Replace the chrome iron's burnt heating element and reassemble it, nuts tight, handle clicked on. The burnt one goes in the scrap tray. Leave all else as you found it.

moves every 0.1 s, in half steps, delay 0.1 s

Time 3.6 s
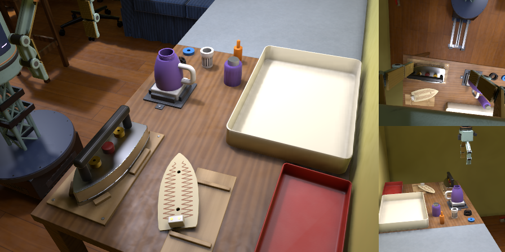C542 R427598419500600500539500592176e360437480

hold
B503500500
B511500500
B522500500
B533500500
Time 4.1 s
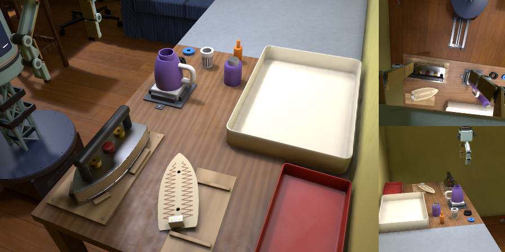C542 R429598418501600500539500592176e362437480

B542500500
B550500500
B556500500
B560500500
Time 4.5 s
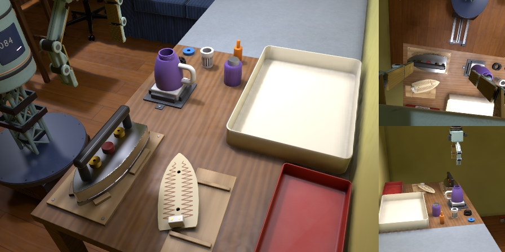C542 R447598410501600500539500592176e377437473

B562500500
B562500500
B560500500
B556499500
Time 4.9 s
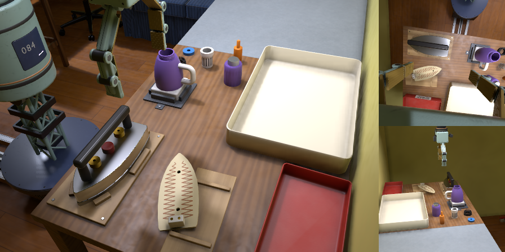C542 R472598400500600500539500592176e402437462

B550499500
B543500500
B534501500
B524500500
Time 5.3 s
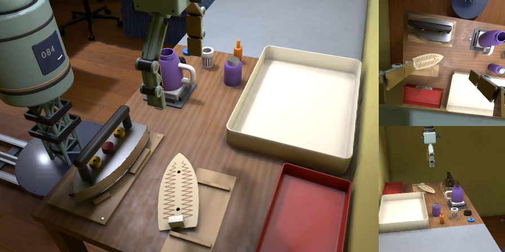C542 R491598392500600500539500592176e423437453

B513499500
hold
hold
hold
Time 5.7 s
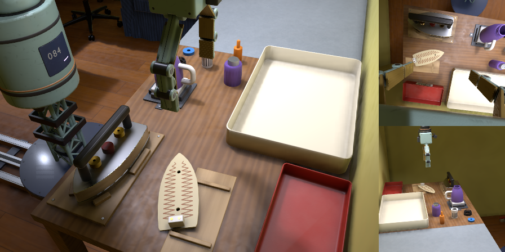C542 R496598390500600500539500592176e429438451

hold
hold
hold
R487494501500512500493
R471490500500526500476
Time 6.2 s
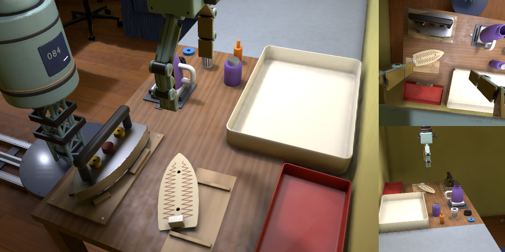C542 R495598390500600500539500592176e429437451

R450492500500542500500
R437502501500556500460
R429510500500562500467
R425512499502564501463
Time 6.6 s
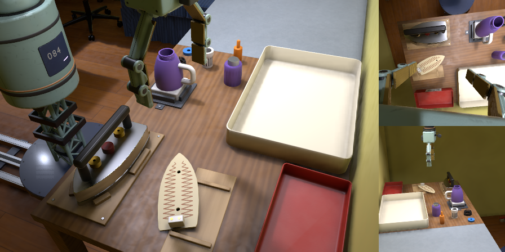C542 R486597390500600500565500576154e423433452

R425518499501564502500
R425520499501564502475
R427522502501564502500
R427526500501564502474
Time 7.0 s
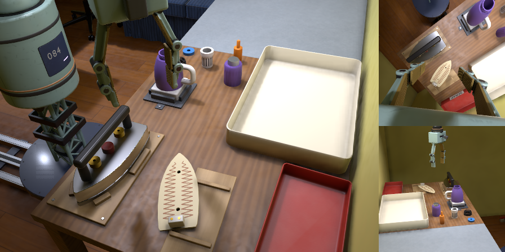C542 R470600390501600500593499536108e415430450

R427534500499562502500
R427538500499562502477
R432546499501558504500
R442554500501550504492
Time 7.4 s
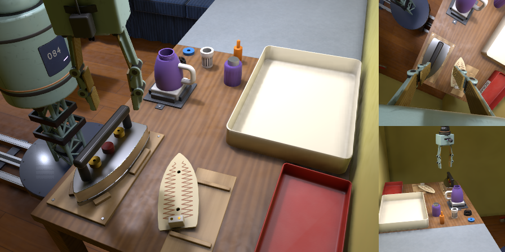C542 R454607390502600500599498488073e409429447

R462552502499534502500
R481538501499518502500
R494520500
hold
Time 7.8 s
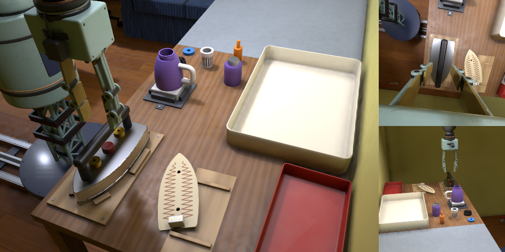C542 R445618390501600500592499461065e408433440

hold
hold
hold
hold
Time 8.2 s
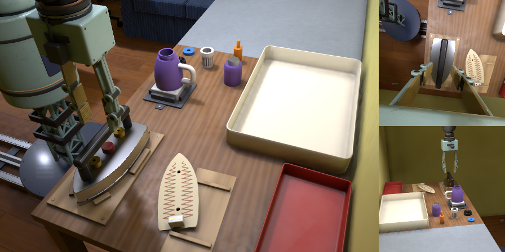C542 R444619390500600500592500461065e409433440

R498516501
R498532501
R498544499
R498546501
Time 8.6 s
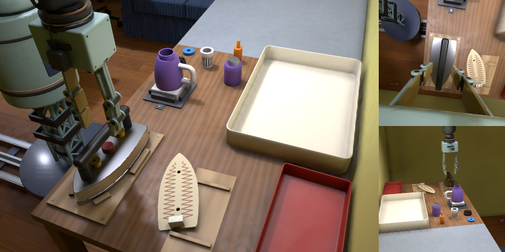C542 R444623390500600500592500461065e410435438

R500544500
R500536500
R500520500
hold
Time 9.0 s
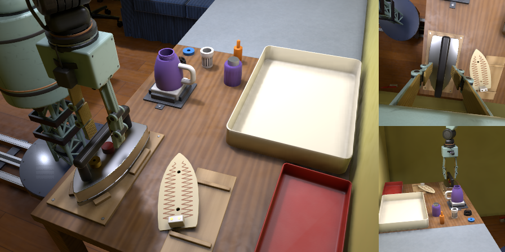C542 R444632390500600501592500461065e414441432

hold
R500500500498500499460
R500500500500500500460
R500500500500500500460
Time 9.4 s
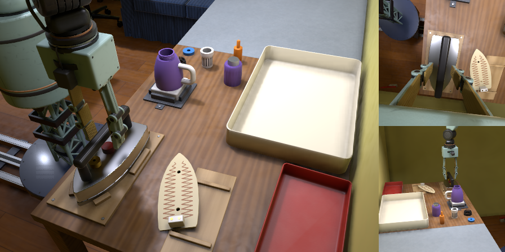C542 R444632390500600500592500461059e415441432

R500500500500500500460
R500500500500500500462
hold
hold
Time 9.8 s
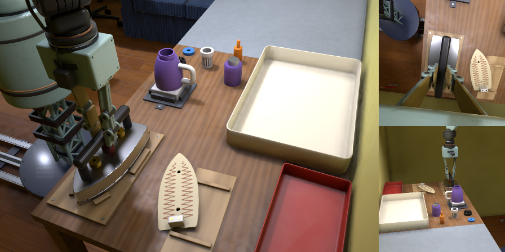C542 R444632390500600500592500461025e414441432

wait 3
R500492500
R500484500
R500478500
R500482500
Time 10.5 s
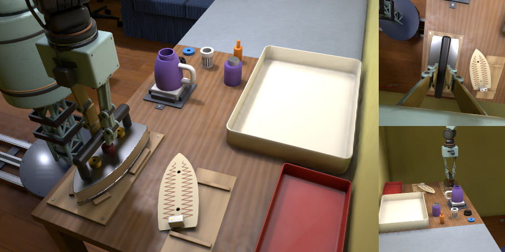C542 R444631390500600500592500461024e414440433

R500488500
hold
hold
hold
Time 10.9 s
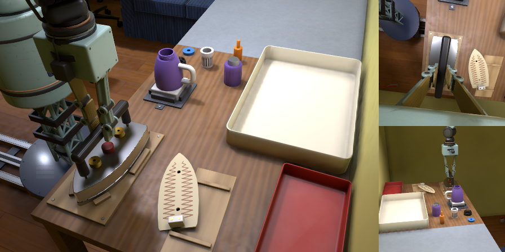C542 R444628390500600500592500461024e413439435

R501484502
R507470506
R522456517
R540452526
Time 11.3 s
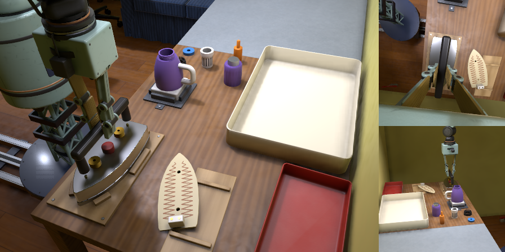C542 R445625391500600500592500461024e412437437

R559448540
R572448548
R577450551
R581454550
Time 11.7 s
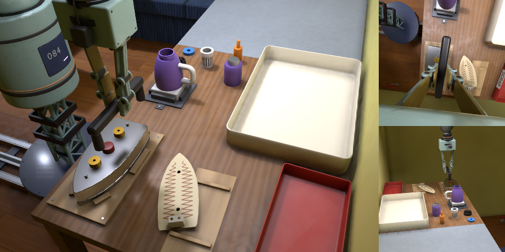C542 R456614399499600499592500461024e415431448

R583462553
R584468555
R585474558
R587482558
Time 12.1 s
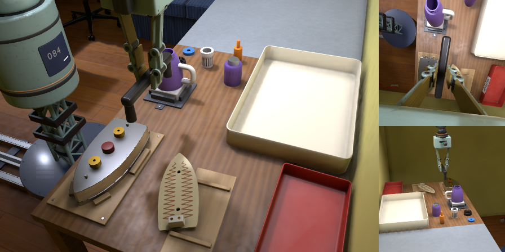C542 R474605410499600499592501461024e421428460

R590496557
R590510557
R583532553
R572554546
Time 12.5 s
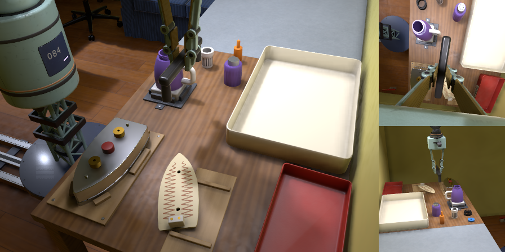C542 R493604423498600499592501461024e431430467

R555576534
R538590526
R519590512
R507580504501498496500
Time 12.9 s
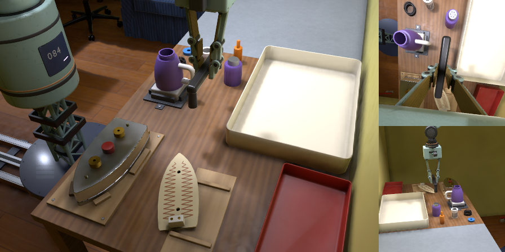C542 R506619431498600500592501461024e445440467

R500568500
R498564499
R498562499
R498558499
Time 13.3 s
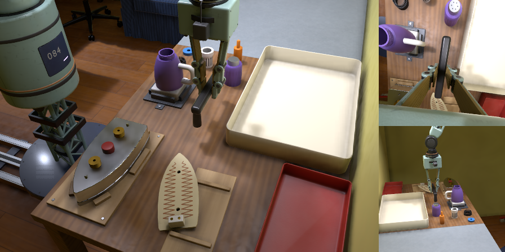C542 R507635431500600500592500462024e453450462

R500550500
R500538500
R500520500
hold
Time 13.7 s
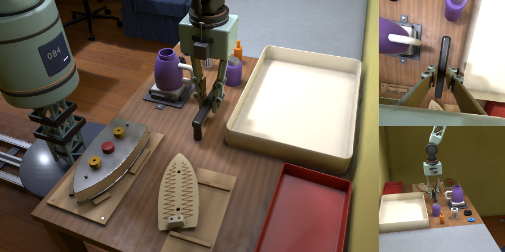C542 R507646431500600500592500462024e459457459

hold
R500500500500500500540
hold
hold
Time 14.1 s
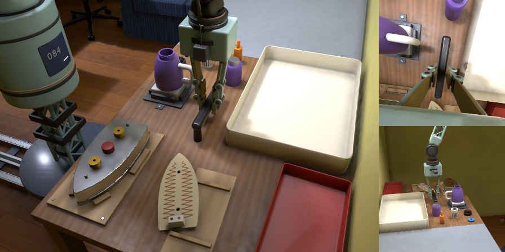C542 R507646431500600500592500462024e459457459

hold
hold
hold
hold
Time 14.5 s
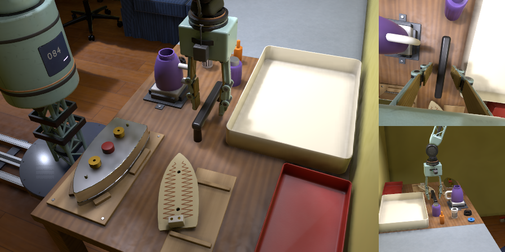C542 R507646431500600500592500462065e459457459

hold
R500484500
R500466500
R498450499
R500444500
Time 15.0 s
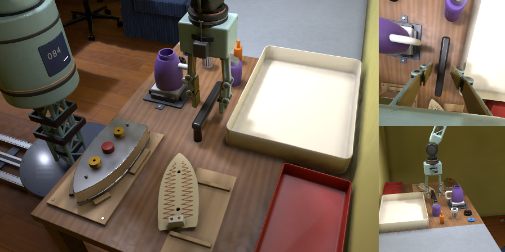C542 R507643431500600500592500462065e458455460

R500440500
R500440500
R500442500
R500442500
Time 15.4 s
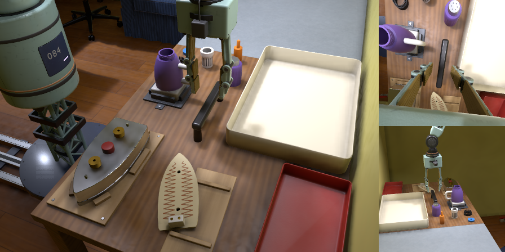C542 R507630431501600500592499462065e451446464

R500440500
R500442500
R493450496502506501500
R481460488502514501497
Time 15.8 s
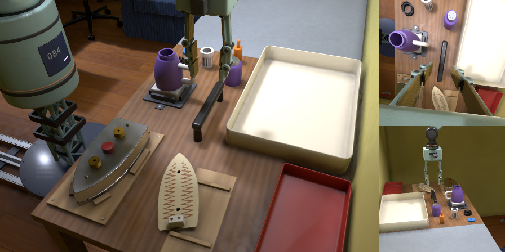C542 R507617431501600500592499462065e444439468

R457474477499526502500
R437488467499538502494
R420504458500548500500
R411514454500554500496
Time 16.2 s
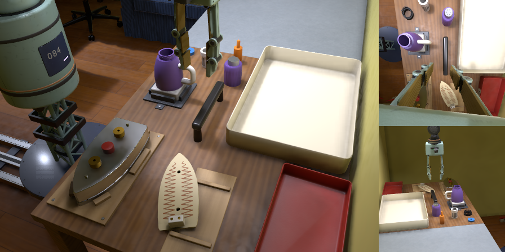C542 R498611427500600500583500445059e436434467

R409522455501556502500
R409528455501554504497
R411532456499552504500
R413534456499552504497
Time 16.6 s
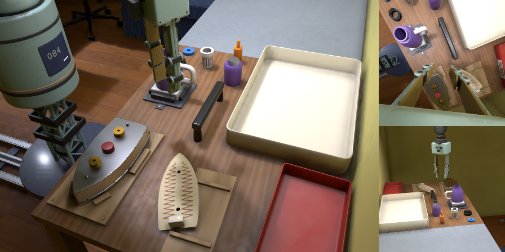C542 R479615417501600501554500416052e427432458

R413538456499554504500
R415542457499552504500
R426542462498544501500
R438540470498538501500
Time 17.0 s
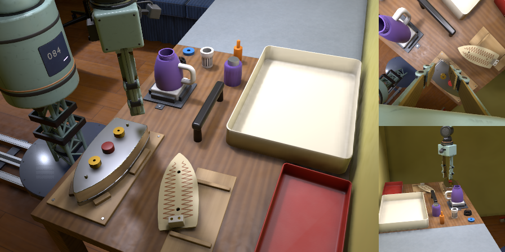C542 R460623407501600501517501401049e421435447

R458536480499526504500
R474528488499514504497
R489516495497506503497
R496504499498502501497
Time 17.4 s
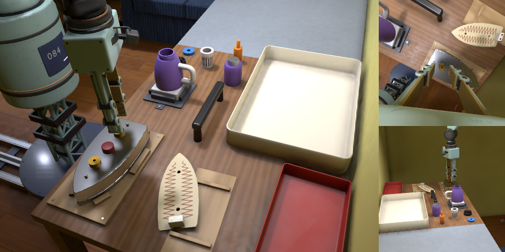C542 R450631402501600501496501400049e418438439

hold
hold
hold
hold
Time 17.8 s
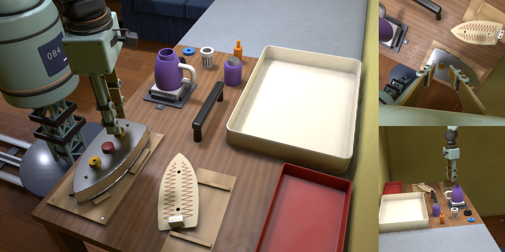C542 R449631402501600500495500400046e419439439

R500514500
R500526500499500502500
R500532500
R500526500
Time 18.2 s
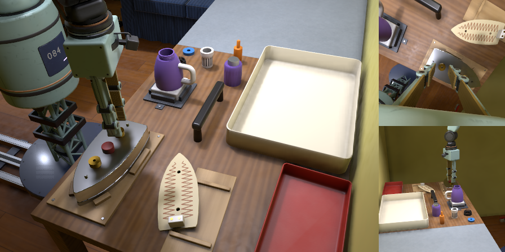C542 R449634402500600500495500400046e420441438

R500516500
hold
hold
hold
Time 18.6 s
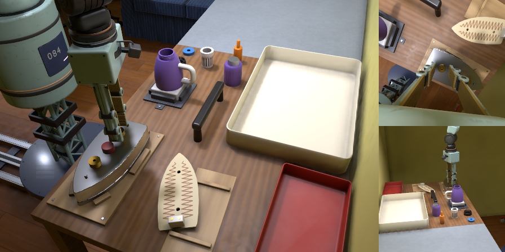C542 R449638402499600500495500400046e422443436

hold
R500500500500500500460
R500500500500500500460
R500500500500500500460
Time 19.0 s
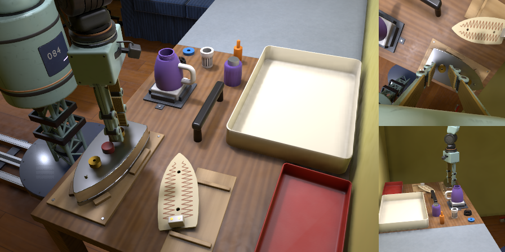C542 R449638402500600500495500400046e423443436

R500500500500500500460
R500500500500500500470
R500500500
hold
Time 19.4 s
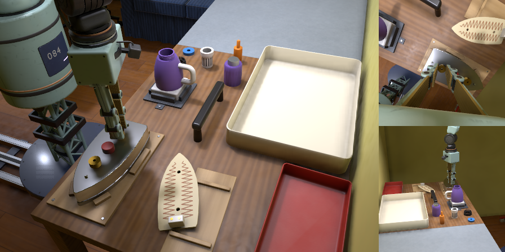C542 R449638402500600500495500400027e422443435

hold
R500500500500466500500
R500500500500432500500
R500500500500420500500
R500500500500420500500
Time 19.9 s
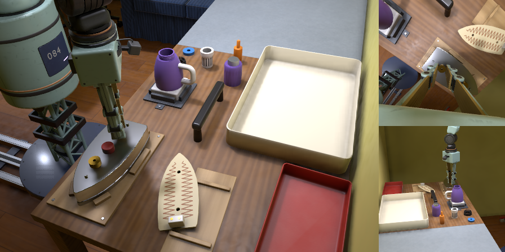C542 R449638402500600500520500402026e422443436

R500500500500420500500
R500500500500420500500
R500500500500420500500
R500500500500420500500
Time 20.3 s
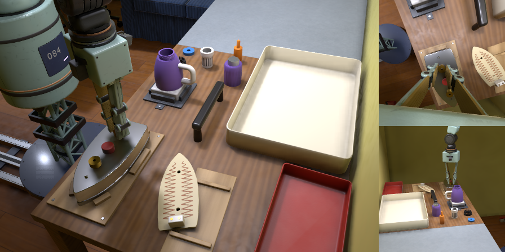C542 R449638402500600499573500431026e422443436

R500500500500422500500
R500500500500422500500
R500500500500420500500
R500500500500420500500
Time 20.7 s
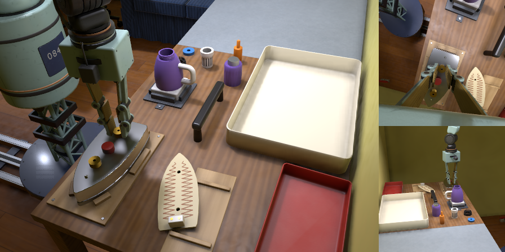C542 R449638402500600500599500485026e422443435

R500500500500420500500
R500500500500420500500
R500500500500420500500
R500500500500422500500
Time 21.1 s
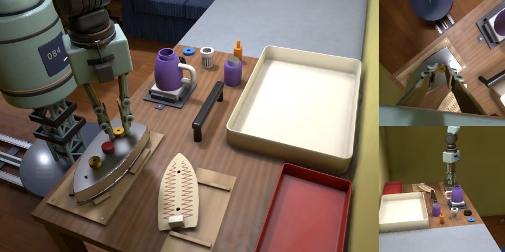C542 R449638402500600500590500544026e422443435

R500500500500422500500
R500500500500420500500
R500500500500420500500
R500500500500420500500
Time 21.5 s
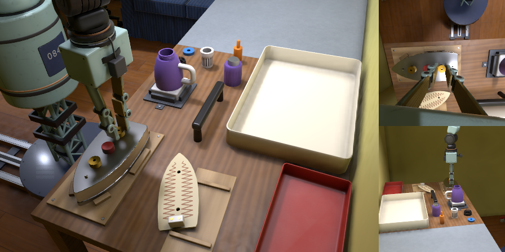C542 R449638402500600500549500587026e422443435

R500500500500420500500
R500500500500420500500
R500500500500420500500
R500502500500420500500
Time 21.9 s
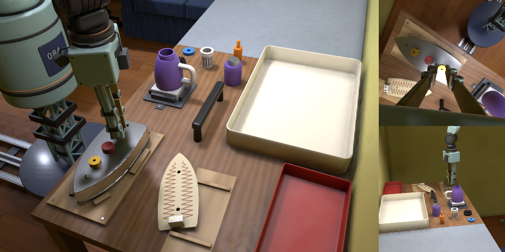C542 R449638402500600500490500599026e422443435

R500502500500420500500
R500502500500422500500
R500502500500422500500
R500502500500420500500
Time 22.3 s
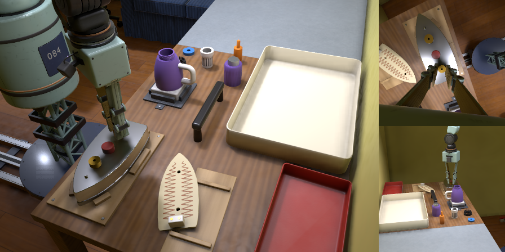C542 R449638402500600500435500576027e422443435

R500502500500420500500
R500502500500420500500
R500502500500420500500
R500502500500420500500
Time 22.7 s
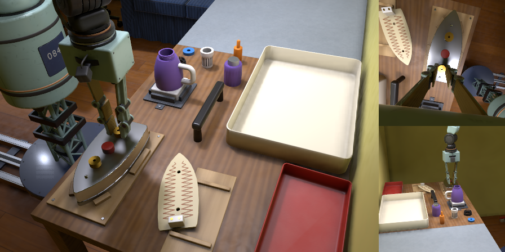C542 R449638402500600500403500525027e422443435

R500502500500422500500
R500502500500430500500
R500502500500460500500
hold
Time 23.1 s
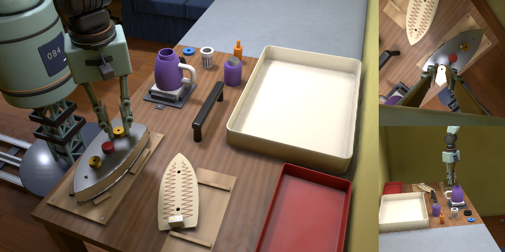C542 R449638402500600500405500468027e422443435

hold
R500502500500502500510
hold
hold
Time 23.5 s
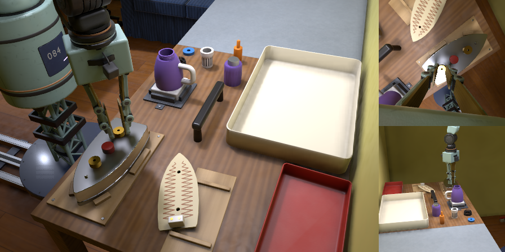C542 R449638402500600500407500463027e422443435

hold
hold
R500500500500524500500
R500500500500558500500
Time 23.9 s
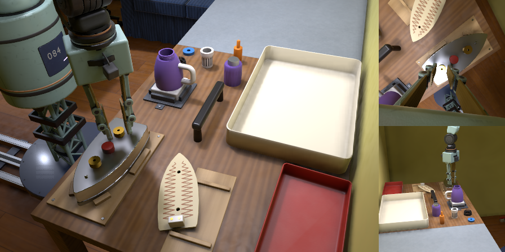C542 R449638402500600500406500465037e422443435

R500500500500578500500
R500500500500582500500
R500500500500580500500
R500500500500580500500
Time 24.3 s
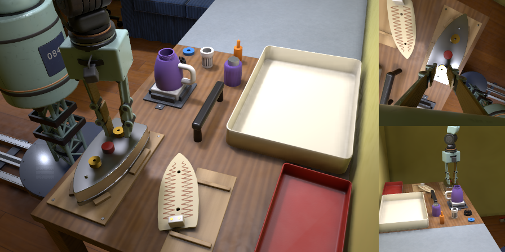C542 R449638402500600500402500522037e422443435

R500500500500582500500
R500500500500582500500
R500500500500580500500
R500500500500580500500
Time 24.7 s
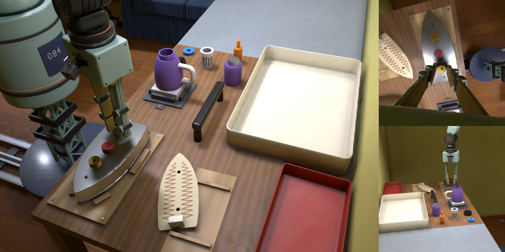C542 R449638402500600500433500575037e422443435

R500500500500582500500
R500500500500582500500
R500500500500580500500
R500500500500580500500
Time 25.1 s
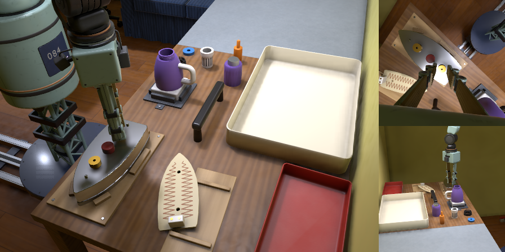C542 R449638402501600500489500599037e422443435

R500500500500580500500
R500500500500582500500
R500500500500582500500
R500500500500580500500
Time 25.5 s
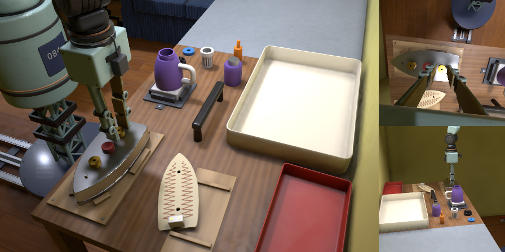C542 R449638402501600500549500587037e422443435

R500500500500580500500
R500500500500582500500
R500500500500582500500
R500500500500580500500
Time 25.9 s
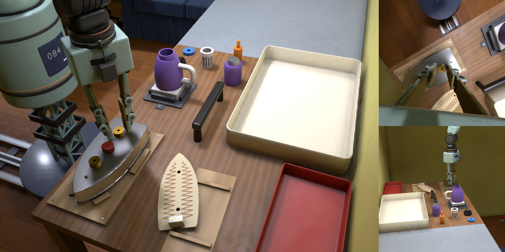C542 R449638402500600499590500543037e422443435

R502500501500580500500
R502500501500582500500
R500500500500582500500
R498500499500580500500
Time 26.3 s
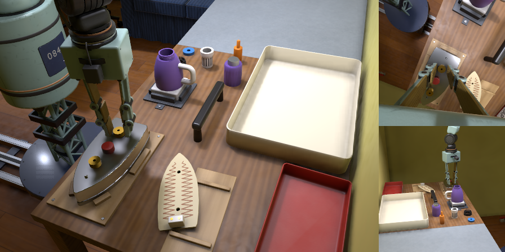C542 R449638402500600499598500482037e423443436

R500500500500580500500
R500500500500580500500
R500500500500582500500
R500500500500582500500
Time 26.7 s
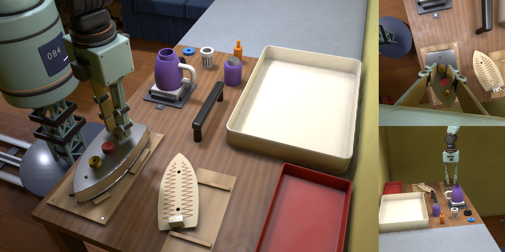C542 R449638402500600500570500429037e423443436

R500500500500580500500
R500500500500580500500
R500500500500580500500
R500500500500578500500
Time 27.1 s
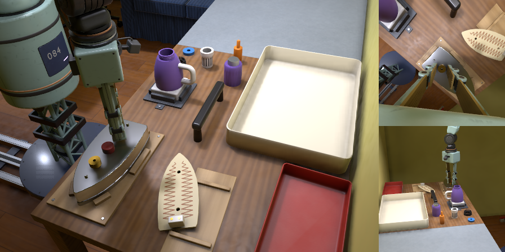C542 R449638402499600500516500401037e423443435

R500500500500550500500
R500500500500518500500
hold
R500500500500498500463
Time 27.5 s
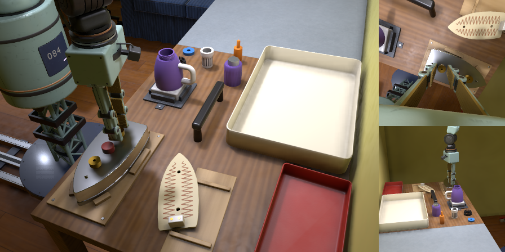C542 R449638402499600500485500401037e423443435

hold
hold
hold
hold
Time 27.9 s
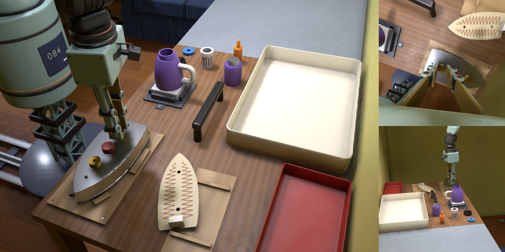C542 R449638402499600500486500401027e423443435

hold
R500500500500496500500
R500500500500470500500
R500500500500438500500
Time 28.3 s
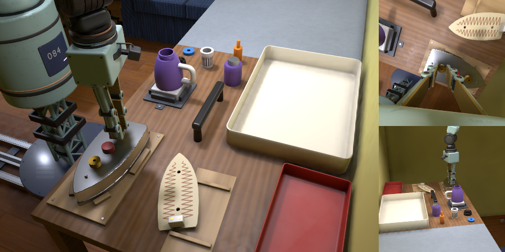C542 R449638402499600500489500401027e423444435

R500500500501422498500
R500500500501418498500
R500500500500418500500
R500500500498420501500
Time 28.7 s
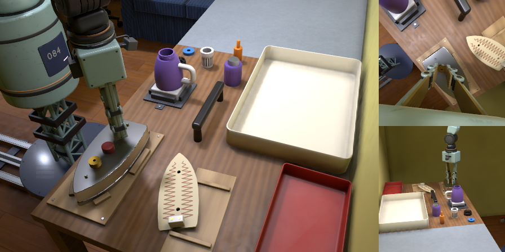C542 R449638402501600501546500411026e422443435

R500500500498418499500
R500500500502418499500
R500500500502420501500
R500500500498418501500
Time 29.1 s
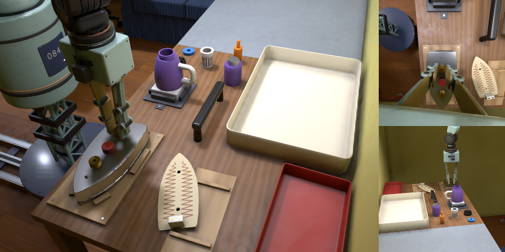C542 R449638402501600501589500454026e422443435

R500500500498418501500
R500500500502418501500
R500500500502418501500
R500500500498418499500
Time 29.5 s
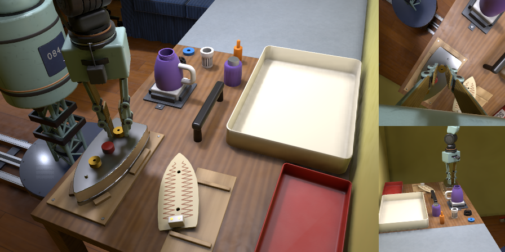C542 R449638402500600501599500515026e422443435

R500500500498418499500
R501500498502420501500
R500500500502420501500
R500500500498418499500
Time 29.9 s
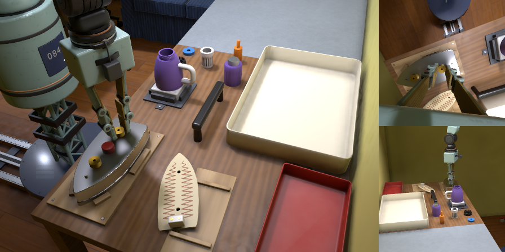C542 R449638402500600501572500569026e422443435

R500500500499418498500
R500500500500420500500
R500500500499418502500
R500500500500418500500
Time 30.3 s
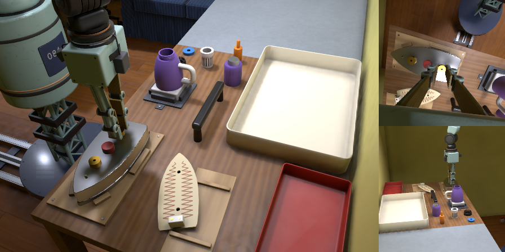C542 R449638402500600500518500598026e422443435

R500500500500418500500
R500500500500420500500
R500500500500418500500
R500500500500418500500
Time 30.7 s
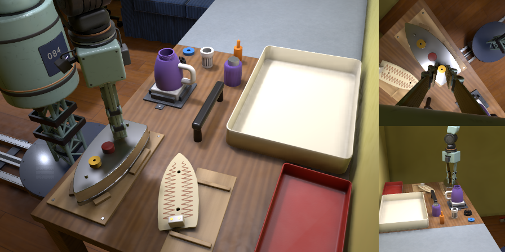C542 R449638402500600500458500591026e422443435

R500500500500420500500
R500500500500418500500
R500500500500418500500
R500500500500420500500
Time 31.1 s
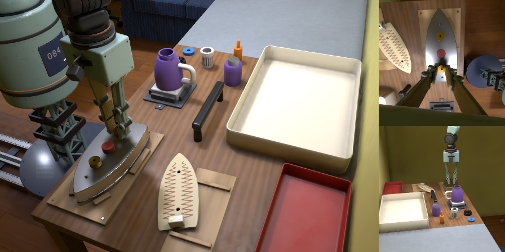C542 R449638402500600501413500549026e422443435

R500500500500418500500
R500500500500418500500
R500500500500418500500
R500500500500426500500
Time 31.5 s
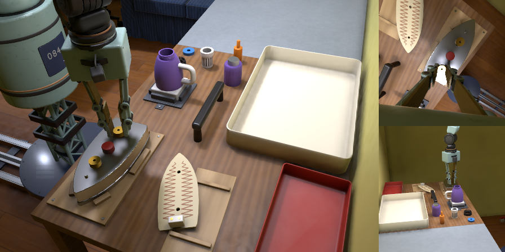C542 R449638402500600500401500489026e422443435

R500500500500458500500
R500500500500486500500
hold
hold
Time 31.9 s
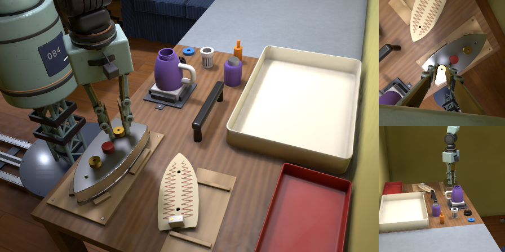C542 R449638402500600500407500463026e422443435

R500500500500502500511
hold
hold
hold
R500500500500508500500
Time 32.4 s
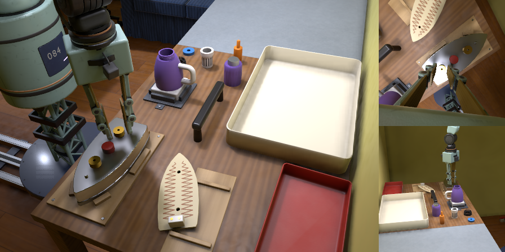C542 R449638402500600500407500463038e422443435

R500500500500538500500
R500500500500566500500
R500500500500580500500
R500500500500582500500
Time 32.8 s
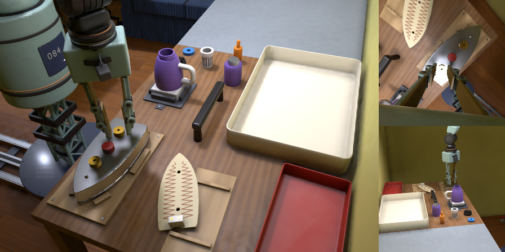C542 R449638402500600500401500489038e422443435

R500500500500582500500
R500500500500580500500
R500500500500580500500
R500500500500580500500
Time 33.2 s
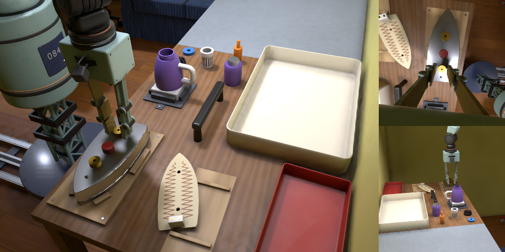C542 R449638402500600500413500549038e422443435

R500500500500582500500
R500500500500582500500
R500500500500580500500
R500500500500580500500
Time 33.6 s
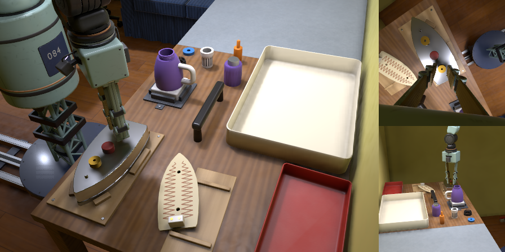C542 R449638402501600500458500591038e422443435

R500500500500582500500
R500500500500582500500
R500500500500580500500
R500500500500580500500
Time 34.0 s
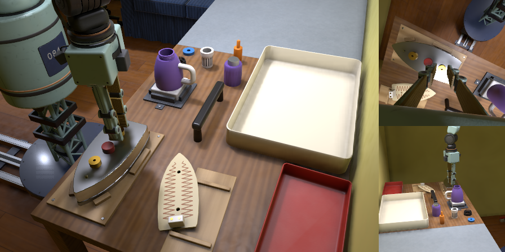C542 R449638402501600500519500598038e422443435

R500500500500580500500
R500500500500580500500
R500500500500582500500
R500500500500582500500
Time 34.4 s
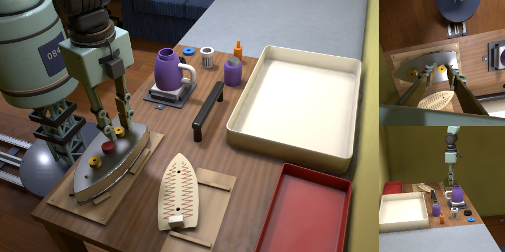C542 R449638402501600500572500570038e422443435

R500500500500580500500
R500500500500580500500
R500500500500582500500
R500500500500582500500
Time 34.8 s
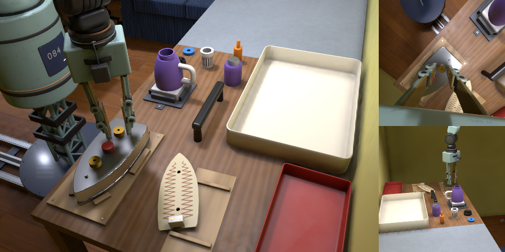C542 R449638402500600499599500515038e422443436

R500500500500580500500
R500500500500580500500
R500500500500580500500
R500500500500580500500
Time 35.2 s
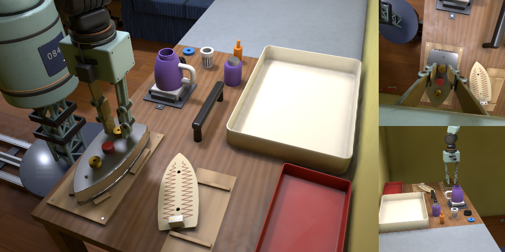C542 R449638402500600499589500455038e422443436

R500500500500582500500
R500500500500582500500
R500500500500580500500
R500500500500580500500
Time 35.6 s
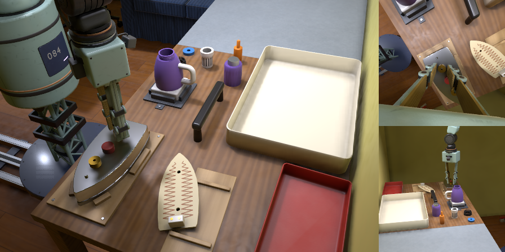C542 R449638402499600500546500411038e423443436

R500500500500582500500
R500500500500568500500
R500500500500536500500
hold
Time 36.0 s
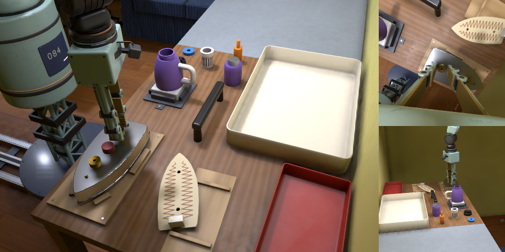C542 R449638402499600500490500401038e422443435

hold
R500500500500498500463
hold
hold
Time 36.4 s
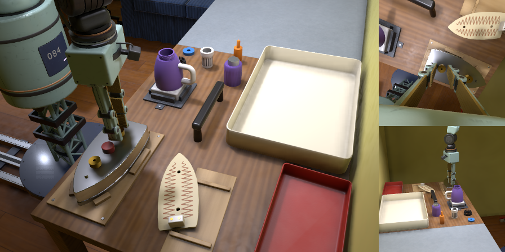C542 R449638402499600500485500401037e422443435

hold
hold
hold
R500500500500488500500
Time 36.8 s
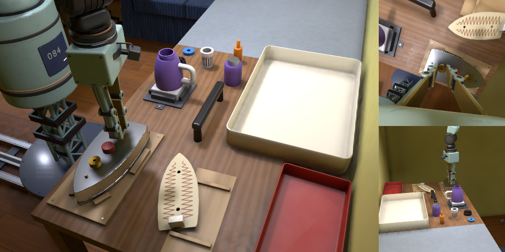C542 R449638402499600500486500401026e422443435

R500500500500456500500
R500500500501428498500
R500500500501420498500
R500500500500420500500
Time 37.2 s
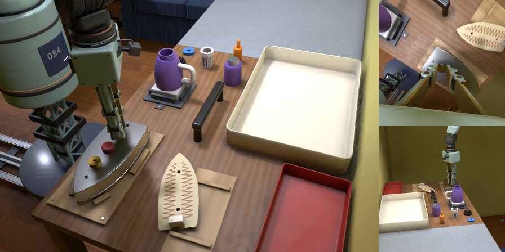C542 R449638402500600500516500401026e422443435

R500500500499418502500
R500500500500418500500
R500500500501418498500
R500500500500418500500
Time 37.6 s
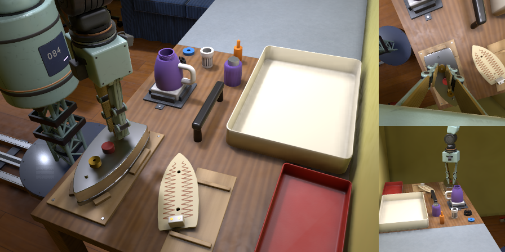C542 R449638402500600500570500429026e422443435

R500500500498418501500
R500500500500418500500
R500500500502420501500
R500500500500420500500
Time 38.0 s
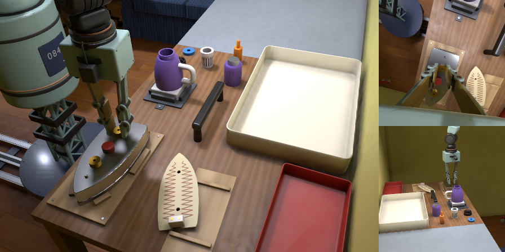C542 R449638402500600500599500483026e422443435

R500500500498418499500
R500502500500418500500
R500502500502420501500
R500502500500420500500
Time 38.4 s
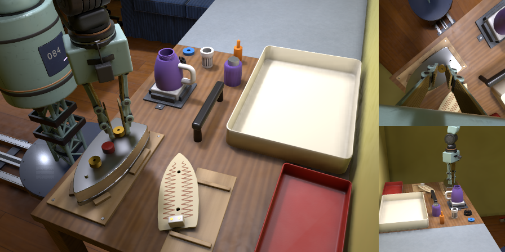C542 R449638402500600500590500543026e422443435

R500502500500418500500
R500502500500418500500
R500502500500420500500
R498502499500420500500
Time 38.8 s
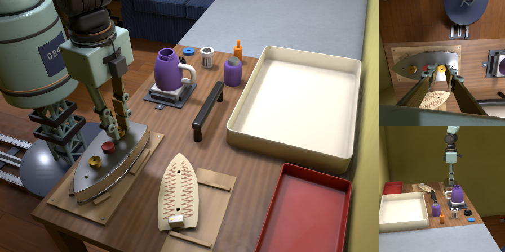C542 R449638402500600500548500588026e422443435

R498502499500420500500
R498502499500418500500
R500502500500418500500
R500502500500420500500
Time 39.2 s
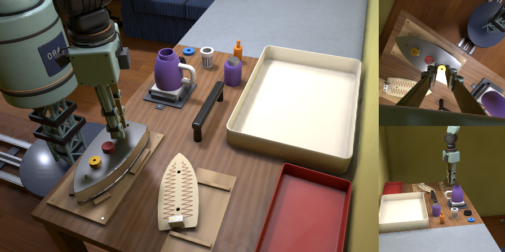C542 R449638402500600500489500599026e422443435

R498502499500420500500
R498502499500418500500
R498502499500418500500
R500502500500420500500
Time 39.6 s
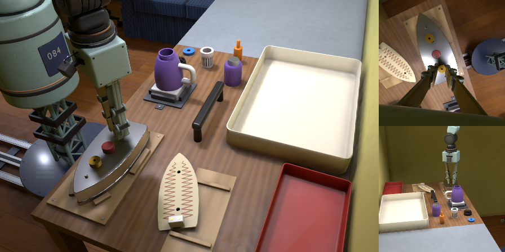C542 R449638402500600500433500574026e422443435

R499502498500420500500
R501502498500418500500
R499502498500418500500
R500502500498420499500
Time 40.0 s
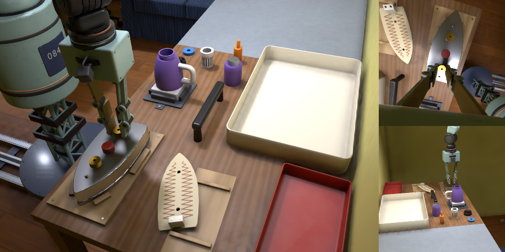C542 R449638402500600501402500521026e422443435

R500502500498420499500
R501502498500438500500
R501502498500470500500
hold
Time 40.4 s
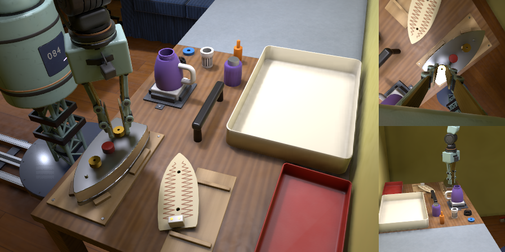C542 R449638403500600500406500466026e422443435

hold
R500500500500500500500
hold
hold
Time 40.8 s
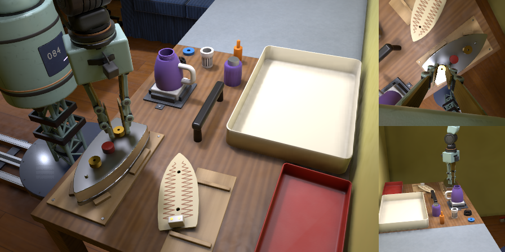C542 R449638403500600500407500462026e422443436

hold
R500500500500500500511
hold
hold
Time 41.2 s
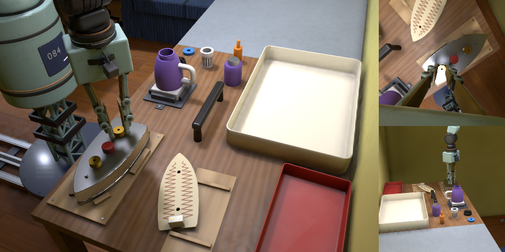C542 R449638403500600500407500462029e422443435

hold
R500500500500504500500
R500500500500528500500
R500502500500560500500
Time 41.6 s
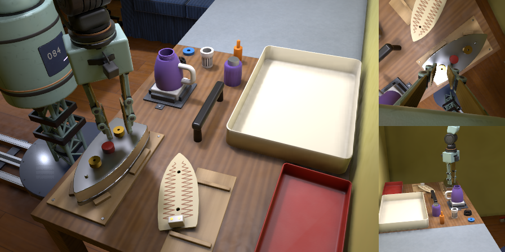C542 R449638403500600500407500463038e422443436

R498502499500576500500
R498502499500580500500
R500500500500580500500
R502500501500580500500
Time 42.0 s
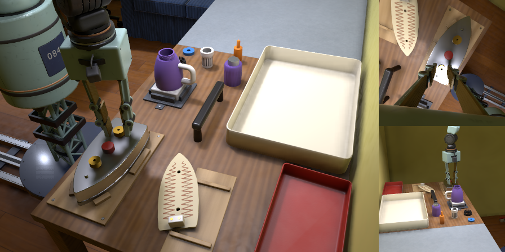C542 R449638402500600500401500514037e422443435

R501500498500580500500
R501500498500582500500
R500500500500582500500
R499500502500580500500
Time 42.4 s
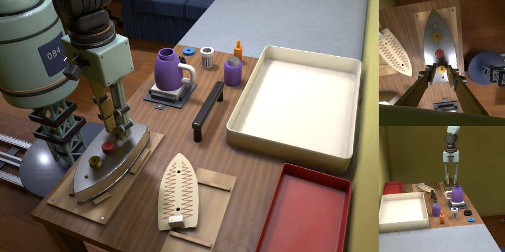C542 R449638402500600500428500569037e422443435

R500500500500580500500
R500500500500582500500
R500500500500582500500
R500500500500580500500
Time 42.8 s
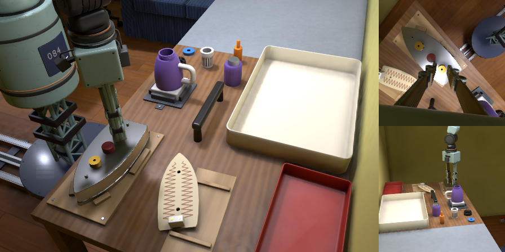C542 R449638402500600500481500598038e422443435

R500500500500580500500
R500500500500582500500
R500500500500582500500
R500500500500580500500
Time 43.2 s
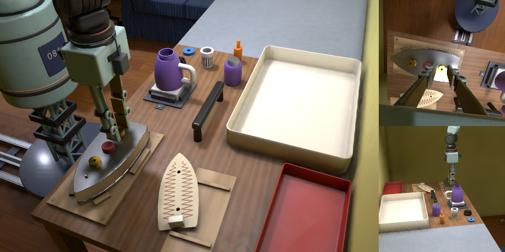C542 R449638402500600500542500591037e422443435

R500500500500580500500
R500500500500580500500
R500500500500582500500
R500500500500582500500
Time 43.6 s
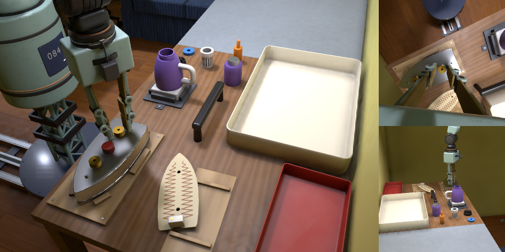C542 R449638402500600500587500550037e422443435

R500500500500580500500
R500500500500580500500
R500500500500580500500
R500500500500580500500
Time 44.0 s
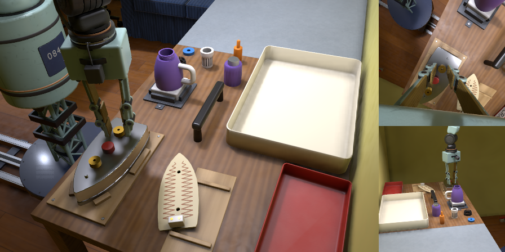C542 R449638402500600500600500490037e422443435

R500500500500582500500
R500500500500582500500
R500500500500580500500
R500500500500580500500
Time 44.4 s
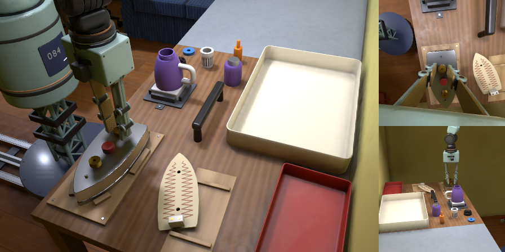C542 R449638402500600500575500434037e422443435

R500500500500582500500
R500500500500582500500
R500500500500580500500
R500500500500576500500
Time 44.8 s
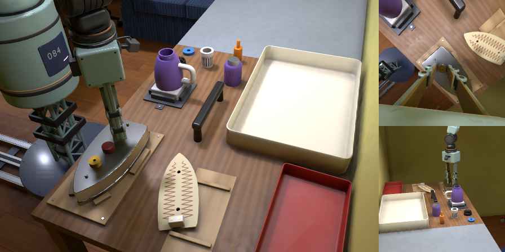C542 R449638402500600500523500403037e422443435

R500500500500550500500
R500500500500518500500
hold
R500500500500500500463
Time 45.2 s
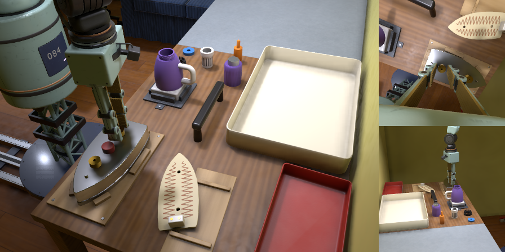C542 R449638402500600500485500401037e422443435

hold
hold
hold
hold
hold
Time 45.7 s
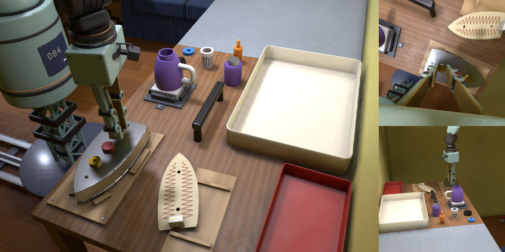C542 R449638402500600500485500401027e422443435

R500500500500496500500
R500500500500468500500
R500500500500436500500
R500500500500422500500
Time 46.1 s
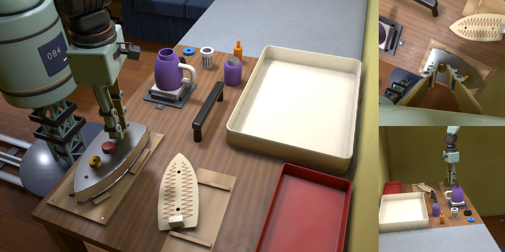C542 R449638402500600500495500400026e422443435

R500500500500420500500
R500500500500418500500
R500500500500418500500
R500500500500418500500
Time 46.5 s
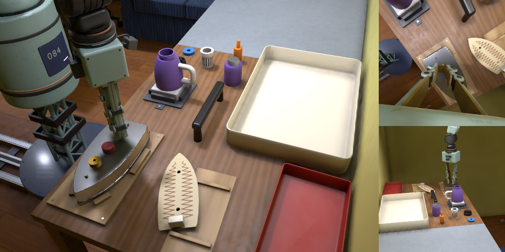C542 R449638402500600500553500415026e422443435

R500500500500420500500
R500500500500420500500
R499500502500418500500
R499500502500418500500
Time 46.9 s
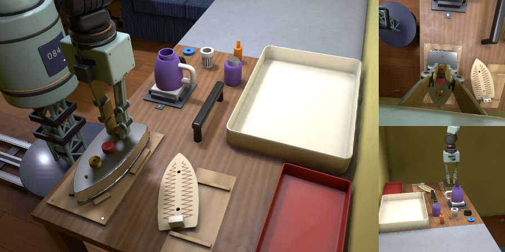C542 R449638402500600500592500462026e422443435

R499500502500420500500
R499500502502420501500
R499500502502418501500
R498500501500418500500
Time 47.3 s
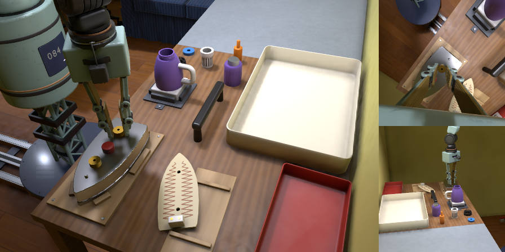C542 R449638402500600500597500522026e422443435

R498500501500420500500
R498500501502420501500
R498500501502420501500
R500500500500418500500
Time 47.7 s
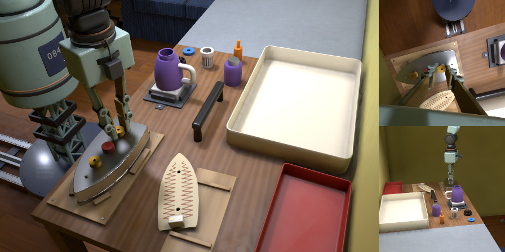C542 R449638402500600500566500575026e422443435

R498500499500418500500
R498500499500418500500
R498500499500420500500
R498500499500420500500
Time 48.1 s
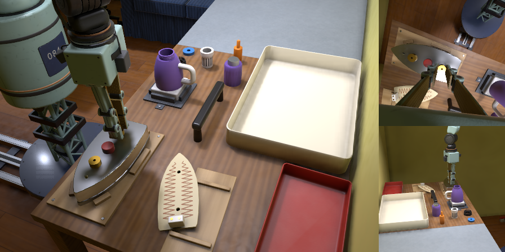C542 R449638402501600500510500599026e422443435

R498500499500418500500
R498500499499418502500
R498500499499420502500
R498500499500420500500
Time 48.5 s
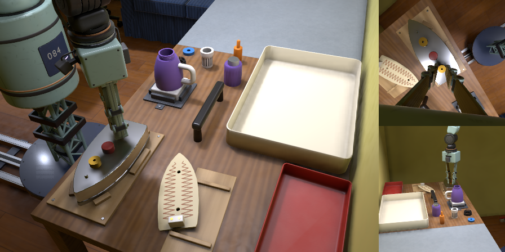C542 R449638403500600500450500587026e422443435

R498500499500420500500
R499500498500418500500
R499500498500418500500
R499500498500420500500
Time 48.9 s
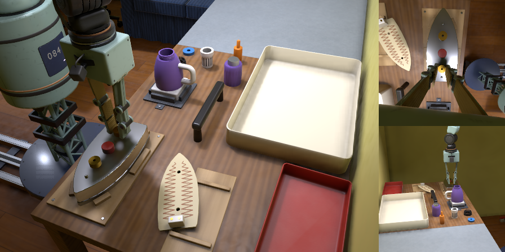C542 R449638403500600501409500542026e422443435

R501500498498420501500
R501500498498420499500
R501500498500426500500
R501500498500456500500
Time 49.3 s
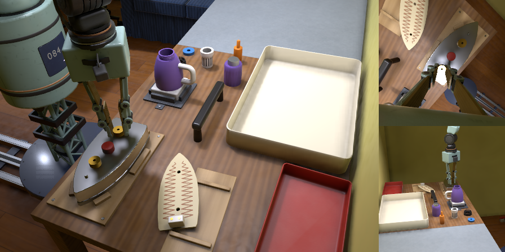C542 R449638403500600500402500482026e422443435

hold
hold
R501502498498502499511
hold
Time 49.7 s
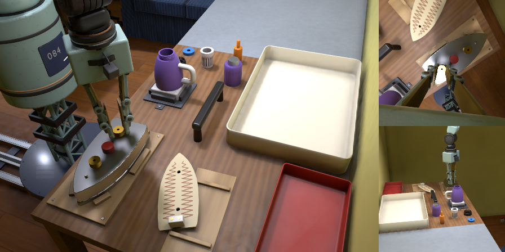C542 R449638403499600501407500462026e422443435

hold
R500500500
hold
R500500500500522500500
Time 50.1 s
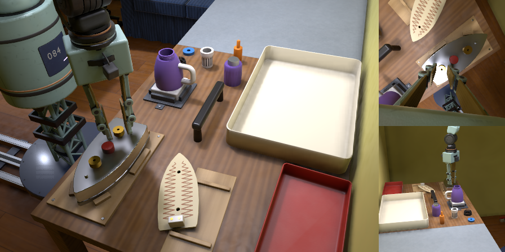C542 R449638402500600500407500463038e422443435

R500500500500554500500
R500500500500576500500
R500500500500582500500
R500500500500582500500
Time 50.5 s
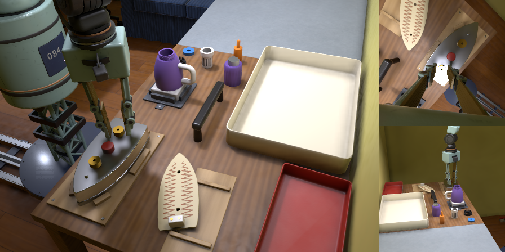C542 R449638402500600500400500497037e422443435

R500500500500582500500
R500500500500580500500
R500500500500580500500
R500500500500582500500
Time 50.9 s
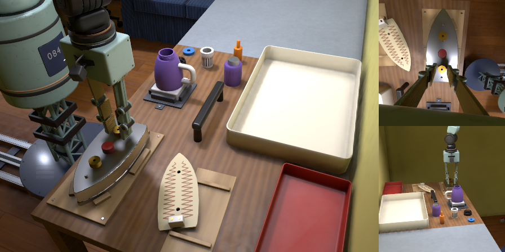C542 R449638402500600500417500556037e422443435

R500500500500582500500
R500500500500580500500
R500500500500580500500
R500500500500582500500
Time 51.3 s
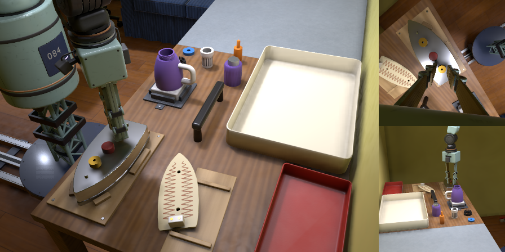C542 R449638402500600500465500594037e422443435

R500500500500582500500
R500500500500580500500
R500500500500580500500
R500500500500582500500
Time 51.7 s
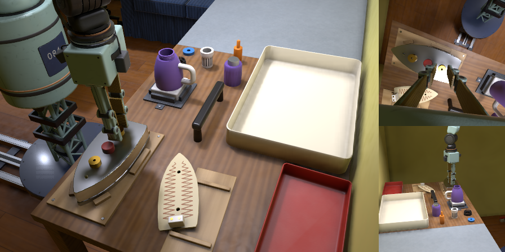C542 R449638402500600500526500597037e422443435

R500500500500582500500
R500500500500580500500
R500500500500580500500
R500500500500580500500
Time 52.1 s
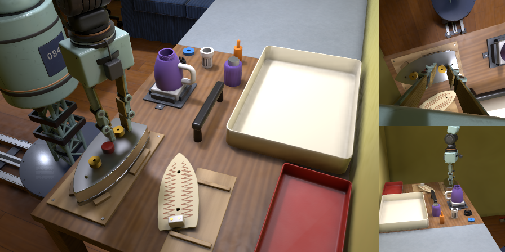C542 R449638402500600500577500564037e422443435

R500500500500580500500
R500500500500582500500
R500500500500582500500
R500500500500580500500
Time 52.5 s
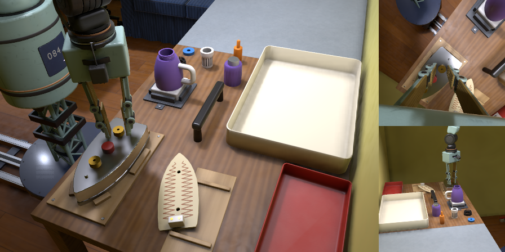C542 R449638402500600500600500507037e422443435

R500500500500580500500
R500500500500582500500
R500500500500582500500
R500500500500580500500
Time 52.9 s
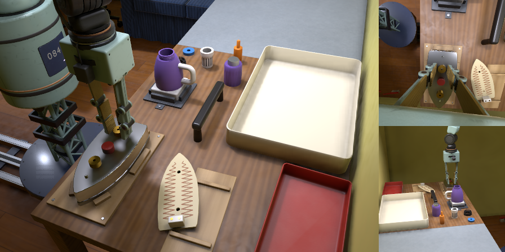C542 R449638402500600500585500448037e422443435

R500500500500580500500
R500500500500580500500
R500500500500580500500
R500500500500582500500
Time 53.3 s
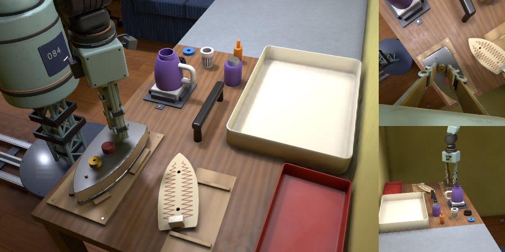C542 R449638402500600500539500408037e422443435

R500500500500580500500
R500500500500554500500
hold
R500500500500502500500
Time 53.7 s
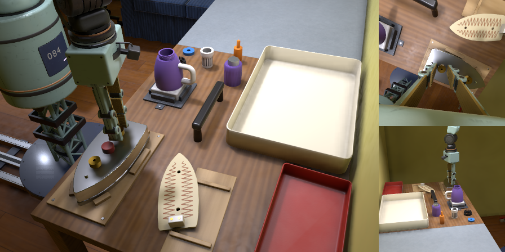C542 R449638402500600500486500401037e422443435

R500500500500500500463
hold
hold
hold
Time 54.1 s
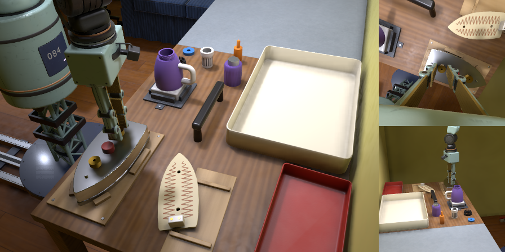C542 R449638402500600500485500401029e422443435

hold
hold
R500500500500496500500
R500500500500472500500
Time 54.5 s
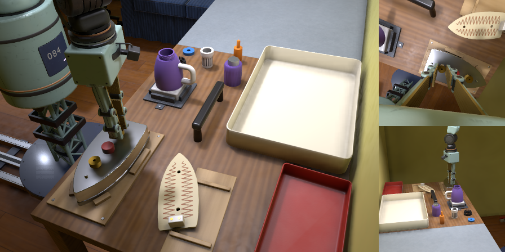C542 R449638402500600500485500401026e422443435

R500500500500442500500
R500500500500424500500
R500500500500420500500
R500500500500422500500
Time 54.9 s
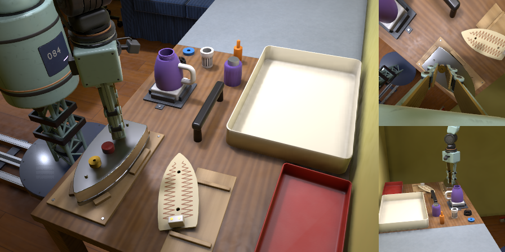C542 R449638402500600500530500404026e422443435

R500500500500422500500
R500500500500420500500
R500500500500420500500
R500500500500422500500
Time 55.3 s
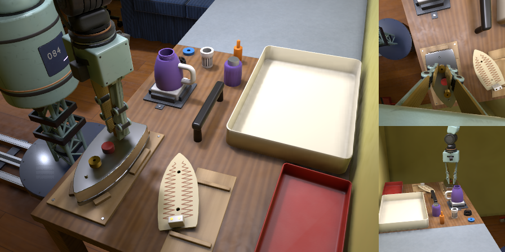C542 R449638402500600500579500438026e422443435

R500500500500422500500
R500500500500420500500
R500500500500420500500
R500500500500422500500
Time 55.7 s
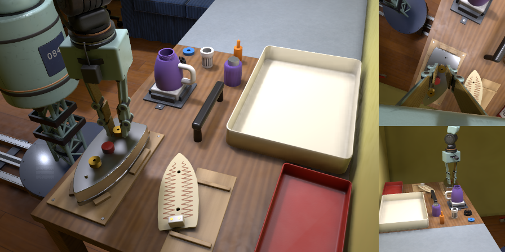C542 R449638402500600500600500494026e422443435

R500500500500422500500
R500500500500422500500
R500500500500420500500
R500500500500420500500
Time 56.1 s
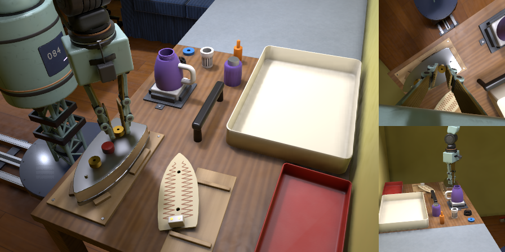C542 R449638402500600500586500551026e422443435

R500500500500422500500
R500500500500422500500
R500500500500420500500
R500500500500420500500
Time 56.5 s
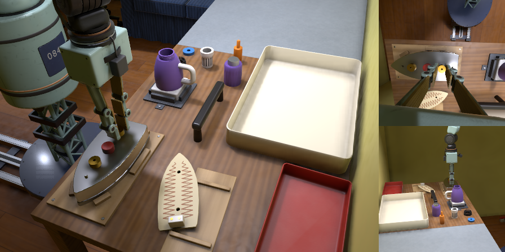C542 R449638402500600500542500591026e422443435

R500500500500422500500
R500500500500420500500
R500500500500422500500
R500500500500422500500
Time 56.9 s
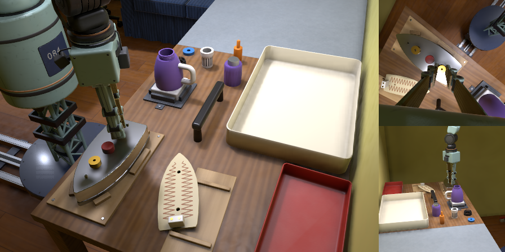C542 R449638402501600500483500598026e422443435

R500500500500420500500
R500500500500420500500
R500500500499418502500
R500500500500418500500
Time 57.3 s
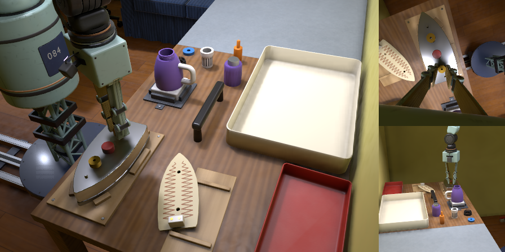C542 R449638402500600500430500571026e422443435

R500500500500418500500
R500500500500418500500
R500498500500434500500
R500496500500454500500
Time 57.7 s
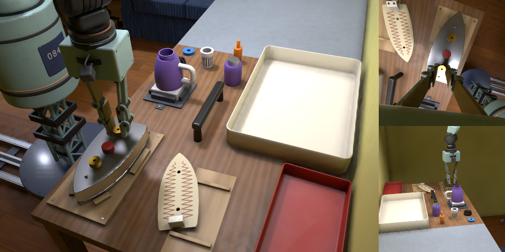C542 R449638402500600500402500517026e422443435

R500496500500474500500
hold
hold
R500484500
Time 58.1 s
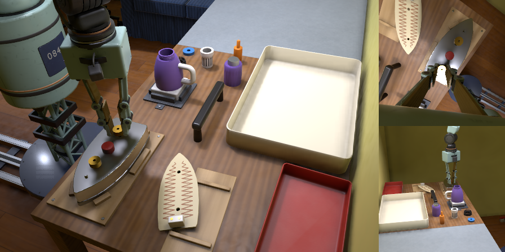C542 R449637402500600500400500501026e422443436

R500468500
R503466503500506500500
R510474509500516500500
R521480521500534500500
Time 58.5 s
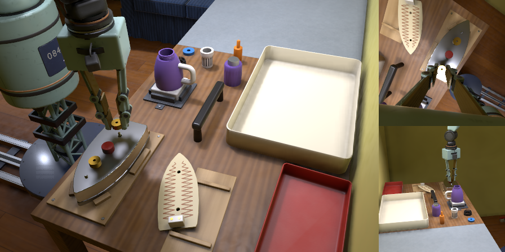C542 R450632403500600500400500505026e420439439

R531482530500550500500
R536488533500556500500
R536494533502558501500
R536500535502560499500
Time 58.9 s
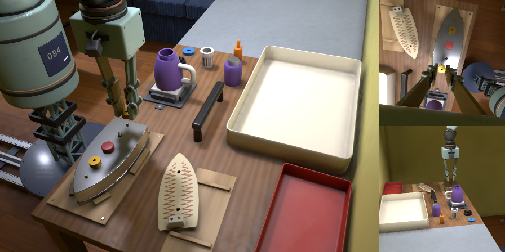C542 R456628409499600499409500541026e422437445

R536504535501560498500
R536508535501560498500
R536512535501560498500
R538520536501560498500
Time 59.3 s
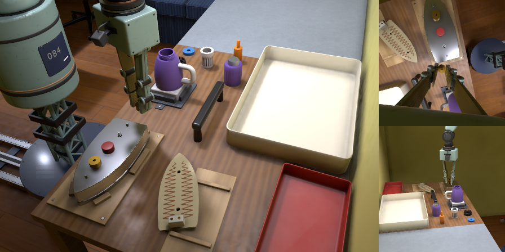C542 R464630417500600499436500577026e428437450

R538528536501560498500
R536544535501558498500
R532560532501554498500
R524572524501540498500
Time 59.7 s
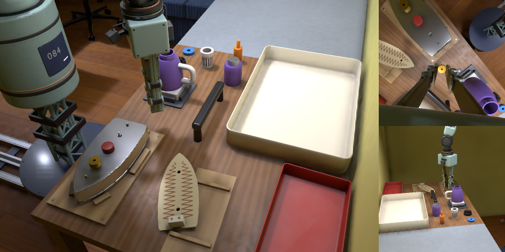C542 R472638424499600499476501597026e437442452

R515574515501524498500
R507560506501512498500
R501540502
R498518499501500498500
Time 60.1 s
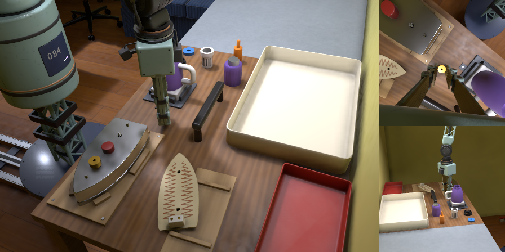C542 R475652427499600500493500600026e448453448

hold
hold
R500500500
hold
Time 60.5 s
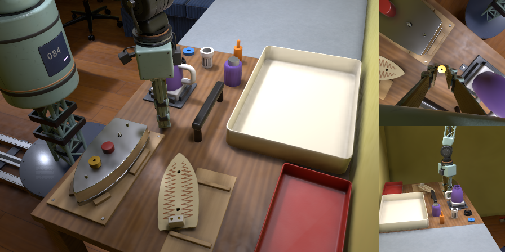C542 R475653427500600500493500600026e449455447

hold
hold
R500500500500500500520
hold
hold
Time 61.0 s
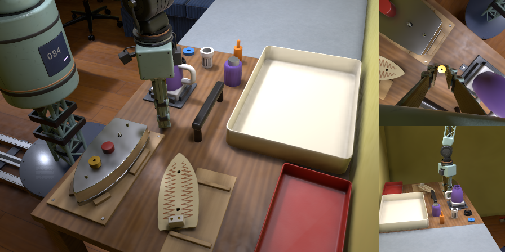C542 R475653427500600500493500600026e449455447

hold
hold
hold
R500484500
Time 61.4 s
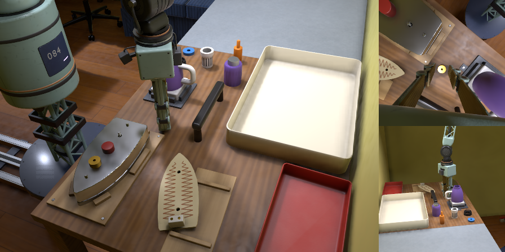C542 R475653427500600500493500600047e449455447

R498466499
R497444497500502500500
R494432492500506500500
R482422476500518500500
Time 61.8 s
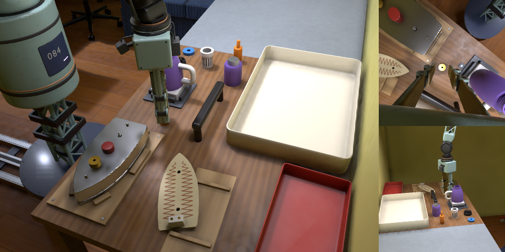C542 R475644427500600499494501600047e445450450

R468422458500530500500
R457436440502542501500
R450452429502550501500
R444468421501554502500
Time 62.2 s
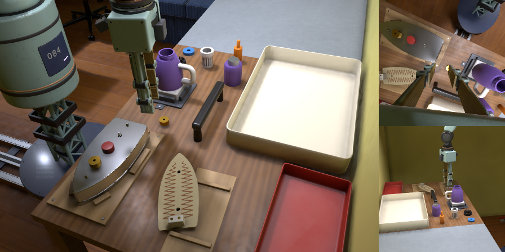C542 R467629417501600500519500598047e431438452

R440478418499558502500
R441490416499560502500
R439500416499560502500
R439508416497558503500
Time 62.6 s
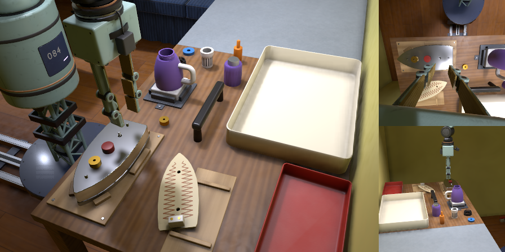C542 R454625399501600501559498581047e419436443

R440514418497556503500
R446520426498552501500
R456524437498544501500
R468526458497530503500
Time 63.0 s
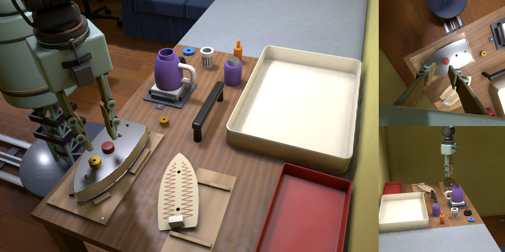C542 R442628383501600502586498551047e411440432

R482524474495516503500
R493514490
R499504498498502501500
hold
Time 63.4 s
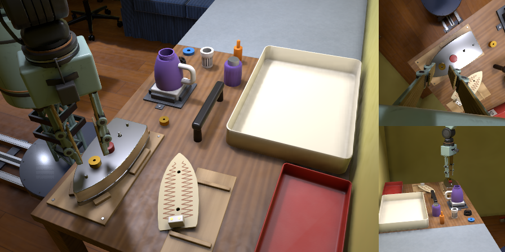C542 R439631378501600500591499541047e409443426

hold
R500514500
R502526501
R502534499
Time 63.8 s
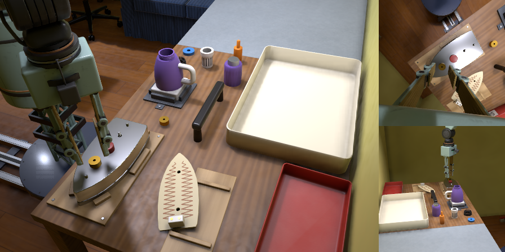C542 R439633378500600500591500541047e410444426

R500528500
R500516500
R500504500
hold
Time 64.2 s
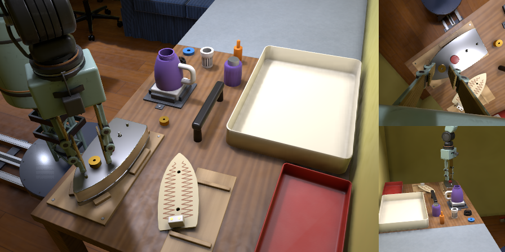C542 R439638378500600500591500541047e412448423

R500500500500500500460
R500500500500500500460
R500500500500500500460
R500500500500500500461
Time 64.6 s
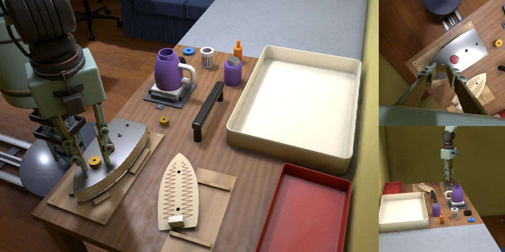C542 R439638378500600500591500541032e412447423

hold
hold
hold
hold
R500500500500466500500
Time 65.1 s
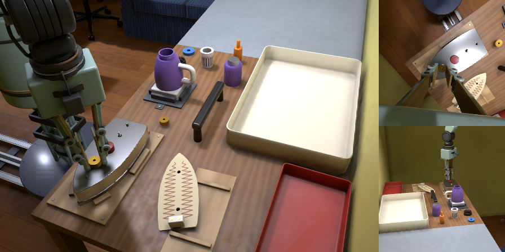C542 R439638378500600500591500541026e412447423

R500500500500432500500
R500500500500420500500
R500500500500422500500
R500500500500422500500
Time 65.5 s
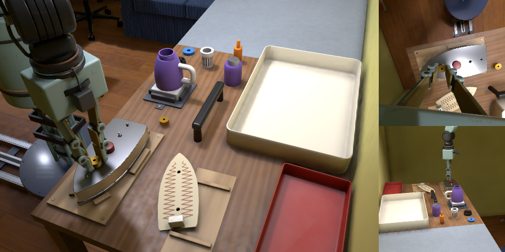C542 R439638378500600500562500579026e412447423

R500500500500420500500
R501500498500420500500
R501500498500420500500
R501500498500420500500
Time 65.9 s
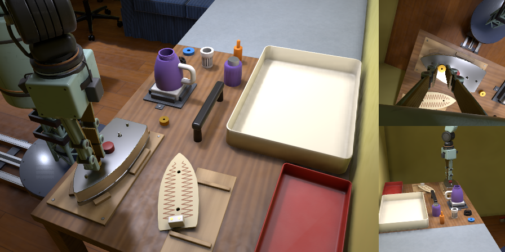C542 R439638378500600500506500600026e412447423

R499500498500422500500
R499500498500422500500
R499500498500420500500
R501500498500420500500
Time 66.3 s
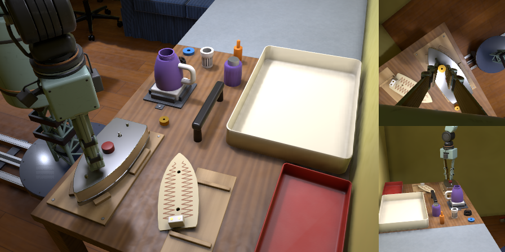C542 R439638378500600500448500586026e412447423

R501500498500420500500
R501502498500420500500
R499502496500422500500
R501502496500422500500
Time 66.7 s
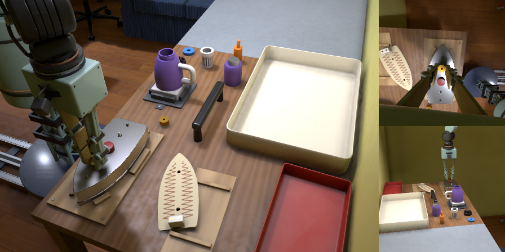C542 R439638378500600500409500541026e412447423

R501502496500420500500
R501502496498420499500
R501502496498426499500
R501502496498454499500
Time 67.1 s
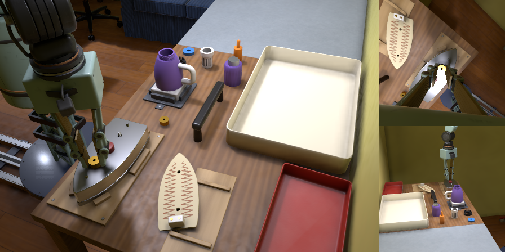C542 R439638378500600501402500482026e412448423

hold
hold
hold
R500500500500500500500
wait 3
R500500500500500500511
hold
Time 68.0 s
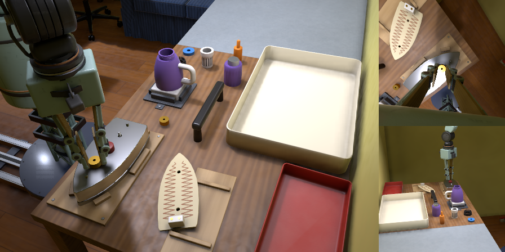C542 R439638378499600501405500469026e412448423

hold
hold
R500500500500514500500
R501500498498546499500
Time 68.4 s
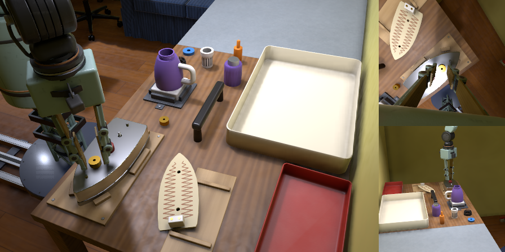C542 R439638378499600501405500469038e412448423

R501502498498570499500
R501502498500578500500
R501500498500580500500
R500500500500580500500
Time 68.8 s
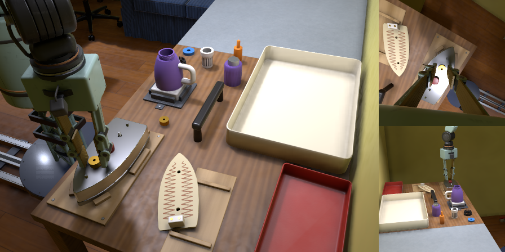C542 R439638378500600500401500513038e412448423

R500500500500580500500
R500500500500580500500
R500500500500580500500
R500500500500580500500
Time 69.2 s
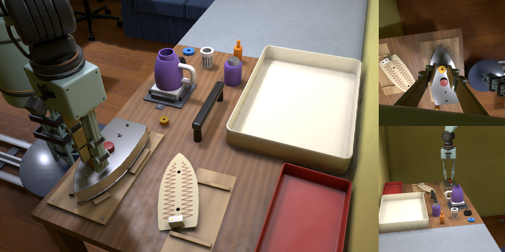C542 R439638378500600500427500568038e412448422

R500500500500580500500
R500500500500578500500
R500500500500578500500
R500500500500580500500
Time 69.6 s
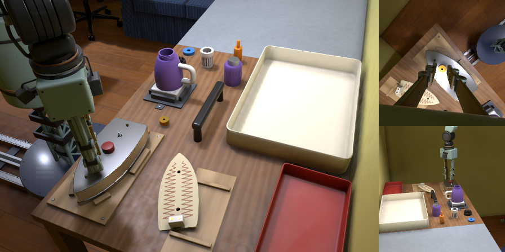C542 R439638378500600500479500598038e412448422

R500500500500580500500
R500500500500580500500
R500500500500580500500
R500498500500578500500
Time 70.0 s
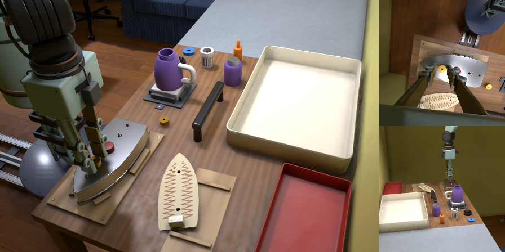C542 R439638378500600500539500592038e412448422

R500500500500578500500
R500500500500580500500
R502500501500580500500
R502500501500580500500
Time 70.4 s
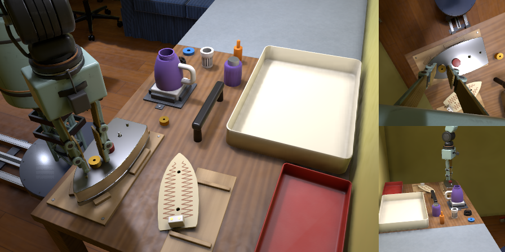C542 R439638378500600500584500554038e412447423

R500500500500580500500
R498500499500580500500
R500500500500580500500
R501500498500580500500
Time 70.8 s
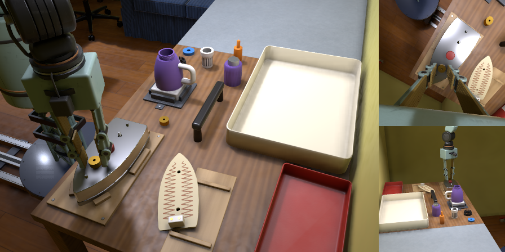C542 R439638378500600500600500496038e412447423

R500500500500578500500
R500500500500578500500
R500500500500580500500
R500500500500580500500
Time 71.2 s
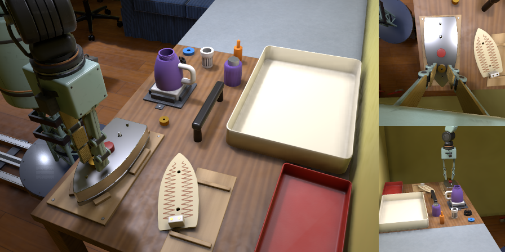C542 R439638378500600500580500440038e412447423

R500500500500580500500
R500500500500580500500
R500500500500580500500
R500500500500580500500
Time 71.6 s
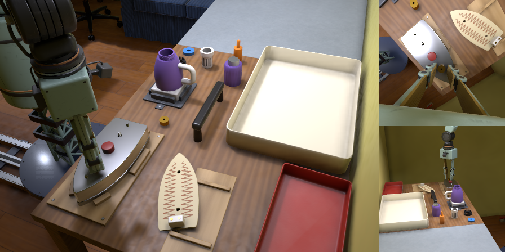C542 R439638378500600500530500405038e412448423

R500500500500578500500
R500500500500578500500
R500500500500580500500
R500500500500580500500
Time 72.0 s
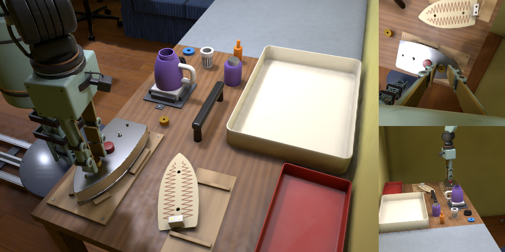C542 R439638378500600500471500404038e412448423

R500500500500562500500
R500500500500530500500
hold
hold
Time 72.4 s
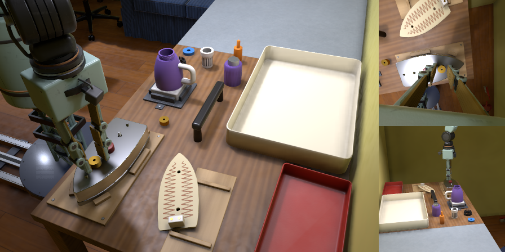C542 R439638378500600500433500426038e412448423

R500500500500498500463
hold
hold
hold
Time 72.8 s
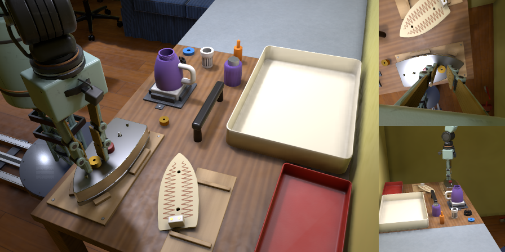C542 R439638378500600500433500426029e412448423

R500500500
hold
R500500500500482500500
R500500500500450500500
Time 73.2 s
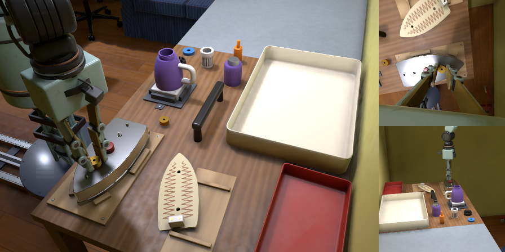C542 R439638378500600500433500426026e412448423

R500500500500428500500
R500500500500420500500
R500500500500420500500
R498500499500420500500
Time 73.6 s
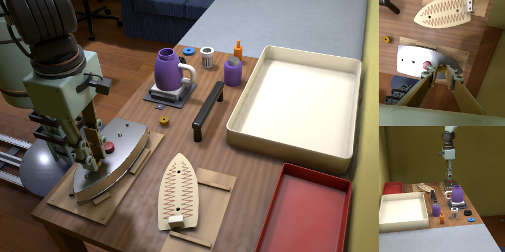C542 R439638378500600500475500403026e412448423

R498500499500420500500
R499500498500420500500
R501500498500420500500
R501500498500420500500
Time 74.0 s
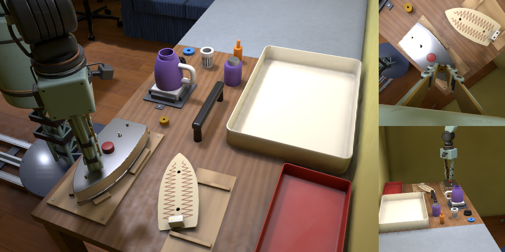C542 R439638378500600500535500406026e412448423

R499500498500420500500
R499500498500422500500
R499500498500422500500
R501500496500420500500
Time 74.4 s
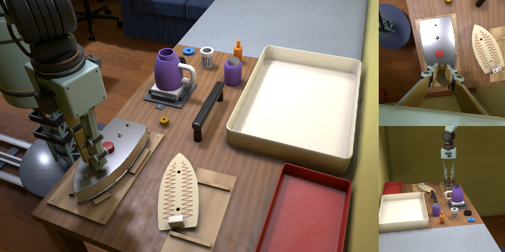C542 R439638378500600500582500443026e412447423

R501500496500420500500
R501500496500420500500
R501500496498420499500
R501500496498420499500
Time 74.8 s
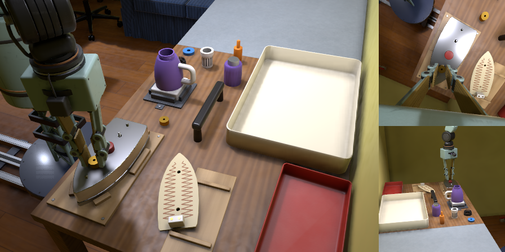C542 R439638378500600500600500500026e412447423

R501500496498420499500
R501500496500420500500
R503500497500420500500
R503500497498420499500
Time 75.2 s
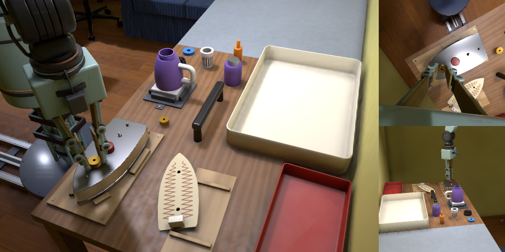C542 R439638378500600500582500558026e412447423

R503502497499420498500
R503502497499422498500
R502502499500422500500
R502502499500420500500
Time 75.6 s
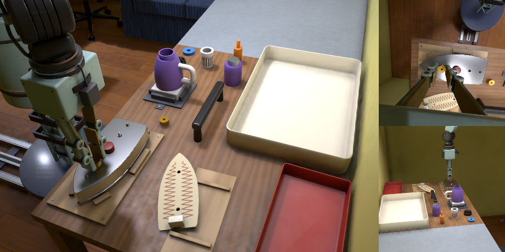C542 R439638378500600500534500594026e412447423

R502502499500420500500
R502502499501420498500
R502502499501420498500
R502502499501420498500
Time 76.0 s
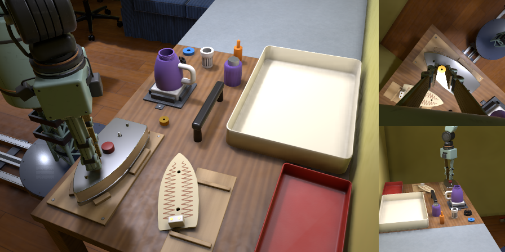C542 R439638378500600500474500597026e412447423

R502502501500420500500
R502502501500420500500
R502502501500420500500
R502502501500420500500
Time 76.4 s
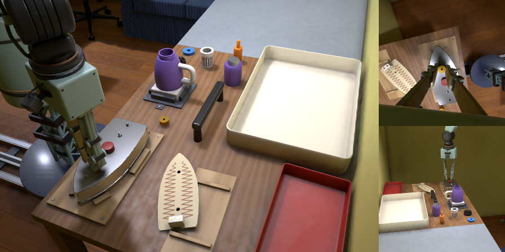C542 R439638378500600500423500564026e412448423

R502502501500420500500
R502502501500422500500
R502502501501422498500
R502502501501420498500
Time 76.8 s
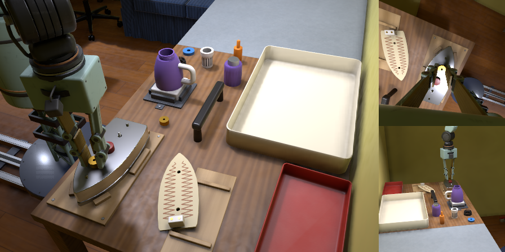C542 R439638378500600500400500509026e412448423

R500502500500444500500
R499502502500478500500
hold
R500502500500500500500
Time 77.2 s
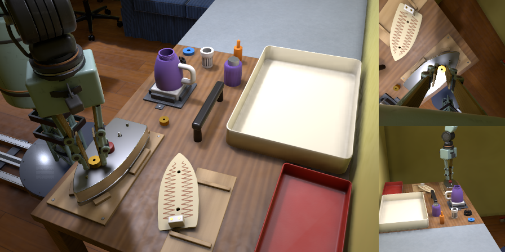C542 R439638378500600500405500469026e412447423

hold
R500502500500500500511
hold
hold
hold
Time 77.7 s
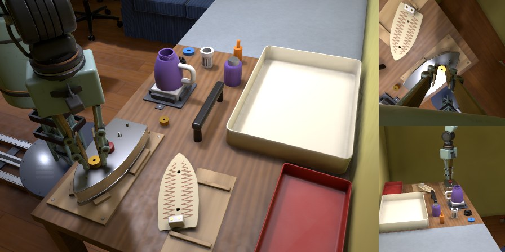C542 R439638378500600500405500469027e412448423

R500500500500502500500
R500500500500526500500
R500500500500558500500
R500500500500576500500
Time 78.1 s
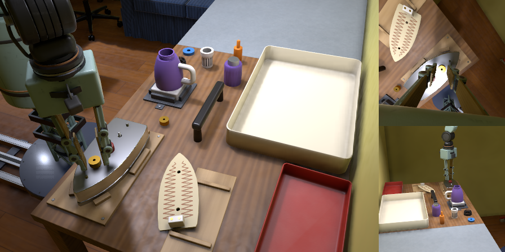C542 R439638378500600500403500476038e412448422

R500500500500580500500
R500500500500580500500
R500500500500580500500
R500500500500578500500
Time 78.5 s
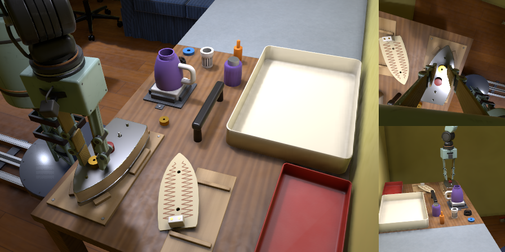C542 R439638378500600500406500535038e412448422

R500500500500578500500
R500500500500580500500
R500500500500580500500
R500500500500580500500
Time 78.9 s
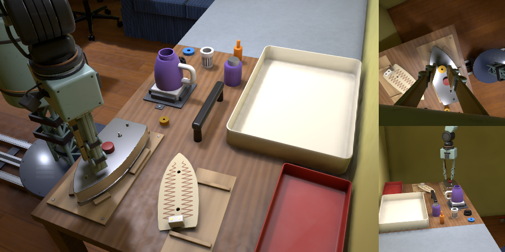C542 R439638378500600500443500582038e412448422

R500500500500580500500
R500500500500580500500
R500500500499578502500
R502500501499578502500
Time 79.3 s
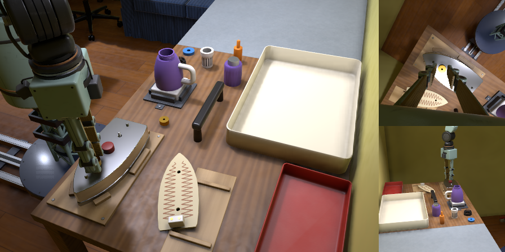C542 R439638378501600500500500600038e412448422

R502500501500580500500
R500500500500580500500
R498500499500580500500
R500500500500580500500
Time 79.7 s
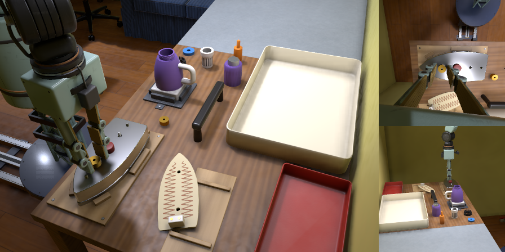C542 R439638378500600500557500582038e412448423

R500500500500580500500
R500500500500580500500
R500500500500580500500
R500500500500580500500
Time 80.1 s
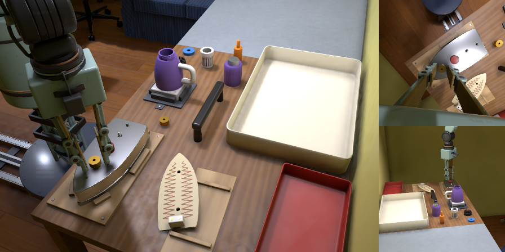C542 R439638378500600500594500535038e412448423

R500500500500578500500
R500500500500578500500
R500500500500580500500
R500500500500580500500
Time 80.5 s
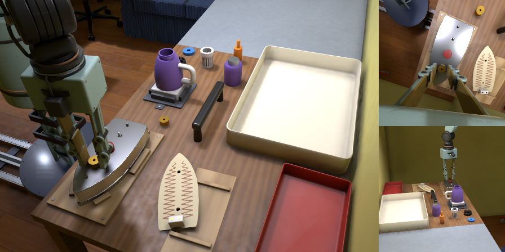C542 R439638378500600500597500475038e412448423

R500500500500580500500
R500500500500580500500
R500500500500580500500
R500500500500578500500
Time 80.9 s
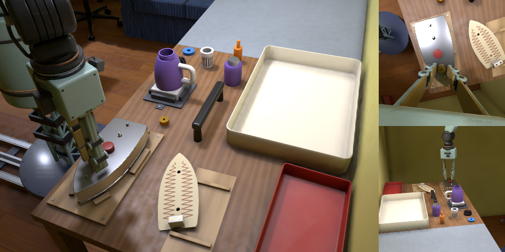C542 R439638378500600500565500424038e412448423

R500500500500578500500
R500500500500580500500
R500500500500580500500
R500500500500580500500
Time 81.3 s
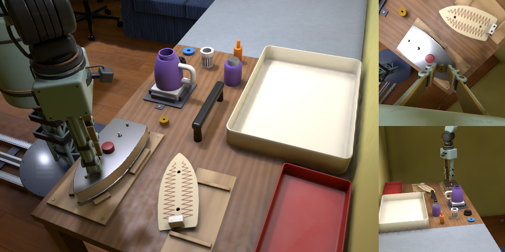C542 R439638378500600500510500400038e412448422

R500500500500580500500
R500500500500580500500
R500500500500576500500
R500500500500548500500
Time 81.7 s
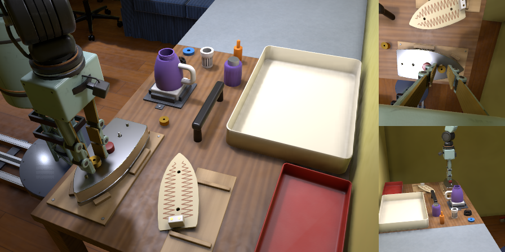C542 R439638378500600500451500413038e412448422

R500500500500516500500
R500500500500502500500
R500500500500500500463
hold
hold
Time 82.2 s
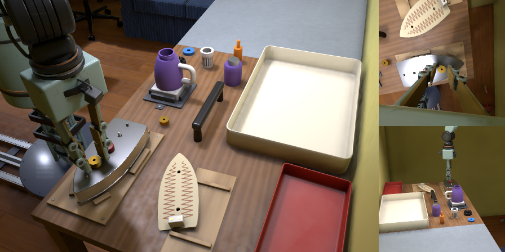C542 R439638378500600500433500426038e412448422

hold
hold
hold
R500500500500496500500
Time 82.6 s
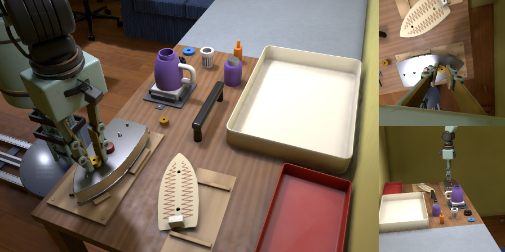C542 R439638378500600500433501426026e412448422

R500500500500468500500
R500500500500438500500
R500500500500424500500
R500500500500420500500
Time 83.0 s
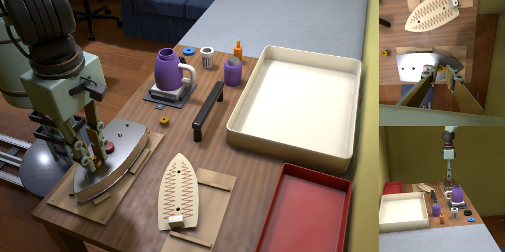C542 R439638378500600500452500412026e412448422

R500500500500420500500
R500500500500420500500
R500500500500420500500
R500500500500420500500
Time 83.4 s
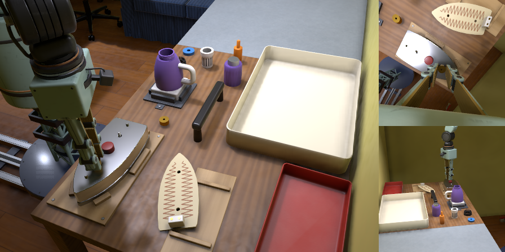C542 R439638378500600500511500401026e412448422

R500500500500420500500
R501500498500420500500
R501500498500422500500
R501500498500420500500
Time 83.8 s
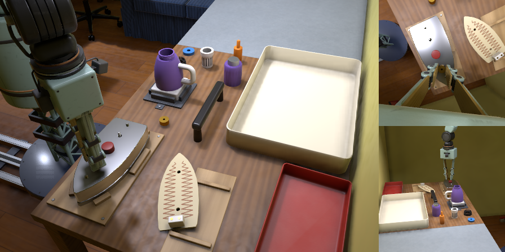C542 R439638378500600500566500425026e412448423

R501500498500420500500
R501500498500420500500
R501500498500420500500
R501500498500420500500
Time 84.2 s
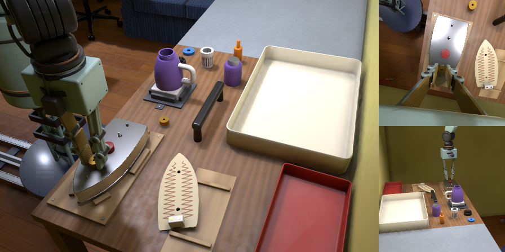C542 R439638378500600500597500476026e412448423

R501500498500420500500
R501500498500420500500
R501500498500420500500
R501500498500422500500
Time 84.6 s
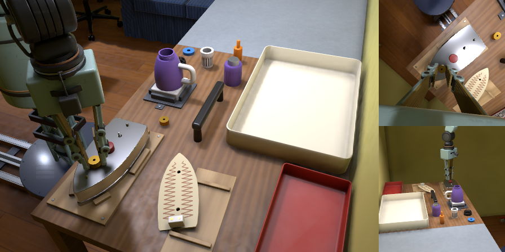C542 R439638378500600500593500536026e412447423

R501500498500422500500
R501500498500420500500
R501500498500420500500
R502500499500420500500
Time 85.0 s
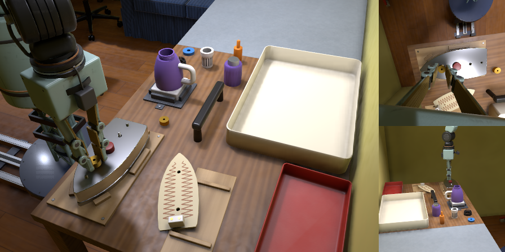C542 R439638378500600499556501583026e412447423

R502500499500420500500
R502500499500420500500
R502500499500420500500
R502500499502420501500
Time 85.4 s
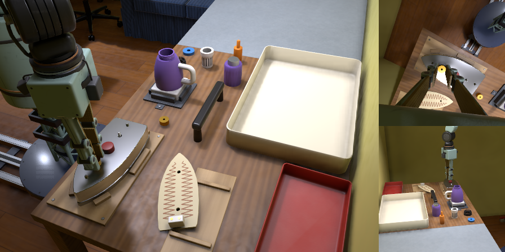C542 R439638378500600499498501600026e412447423

R502500499502420501500
R502500499500420500500
R502500501500420500500
R502500501500420500500
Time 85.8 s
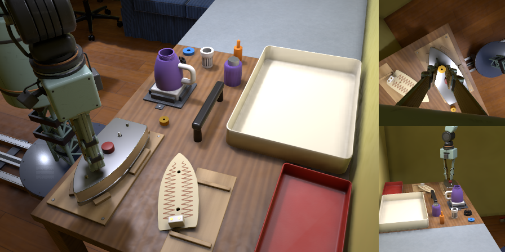C542 R439638378500600500441500581026e412447423

R502500501501420498500
R502500501501420498500
R502500501500422500500
R502500501500420500500
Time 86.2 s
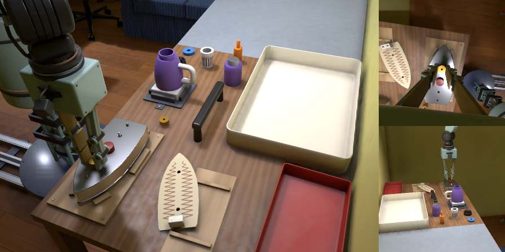C542 R439638378500600500405500533026e412447422

R500500500500420500500
R500500500500428500500
R500500500500458500500
hold
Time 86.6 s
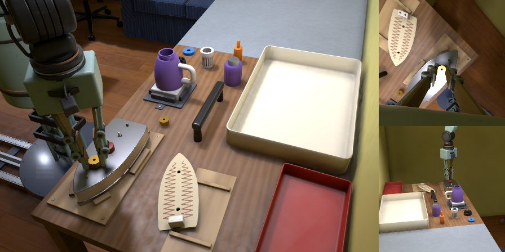C542 R439638378500600500403500475026e412447423

R500500500500498500500
hold
hold
R500500500500500500511
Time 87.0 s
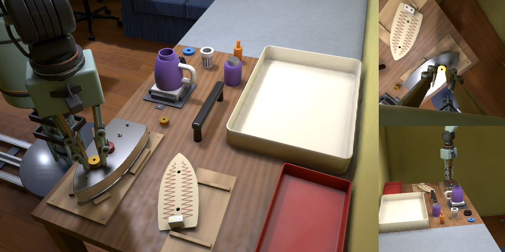C542 R439638378500600500405500469026e412447423

hold
hold
hold
R500500500500508500500
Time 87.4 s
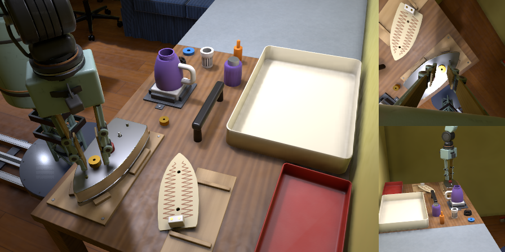C542 R439638378500600500405500469038e412448423

R500500500500538500500
R500500500500566500500
R500500500500578500500
R500500500500580500500
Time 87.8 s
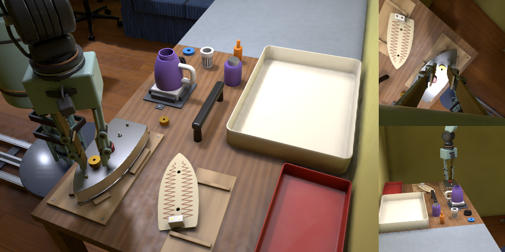C542 R439638378500600500400500495037e412448423

R500500500500580500500
R500500500500580500500
R500500500500580500500
R500500500500580500500
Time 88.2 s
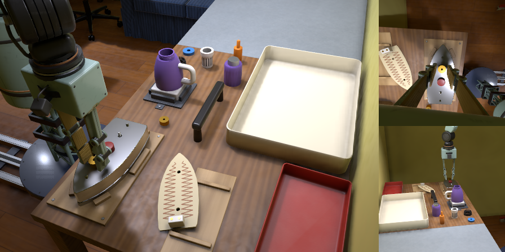C542 R439638378500600500415500553037e412447423

R500500500500580500500
R500500500500580500500
R500500500500580500500
R500500500500578500500
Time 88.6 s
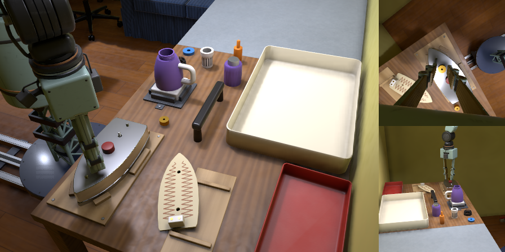C542 R439638378500600500462500592037e412447423

R500500500500578500500
R500500500500580500500
R500500500500580500500
R500500500500580500500
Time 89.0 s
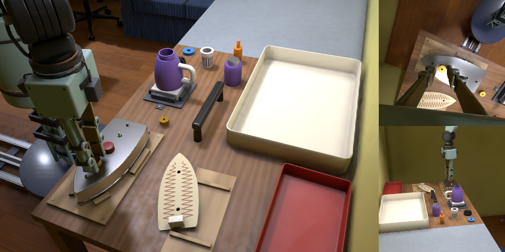C542 R439638378500600500521500598037e412447423

R500500500500580500500
R500500500500580500500
R500500500500580500500
R500500500500580500500
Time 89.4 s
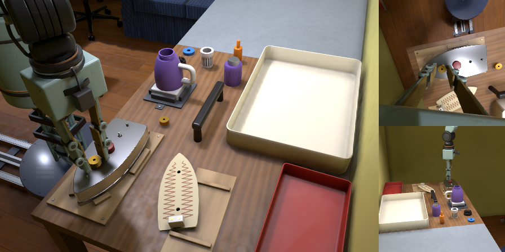C542 R439638378500600500573500568037e412447423

R500500500500578500500
R500500500500578500500
R500500500500580500500
R500500500500580500500
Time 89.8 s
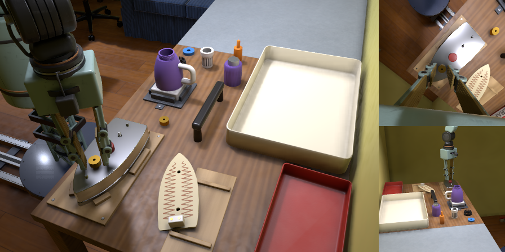C542 R439638378500600499599500514037e412447423

R500500500500580500500
R500500500500580500500
R500500500500578500500
R500500500500578500500
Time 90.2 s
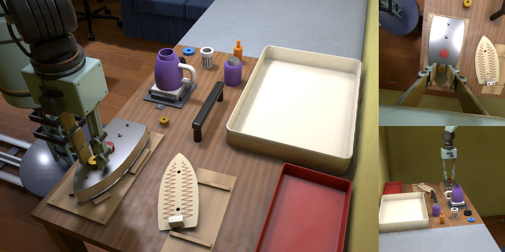C542 R439638378500600500589500454037e412447423

R500500500500580500500
R500500500500580500500
R500500500500580500500
R500500500500580500500
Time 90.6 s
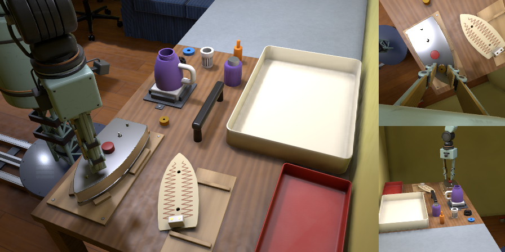C542 R439638378499600500547500412037e412448423

R500500500500580500500
R500500500500578500500
R500500500500578500500
R500500500500580500500
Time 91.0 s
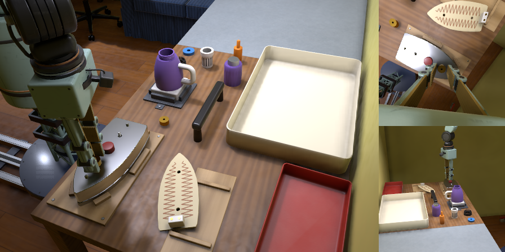C542 R439638378500600500488500401037e412448423

R500500500500580500500
R500500500500568500500
R500500500500536500500
hold
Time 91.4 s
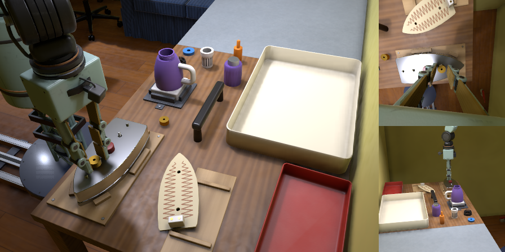C542 R439638378500600501436500423037e412448422

hold
R500500500500498500463
hold
hold
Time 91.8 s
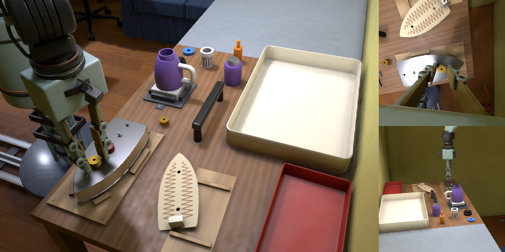C542 R439638378500600501433500426038e412448422

hold
hold
hold
R500500500500488500500
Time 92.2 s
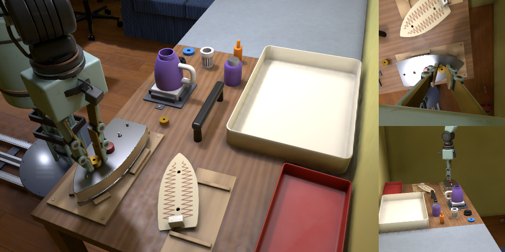C542 R439638378500600501433500426026e412448422

R500500500500456500500
R500500500500430500500
R500500500500422500500
R500500500500422500500
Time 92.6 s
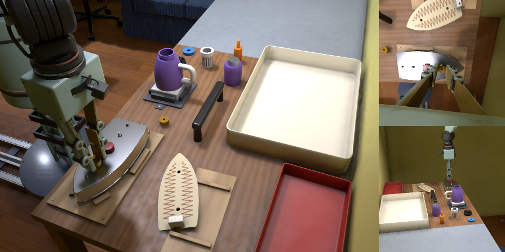C542 R439638378500600500458500409026e412448423

R500500500500420500500
R500500500500420500500
R500500500500420500500
R500500500500420500500
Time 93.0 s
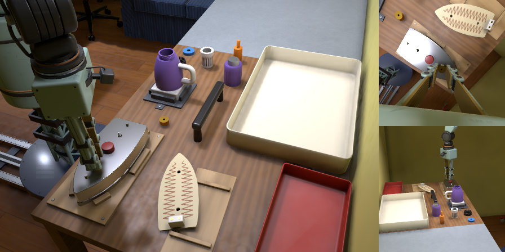C542 R439638378499600500517500401026e412448423

R500500500500420500500
R500500500500420500500
R501500498500420500500
R501500498500420500500
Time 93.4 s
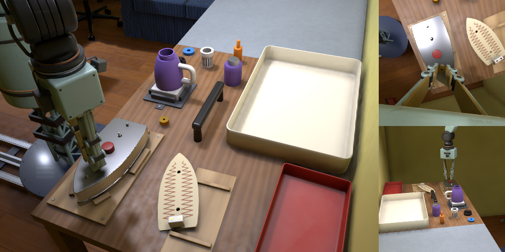C542 R439638378500600500571500429026e412447423

R501502498500420500500
R501502498500420500500
R501502498500420500500
R501502498500422500500
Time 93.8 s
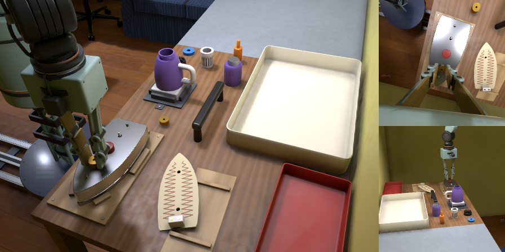C542 R439638378500600499598500483026e412447423

R501502498500422500500
R501502498500420500500
R501502498500420500500
R501502498500420500500
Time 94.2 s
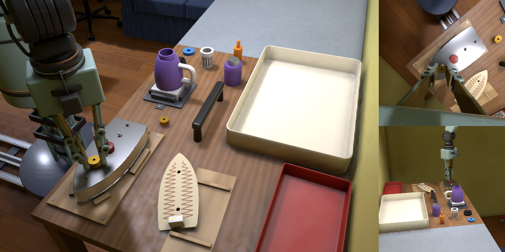C542 R439638378500600499591500542026e412447423

R501502498500420500500
R501502498500420500500
R502502499500420500500
R502502499500420500500
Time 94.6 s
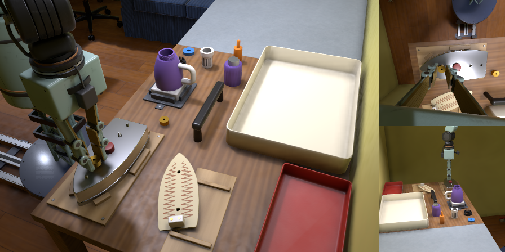C542 R439638378500600500550500586026e412447423

R502502499500420500500
R501502498500422500500
R502502499500422500500
R502502501500420500500
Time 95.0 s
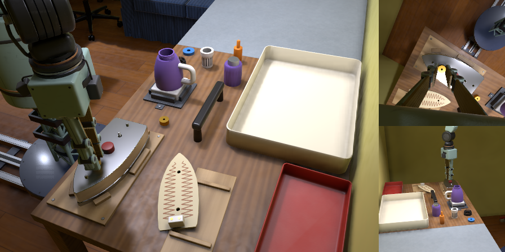C542 R439638378500600500492500600026e412447423

R502502501500420500500
R500502500500420500500
R500502500500420500500
R502502501500420500500
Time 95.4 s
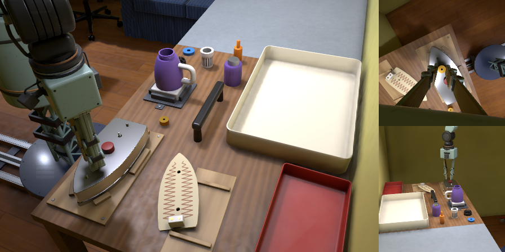C542 R439638378500600500436500577026e412447423

R502502501500420500500
R502502501500420500500
R500502500500420500500
R500502500500422500500
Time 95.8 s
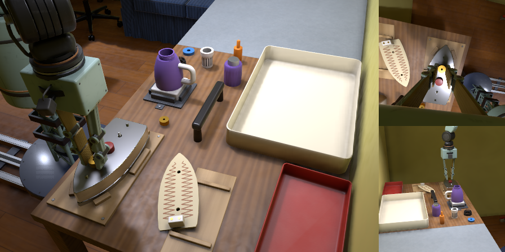C542 R439638378500600500404500527026e412447423

R500502500500422500500
R500502500502438501500
R500502500500470500500
hold
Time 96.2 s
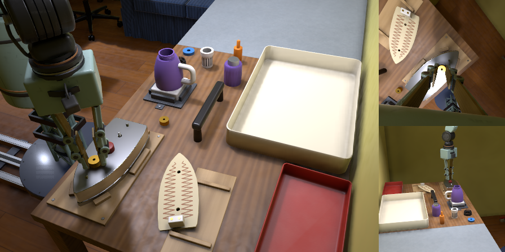C542 R439638378500600500404500472026e412447423

hold
R500502500500502500511
hold
hold
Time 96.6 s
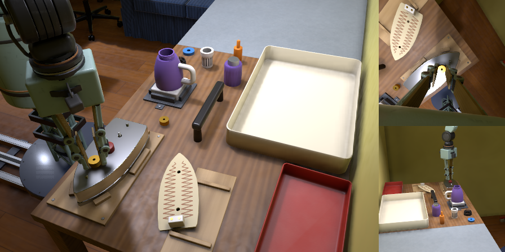C542 R439638378500600500405500469026e412447423

hold
R500500500500500500500
hold
R502500501500506500500
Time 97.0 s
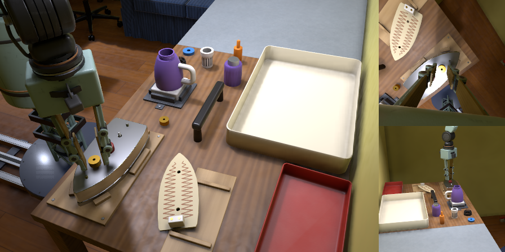C542 R439638378500600500405500469038e412447423

R500500500500534500500
R500500500500564500500
R500500500500578500500
R500500500500580500500
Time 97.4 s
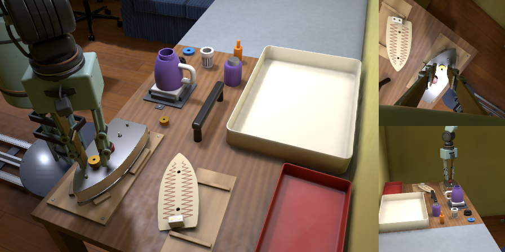C542 R439638378500600500400500501037e412447423

R500500500500580500500
R500500500500580500500
R500500500500580500500
R500500500500580500500
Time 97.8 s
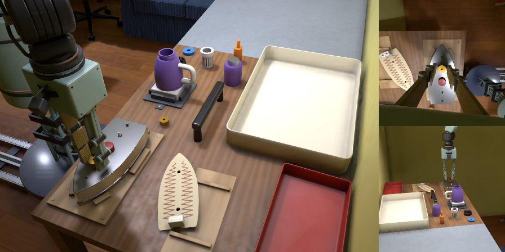C542 R439638378500600500419500558037e412447423

R500500500500580500500
R500500500500580500500
R500500500500580500500
R500500500500578500500
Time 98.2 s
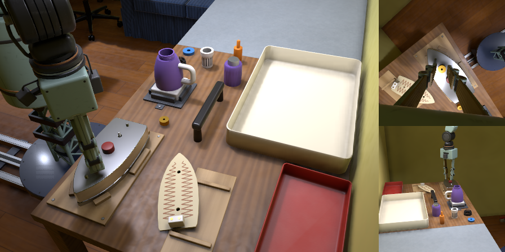C542 R439638378500600500467500595037e412447423

R500500500500578500500
R500500500500580500500
R500500500500580500500
R501500498500580500500
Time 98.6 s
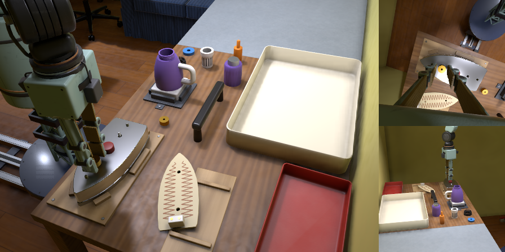C542 R439638378500600500527500596037e412447423

R501500498500580500500
R500500500500580500500
R499500502500578500500
R500500500500578500500
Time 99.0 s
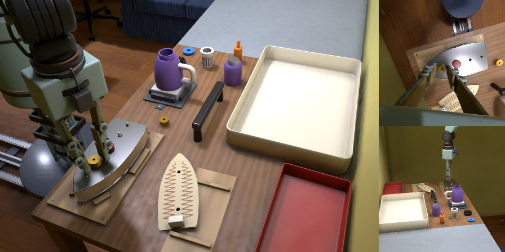C542 R439638378500600500577500563037e412447423

R500500500500580500500
R500500500500580500500
R500500500500580500500
R500500500500580500500
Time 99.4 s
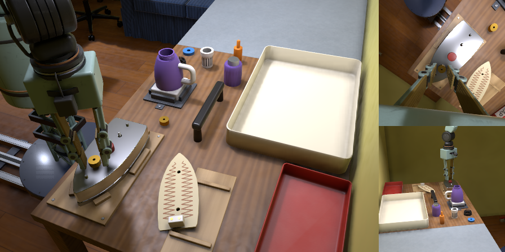C542 R439638378500600500600500508037e412447423

R500500500500580500500
R500500500500580500500
R500500500500578500500
R500500500500578500500
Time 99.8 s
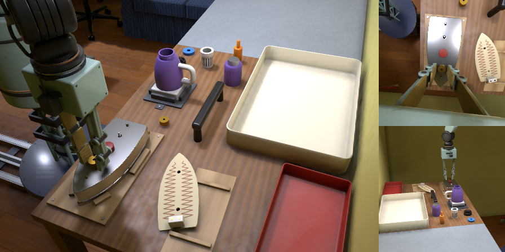C542 R439638378500600500586500449037e412448423

R500500500500580500500
R500500500500580500500
R500500500500580500500
R500500500500580500500
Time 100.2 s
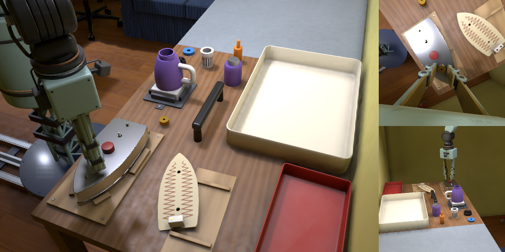C542 R439638378500600500542500409037e412448423

R500500500500580500500
R500500500500580500500
R500500500500580500500
R500500500500578500500
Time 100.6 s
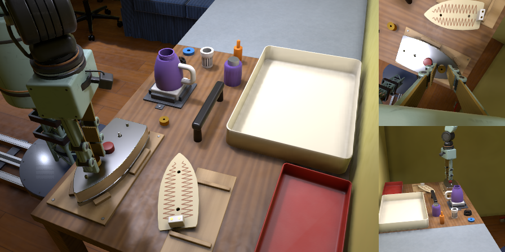C542 R439638378500600500482500402037e412448423

R500500500500578500500
R500500500500570500500
R500500500500540500500
hold
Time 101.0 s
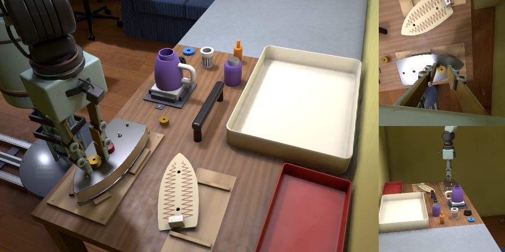C542 R439638378500600501434500425037e412448422

hold
R500500500500498500463
hold
hold
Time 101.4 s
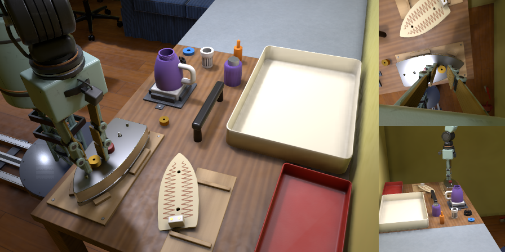C542 R439638378500600501433500426031e412448422

hold
hold
hold
R500500500500490500500
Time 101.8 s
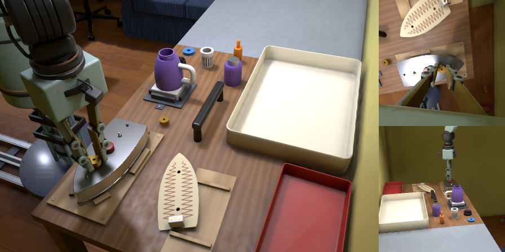C542 R439638378500600501433500426026e412448422

R500500500500460500500
R500500500500432500500
R500500500500420500500
R500500500500418500500
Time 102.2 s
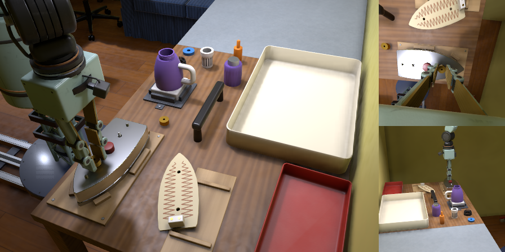C542 R439638378500600500464500407026e412448422

R500500500500418500500
R500500500500418500500
R500500500500420500500
R500500500500420500500
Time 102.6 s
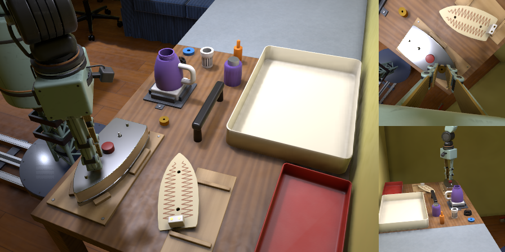C542 R439638378500600500525500403026e412448423

R500500500500418500500
R500500500500418500500
R501500498500418500500
R501500498500418500500
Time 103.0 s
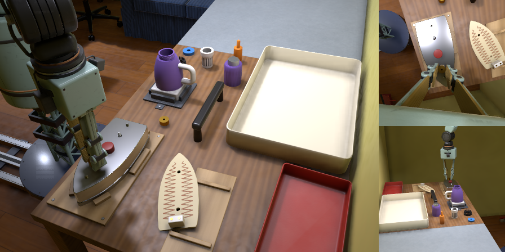C542 R439638378500600500577500436026e412447423

R501500498500420500500
R501500498500420500500
R501500498500418500500
R501500498500418500500
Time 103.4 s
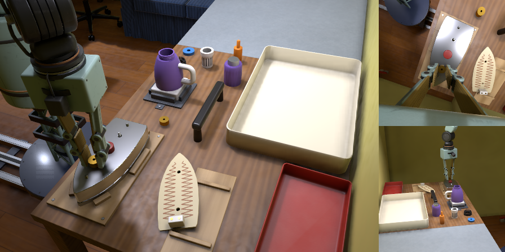C542 R439638378500600500600500492026e412447423

R501500498500420500500
R501502498500420500500
R501502498500418500500
R501502498500418500500
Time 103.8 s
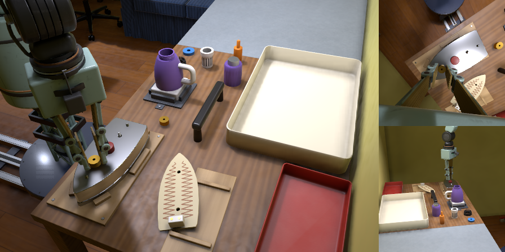C542 R439638378500600499586500551026e412447423

R501502498500418500500
R502502499500420500500
R502502499500420500500
R502502499500418500500
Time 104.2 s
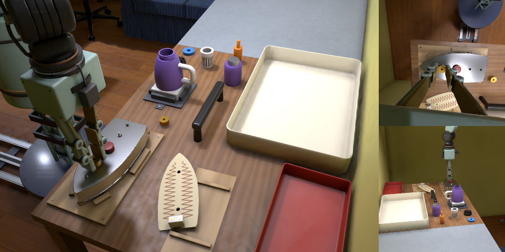C542 R439638378500600500540500592026e412447423

R502502499500418500500
R502502499500420500500
R502502499500420500500
R502502499500418500500
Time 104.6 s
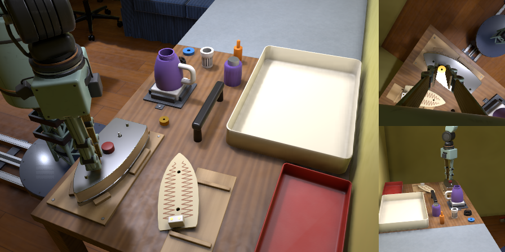C542 R439638378500600500479500598026e412447423

R502502501500418500500
R502502501500420500500
R502502501500420500500
R502502501500418500500
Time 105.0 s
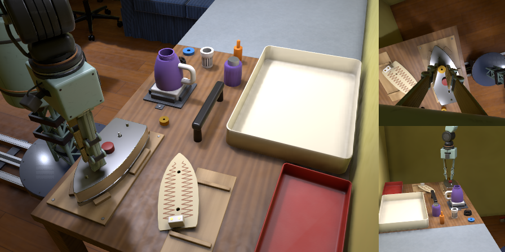C542 R439638378500600500426500568026e412447423

R502502501500418500500
R502500501500428500500
R500498500500446500500
R500496500500466500500
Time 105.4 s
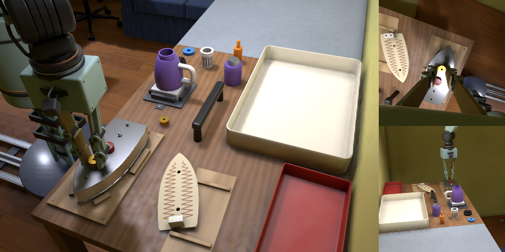C542 R439638378500600500401500517026e412447423

R500496500500486500500
hold
hold
R500484500
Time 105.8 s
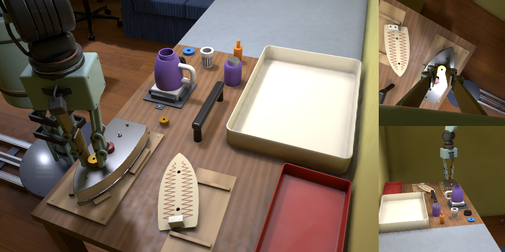C542 R439637378500600500400500507026e412447423

R501468502
R504462514
R509468526
R519470551502504501500
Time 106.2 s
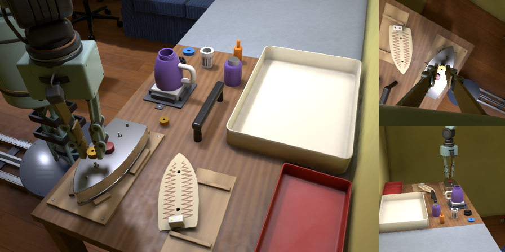C542 R440631380500600499400500507026e410443427

R526476576502508501500
R533484595500508500500
R535490602502508501500
R535498602504508499500
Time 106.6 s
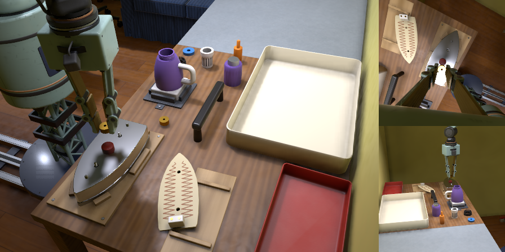C542 R446627397500600498401500512026e413437438

R535510604506508500500
R533522601504508499500
R534534597504508499500
R531552586504508499500
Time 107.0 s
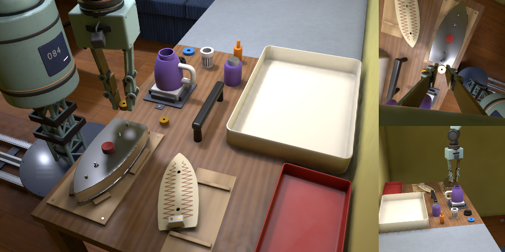C542 R453629419500600498402500519026e422434449

R527570574504506499500
R518582553502504499500
R510582532
R504568514502502499500
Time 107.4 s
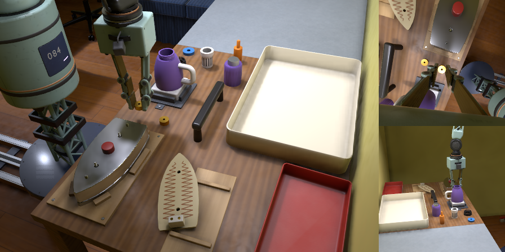C542 R458645433499600499403500522026e437443451

R499548504
R498524499
R500506500
hold
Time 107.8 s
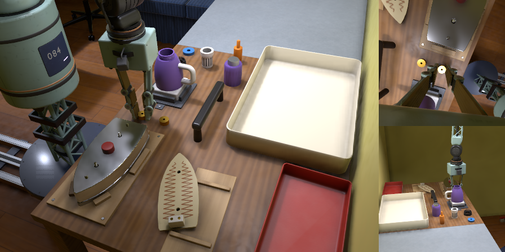C542 R459653434500600500403500523026e444452446

hold
R500502500500500500520
hold
hold
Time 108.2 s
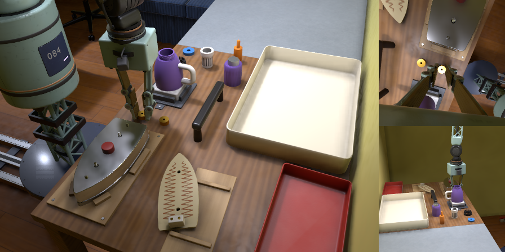C542 R459653434500600500403500523027e445452446

hold
hold
hold
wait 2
R500482500
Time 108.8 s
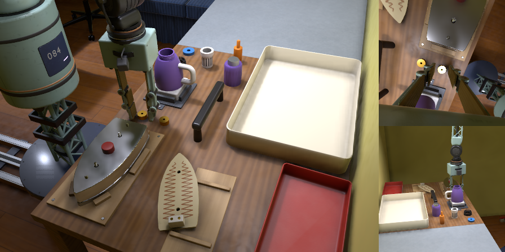C542 R459653434500600500403500523047e445452446

R499460498
R495436488
R493426475500502500500
R484424454502506501500
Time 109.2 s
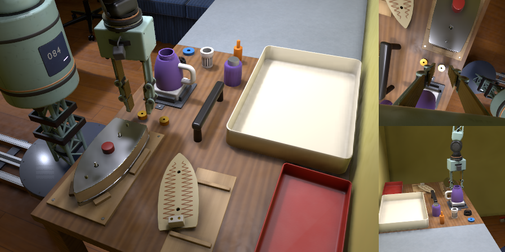C542 R458643432500600500403500523047e439445449

R478432433502508501500
R473448413502510501500
R469466406500510500503
R467484399499512502500
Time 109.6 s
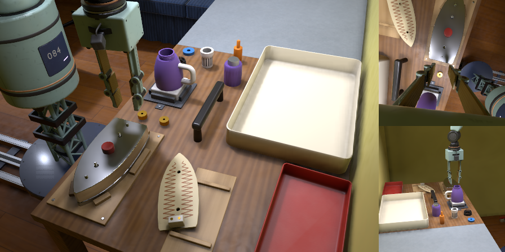C542 R453630417501600501404501529047e424436449

R467496399498512501500
R469506406498510501500
R471514419498508501500
R481520443495506503500
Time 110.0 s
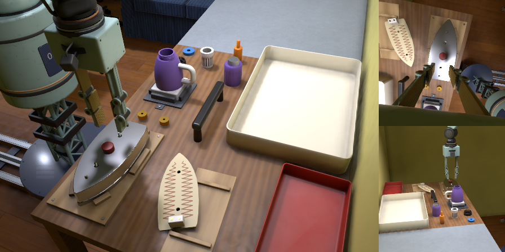C542 R446629397501600502407500536050e415438438

R489522466495504503500
R494514484
hold
R500500500
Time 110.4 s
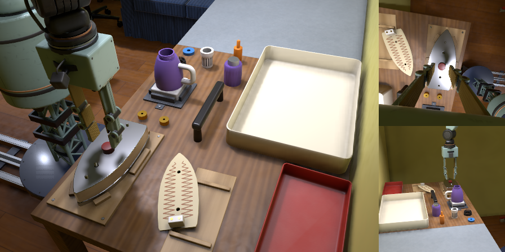C542 R444632390500600501408500539050e414441432

hold
hold
hold
R501514498
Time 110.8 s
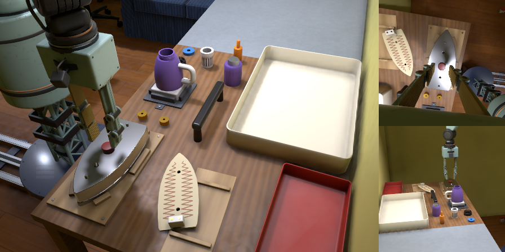C542 R444632390500600500408500539050e415441432

R501530498500502500500
R501536498
R500532500
R500518500
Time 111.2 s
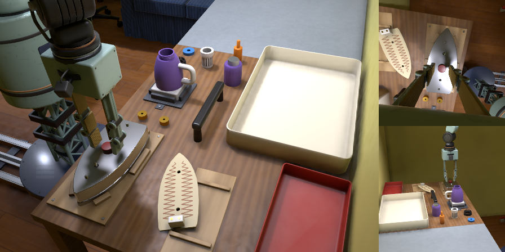C542 R444638390500600500408500540050e417445429

hold
hold
R500500500500500500460
R500500500500500500460
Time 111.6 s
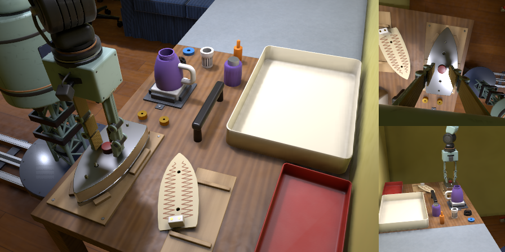C542 R444640390500600500408500540050e418446428

R500500500500500500460
hold
R500500500500500500462
hold
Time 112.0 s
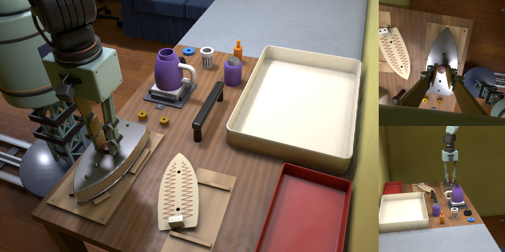C542 R444640390500600500408500540029e418446428

R500500500
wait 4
R500482500
R500462500
R500446500
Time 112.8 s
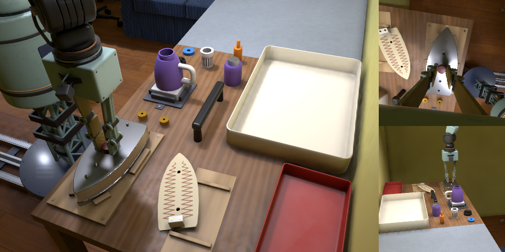C542 R444639390500600500408500540028e417446428

R502438499
R503430503
R509422505
R526416510
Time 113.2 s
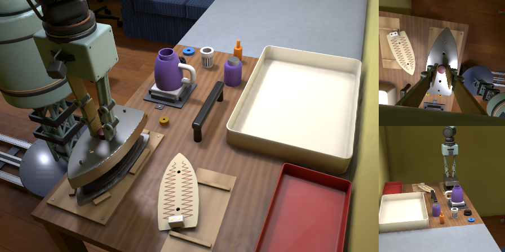C542 R444625390500600500408500540028e412437436

R546414520
R569426528
R582442534
R591460537
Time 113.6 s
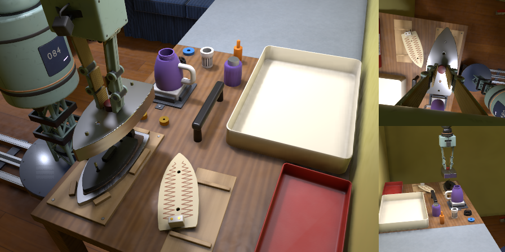C542 R454608394500600500408500540028e410428449

R597470540
R599484541
R600492541
R600500541
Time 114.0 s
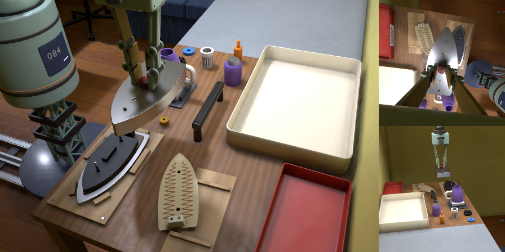C542 R474601402498600500408499540028e419428457

R600506543
R600514541
R600516541
R600522541
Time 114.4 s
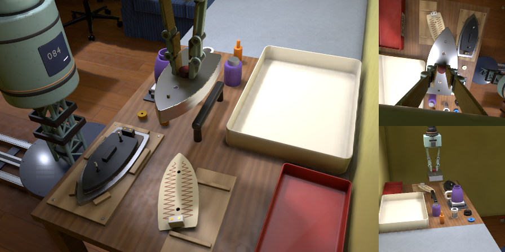C542 R496601411498600500408498540028e431433462

R599528541
R597534540
R595538540
R595542540
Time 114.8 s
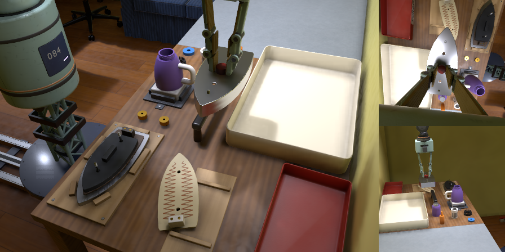C542 R517607420498600500408498540028e445441465

R591548537
R588556536
R584564534
R576572532
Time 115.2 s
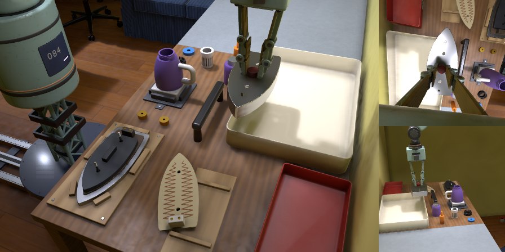C542 R537617428498600500408498540028e460453467

R568578526
R551586519
R534586512
R515568506
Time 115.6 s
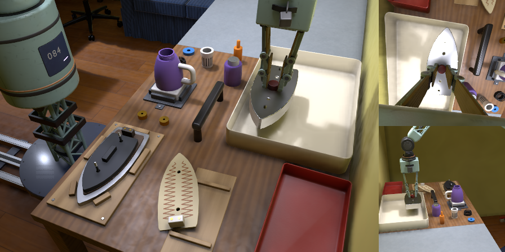C542 R551633434498600500408498540028e473468469

R504546501
R498522499
R500510500
hold
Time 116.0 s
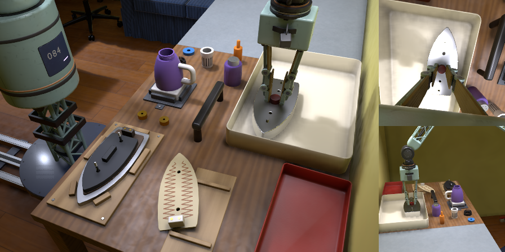C542 R553644435500600500408500539028e478474467

R500500500
hold
hold
R500500500500500500522
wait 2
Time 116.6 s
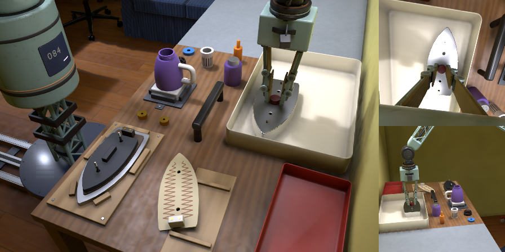C542 R553644435500600500408500540029e478474467

hold
hold
hold
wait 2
R500484500
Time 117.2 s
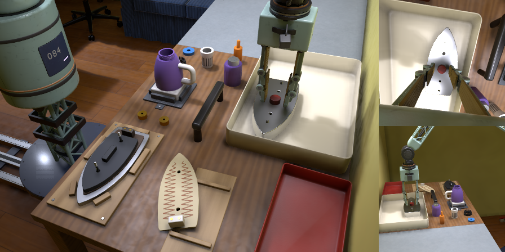C542 R553644435500600500408500539050e478474467

R496466499
R483456493
R465458486500500500497
R441462475
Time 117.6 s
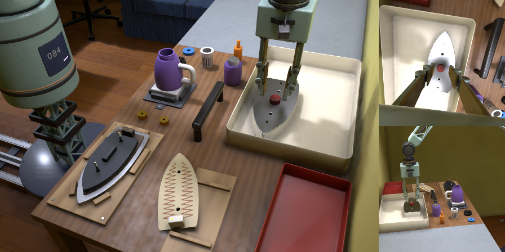C542 R551637434500600500408500539050e475470468

R420466467
R410474459
R405478460
R403482460
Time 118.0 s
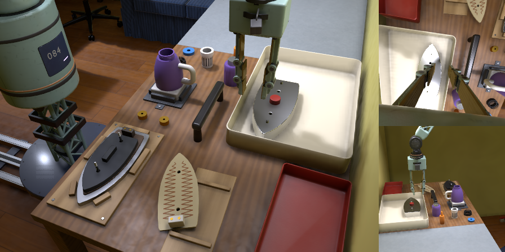C542 R533630427502600500408502539047e464459464

R403486460501500504497
R404490458
R404492458501500504496
R403494460
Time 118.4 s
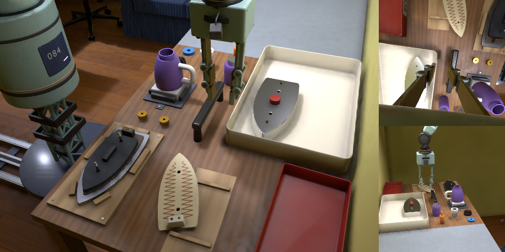C542 R512628418502600500408501540043e452450458

R403496460
R404496458
R402498457499500504497
R403500460
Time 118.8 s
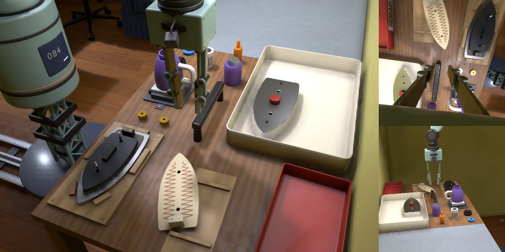C542 R491626409502600500408501539040e440445451

R403502460
R403504460
R404506458
R404508458
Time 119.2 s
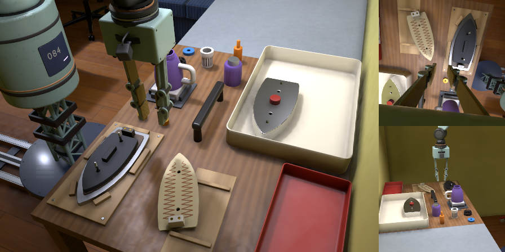C542 R470627401502600500408501539040e428441444

R405512460499500504497
R413516463
R422520467
R445524476
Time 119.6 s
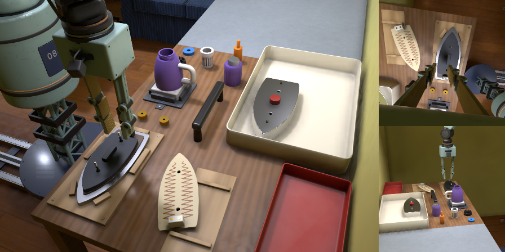C542 R450630392502600500408501539037e418440436

R467524486
R488516492
hold
hold
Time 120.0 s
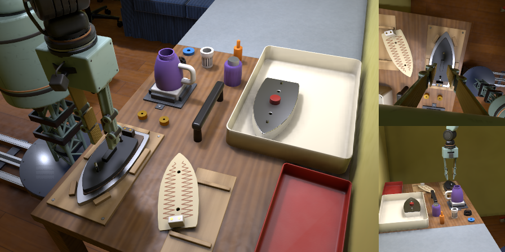C542 R444634390501600500408501539037e414442431

hold
R500512500
R500526500
R500538500
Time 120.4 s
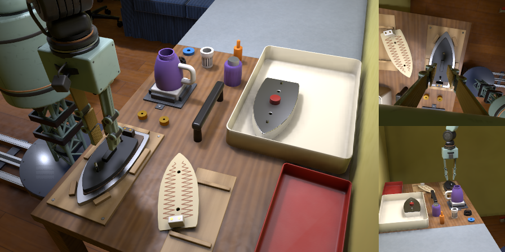C542 R444635390500600500408500539037e415443431

R500540500
R500538500
R500530500
R500514500
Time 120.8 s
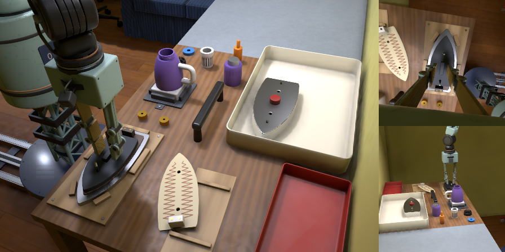C542 R444644390500600500408500539037e419449426

R500504500
hold
R500500500500500500463
hold
hold
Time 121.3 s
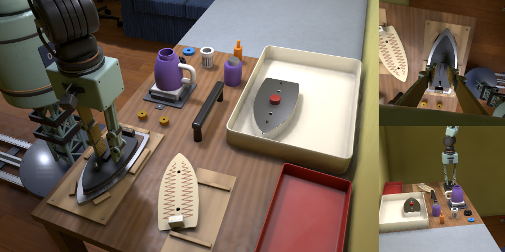C542 R444645390500600500408500539036e420450425

hold
hold
hold
hold
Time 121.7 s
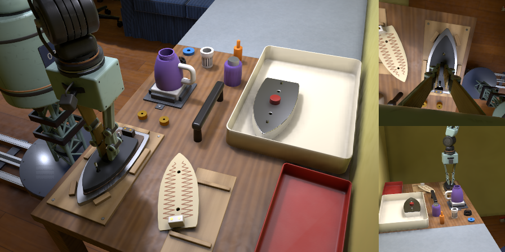C542 R444645390500600500408500539014e420450425

hold
R500482500
R500464500
R500444500
R502432499
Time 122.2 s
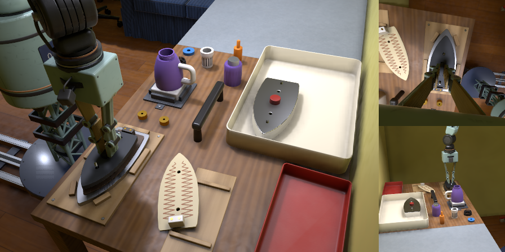C542 R444641390500600500408500539013e418448426

R508440502
R522454504
R547468509
R572468517
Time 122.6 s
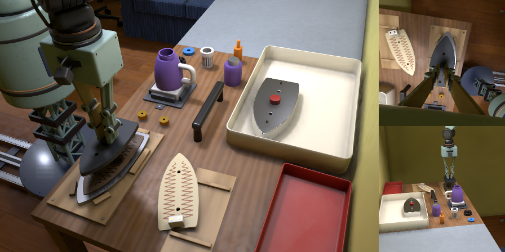C542 R447630390500600500408500539013e415441433

R593474518
R600478520
R604482522
R604484522
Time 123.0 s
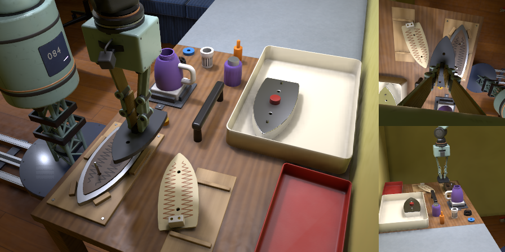C542 R467626395498600500408498539013e424441440

R604488522
R604490522
R604490522
R604490522
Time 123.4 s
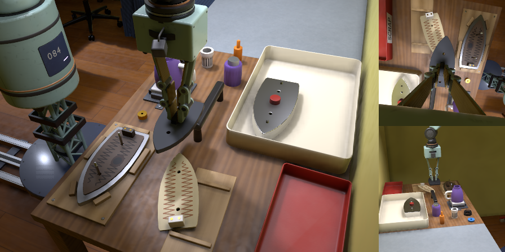C542 R490624399498600500408498540013e436445446

R604492522
R606494522
R604496522
R604498522
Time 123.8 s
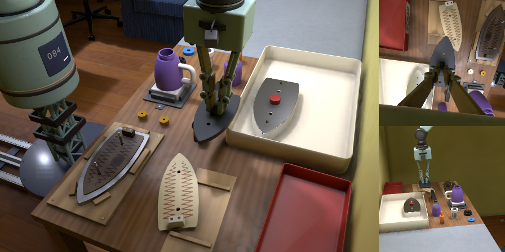C542 R513623404498600501408498540013e448451450

R604498522
R604500522
R602502521
R605504520
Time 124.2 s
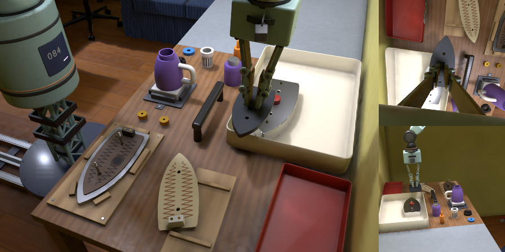C542 R535624409498600501408498539013e460460454

R605506520
R604508522
R602514521
R600518520
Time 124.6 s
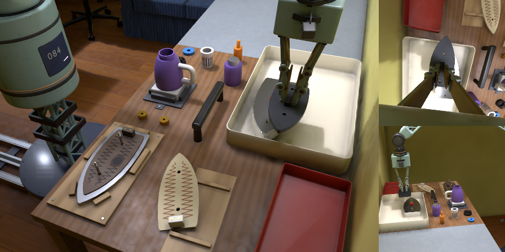C542 R558627413498600501408497539013e472473457

R593528518
R579534516
R550544508
R522548504
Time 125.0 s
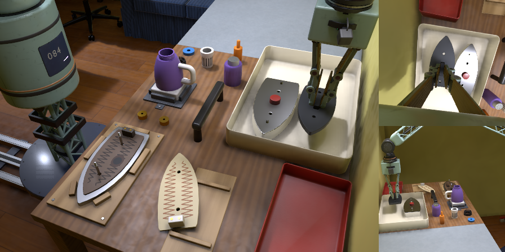C542 R577634417498600501408498539013e484490460

R504552499
R499550498
R496544499
R498534499
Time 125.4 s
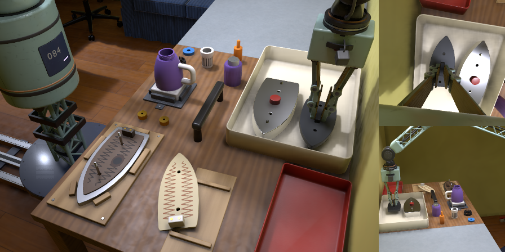C542 R578647417500600500408500539013e488497459

R498514499
hold
hold
hold
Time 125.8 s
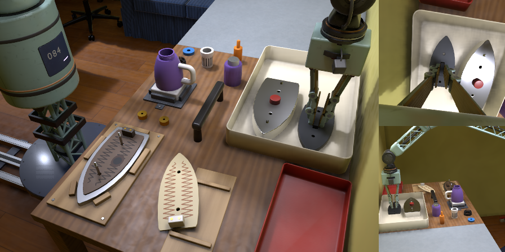C542 R578650417500600500408500539013e489500459

R500494500
hold
hold
hold
R500500500500500500523
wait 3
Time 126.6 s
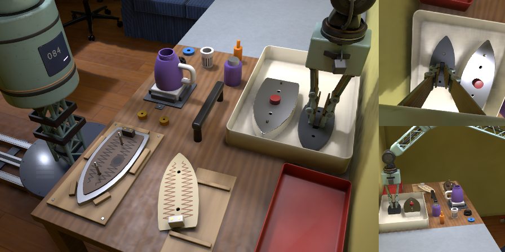C542 R578650417500600500408500539014e489501458

hold
hold
hold
hold
R500484500
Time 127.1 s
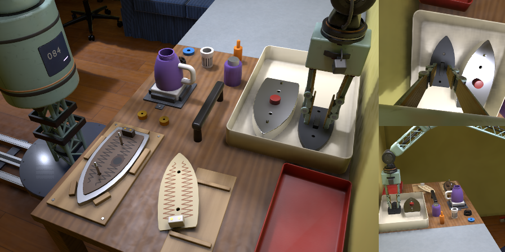C542 R578650417500600500408500539037e489501458

R498466499
R492450500
R482450499
R455452497
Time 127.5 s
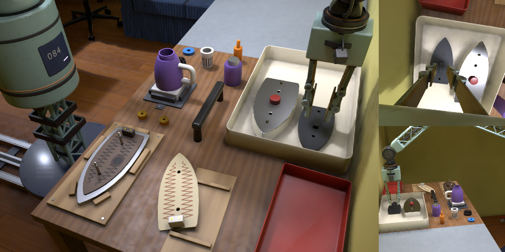C542 R577643417500600500408500539037e487496459

R426458496499500502503
R406464494
R398472494501500502504
R392478492
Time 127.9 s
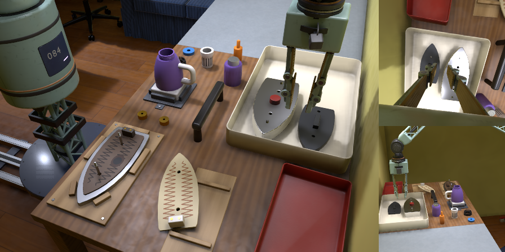C542 R561634417501600499408501539041e478480459

R391482494
R391486494
R391490494501500504503
R391492494
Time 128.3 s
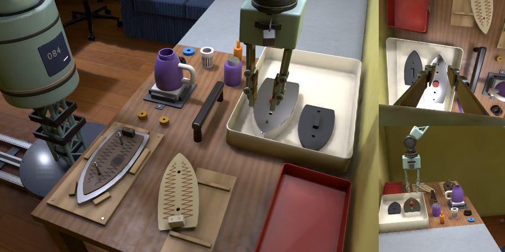C542 R537631415502600499408502539043e465464458

R391492494
R392494492
R392496492503500505503
R391498494
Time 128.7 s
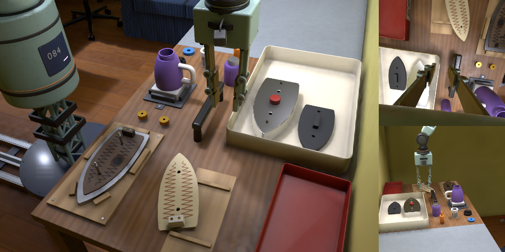C542 R514629414502600499408502539046e453453456

R391500494
R391502494
R392502492501500504503
R392504492
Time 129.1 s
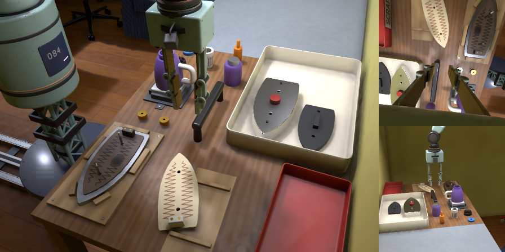C542 R490629413502600500408502539049e441445452

R392506492
R391512494
R396516493
R408520494
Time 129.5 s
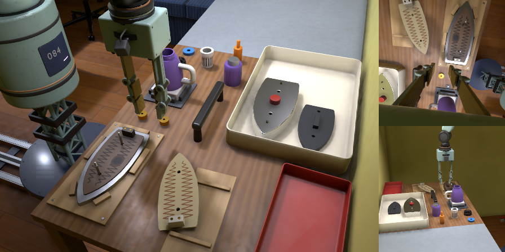C542 R467631411502600500408502539050e430440448

R424524495501500504503
R453528497
R480530498
R496520499
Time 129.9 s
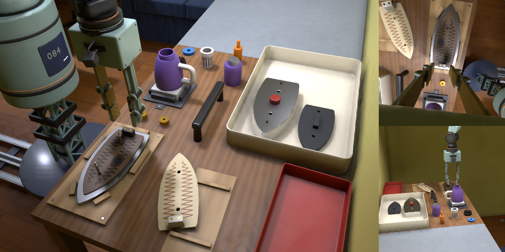C542 R453636411501600500408501539053e424440441

hold
hold
hold
hold
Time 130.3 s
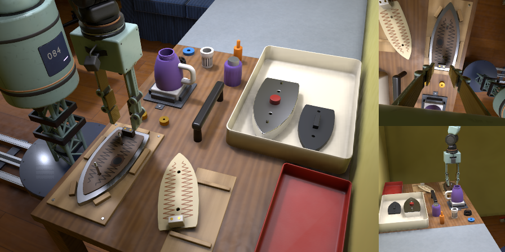C542 R453638411500600500408500539053e426442440

hold
R501510498
R501522498
R501534498
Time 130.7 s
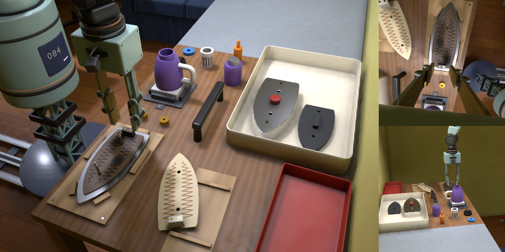C542 R453639410500600500408500539053e426443440

R500536500
R502532501
R500526500
R500512500
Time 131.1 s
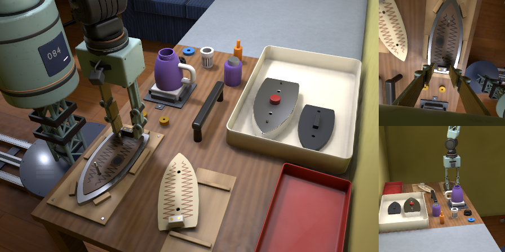C542 R453646410500600501408499539053e430448435

R500504500
hold
hold
R500500500500500500460
R500500500500500500460
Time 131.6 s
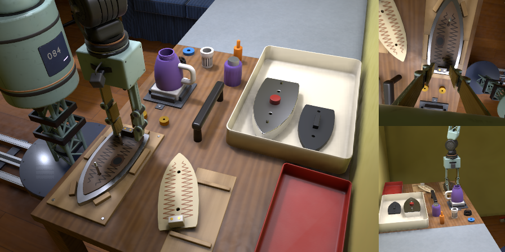C542 R453648410500600500408500539053e431449435

R500500500500500500460
R500500500500500500460
R500500500500500500463
hold
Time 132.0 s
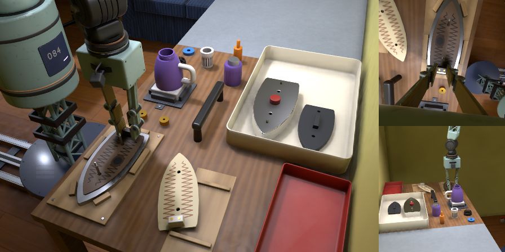C542 R453648410500600500408500539032e431449435

hold
hold
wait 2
R500482500
R500462500
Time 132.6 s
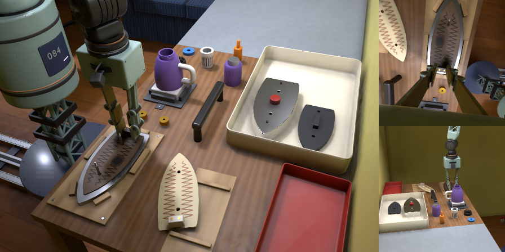C542 R453647411500600500408500539031e431449435

R500446500
R500442500
R505448497
R517456492
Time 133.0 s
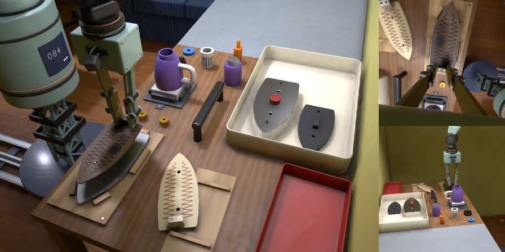C542 R453636411500600500408500539031e426442440

R543468479
R565476469
R584482460
R596486457
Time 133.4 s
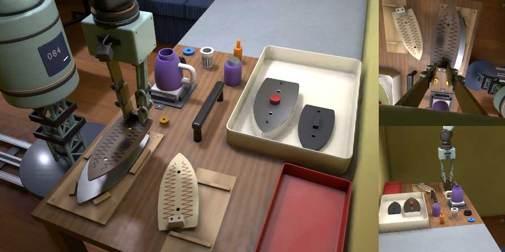C542 R463629405499600501408498539031e425439444

R601490454497502497500
R599494453
R598496455
R599498453
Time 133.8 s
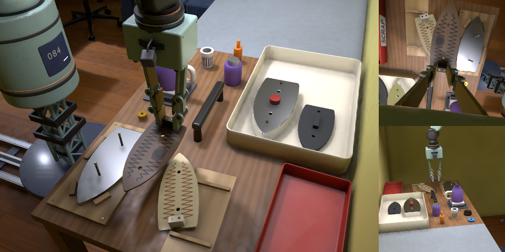C542 R485627395498600501408498540031e435446443

R601502454
R599502453
R599504453
R599504453
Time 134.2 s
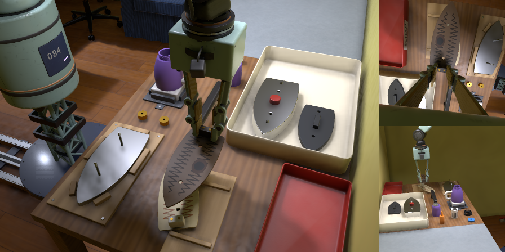C542 R506627385498600502408497540031e445457439

R601508454
R599508453497502495500
R599512453
R599514453
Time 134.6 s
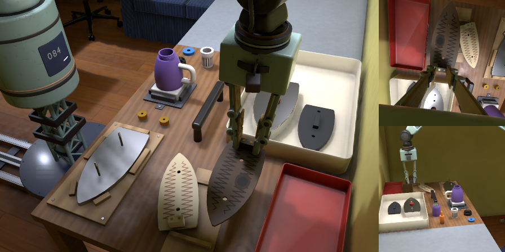C542 R528628375498600502409497541031e455471435

R599518453
R598520455
R591526458
R580532461495502494500
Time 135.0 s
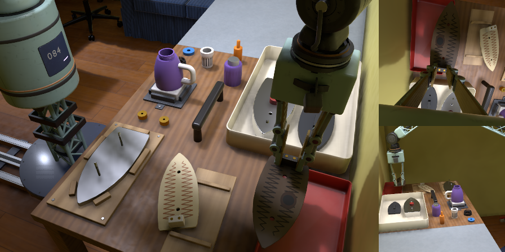C542 R549631366498600502409497541031e466491430

R556534472
R534530485
R515518492
hold
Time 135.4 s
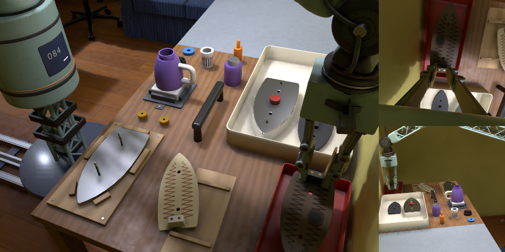C542 R559638360499600501409499541031e473509427

hold
hold
R502516501
R502532501499500502500
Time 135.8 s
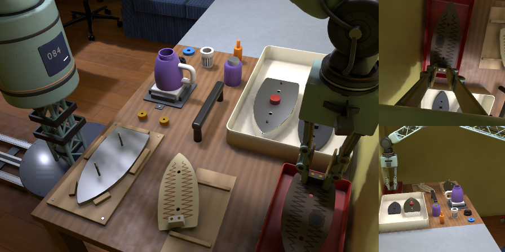C542 R559638360500600500409500542031e473508427

R502546501
R500548500
R500544500
R500536500498500499500
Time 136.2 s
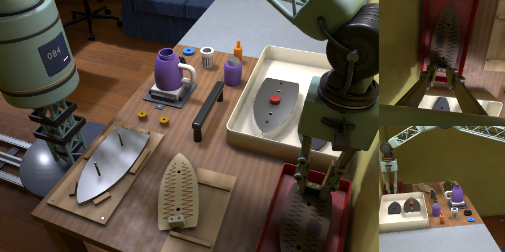C542 R560648360499600501409499541031e475514426

R500520500
hold
hold
R500500500500500500521
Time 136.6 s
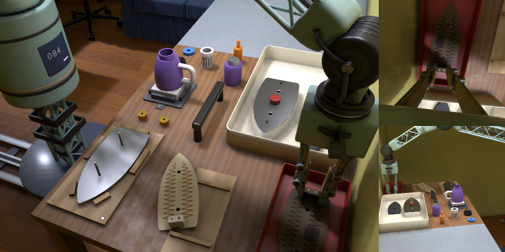C542 R560652360500600500409500541031e475517426

hold
hold
hold
hold
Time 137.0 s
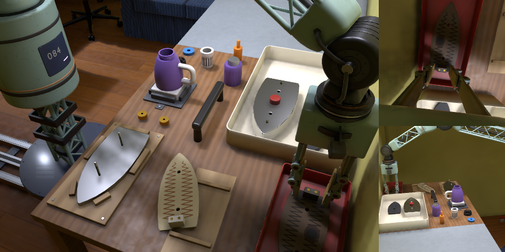C542 R560652360500600500409500541052e475517426

hold
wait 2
R500482500
R500464500
R498448499500502500500
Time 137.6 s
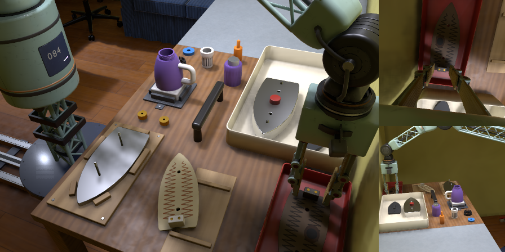C542 R560649360500600500409500541052e475516426

R492450500500508500500
R474454495500526500500
R455460491501546498500
R444472486501558498500
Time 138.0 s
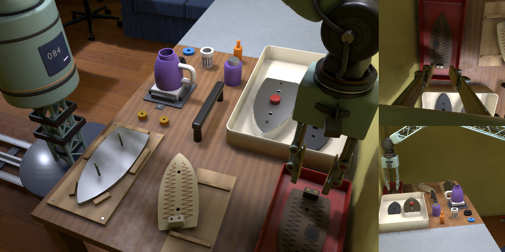C542 R556639360501600499416501554052e472507427

R439478487502562499500
R439486489502562499500
R439490487502562499500
R439492487502562501500
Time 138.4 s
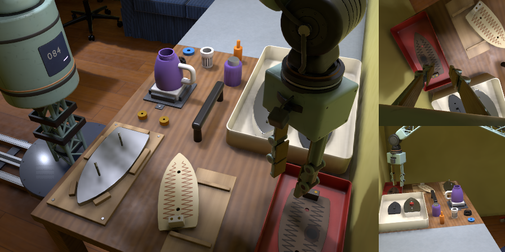C542 R543635357503600499449502586052e464493425

R439494487504562501500
R439494489504562499500
R437496486504562499500
R439498487504562499500
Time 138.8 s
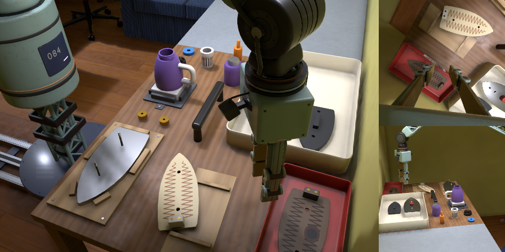C542 R529634354505600500495501600052e456485423

R439498487504562501500
R439500489504562501500
R439500489504562499500
R439502487504562499500
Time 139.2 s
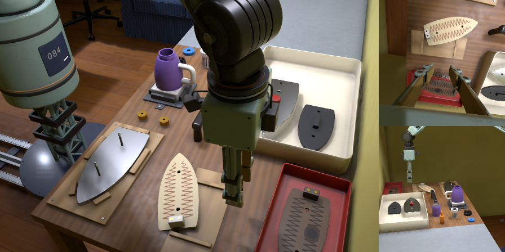C542 R516634351506600500542498591052e448478420

R439504487504562499500
R439504487504562499500
R439504489504562499500
R439508489506562500500
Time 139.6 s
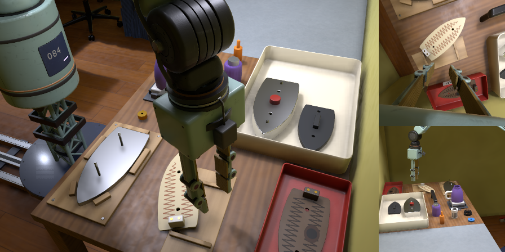C542 R503634349508600499579494561052e440473418

R439510487506562500500
R440512485506562500500
R443516488504558499500
R457522492504542499500
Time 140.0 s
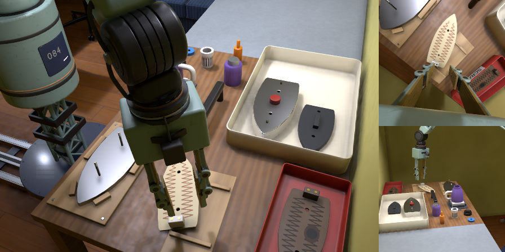C542 R489637346510600500598491518052e432470414

R472520496502526501500
R488514499501514502500
hold
hold
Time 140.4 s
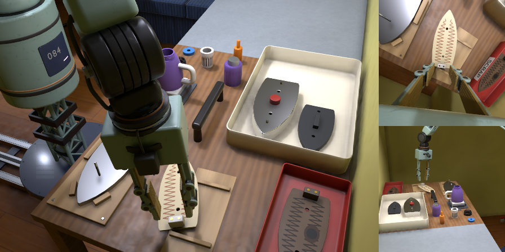C542 R484640345510599500599490499052e429470412

R500512500502498494500
R498524501501500490500
R498536499
R506538502
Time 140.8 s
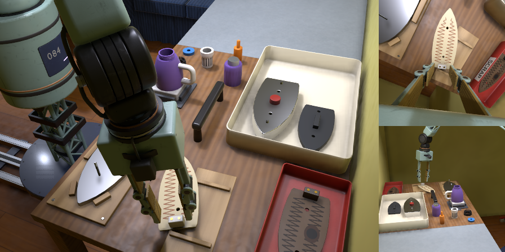C542 R484644345514599500599486499052e428471410

R506538500501500498500
R504532499
R502516499
hold
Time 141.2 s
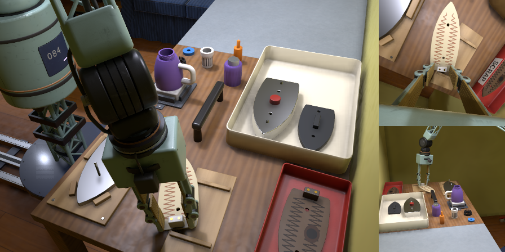C542 R485651345515599501599485499052e430476407

hold
R500500500500500500460
R500500500500500500460
R500500500500500500460
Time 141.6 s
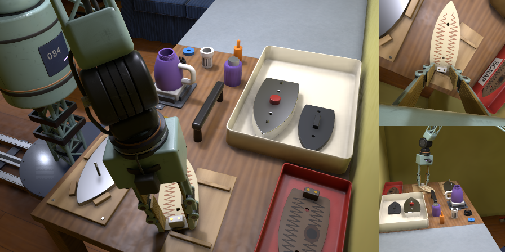C542 R485651345515599500599485499046e430477407

R499500502500500500461
hold
hold
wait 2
R500482500
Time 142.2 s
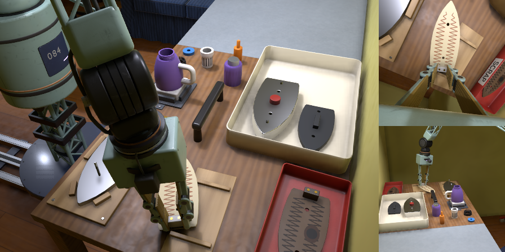C542 R485651345515599500599485499031e430477407

R499462502500498500500
R495436509498488501500
R490424520498476501500
R484422535497460503500
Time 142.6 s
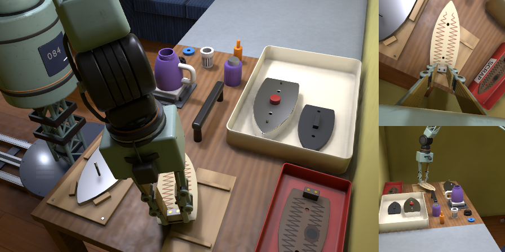C542 R485644346515599499599485503031e428471410

R477432545494448505500
R475452551494440505500
R472464552496438505500
R473474551496438505500
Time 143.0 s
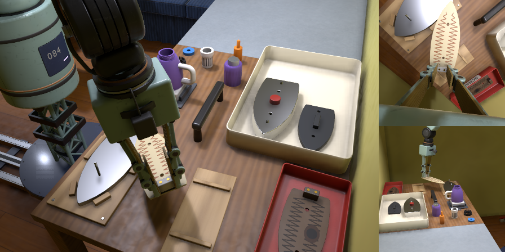C542 R480629355513599498591488539031e424457420

R475480551496440505500
R475484551496440505500
R475488551496438507500
R475492551496438507500
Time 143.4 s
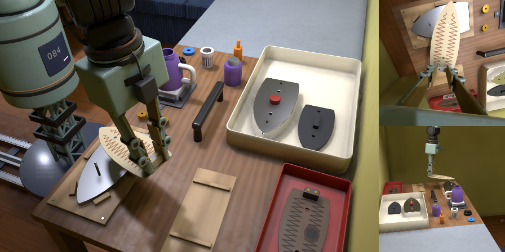C542 R475625366511599499564494577031e421449427

R475494551496440505500
R472498552498440506500
R473498551498440506500
R475500551498440506500
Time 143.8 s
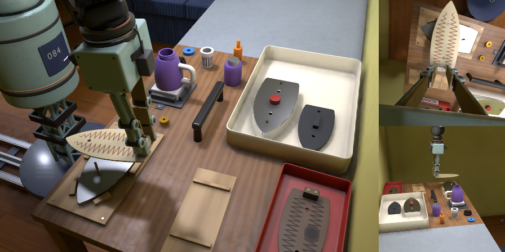C542 R469623377508600498522500598031e420443433

R475502551500440506500
R475506551500440506500
R475506551498440506500
R475508551498440506500
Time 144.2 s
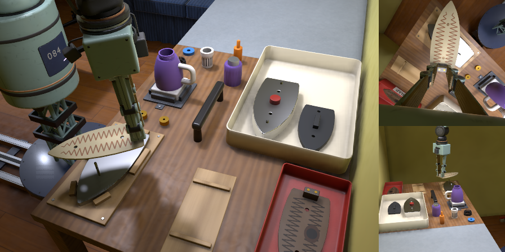C542 R464624388506600499476502597031e419440438

R472510552500440506500
R475512551500440506500
R475514551501440504500
R475518549501440504500
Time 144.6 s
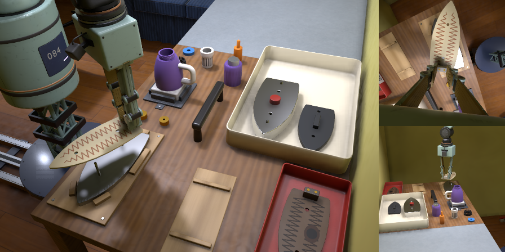C542 R458626400503600499435503576031e420437442

R476522547501444504500
R483524537501458504500
R490522522501474504500
R495512509501488502500
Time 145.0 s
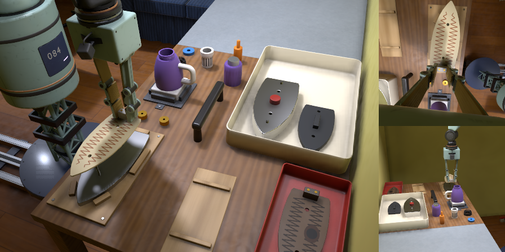C542 R453631410501600499410502544031e422437444

R497502503
hold
hold
R500500500
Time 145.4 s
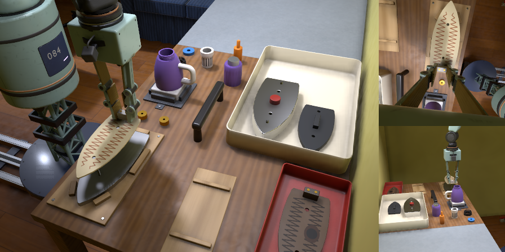C542 R453633411500600500408501539031e423438443

R500504500
R501508498
R501510498
R500510500
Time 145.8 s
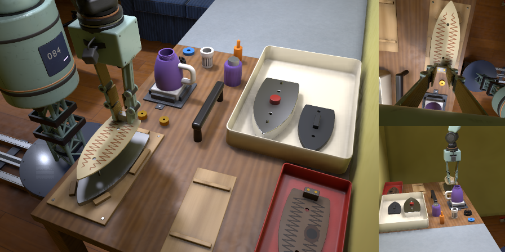C542 R453634411500600500408500539031e424439443

R500510500
R500510500
R500508500
R500508500
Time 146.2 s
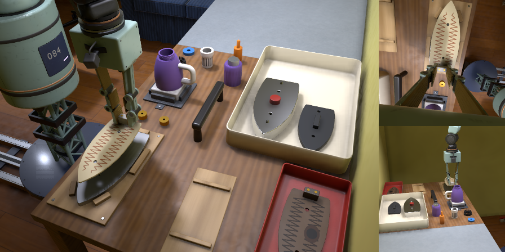C542 R453637411500600500408500539031e425441441

R500510500
R500510500
R500510500
R500510500
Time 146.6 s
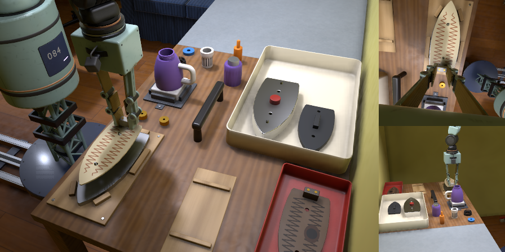C542 R453639411500600500408500539031e426442440

R500510500
R500508500
R500508500
R500510500
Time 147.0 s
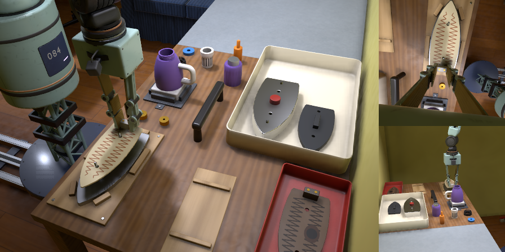C542 R453641411500600500408500539031e427444439

R500510500
R500510500
R498510499
R498510499
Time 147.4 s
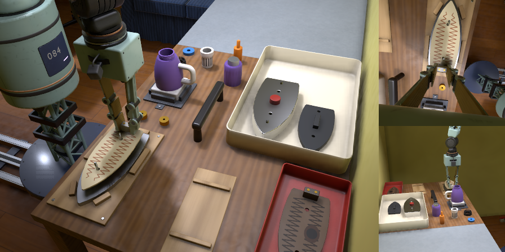C542 R453643411500600500408500539031e429446437

R500510500
R500510500
R500508500
R500508500
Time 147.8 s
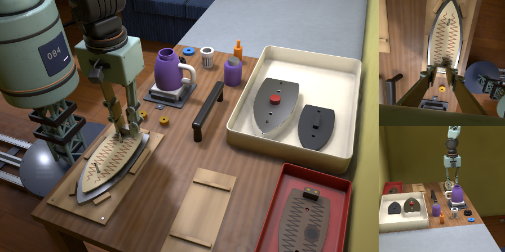C542 R453646411500600500408500539031e430448436

R500510500
R500510500
hold
hold
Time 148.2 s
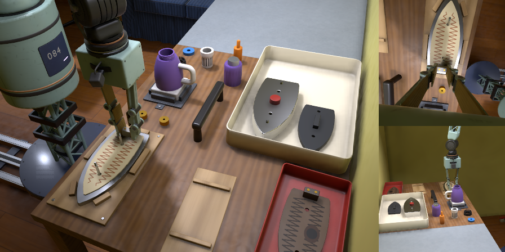C542 R453648411500600500408500539031e431449435

hold
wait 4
R500500500500500500521
hold
hold
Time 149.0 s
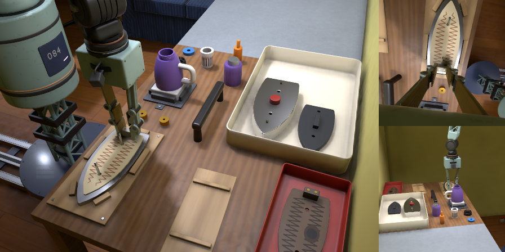C542 R453648411500600500408500539031e431449435

hold
hold
hold
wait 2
R500482500
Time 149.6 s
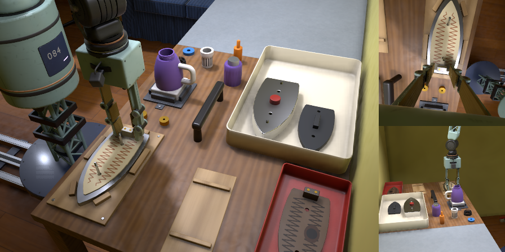C542 R453648411500600500408500539052e431449435

R500462500
R499446502
R504444499
R518450501
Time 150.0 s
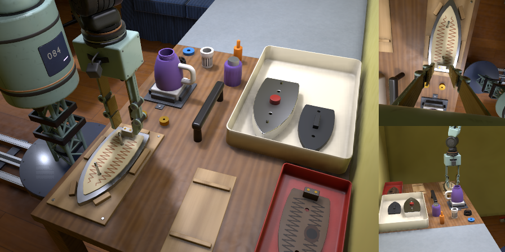C542 R453641411501600499408501539052e427444439

R539458501501500502497
R572468504
R594476506
R607484506
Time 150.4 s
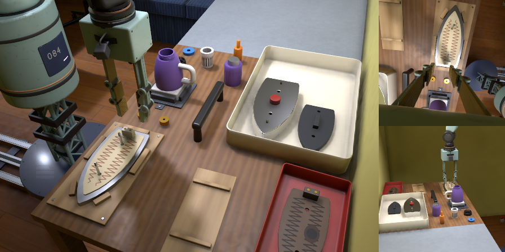C542 R461631411500600500408500539052e427439446

R610490507501500498500
R612492507
R612494507501500496496
R610498507
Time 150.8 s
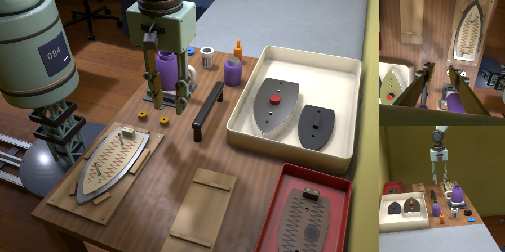C542 R485628412498600500408499539049e438443452

R613502505499500496500
R613504505
R612504507499500496497
R610504507
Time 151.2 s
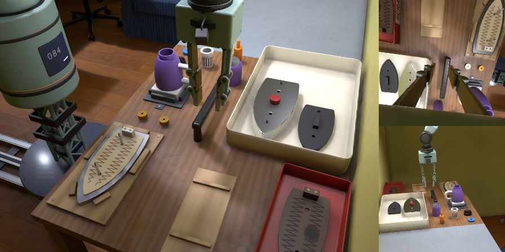C542 R509628414498600500408498540045e450450455

R611506505
R611510505
R611512505499498496497
R610512507
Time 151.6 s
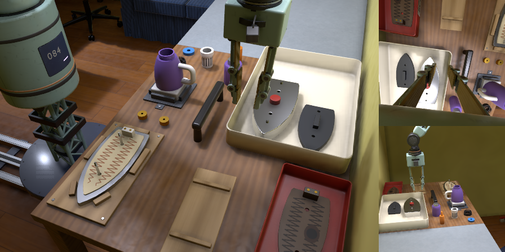C542 R533629415498600500408498540042e462461457

R610514507
R611518505
R609522504499500496497
R603526505
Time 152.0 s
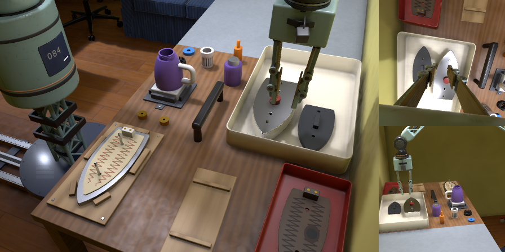C542 R557631416497600500408498539039e475476459

R592530506
R566532502
R539530501
R517516499
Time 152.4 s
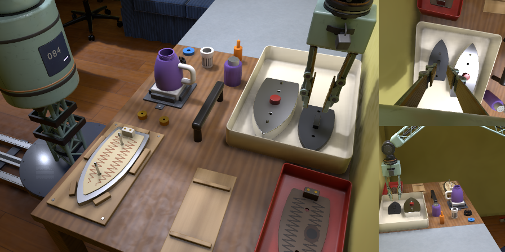C542 R576637418497600500408497539036e486493460

hold
hold
hold
R501514498
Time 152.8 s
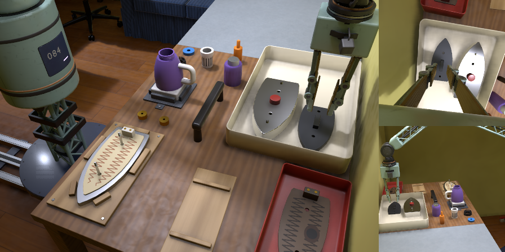C542 R578639418499600500408499539036e486494460

R501526498501502498500
R501540498
R498542499501500498500
R500540500
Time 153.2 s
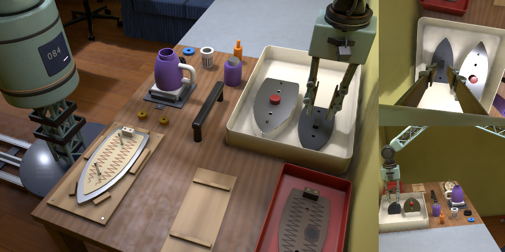C542 R578643417500600500408500540036e487497459

R500530500
R500514500
hold
R500500500
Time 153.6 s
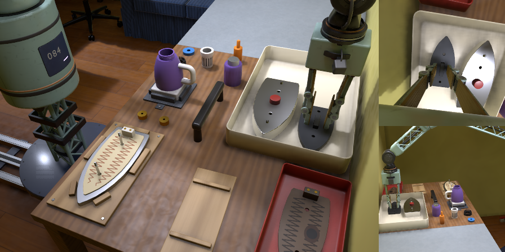C542 R578650417500600500408500539036e489500458

R500500500500500500464
hold
R500500500
hold
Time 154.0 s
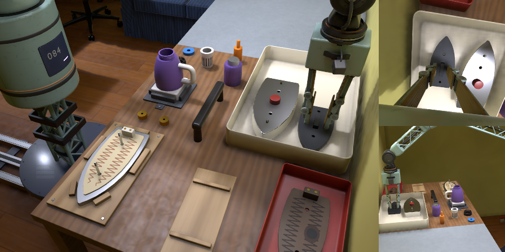C542 R578650417500600500408500539033e489500458

hold
hold
hold
hold
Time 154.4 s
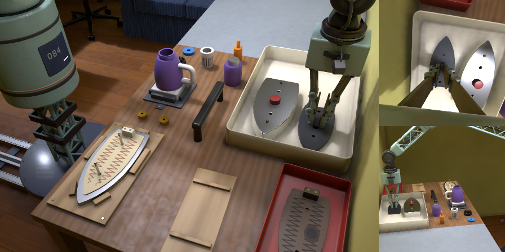C542 R578650417500600500408500539013e489500458

R500484500
R500464500
R500442500
R500426500
R494428498
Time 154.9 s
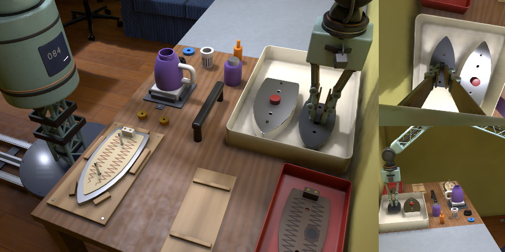C542 R578645417500600500408500539013e487497459

R485436496
R457444490
R429450486
R409456482500500500500
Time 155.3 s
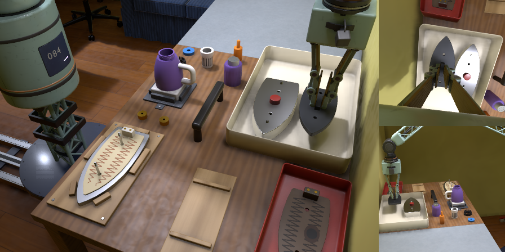C542 R574632416500600500408500539013e482486460

R402466480
R398474479
R398478477
R398480477
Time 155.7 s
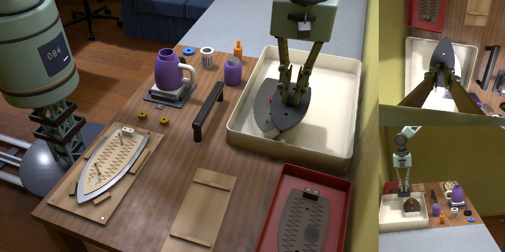C542 R553626412503600499408503539013e469469457

R396482477
R396486478
R396488478
R398488479
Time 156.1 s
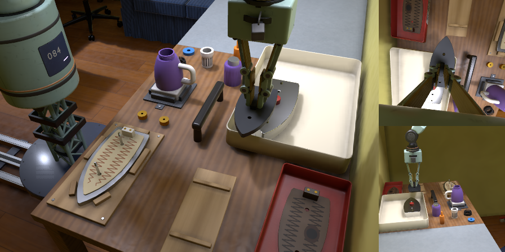C542 R531623407502600500408502539013e457457454

R398490477
R396492478
R396494478
R396494478
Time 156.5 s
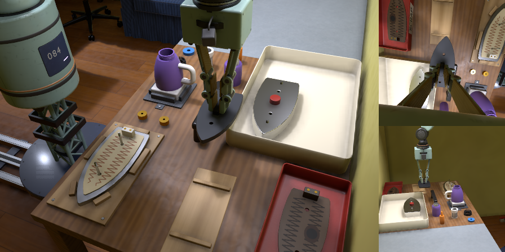C542 R508622403502600500408502539013e445449450

R398496477
R398498479
R398500477
R396500478
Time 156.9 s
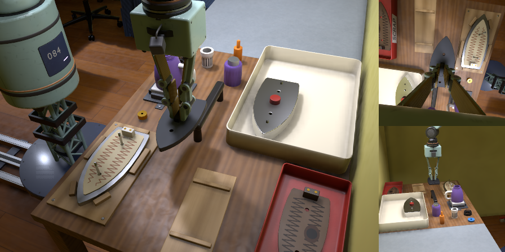C542 R486623398502600500408502539013e433443446

R396504478
R398506479501500502500
R400508478
R406512479
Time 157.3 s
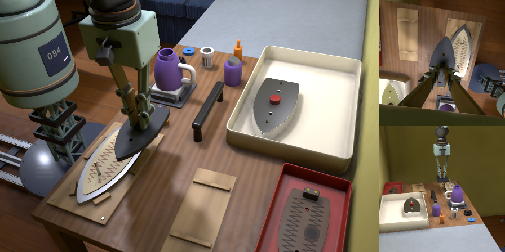C542 R463625394502600500408502539013e421439440

R418516483
R443520490
R467518493
R487510496
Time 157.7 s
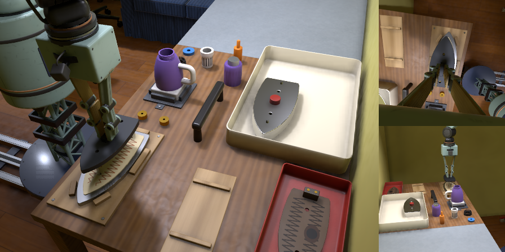C542 R445629390503600500408502539013e413439434

hold
hold
hold
hold
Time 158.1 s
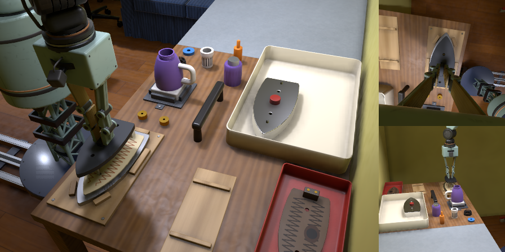C542 R444631389501600500408501539013e413441432

R500498500
R500504500
R500506500
R500504500
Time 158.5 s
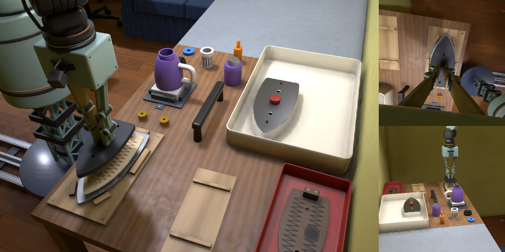C542 R444632389501600500408501539013e414441432

R500504500
R500506500
R499506502
R499504502
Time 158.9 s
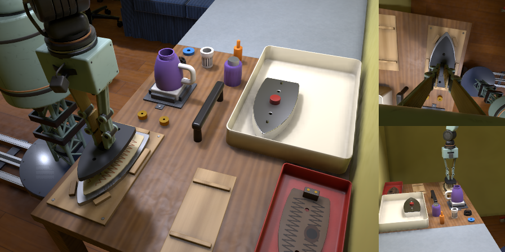C542 R444634389501600500408501539013e415443430

R500504500
R500504500
R500504500
R500504500
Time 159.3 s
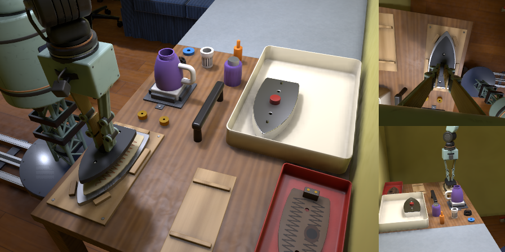C542 R444637389501600501408501539013e416444429

R500504500
R498504499499500502500
R498504499
R500506500
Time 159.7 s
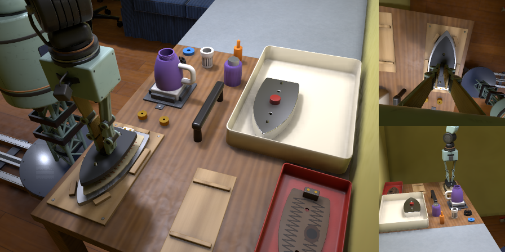C542 R444639389501600500408500539013e417446428

R500504500
R500504500
R499504502
R500504500
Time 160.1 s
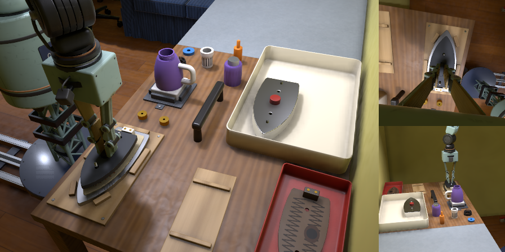C542 R444641389500600500408500539013e418448426

R500504500
R500504500
R500504500
R500504500
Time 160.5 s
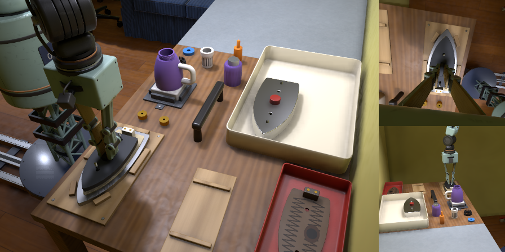C542 R444644389500600500408500539013e419449425

hold
R500494500
hold
hold
hold
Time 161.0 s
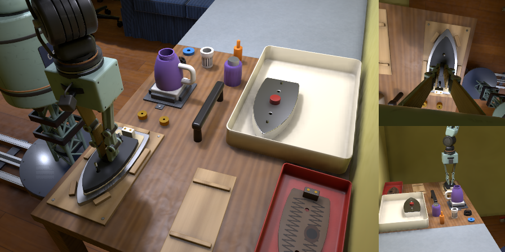C542 R444645389500600500408500539013e419450424

hold
hold
R499494502500500500523
R499500502
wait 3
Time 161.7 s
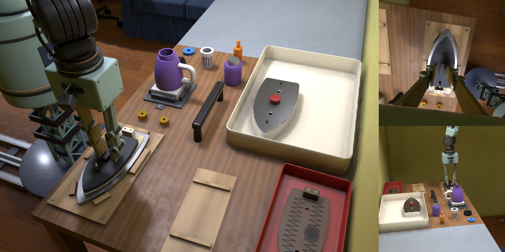C542 R444645389500600500408500539037e419450424

hold
R500482500
R500462500
R503450503
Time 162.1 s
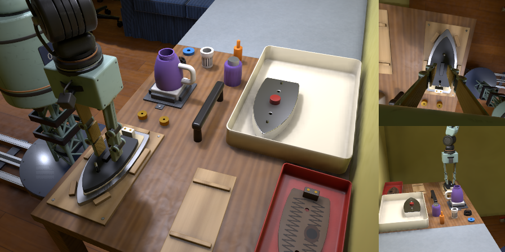C542 R444642389500600500408500539037e419449425

R512452503
R535456514
R561462526500500500503
R585474537
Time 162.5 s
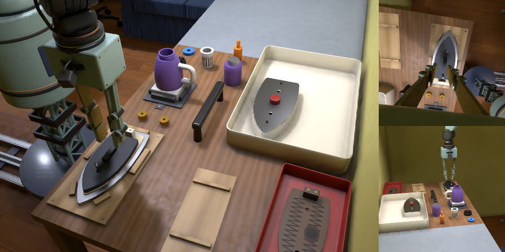C542 R449632391501600500408501539037e417442433

R597480540
R602486542
R600490543
R602494542
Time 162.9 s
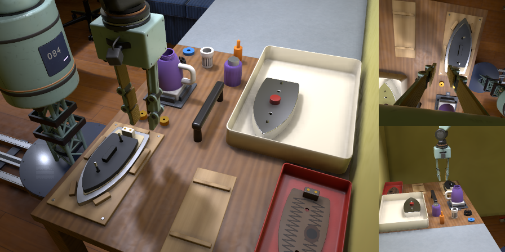C542 R470628400499600499408500539040e427441443

R602496544503500497503
R602498544
R602500542501500496500
R604502544
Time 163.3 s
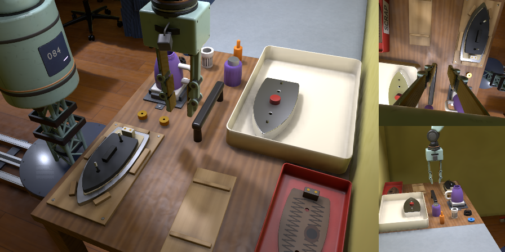C542 R492627409499600500408499539043e439444450

R602504544501498496503
R602506542
R602506542501500496500
R602510542
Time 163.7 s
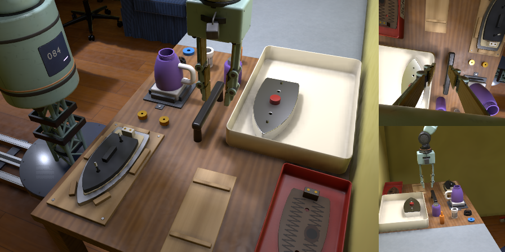C542 R514627419499600500408499539046e451450458

R602512542501500496503
R602516544
R600518541
R593524537499500496500
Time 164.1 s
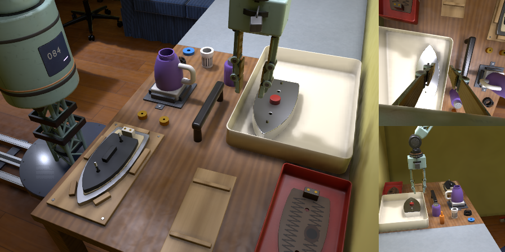C542 R536630428498600500408498539049e463458464

R584526534
R561528526
R534528512
R515518504
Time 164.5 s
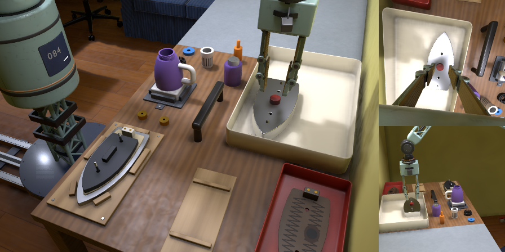C542 R552635435498600499408498539049e474468469

hold
hold
hold
hold
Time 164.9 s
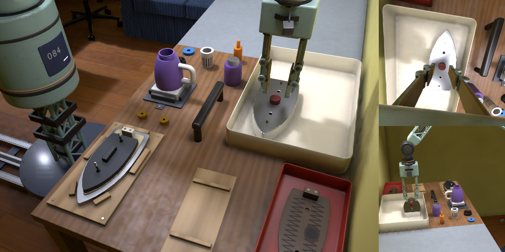C542 R553637435500600500408500539049e475470469

hold
R498514499
R498530499
R501538498
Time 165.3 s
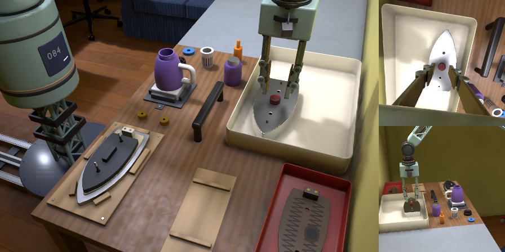C542 R553638435500600500408500539049e475470469

R500532500
R500518500
hold
hold
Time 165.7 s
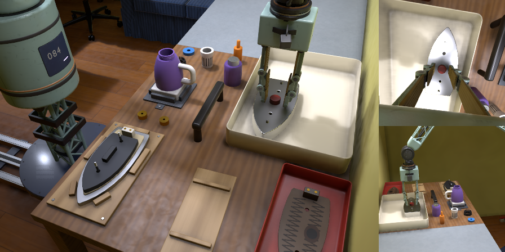C542 R553644435500600500408500539049e478474467

R500500500500500500460
R500500500500500500460
R500500500500500500460
R500500500500500500460
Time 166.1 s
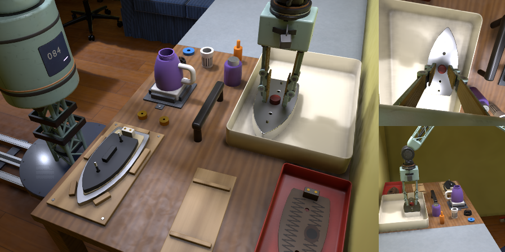C542 R553644435500600500408500539036e478474467

R500500500500500500471
hold
hold
hold
R500482500
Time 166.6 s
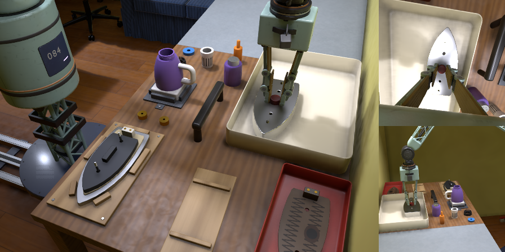C542 R553644435500600500408500539028e478474467

R498460499
R490430497
R481412493
R465402486
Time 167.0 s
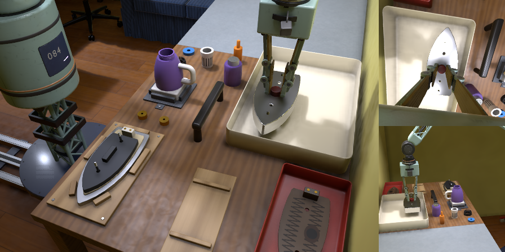C542 R552634434501600499408501539028e474469469

R452406478
R435418473
R424430468
R417442464
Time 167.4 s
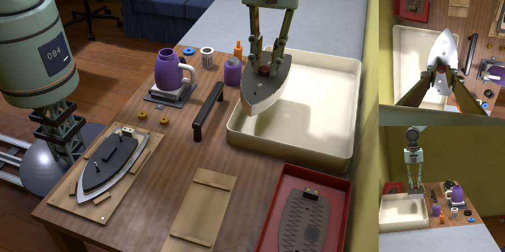C542 R540615430501600499408502539028e461454469

R412452460
R405462460
R401470459
R400478459
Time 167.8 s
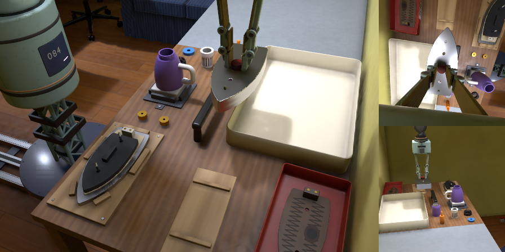C542 R521605422502600500408502539028e446442467

R400484457
R398490456
R398496458
R398500456
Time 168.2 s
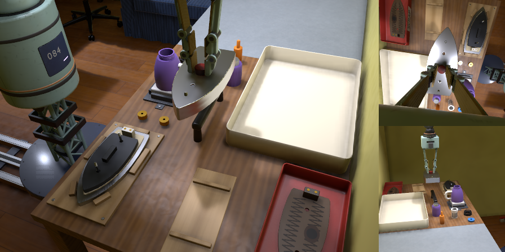C542 R499602413502600500408502539028e433434463

R398506456
R398512456
R400516457
R402522457
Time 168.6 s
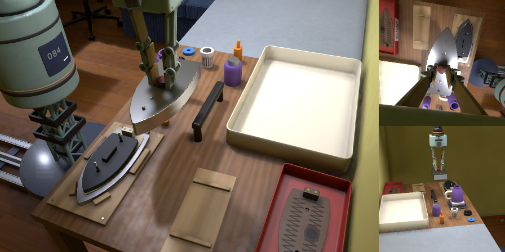C542 R477604404502600500408501539028e421430457

R401528459
R403536460499502504500
R409544461
R420556467
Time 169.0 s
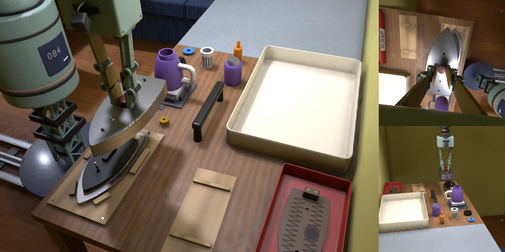C542 R456611395502600500408501539028e413429449

R435562473
R457558482
R480546490
R492526498
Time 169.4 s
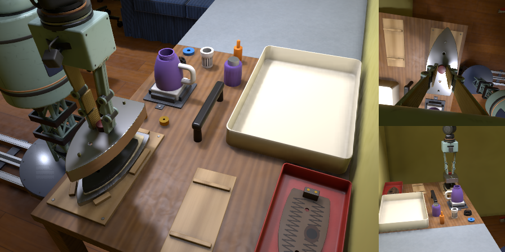C542 R444623390501600500408501540028e410435438

hold
hold
hold
hold
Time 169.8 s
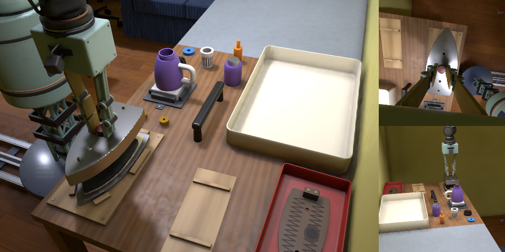C542 R444625390500600500408500540028e411437437

R501504498
R500508500
R500510500
R500508500
R500508500
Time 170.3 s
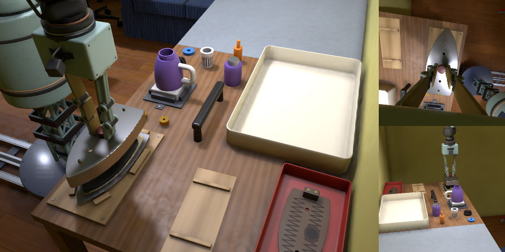C542 R444627390500600500408500540028e412438435

R500510500
R500510500
R500510500
R500508500
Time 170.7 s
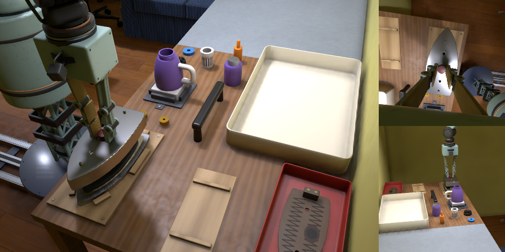C542 R444629390500600500408500540028e413439434

R500508500
R500508500
R500510500
R500508500
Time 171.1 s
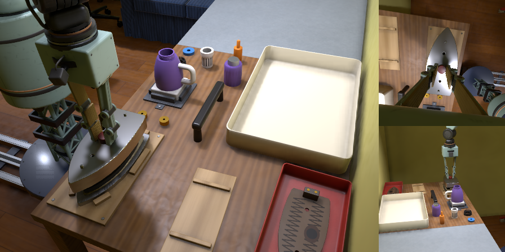C542 R444631390500600500408500540028e414441433

R500508500
R500508500
R500510500
R500510500
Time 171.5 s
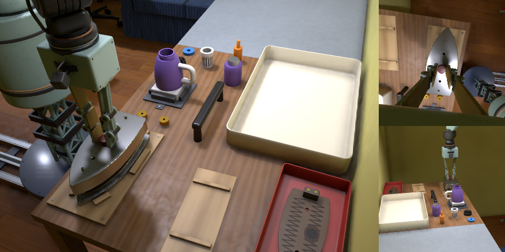C542 R444633390500600500408500540028e415442432

R500510500
R500510500
R500508500
R500508500
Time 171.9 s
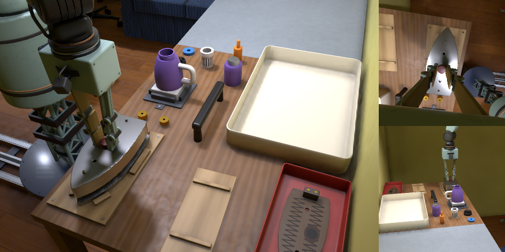C542 R444636390500600500408500540028e416444430

R500508500
R500508500
R500508500
R500510500
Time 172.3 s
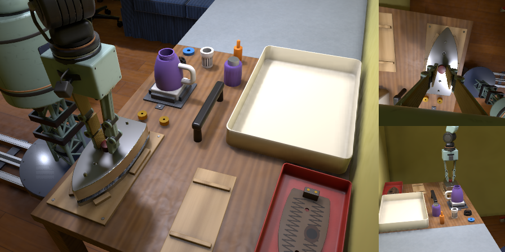C542 R444638390500600500408500540028e417445429

R500510500
hold
R500498500
hold
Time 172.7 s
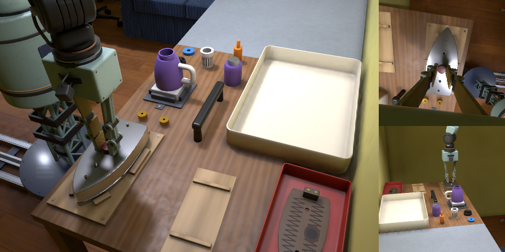C542 R444640390500600500408500540028e418446428

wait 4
R500500500500500500522
hold
hold
hold
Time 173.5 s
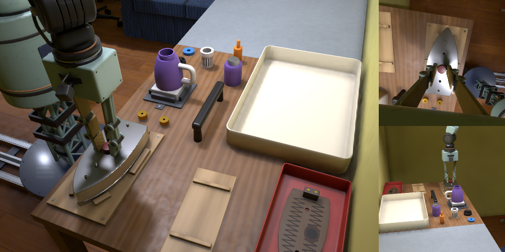C542 R444640390500600500408500540041e418446428

hold
hold
R500484500
R499468502
R503462505500498500500
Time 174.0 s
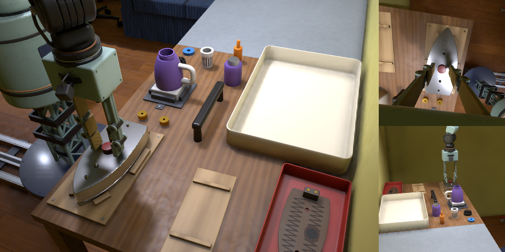C542 R444639390500600500408500540050e417446428

R510468509500496500500
R523474528500492500500
R537480546502486501497
R553486563502482501500
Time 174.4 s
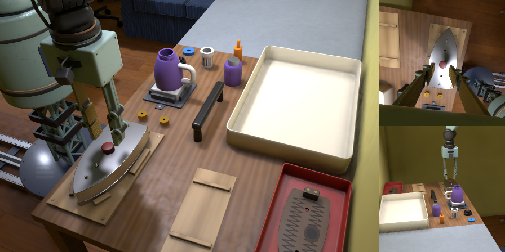C542 R446631393500600499407501537050e416440434

R562492574502478501500
R566500581500476500500
R565510579501476498500
R563522576502478499500
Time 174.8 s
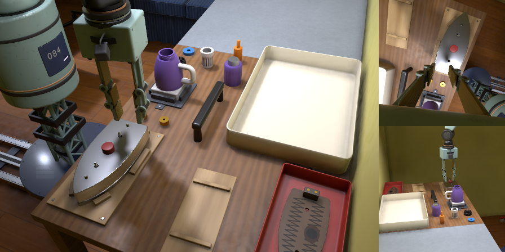C542 R459629408499600499402500521047e425438445

R560532573504480499500
R551548562502482499500
R539558546503486497500
R521556527503492497500
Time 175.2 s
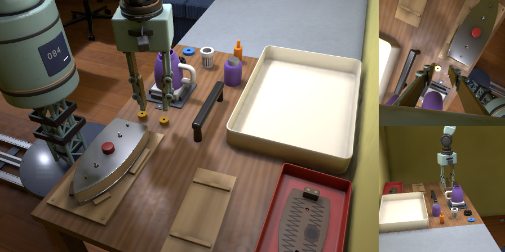C542 R472636423499600499400499506047e438442452

R509544511
R501524502
hold
hold
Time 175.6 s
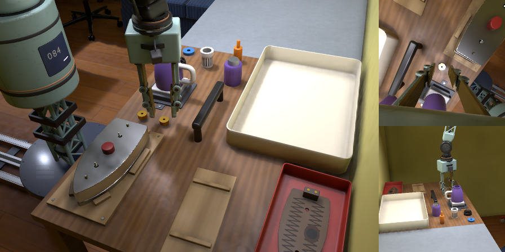C542 R475646427499600500400499502047e445449451

hold
R499516502
R499530502
R500538500
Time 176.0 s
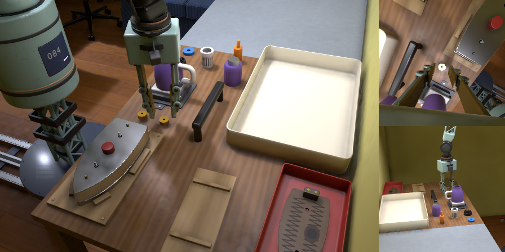C542 R475646427500600500400500503047e445450450

R500532500
R500520500
hold
hold
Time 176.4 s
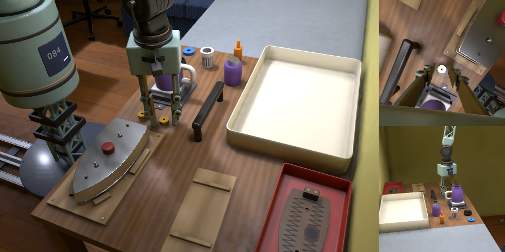C542 R475653427500600500400500503047e449455447

R500498500500500500460
R500500500500500500460
R500500500500500500460
R500500500500500500460
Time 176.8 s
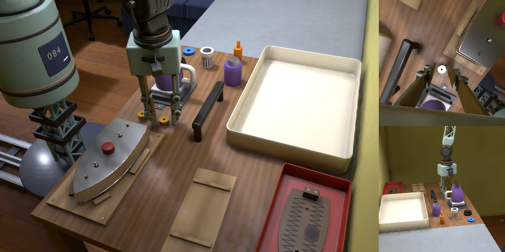C542 R475653427500600500400500503040e449455447

hold
hold
hold
hold
R500482500
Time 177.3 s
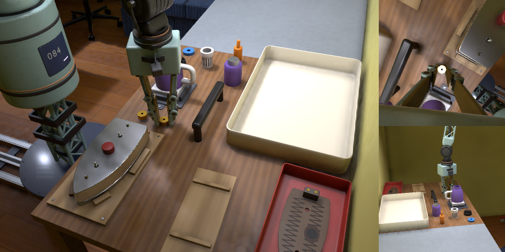C542 R475653427500600500400500503027e449455447

R498460499500498500500
R490436493500494500500
R480422482500490500500
R459420468502482501500
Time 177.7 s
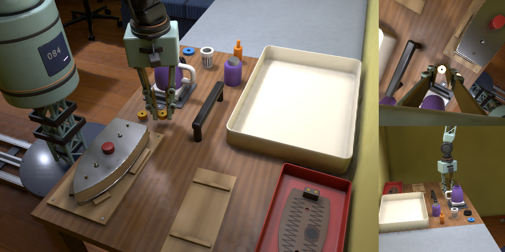C542 R474645426501600499400501501027e444449450

R445432453502474501500
R432454441501468502500
R426472439501466502500
R428492440499466502500
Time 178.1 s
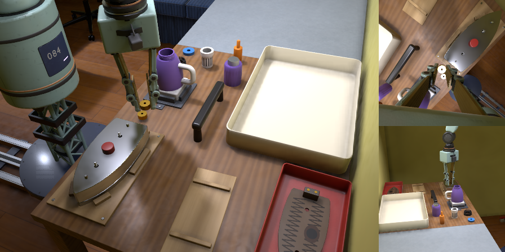C542 R463631417501600501402501482027e428438449

R436504446497470503500
R453512461497478503500
R471516477497486503500
R487512488
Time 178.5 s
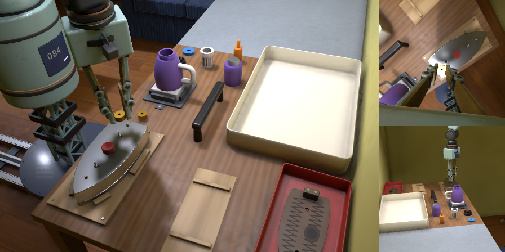C542 R450630406501600501408502461027e419437441

R497504497
hold
hold
hold
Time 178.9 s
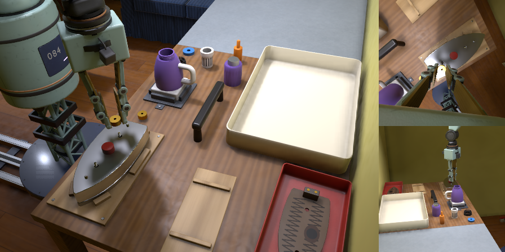C542 R448632405500600500409500459027e419438440

R505506491
R507512483
R506518485
R504518493
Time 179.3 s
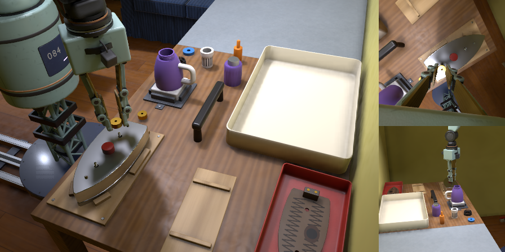C542 R449633403500600500409500459027e420440438

R501512498
hold
hold
hold
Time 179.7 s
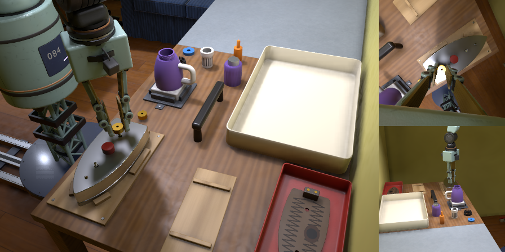C542 R449636402500600500409500459027e421442437

hold
R500504500
R500508500
R501510498500498500500
R500508500
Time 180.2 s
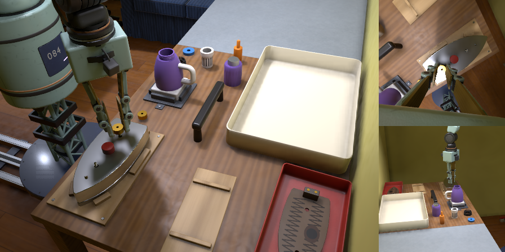C542 R449637402500600500409500459027e421442436

R500508500
R500508500
hold
R500500500
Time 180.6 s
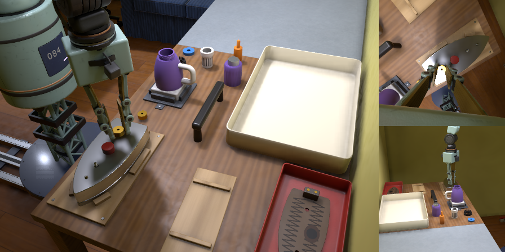C542 R449638402500600500409500458027e422443435

hold
hold
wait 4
R500502500500506500500
R500502500500534500500
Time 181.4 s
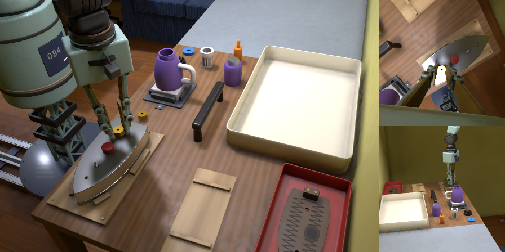C542 R449638402500600500409500458026e422443435

R500502500500566500500
R500502500500580500500
R500502500500582500500
R500502500500582500500
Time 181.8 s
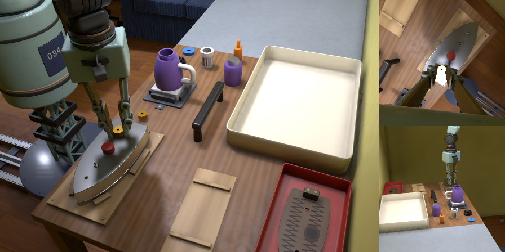C542 R449638402500600500400500497026e422443435

R500502500500582500500
R500502500500582500500
R500502500500582500500
R500502500500582500500
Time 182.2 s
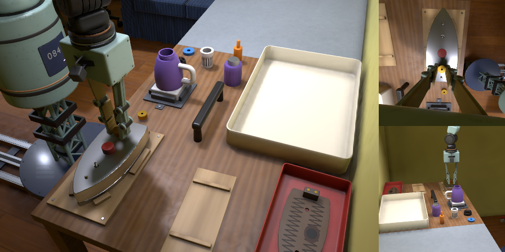C542 R449638402500600500417500556026e422443435

R500502500500582500500
R500502500500582500500
R500502500500582500500
R500502500500582500500
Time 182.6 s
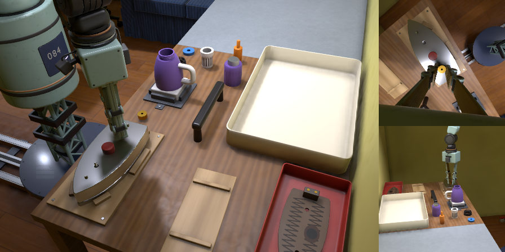C542 R449638402500600500465500594026e422443435

R500502500500582500500
R500502500500582500500
R500502500500580500500
R500502500500580500500
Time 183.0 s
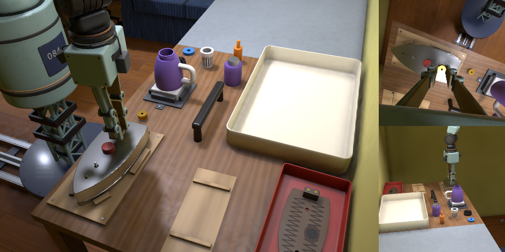C542 R449638402500600500526500597026e423444435

R500502500500582500500
R499502502500582500500
R499500502500580500500
R499500502500580500500
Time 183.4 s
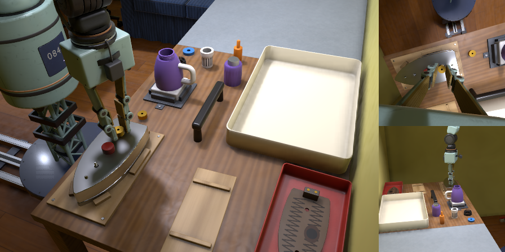C542 R449638402500600500577500564026e423444435

R500500500500582500500
R499500502500582500500
R499500502501580498500
R499500502500580500500
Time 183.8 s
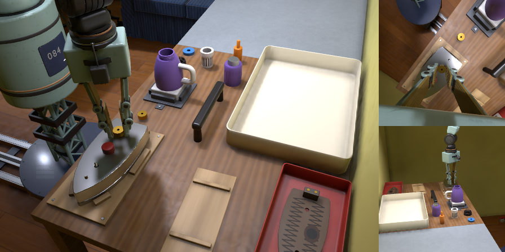C542 R449638402500600499600500507026e423444435

R500500500500580500500
R499500502501582498500
R500500500501582498500
R500500500500580500500
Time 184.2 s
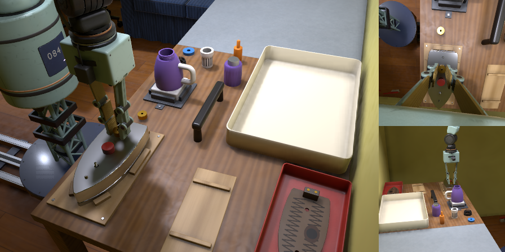C542 R449638402500600500585500448026e422444435

R500500500499580502500
R499500502500580500500
R499500502500580500500
R500500500501580498500
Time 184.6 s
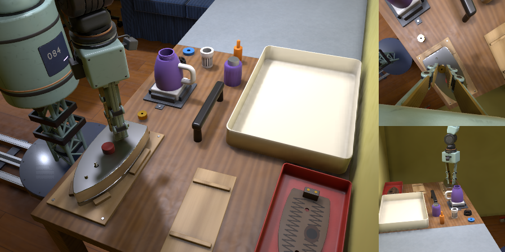C542 R449639402499600500540500408027e423444435

R500500500500580500500
R500500500500582500500
R500500500500582500500
R500498500500568500500
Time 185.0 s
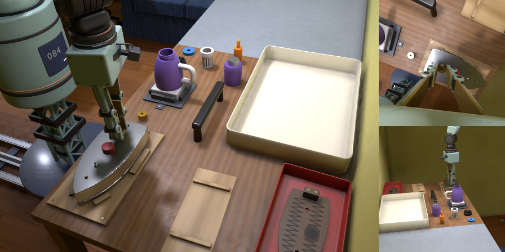C542 R449639402500600500480500402026e423444435

R500496500500550500500
R500496500500530500500
hold
R500496500500502500500
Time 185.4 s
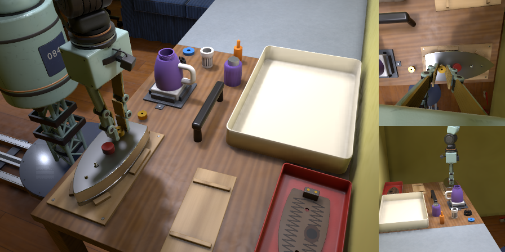C542 R449639402500600500443500418026e422444435

hold
R500500500
hold
hold
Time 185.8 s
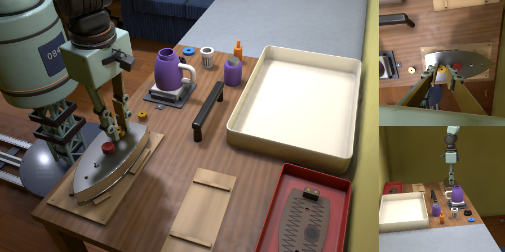C542 R449639402500600500442500418026e422444435

hold
hold
hold
hold
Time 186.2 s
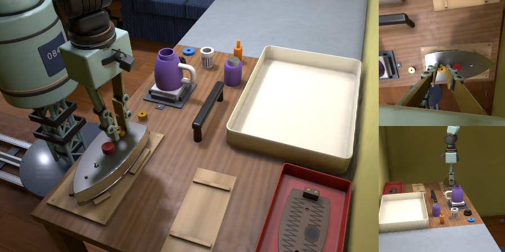C542 R449639402500600500442500418026e422444435

hold
hold
R500500500500500500510
hold
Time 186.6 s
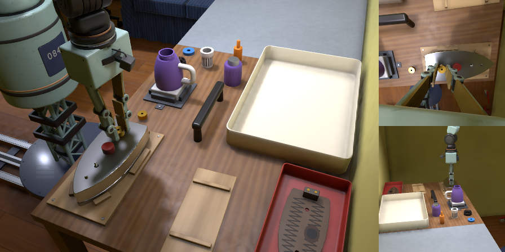C542 R449639402500600500442500418026e422444435

hold
hold
R500500500500490500500
R500498500500460500500
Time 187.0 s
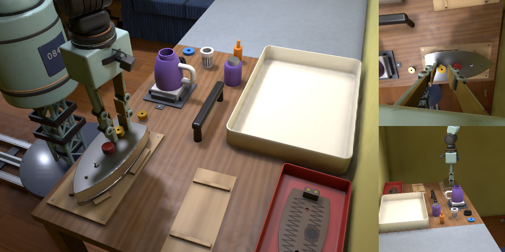C542 R449639402500600500442500418037e422444435

R500496500500430500500
R500498500500418500500
R500500500500416500500
R500500500500418500500
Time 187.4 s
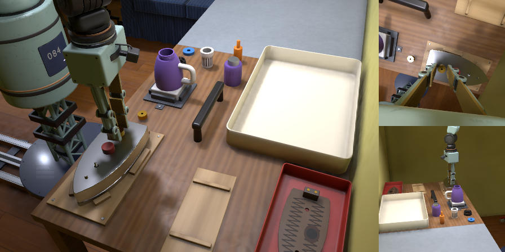C542 R449638402500600500483500401037e422443435

R500500500500418500500
R500500500500420500500
R500500500500420500500
R500500500500420500500
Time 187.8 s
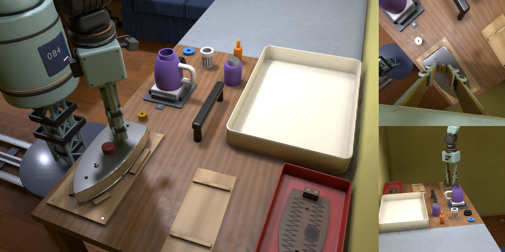C542 R449638402500600500544500410037e422443435

R500500500500420500500
R500500500500420500500
R500500500500422500500
R500500500500422500500
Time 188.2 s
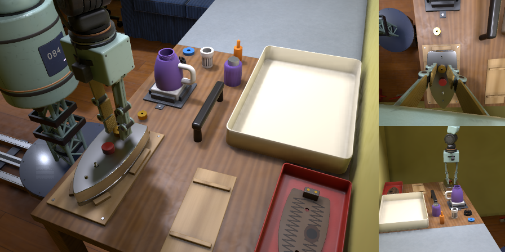C542 R449638402500600500588500452037e422443435

R500500500500420500500
R500500500500420500500
R500500500500420500500
R500500500500420500500
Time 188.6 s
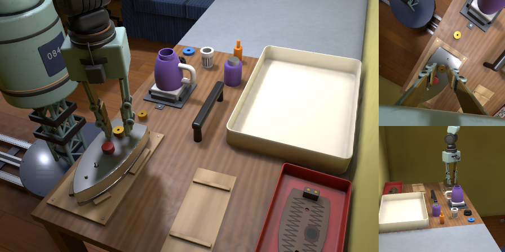C542 R449638402500600500599500511037e422443435

R500500500500420500500
R500500500500422500500
R500500500500422500500
R500500500500420500500
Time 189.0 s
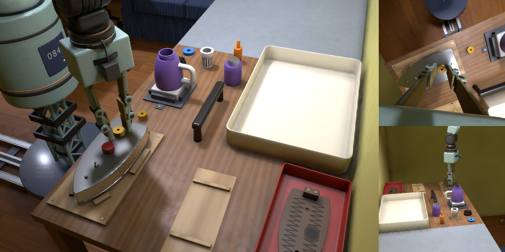C542 R449638402500600500576500565037e422443435

R500500500500420500500
R500500500500420500500
R500500500500420500500
R500500500500420500500
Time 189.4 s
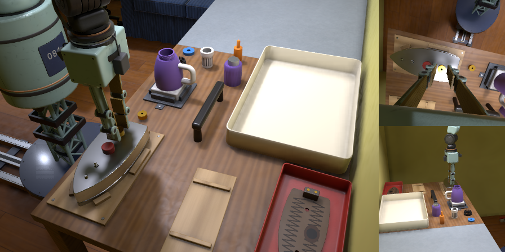C542 R449638402500600500524500597037e422443435

R500500500500420500500
R500500500500420500500
R500500500500422500500
R500500500500422500500
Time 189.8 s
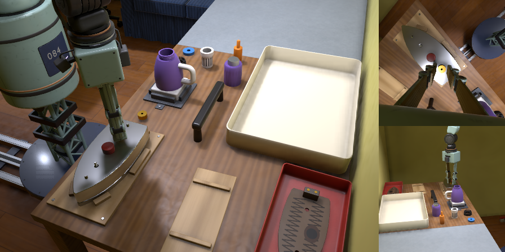C542 R449638402500600500464500593037e422443435

R500500500500420500500
R500500500500420500500
R500500500500420500500
R500500500500420500500
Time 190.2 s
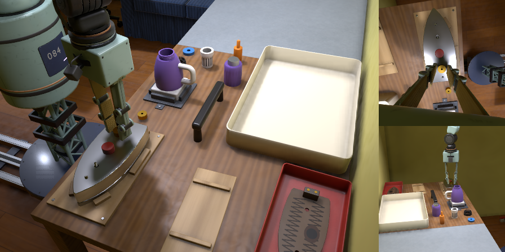C542 R449638402500600500417500556037e422443435

R500500500500420500500
R500500500500422500500
R500500500501422498500
R500500500501420498500
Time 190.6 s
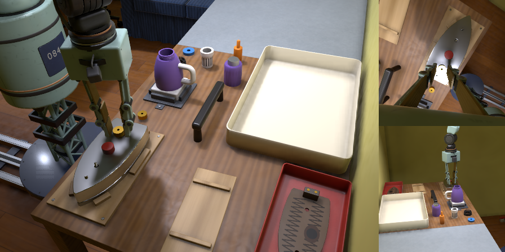C542 R449638402500600500400500499037e422443435

R500500500500440500500
hold
R500500500500496500500
R500500500500500500464
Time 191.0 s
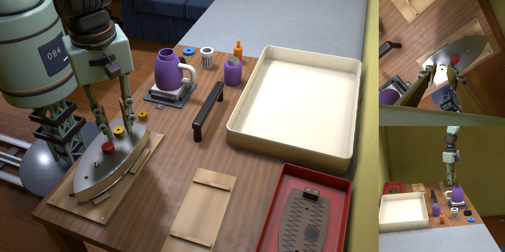C542 R449638402500600500409500458037e422443435

R500500500
hold
hold
hold
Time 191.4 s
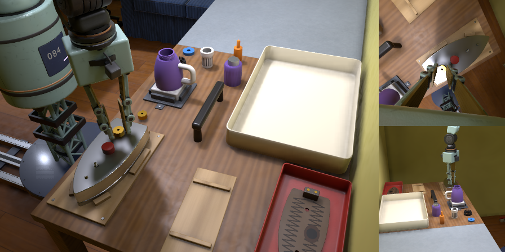C542 R449638402500600500409500458027e422443435

hold
hold
R500500500500522500500
R500500500500554500500
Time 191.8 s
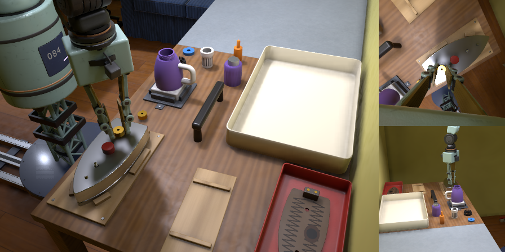C542 R449638402500600500409500458026e422443435

R500500500500574500500
R500500500500580500500
R500500500500580500500
R500500500500580500500
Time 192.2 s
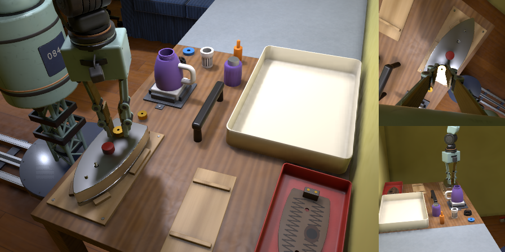C542 R449638402500600500400500507026e422443435

R500500500500580500500
R500500500500580500500
R500500500500580500500
R500500500500578500500
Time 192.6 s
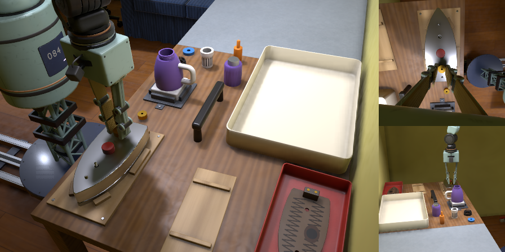C542 R449638402500600500422500563026e422443435

R500500500500578500500
R500498500500580500500
R500498500500580500500
R500498500500580500500
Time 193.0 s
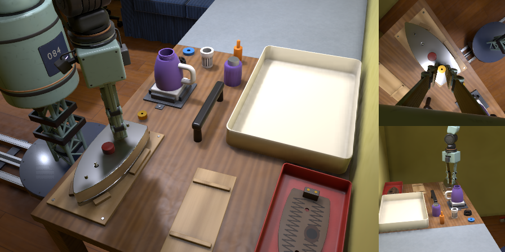C542 R449638402500600500471500596026e422443435

R500498500499580502500
R500498500500580500500
R500498500500580500500
R500498500500580500500
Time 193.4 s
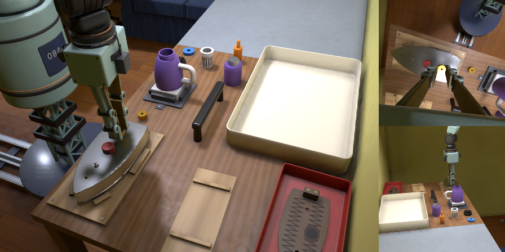C542 R449638402500600500532500595026e422443435

R500498500500580500500
R499498502500580500500
R499498502500580500500
R499498502500578500500
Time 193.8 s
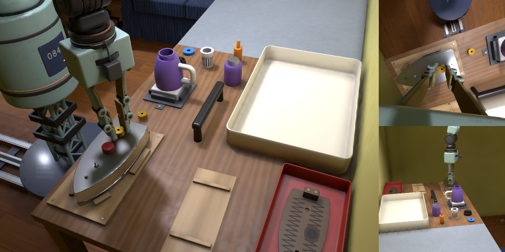C542 R449638402500600500581500559026e422443435

R500498500500580500500
R500498500500580500500
R500498500500580500500
R500498500500580500500
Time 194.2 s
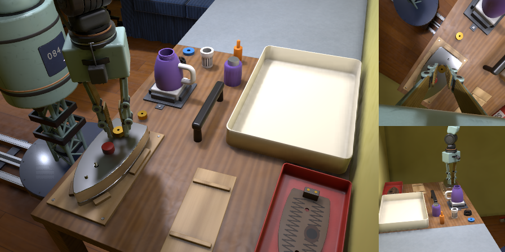C542 R449638402500600500600500503026e422443435

R500498500500580500500
R500498500500580500500
R500498500500578500500
R500498500501578498500
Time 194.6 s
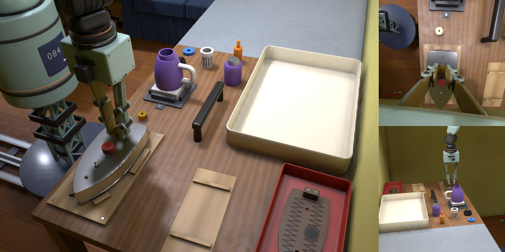C542 R449638402499600500583500445026e423443435

R500498500501580498500
R500498500499580502500
R500498500499580502500
R500498500500582500500
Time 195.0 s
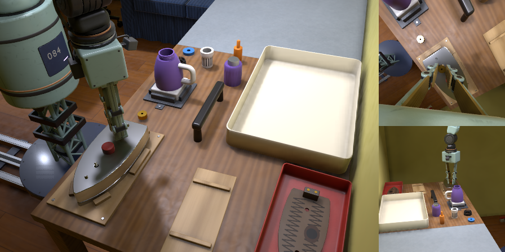C542 R449638402499600500537500407026e423444435

R500498500501584498500
R500498500498582499500
R500498500500582500500
R500498500500578500500
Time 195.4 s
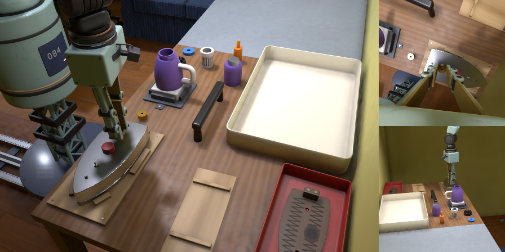C542 R449638402500600500476500403026e422444435

R500498500500548500500
R500498500500516500500
hold
hold
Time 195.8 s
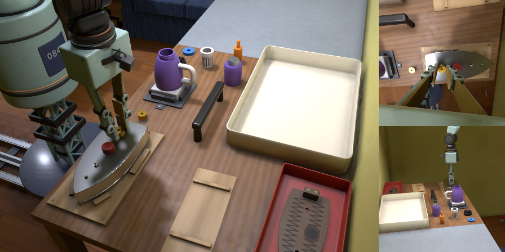C542 R449638402500600501442500419026e422444435

R500498500500500500511
hold
hold
hold
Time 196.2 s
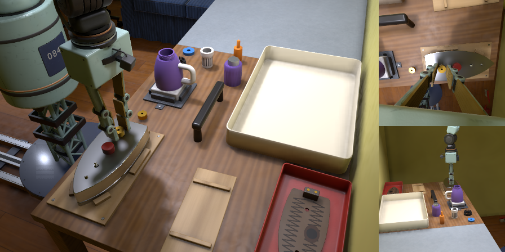C542 R449638402500600500442500419037e422444435

R500500500500494500500
R500500500500464500500
R500500500500434500500
R500500500500420500500
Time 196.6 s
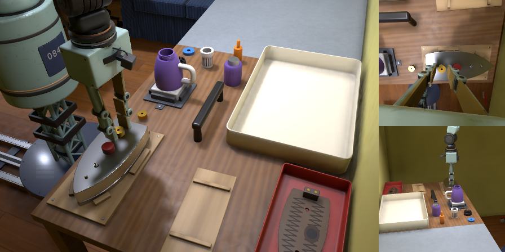C542 R449638402500600500452500413038e422443435

R500500500500416500500
R500500500500416500500
R500500500500418500500
R500500500500420500500
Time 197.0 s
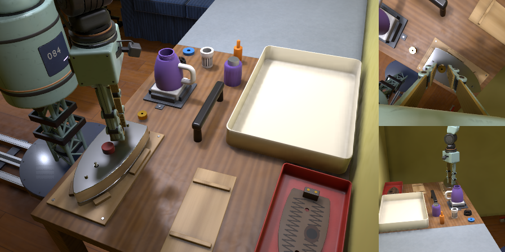C542 R449638402499600500512500401038e422443435

R500500500500420500500
R500500500500420500500
R500500500500420500500
R500500500500420500500
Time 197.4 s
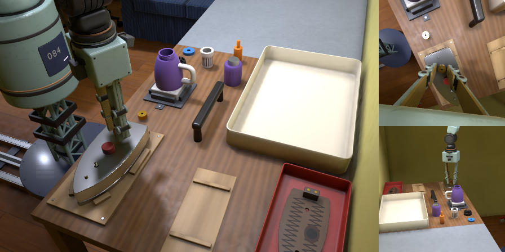C542 R449638402500600500567500426038e422443435

R500500500500420500500
R500500500500420500500
R500500500500422500500
R500500500500422500500
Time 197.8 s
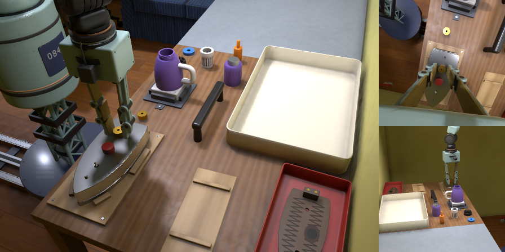C542 R449638402500600499597500478038e422443435

R500500500500420500500
R500500500500420500500
R500500500500420500500
R500500500500420500500
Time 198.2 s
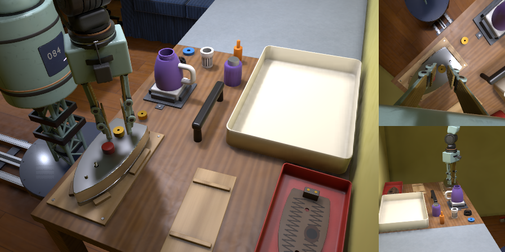C542 R449638402500600499593500537038e422443435

R500500500500420500500
R500500500500422500500
R500500500500422500500
R500500500500420500500
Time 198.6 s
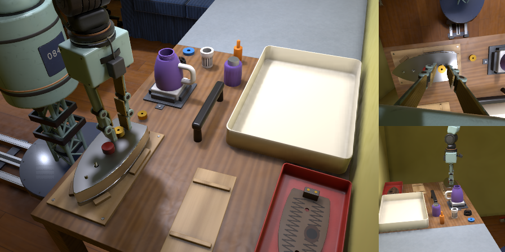C542 R449638402501600500555500584038e422443435

R500500500500420500500
R500500500500420500500
R500500500500420500500
R500500500500420500500
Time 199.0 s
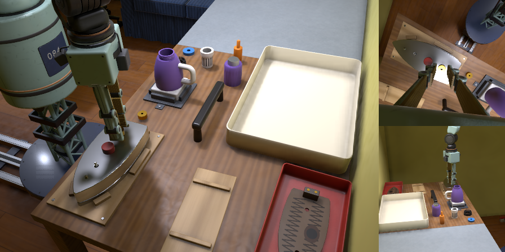C542 R449638402501600500497500600038e422443435

R500500500500420500500
R500500500500422500500
R500500500500422500500
R500500500500420500500
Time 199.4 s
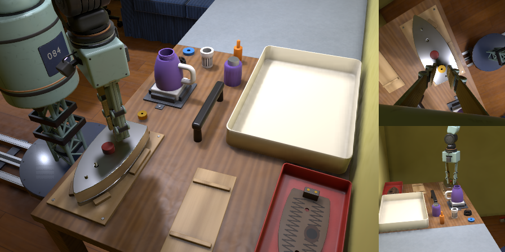C542 R449638402500600500441500580038e422443435

R500500500500420500500
R500500500500420500500
R500500500500420500500
R500500500500420500500
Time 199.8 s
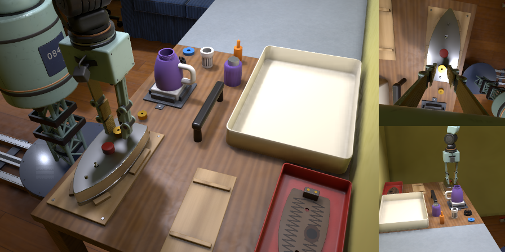C542 R449638402500600501405500532038e422443435

R500500500500422500500
R500500500500422500500
R500500500500436500500
R500500500500466500500
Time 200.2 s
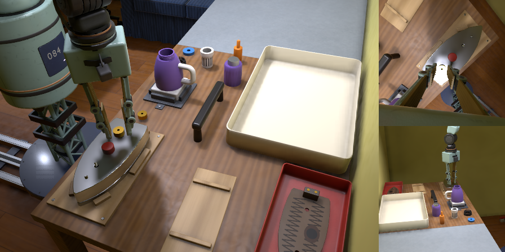C542 R449638402500600500404500472038e422443435

hold
hold
R500500500500502500463
hold
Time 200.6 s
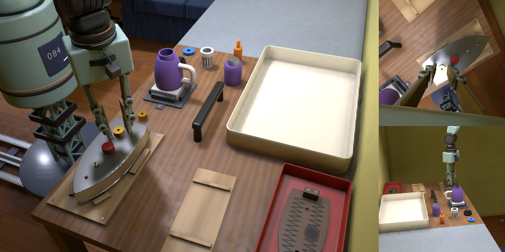C542 R449638402500600500409500458038e422443435

hold
hold
hold
hold
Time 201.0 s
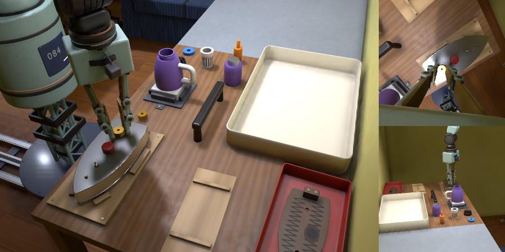C542 R449638402500600500409500458027e422443435

R500500500501516498500
R500500500500548500500
R500500500500572500500
R500500500500578500500
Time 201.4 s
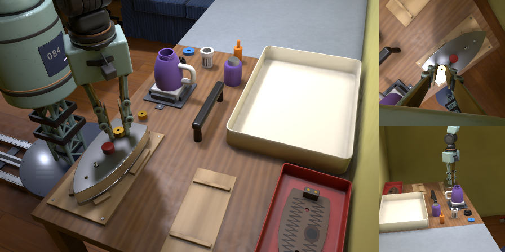C542 R449638402500600500403500474026e422443435

R500500500500580500500
R500500500498580499500
R500500500498580499500
R500500500500580500500
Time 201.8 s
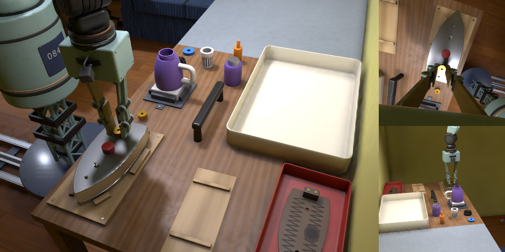C542 R449638402500600500406500534026e422443435

R500500500501580498500
R500500500500580500500
R500500500499580502500
R500500500500578500500
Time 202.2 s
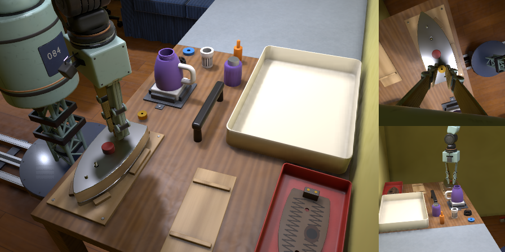C542 R449638402500600500442500582026e422443435

R500500500501580498500
R500500500500580500500
R500500500499580502500
R500500500500580500500
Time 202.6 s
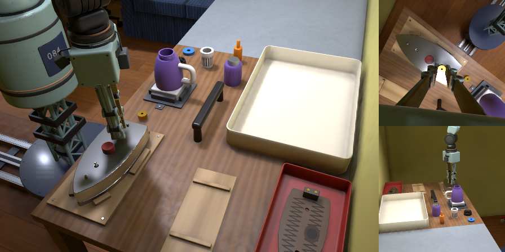C542 R449638402500600500499500600026e422443435

R500500500501580498500
R500500500500580500500
R500500500500580500500
R500500500500580500500
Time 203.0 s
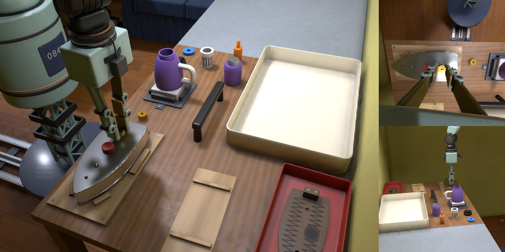C542 R449638402500600500556500583026e422443435

R500498500500580500500
R500498500500580500500
R500498500500580500500
R500498500500578500500
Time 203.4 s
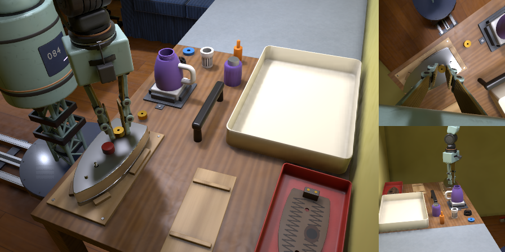C542 R449638402500600500594500535026e422443435

R500498500500580500500
R500498500500580500500
R500498500500580500500
R500498500500580500500
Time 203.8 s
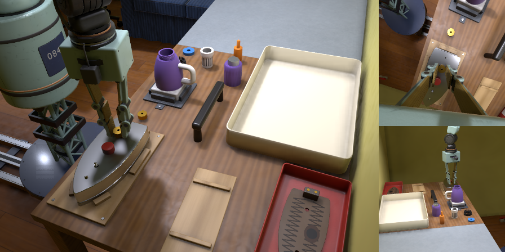C542 R449638402500600500597500475026e422443435

R500498500500580500500
R500498500500580500500
R500498500500580500500
R500498500500580500500
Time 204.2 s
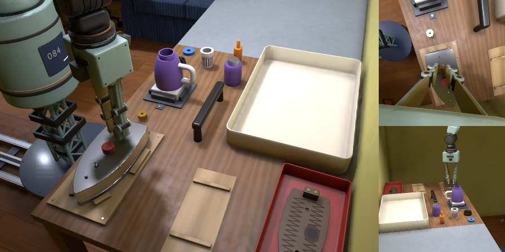C542 R449638402500600500565500424026e422443435

R500498500500580500500
R500498500500580500500
R500498500500582500500
R500498500500582500500
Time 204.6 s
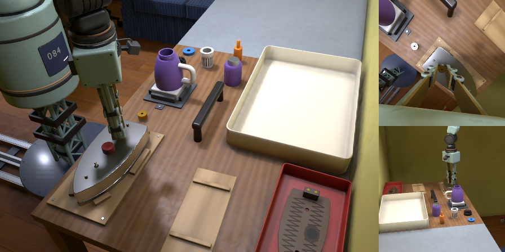C542 R449638402500600500510500401026e422443435

R500498500500582500500
R500498500500582500500
R500498500500556500500
hold
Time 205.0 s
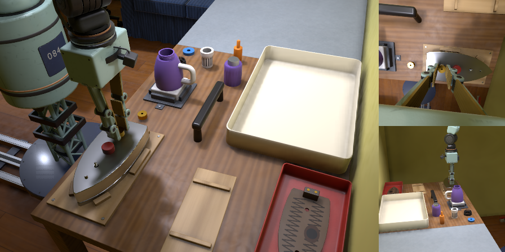C542 R449638402500600500450500414026e422443435

hold
hold
R500498500500500500500
R500498500500500500511
hold
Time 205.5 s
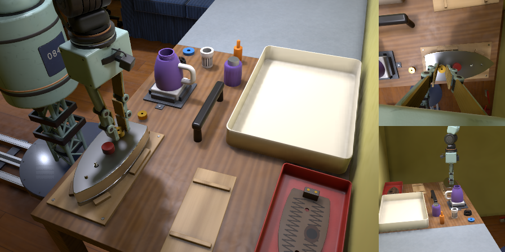C542 R449638402500600500442500419026e422443435

hold
hold
R500500500500486500500
R500500500500454500500
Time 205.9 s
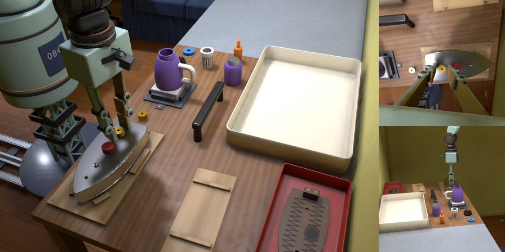C542 R449638402500600500443500418038e422443435

R500500500500428500500
R500500500500418500500
R500500500500418500500
R500500500500418500500
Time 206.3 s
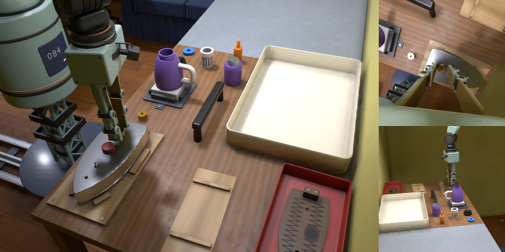C542 R449638402500600500493500400037e422443435

R500500500500418500500
R500500500500420500500
R500500500500420500500
R500500500500420500500
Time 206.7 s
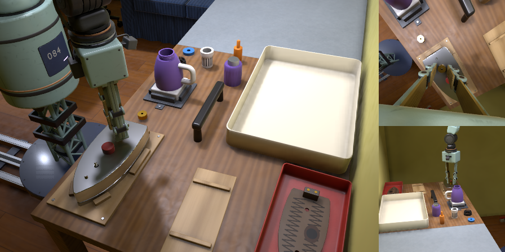C542 R449638402500600500552500415037e422443435

R500500500500420500500
R500500500500420500500
R500500500500420500500
R500500500500422500500
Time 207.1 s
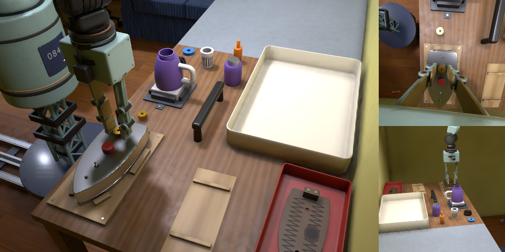C542 R449638402500600500592500460037e422443435

R500500500500422500500
R500500500500420500500
R500500500500420500500
R500500500500420500500
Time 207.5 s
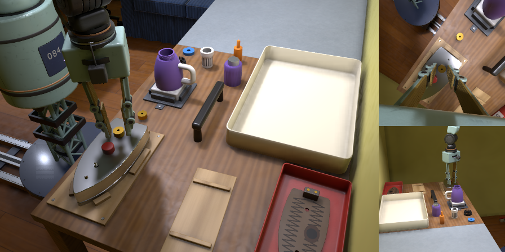C542 R449638402500600500598500520037e422443435

R500500500500420500500
R500500500500420500500
R500500500500422500500
R500500500500420500500
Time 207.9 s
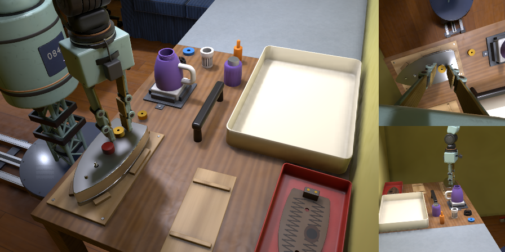C542 R449638402500600500569500572037e422443435

R500500500500420500500
R500500500500420500500
R500500500500422500500
R500500500500422500500
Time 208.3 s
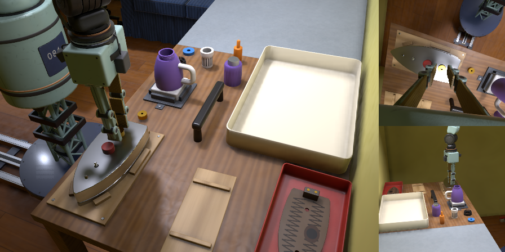C542 R449638402500600500515500599037e422443435

R500500500500420500500
R500500500500420500500
R500500500500420500500
R500500500500420500500
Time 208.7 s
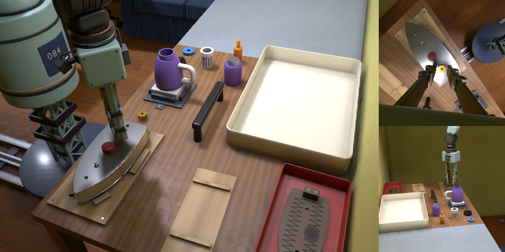C542 R449638402500600500456500590037e422443435

R500500500500420500500
R500500500500422500500
R500500500500422500500
R500500500500420500500
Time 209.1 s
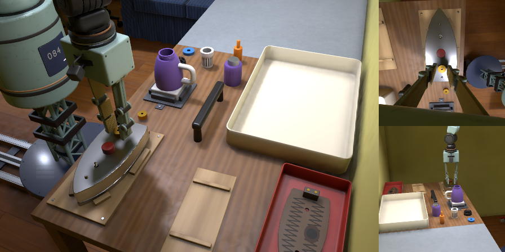C542 R449638402500600500413500549037e422443435

R500500500500420500500
R500500500500420500500
R500500500501420498500
R500500500501422498500
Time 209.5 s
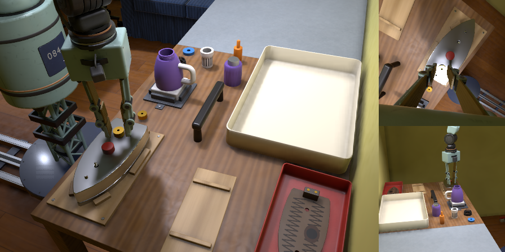C542 R449638402500600500401500489038e422443435

R500500500500446500500
R500500500500478500500
R500500500500496500500
R500500500500500500463
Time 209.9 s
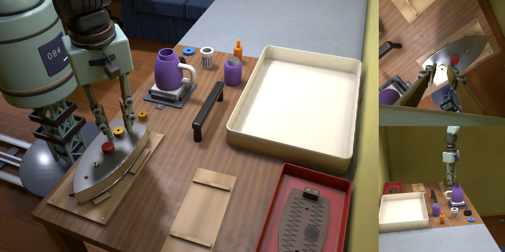C542 R449638402500600500409500458038e422443435

hold
hold
hold
R500500500
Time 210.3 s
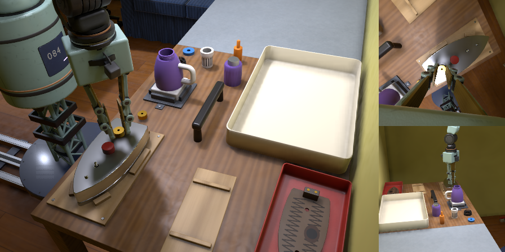C542 R449638402500600500409500458027e422443435

hold
R500500500500502500500
R500500500500524500500
R500500500500556500500
R500500500500576500500
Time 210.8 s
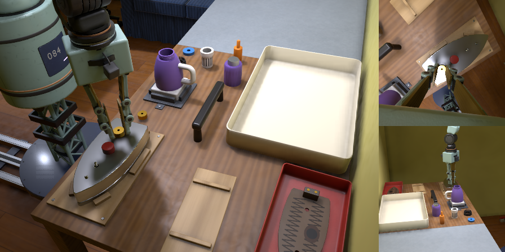C542 R449638402500600500406500465026e422443435

R500500500500580500500
R500500500500580500500
R500500500500580500500
R500500500500580500500
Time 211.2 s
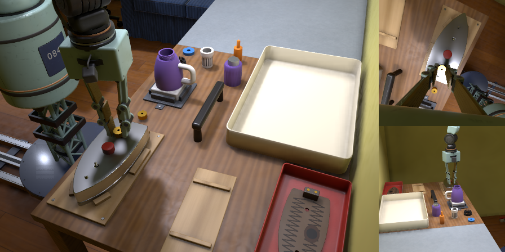C542 R449638402500600500403500523026e422443435

R500500500500580500500
R500500500500580500500
R500500500500578500500
R500500500500578500500
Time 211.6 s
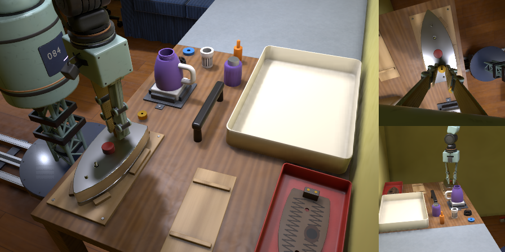C542 R449638402500600500434500575026e422443435

R500500500500580500500
R500500500500580500500
R500500500500580500500
R500500500500580500500
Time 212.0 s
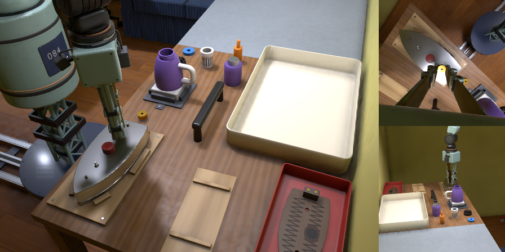C542 R449638402500600500488500599026e422443435

R500500500500580500500
R500500500500580500500
R500500500500580500500
R500500500500580500500
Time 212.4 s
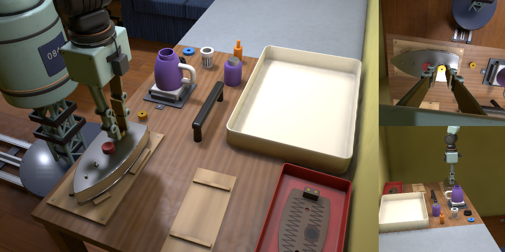C542 R449638402500600500547500588026e422443435

R500500500500580500500
R500500500500580500500
R500500500500580500500
R500500500500578500500
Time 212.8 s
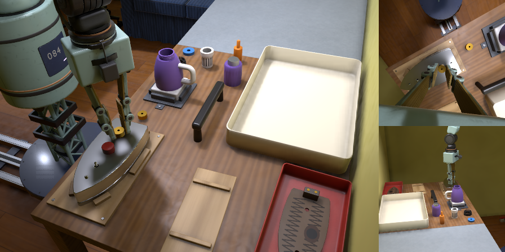C542 R449638402500600500589500545026e422443435

R500500500500578500500
R500498500500580500500
R500498500500580500500
R500498500500580500500
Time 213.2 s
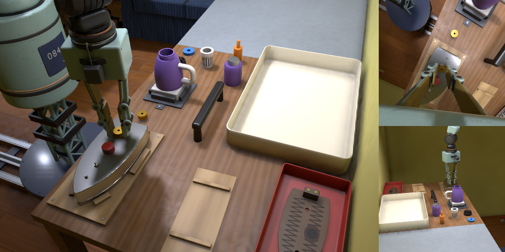C542 R449638402500600500599500486026e422443435

R500498500500580500500
R500498500500580500500
R500498500500580500500
R500498500500580500500
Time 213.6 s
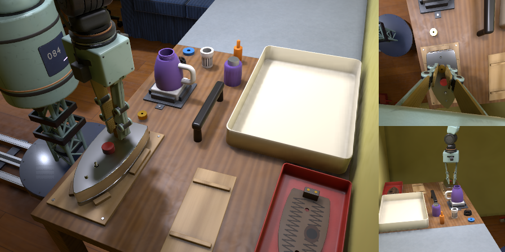C542 R449638402500600500573500432026e423443435

R500498500500580500500
R500498500500580500500
R500498500500580500500
R500498500500582500500
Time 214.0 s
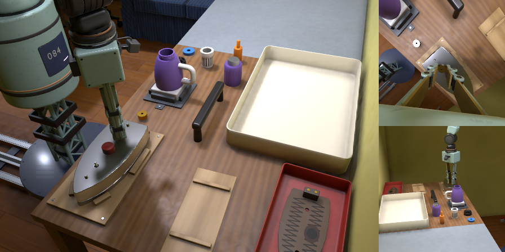C542 R449638402500600500521500402026e422444435

R500498500500584500500
R500498500500584500500
R500498500500574500500
R500498500500544500500
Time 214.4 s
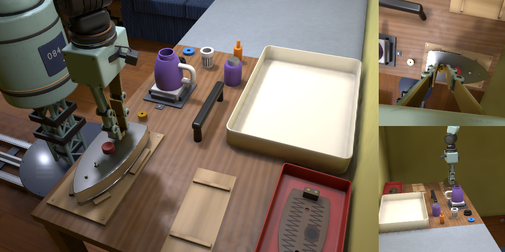C542 R449638402500600500459500409026e422444435

hold
hold
hold
hold
hold
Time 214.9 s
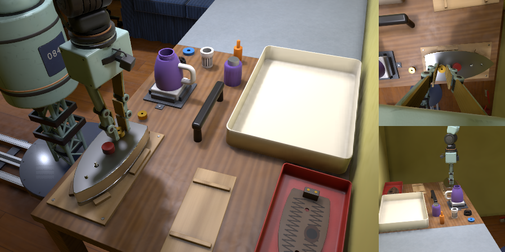C542 R449638402500600500442500418026e422444435

R500496500
hold
hold
R500496500500500500511
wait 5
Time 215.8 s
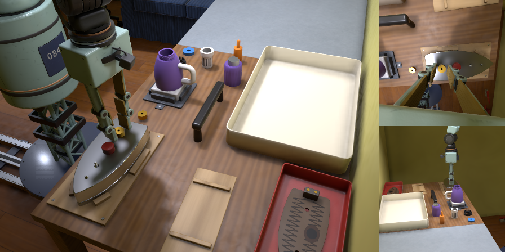C542 R449638402500600500442500418038e422443435

R500502500500492500500
R500500500500462500500
R500500500500432500500
R500500500500420500500
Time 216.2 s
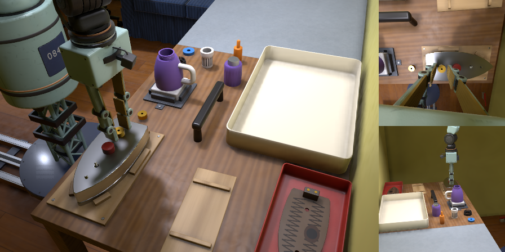C542 R449638402500600500453500412038e422443435

R500500500500418500500
R500500500500418500500
R499500502500418500500
R500500500500418500500
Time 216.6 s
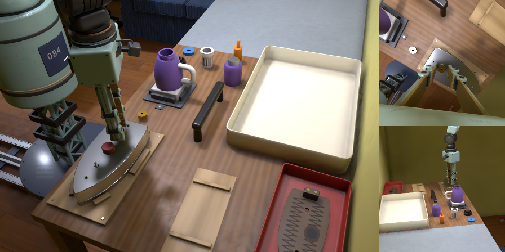C542 R449638402500600500512500401037e422443435

R500500500500418500500
R500500500500418500500
R500500500500418500500
R500500500500418500500
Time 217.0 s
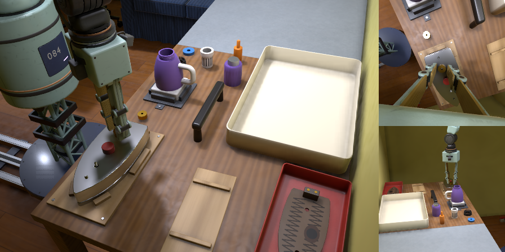C542 R449638402500600500568500427037e422443435

R500500500500420500500
R500500500500422500500
R500500500500422500500
R500500500500422500500
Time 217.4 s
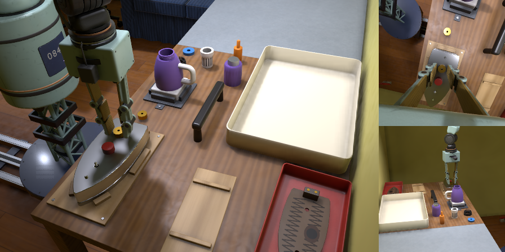C542 R449638402500600500598500480037e422443436

R500500500500420500500
R500500500500420500500
R500500500500422500500
R500500500500422500500
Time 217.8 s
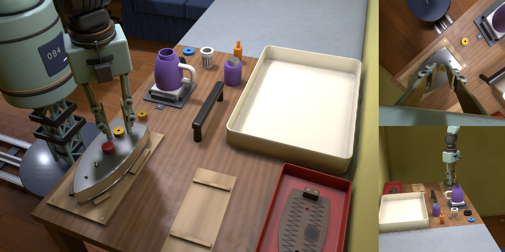C542 R449638402500600500592500540037e422443436

R500500500500422500500
R500500500500446500500
R500500500500478500500
hold
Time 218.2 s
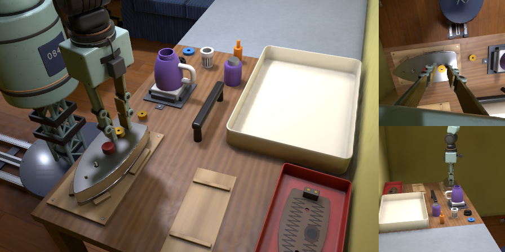C542 R449638402500600500559500580037e422443435

R500500500500500500463
hold
hold
hold
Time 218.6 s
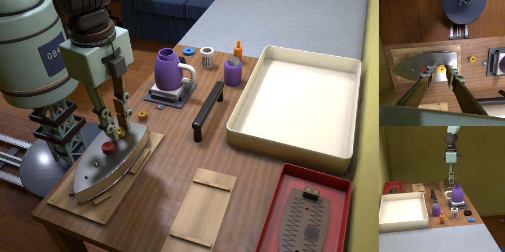C542 R449638402500600500558500582027e422443435

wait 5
R500502500
hold
hold
R500502500500532500500
R500502500500562500500
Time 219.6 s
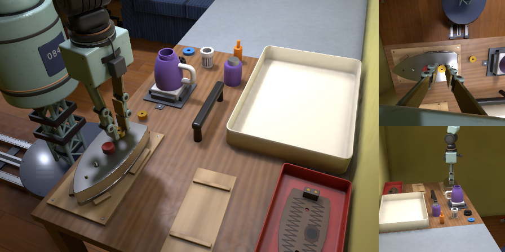C542 R449638402500600500558500582026e422443435

R500502500500574500500
R500502500500574500500
R500502500500574500500
R500502500500574500500
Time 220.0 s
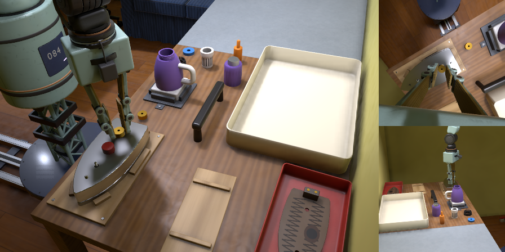C542 R449638402500600500590500543026e422443435

R500502500500574500500
R500502500500574500500
R500502500500574500500
R500502500500572500500
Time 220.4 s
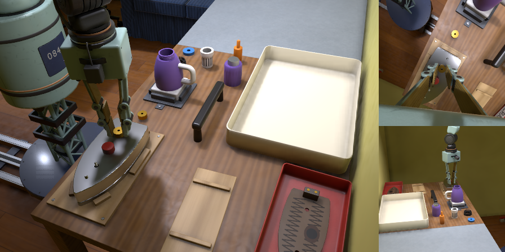C542 R449638402500600500599500489026e422443436

R500502500500556500500
R500502500500538500500
R500502500500530500500
R500502500500530500500
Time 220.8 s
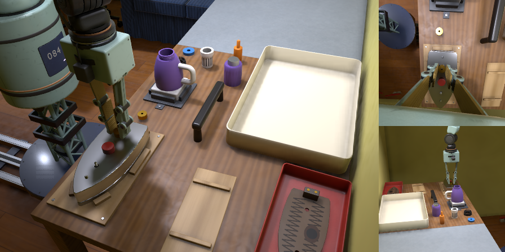C542 R449638402500600500586500449026e422443436

R500502500500530500500
R498502499500530500500
R498502499500530500500
R500502500500530500500
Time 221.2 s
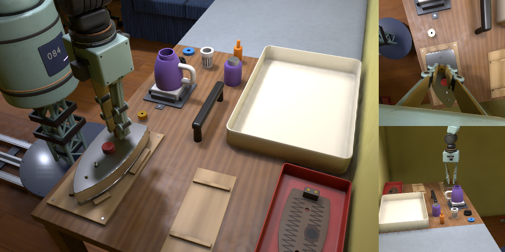C542 R449638402500600500573500431026e422443436

R500502500500530500500
R500502500500530500500
R498502499500528500500
R498502499500528500500
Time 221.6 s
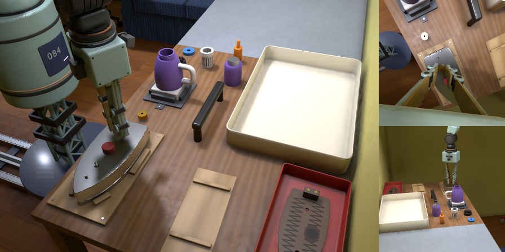C542 R449638402500600500555500417026e422443436

R498502499500530500500
R500502500500532500500
R500502500500532500500
R500500500500530500500
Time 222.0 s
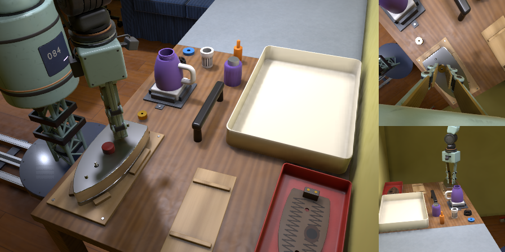C542 R449638402500600500536500407026e422443435

R498500499500532500500
R498500499500530500500
R500500500500490500500
hold
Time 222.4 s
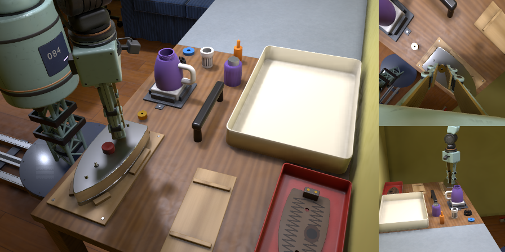C542 R449638402500600500516500401026e422443435

hold
hold
hold
R500500500500512500500
R500500500500522500500
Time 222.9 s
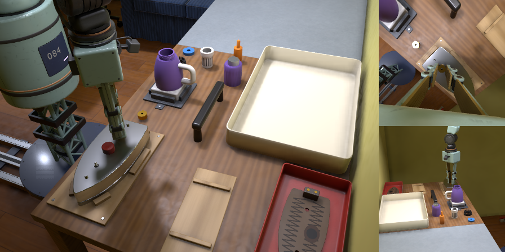C542 R449638402500600500524500403026e422443435

R500500500500520500500
hold
hold
hold
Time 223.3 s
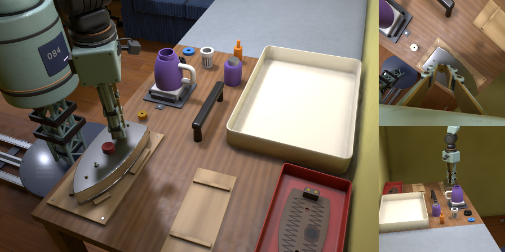C542 R449638402500600500514500401026e422443435

hold
R500500500500504500520
hold
hold
hold
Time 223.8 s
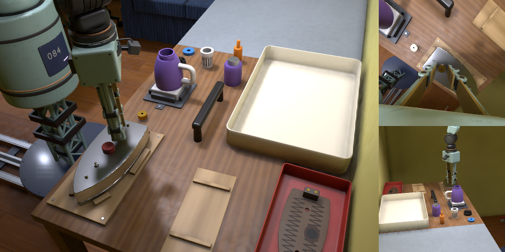C542 R449638402500600500513500401045e422443435

hold
hold
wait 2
R500484500
R501470502500498500500
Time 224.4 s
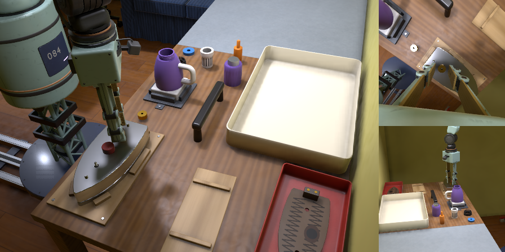C542 R449638402500600500512500401047e422443435

R502468507500486500500
R505478512500470500500
R507484521500454500500
R507488527500444500500
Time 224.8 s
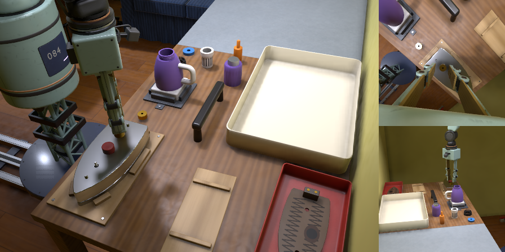C542 R450632404500600499528499404047e420439440

R507490527502440501500
R507492527502438501500
R509494527500438500500
R509496527500440500500
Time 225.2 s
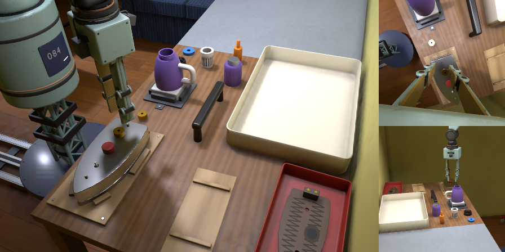C542 R451630410500600500568500427047e421436444

R509496527502440501500
R507498527502438501500
R508500529502438501500
R509502527500440500500
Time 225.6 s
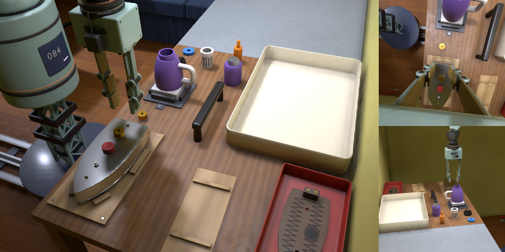C542 R453629416500600500594500466047e422435448

R509502526500440500500
R507502527502440501500
R506506529502440501500
R509508527502438501500
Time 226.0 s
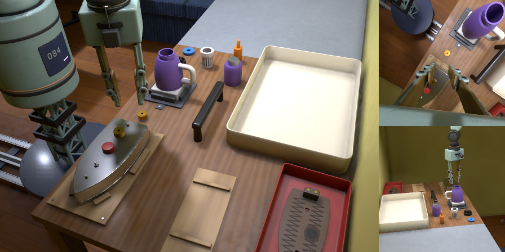C542 R455629422500600499599500511047e425434451

R509512527502438501500
R509514527501440498500
R509520527501440498500
R507526527502440501500
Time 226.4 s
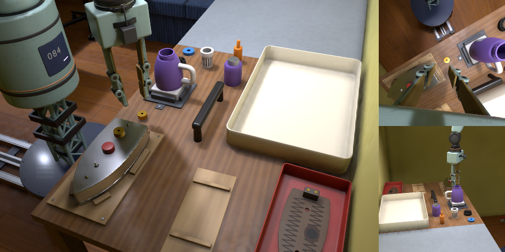C542 R457632428500600499584500555047e428435454

R507540527502442501500
R506548523500448500500
R504548516501466498500
R504542507501484498500
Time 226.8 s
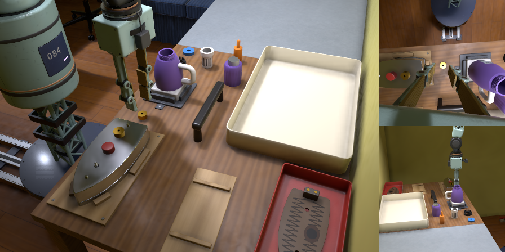C542 R459641434500600500554501584047e436441452

R499524502
hold
hold
hold
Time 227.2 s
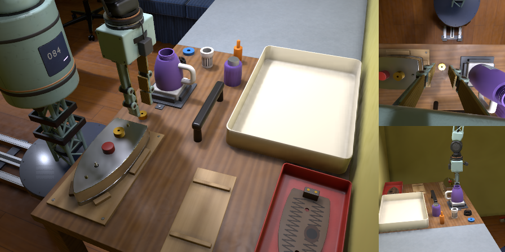C542 R459645434500600500551500586047e440445450

R502516501
R500530500
R501538498
R500532500
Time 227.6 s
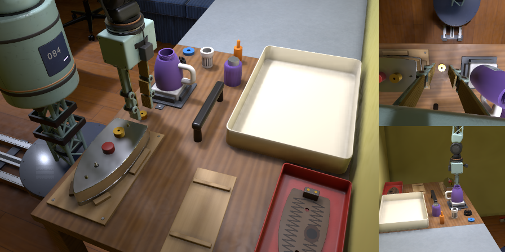C542 R459650434500600500551500586047e442448448

R500520500500500500500
hold
hold
hold
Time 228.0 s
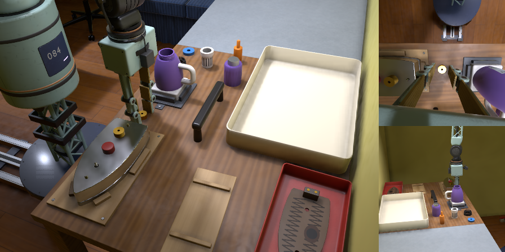C542 R459653434500600500551500586047e445452445

hold
R500500500500500500460
R500500500500500500460
R500500500500500500460
R500500500500500500460
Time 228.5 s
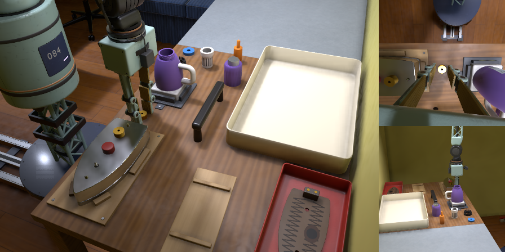C542 R459653434500600500551500586035e445452446

hold
hold
hold
hold
R500480500
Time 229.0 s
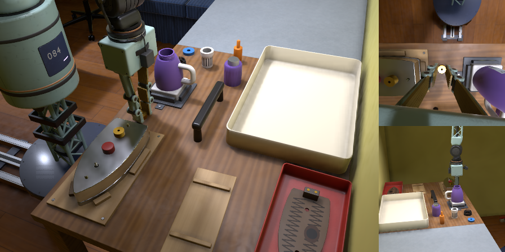C542 R459653434500600500551500586027e445452445

R501458498500498500500
R496434491500486500500
R492422479500472500500
R485422466501456502500
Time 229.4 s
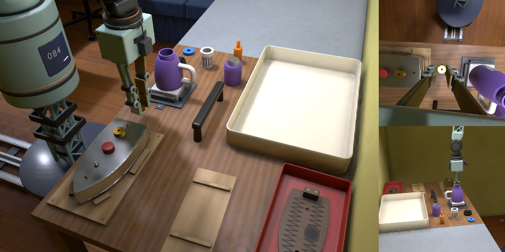C542 R458643433500600500545500589027e439445449

R484434456501444502500
R481454449499438502500
R479466448500438500500
R481476449498438499500
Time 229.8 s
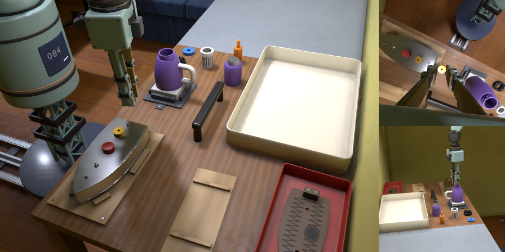C542 R454630423500600501504499600027e426435452

R481482451498436501500
R481486451498436501500
R481490451498436501500
R481494451498436501500
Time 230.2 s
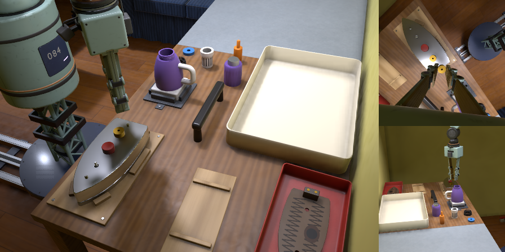C542 R450626412500600501457499590027e419433448

R481496451498436499500
R481498451498438499500
R481500451498438501500
R481502449498436501500
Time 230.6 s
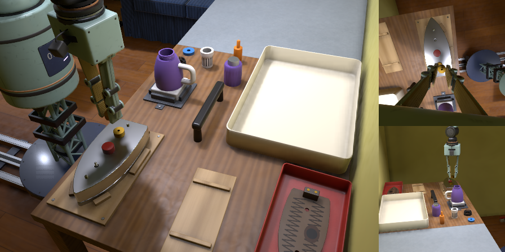C542 R446625402501600501420500560027e414434442

R481506451498436501500
R481510451498436499500
R481510451498436499500
R479514450498438499500
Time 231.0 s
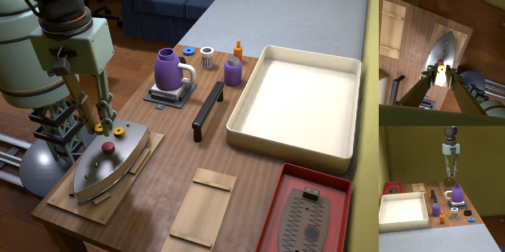C542 R442627391500600501401500515027e411437436

R482518453498440499500
R485522465498452501500
R492518477498470501500
R497510489496486501500
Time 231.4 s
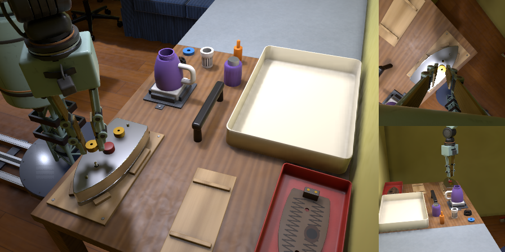C542 R438631382500600501403500475027e409441429

R497504497
hold
R500500500500500500500
hold
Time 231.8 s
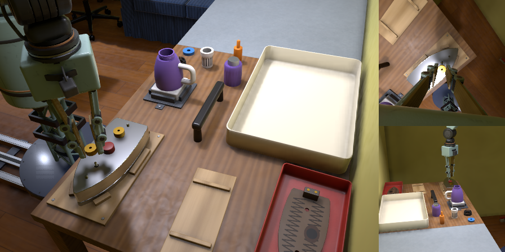C542 R438632381500600499404500471027e410442428

R500500500
R500500500
R505504491
R507510483
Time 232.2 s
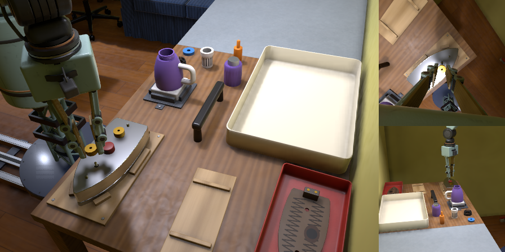C542 R438632381500600500404500471027e410442427

R504516485
R503520490
hold
R502504501
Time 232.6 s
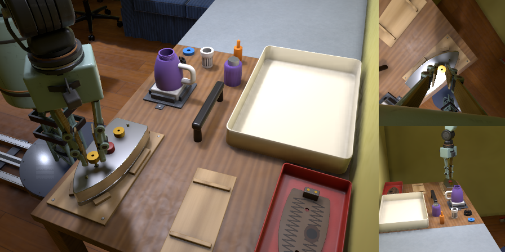C542 R439636378500600500404500471027e411446424

hold
R500500500
hold
hold
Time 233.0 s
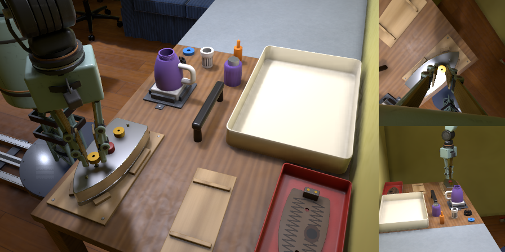C542 R439636378500600500404500471027e411446424

R500502500
R500506500
R500508500
R500508500
R500508500
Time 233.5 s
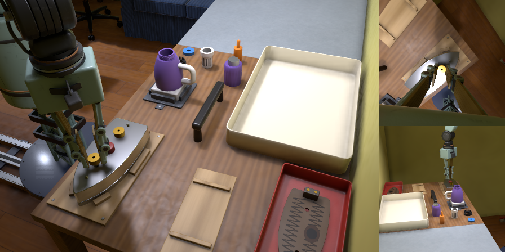C542 R439637378500600500404500471027e412447424

R500510500
hold
R500500500
hold
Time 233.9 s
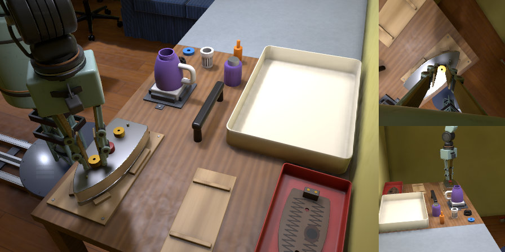C542 R439638378500600500404500471027e412448423

hold
hold
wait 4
R501502498500506500500
R500502500500534500500
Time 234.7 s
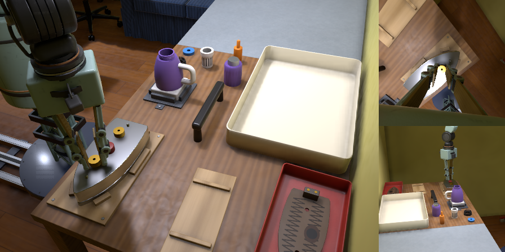C542 R439638378500600500404500472027e412448423

R500502500500564500500
R500502500500578500500
R500502500500582500500
R500502500500582500500
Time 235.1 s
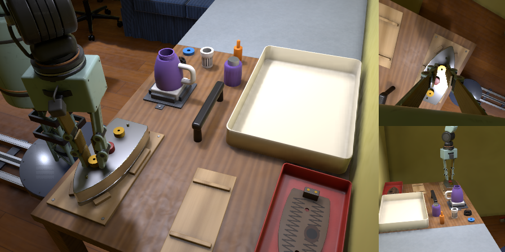C542 R439638378500600500402500519027e412448423

R500502500500582500500
R500502500500580500500
R500502500500580500500
R500502500500582500500
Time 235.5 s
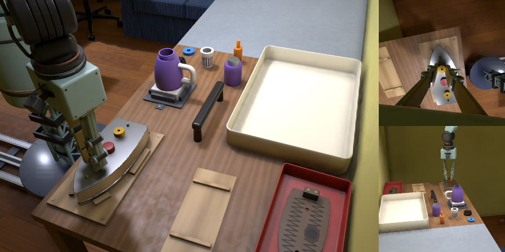C542 R439638378500600500431500572027e412448423

R500502500500582500500
R500502500500580500500
R500502500500580500500
R500502500500580500500
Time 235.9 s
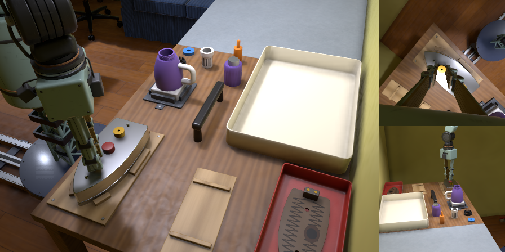C542 R439638378500600500486500599027e412448422

R500502500500582500500
R500502500500582500500
R500502500500580500500
R500500500500580500500
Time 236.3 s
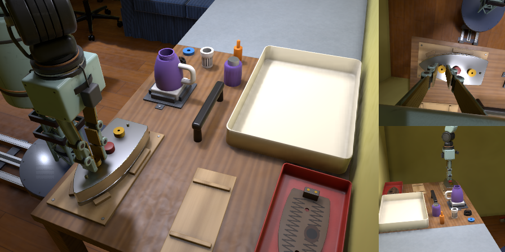C542 R439638378500600500546500589027e412448422

R500500500500582500500
R500500500500582500500
R500500500500580500500
R500500500500580500500
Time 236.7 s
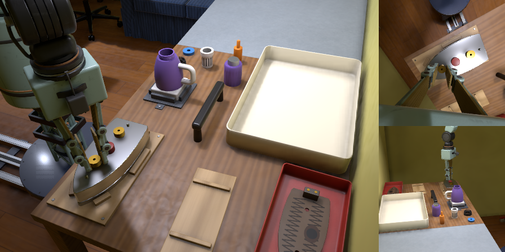C542 R439639378500600500589500546027e412448422

R500500500500580500500
R500500500500580500500
R500500500500580500500
R502500501500580500500
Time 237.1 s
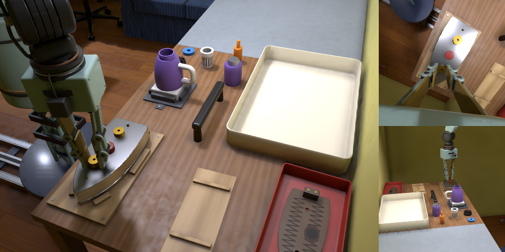C542 R439639378500600500599500486027e412448422

R502500501500582500500
R502500501500582500500
R500500500502580501500
R500500500502580501500
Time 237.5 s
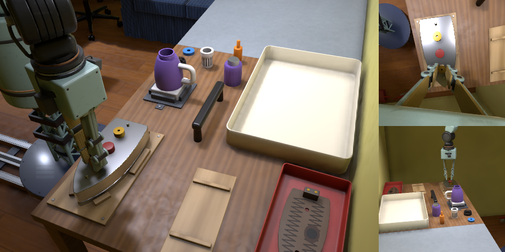C542 R439639378500600500573500431027e412448423

R500500500500580500500
R502500501500580500500
R502500501500582500500
R502500501500582500500
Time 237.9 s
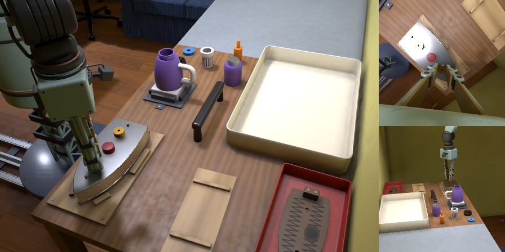C542 R439639378500600500520500402027e412448422

R502500501500580500500
R500500500501580498500
R500500500501580498500
R502498501500570500500
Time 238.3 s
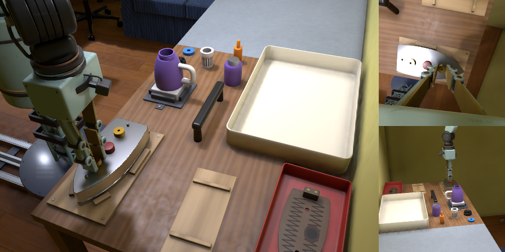C542 R439639378500600500459500409027e412448422

R502496501499550502500
R502496501500530500500
hold
hold
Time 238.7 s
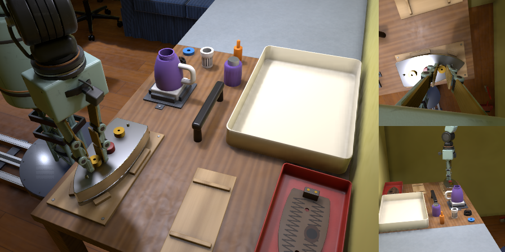C542 R439639378500600500432500427027e412448422

R500500500
hold
hold
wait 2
R500500500500500500510
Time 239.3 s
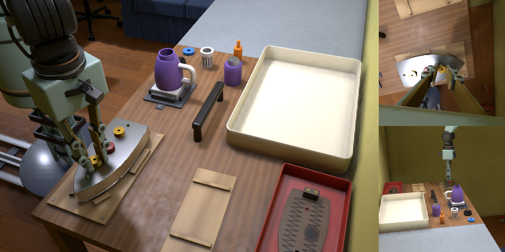C542 R439639378500600500432500427027e412448422

hold
hold
hold
R500500500500486500500
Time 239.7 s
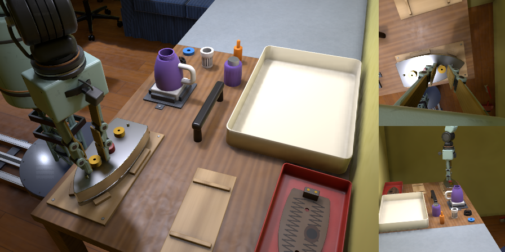C542 R439639378500600500432500427037e412448422

R500498500500456500500
R500496500500432500500
R500496500500422500500
R500500500500422500500
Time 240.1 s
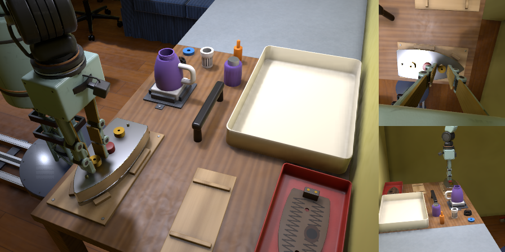C542 R439638378500600500463500407037e412448423

R500500500500420500500
R500500500500420500500
R500500500500420500500
R500500500500420500500
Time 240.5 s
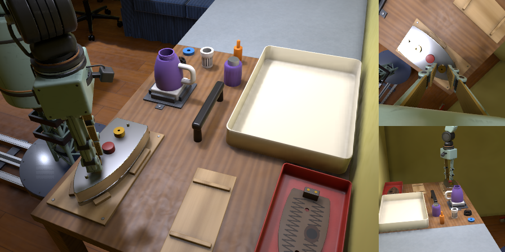C542 R439638378500600500523500403037e412447423

R500500500500420500500
R500500500500420500500
R501500498500422500500
R500500500500422500500
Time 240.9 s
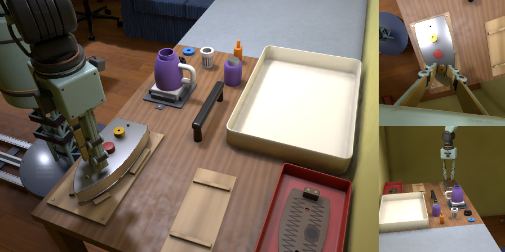C542 R439638378500600500574500433037e412447423

R500500500500420500500
R500500500500420500500
R500500500500420500500
R500500500500420500500
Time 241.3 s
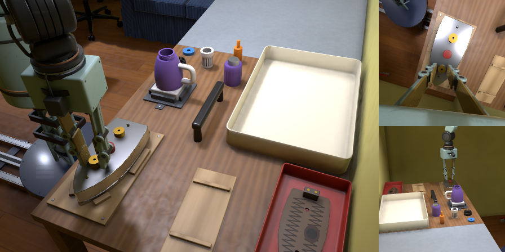C542 R439638378500600500599500488037e412447423

R500500500500420500500
R500500500500422500500
R500500500500420500500
R500500500500420500500
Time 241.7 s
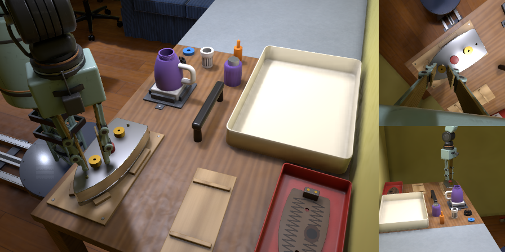C542 R439638378500600500589500547037e412447423

R500500500500420500500
R500500500499422502500
R500500500499422502500
R500500500500420500500
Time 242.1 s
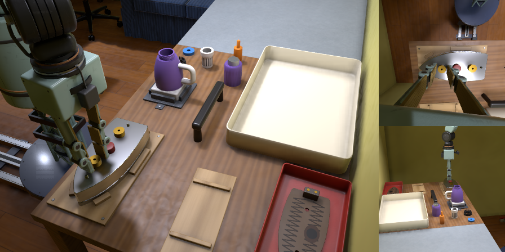C542 R439638378500600500546500589037e412447423

R498500499500420500500
R500500500500420500500
R502500501500420500500
R500500500500420500500
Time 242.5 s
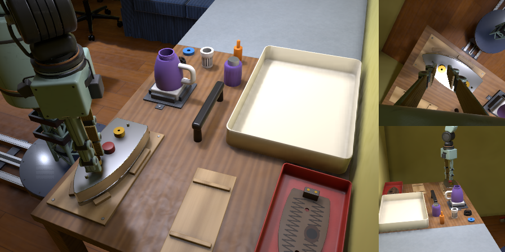C542 R439638378500600500486500599037e412447423

R500500500500422500500
R500500500500422500500
R500500500500420500500
R500500500500420500500
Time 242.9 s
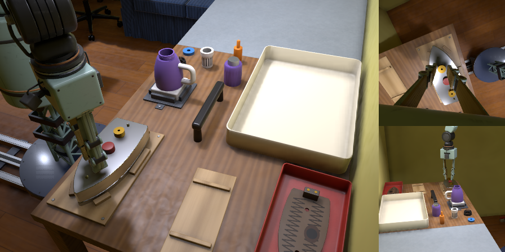C542 R439638378500600500433500574037e412447423

R500500500500420500500
R500500500500420500500
R500500500500420500500
R500500500500422500500
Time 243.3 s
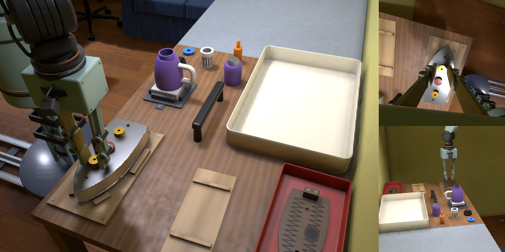C542 R439638378500600500402500521037e412447423

R500500500500422500500
R500500500500438500500
R501500498500470500500
hold
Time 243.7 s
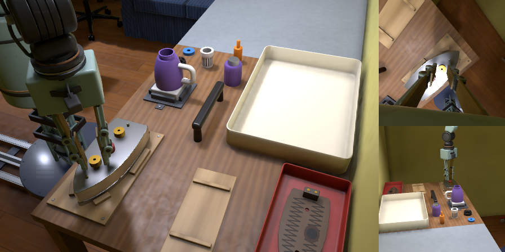C542 R439638378500600500404500472037e412447423

hold
R499500502500502500463
hold
R500500500
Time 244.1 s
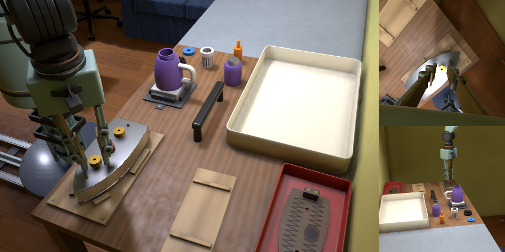C542 R439638378500600500404500471034e412448423

hold
hold
hold
R501500498500518500500
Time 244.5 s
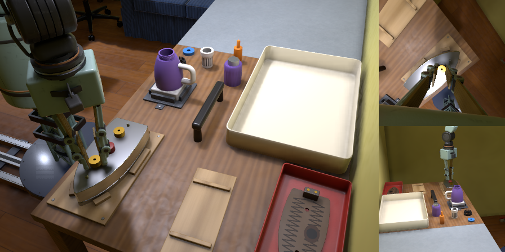C542 R439638378500600500404500472027e412448423

R501500498500550500500
R500500500500572500500
R500500500500580500500
R500500500500580500500
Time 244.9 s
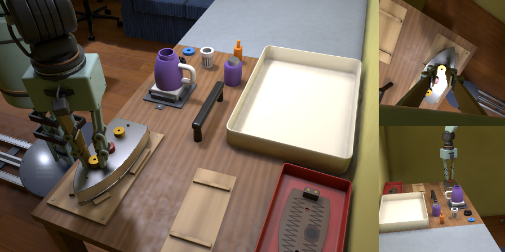C542 R439638378500600500401500511027e412448423

R500500500500580500500
R500500500500580500500
R500500500500580500500
R498500499500580500500
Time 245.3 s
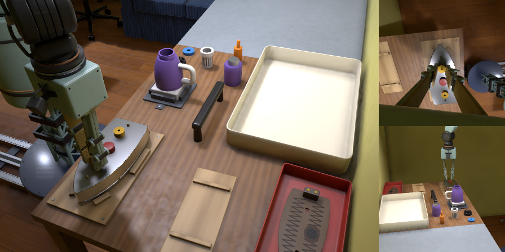C542 R439638378500600500425500566027e412448423

R498500499500580500500
R498500499500580500500
R500500500500580500500
R500498500500580500500
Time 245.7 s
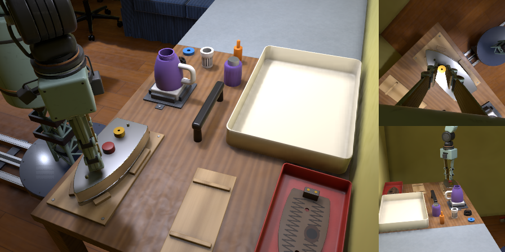C542 R439638378500600500476500597027e412448423

R498498499500580500500
R498498499500578500500
R498498499500580500500
R500498500499580502500
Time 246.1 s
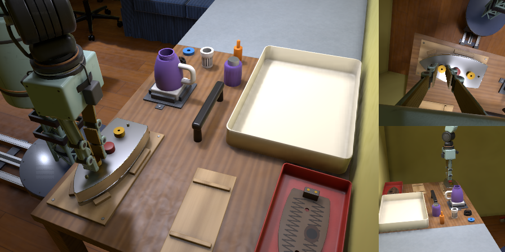C542 R439638378500600500536500593027e412448423

R500498500500580500500
R500498500500580500500
R498498499500580500500
R500498500500578500500
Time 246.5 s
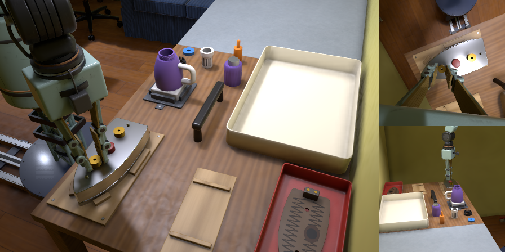C542 R439638378500600500583500555027e412448423

R500498500500580500500
R500498500499580502500
R500498500500580500500
R500498500500580500500
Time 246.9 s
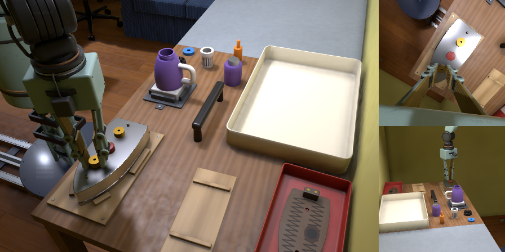C542 R439638378500600500600500498027e412448423

R500498500500578500500
R500498500500580500500
R500498500500580500500
R500498500500580500500
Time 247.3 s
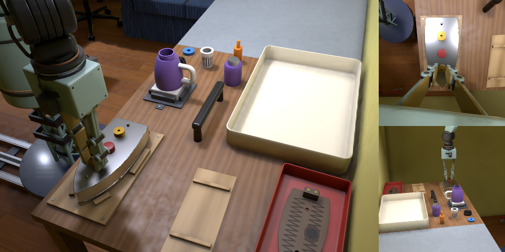C542 R439638378500600500581500441027e412448423

R500498500500580500500
R500498500500580500500
R500498500500580500500
R500498500500580500500
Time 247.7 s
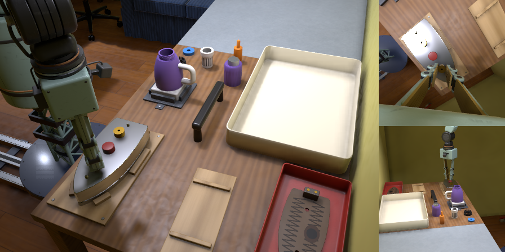C542 R439638378500600500533500405027e412448423

R500498500500578500500
R500498500500580500500
R500498500500580500500
R500498500500580500500
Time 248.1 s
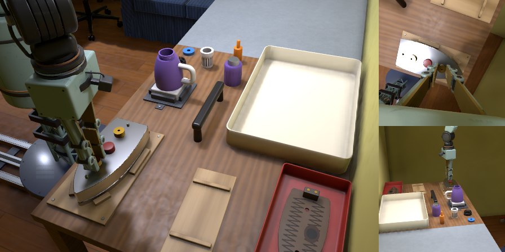C542 R439638378499600500473500404027e412448423

R500498500500578500500
R500498500500556500500
hold
R500498500500504500500
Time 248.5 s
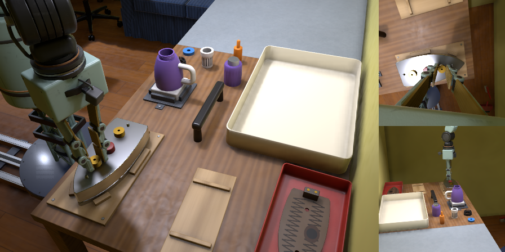C542 R439638378500600500431500427027e412448422

hold
R500498500500500500510
hold
hold
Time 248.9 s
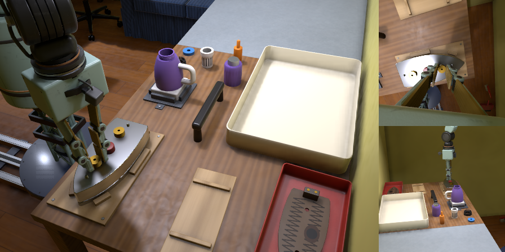C542 R439638378500600500431500427027e412448423

hold
R500500500
R500500500500476500500
R500500500500442500500
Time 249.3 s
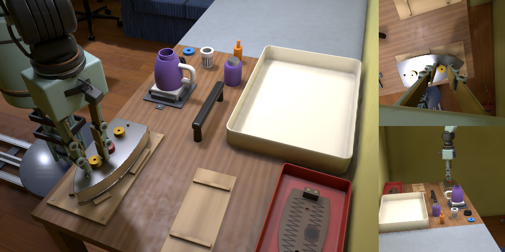C542 R439638378500600500433500426037e412448423

R500500500500424500500
R500500500500420500500
R500500500501420498500
R500500500501420498500
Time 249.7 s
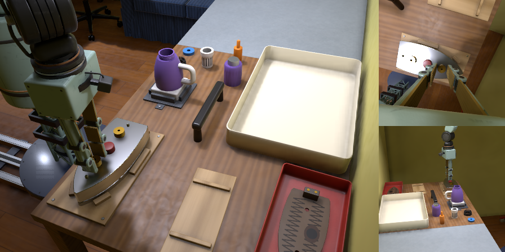C542 R439638378500600500483500401037e412448423

R500500500500420500500
R500500500500420500500
R500500500500420500500
R500500500500420500500
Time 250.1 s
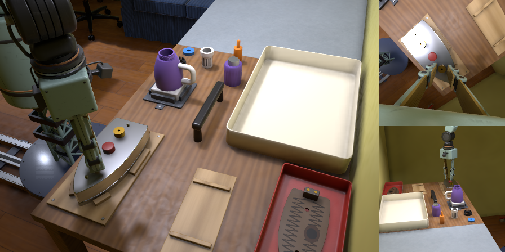C542 R439638378500600500543500410037e412448423

R502500501500420500500
R500500500500422500500
R500500500500422500500
R500500500500420500500
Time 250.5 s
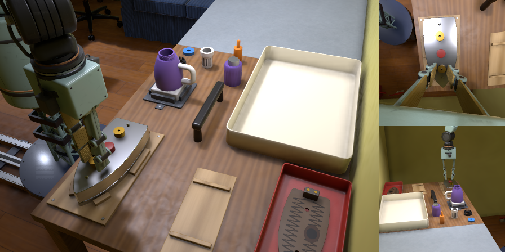C542 R439638378500600500587500450037e412448423

R500500500500420500500
R500500500500420500500
R500500500500420500500
R500500500500420500500
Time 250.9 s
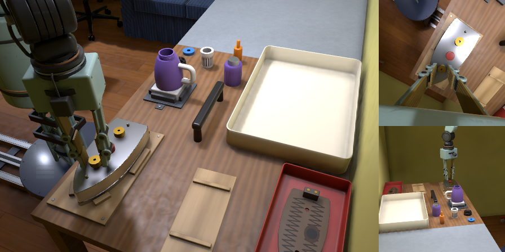C542 R439638378500600500600500509037e412448423

R500500500500420500500
R500500500500422500500
R500500500500422500500
R500500500500420500500
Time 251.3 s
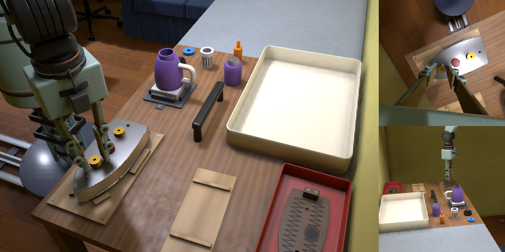C542 R439638378500600500577500564037e412448423

R500500500500420500500
R500500500500420500500
R500500500500420500500
R500500500500422500500
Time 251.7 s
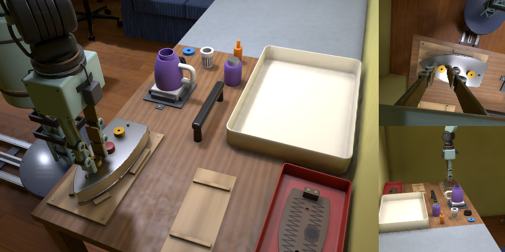C542 R439638378500600500526500597037e412448423

R500500500500422500500
R500500500500420500500
R500500500500420500500
R501500498500420500500
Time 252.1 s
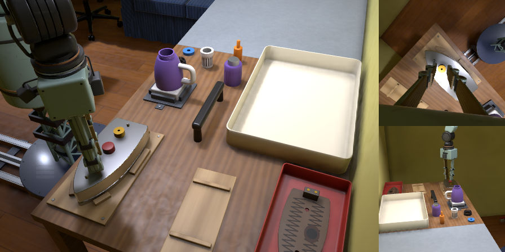C542 R439638378500600500466500594037e412448423

R500500500500420500500
R498500499500420500500
R500500500500420500500
R500500500500422500500
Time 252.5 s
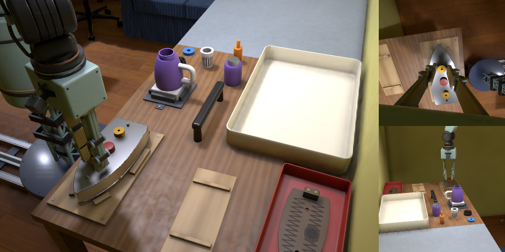C542 R439638378500600500418500557037e412448423

R500500500500422500500
R500500500500420500500
R500500500500420500500
R500500500500424500500
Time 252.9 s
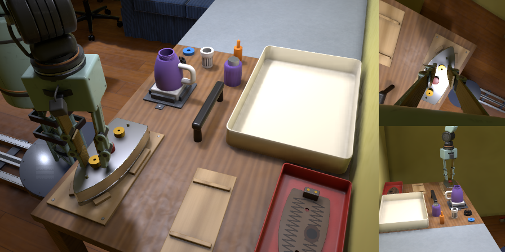C542 R439638378500600500400500500037e412448423

R500500500500452500500
R500500500500482500500
hold
R500500500500500500463
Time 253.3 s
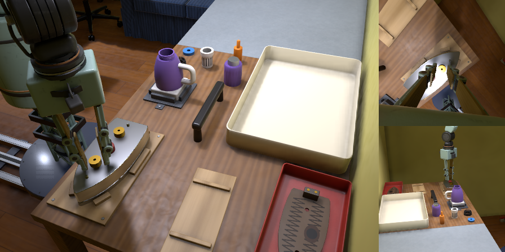C542 R439638378500600500404500471037e412448423

hold
hold
hold
R500500500500506500500
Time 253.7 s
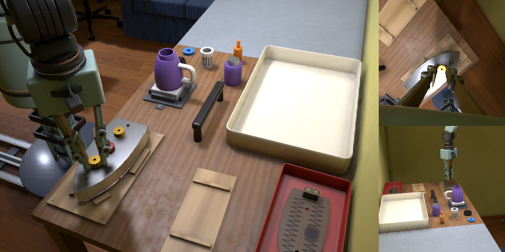C542 R439638378500600500404500471027e412448423

R500500500500532500500
R500500500500562500500
R500500500500576500500
R500498500500580500500
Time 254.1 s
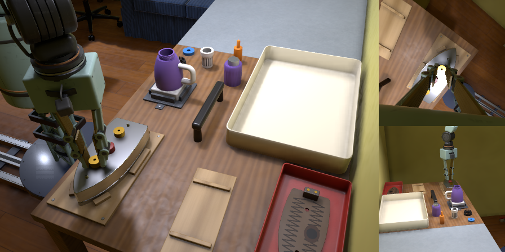C542 R439638378500600500400500502027e412448423

R500498500500580500500
R500498500500580500500
R500498500500580500500
R500498500500580500500
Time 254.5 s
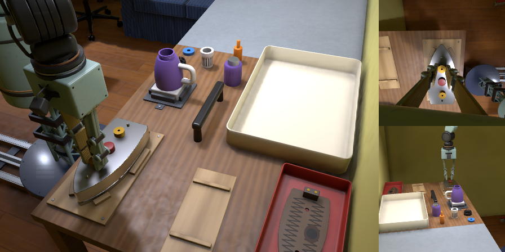C542 R439638378500600500419500559027e412448423

R500498500500580500500
R500498500500580500500
R500498500500580500500
R500498500500578500500
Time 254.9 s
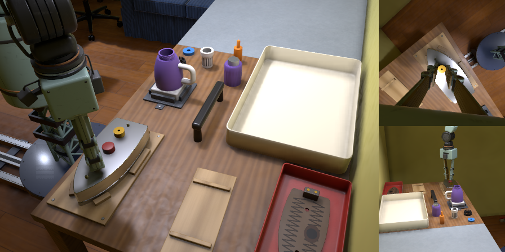C542 R439638378500600500468500595027e412448423

R500498500500578500500
R500498500500580500500
R500498500500580500500
R500498500500580500500
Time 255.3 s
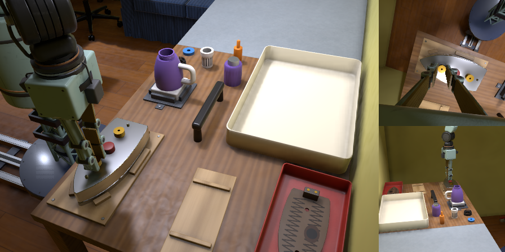C542 R439638378500600500527500596027e412448423

R500498500500580500500
R500498500500580500500
R500498500500580500500
R500498500500580500500
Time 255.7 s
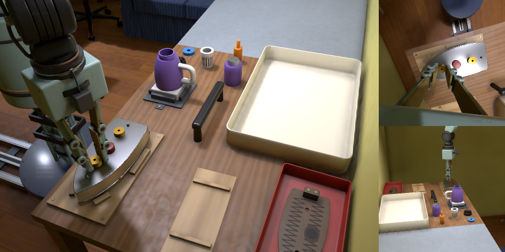C542 R439638378500600500578500563027e412448423

R500498500500580500500
R500498500500580500500
R500498500500580500500
R500498500500580500500
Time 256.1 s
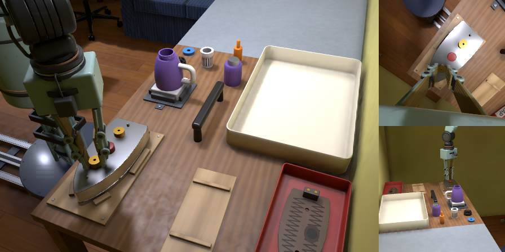C542 R439638378500600500600500507027e412448423

R500498500500580500500
R500498500500580500500
R500498500500578500500
R500498500500578500500
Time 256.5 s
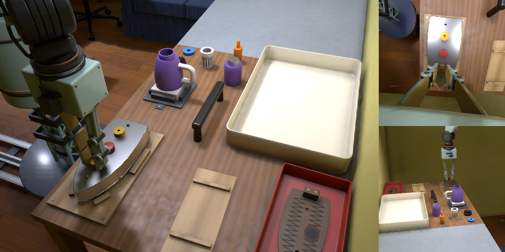C542 R439638378500600500586500449027e412448423

R500498500500580500500
R500498500500580500500
R500498500500580500500
R500498500502580501500
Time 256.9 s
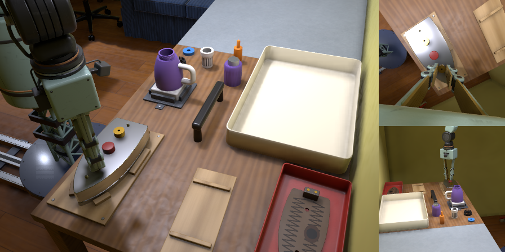C542 R439638378500600500541500409027e412448423

R500498500502580501500
R500498500500580500500
R500498500500580500500
R500498500500580500500
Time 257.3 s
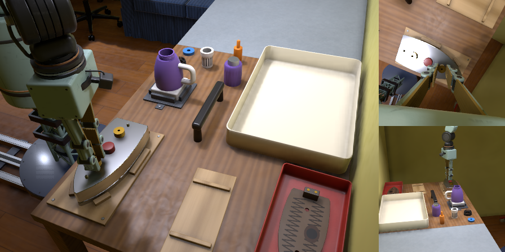C542 R439638378500600500482500402027e412448423

R500498500500580500500
R500498500500572500500
R500498500500542500500
hold
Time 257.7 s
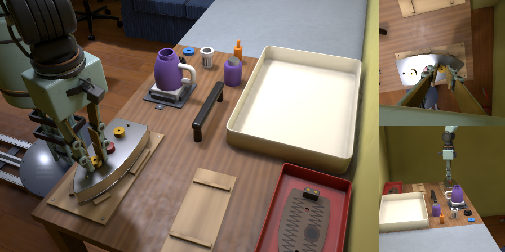C542 R439638378500600500433500426027e412448423

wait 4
R500496500
hold
hold
R500496500500500500510
hold
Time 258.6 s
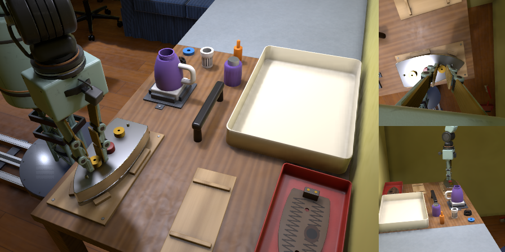C542 R439638378500600500432500427027e412448423

hold
R500498500
R500500500500492500500
R500500500500464500500
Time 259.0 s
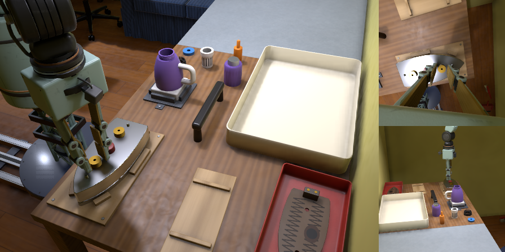C542 R439638378500600500432500427037e412447423

R500500500500434500500
R500500500500422500500
R500500500500420500500
R500500500500420500500
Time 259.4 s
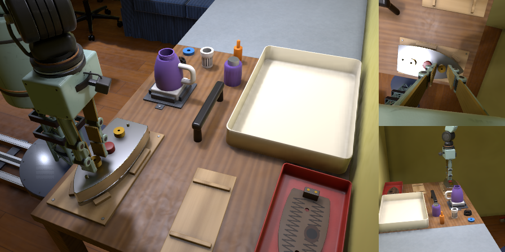C542 R439638378500600500474500403037e412447423

R500500500502420501500
R500500500500420500500
R500502500500420500500
R500500500500420500500
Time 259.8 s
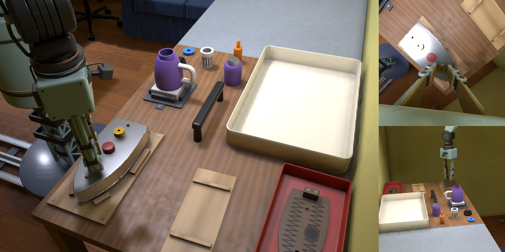C542 R439638378500600500534500406037e412447423

R500500500500420500500
R498500499500420500500
R500500500500422500500
R500500500500422500500
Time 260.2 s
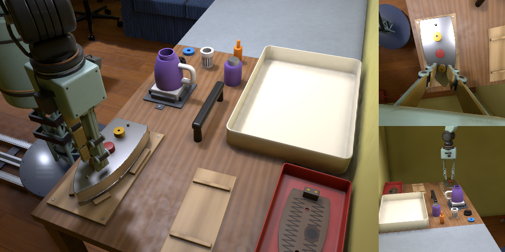C542 R439638378500600500582500443037e412447423

R500500500500420500500
R500500500500420500500
R500500500500420500500
R500500500500420500500
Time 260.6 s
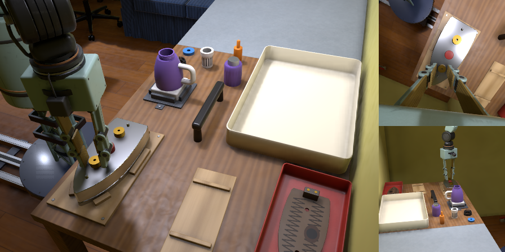C542 R439638378500600500600500500037e412447423

R500500500500420500500
R500500500500422500500
R500500500500422500500
R500500500500420500500
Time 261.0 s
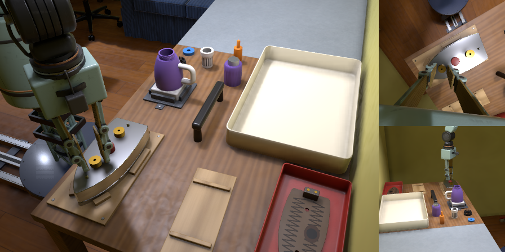C542 R439638378500600500582500557037e412447423

R500500500500420500500
R500500500500420500500
R500500500500420500500
R500500500500420500500
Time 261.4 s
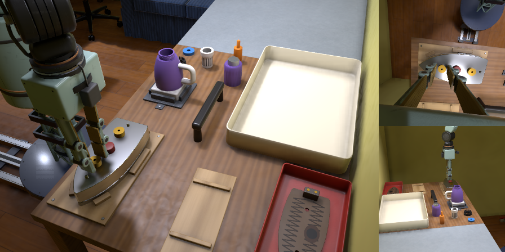C542 R439638378500600500535500594037e412447423

R500500500500420500500
R500500500500422500500
R500500500500422500500
R500500500500420500500
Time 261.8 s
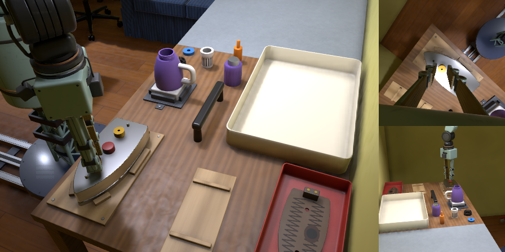C542 R439638378500600500475500597037e412447423

R500500500500420500500
R500500500500420500500
R500500500500420500500
R500500500500422500500
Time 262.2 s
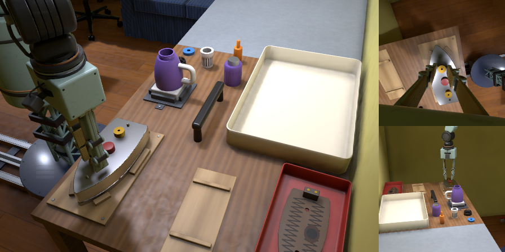C542 R439638378500600500424500565037e412447423

R500500500500420500500
R500500500500420500500
R500500500500420500500
R500500500500422500500
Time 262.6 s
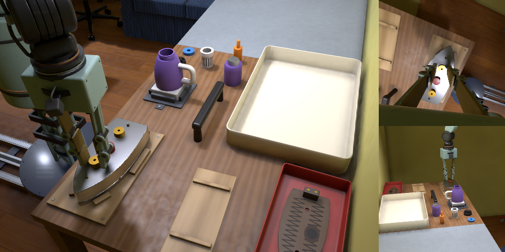C542 R439638378500600500400500509037e412447423

R500500500500434500500
R500500500500464500500
hold
hold
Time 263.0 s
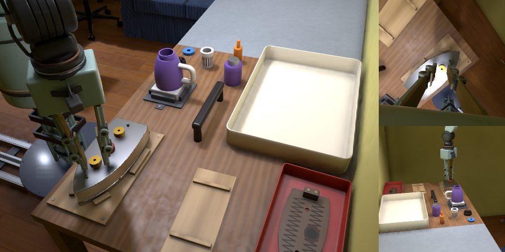C542 R439638378500600500404500471037e412447423

R500498500500500500463
hold
R500500500
hold
hold
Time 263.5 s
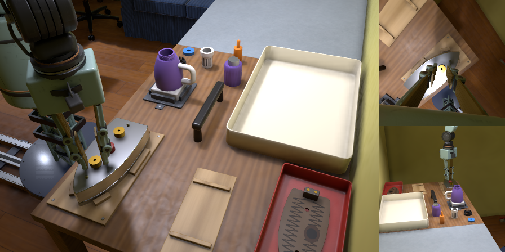C542 R439638378500600500404500471028e412447423

hold
R500500500500514500500
R500500500500544500500
R500500500500570500500
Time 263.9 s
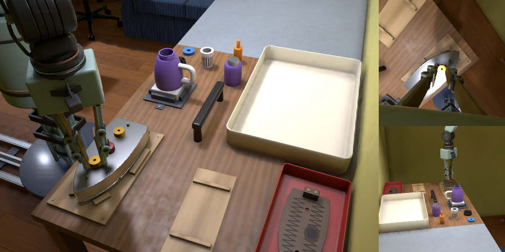C542 R439638378500600500403500475027e412447423

R500500500500580500500
R500500500500580500500
R500500500500580500500
R500500500500580500500
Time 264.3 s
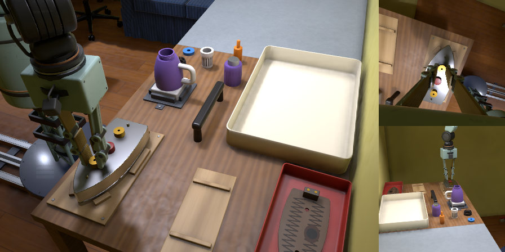C542 R439638378500600500405500531027e412447423

R500500500500580500500
R500500500500580500500
R500500500500578500500
R500500500500580500500
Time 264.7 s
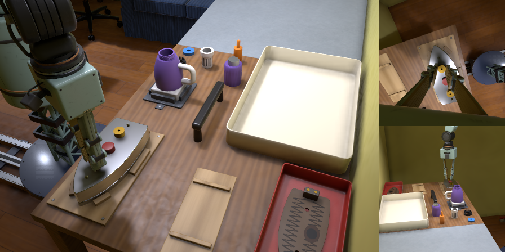C542 R439638378500600500440500580027e412447423

R500500500500580500500
R500500500500580500500
R500500500500580500500
R500500500500580500500
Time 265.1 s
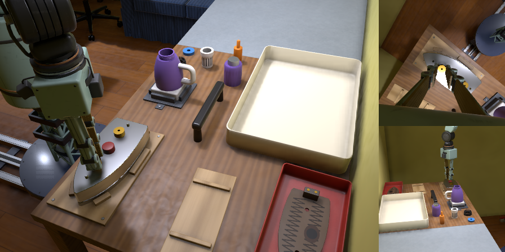C542 R439638378500600500496500600027e412447423

R500500500500578500500
R500500500500578500500
R500500500500580500500
R500500500500580500500
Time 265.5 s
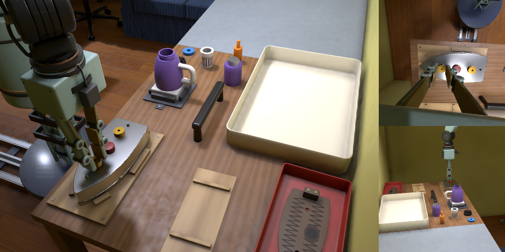C542 R439638378500600500553500585027e412447423

R500500500500580500500
R500500500500580500500
R500500500500580500500
R500500500500580500500
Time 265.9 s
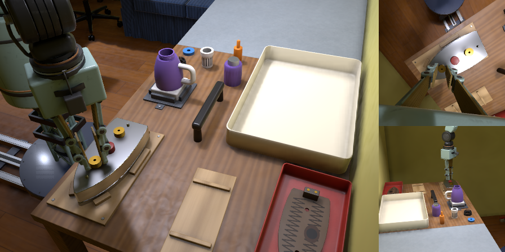C542 R439638378500600500592500538027e412447423

R500500500500580500500
R500500500500580500500
R500500500500580500500
R500500500500580500500
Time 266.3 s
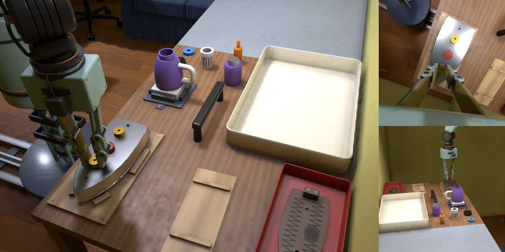C542 R439638378500600500598500478027e412447423

R500500500500580500500
R500500500500580500500
R500500500500578500500
R500500500500578500500
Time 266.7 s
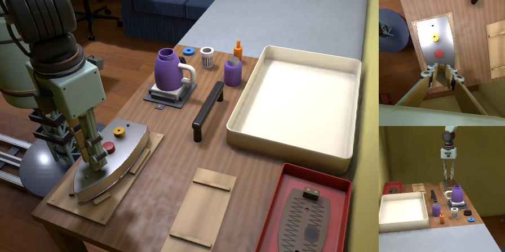C542 R439638378500600500568500426027e412447423

R500500500502580501500
R500500500502580501500
R500500500500580500500
R500500500500580500500
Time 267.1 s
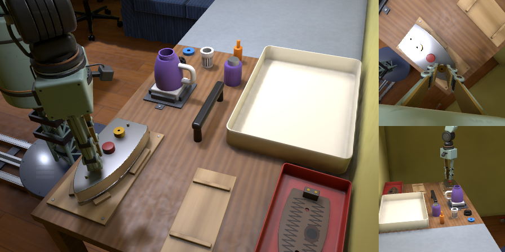C542 R439638378500600500514500401027e412447423

R500500500500580500500
R500500500500580500500
R500500500500580500500
R500500500500562500500
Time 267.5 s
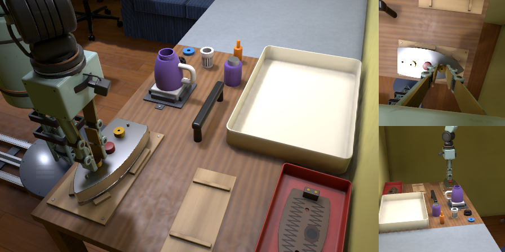C542 R439638378500600500454500411027e412447423

R500498500500528500500
R500498500500506500500
hold
hold
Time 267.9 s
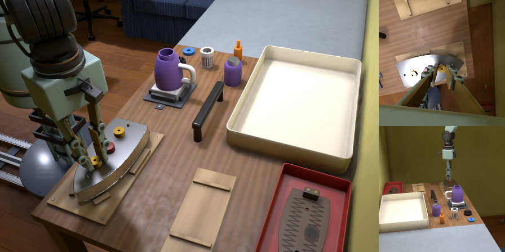C542 R439638378500600500431500427027e412447423

R500498500500500500510
hold
hold
hold
R500502500500482500500
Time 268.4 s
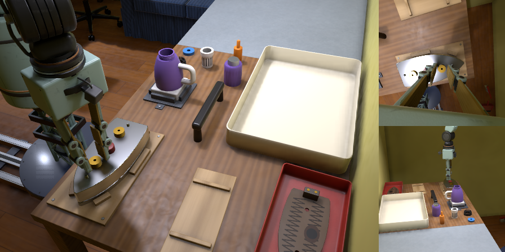C542 R439638378500600500431500427037e412447423

R500502500500448500500
R500500500500424500500
R500500500500418500500
R500500500500418500500
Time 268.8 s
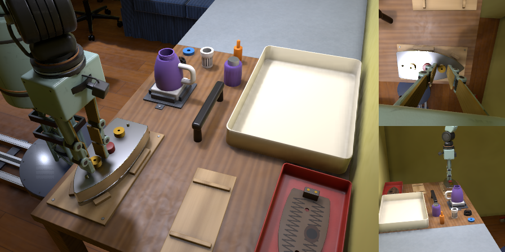C542 R439638378500600500459500409037e412447423

R500500500500418500500
R500500500500418500500
R500500500500418500500
R500500500500418500500
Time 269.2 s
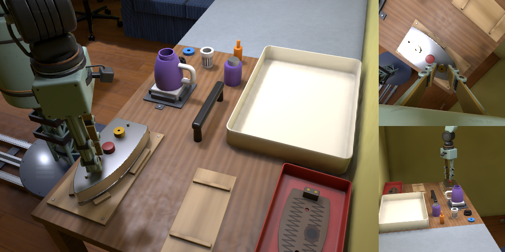C542 R439638378500600500521500402037e412447423

R500500500500418500500
R500500500500418500500
R500500500500418500500
R500500500500418500500
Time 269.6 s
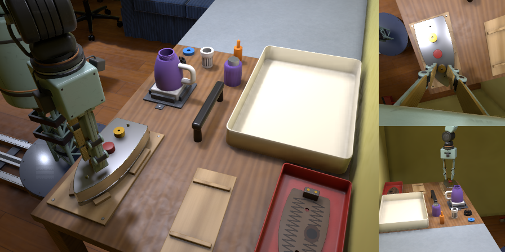C542 R439638378500600500574500433037e412447423

R500500500500418500500
R500500500500418500500
R498500499500420500500
R501500498499420502500
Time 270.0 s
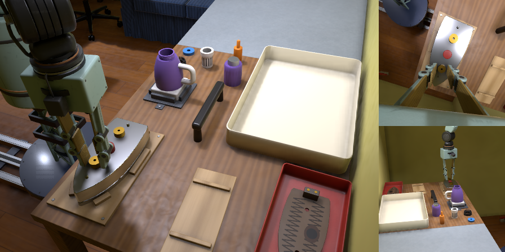C542 R439638378500600500599500489037e412447423

R500500500499420502500
R500500500500422500500
R498500499500422500500
R500500500500420500500
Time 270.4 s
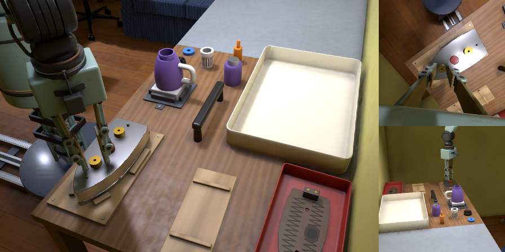C542 R439638378500600500588500548037e412447423

R502500501500420500500
R500500500500422500500
R500500500500424500500
R500500500500448500500
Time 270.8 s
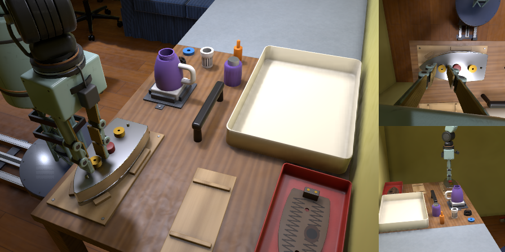C542 R439638378500600500545500589037e412447423

R500500500500480500500
hold
R500500500500502500463
hold
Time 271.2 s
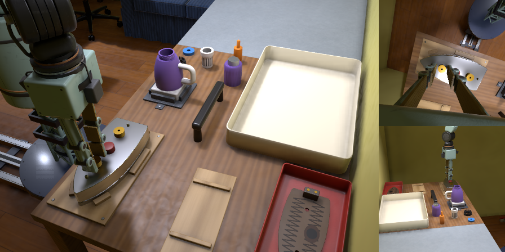C542 R439638378500600500523500597037e412447423

hold
hold
hold
hold
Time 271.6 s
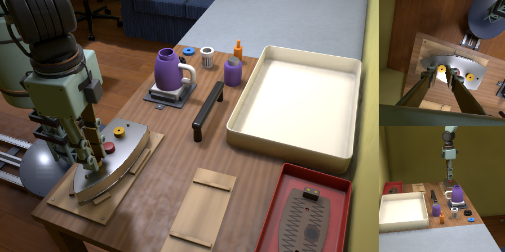C542 R439638378500600500523500597027e412447423

hold
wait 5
R500502500500530500500
R500502500500562500500
R500500500500574500500
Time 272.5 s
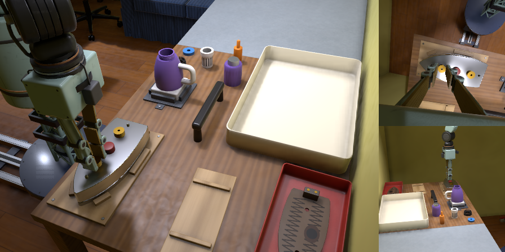C542 R439638378500600500538500592027e412447423

R500500500500574500500
R500500500500572500500
R500500500500572500500
R500500500500574500500
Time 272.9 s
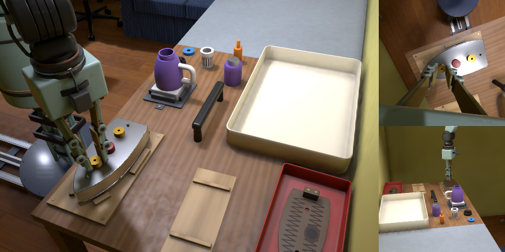C542 R439638378500600500581500558027e412447423

R500500500500574500500
R500500500500572500500
R500500500500570500500
R500500500500554500500
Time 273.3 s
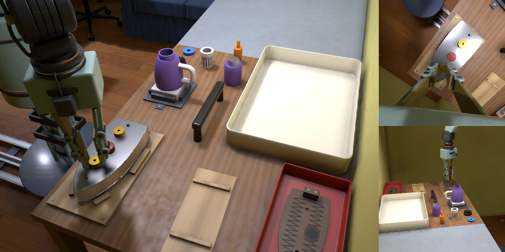C542 R439638378500600500600500506027e412447423

R500500500500536500500
R500500500500530500500
R500500500500528500500
R500500500500528500500
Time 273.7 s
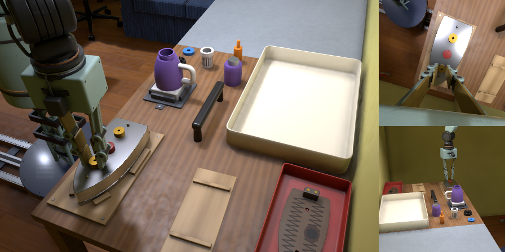C542 R439638378500600500597500477027e412447423

R500500500500528500500
R500500500500528500500
R500500500500528500500
R500500500500528500500
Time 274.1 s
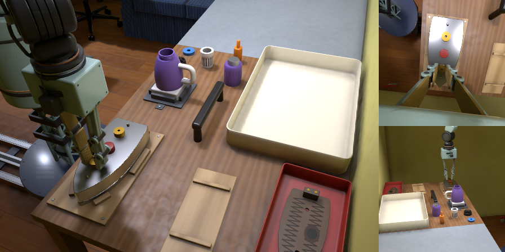C542 R439638378500600500590500457027e412447423

R500500500500528500500
R500500500500528500500
R500500500500530500500
R500500500500530500500
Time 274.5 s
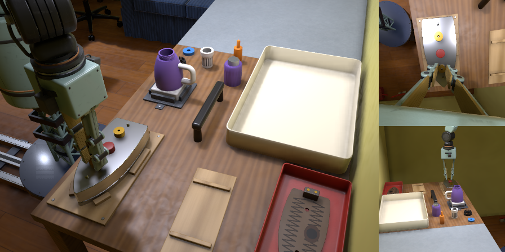C542 R439638378500600500579500438027e412447423

R500500500500528500500
R500500500500528500500
R500500500500528500500
R500500500500528500500
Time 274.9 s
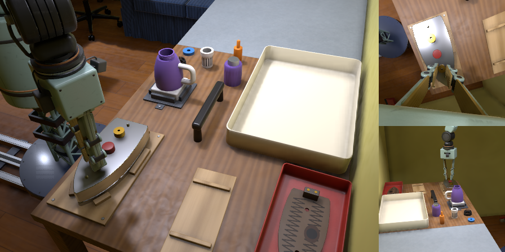C542 R439638378500600500563500423027e412447423

R500500500500528500500
R500500500500530500500
R500500500500530500500
R500500500500522500500
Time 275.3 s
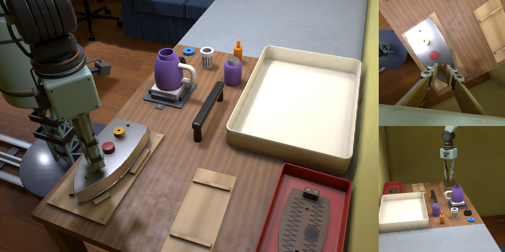C542 R439638378500600500545500411027e412448423

R500500500500514500500
R500500500500510500500
R500500500500510500500
R500500500500512500500
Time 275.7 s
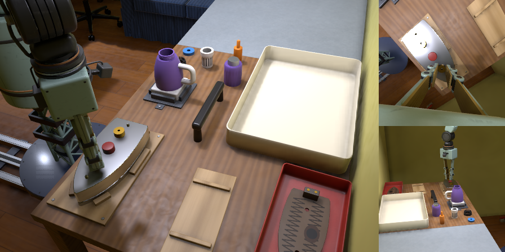C542 R439638378500600500537500407026e412448423

R500500500500512500500
R500500500500512500500
R500500500500512500500
R500500500500512500500
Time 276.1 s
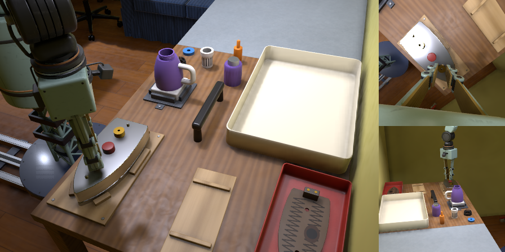C542 R439638378500600500530500404026e412448423

R500500500500512500500
R498500499500512500500
R498500499500512500500
R500500500500512500500
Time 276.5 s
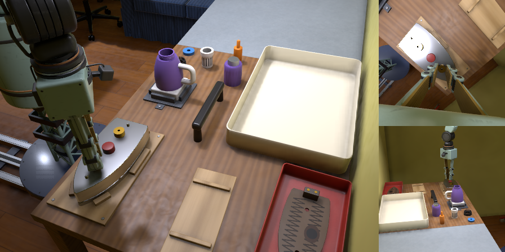C542 R439638378500600500523500403026e412448423

R500500500500512500500
R500500500500498500500
hold
hold
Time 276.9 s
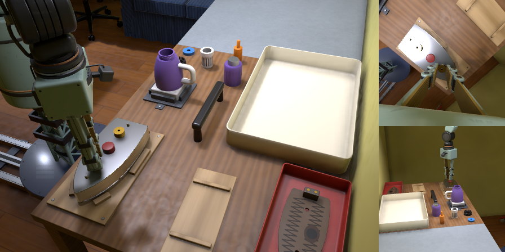C542 R439638378500600500521500402026e412448423

hold
hold
R500500500500512500500
R500500500500522500500
R500500500500520500500
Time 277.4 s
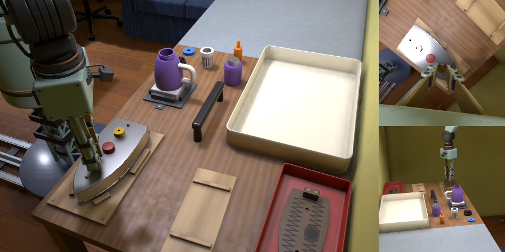C542 R439638378500600500516500401026e412448423

hold
hold
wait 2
R500500500500504500520
hold
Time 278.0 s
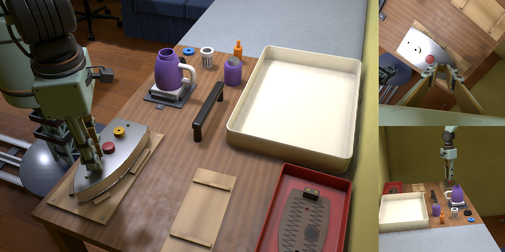C542 R439638378500600500511500401026e412447423

hold
hold
hold
hold
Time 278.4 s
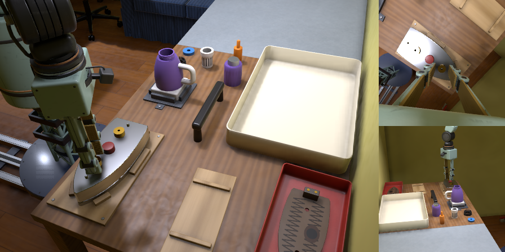C542 R439638378500600500510500400047e412448423

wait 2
R500484500
R503466503500498500500
R518456516500492500500
R535458529500484500503
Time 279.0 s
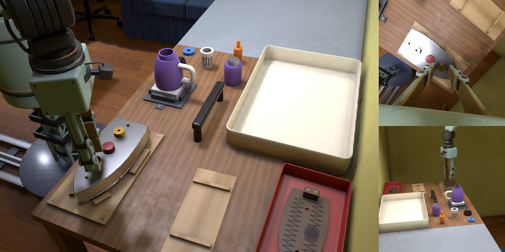C542 R439634378500600500510500401047e411445425

R558456544500474500500
R573456558502466501506
R582462563502462501500
R583468565502462501500
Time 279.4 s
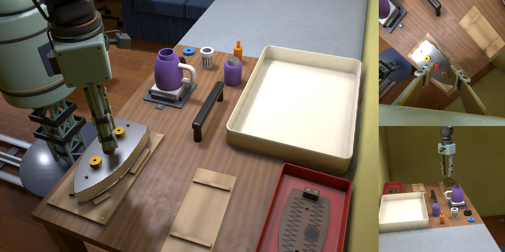C542 R451625387500600499528499404053e415439436

R585470566502462499500
R585472568502462499505
R583476565502462499500
R583478565502462499500
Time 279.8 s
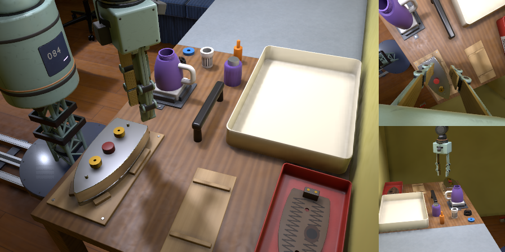C542 R469618402499600499555499416058e424435449

R583480565502462499500
R583482565503462497505
R583486565503462497500
R584490564503462497500
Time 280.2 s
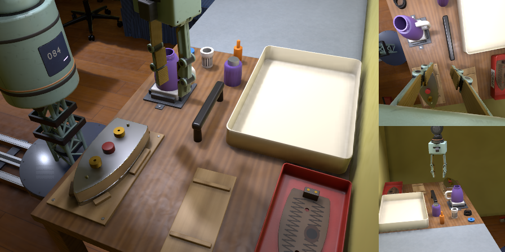C542 R487613416499600499576500435063e432434460

R578498562502464499500
R568506553502470499500
R544520535503480497500
R524532517503490497503
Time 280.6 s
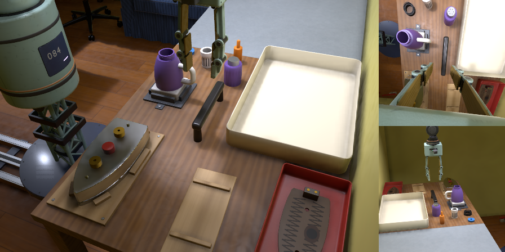C542 R504612429498600499591501458063e441436469

R509546507503496497500
R502558501
R499566498
R499562498
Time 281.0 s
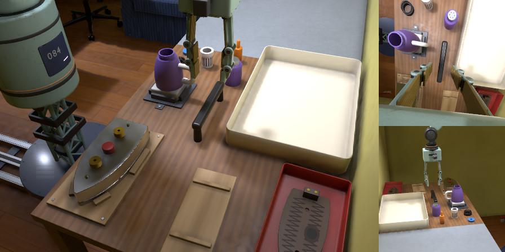C542 R507622431499600500593501462066e447442467

R500554500
R500542500
R500522500
hold
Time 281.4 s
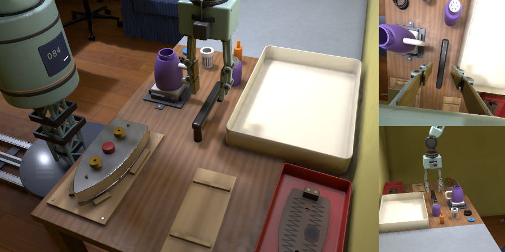C542 R507634431500600500593500462066e453449463

hold
hold
R499504502500500500480
R499508502500500500469
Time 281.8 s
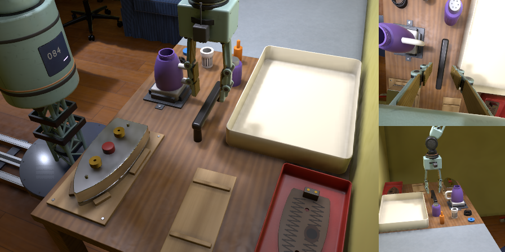C542 R507634431500600500593500462066e453449463

R499518502
R498526499
R500536500
R500540500
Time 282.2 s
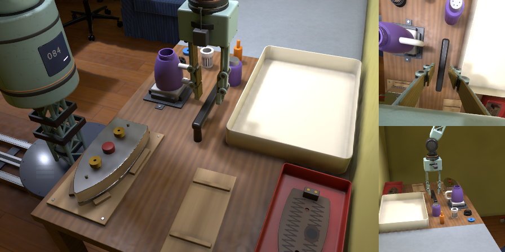C542 R507638431500600500593500462041e455451462

R500536500
R500528500
R500514500
hold
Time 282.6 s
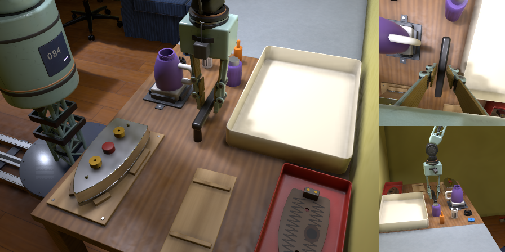C542 R507645431500600500593500462035e459457459

hold
R500500500500500500466
hold
hold
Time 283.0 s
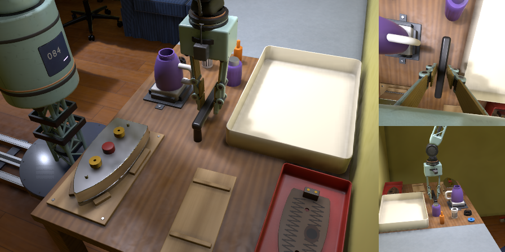C542 R507646431500600500593500462035e459457459

hold
hold
hold
hold
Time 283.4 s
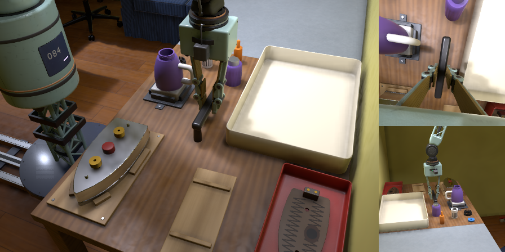C542 R507646431500600500593500462025e459457459

hold
R500482500
R500462500
R498442501
R500436500
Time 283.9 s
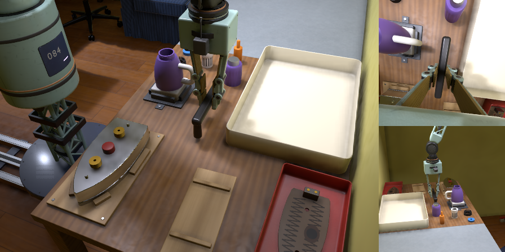C542 R507641431500600500593500462025e458454460

R500434500
R500434500
R497426497
R490416493
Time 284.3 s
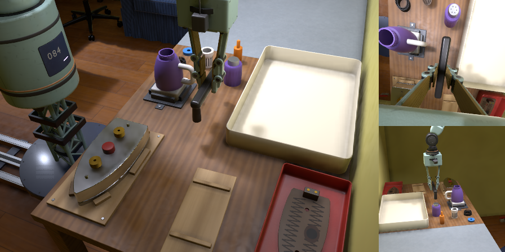C542 R507626431500600500593500462025e450445465

R476408483
R458410471
R435428457
R420454446501502502500
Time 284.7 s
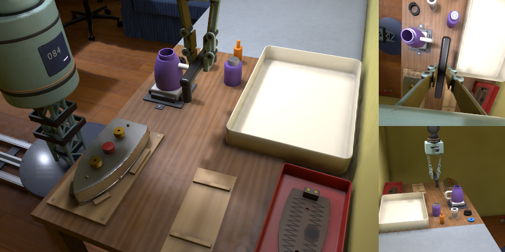C542 R500607427501600500593499462025e437434468

R411480441
R409498439
R407516438
R409526439
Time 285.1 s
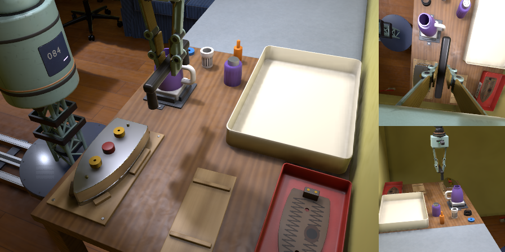C542 R481603414501600501592499462025e423428463

R411534441
R413540442
R413548442
R416552445
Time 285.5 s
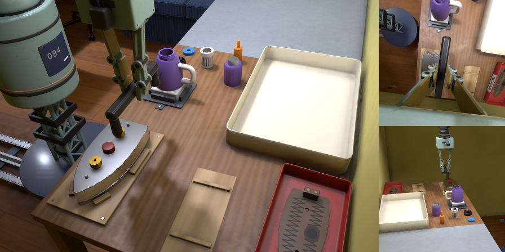C542 R461611402501600501592499462025e416429453

R425558449
R437556457
R456550471497502503500
R475538485
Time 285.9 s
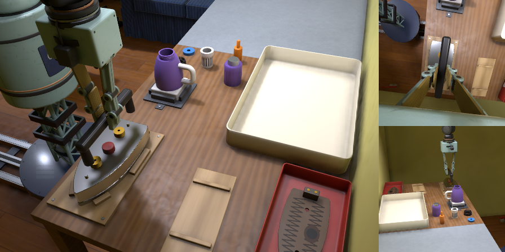C542 R446623391501600501592500461025e412435440

R491522495
R498508499
hold
hold
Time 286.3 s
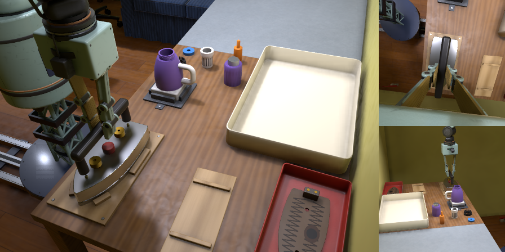C542 R444626390500600500592500461025e412438436

hold
R500502500
R501506498
R501510498
R500510500
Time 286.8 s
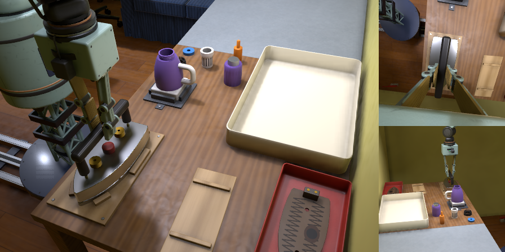C542 R444627390500600500592500461025e413438435

R500510500
R500508500
R500510500
R500510500
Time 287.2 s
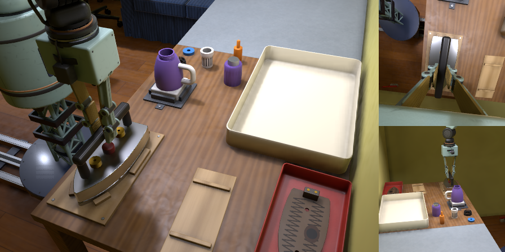C542 R444630390500600500592500461025e414440434

R500508500
R501508498
R500508500
R500510500
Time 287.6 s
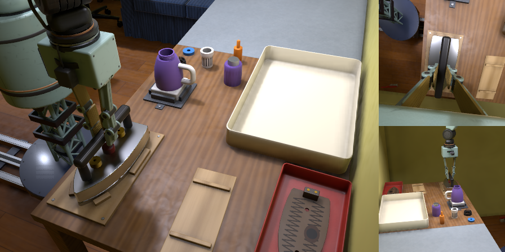C542 R444632390500600500592500461025e415441433

R500512500
R500516500
R500518500
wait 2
R500520500
R500522500
R500524500
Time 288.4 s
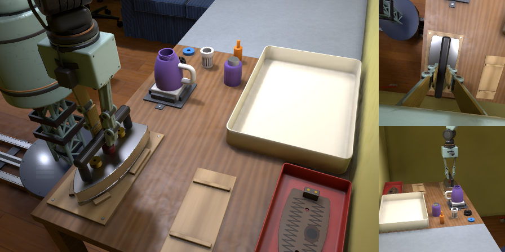C542 R444632390500600500592500461025e415441432

hold
R500526500
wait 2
R500518500
R501510498
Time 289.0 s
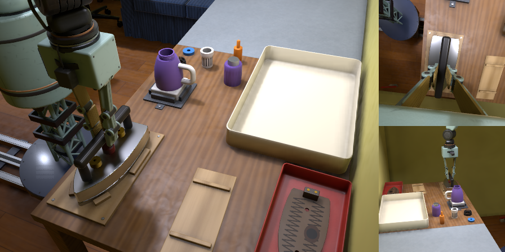C542 R444632390500600500592500461025e415441432

R500504500
R501498498
hold
R501496498
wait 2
R501498498
R501500498500498500540
hold
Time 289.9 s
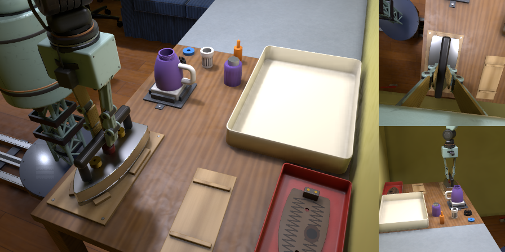C542 R444632390500600500592500461025e415441432

hold
hold
hold
hold
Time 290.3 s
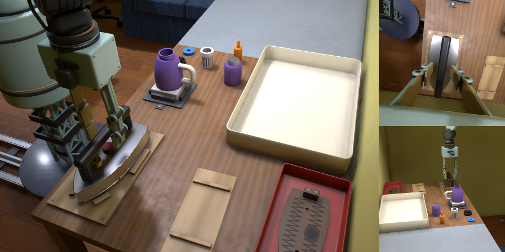C542 R444632390500600500592500461065e415441432

R499498502500500500503
R499486502
R500470500500500500510
R500448500
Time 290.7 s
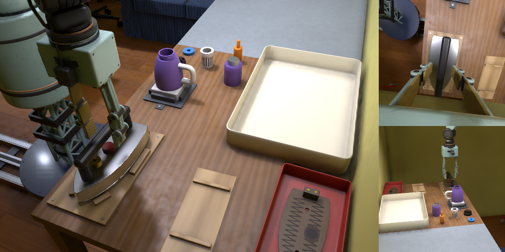C542 R444630390500600500592500461072e414440433

R500432500500500500507
R500422500
R500418500502500501505
R500422500
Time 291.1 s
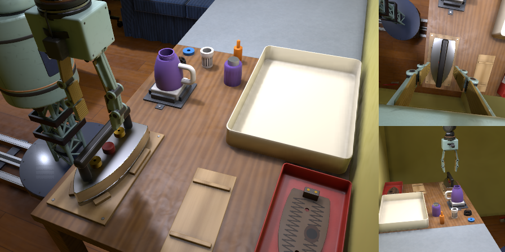C542 R444615390500600499592499461085e408432442

R500430500502500501503
R500448500
R500466500
R500484500
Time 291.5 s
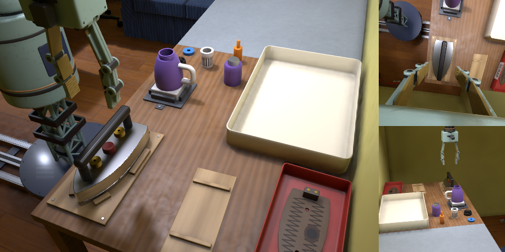C542 R444601390500600500592499461091e402425450

hold
hold
R500500500
hold
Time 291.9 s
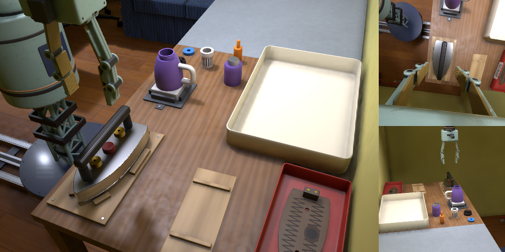C542 R444600390500600500592500461091e401424451

hold
hold
hold
hold
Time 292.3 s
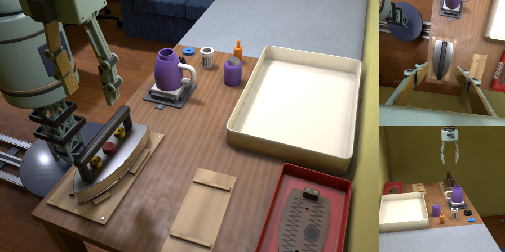C542 R444600390500600500592500461090e401424451

hold
hold
hold
hold
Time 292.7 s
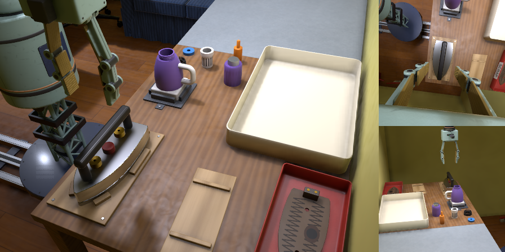C542 R444600390500600500592500461090e401424451

done
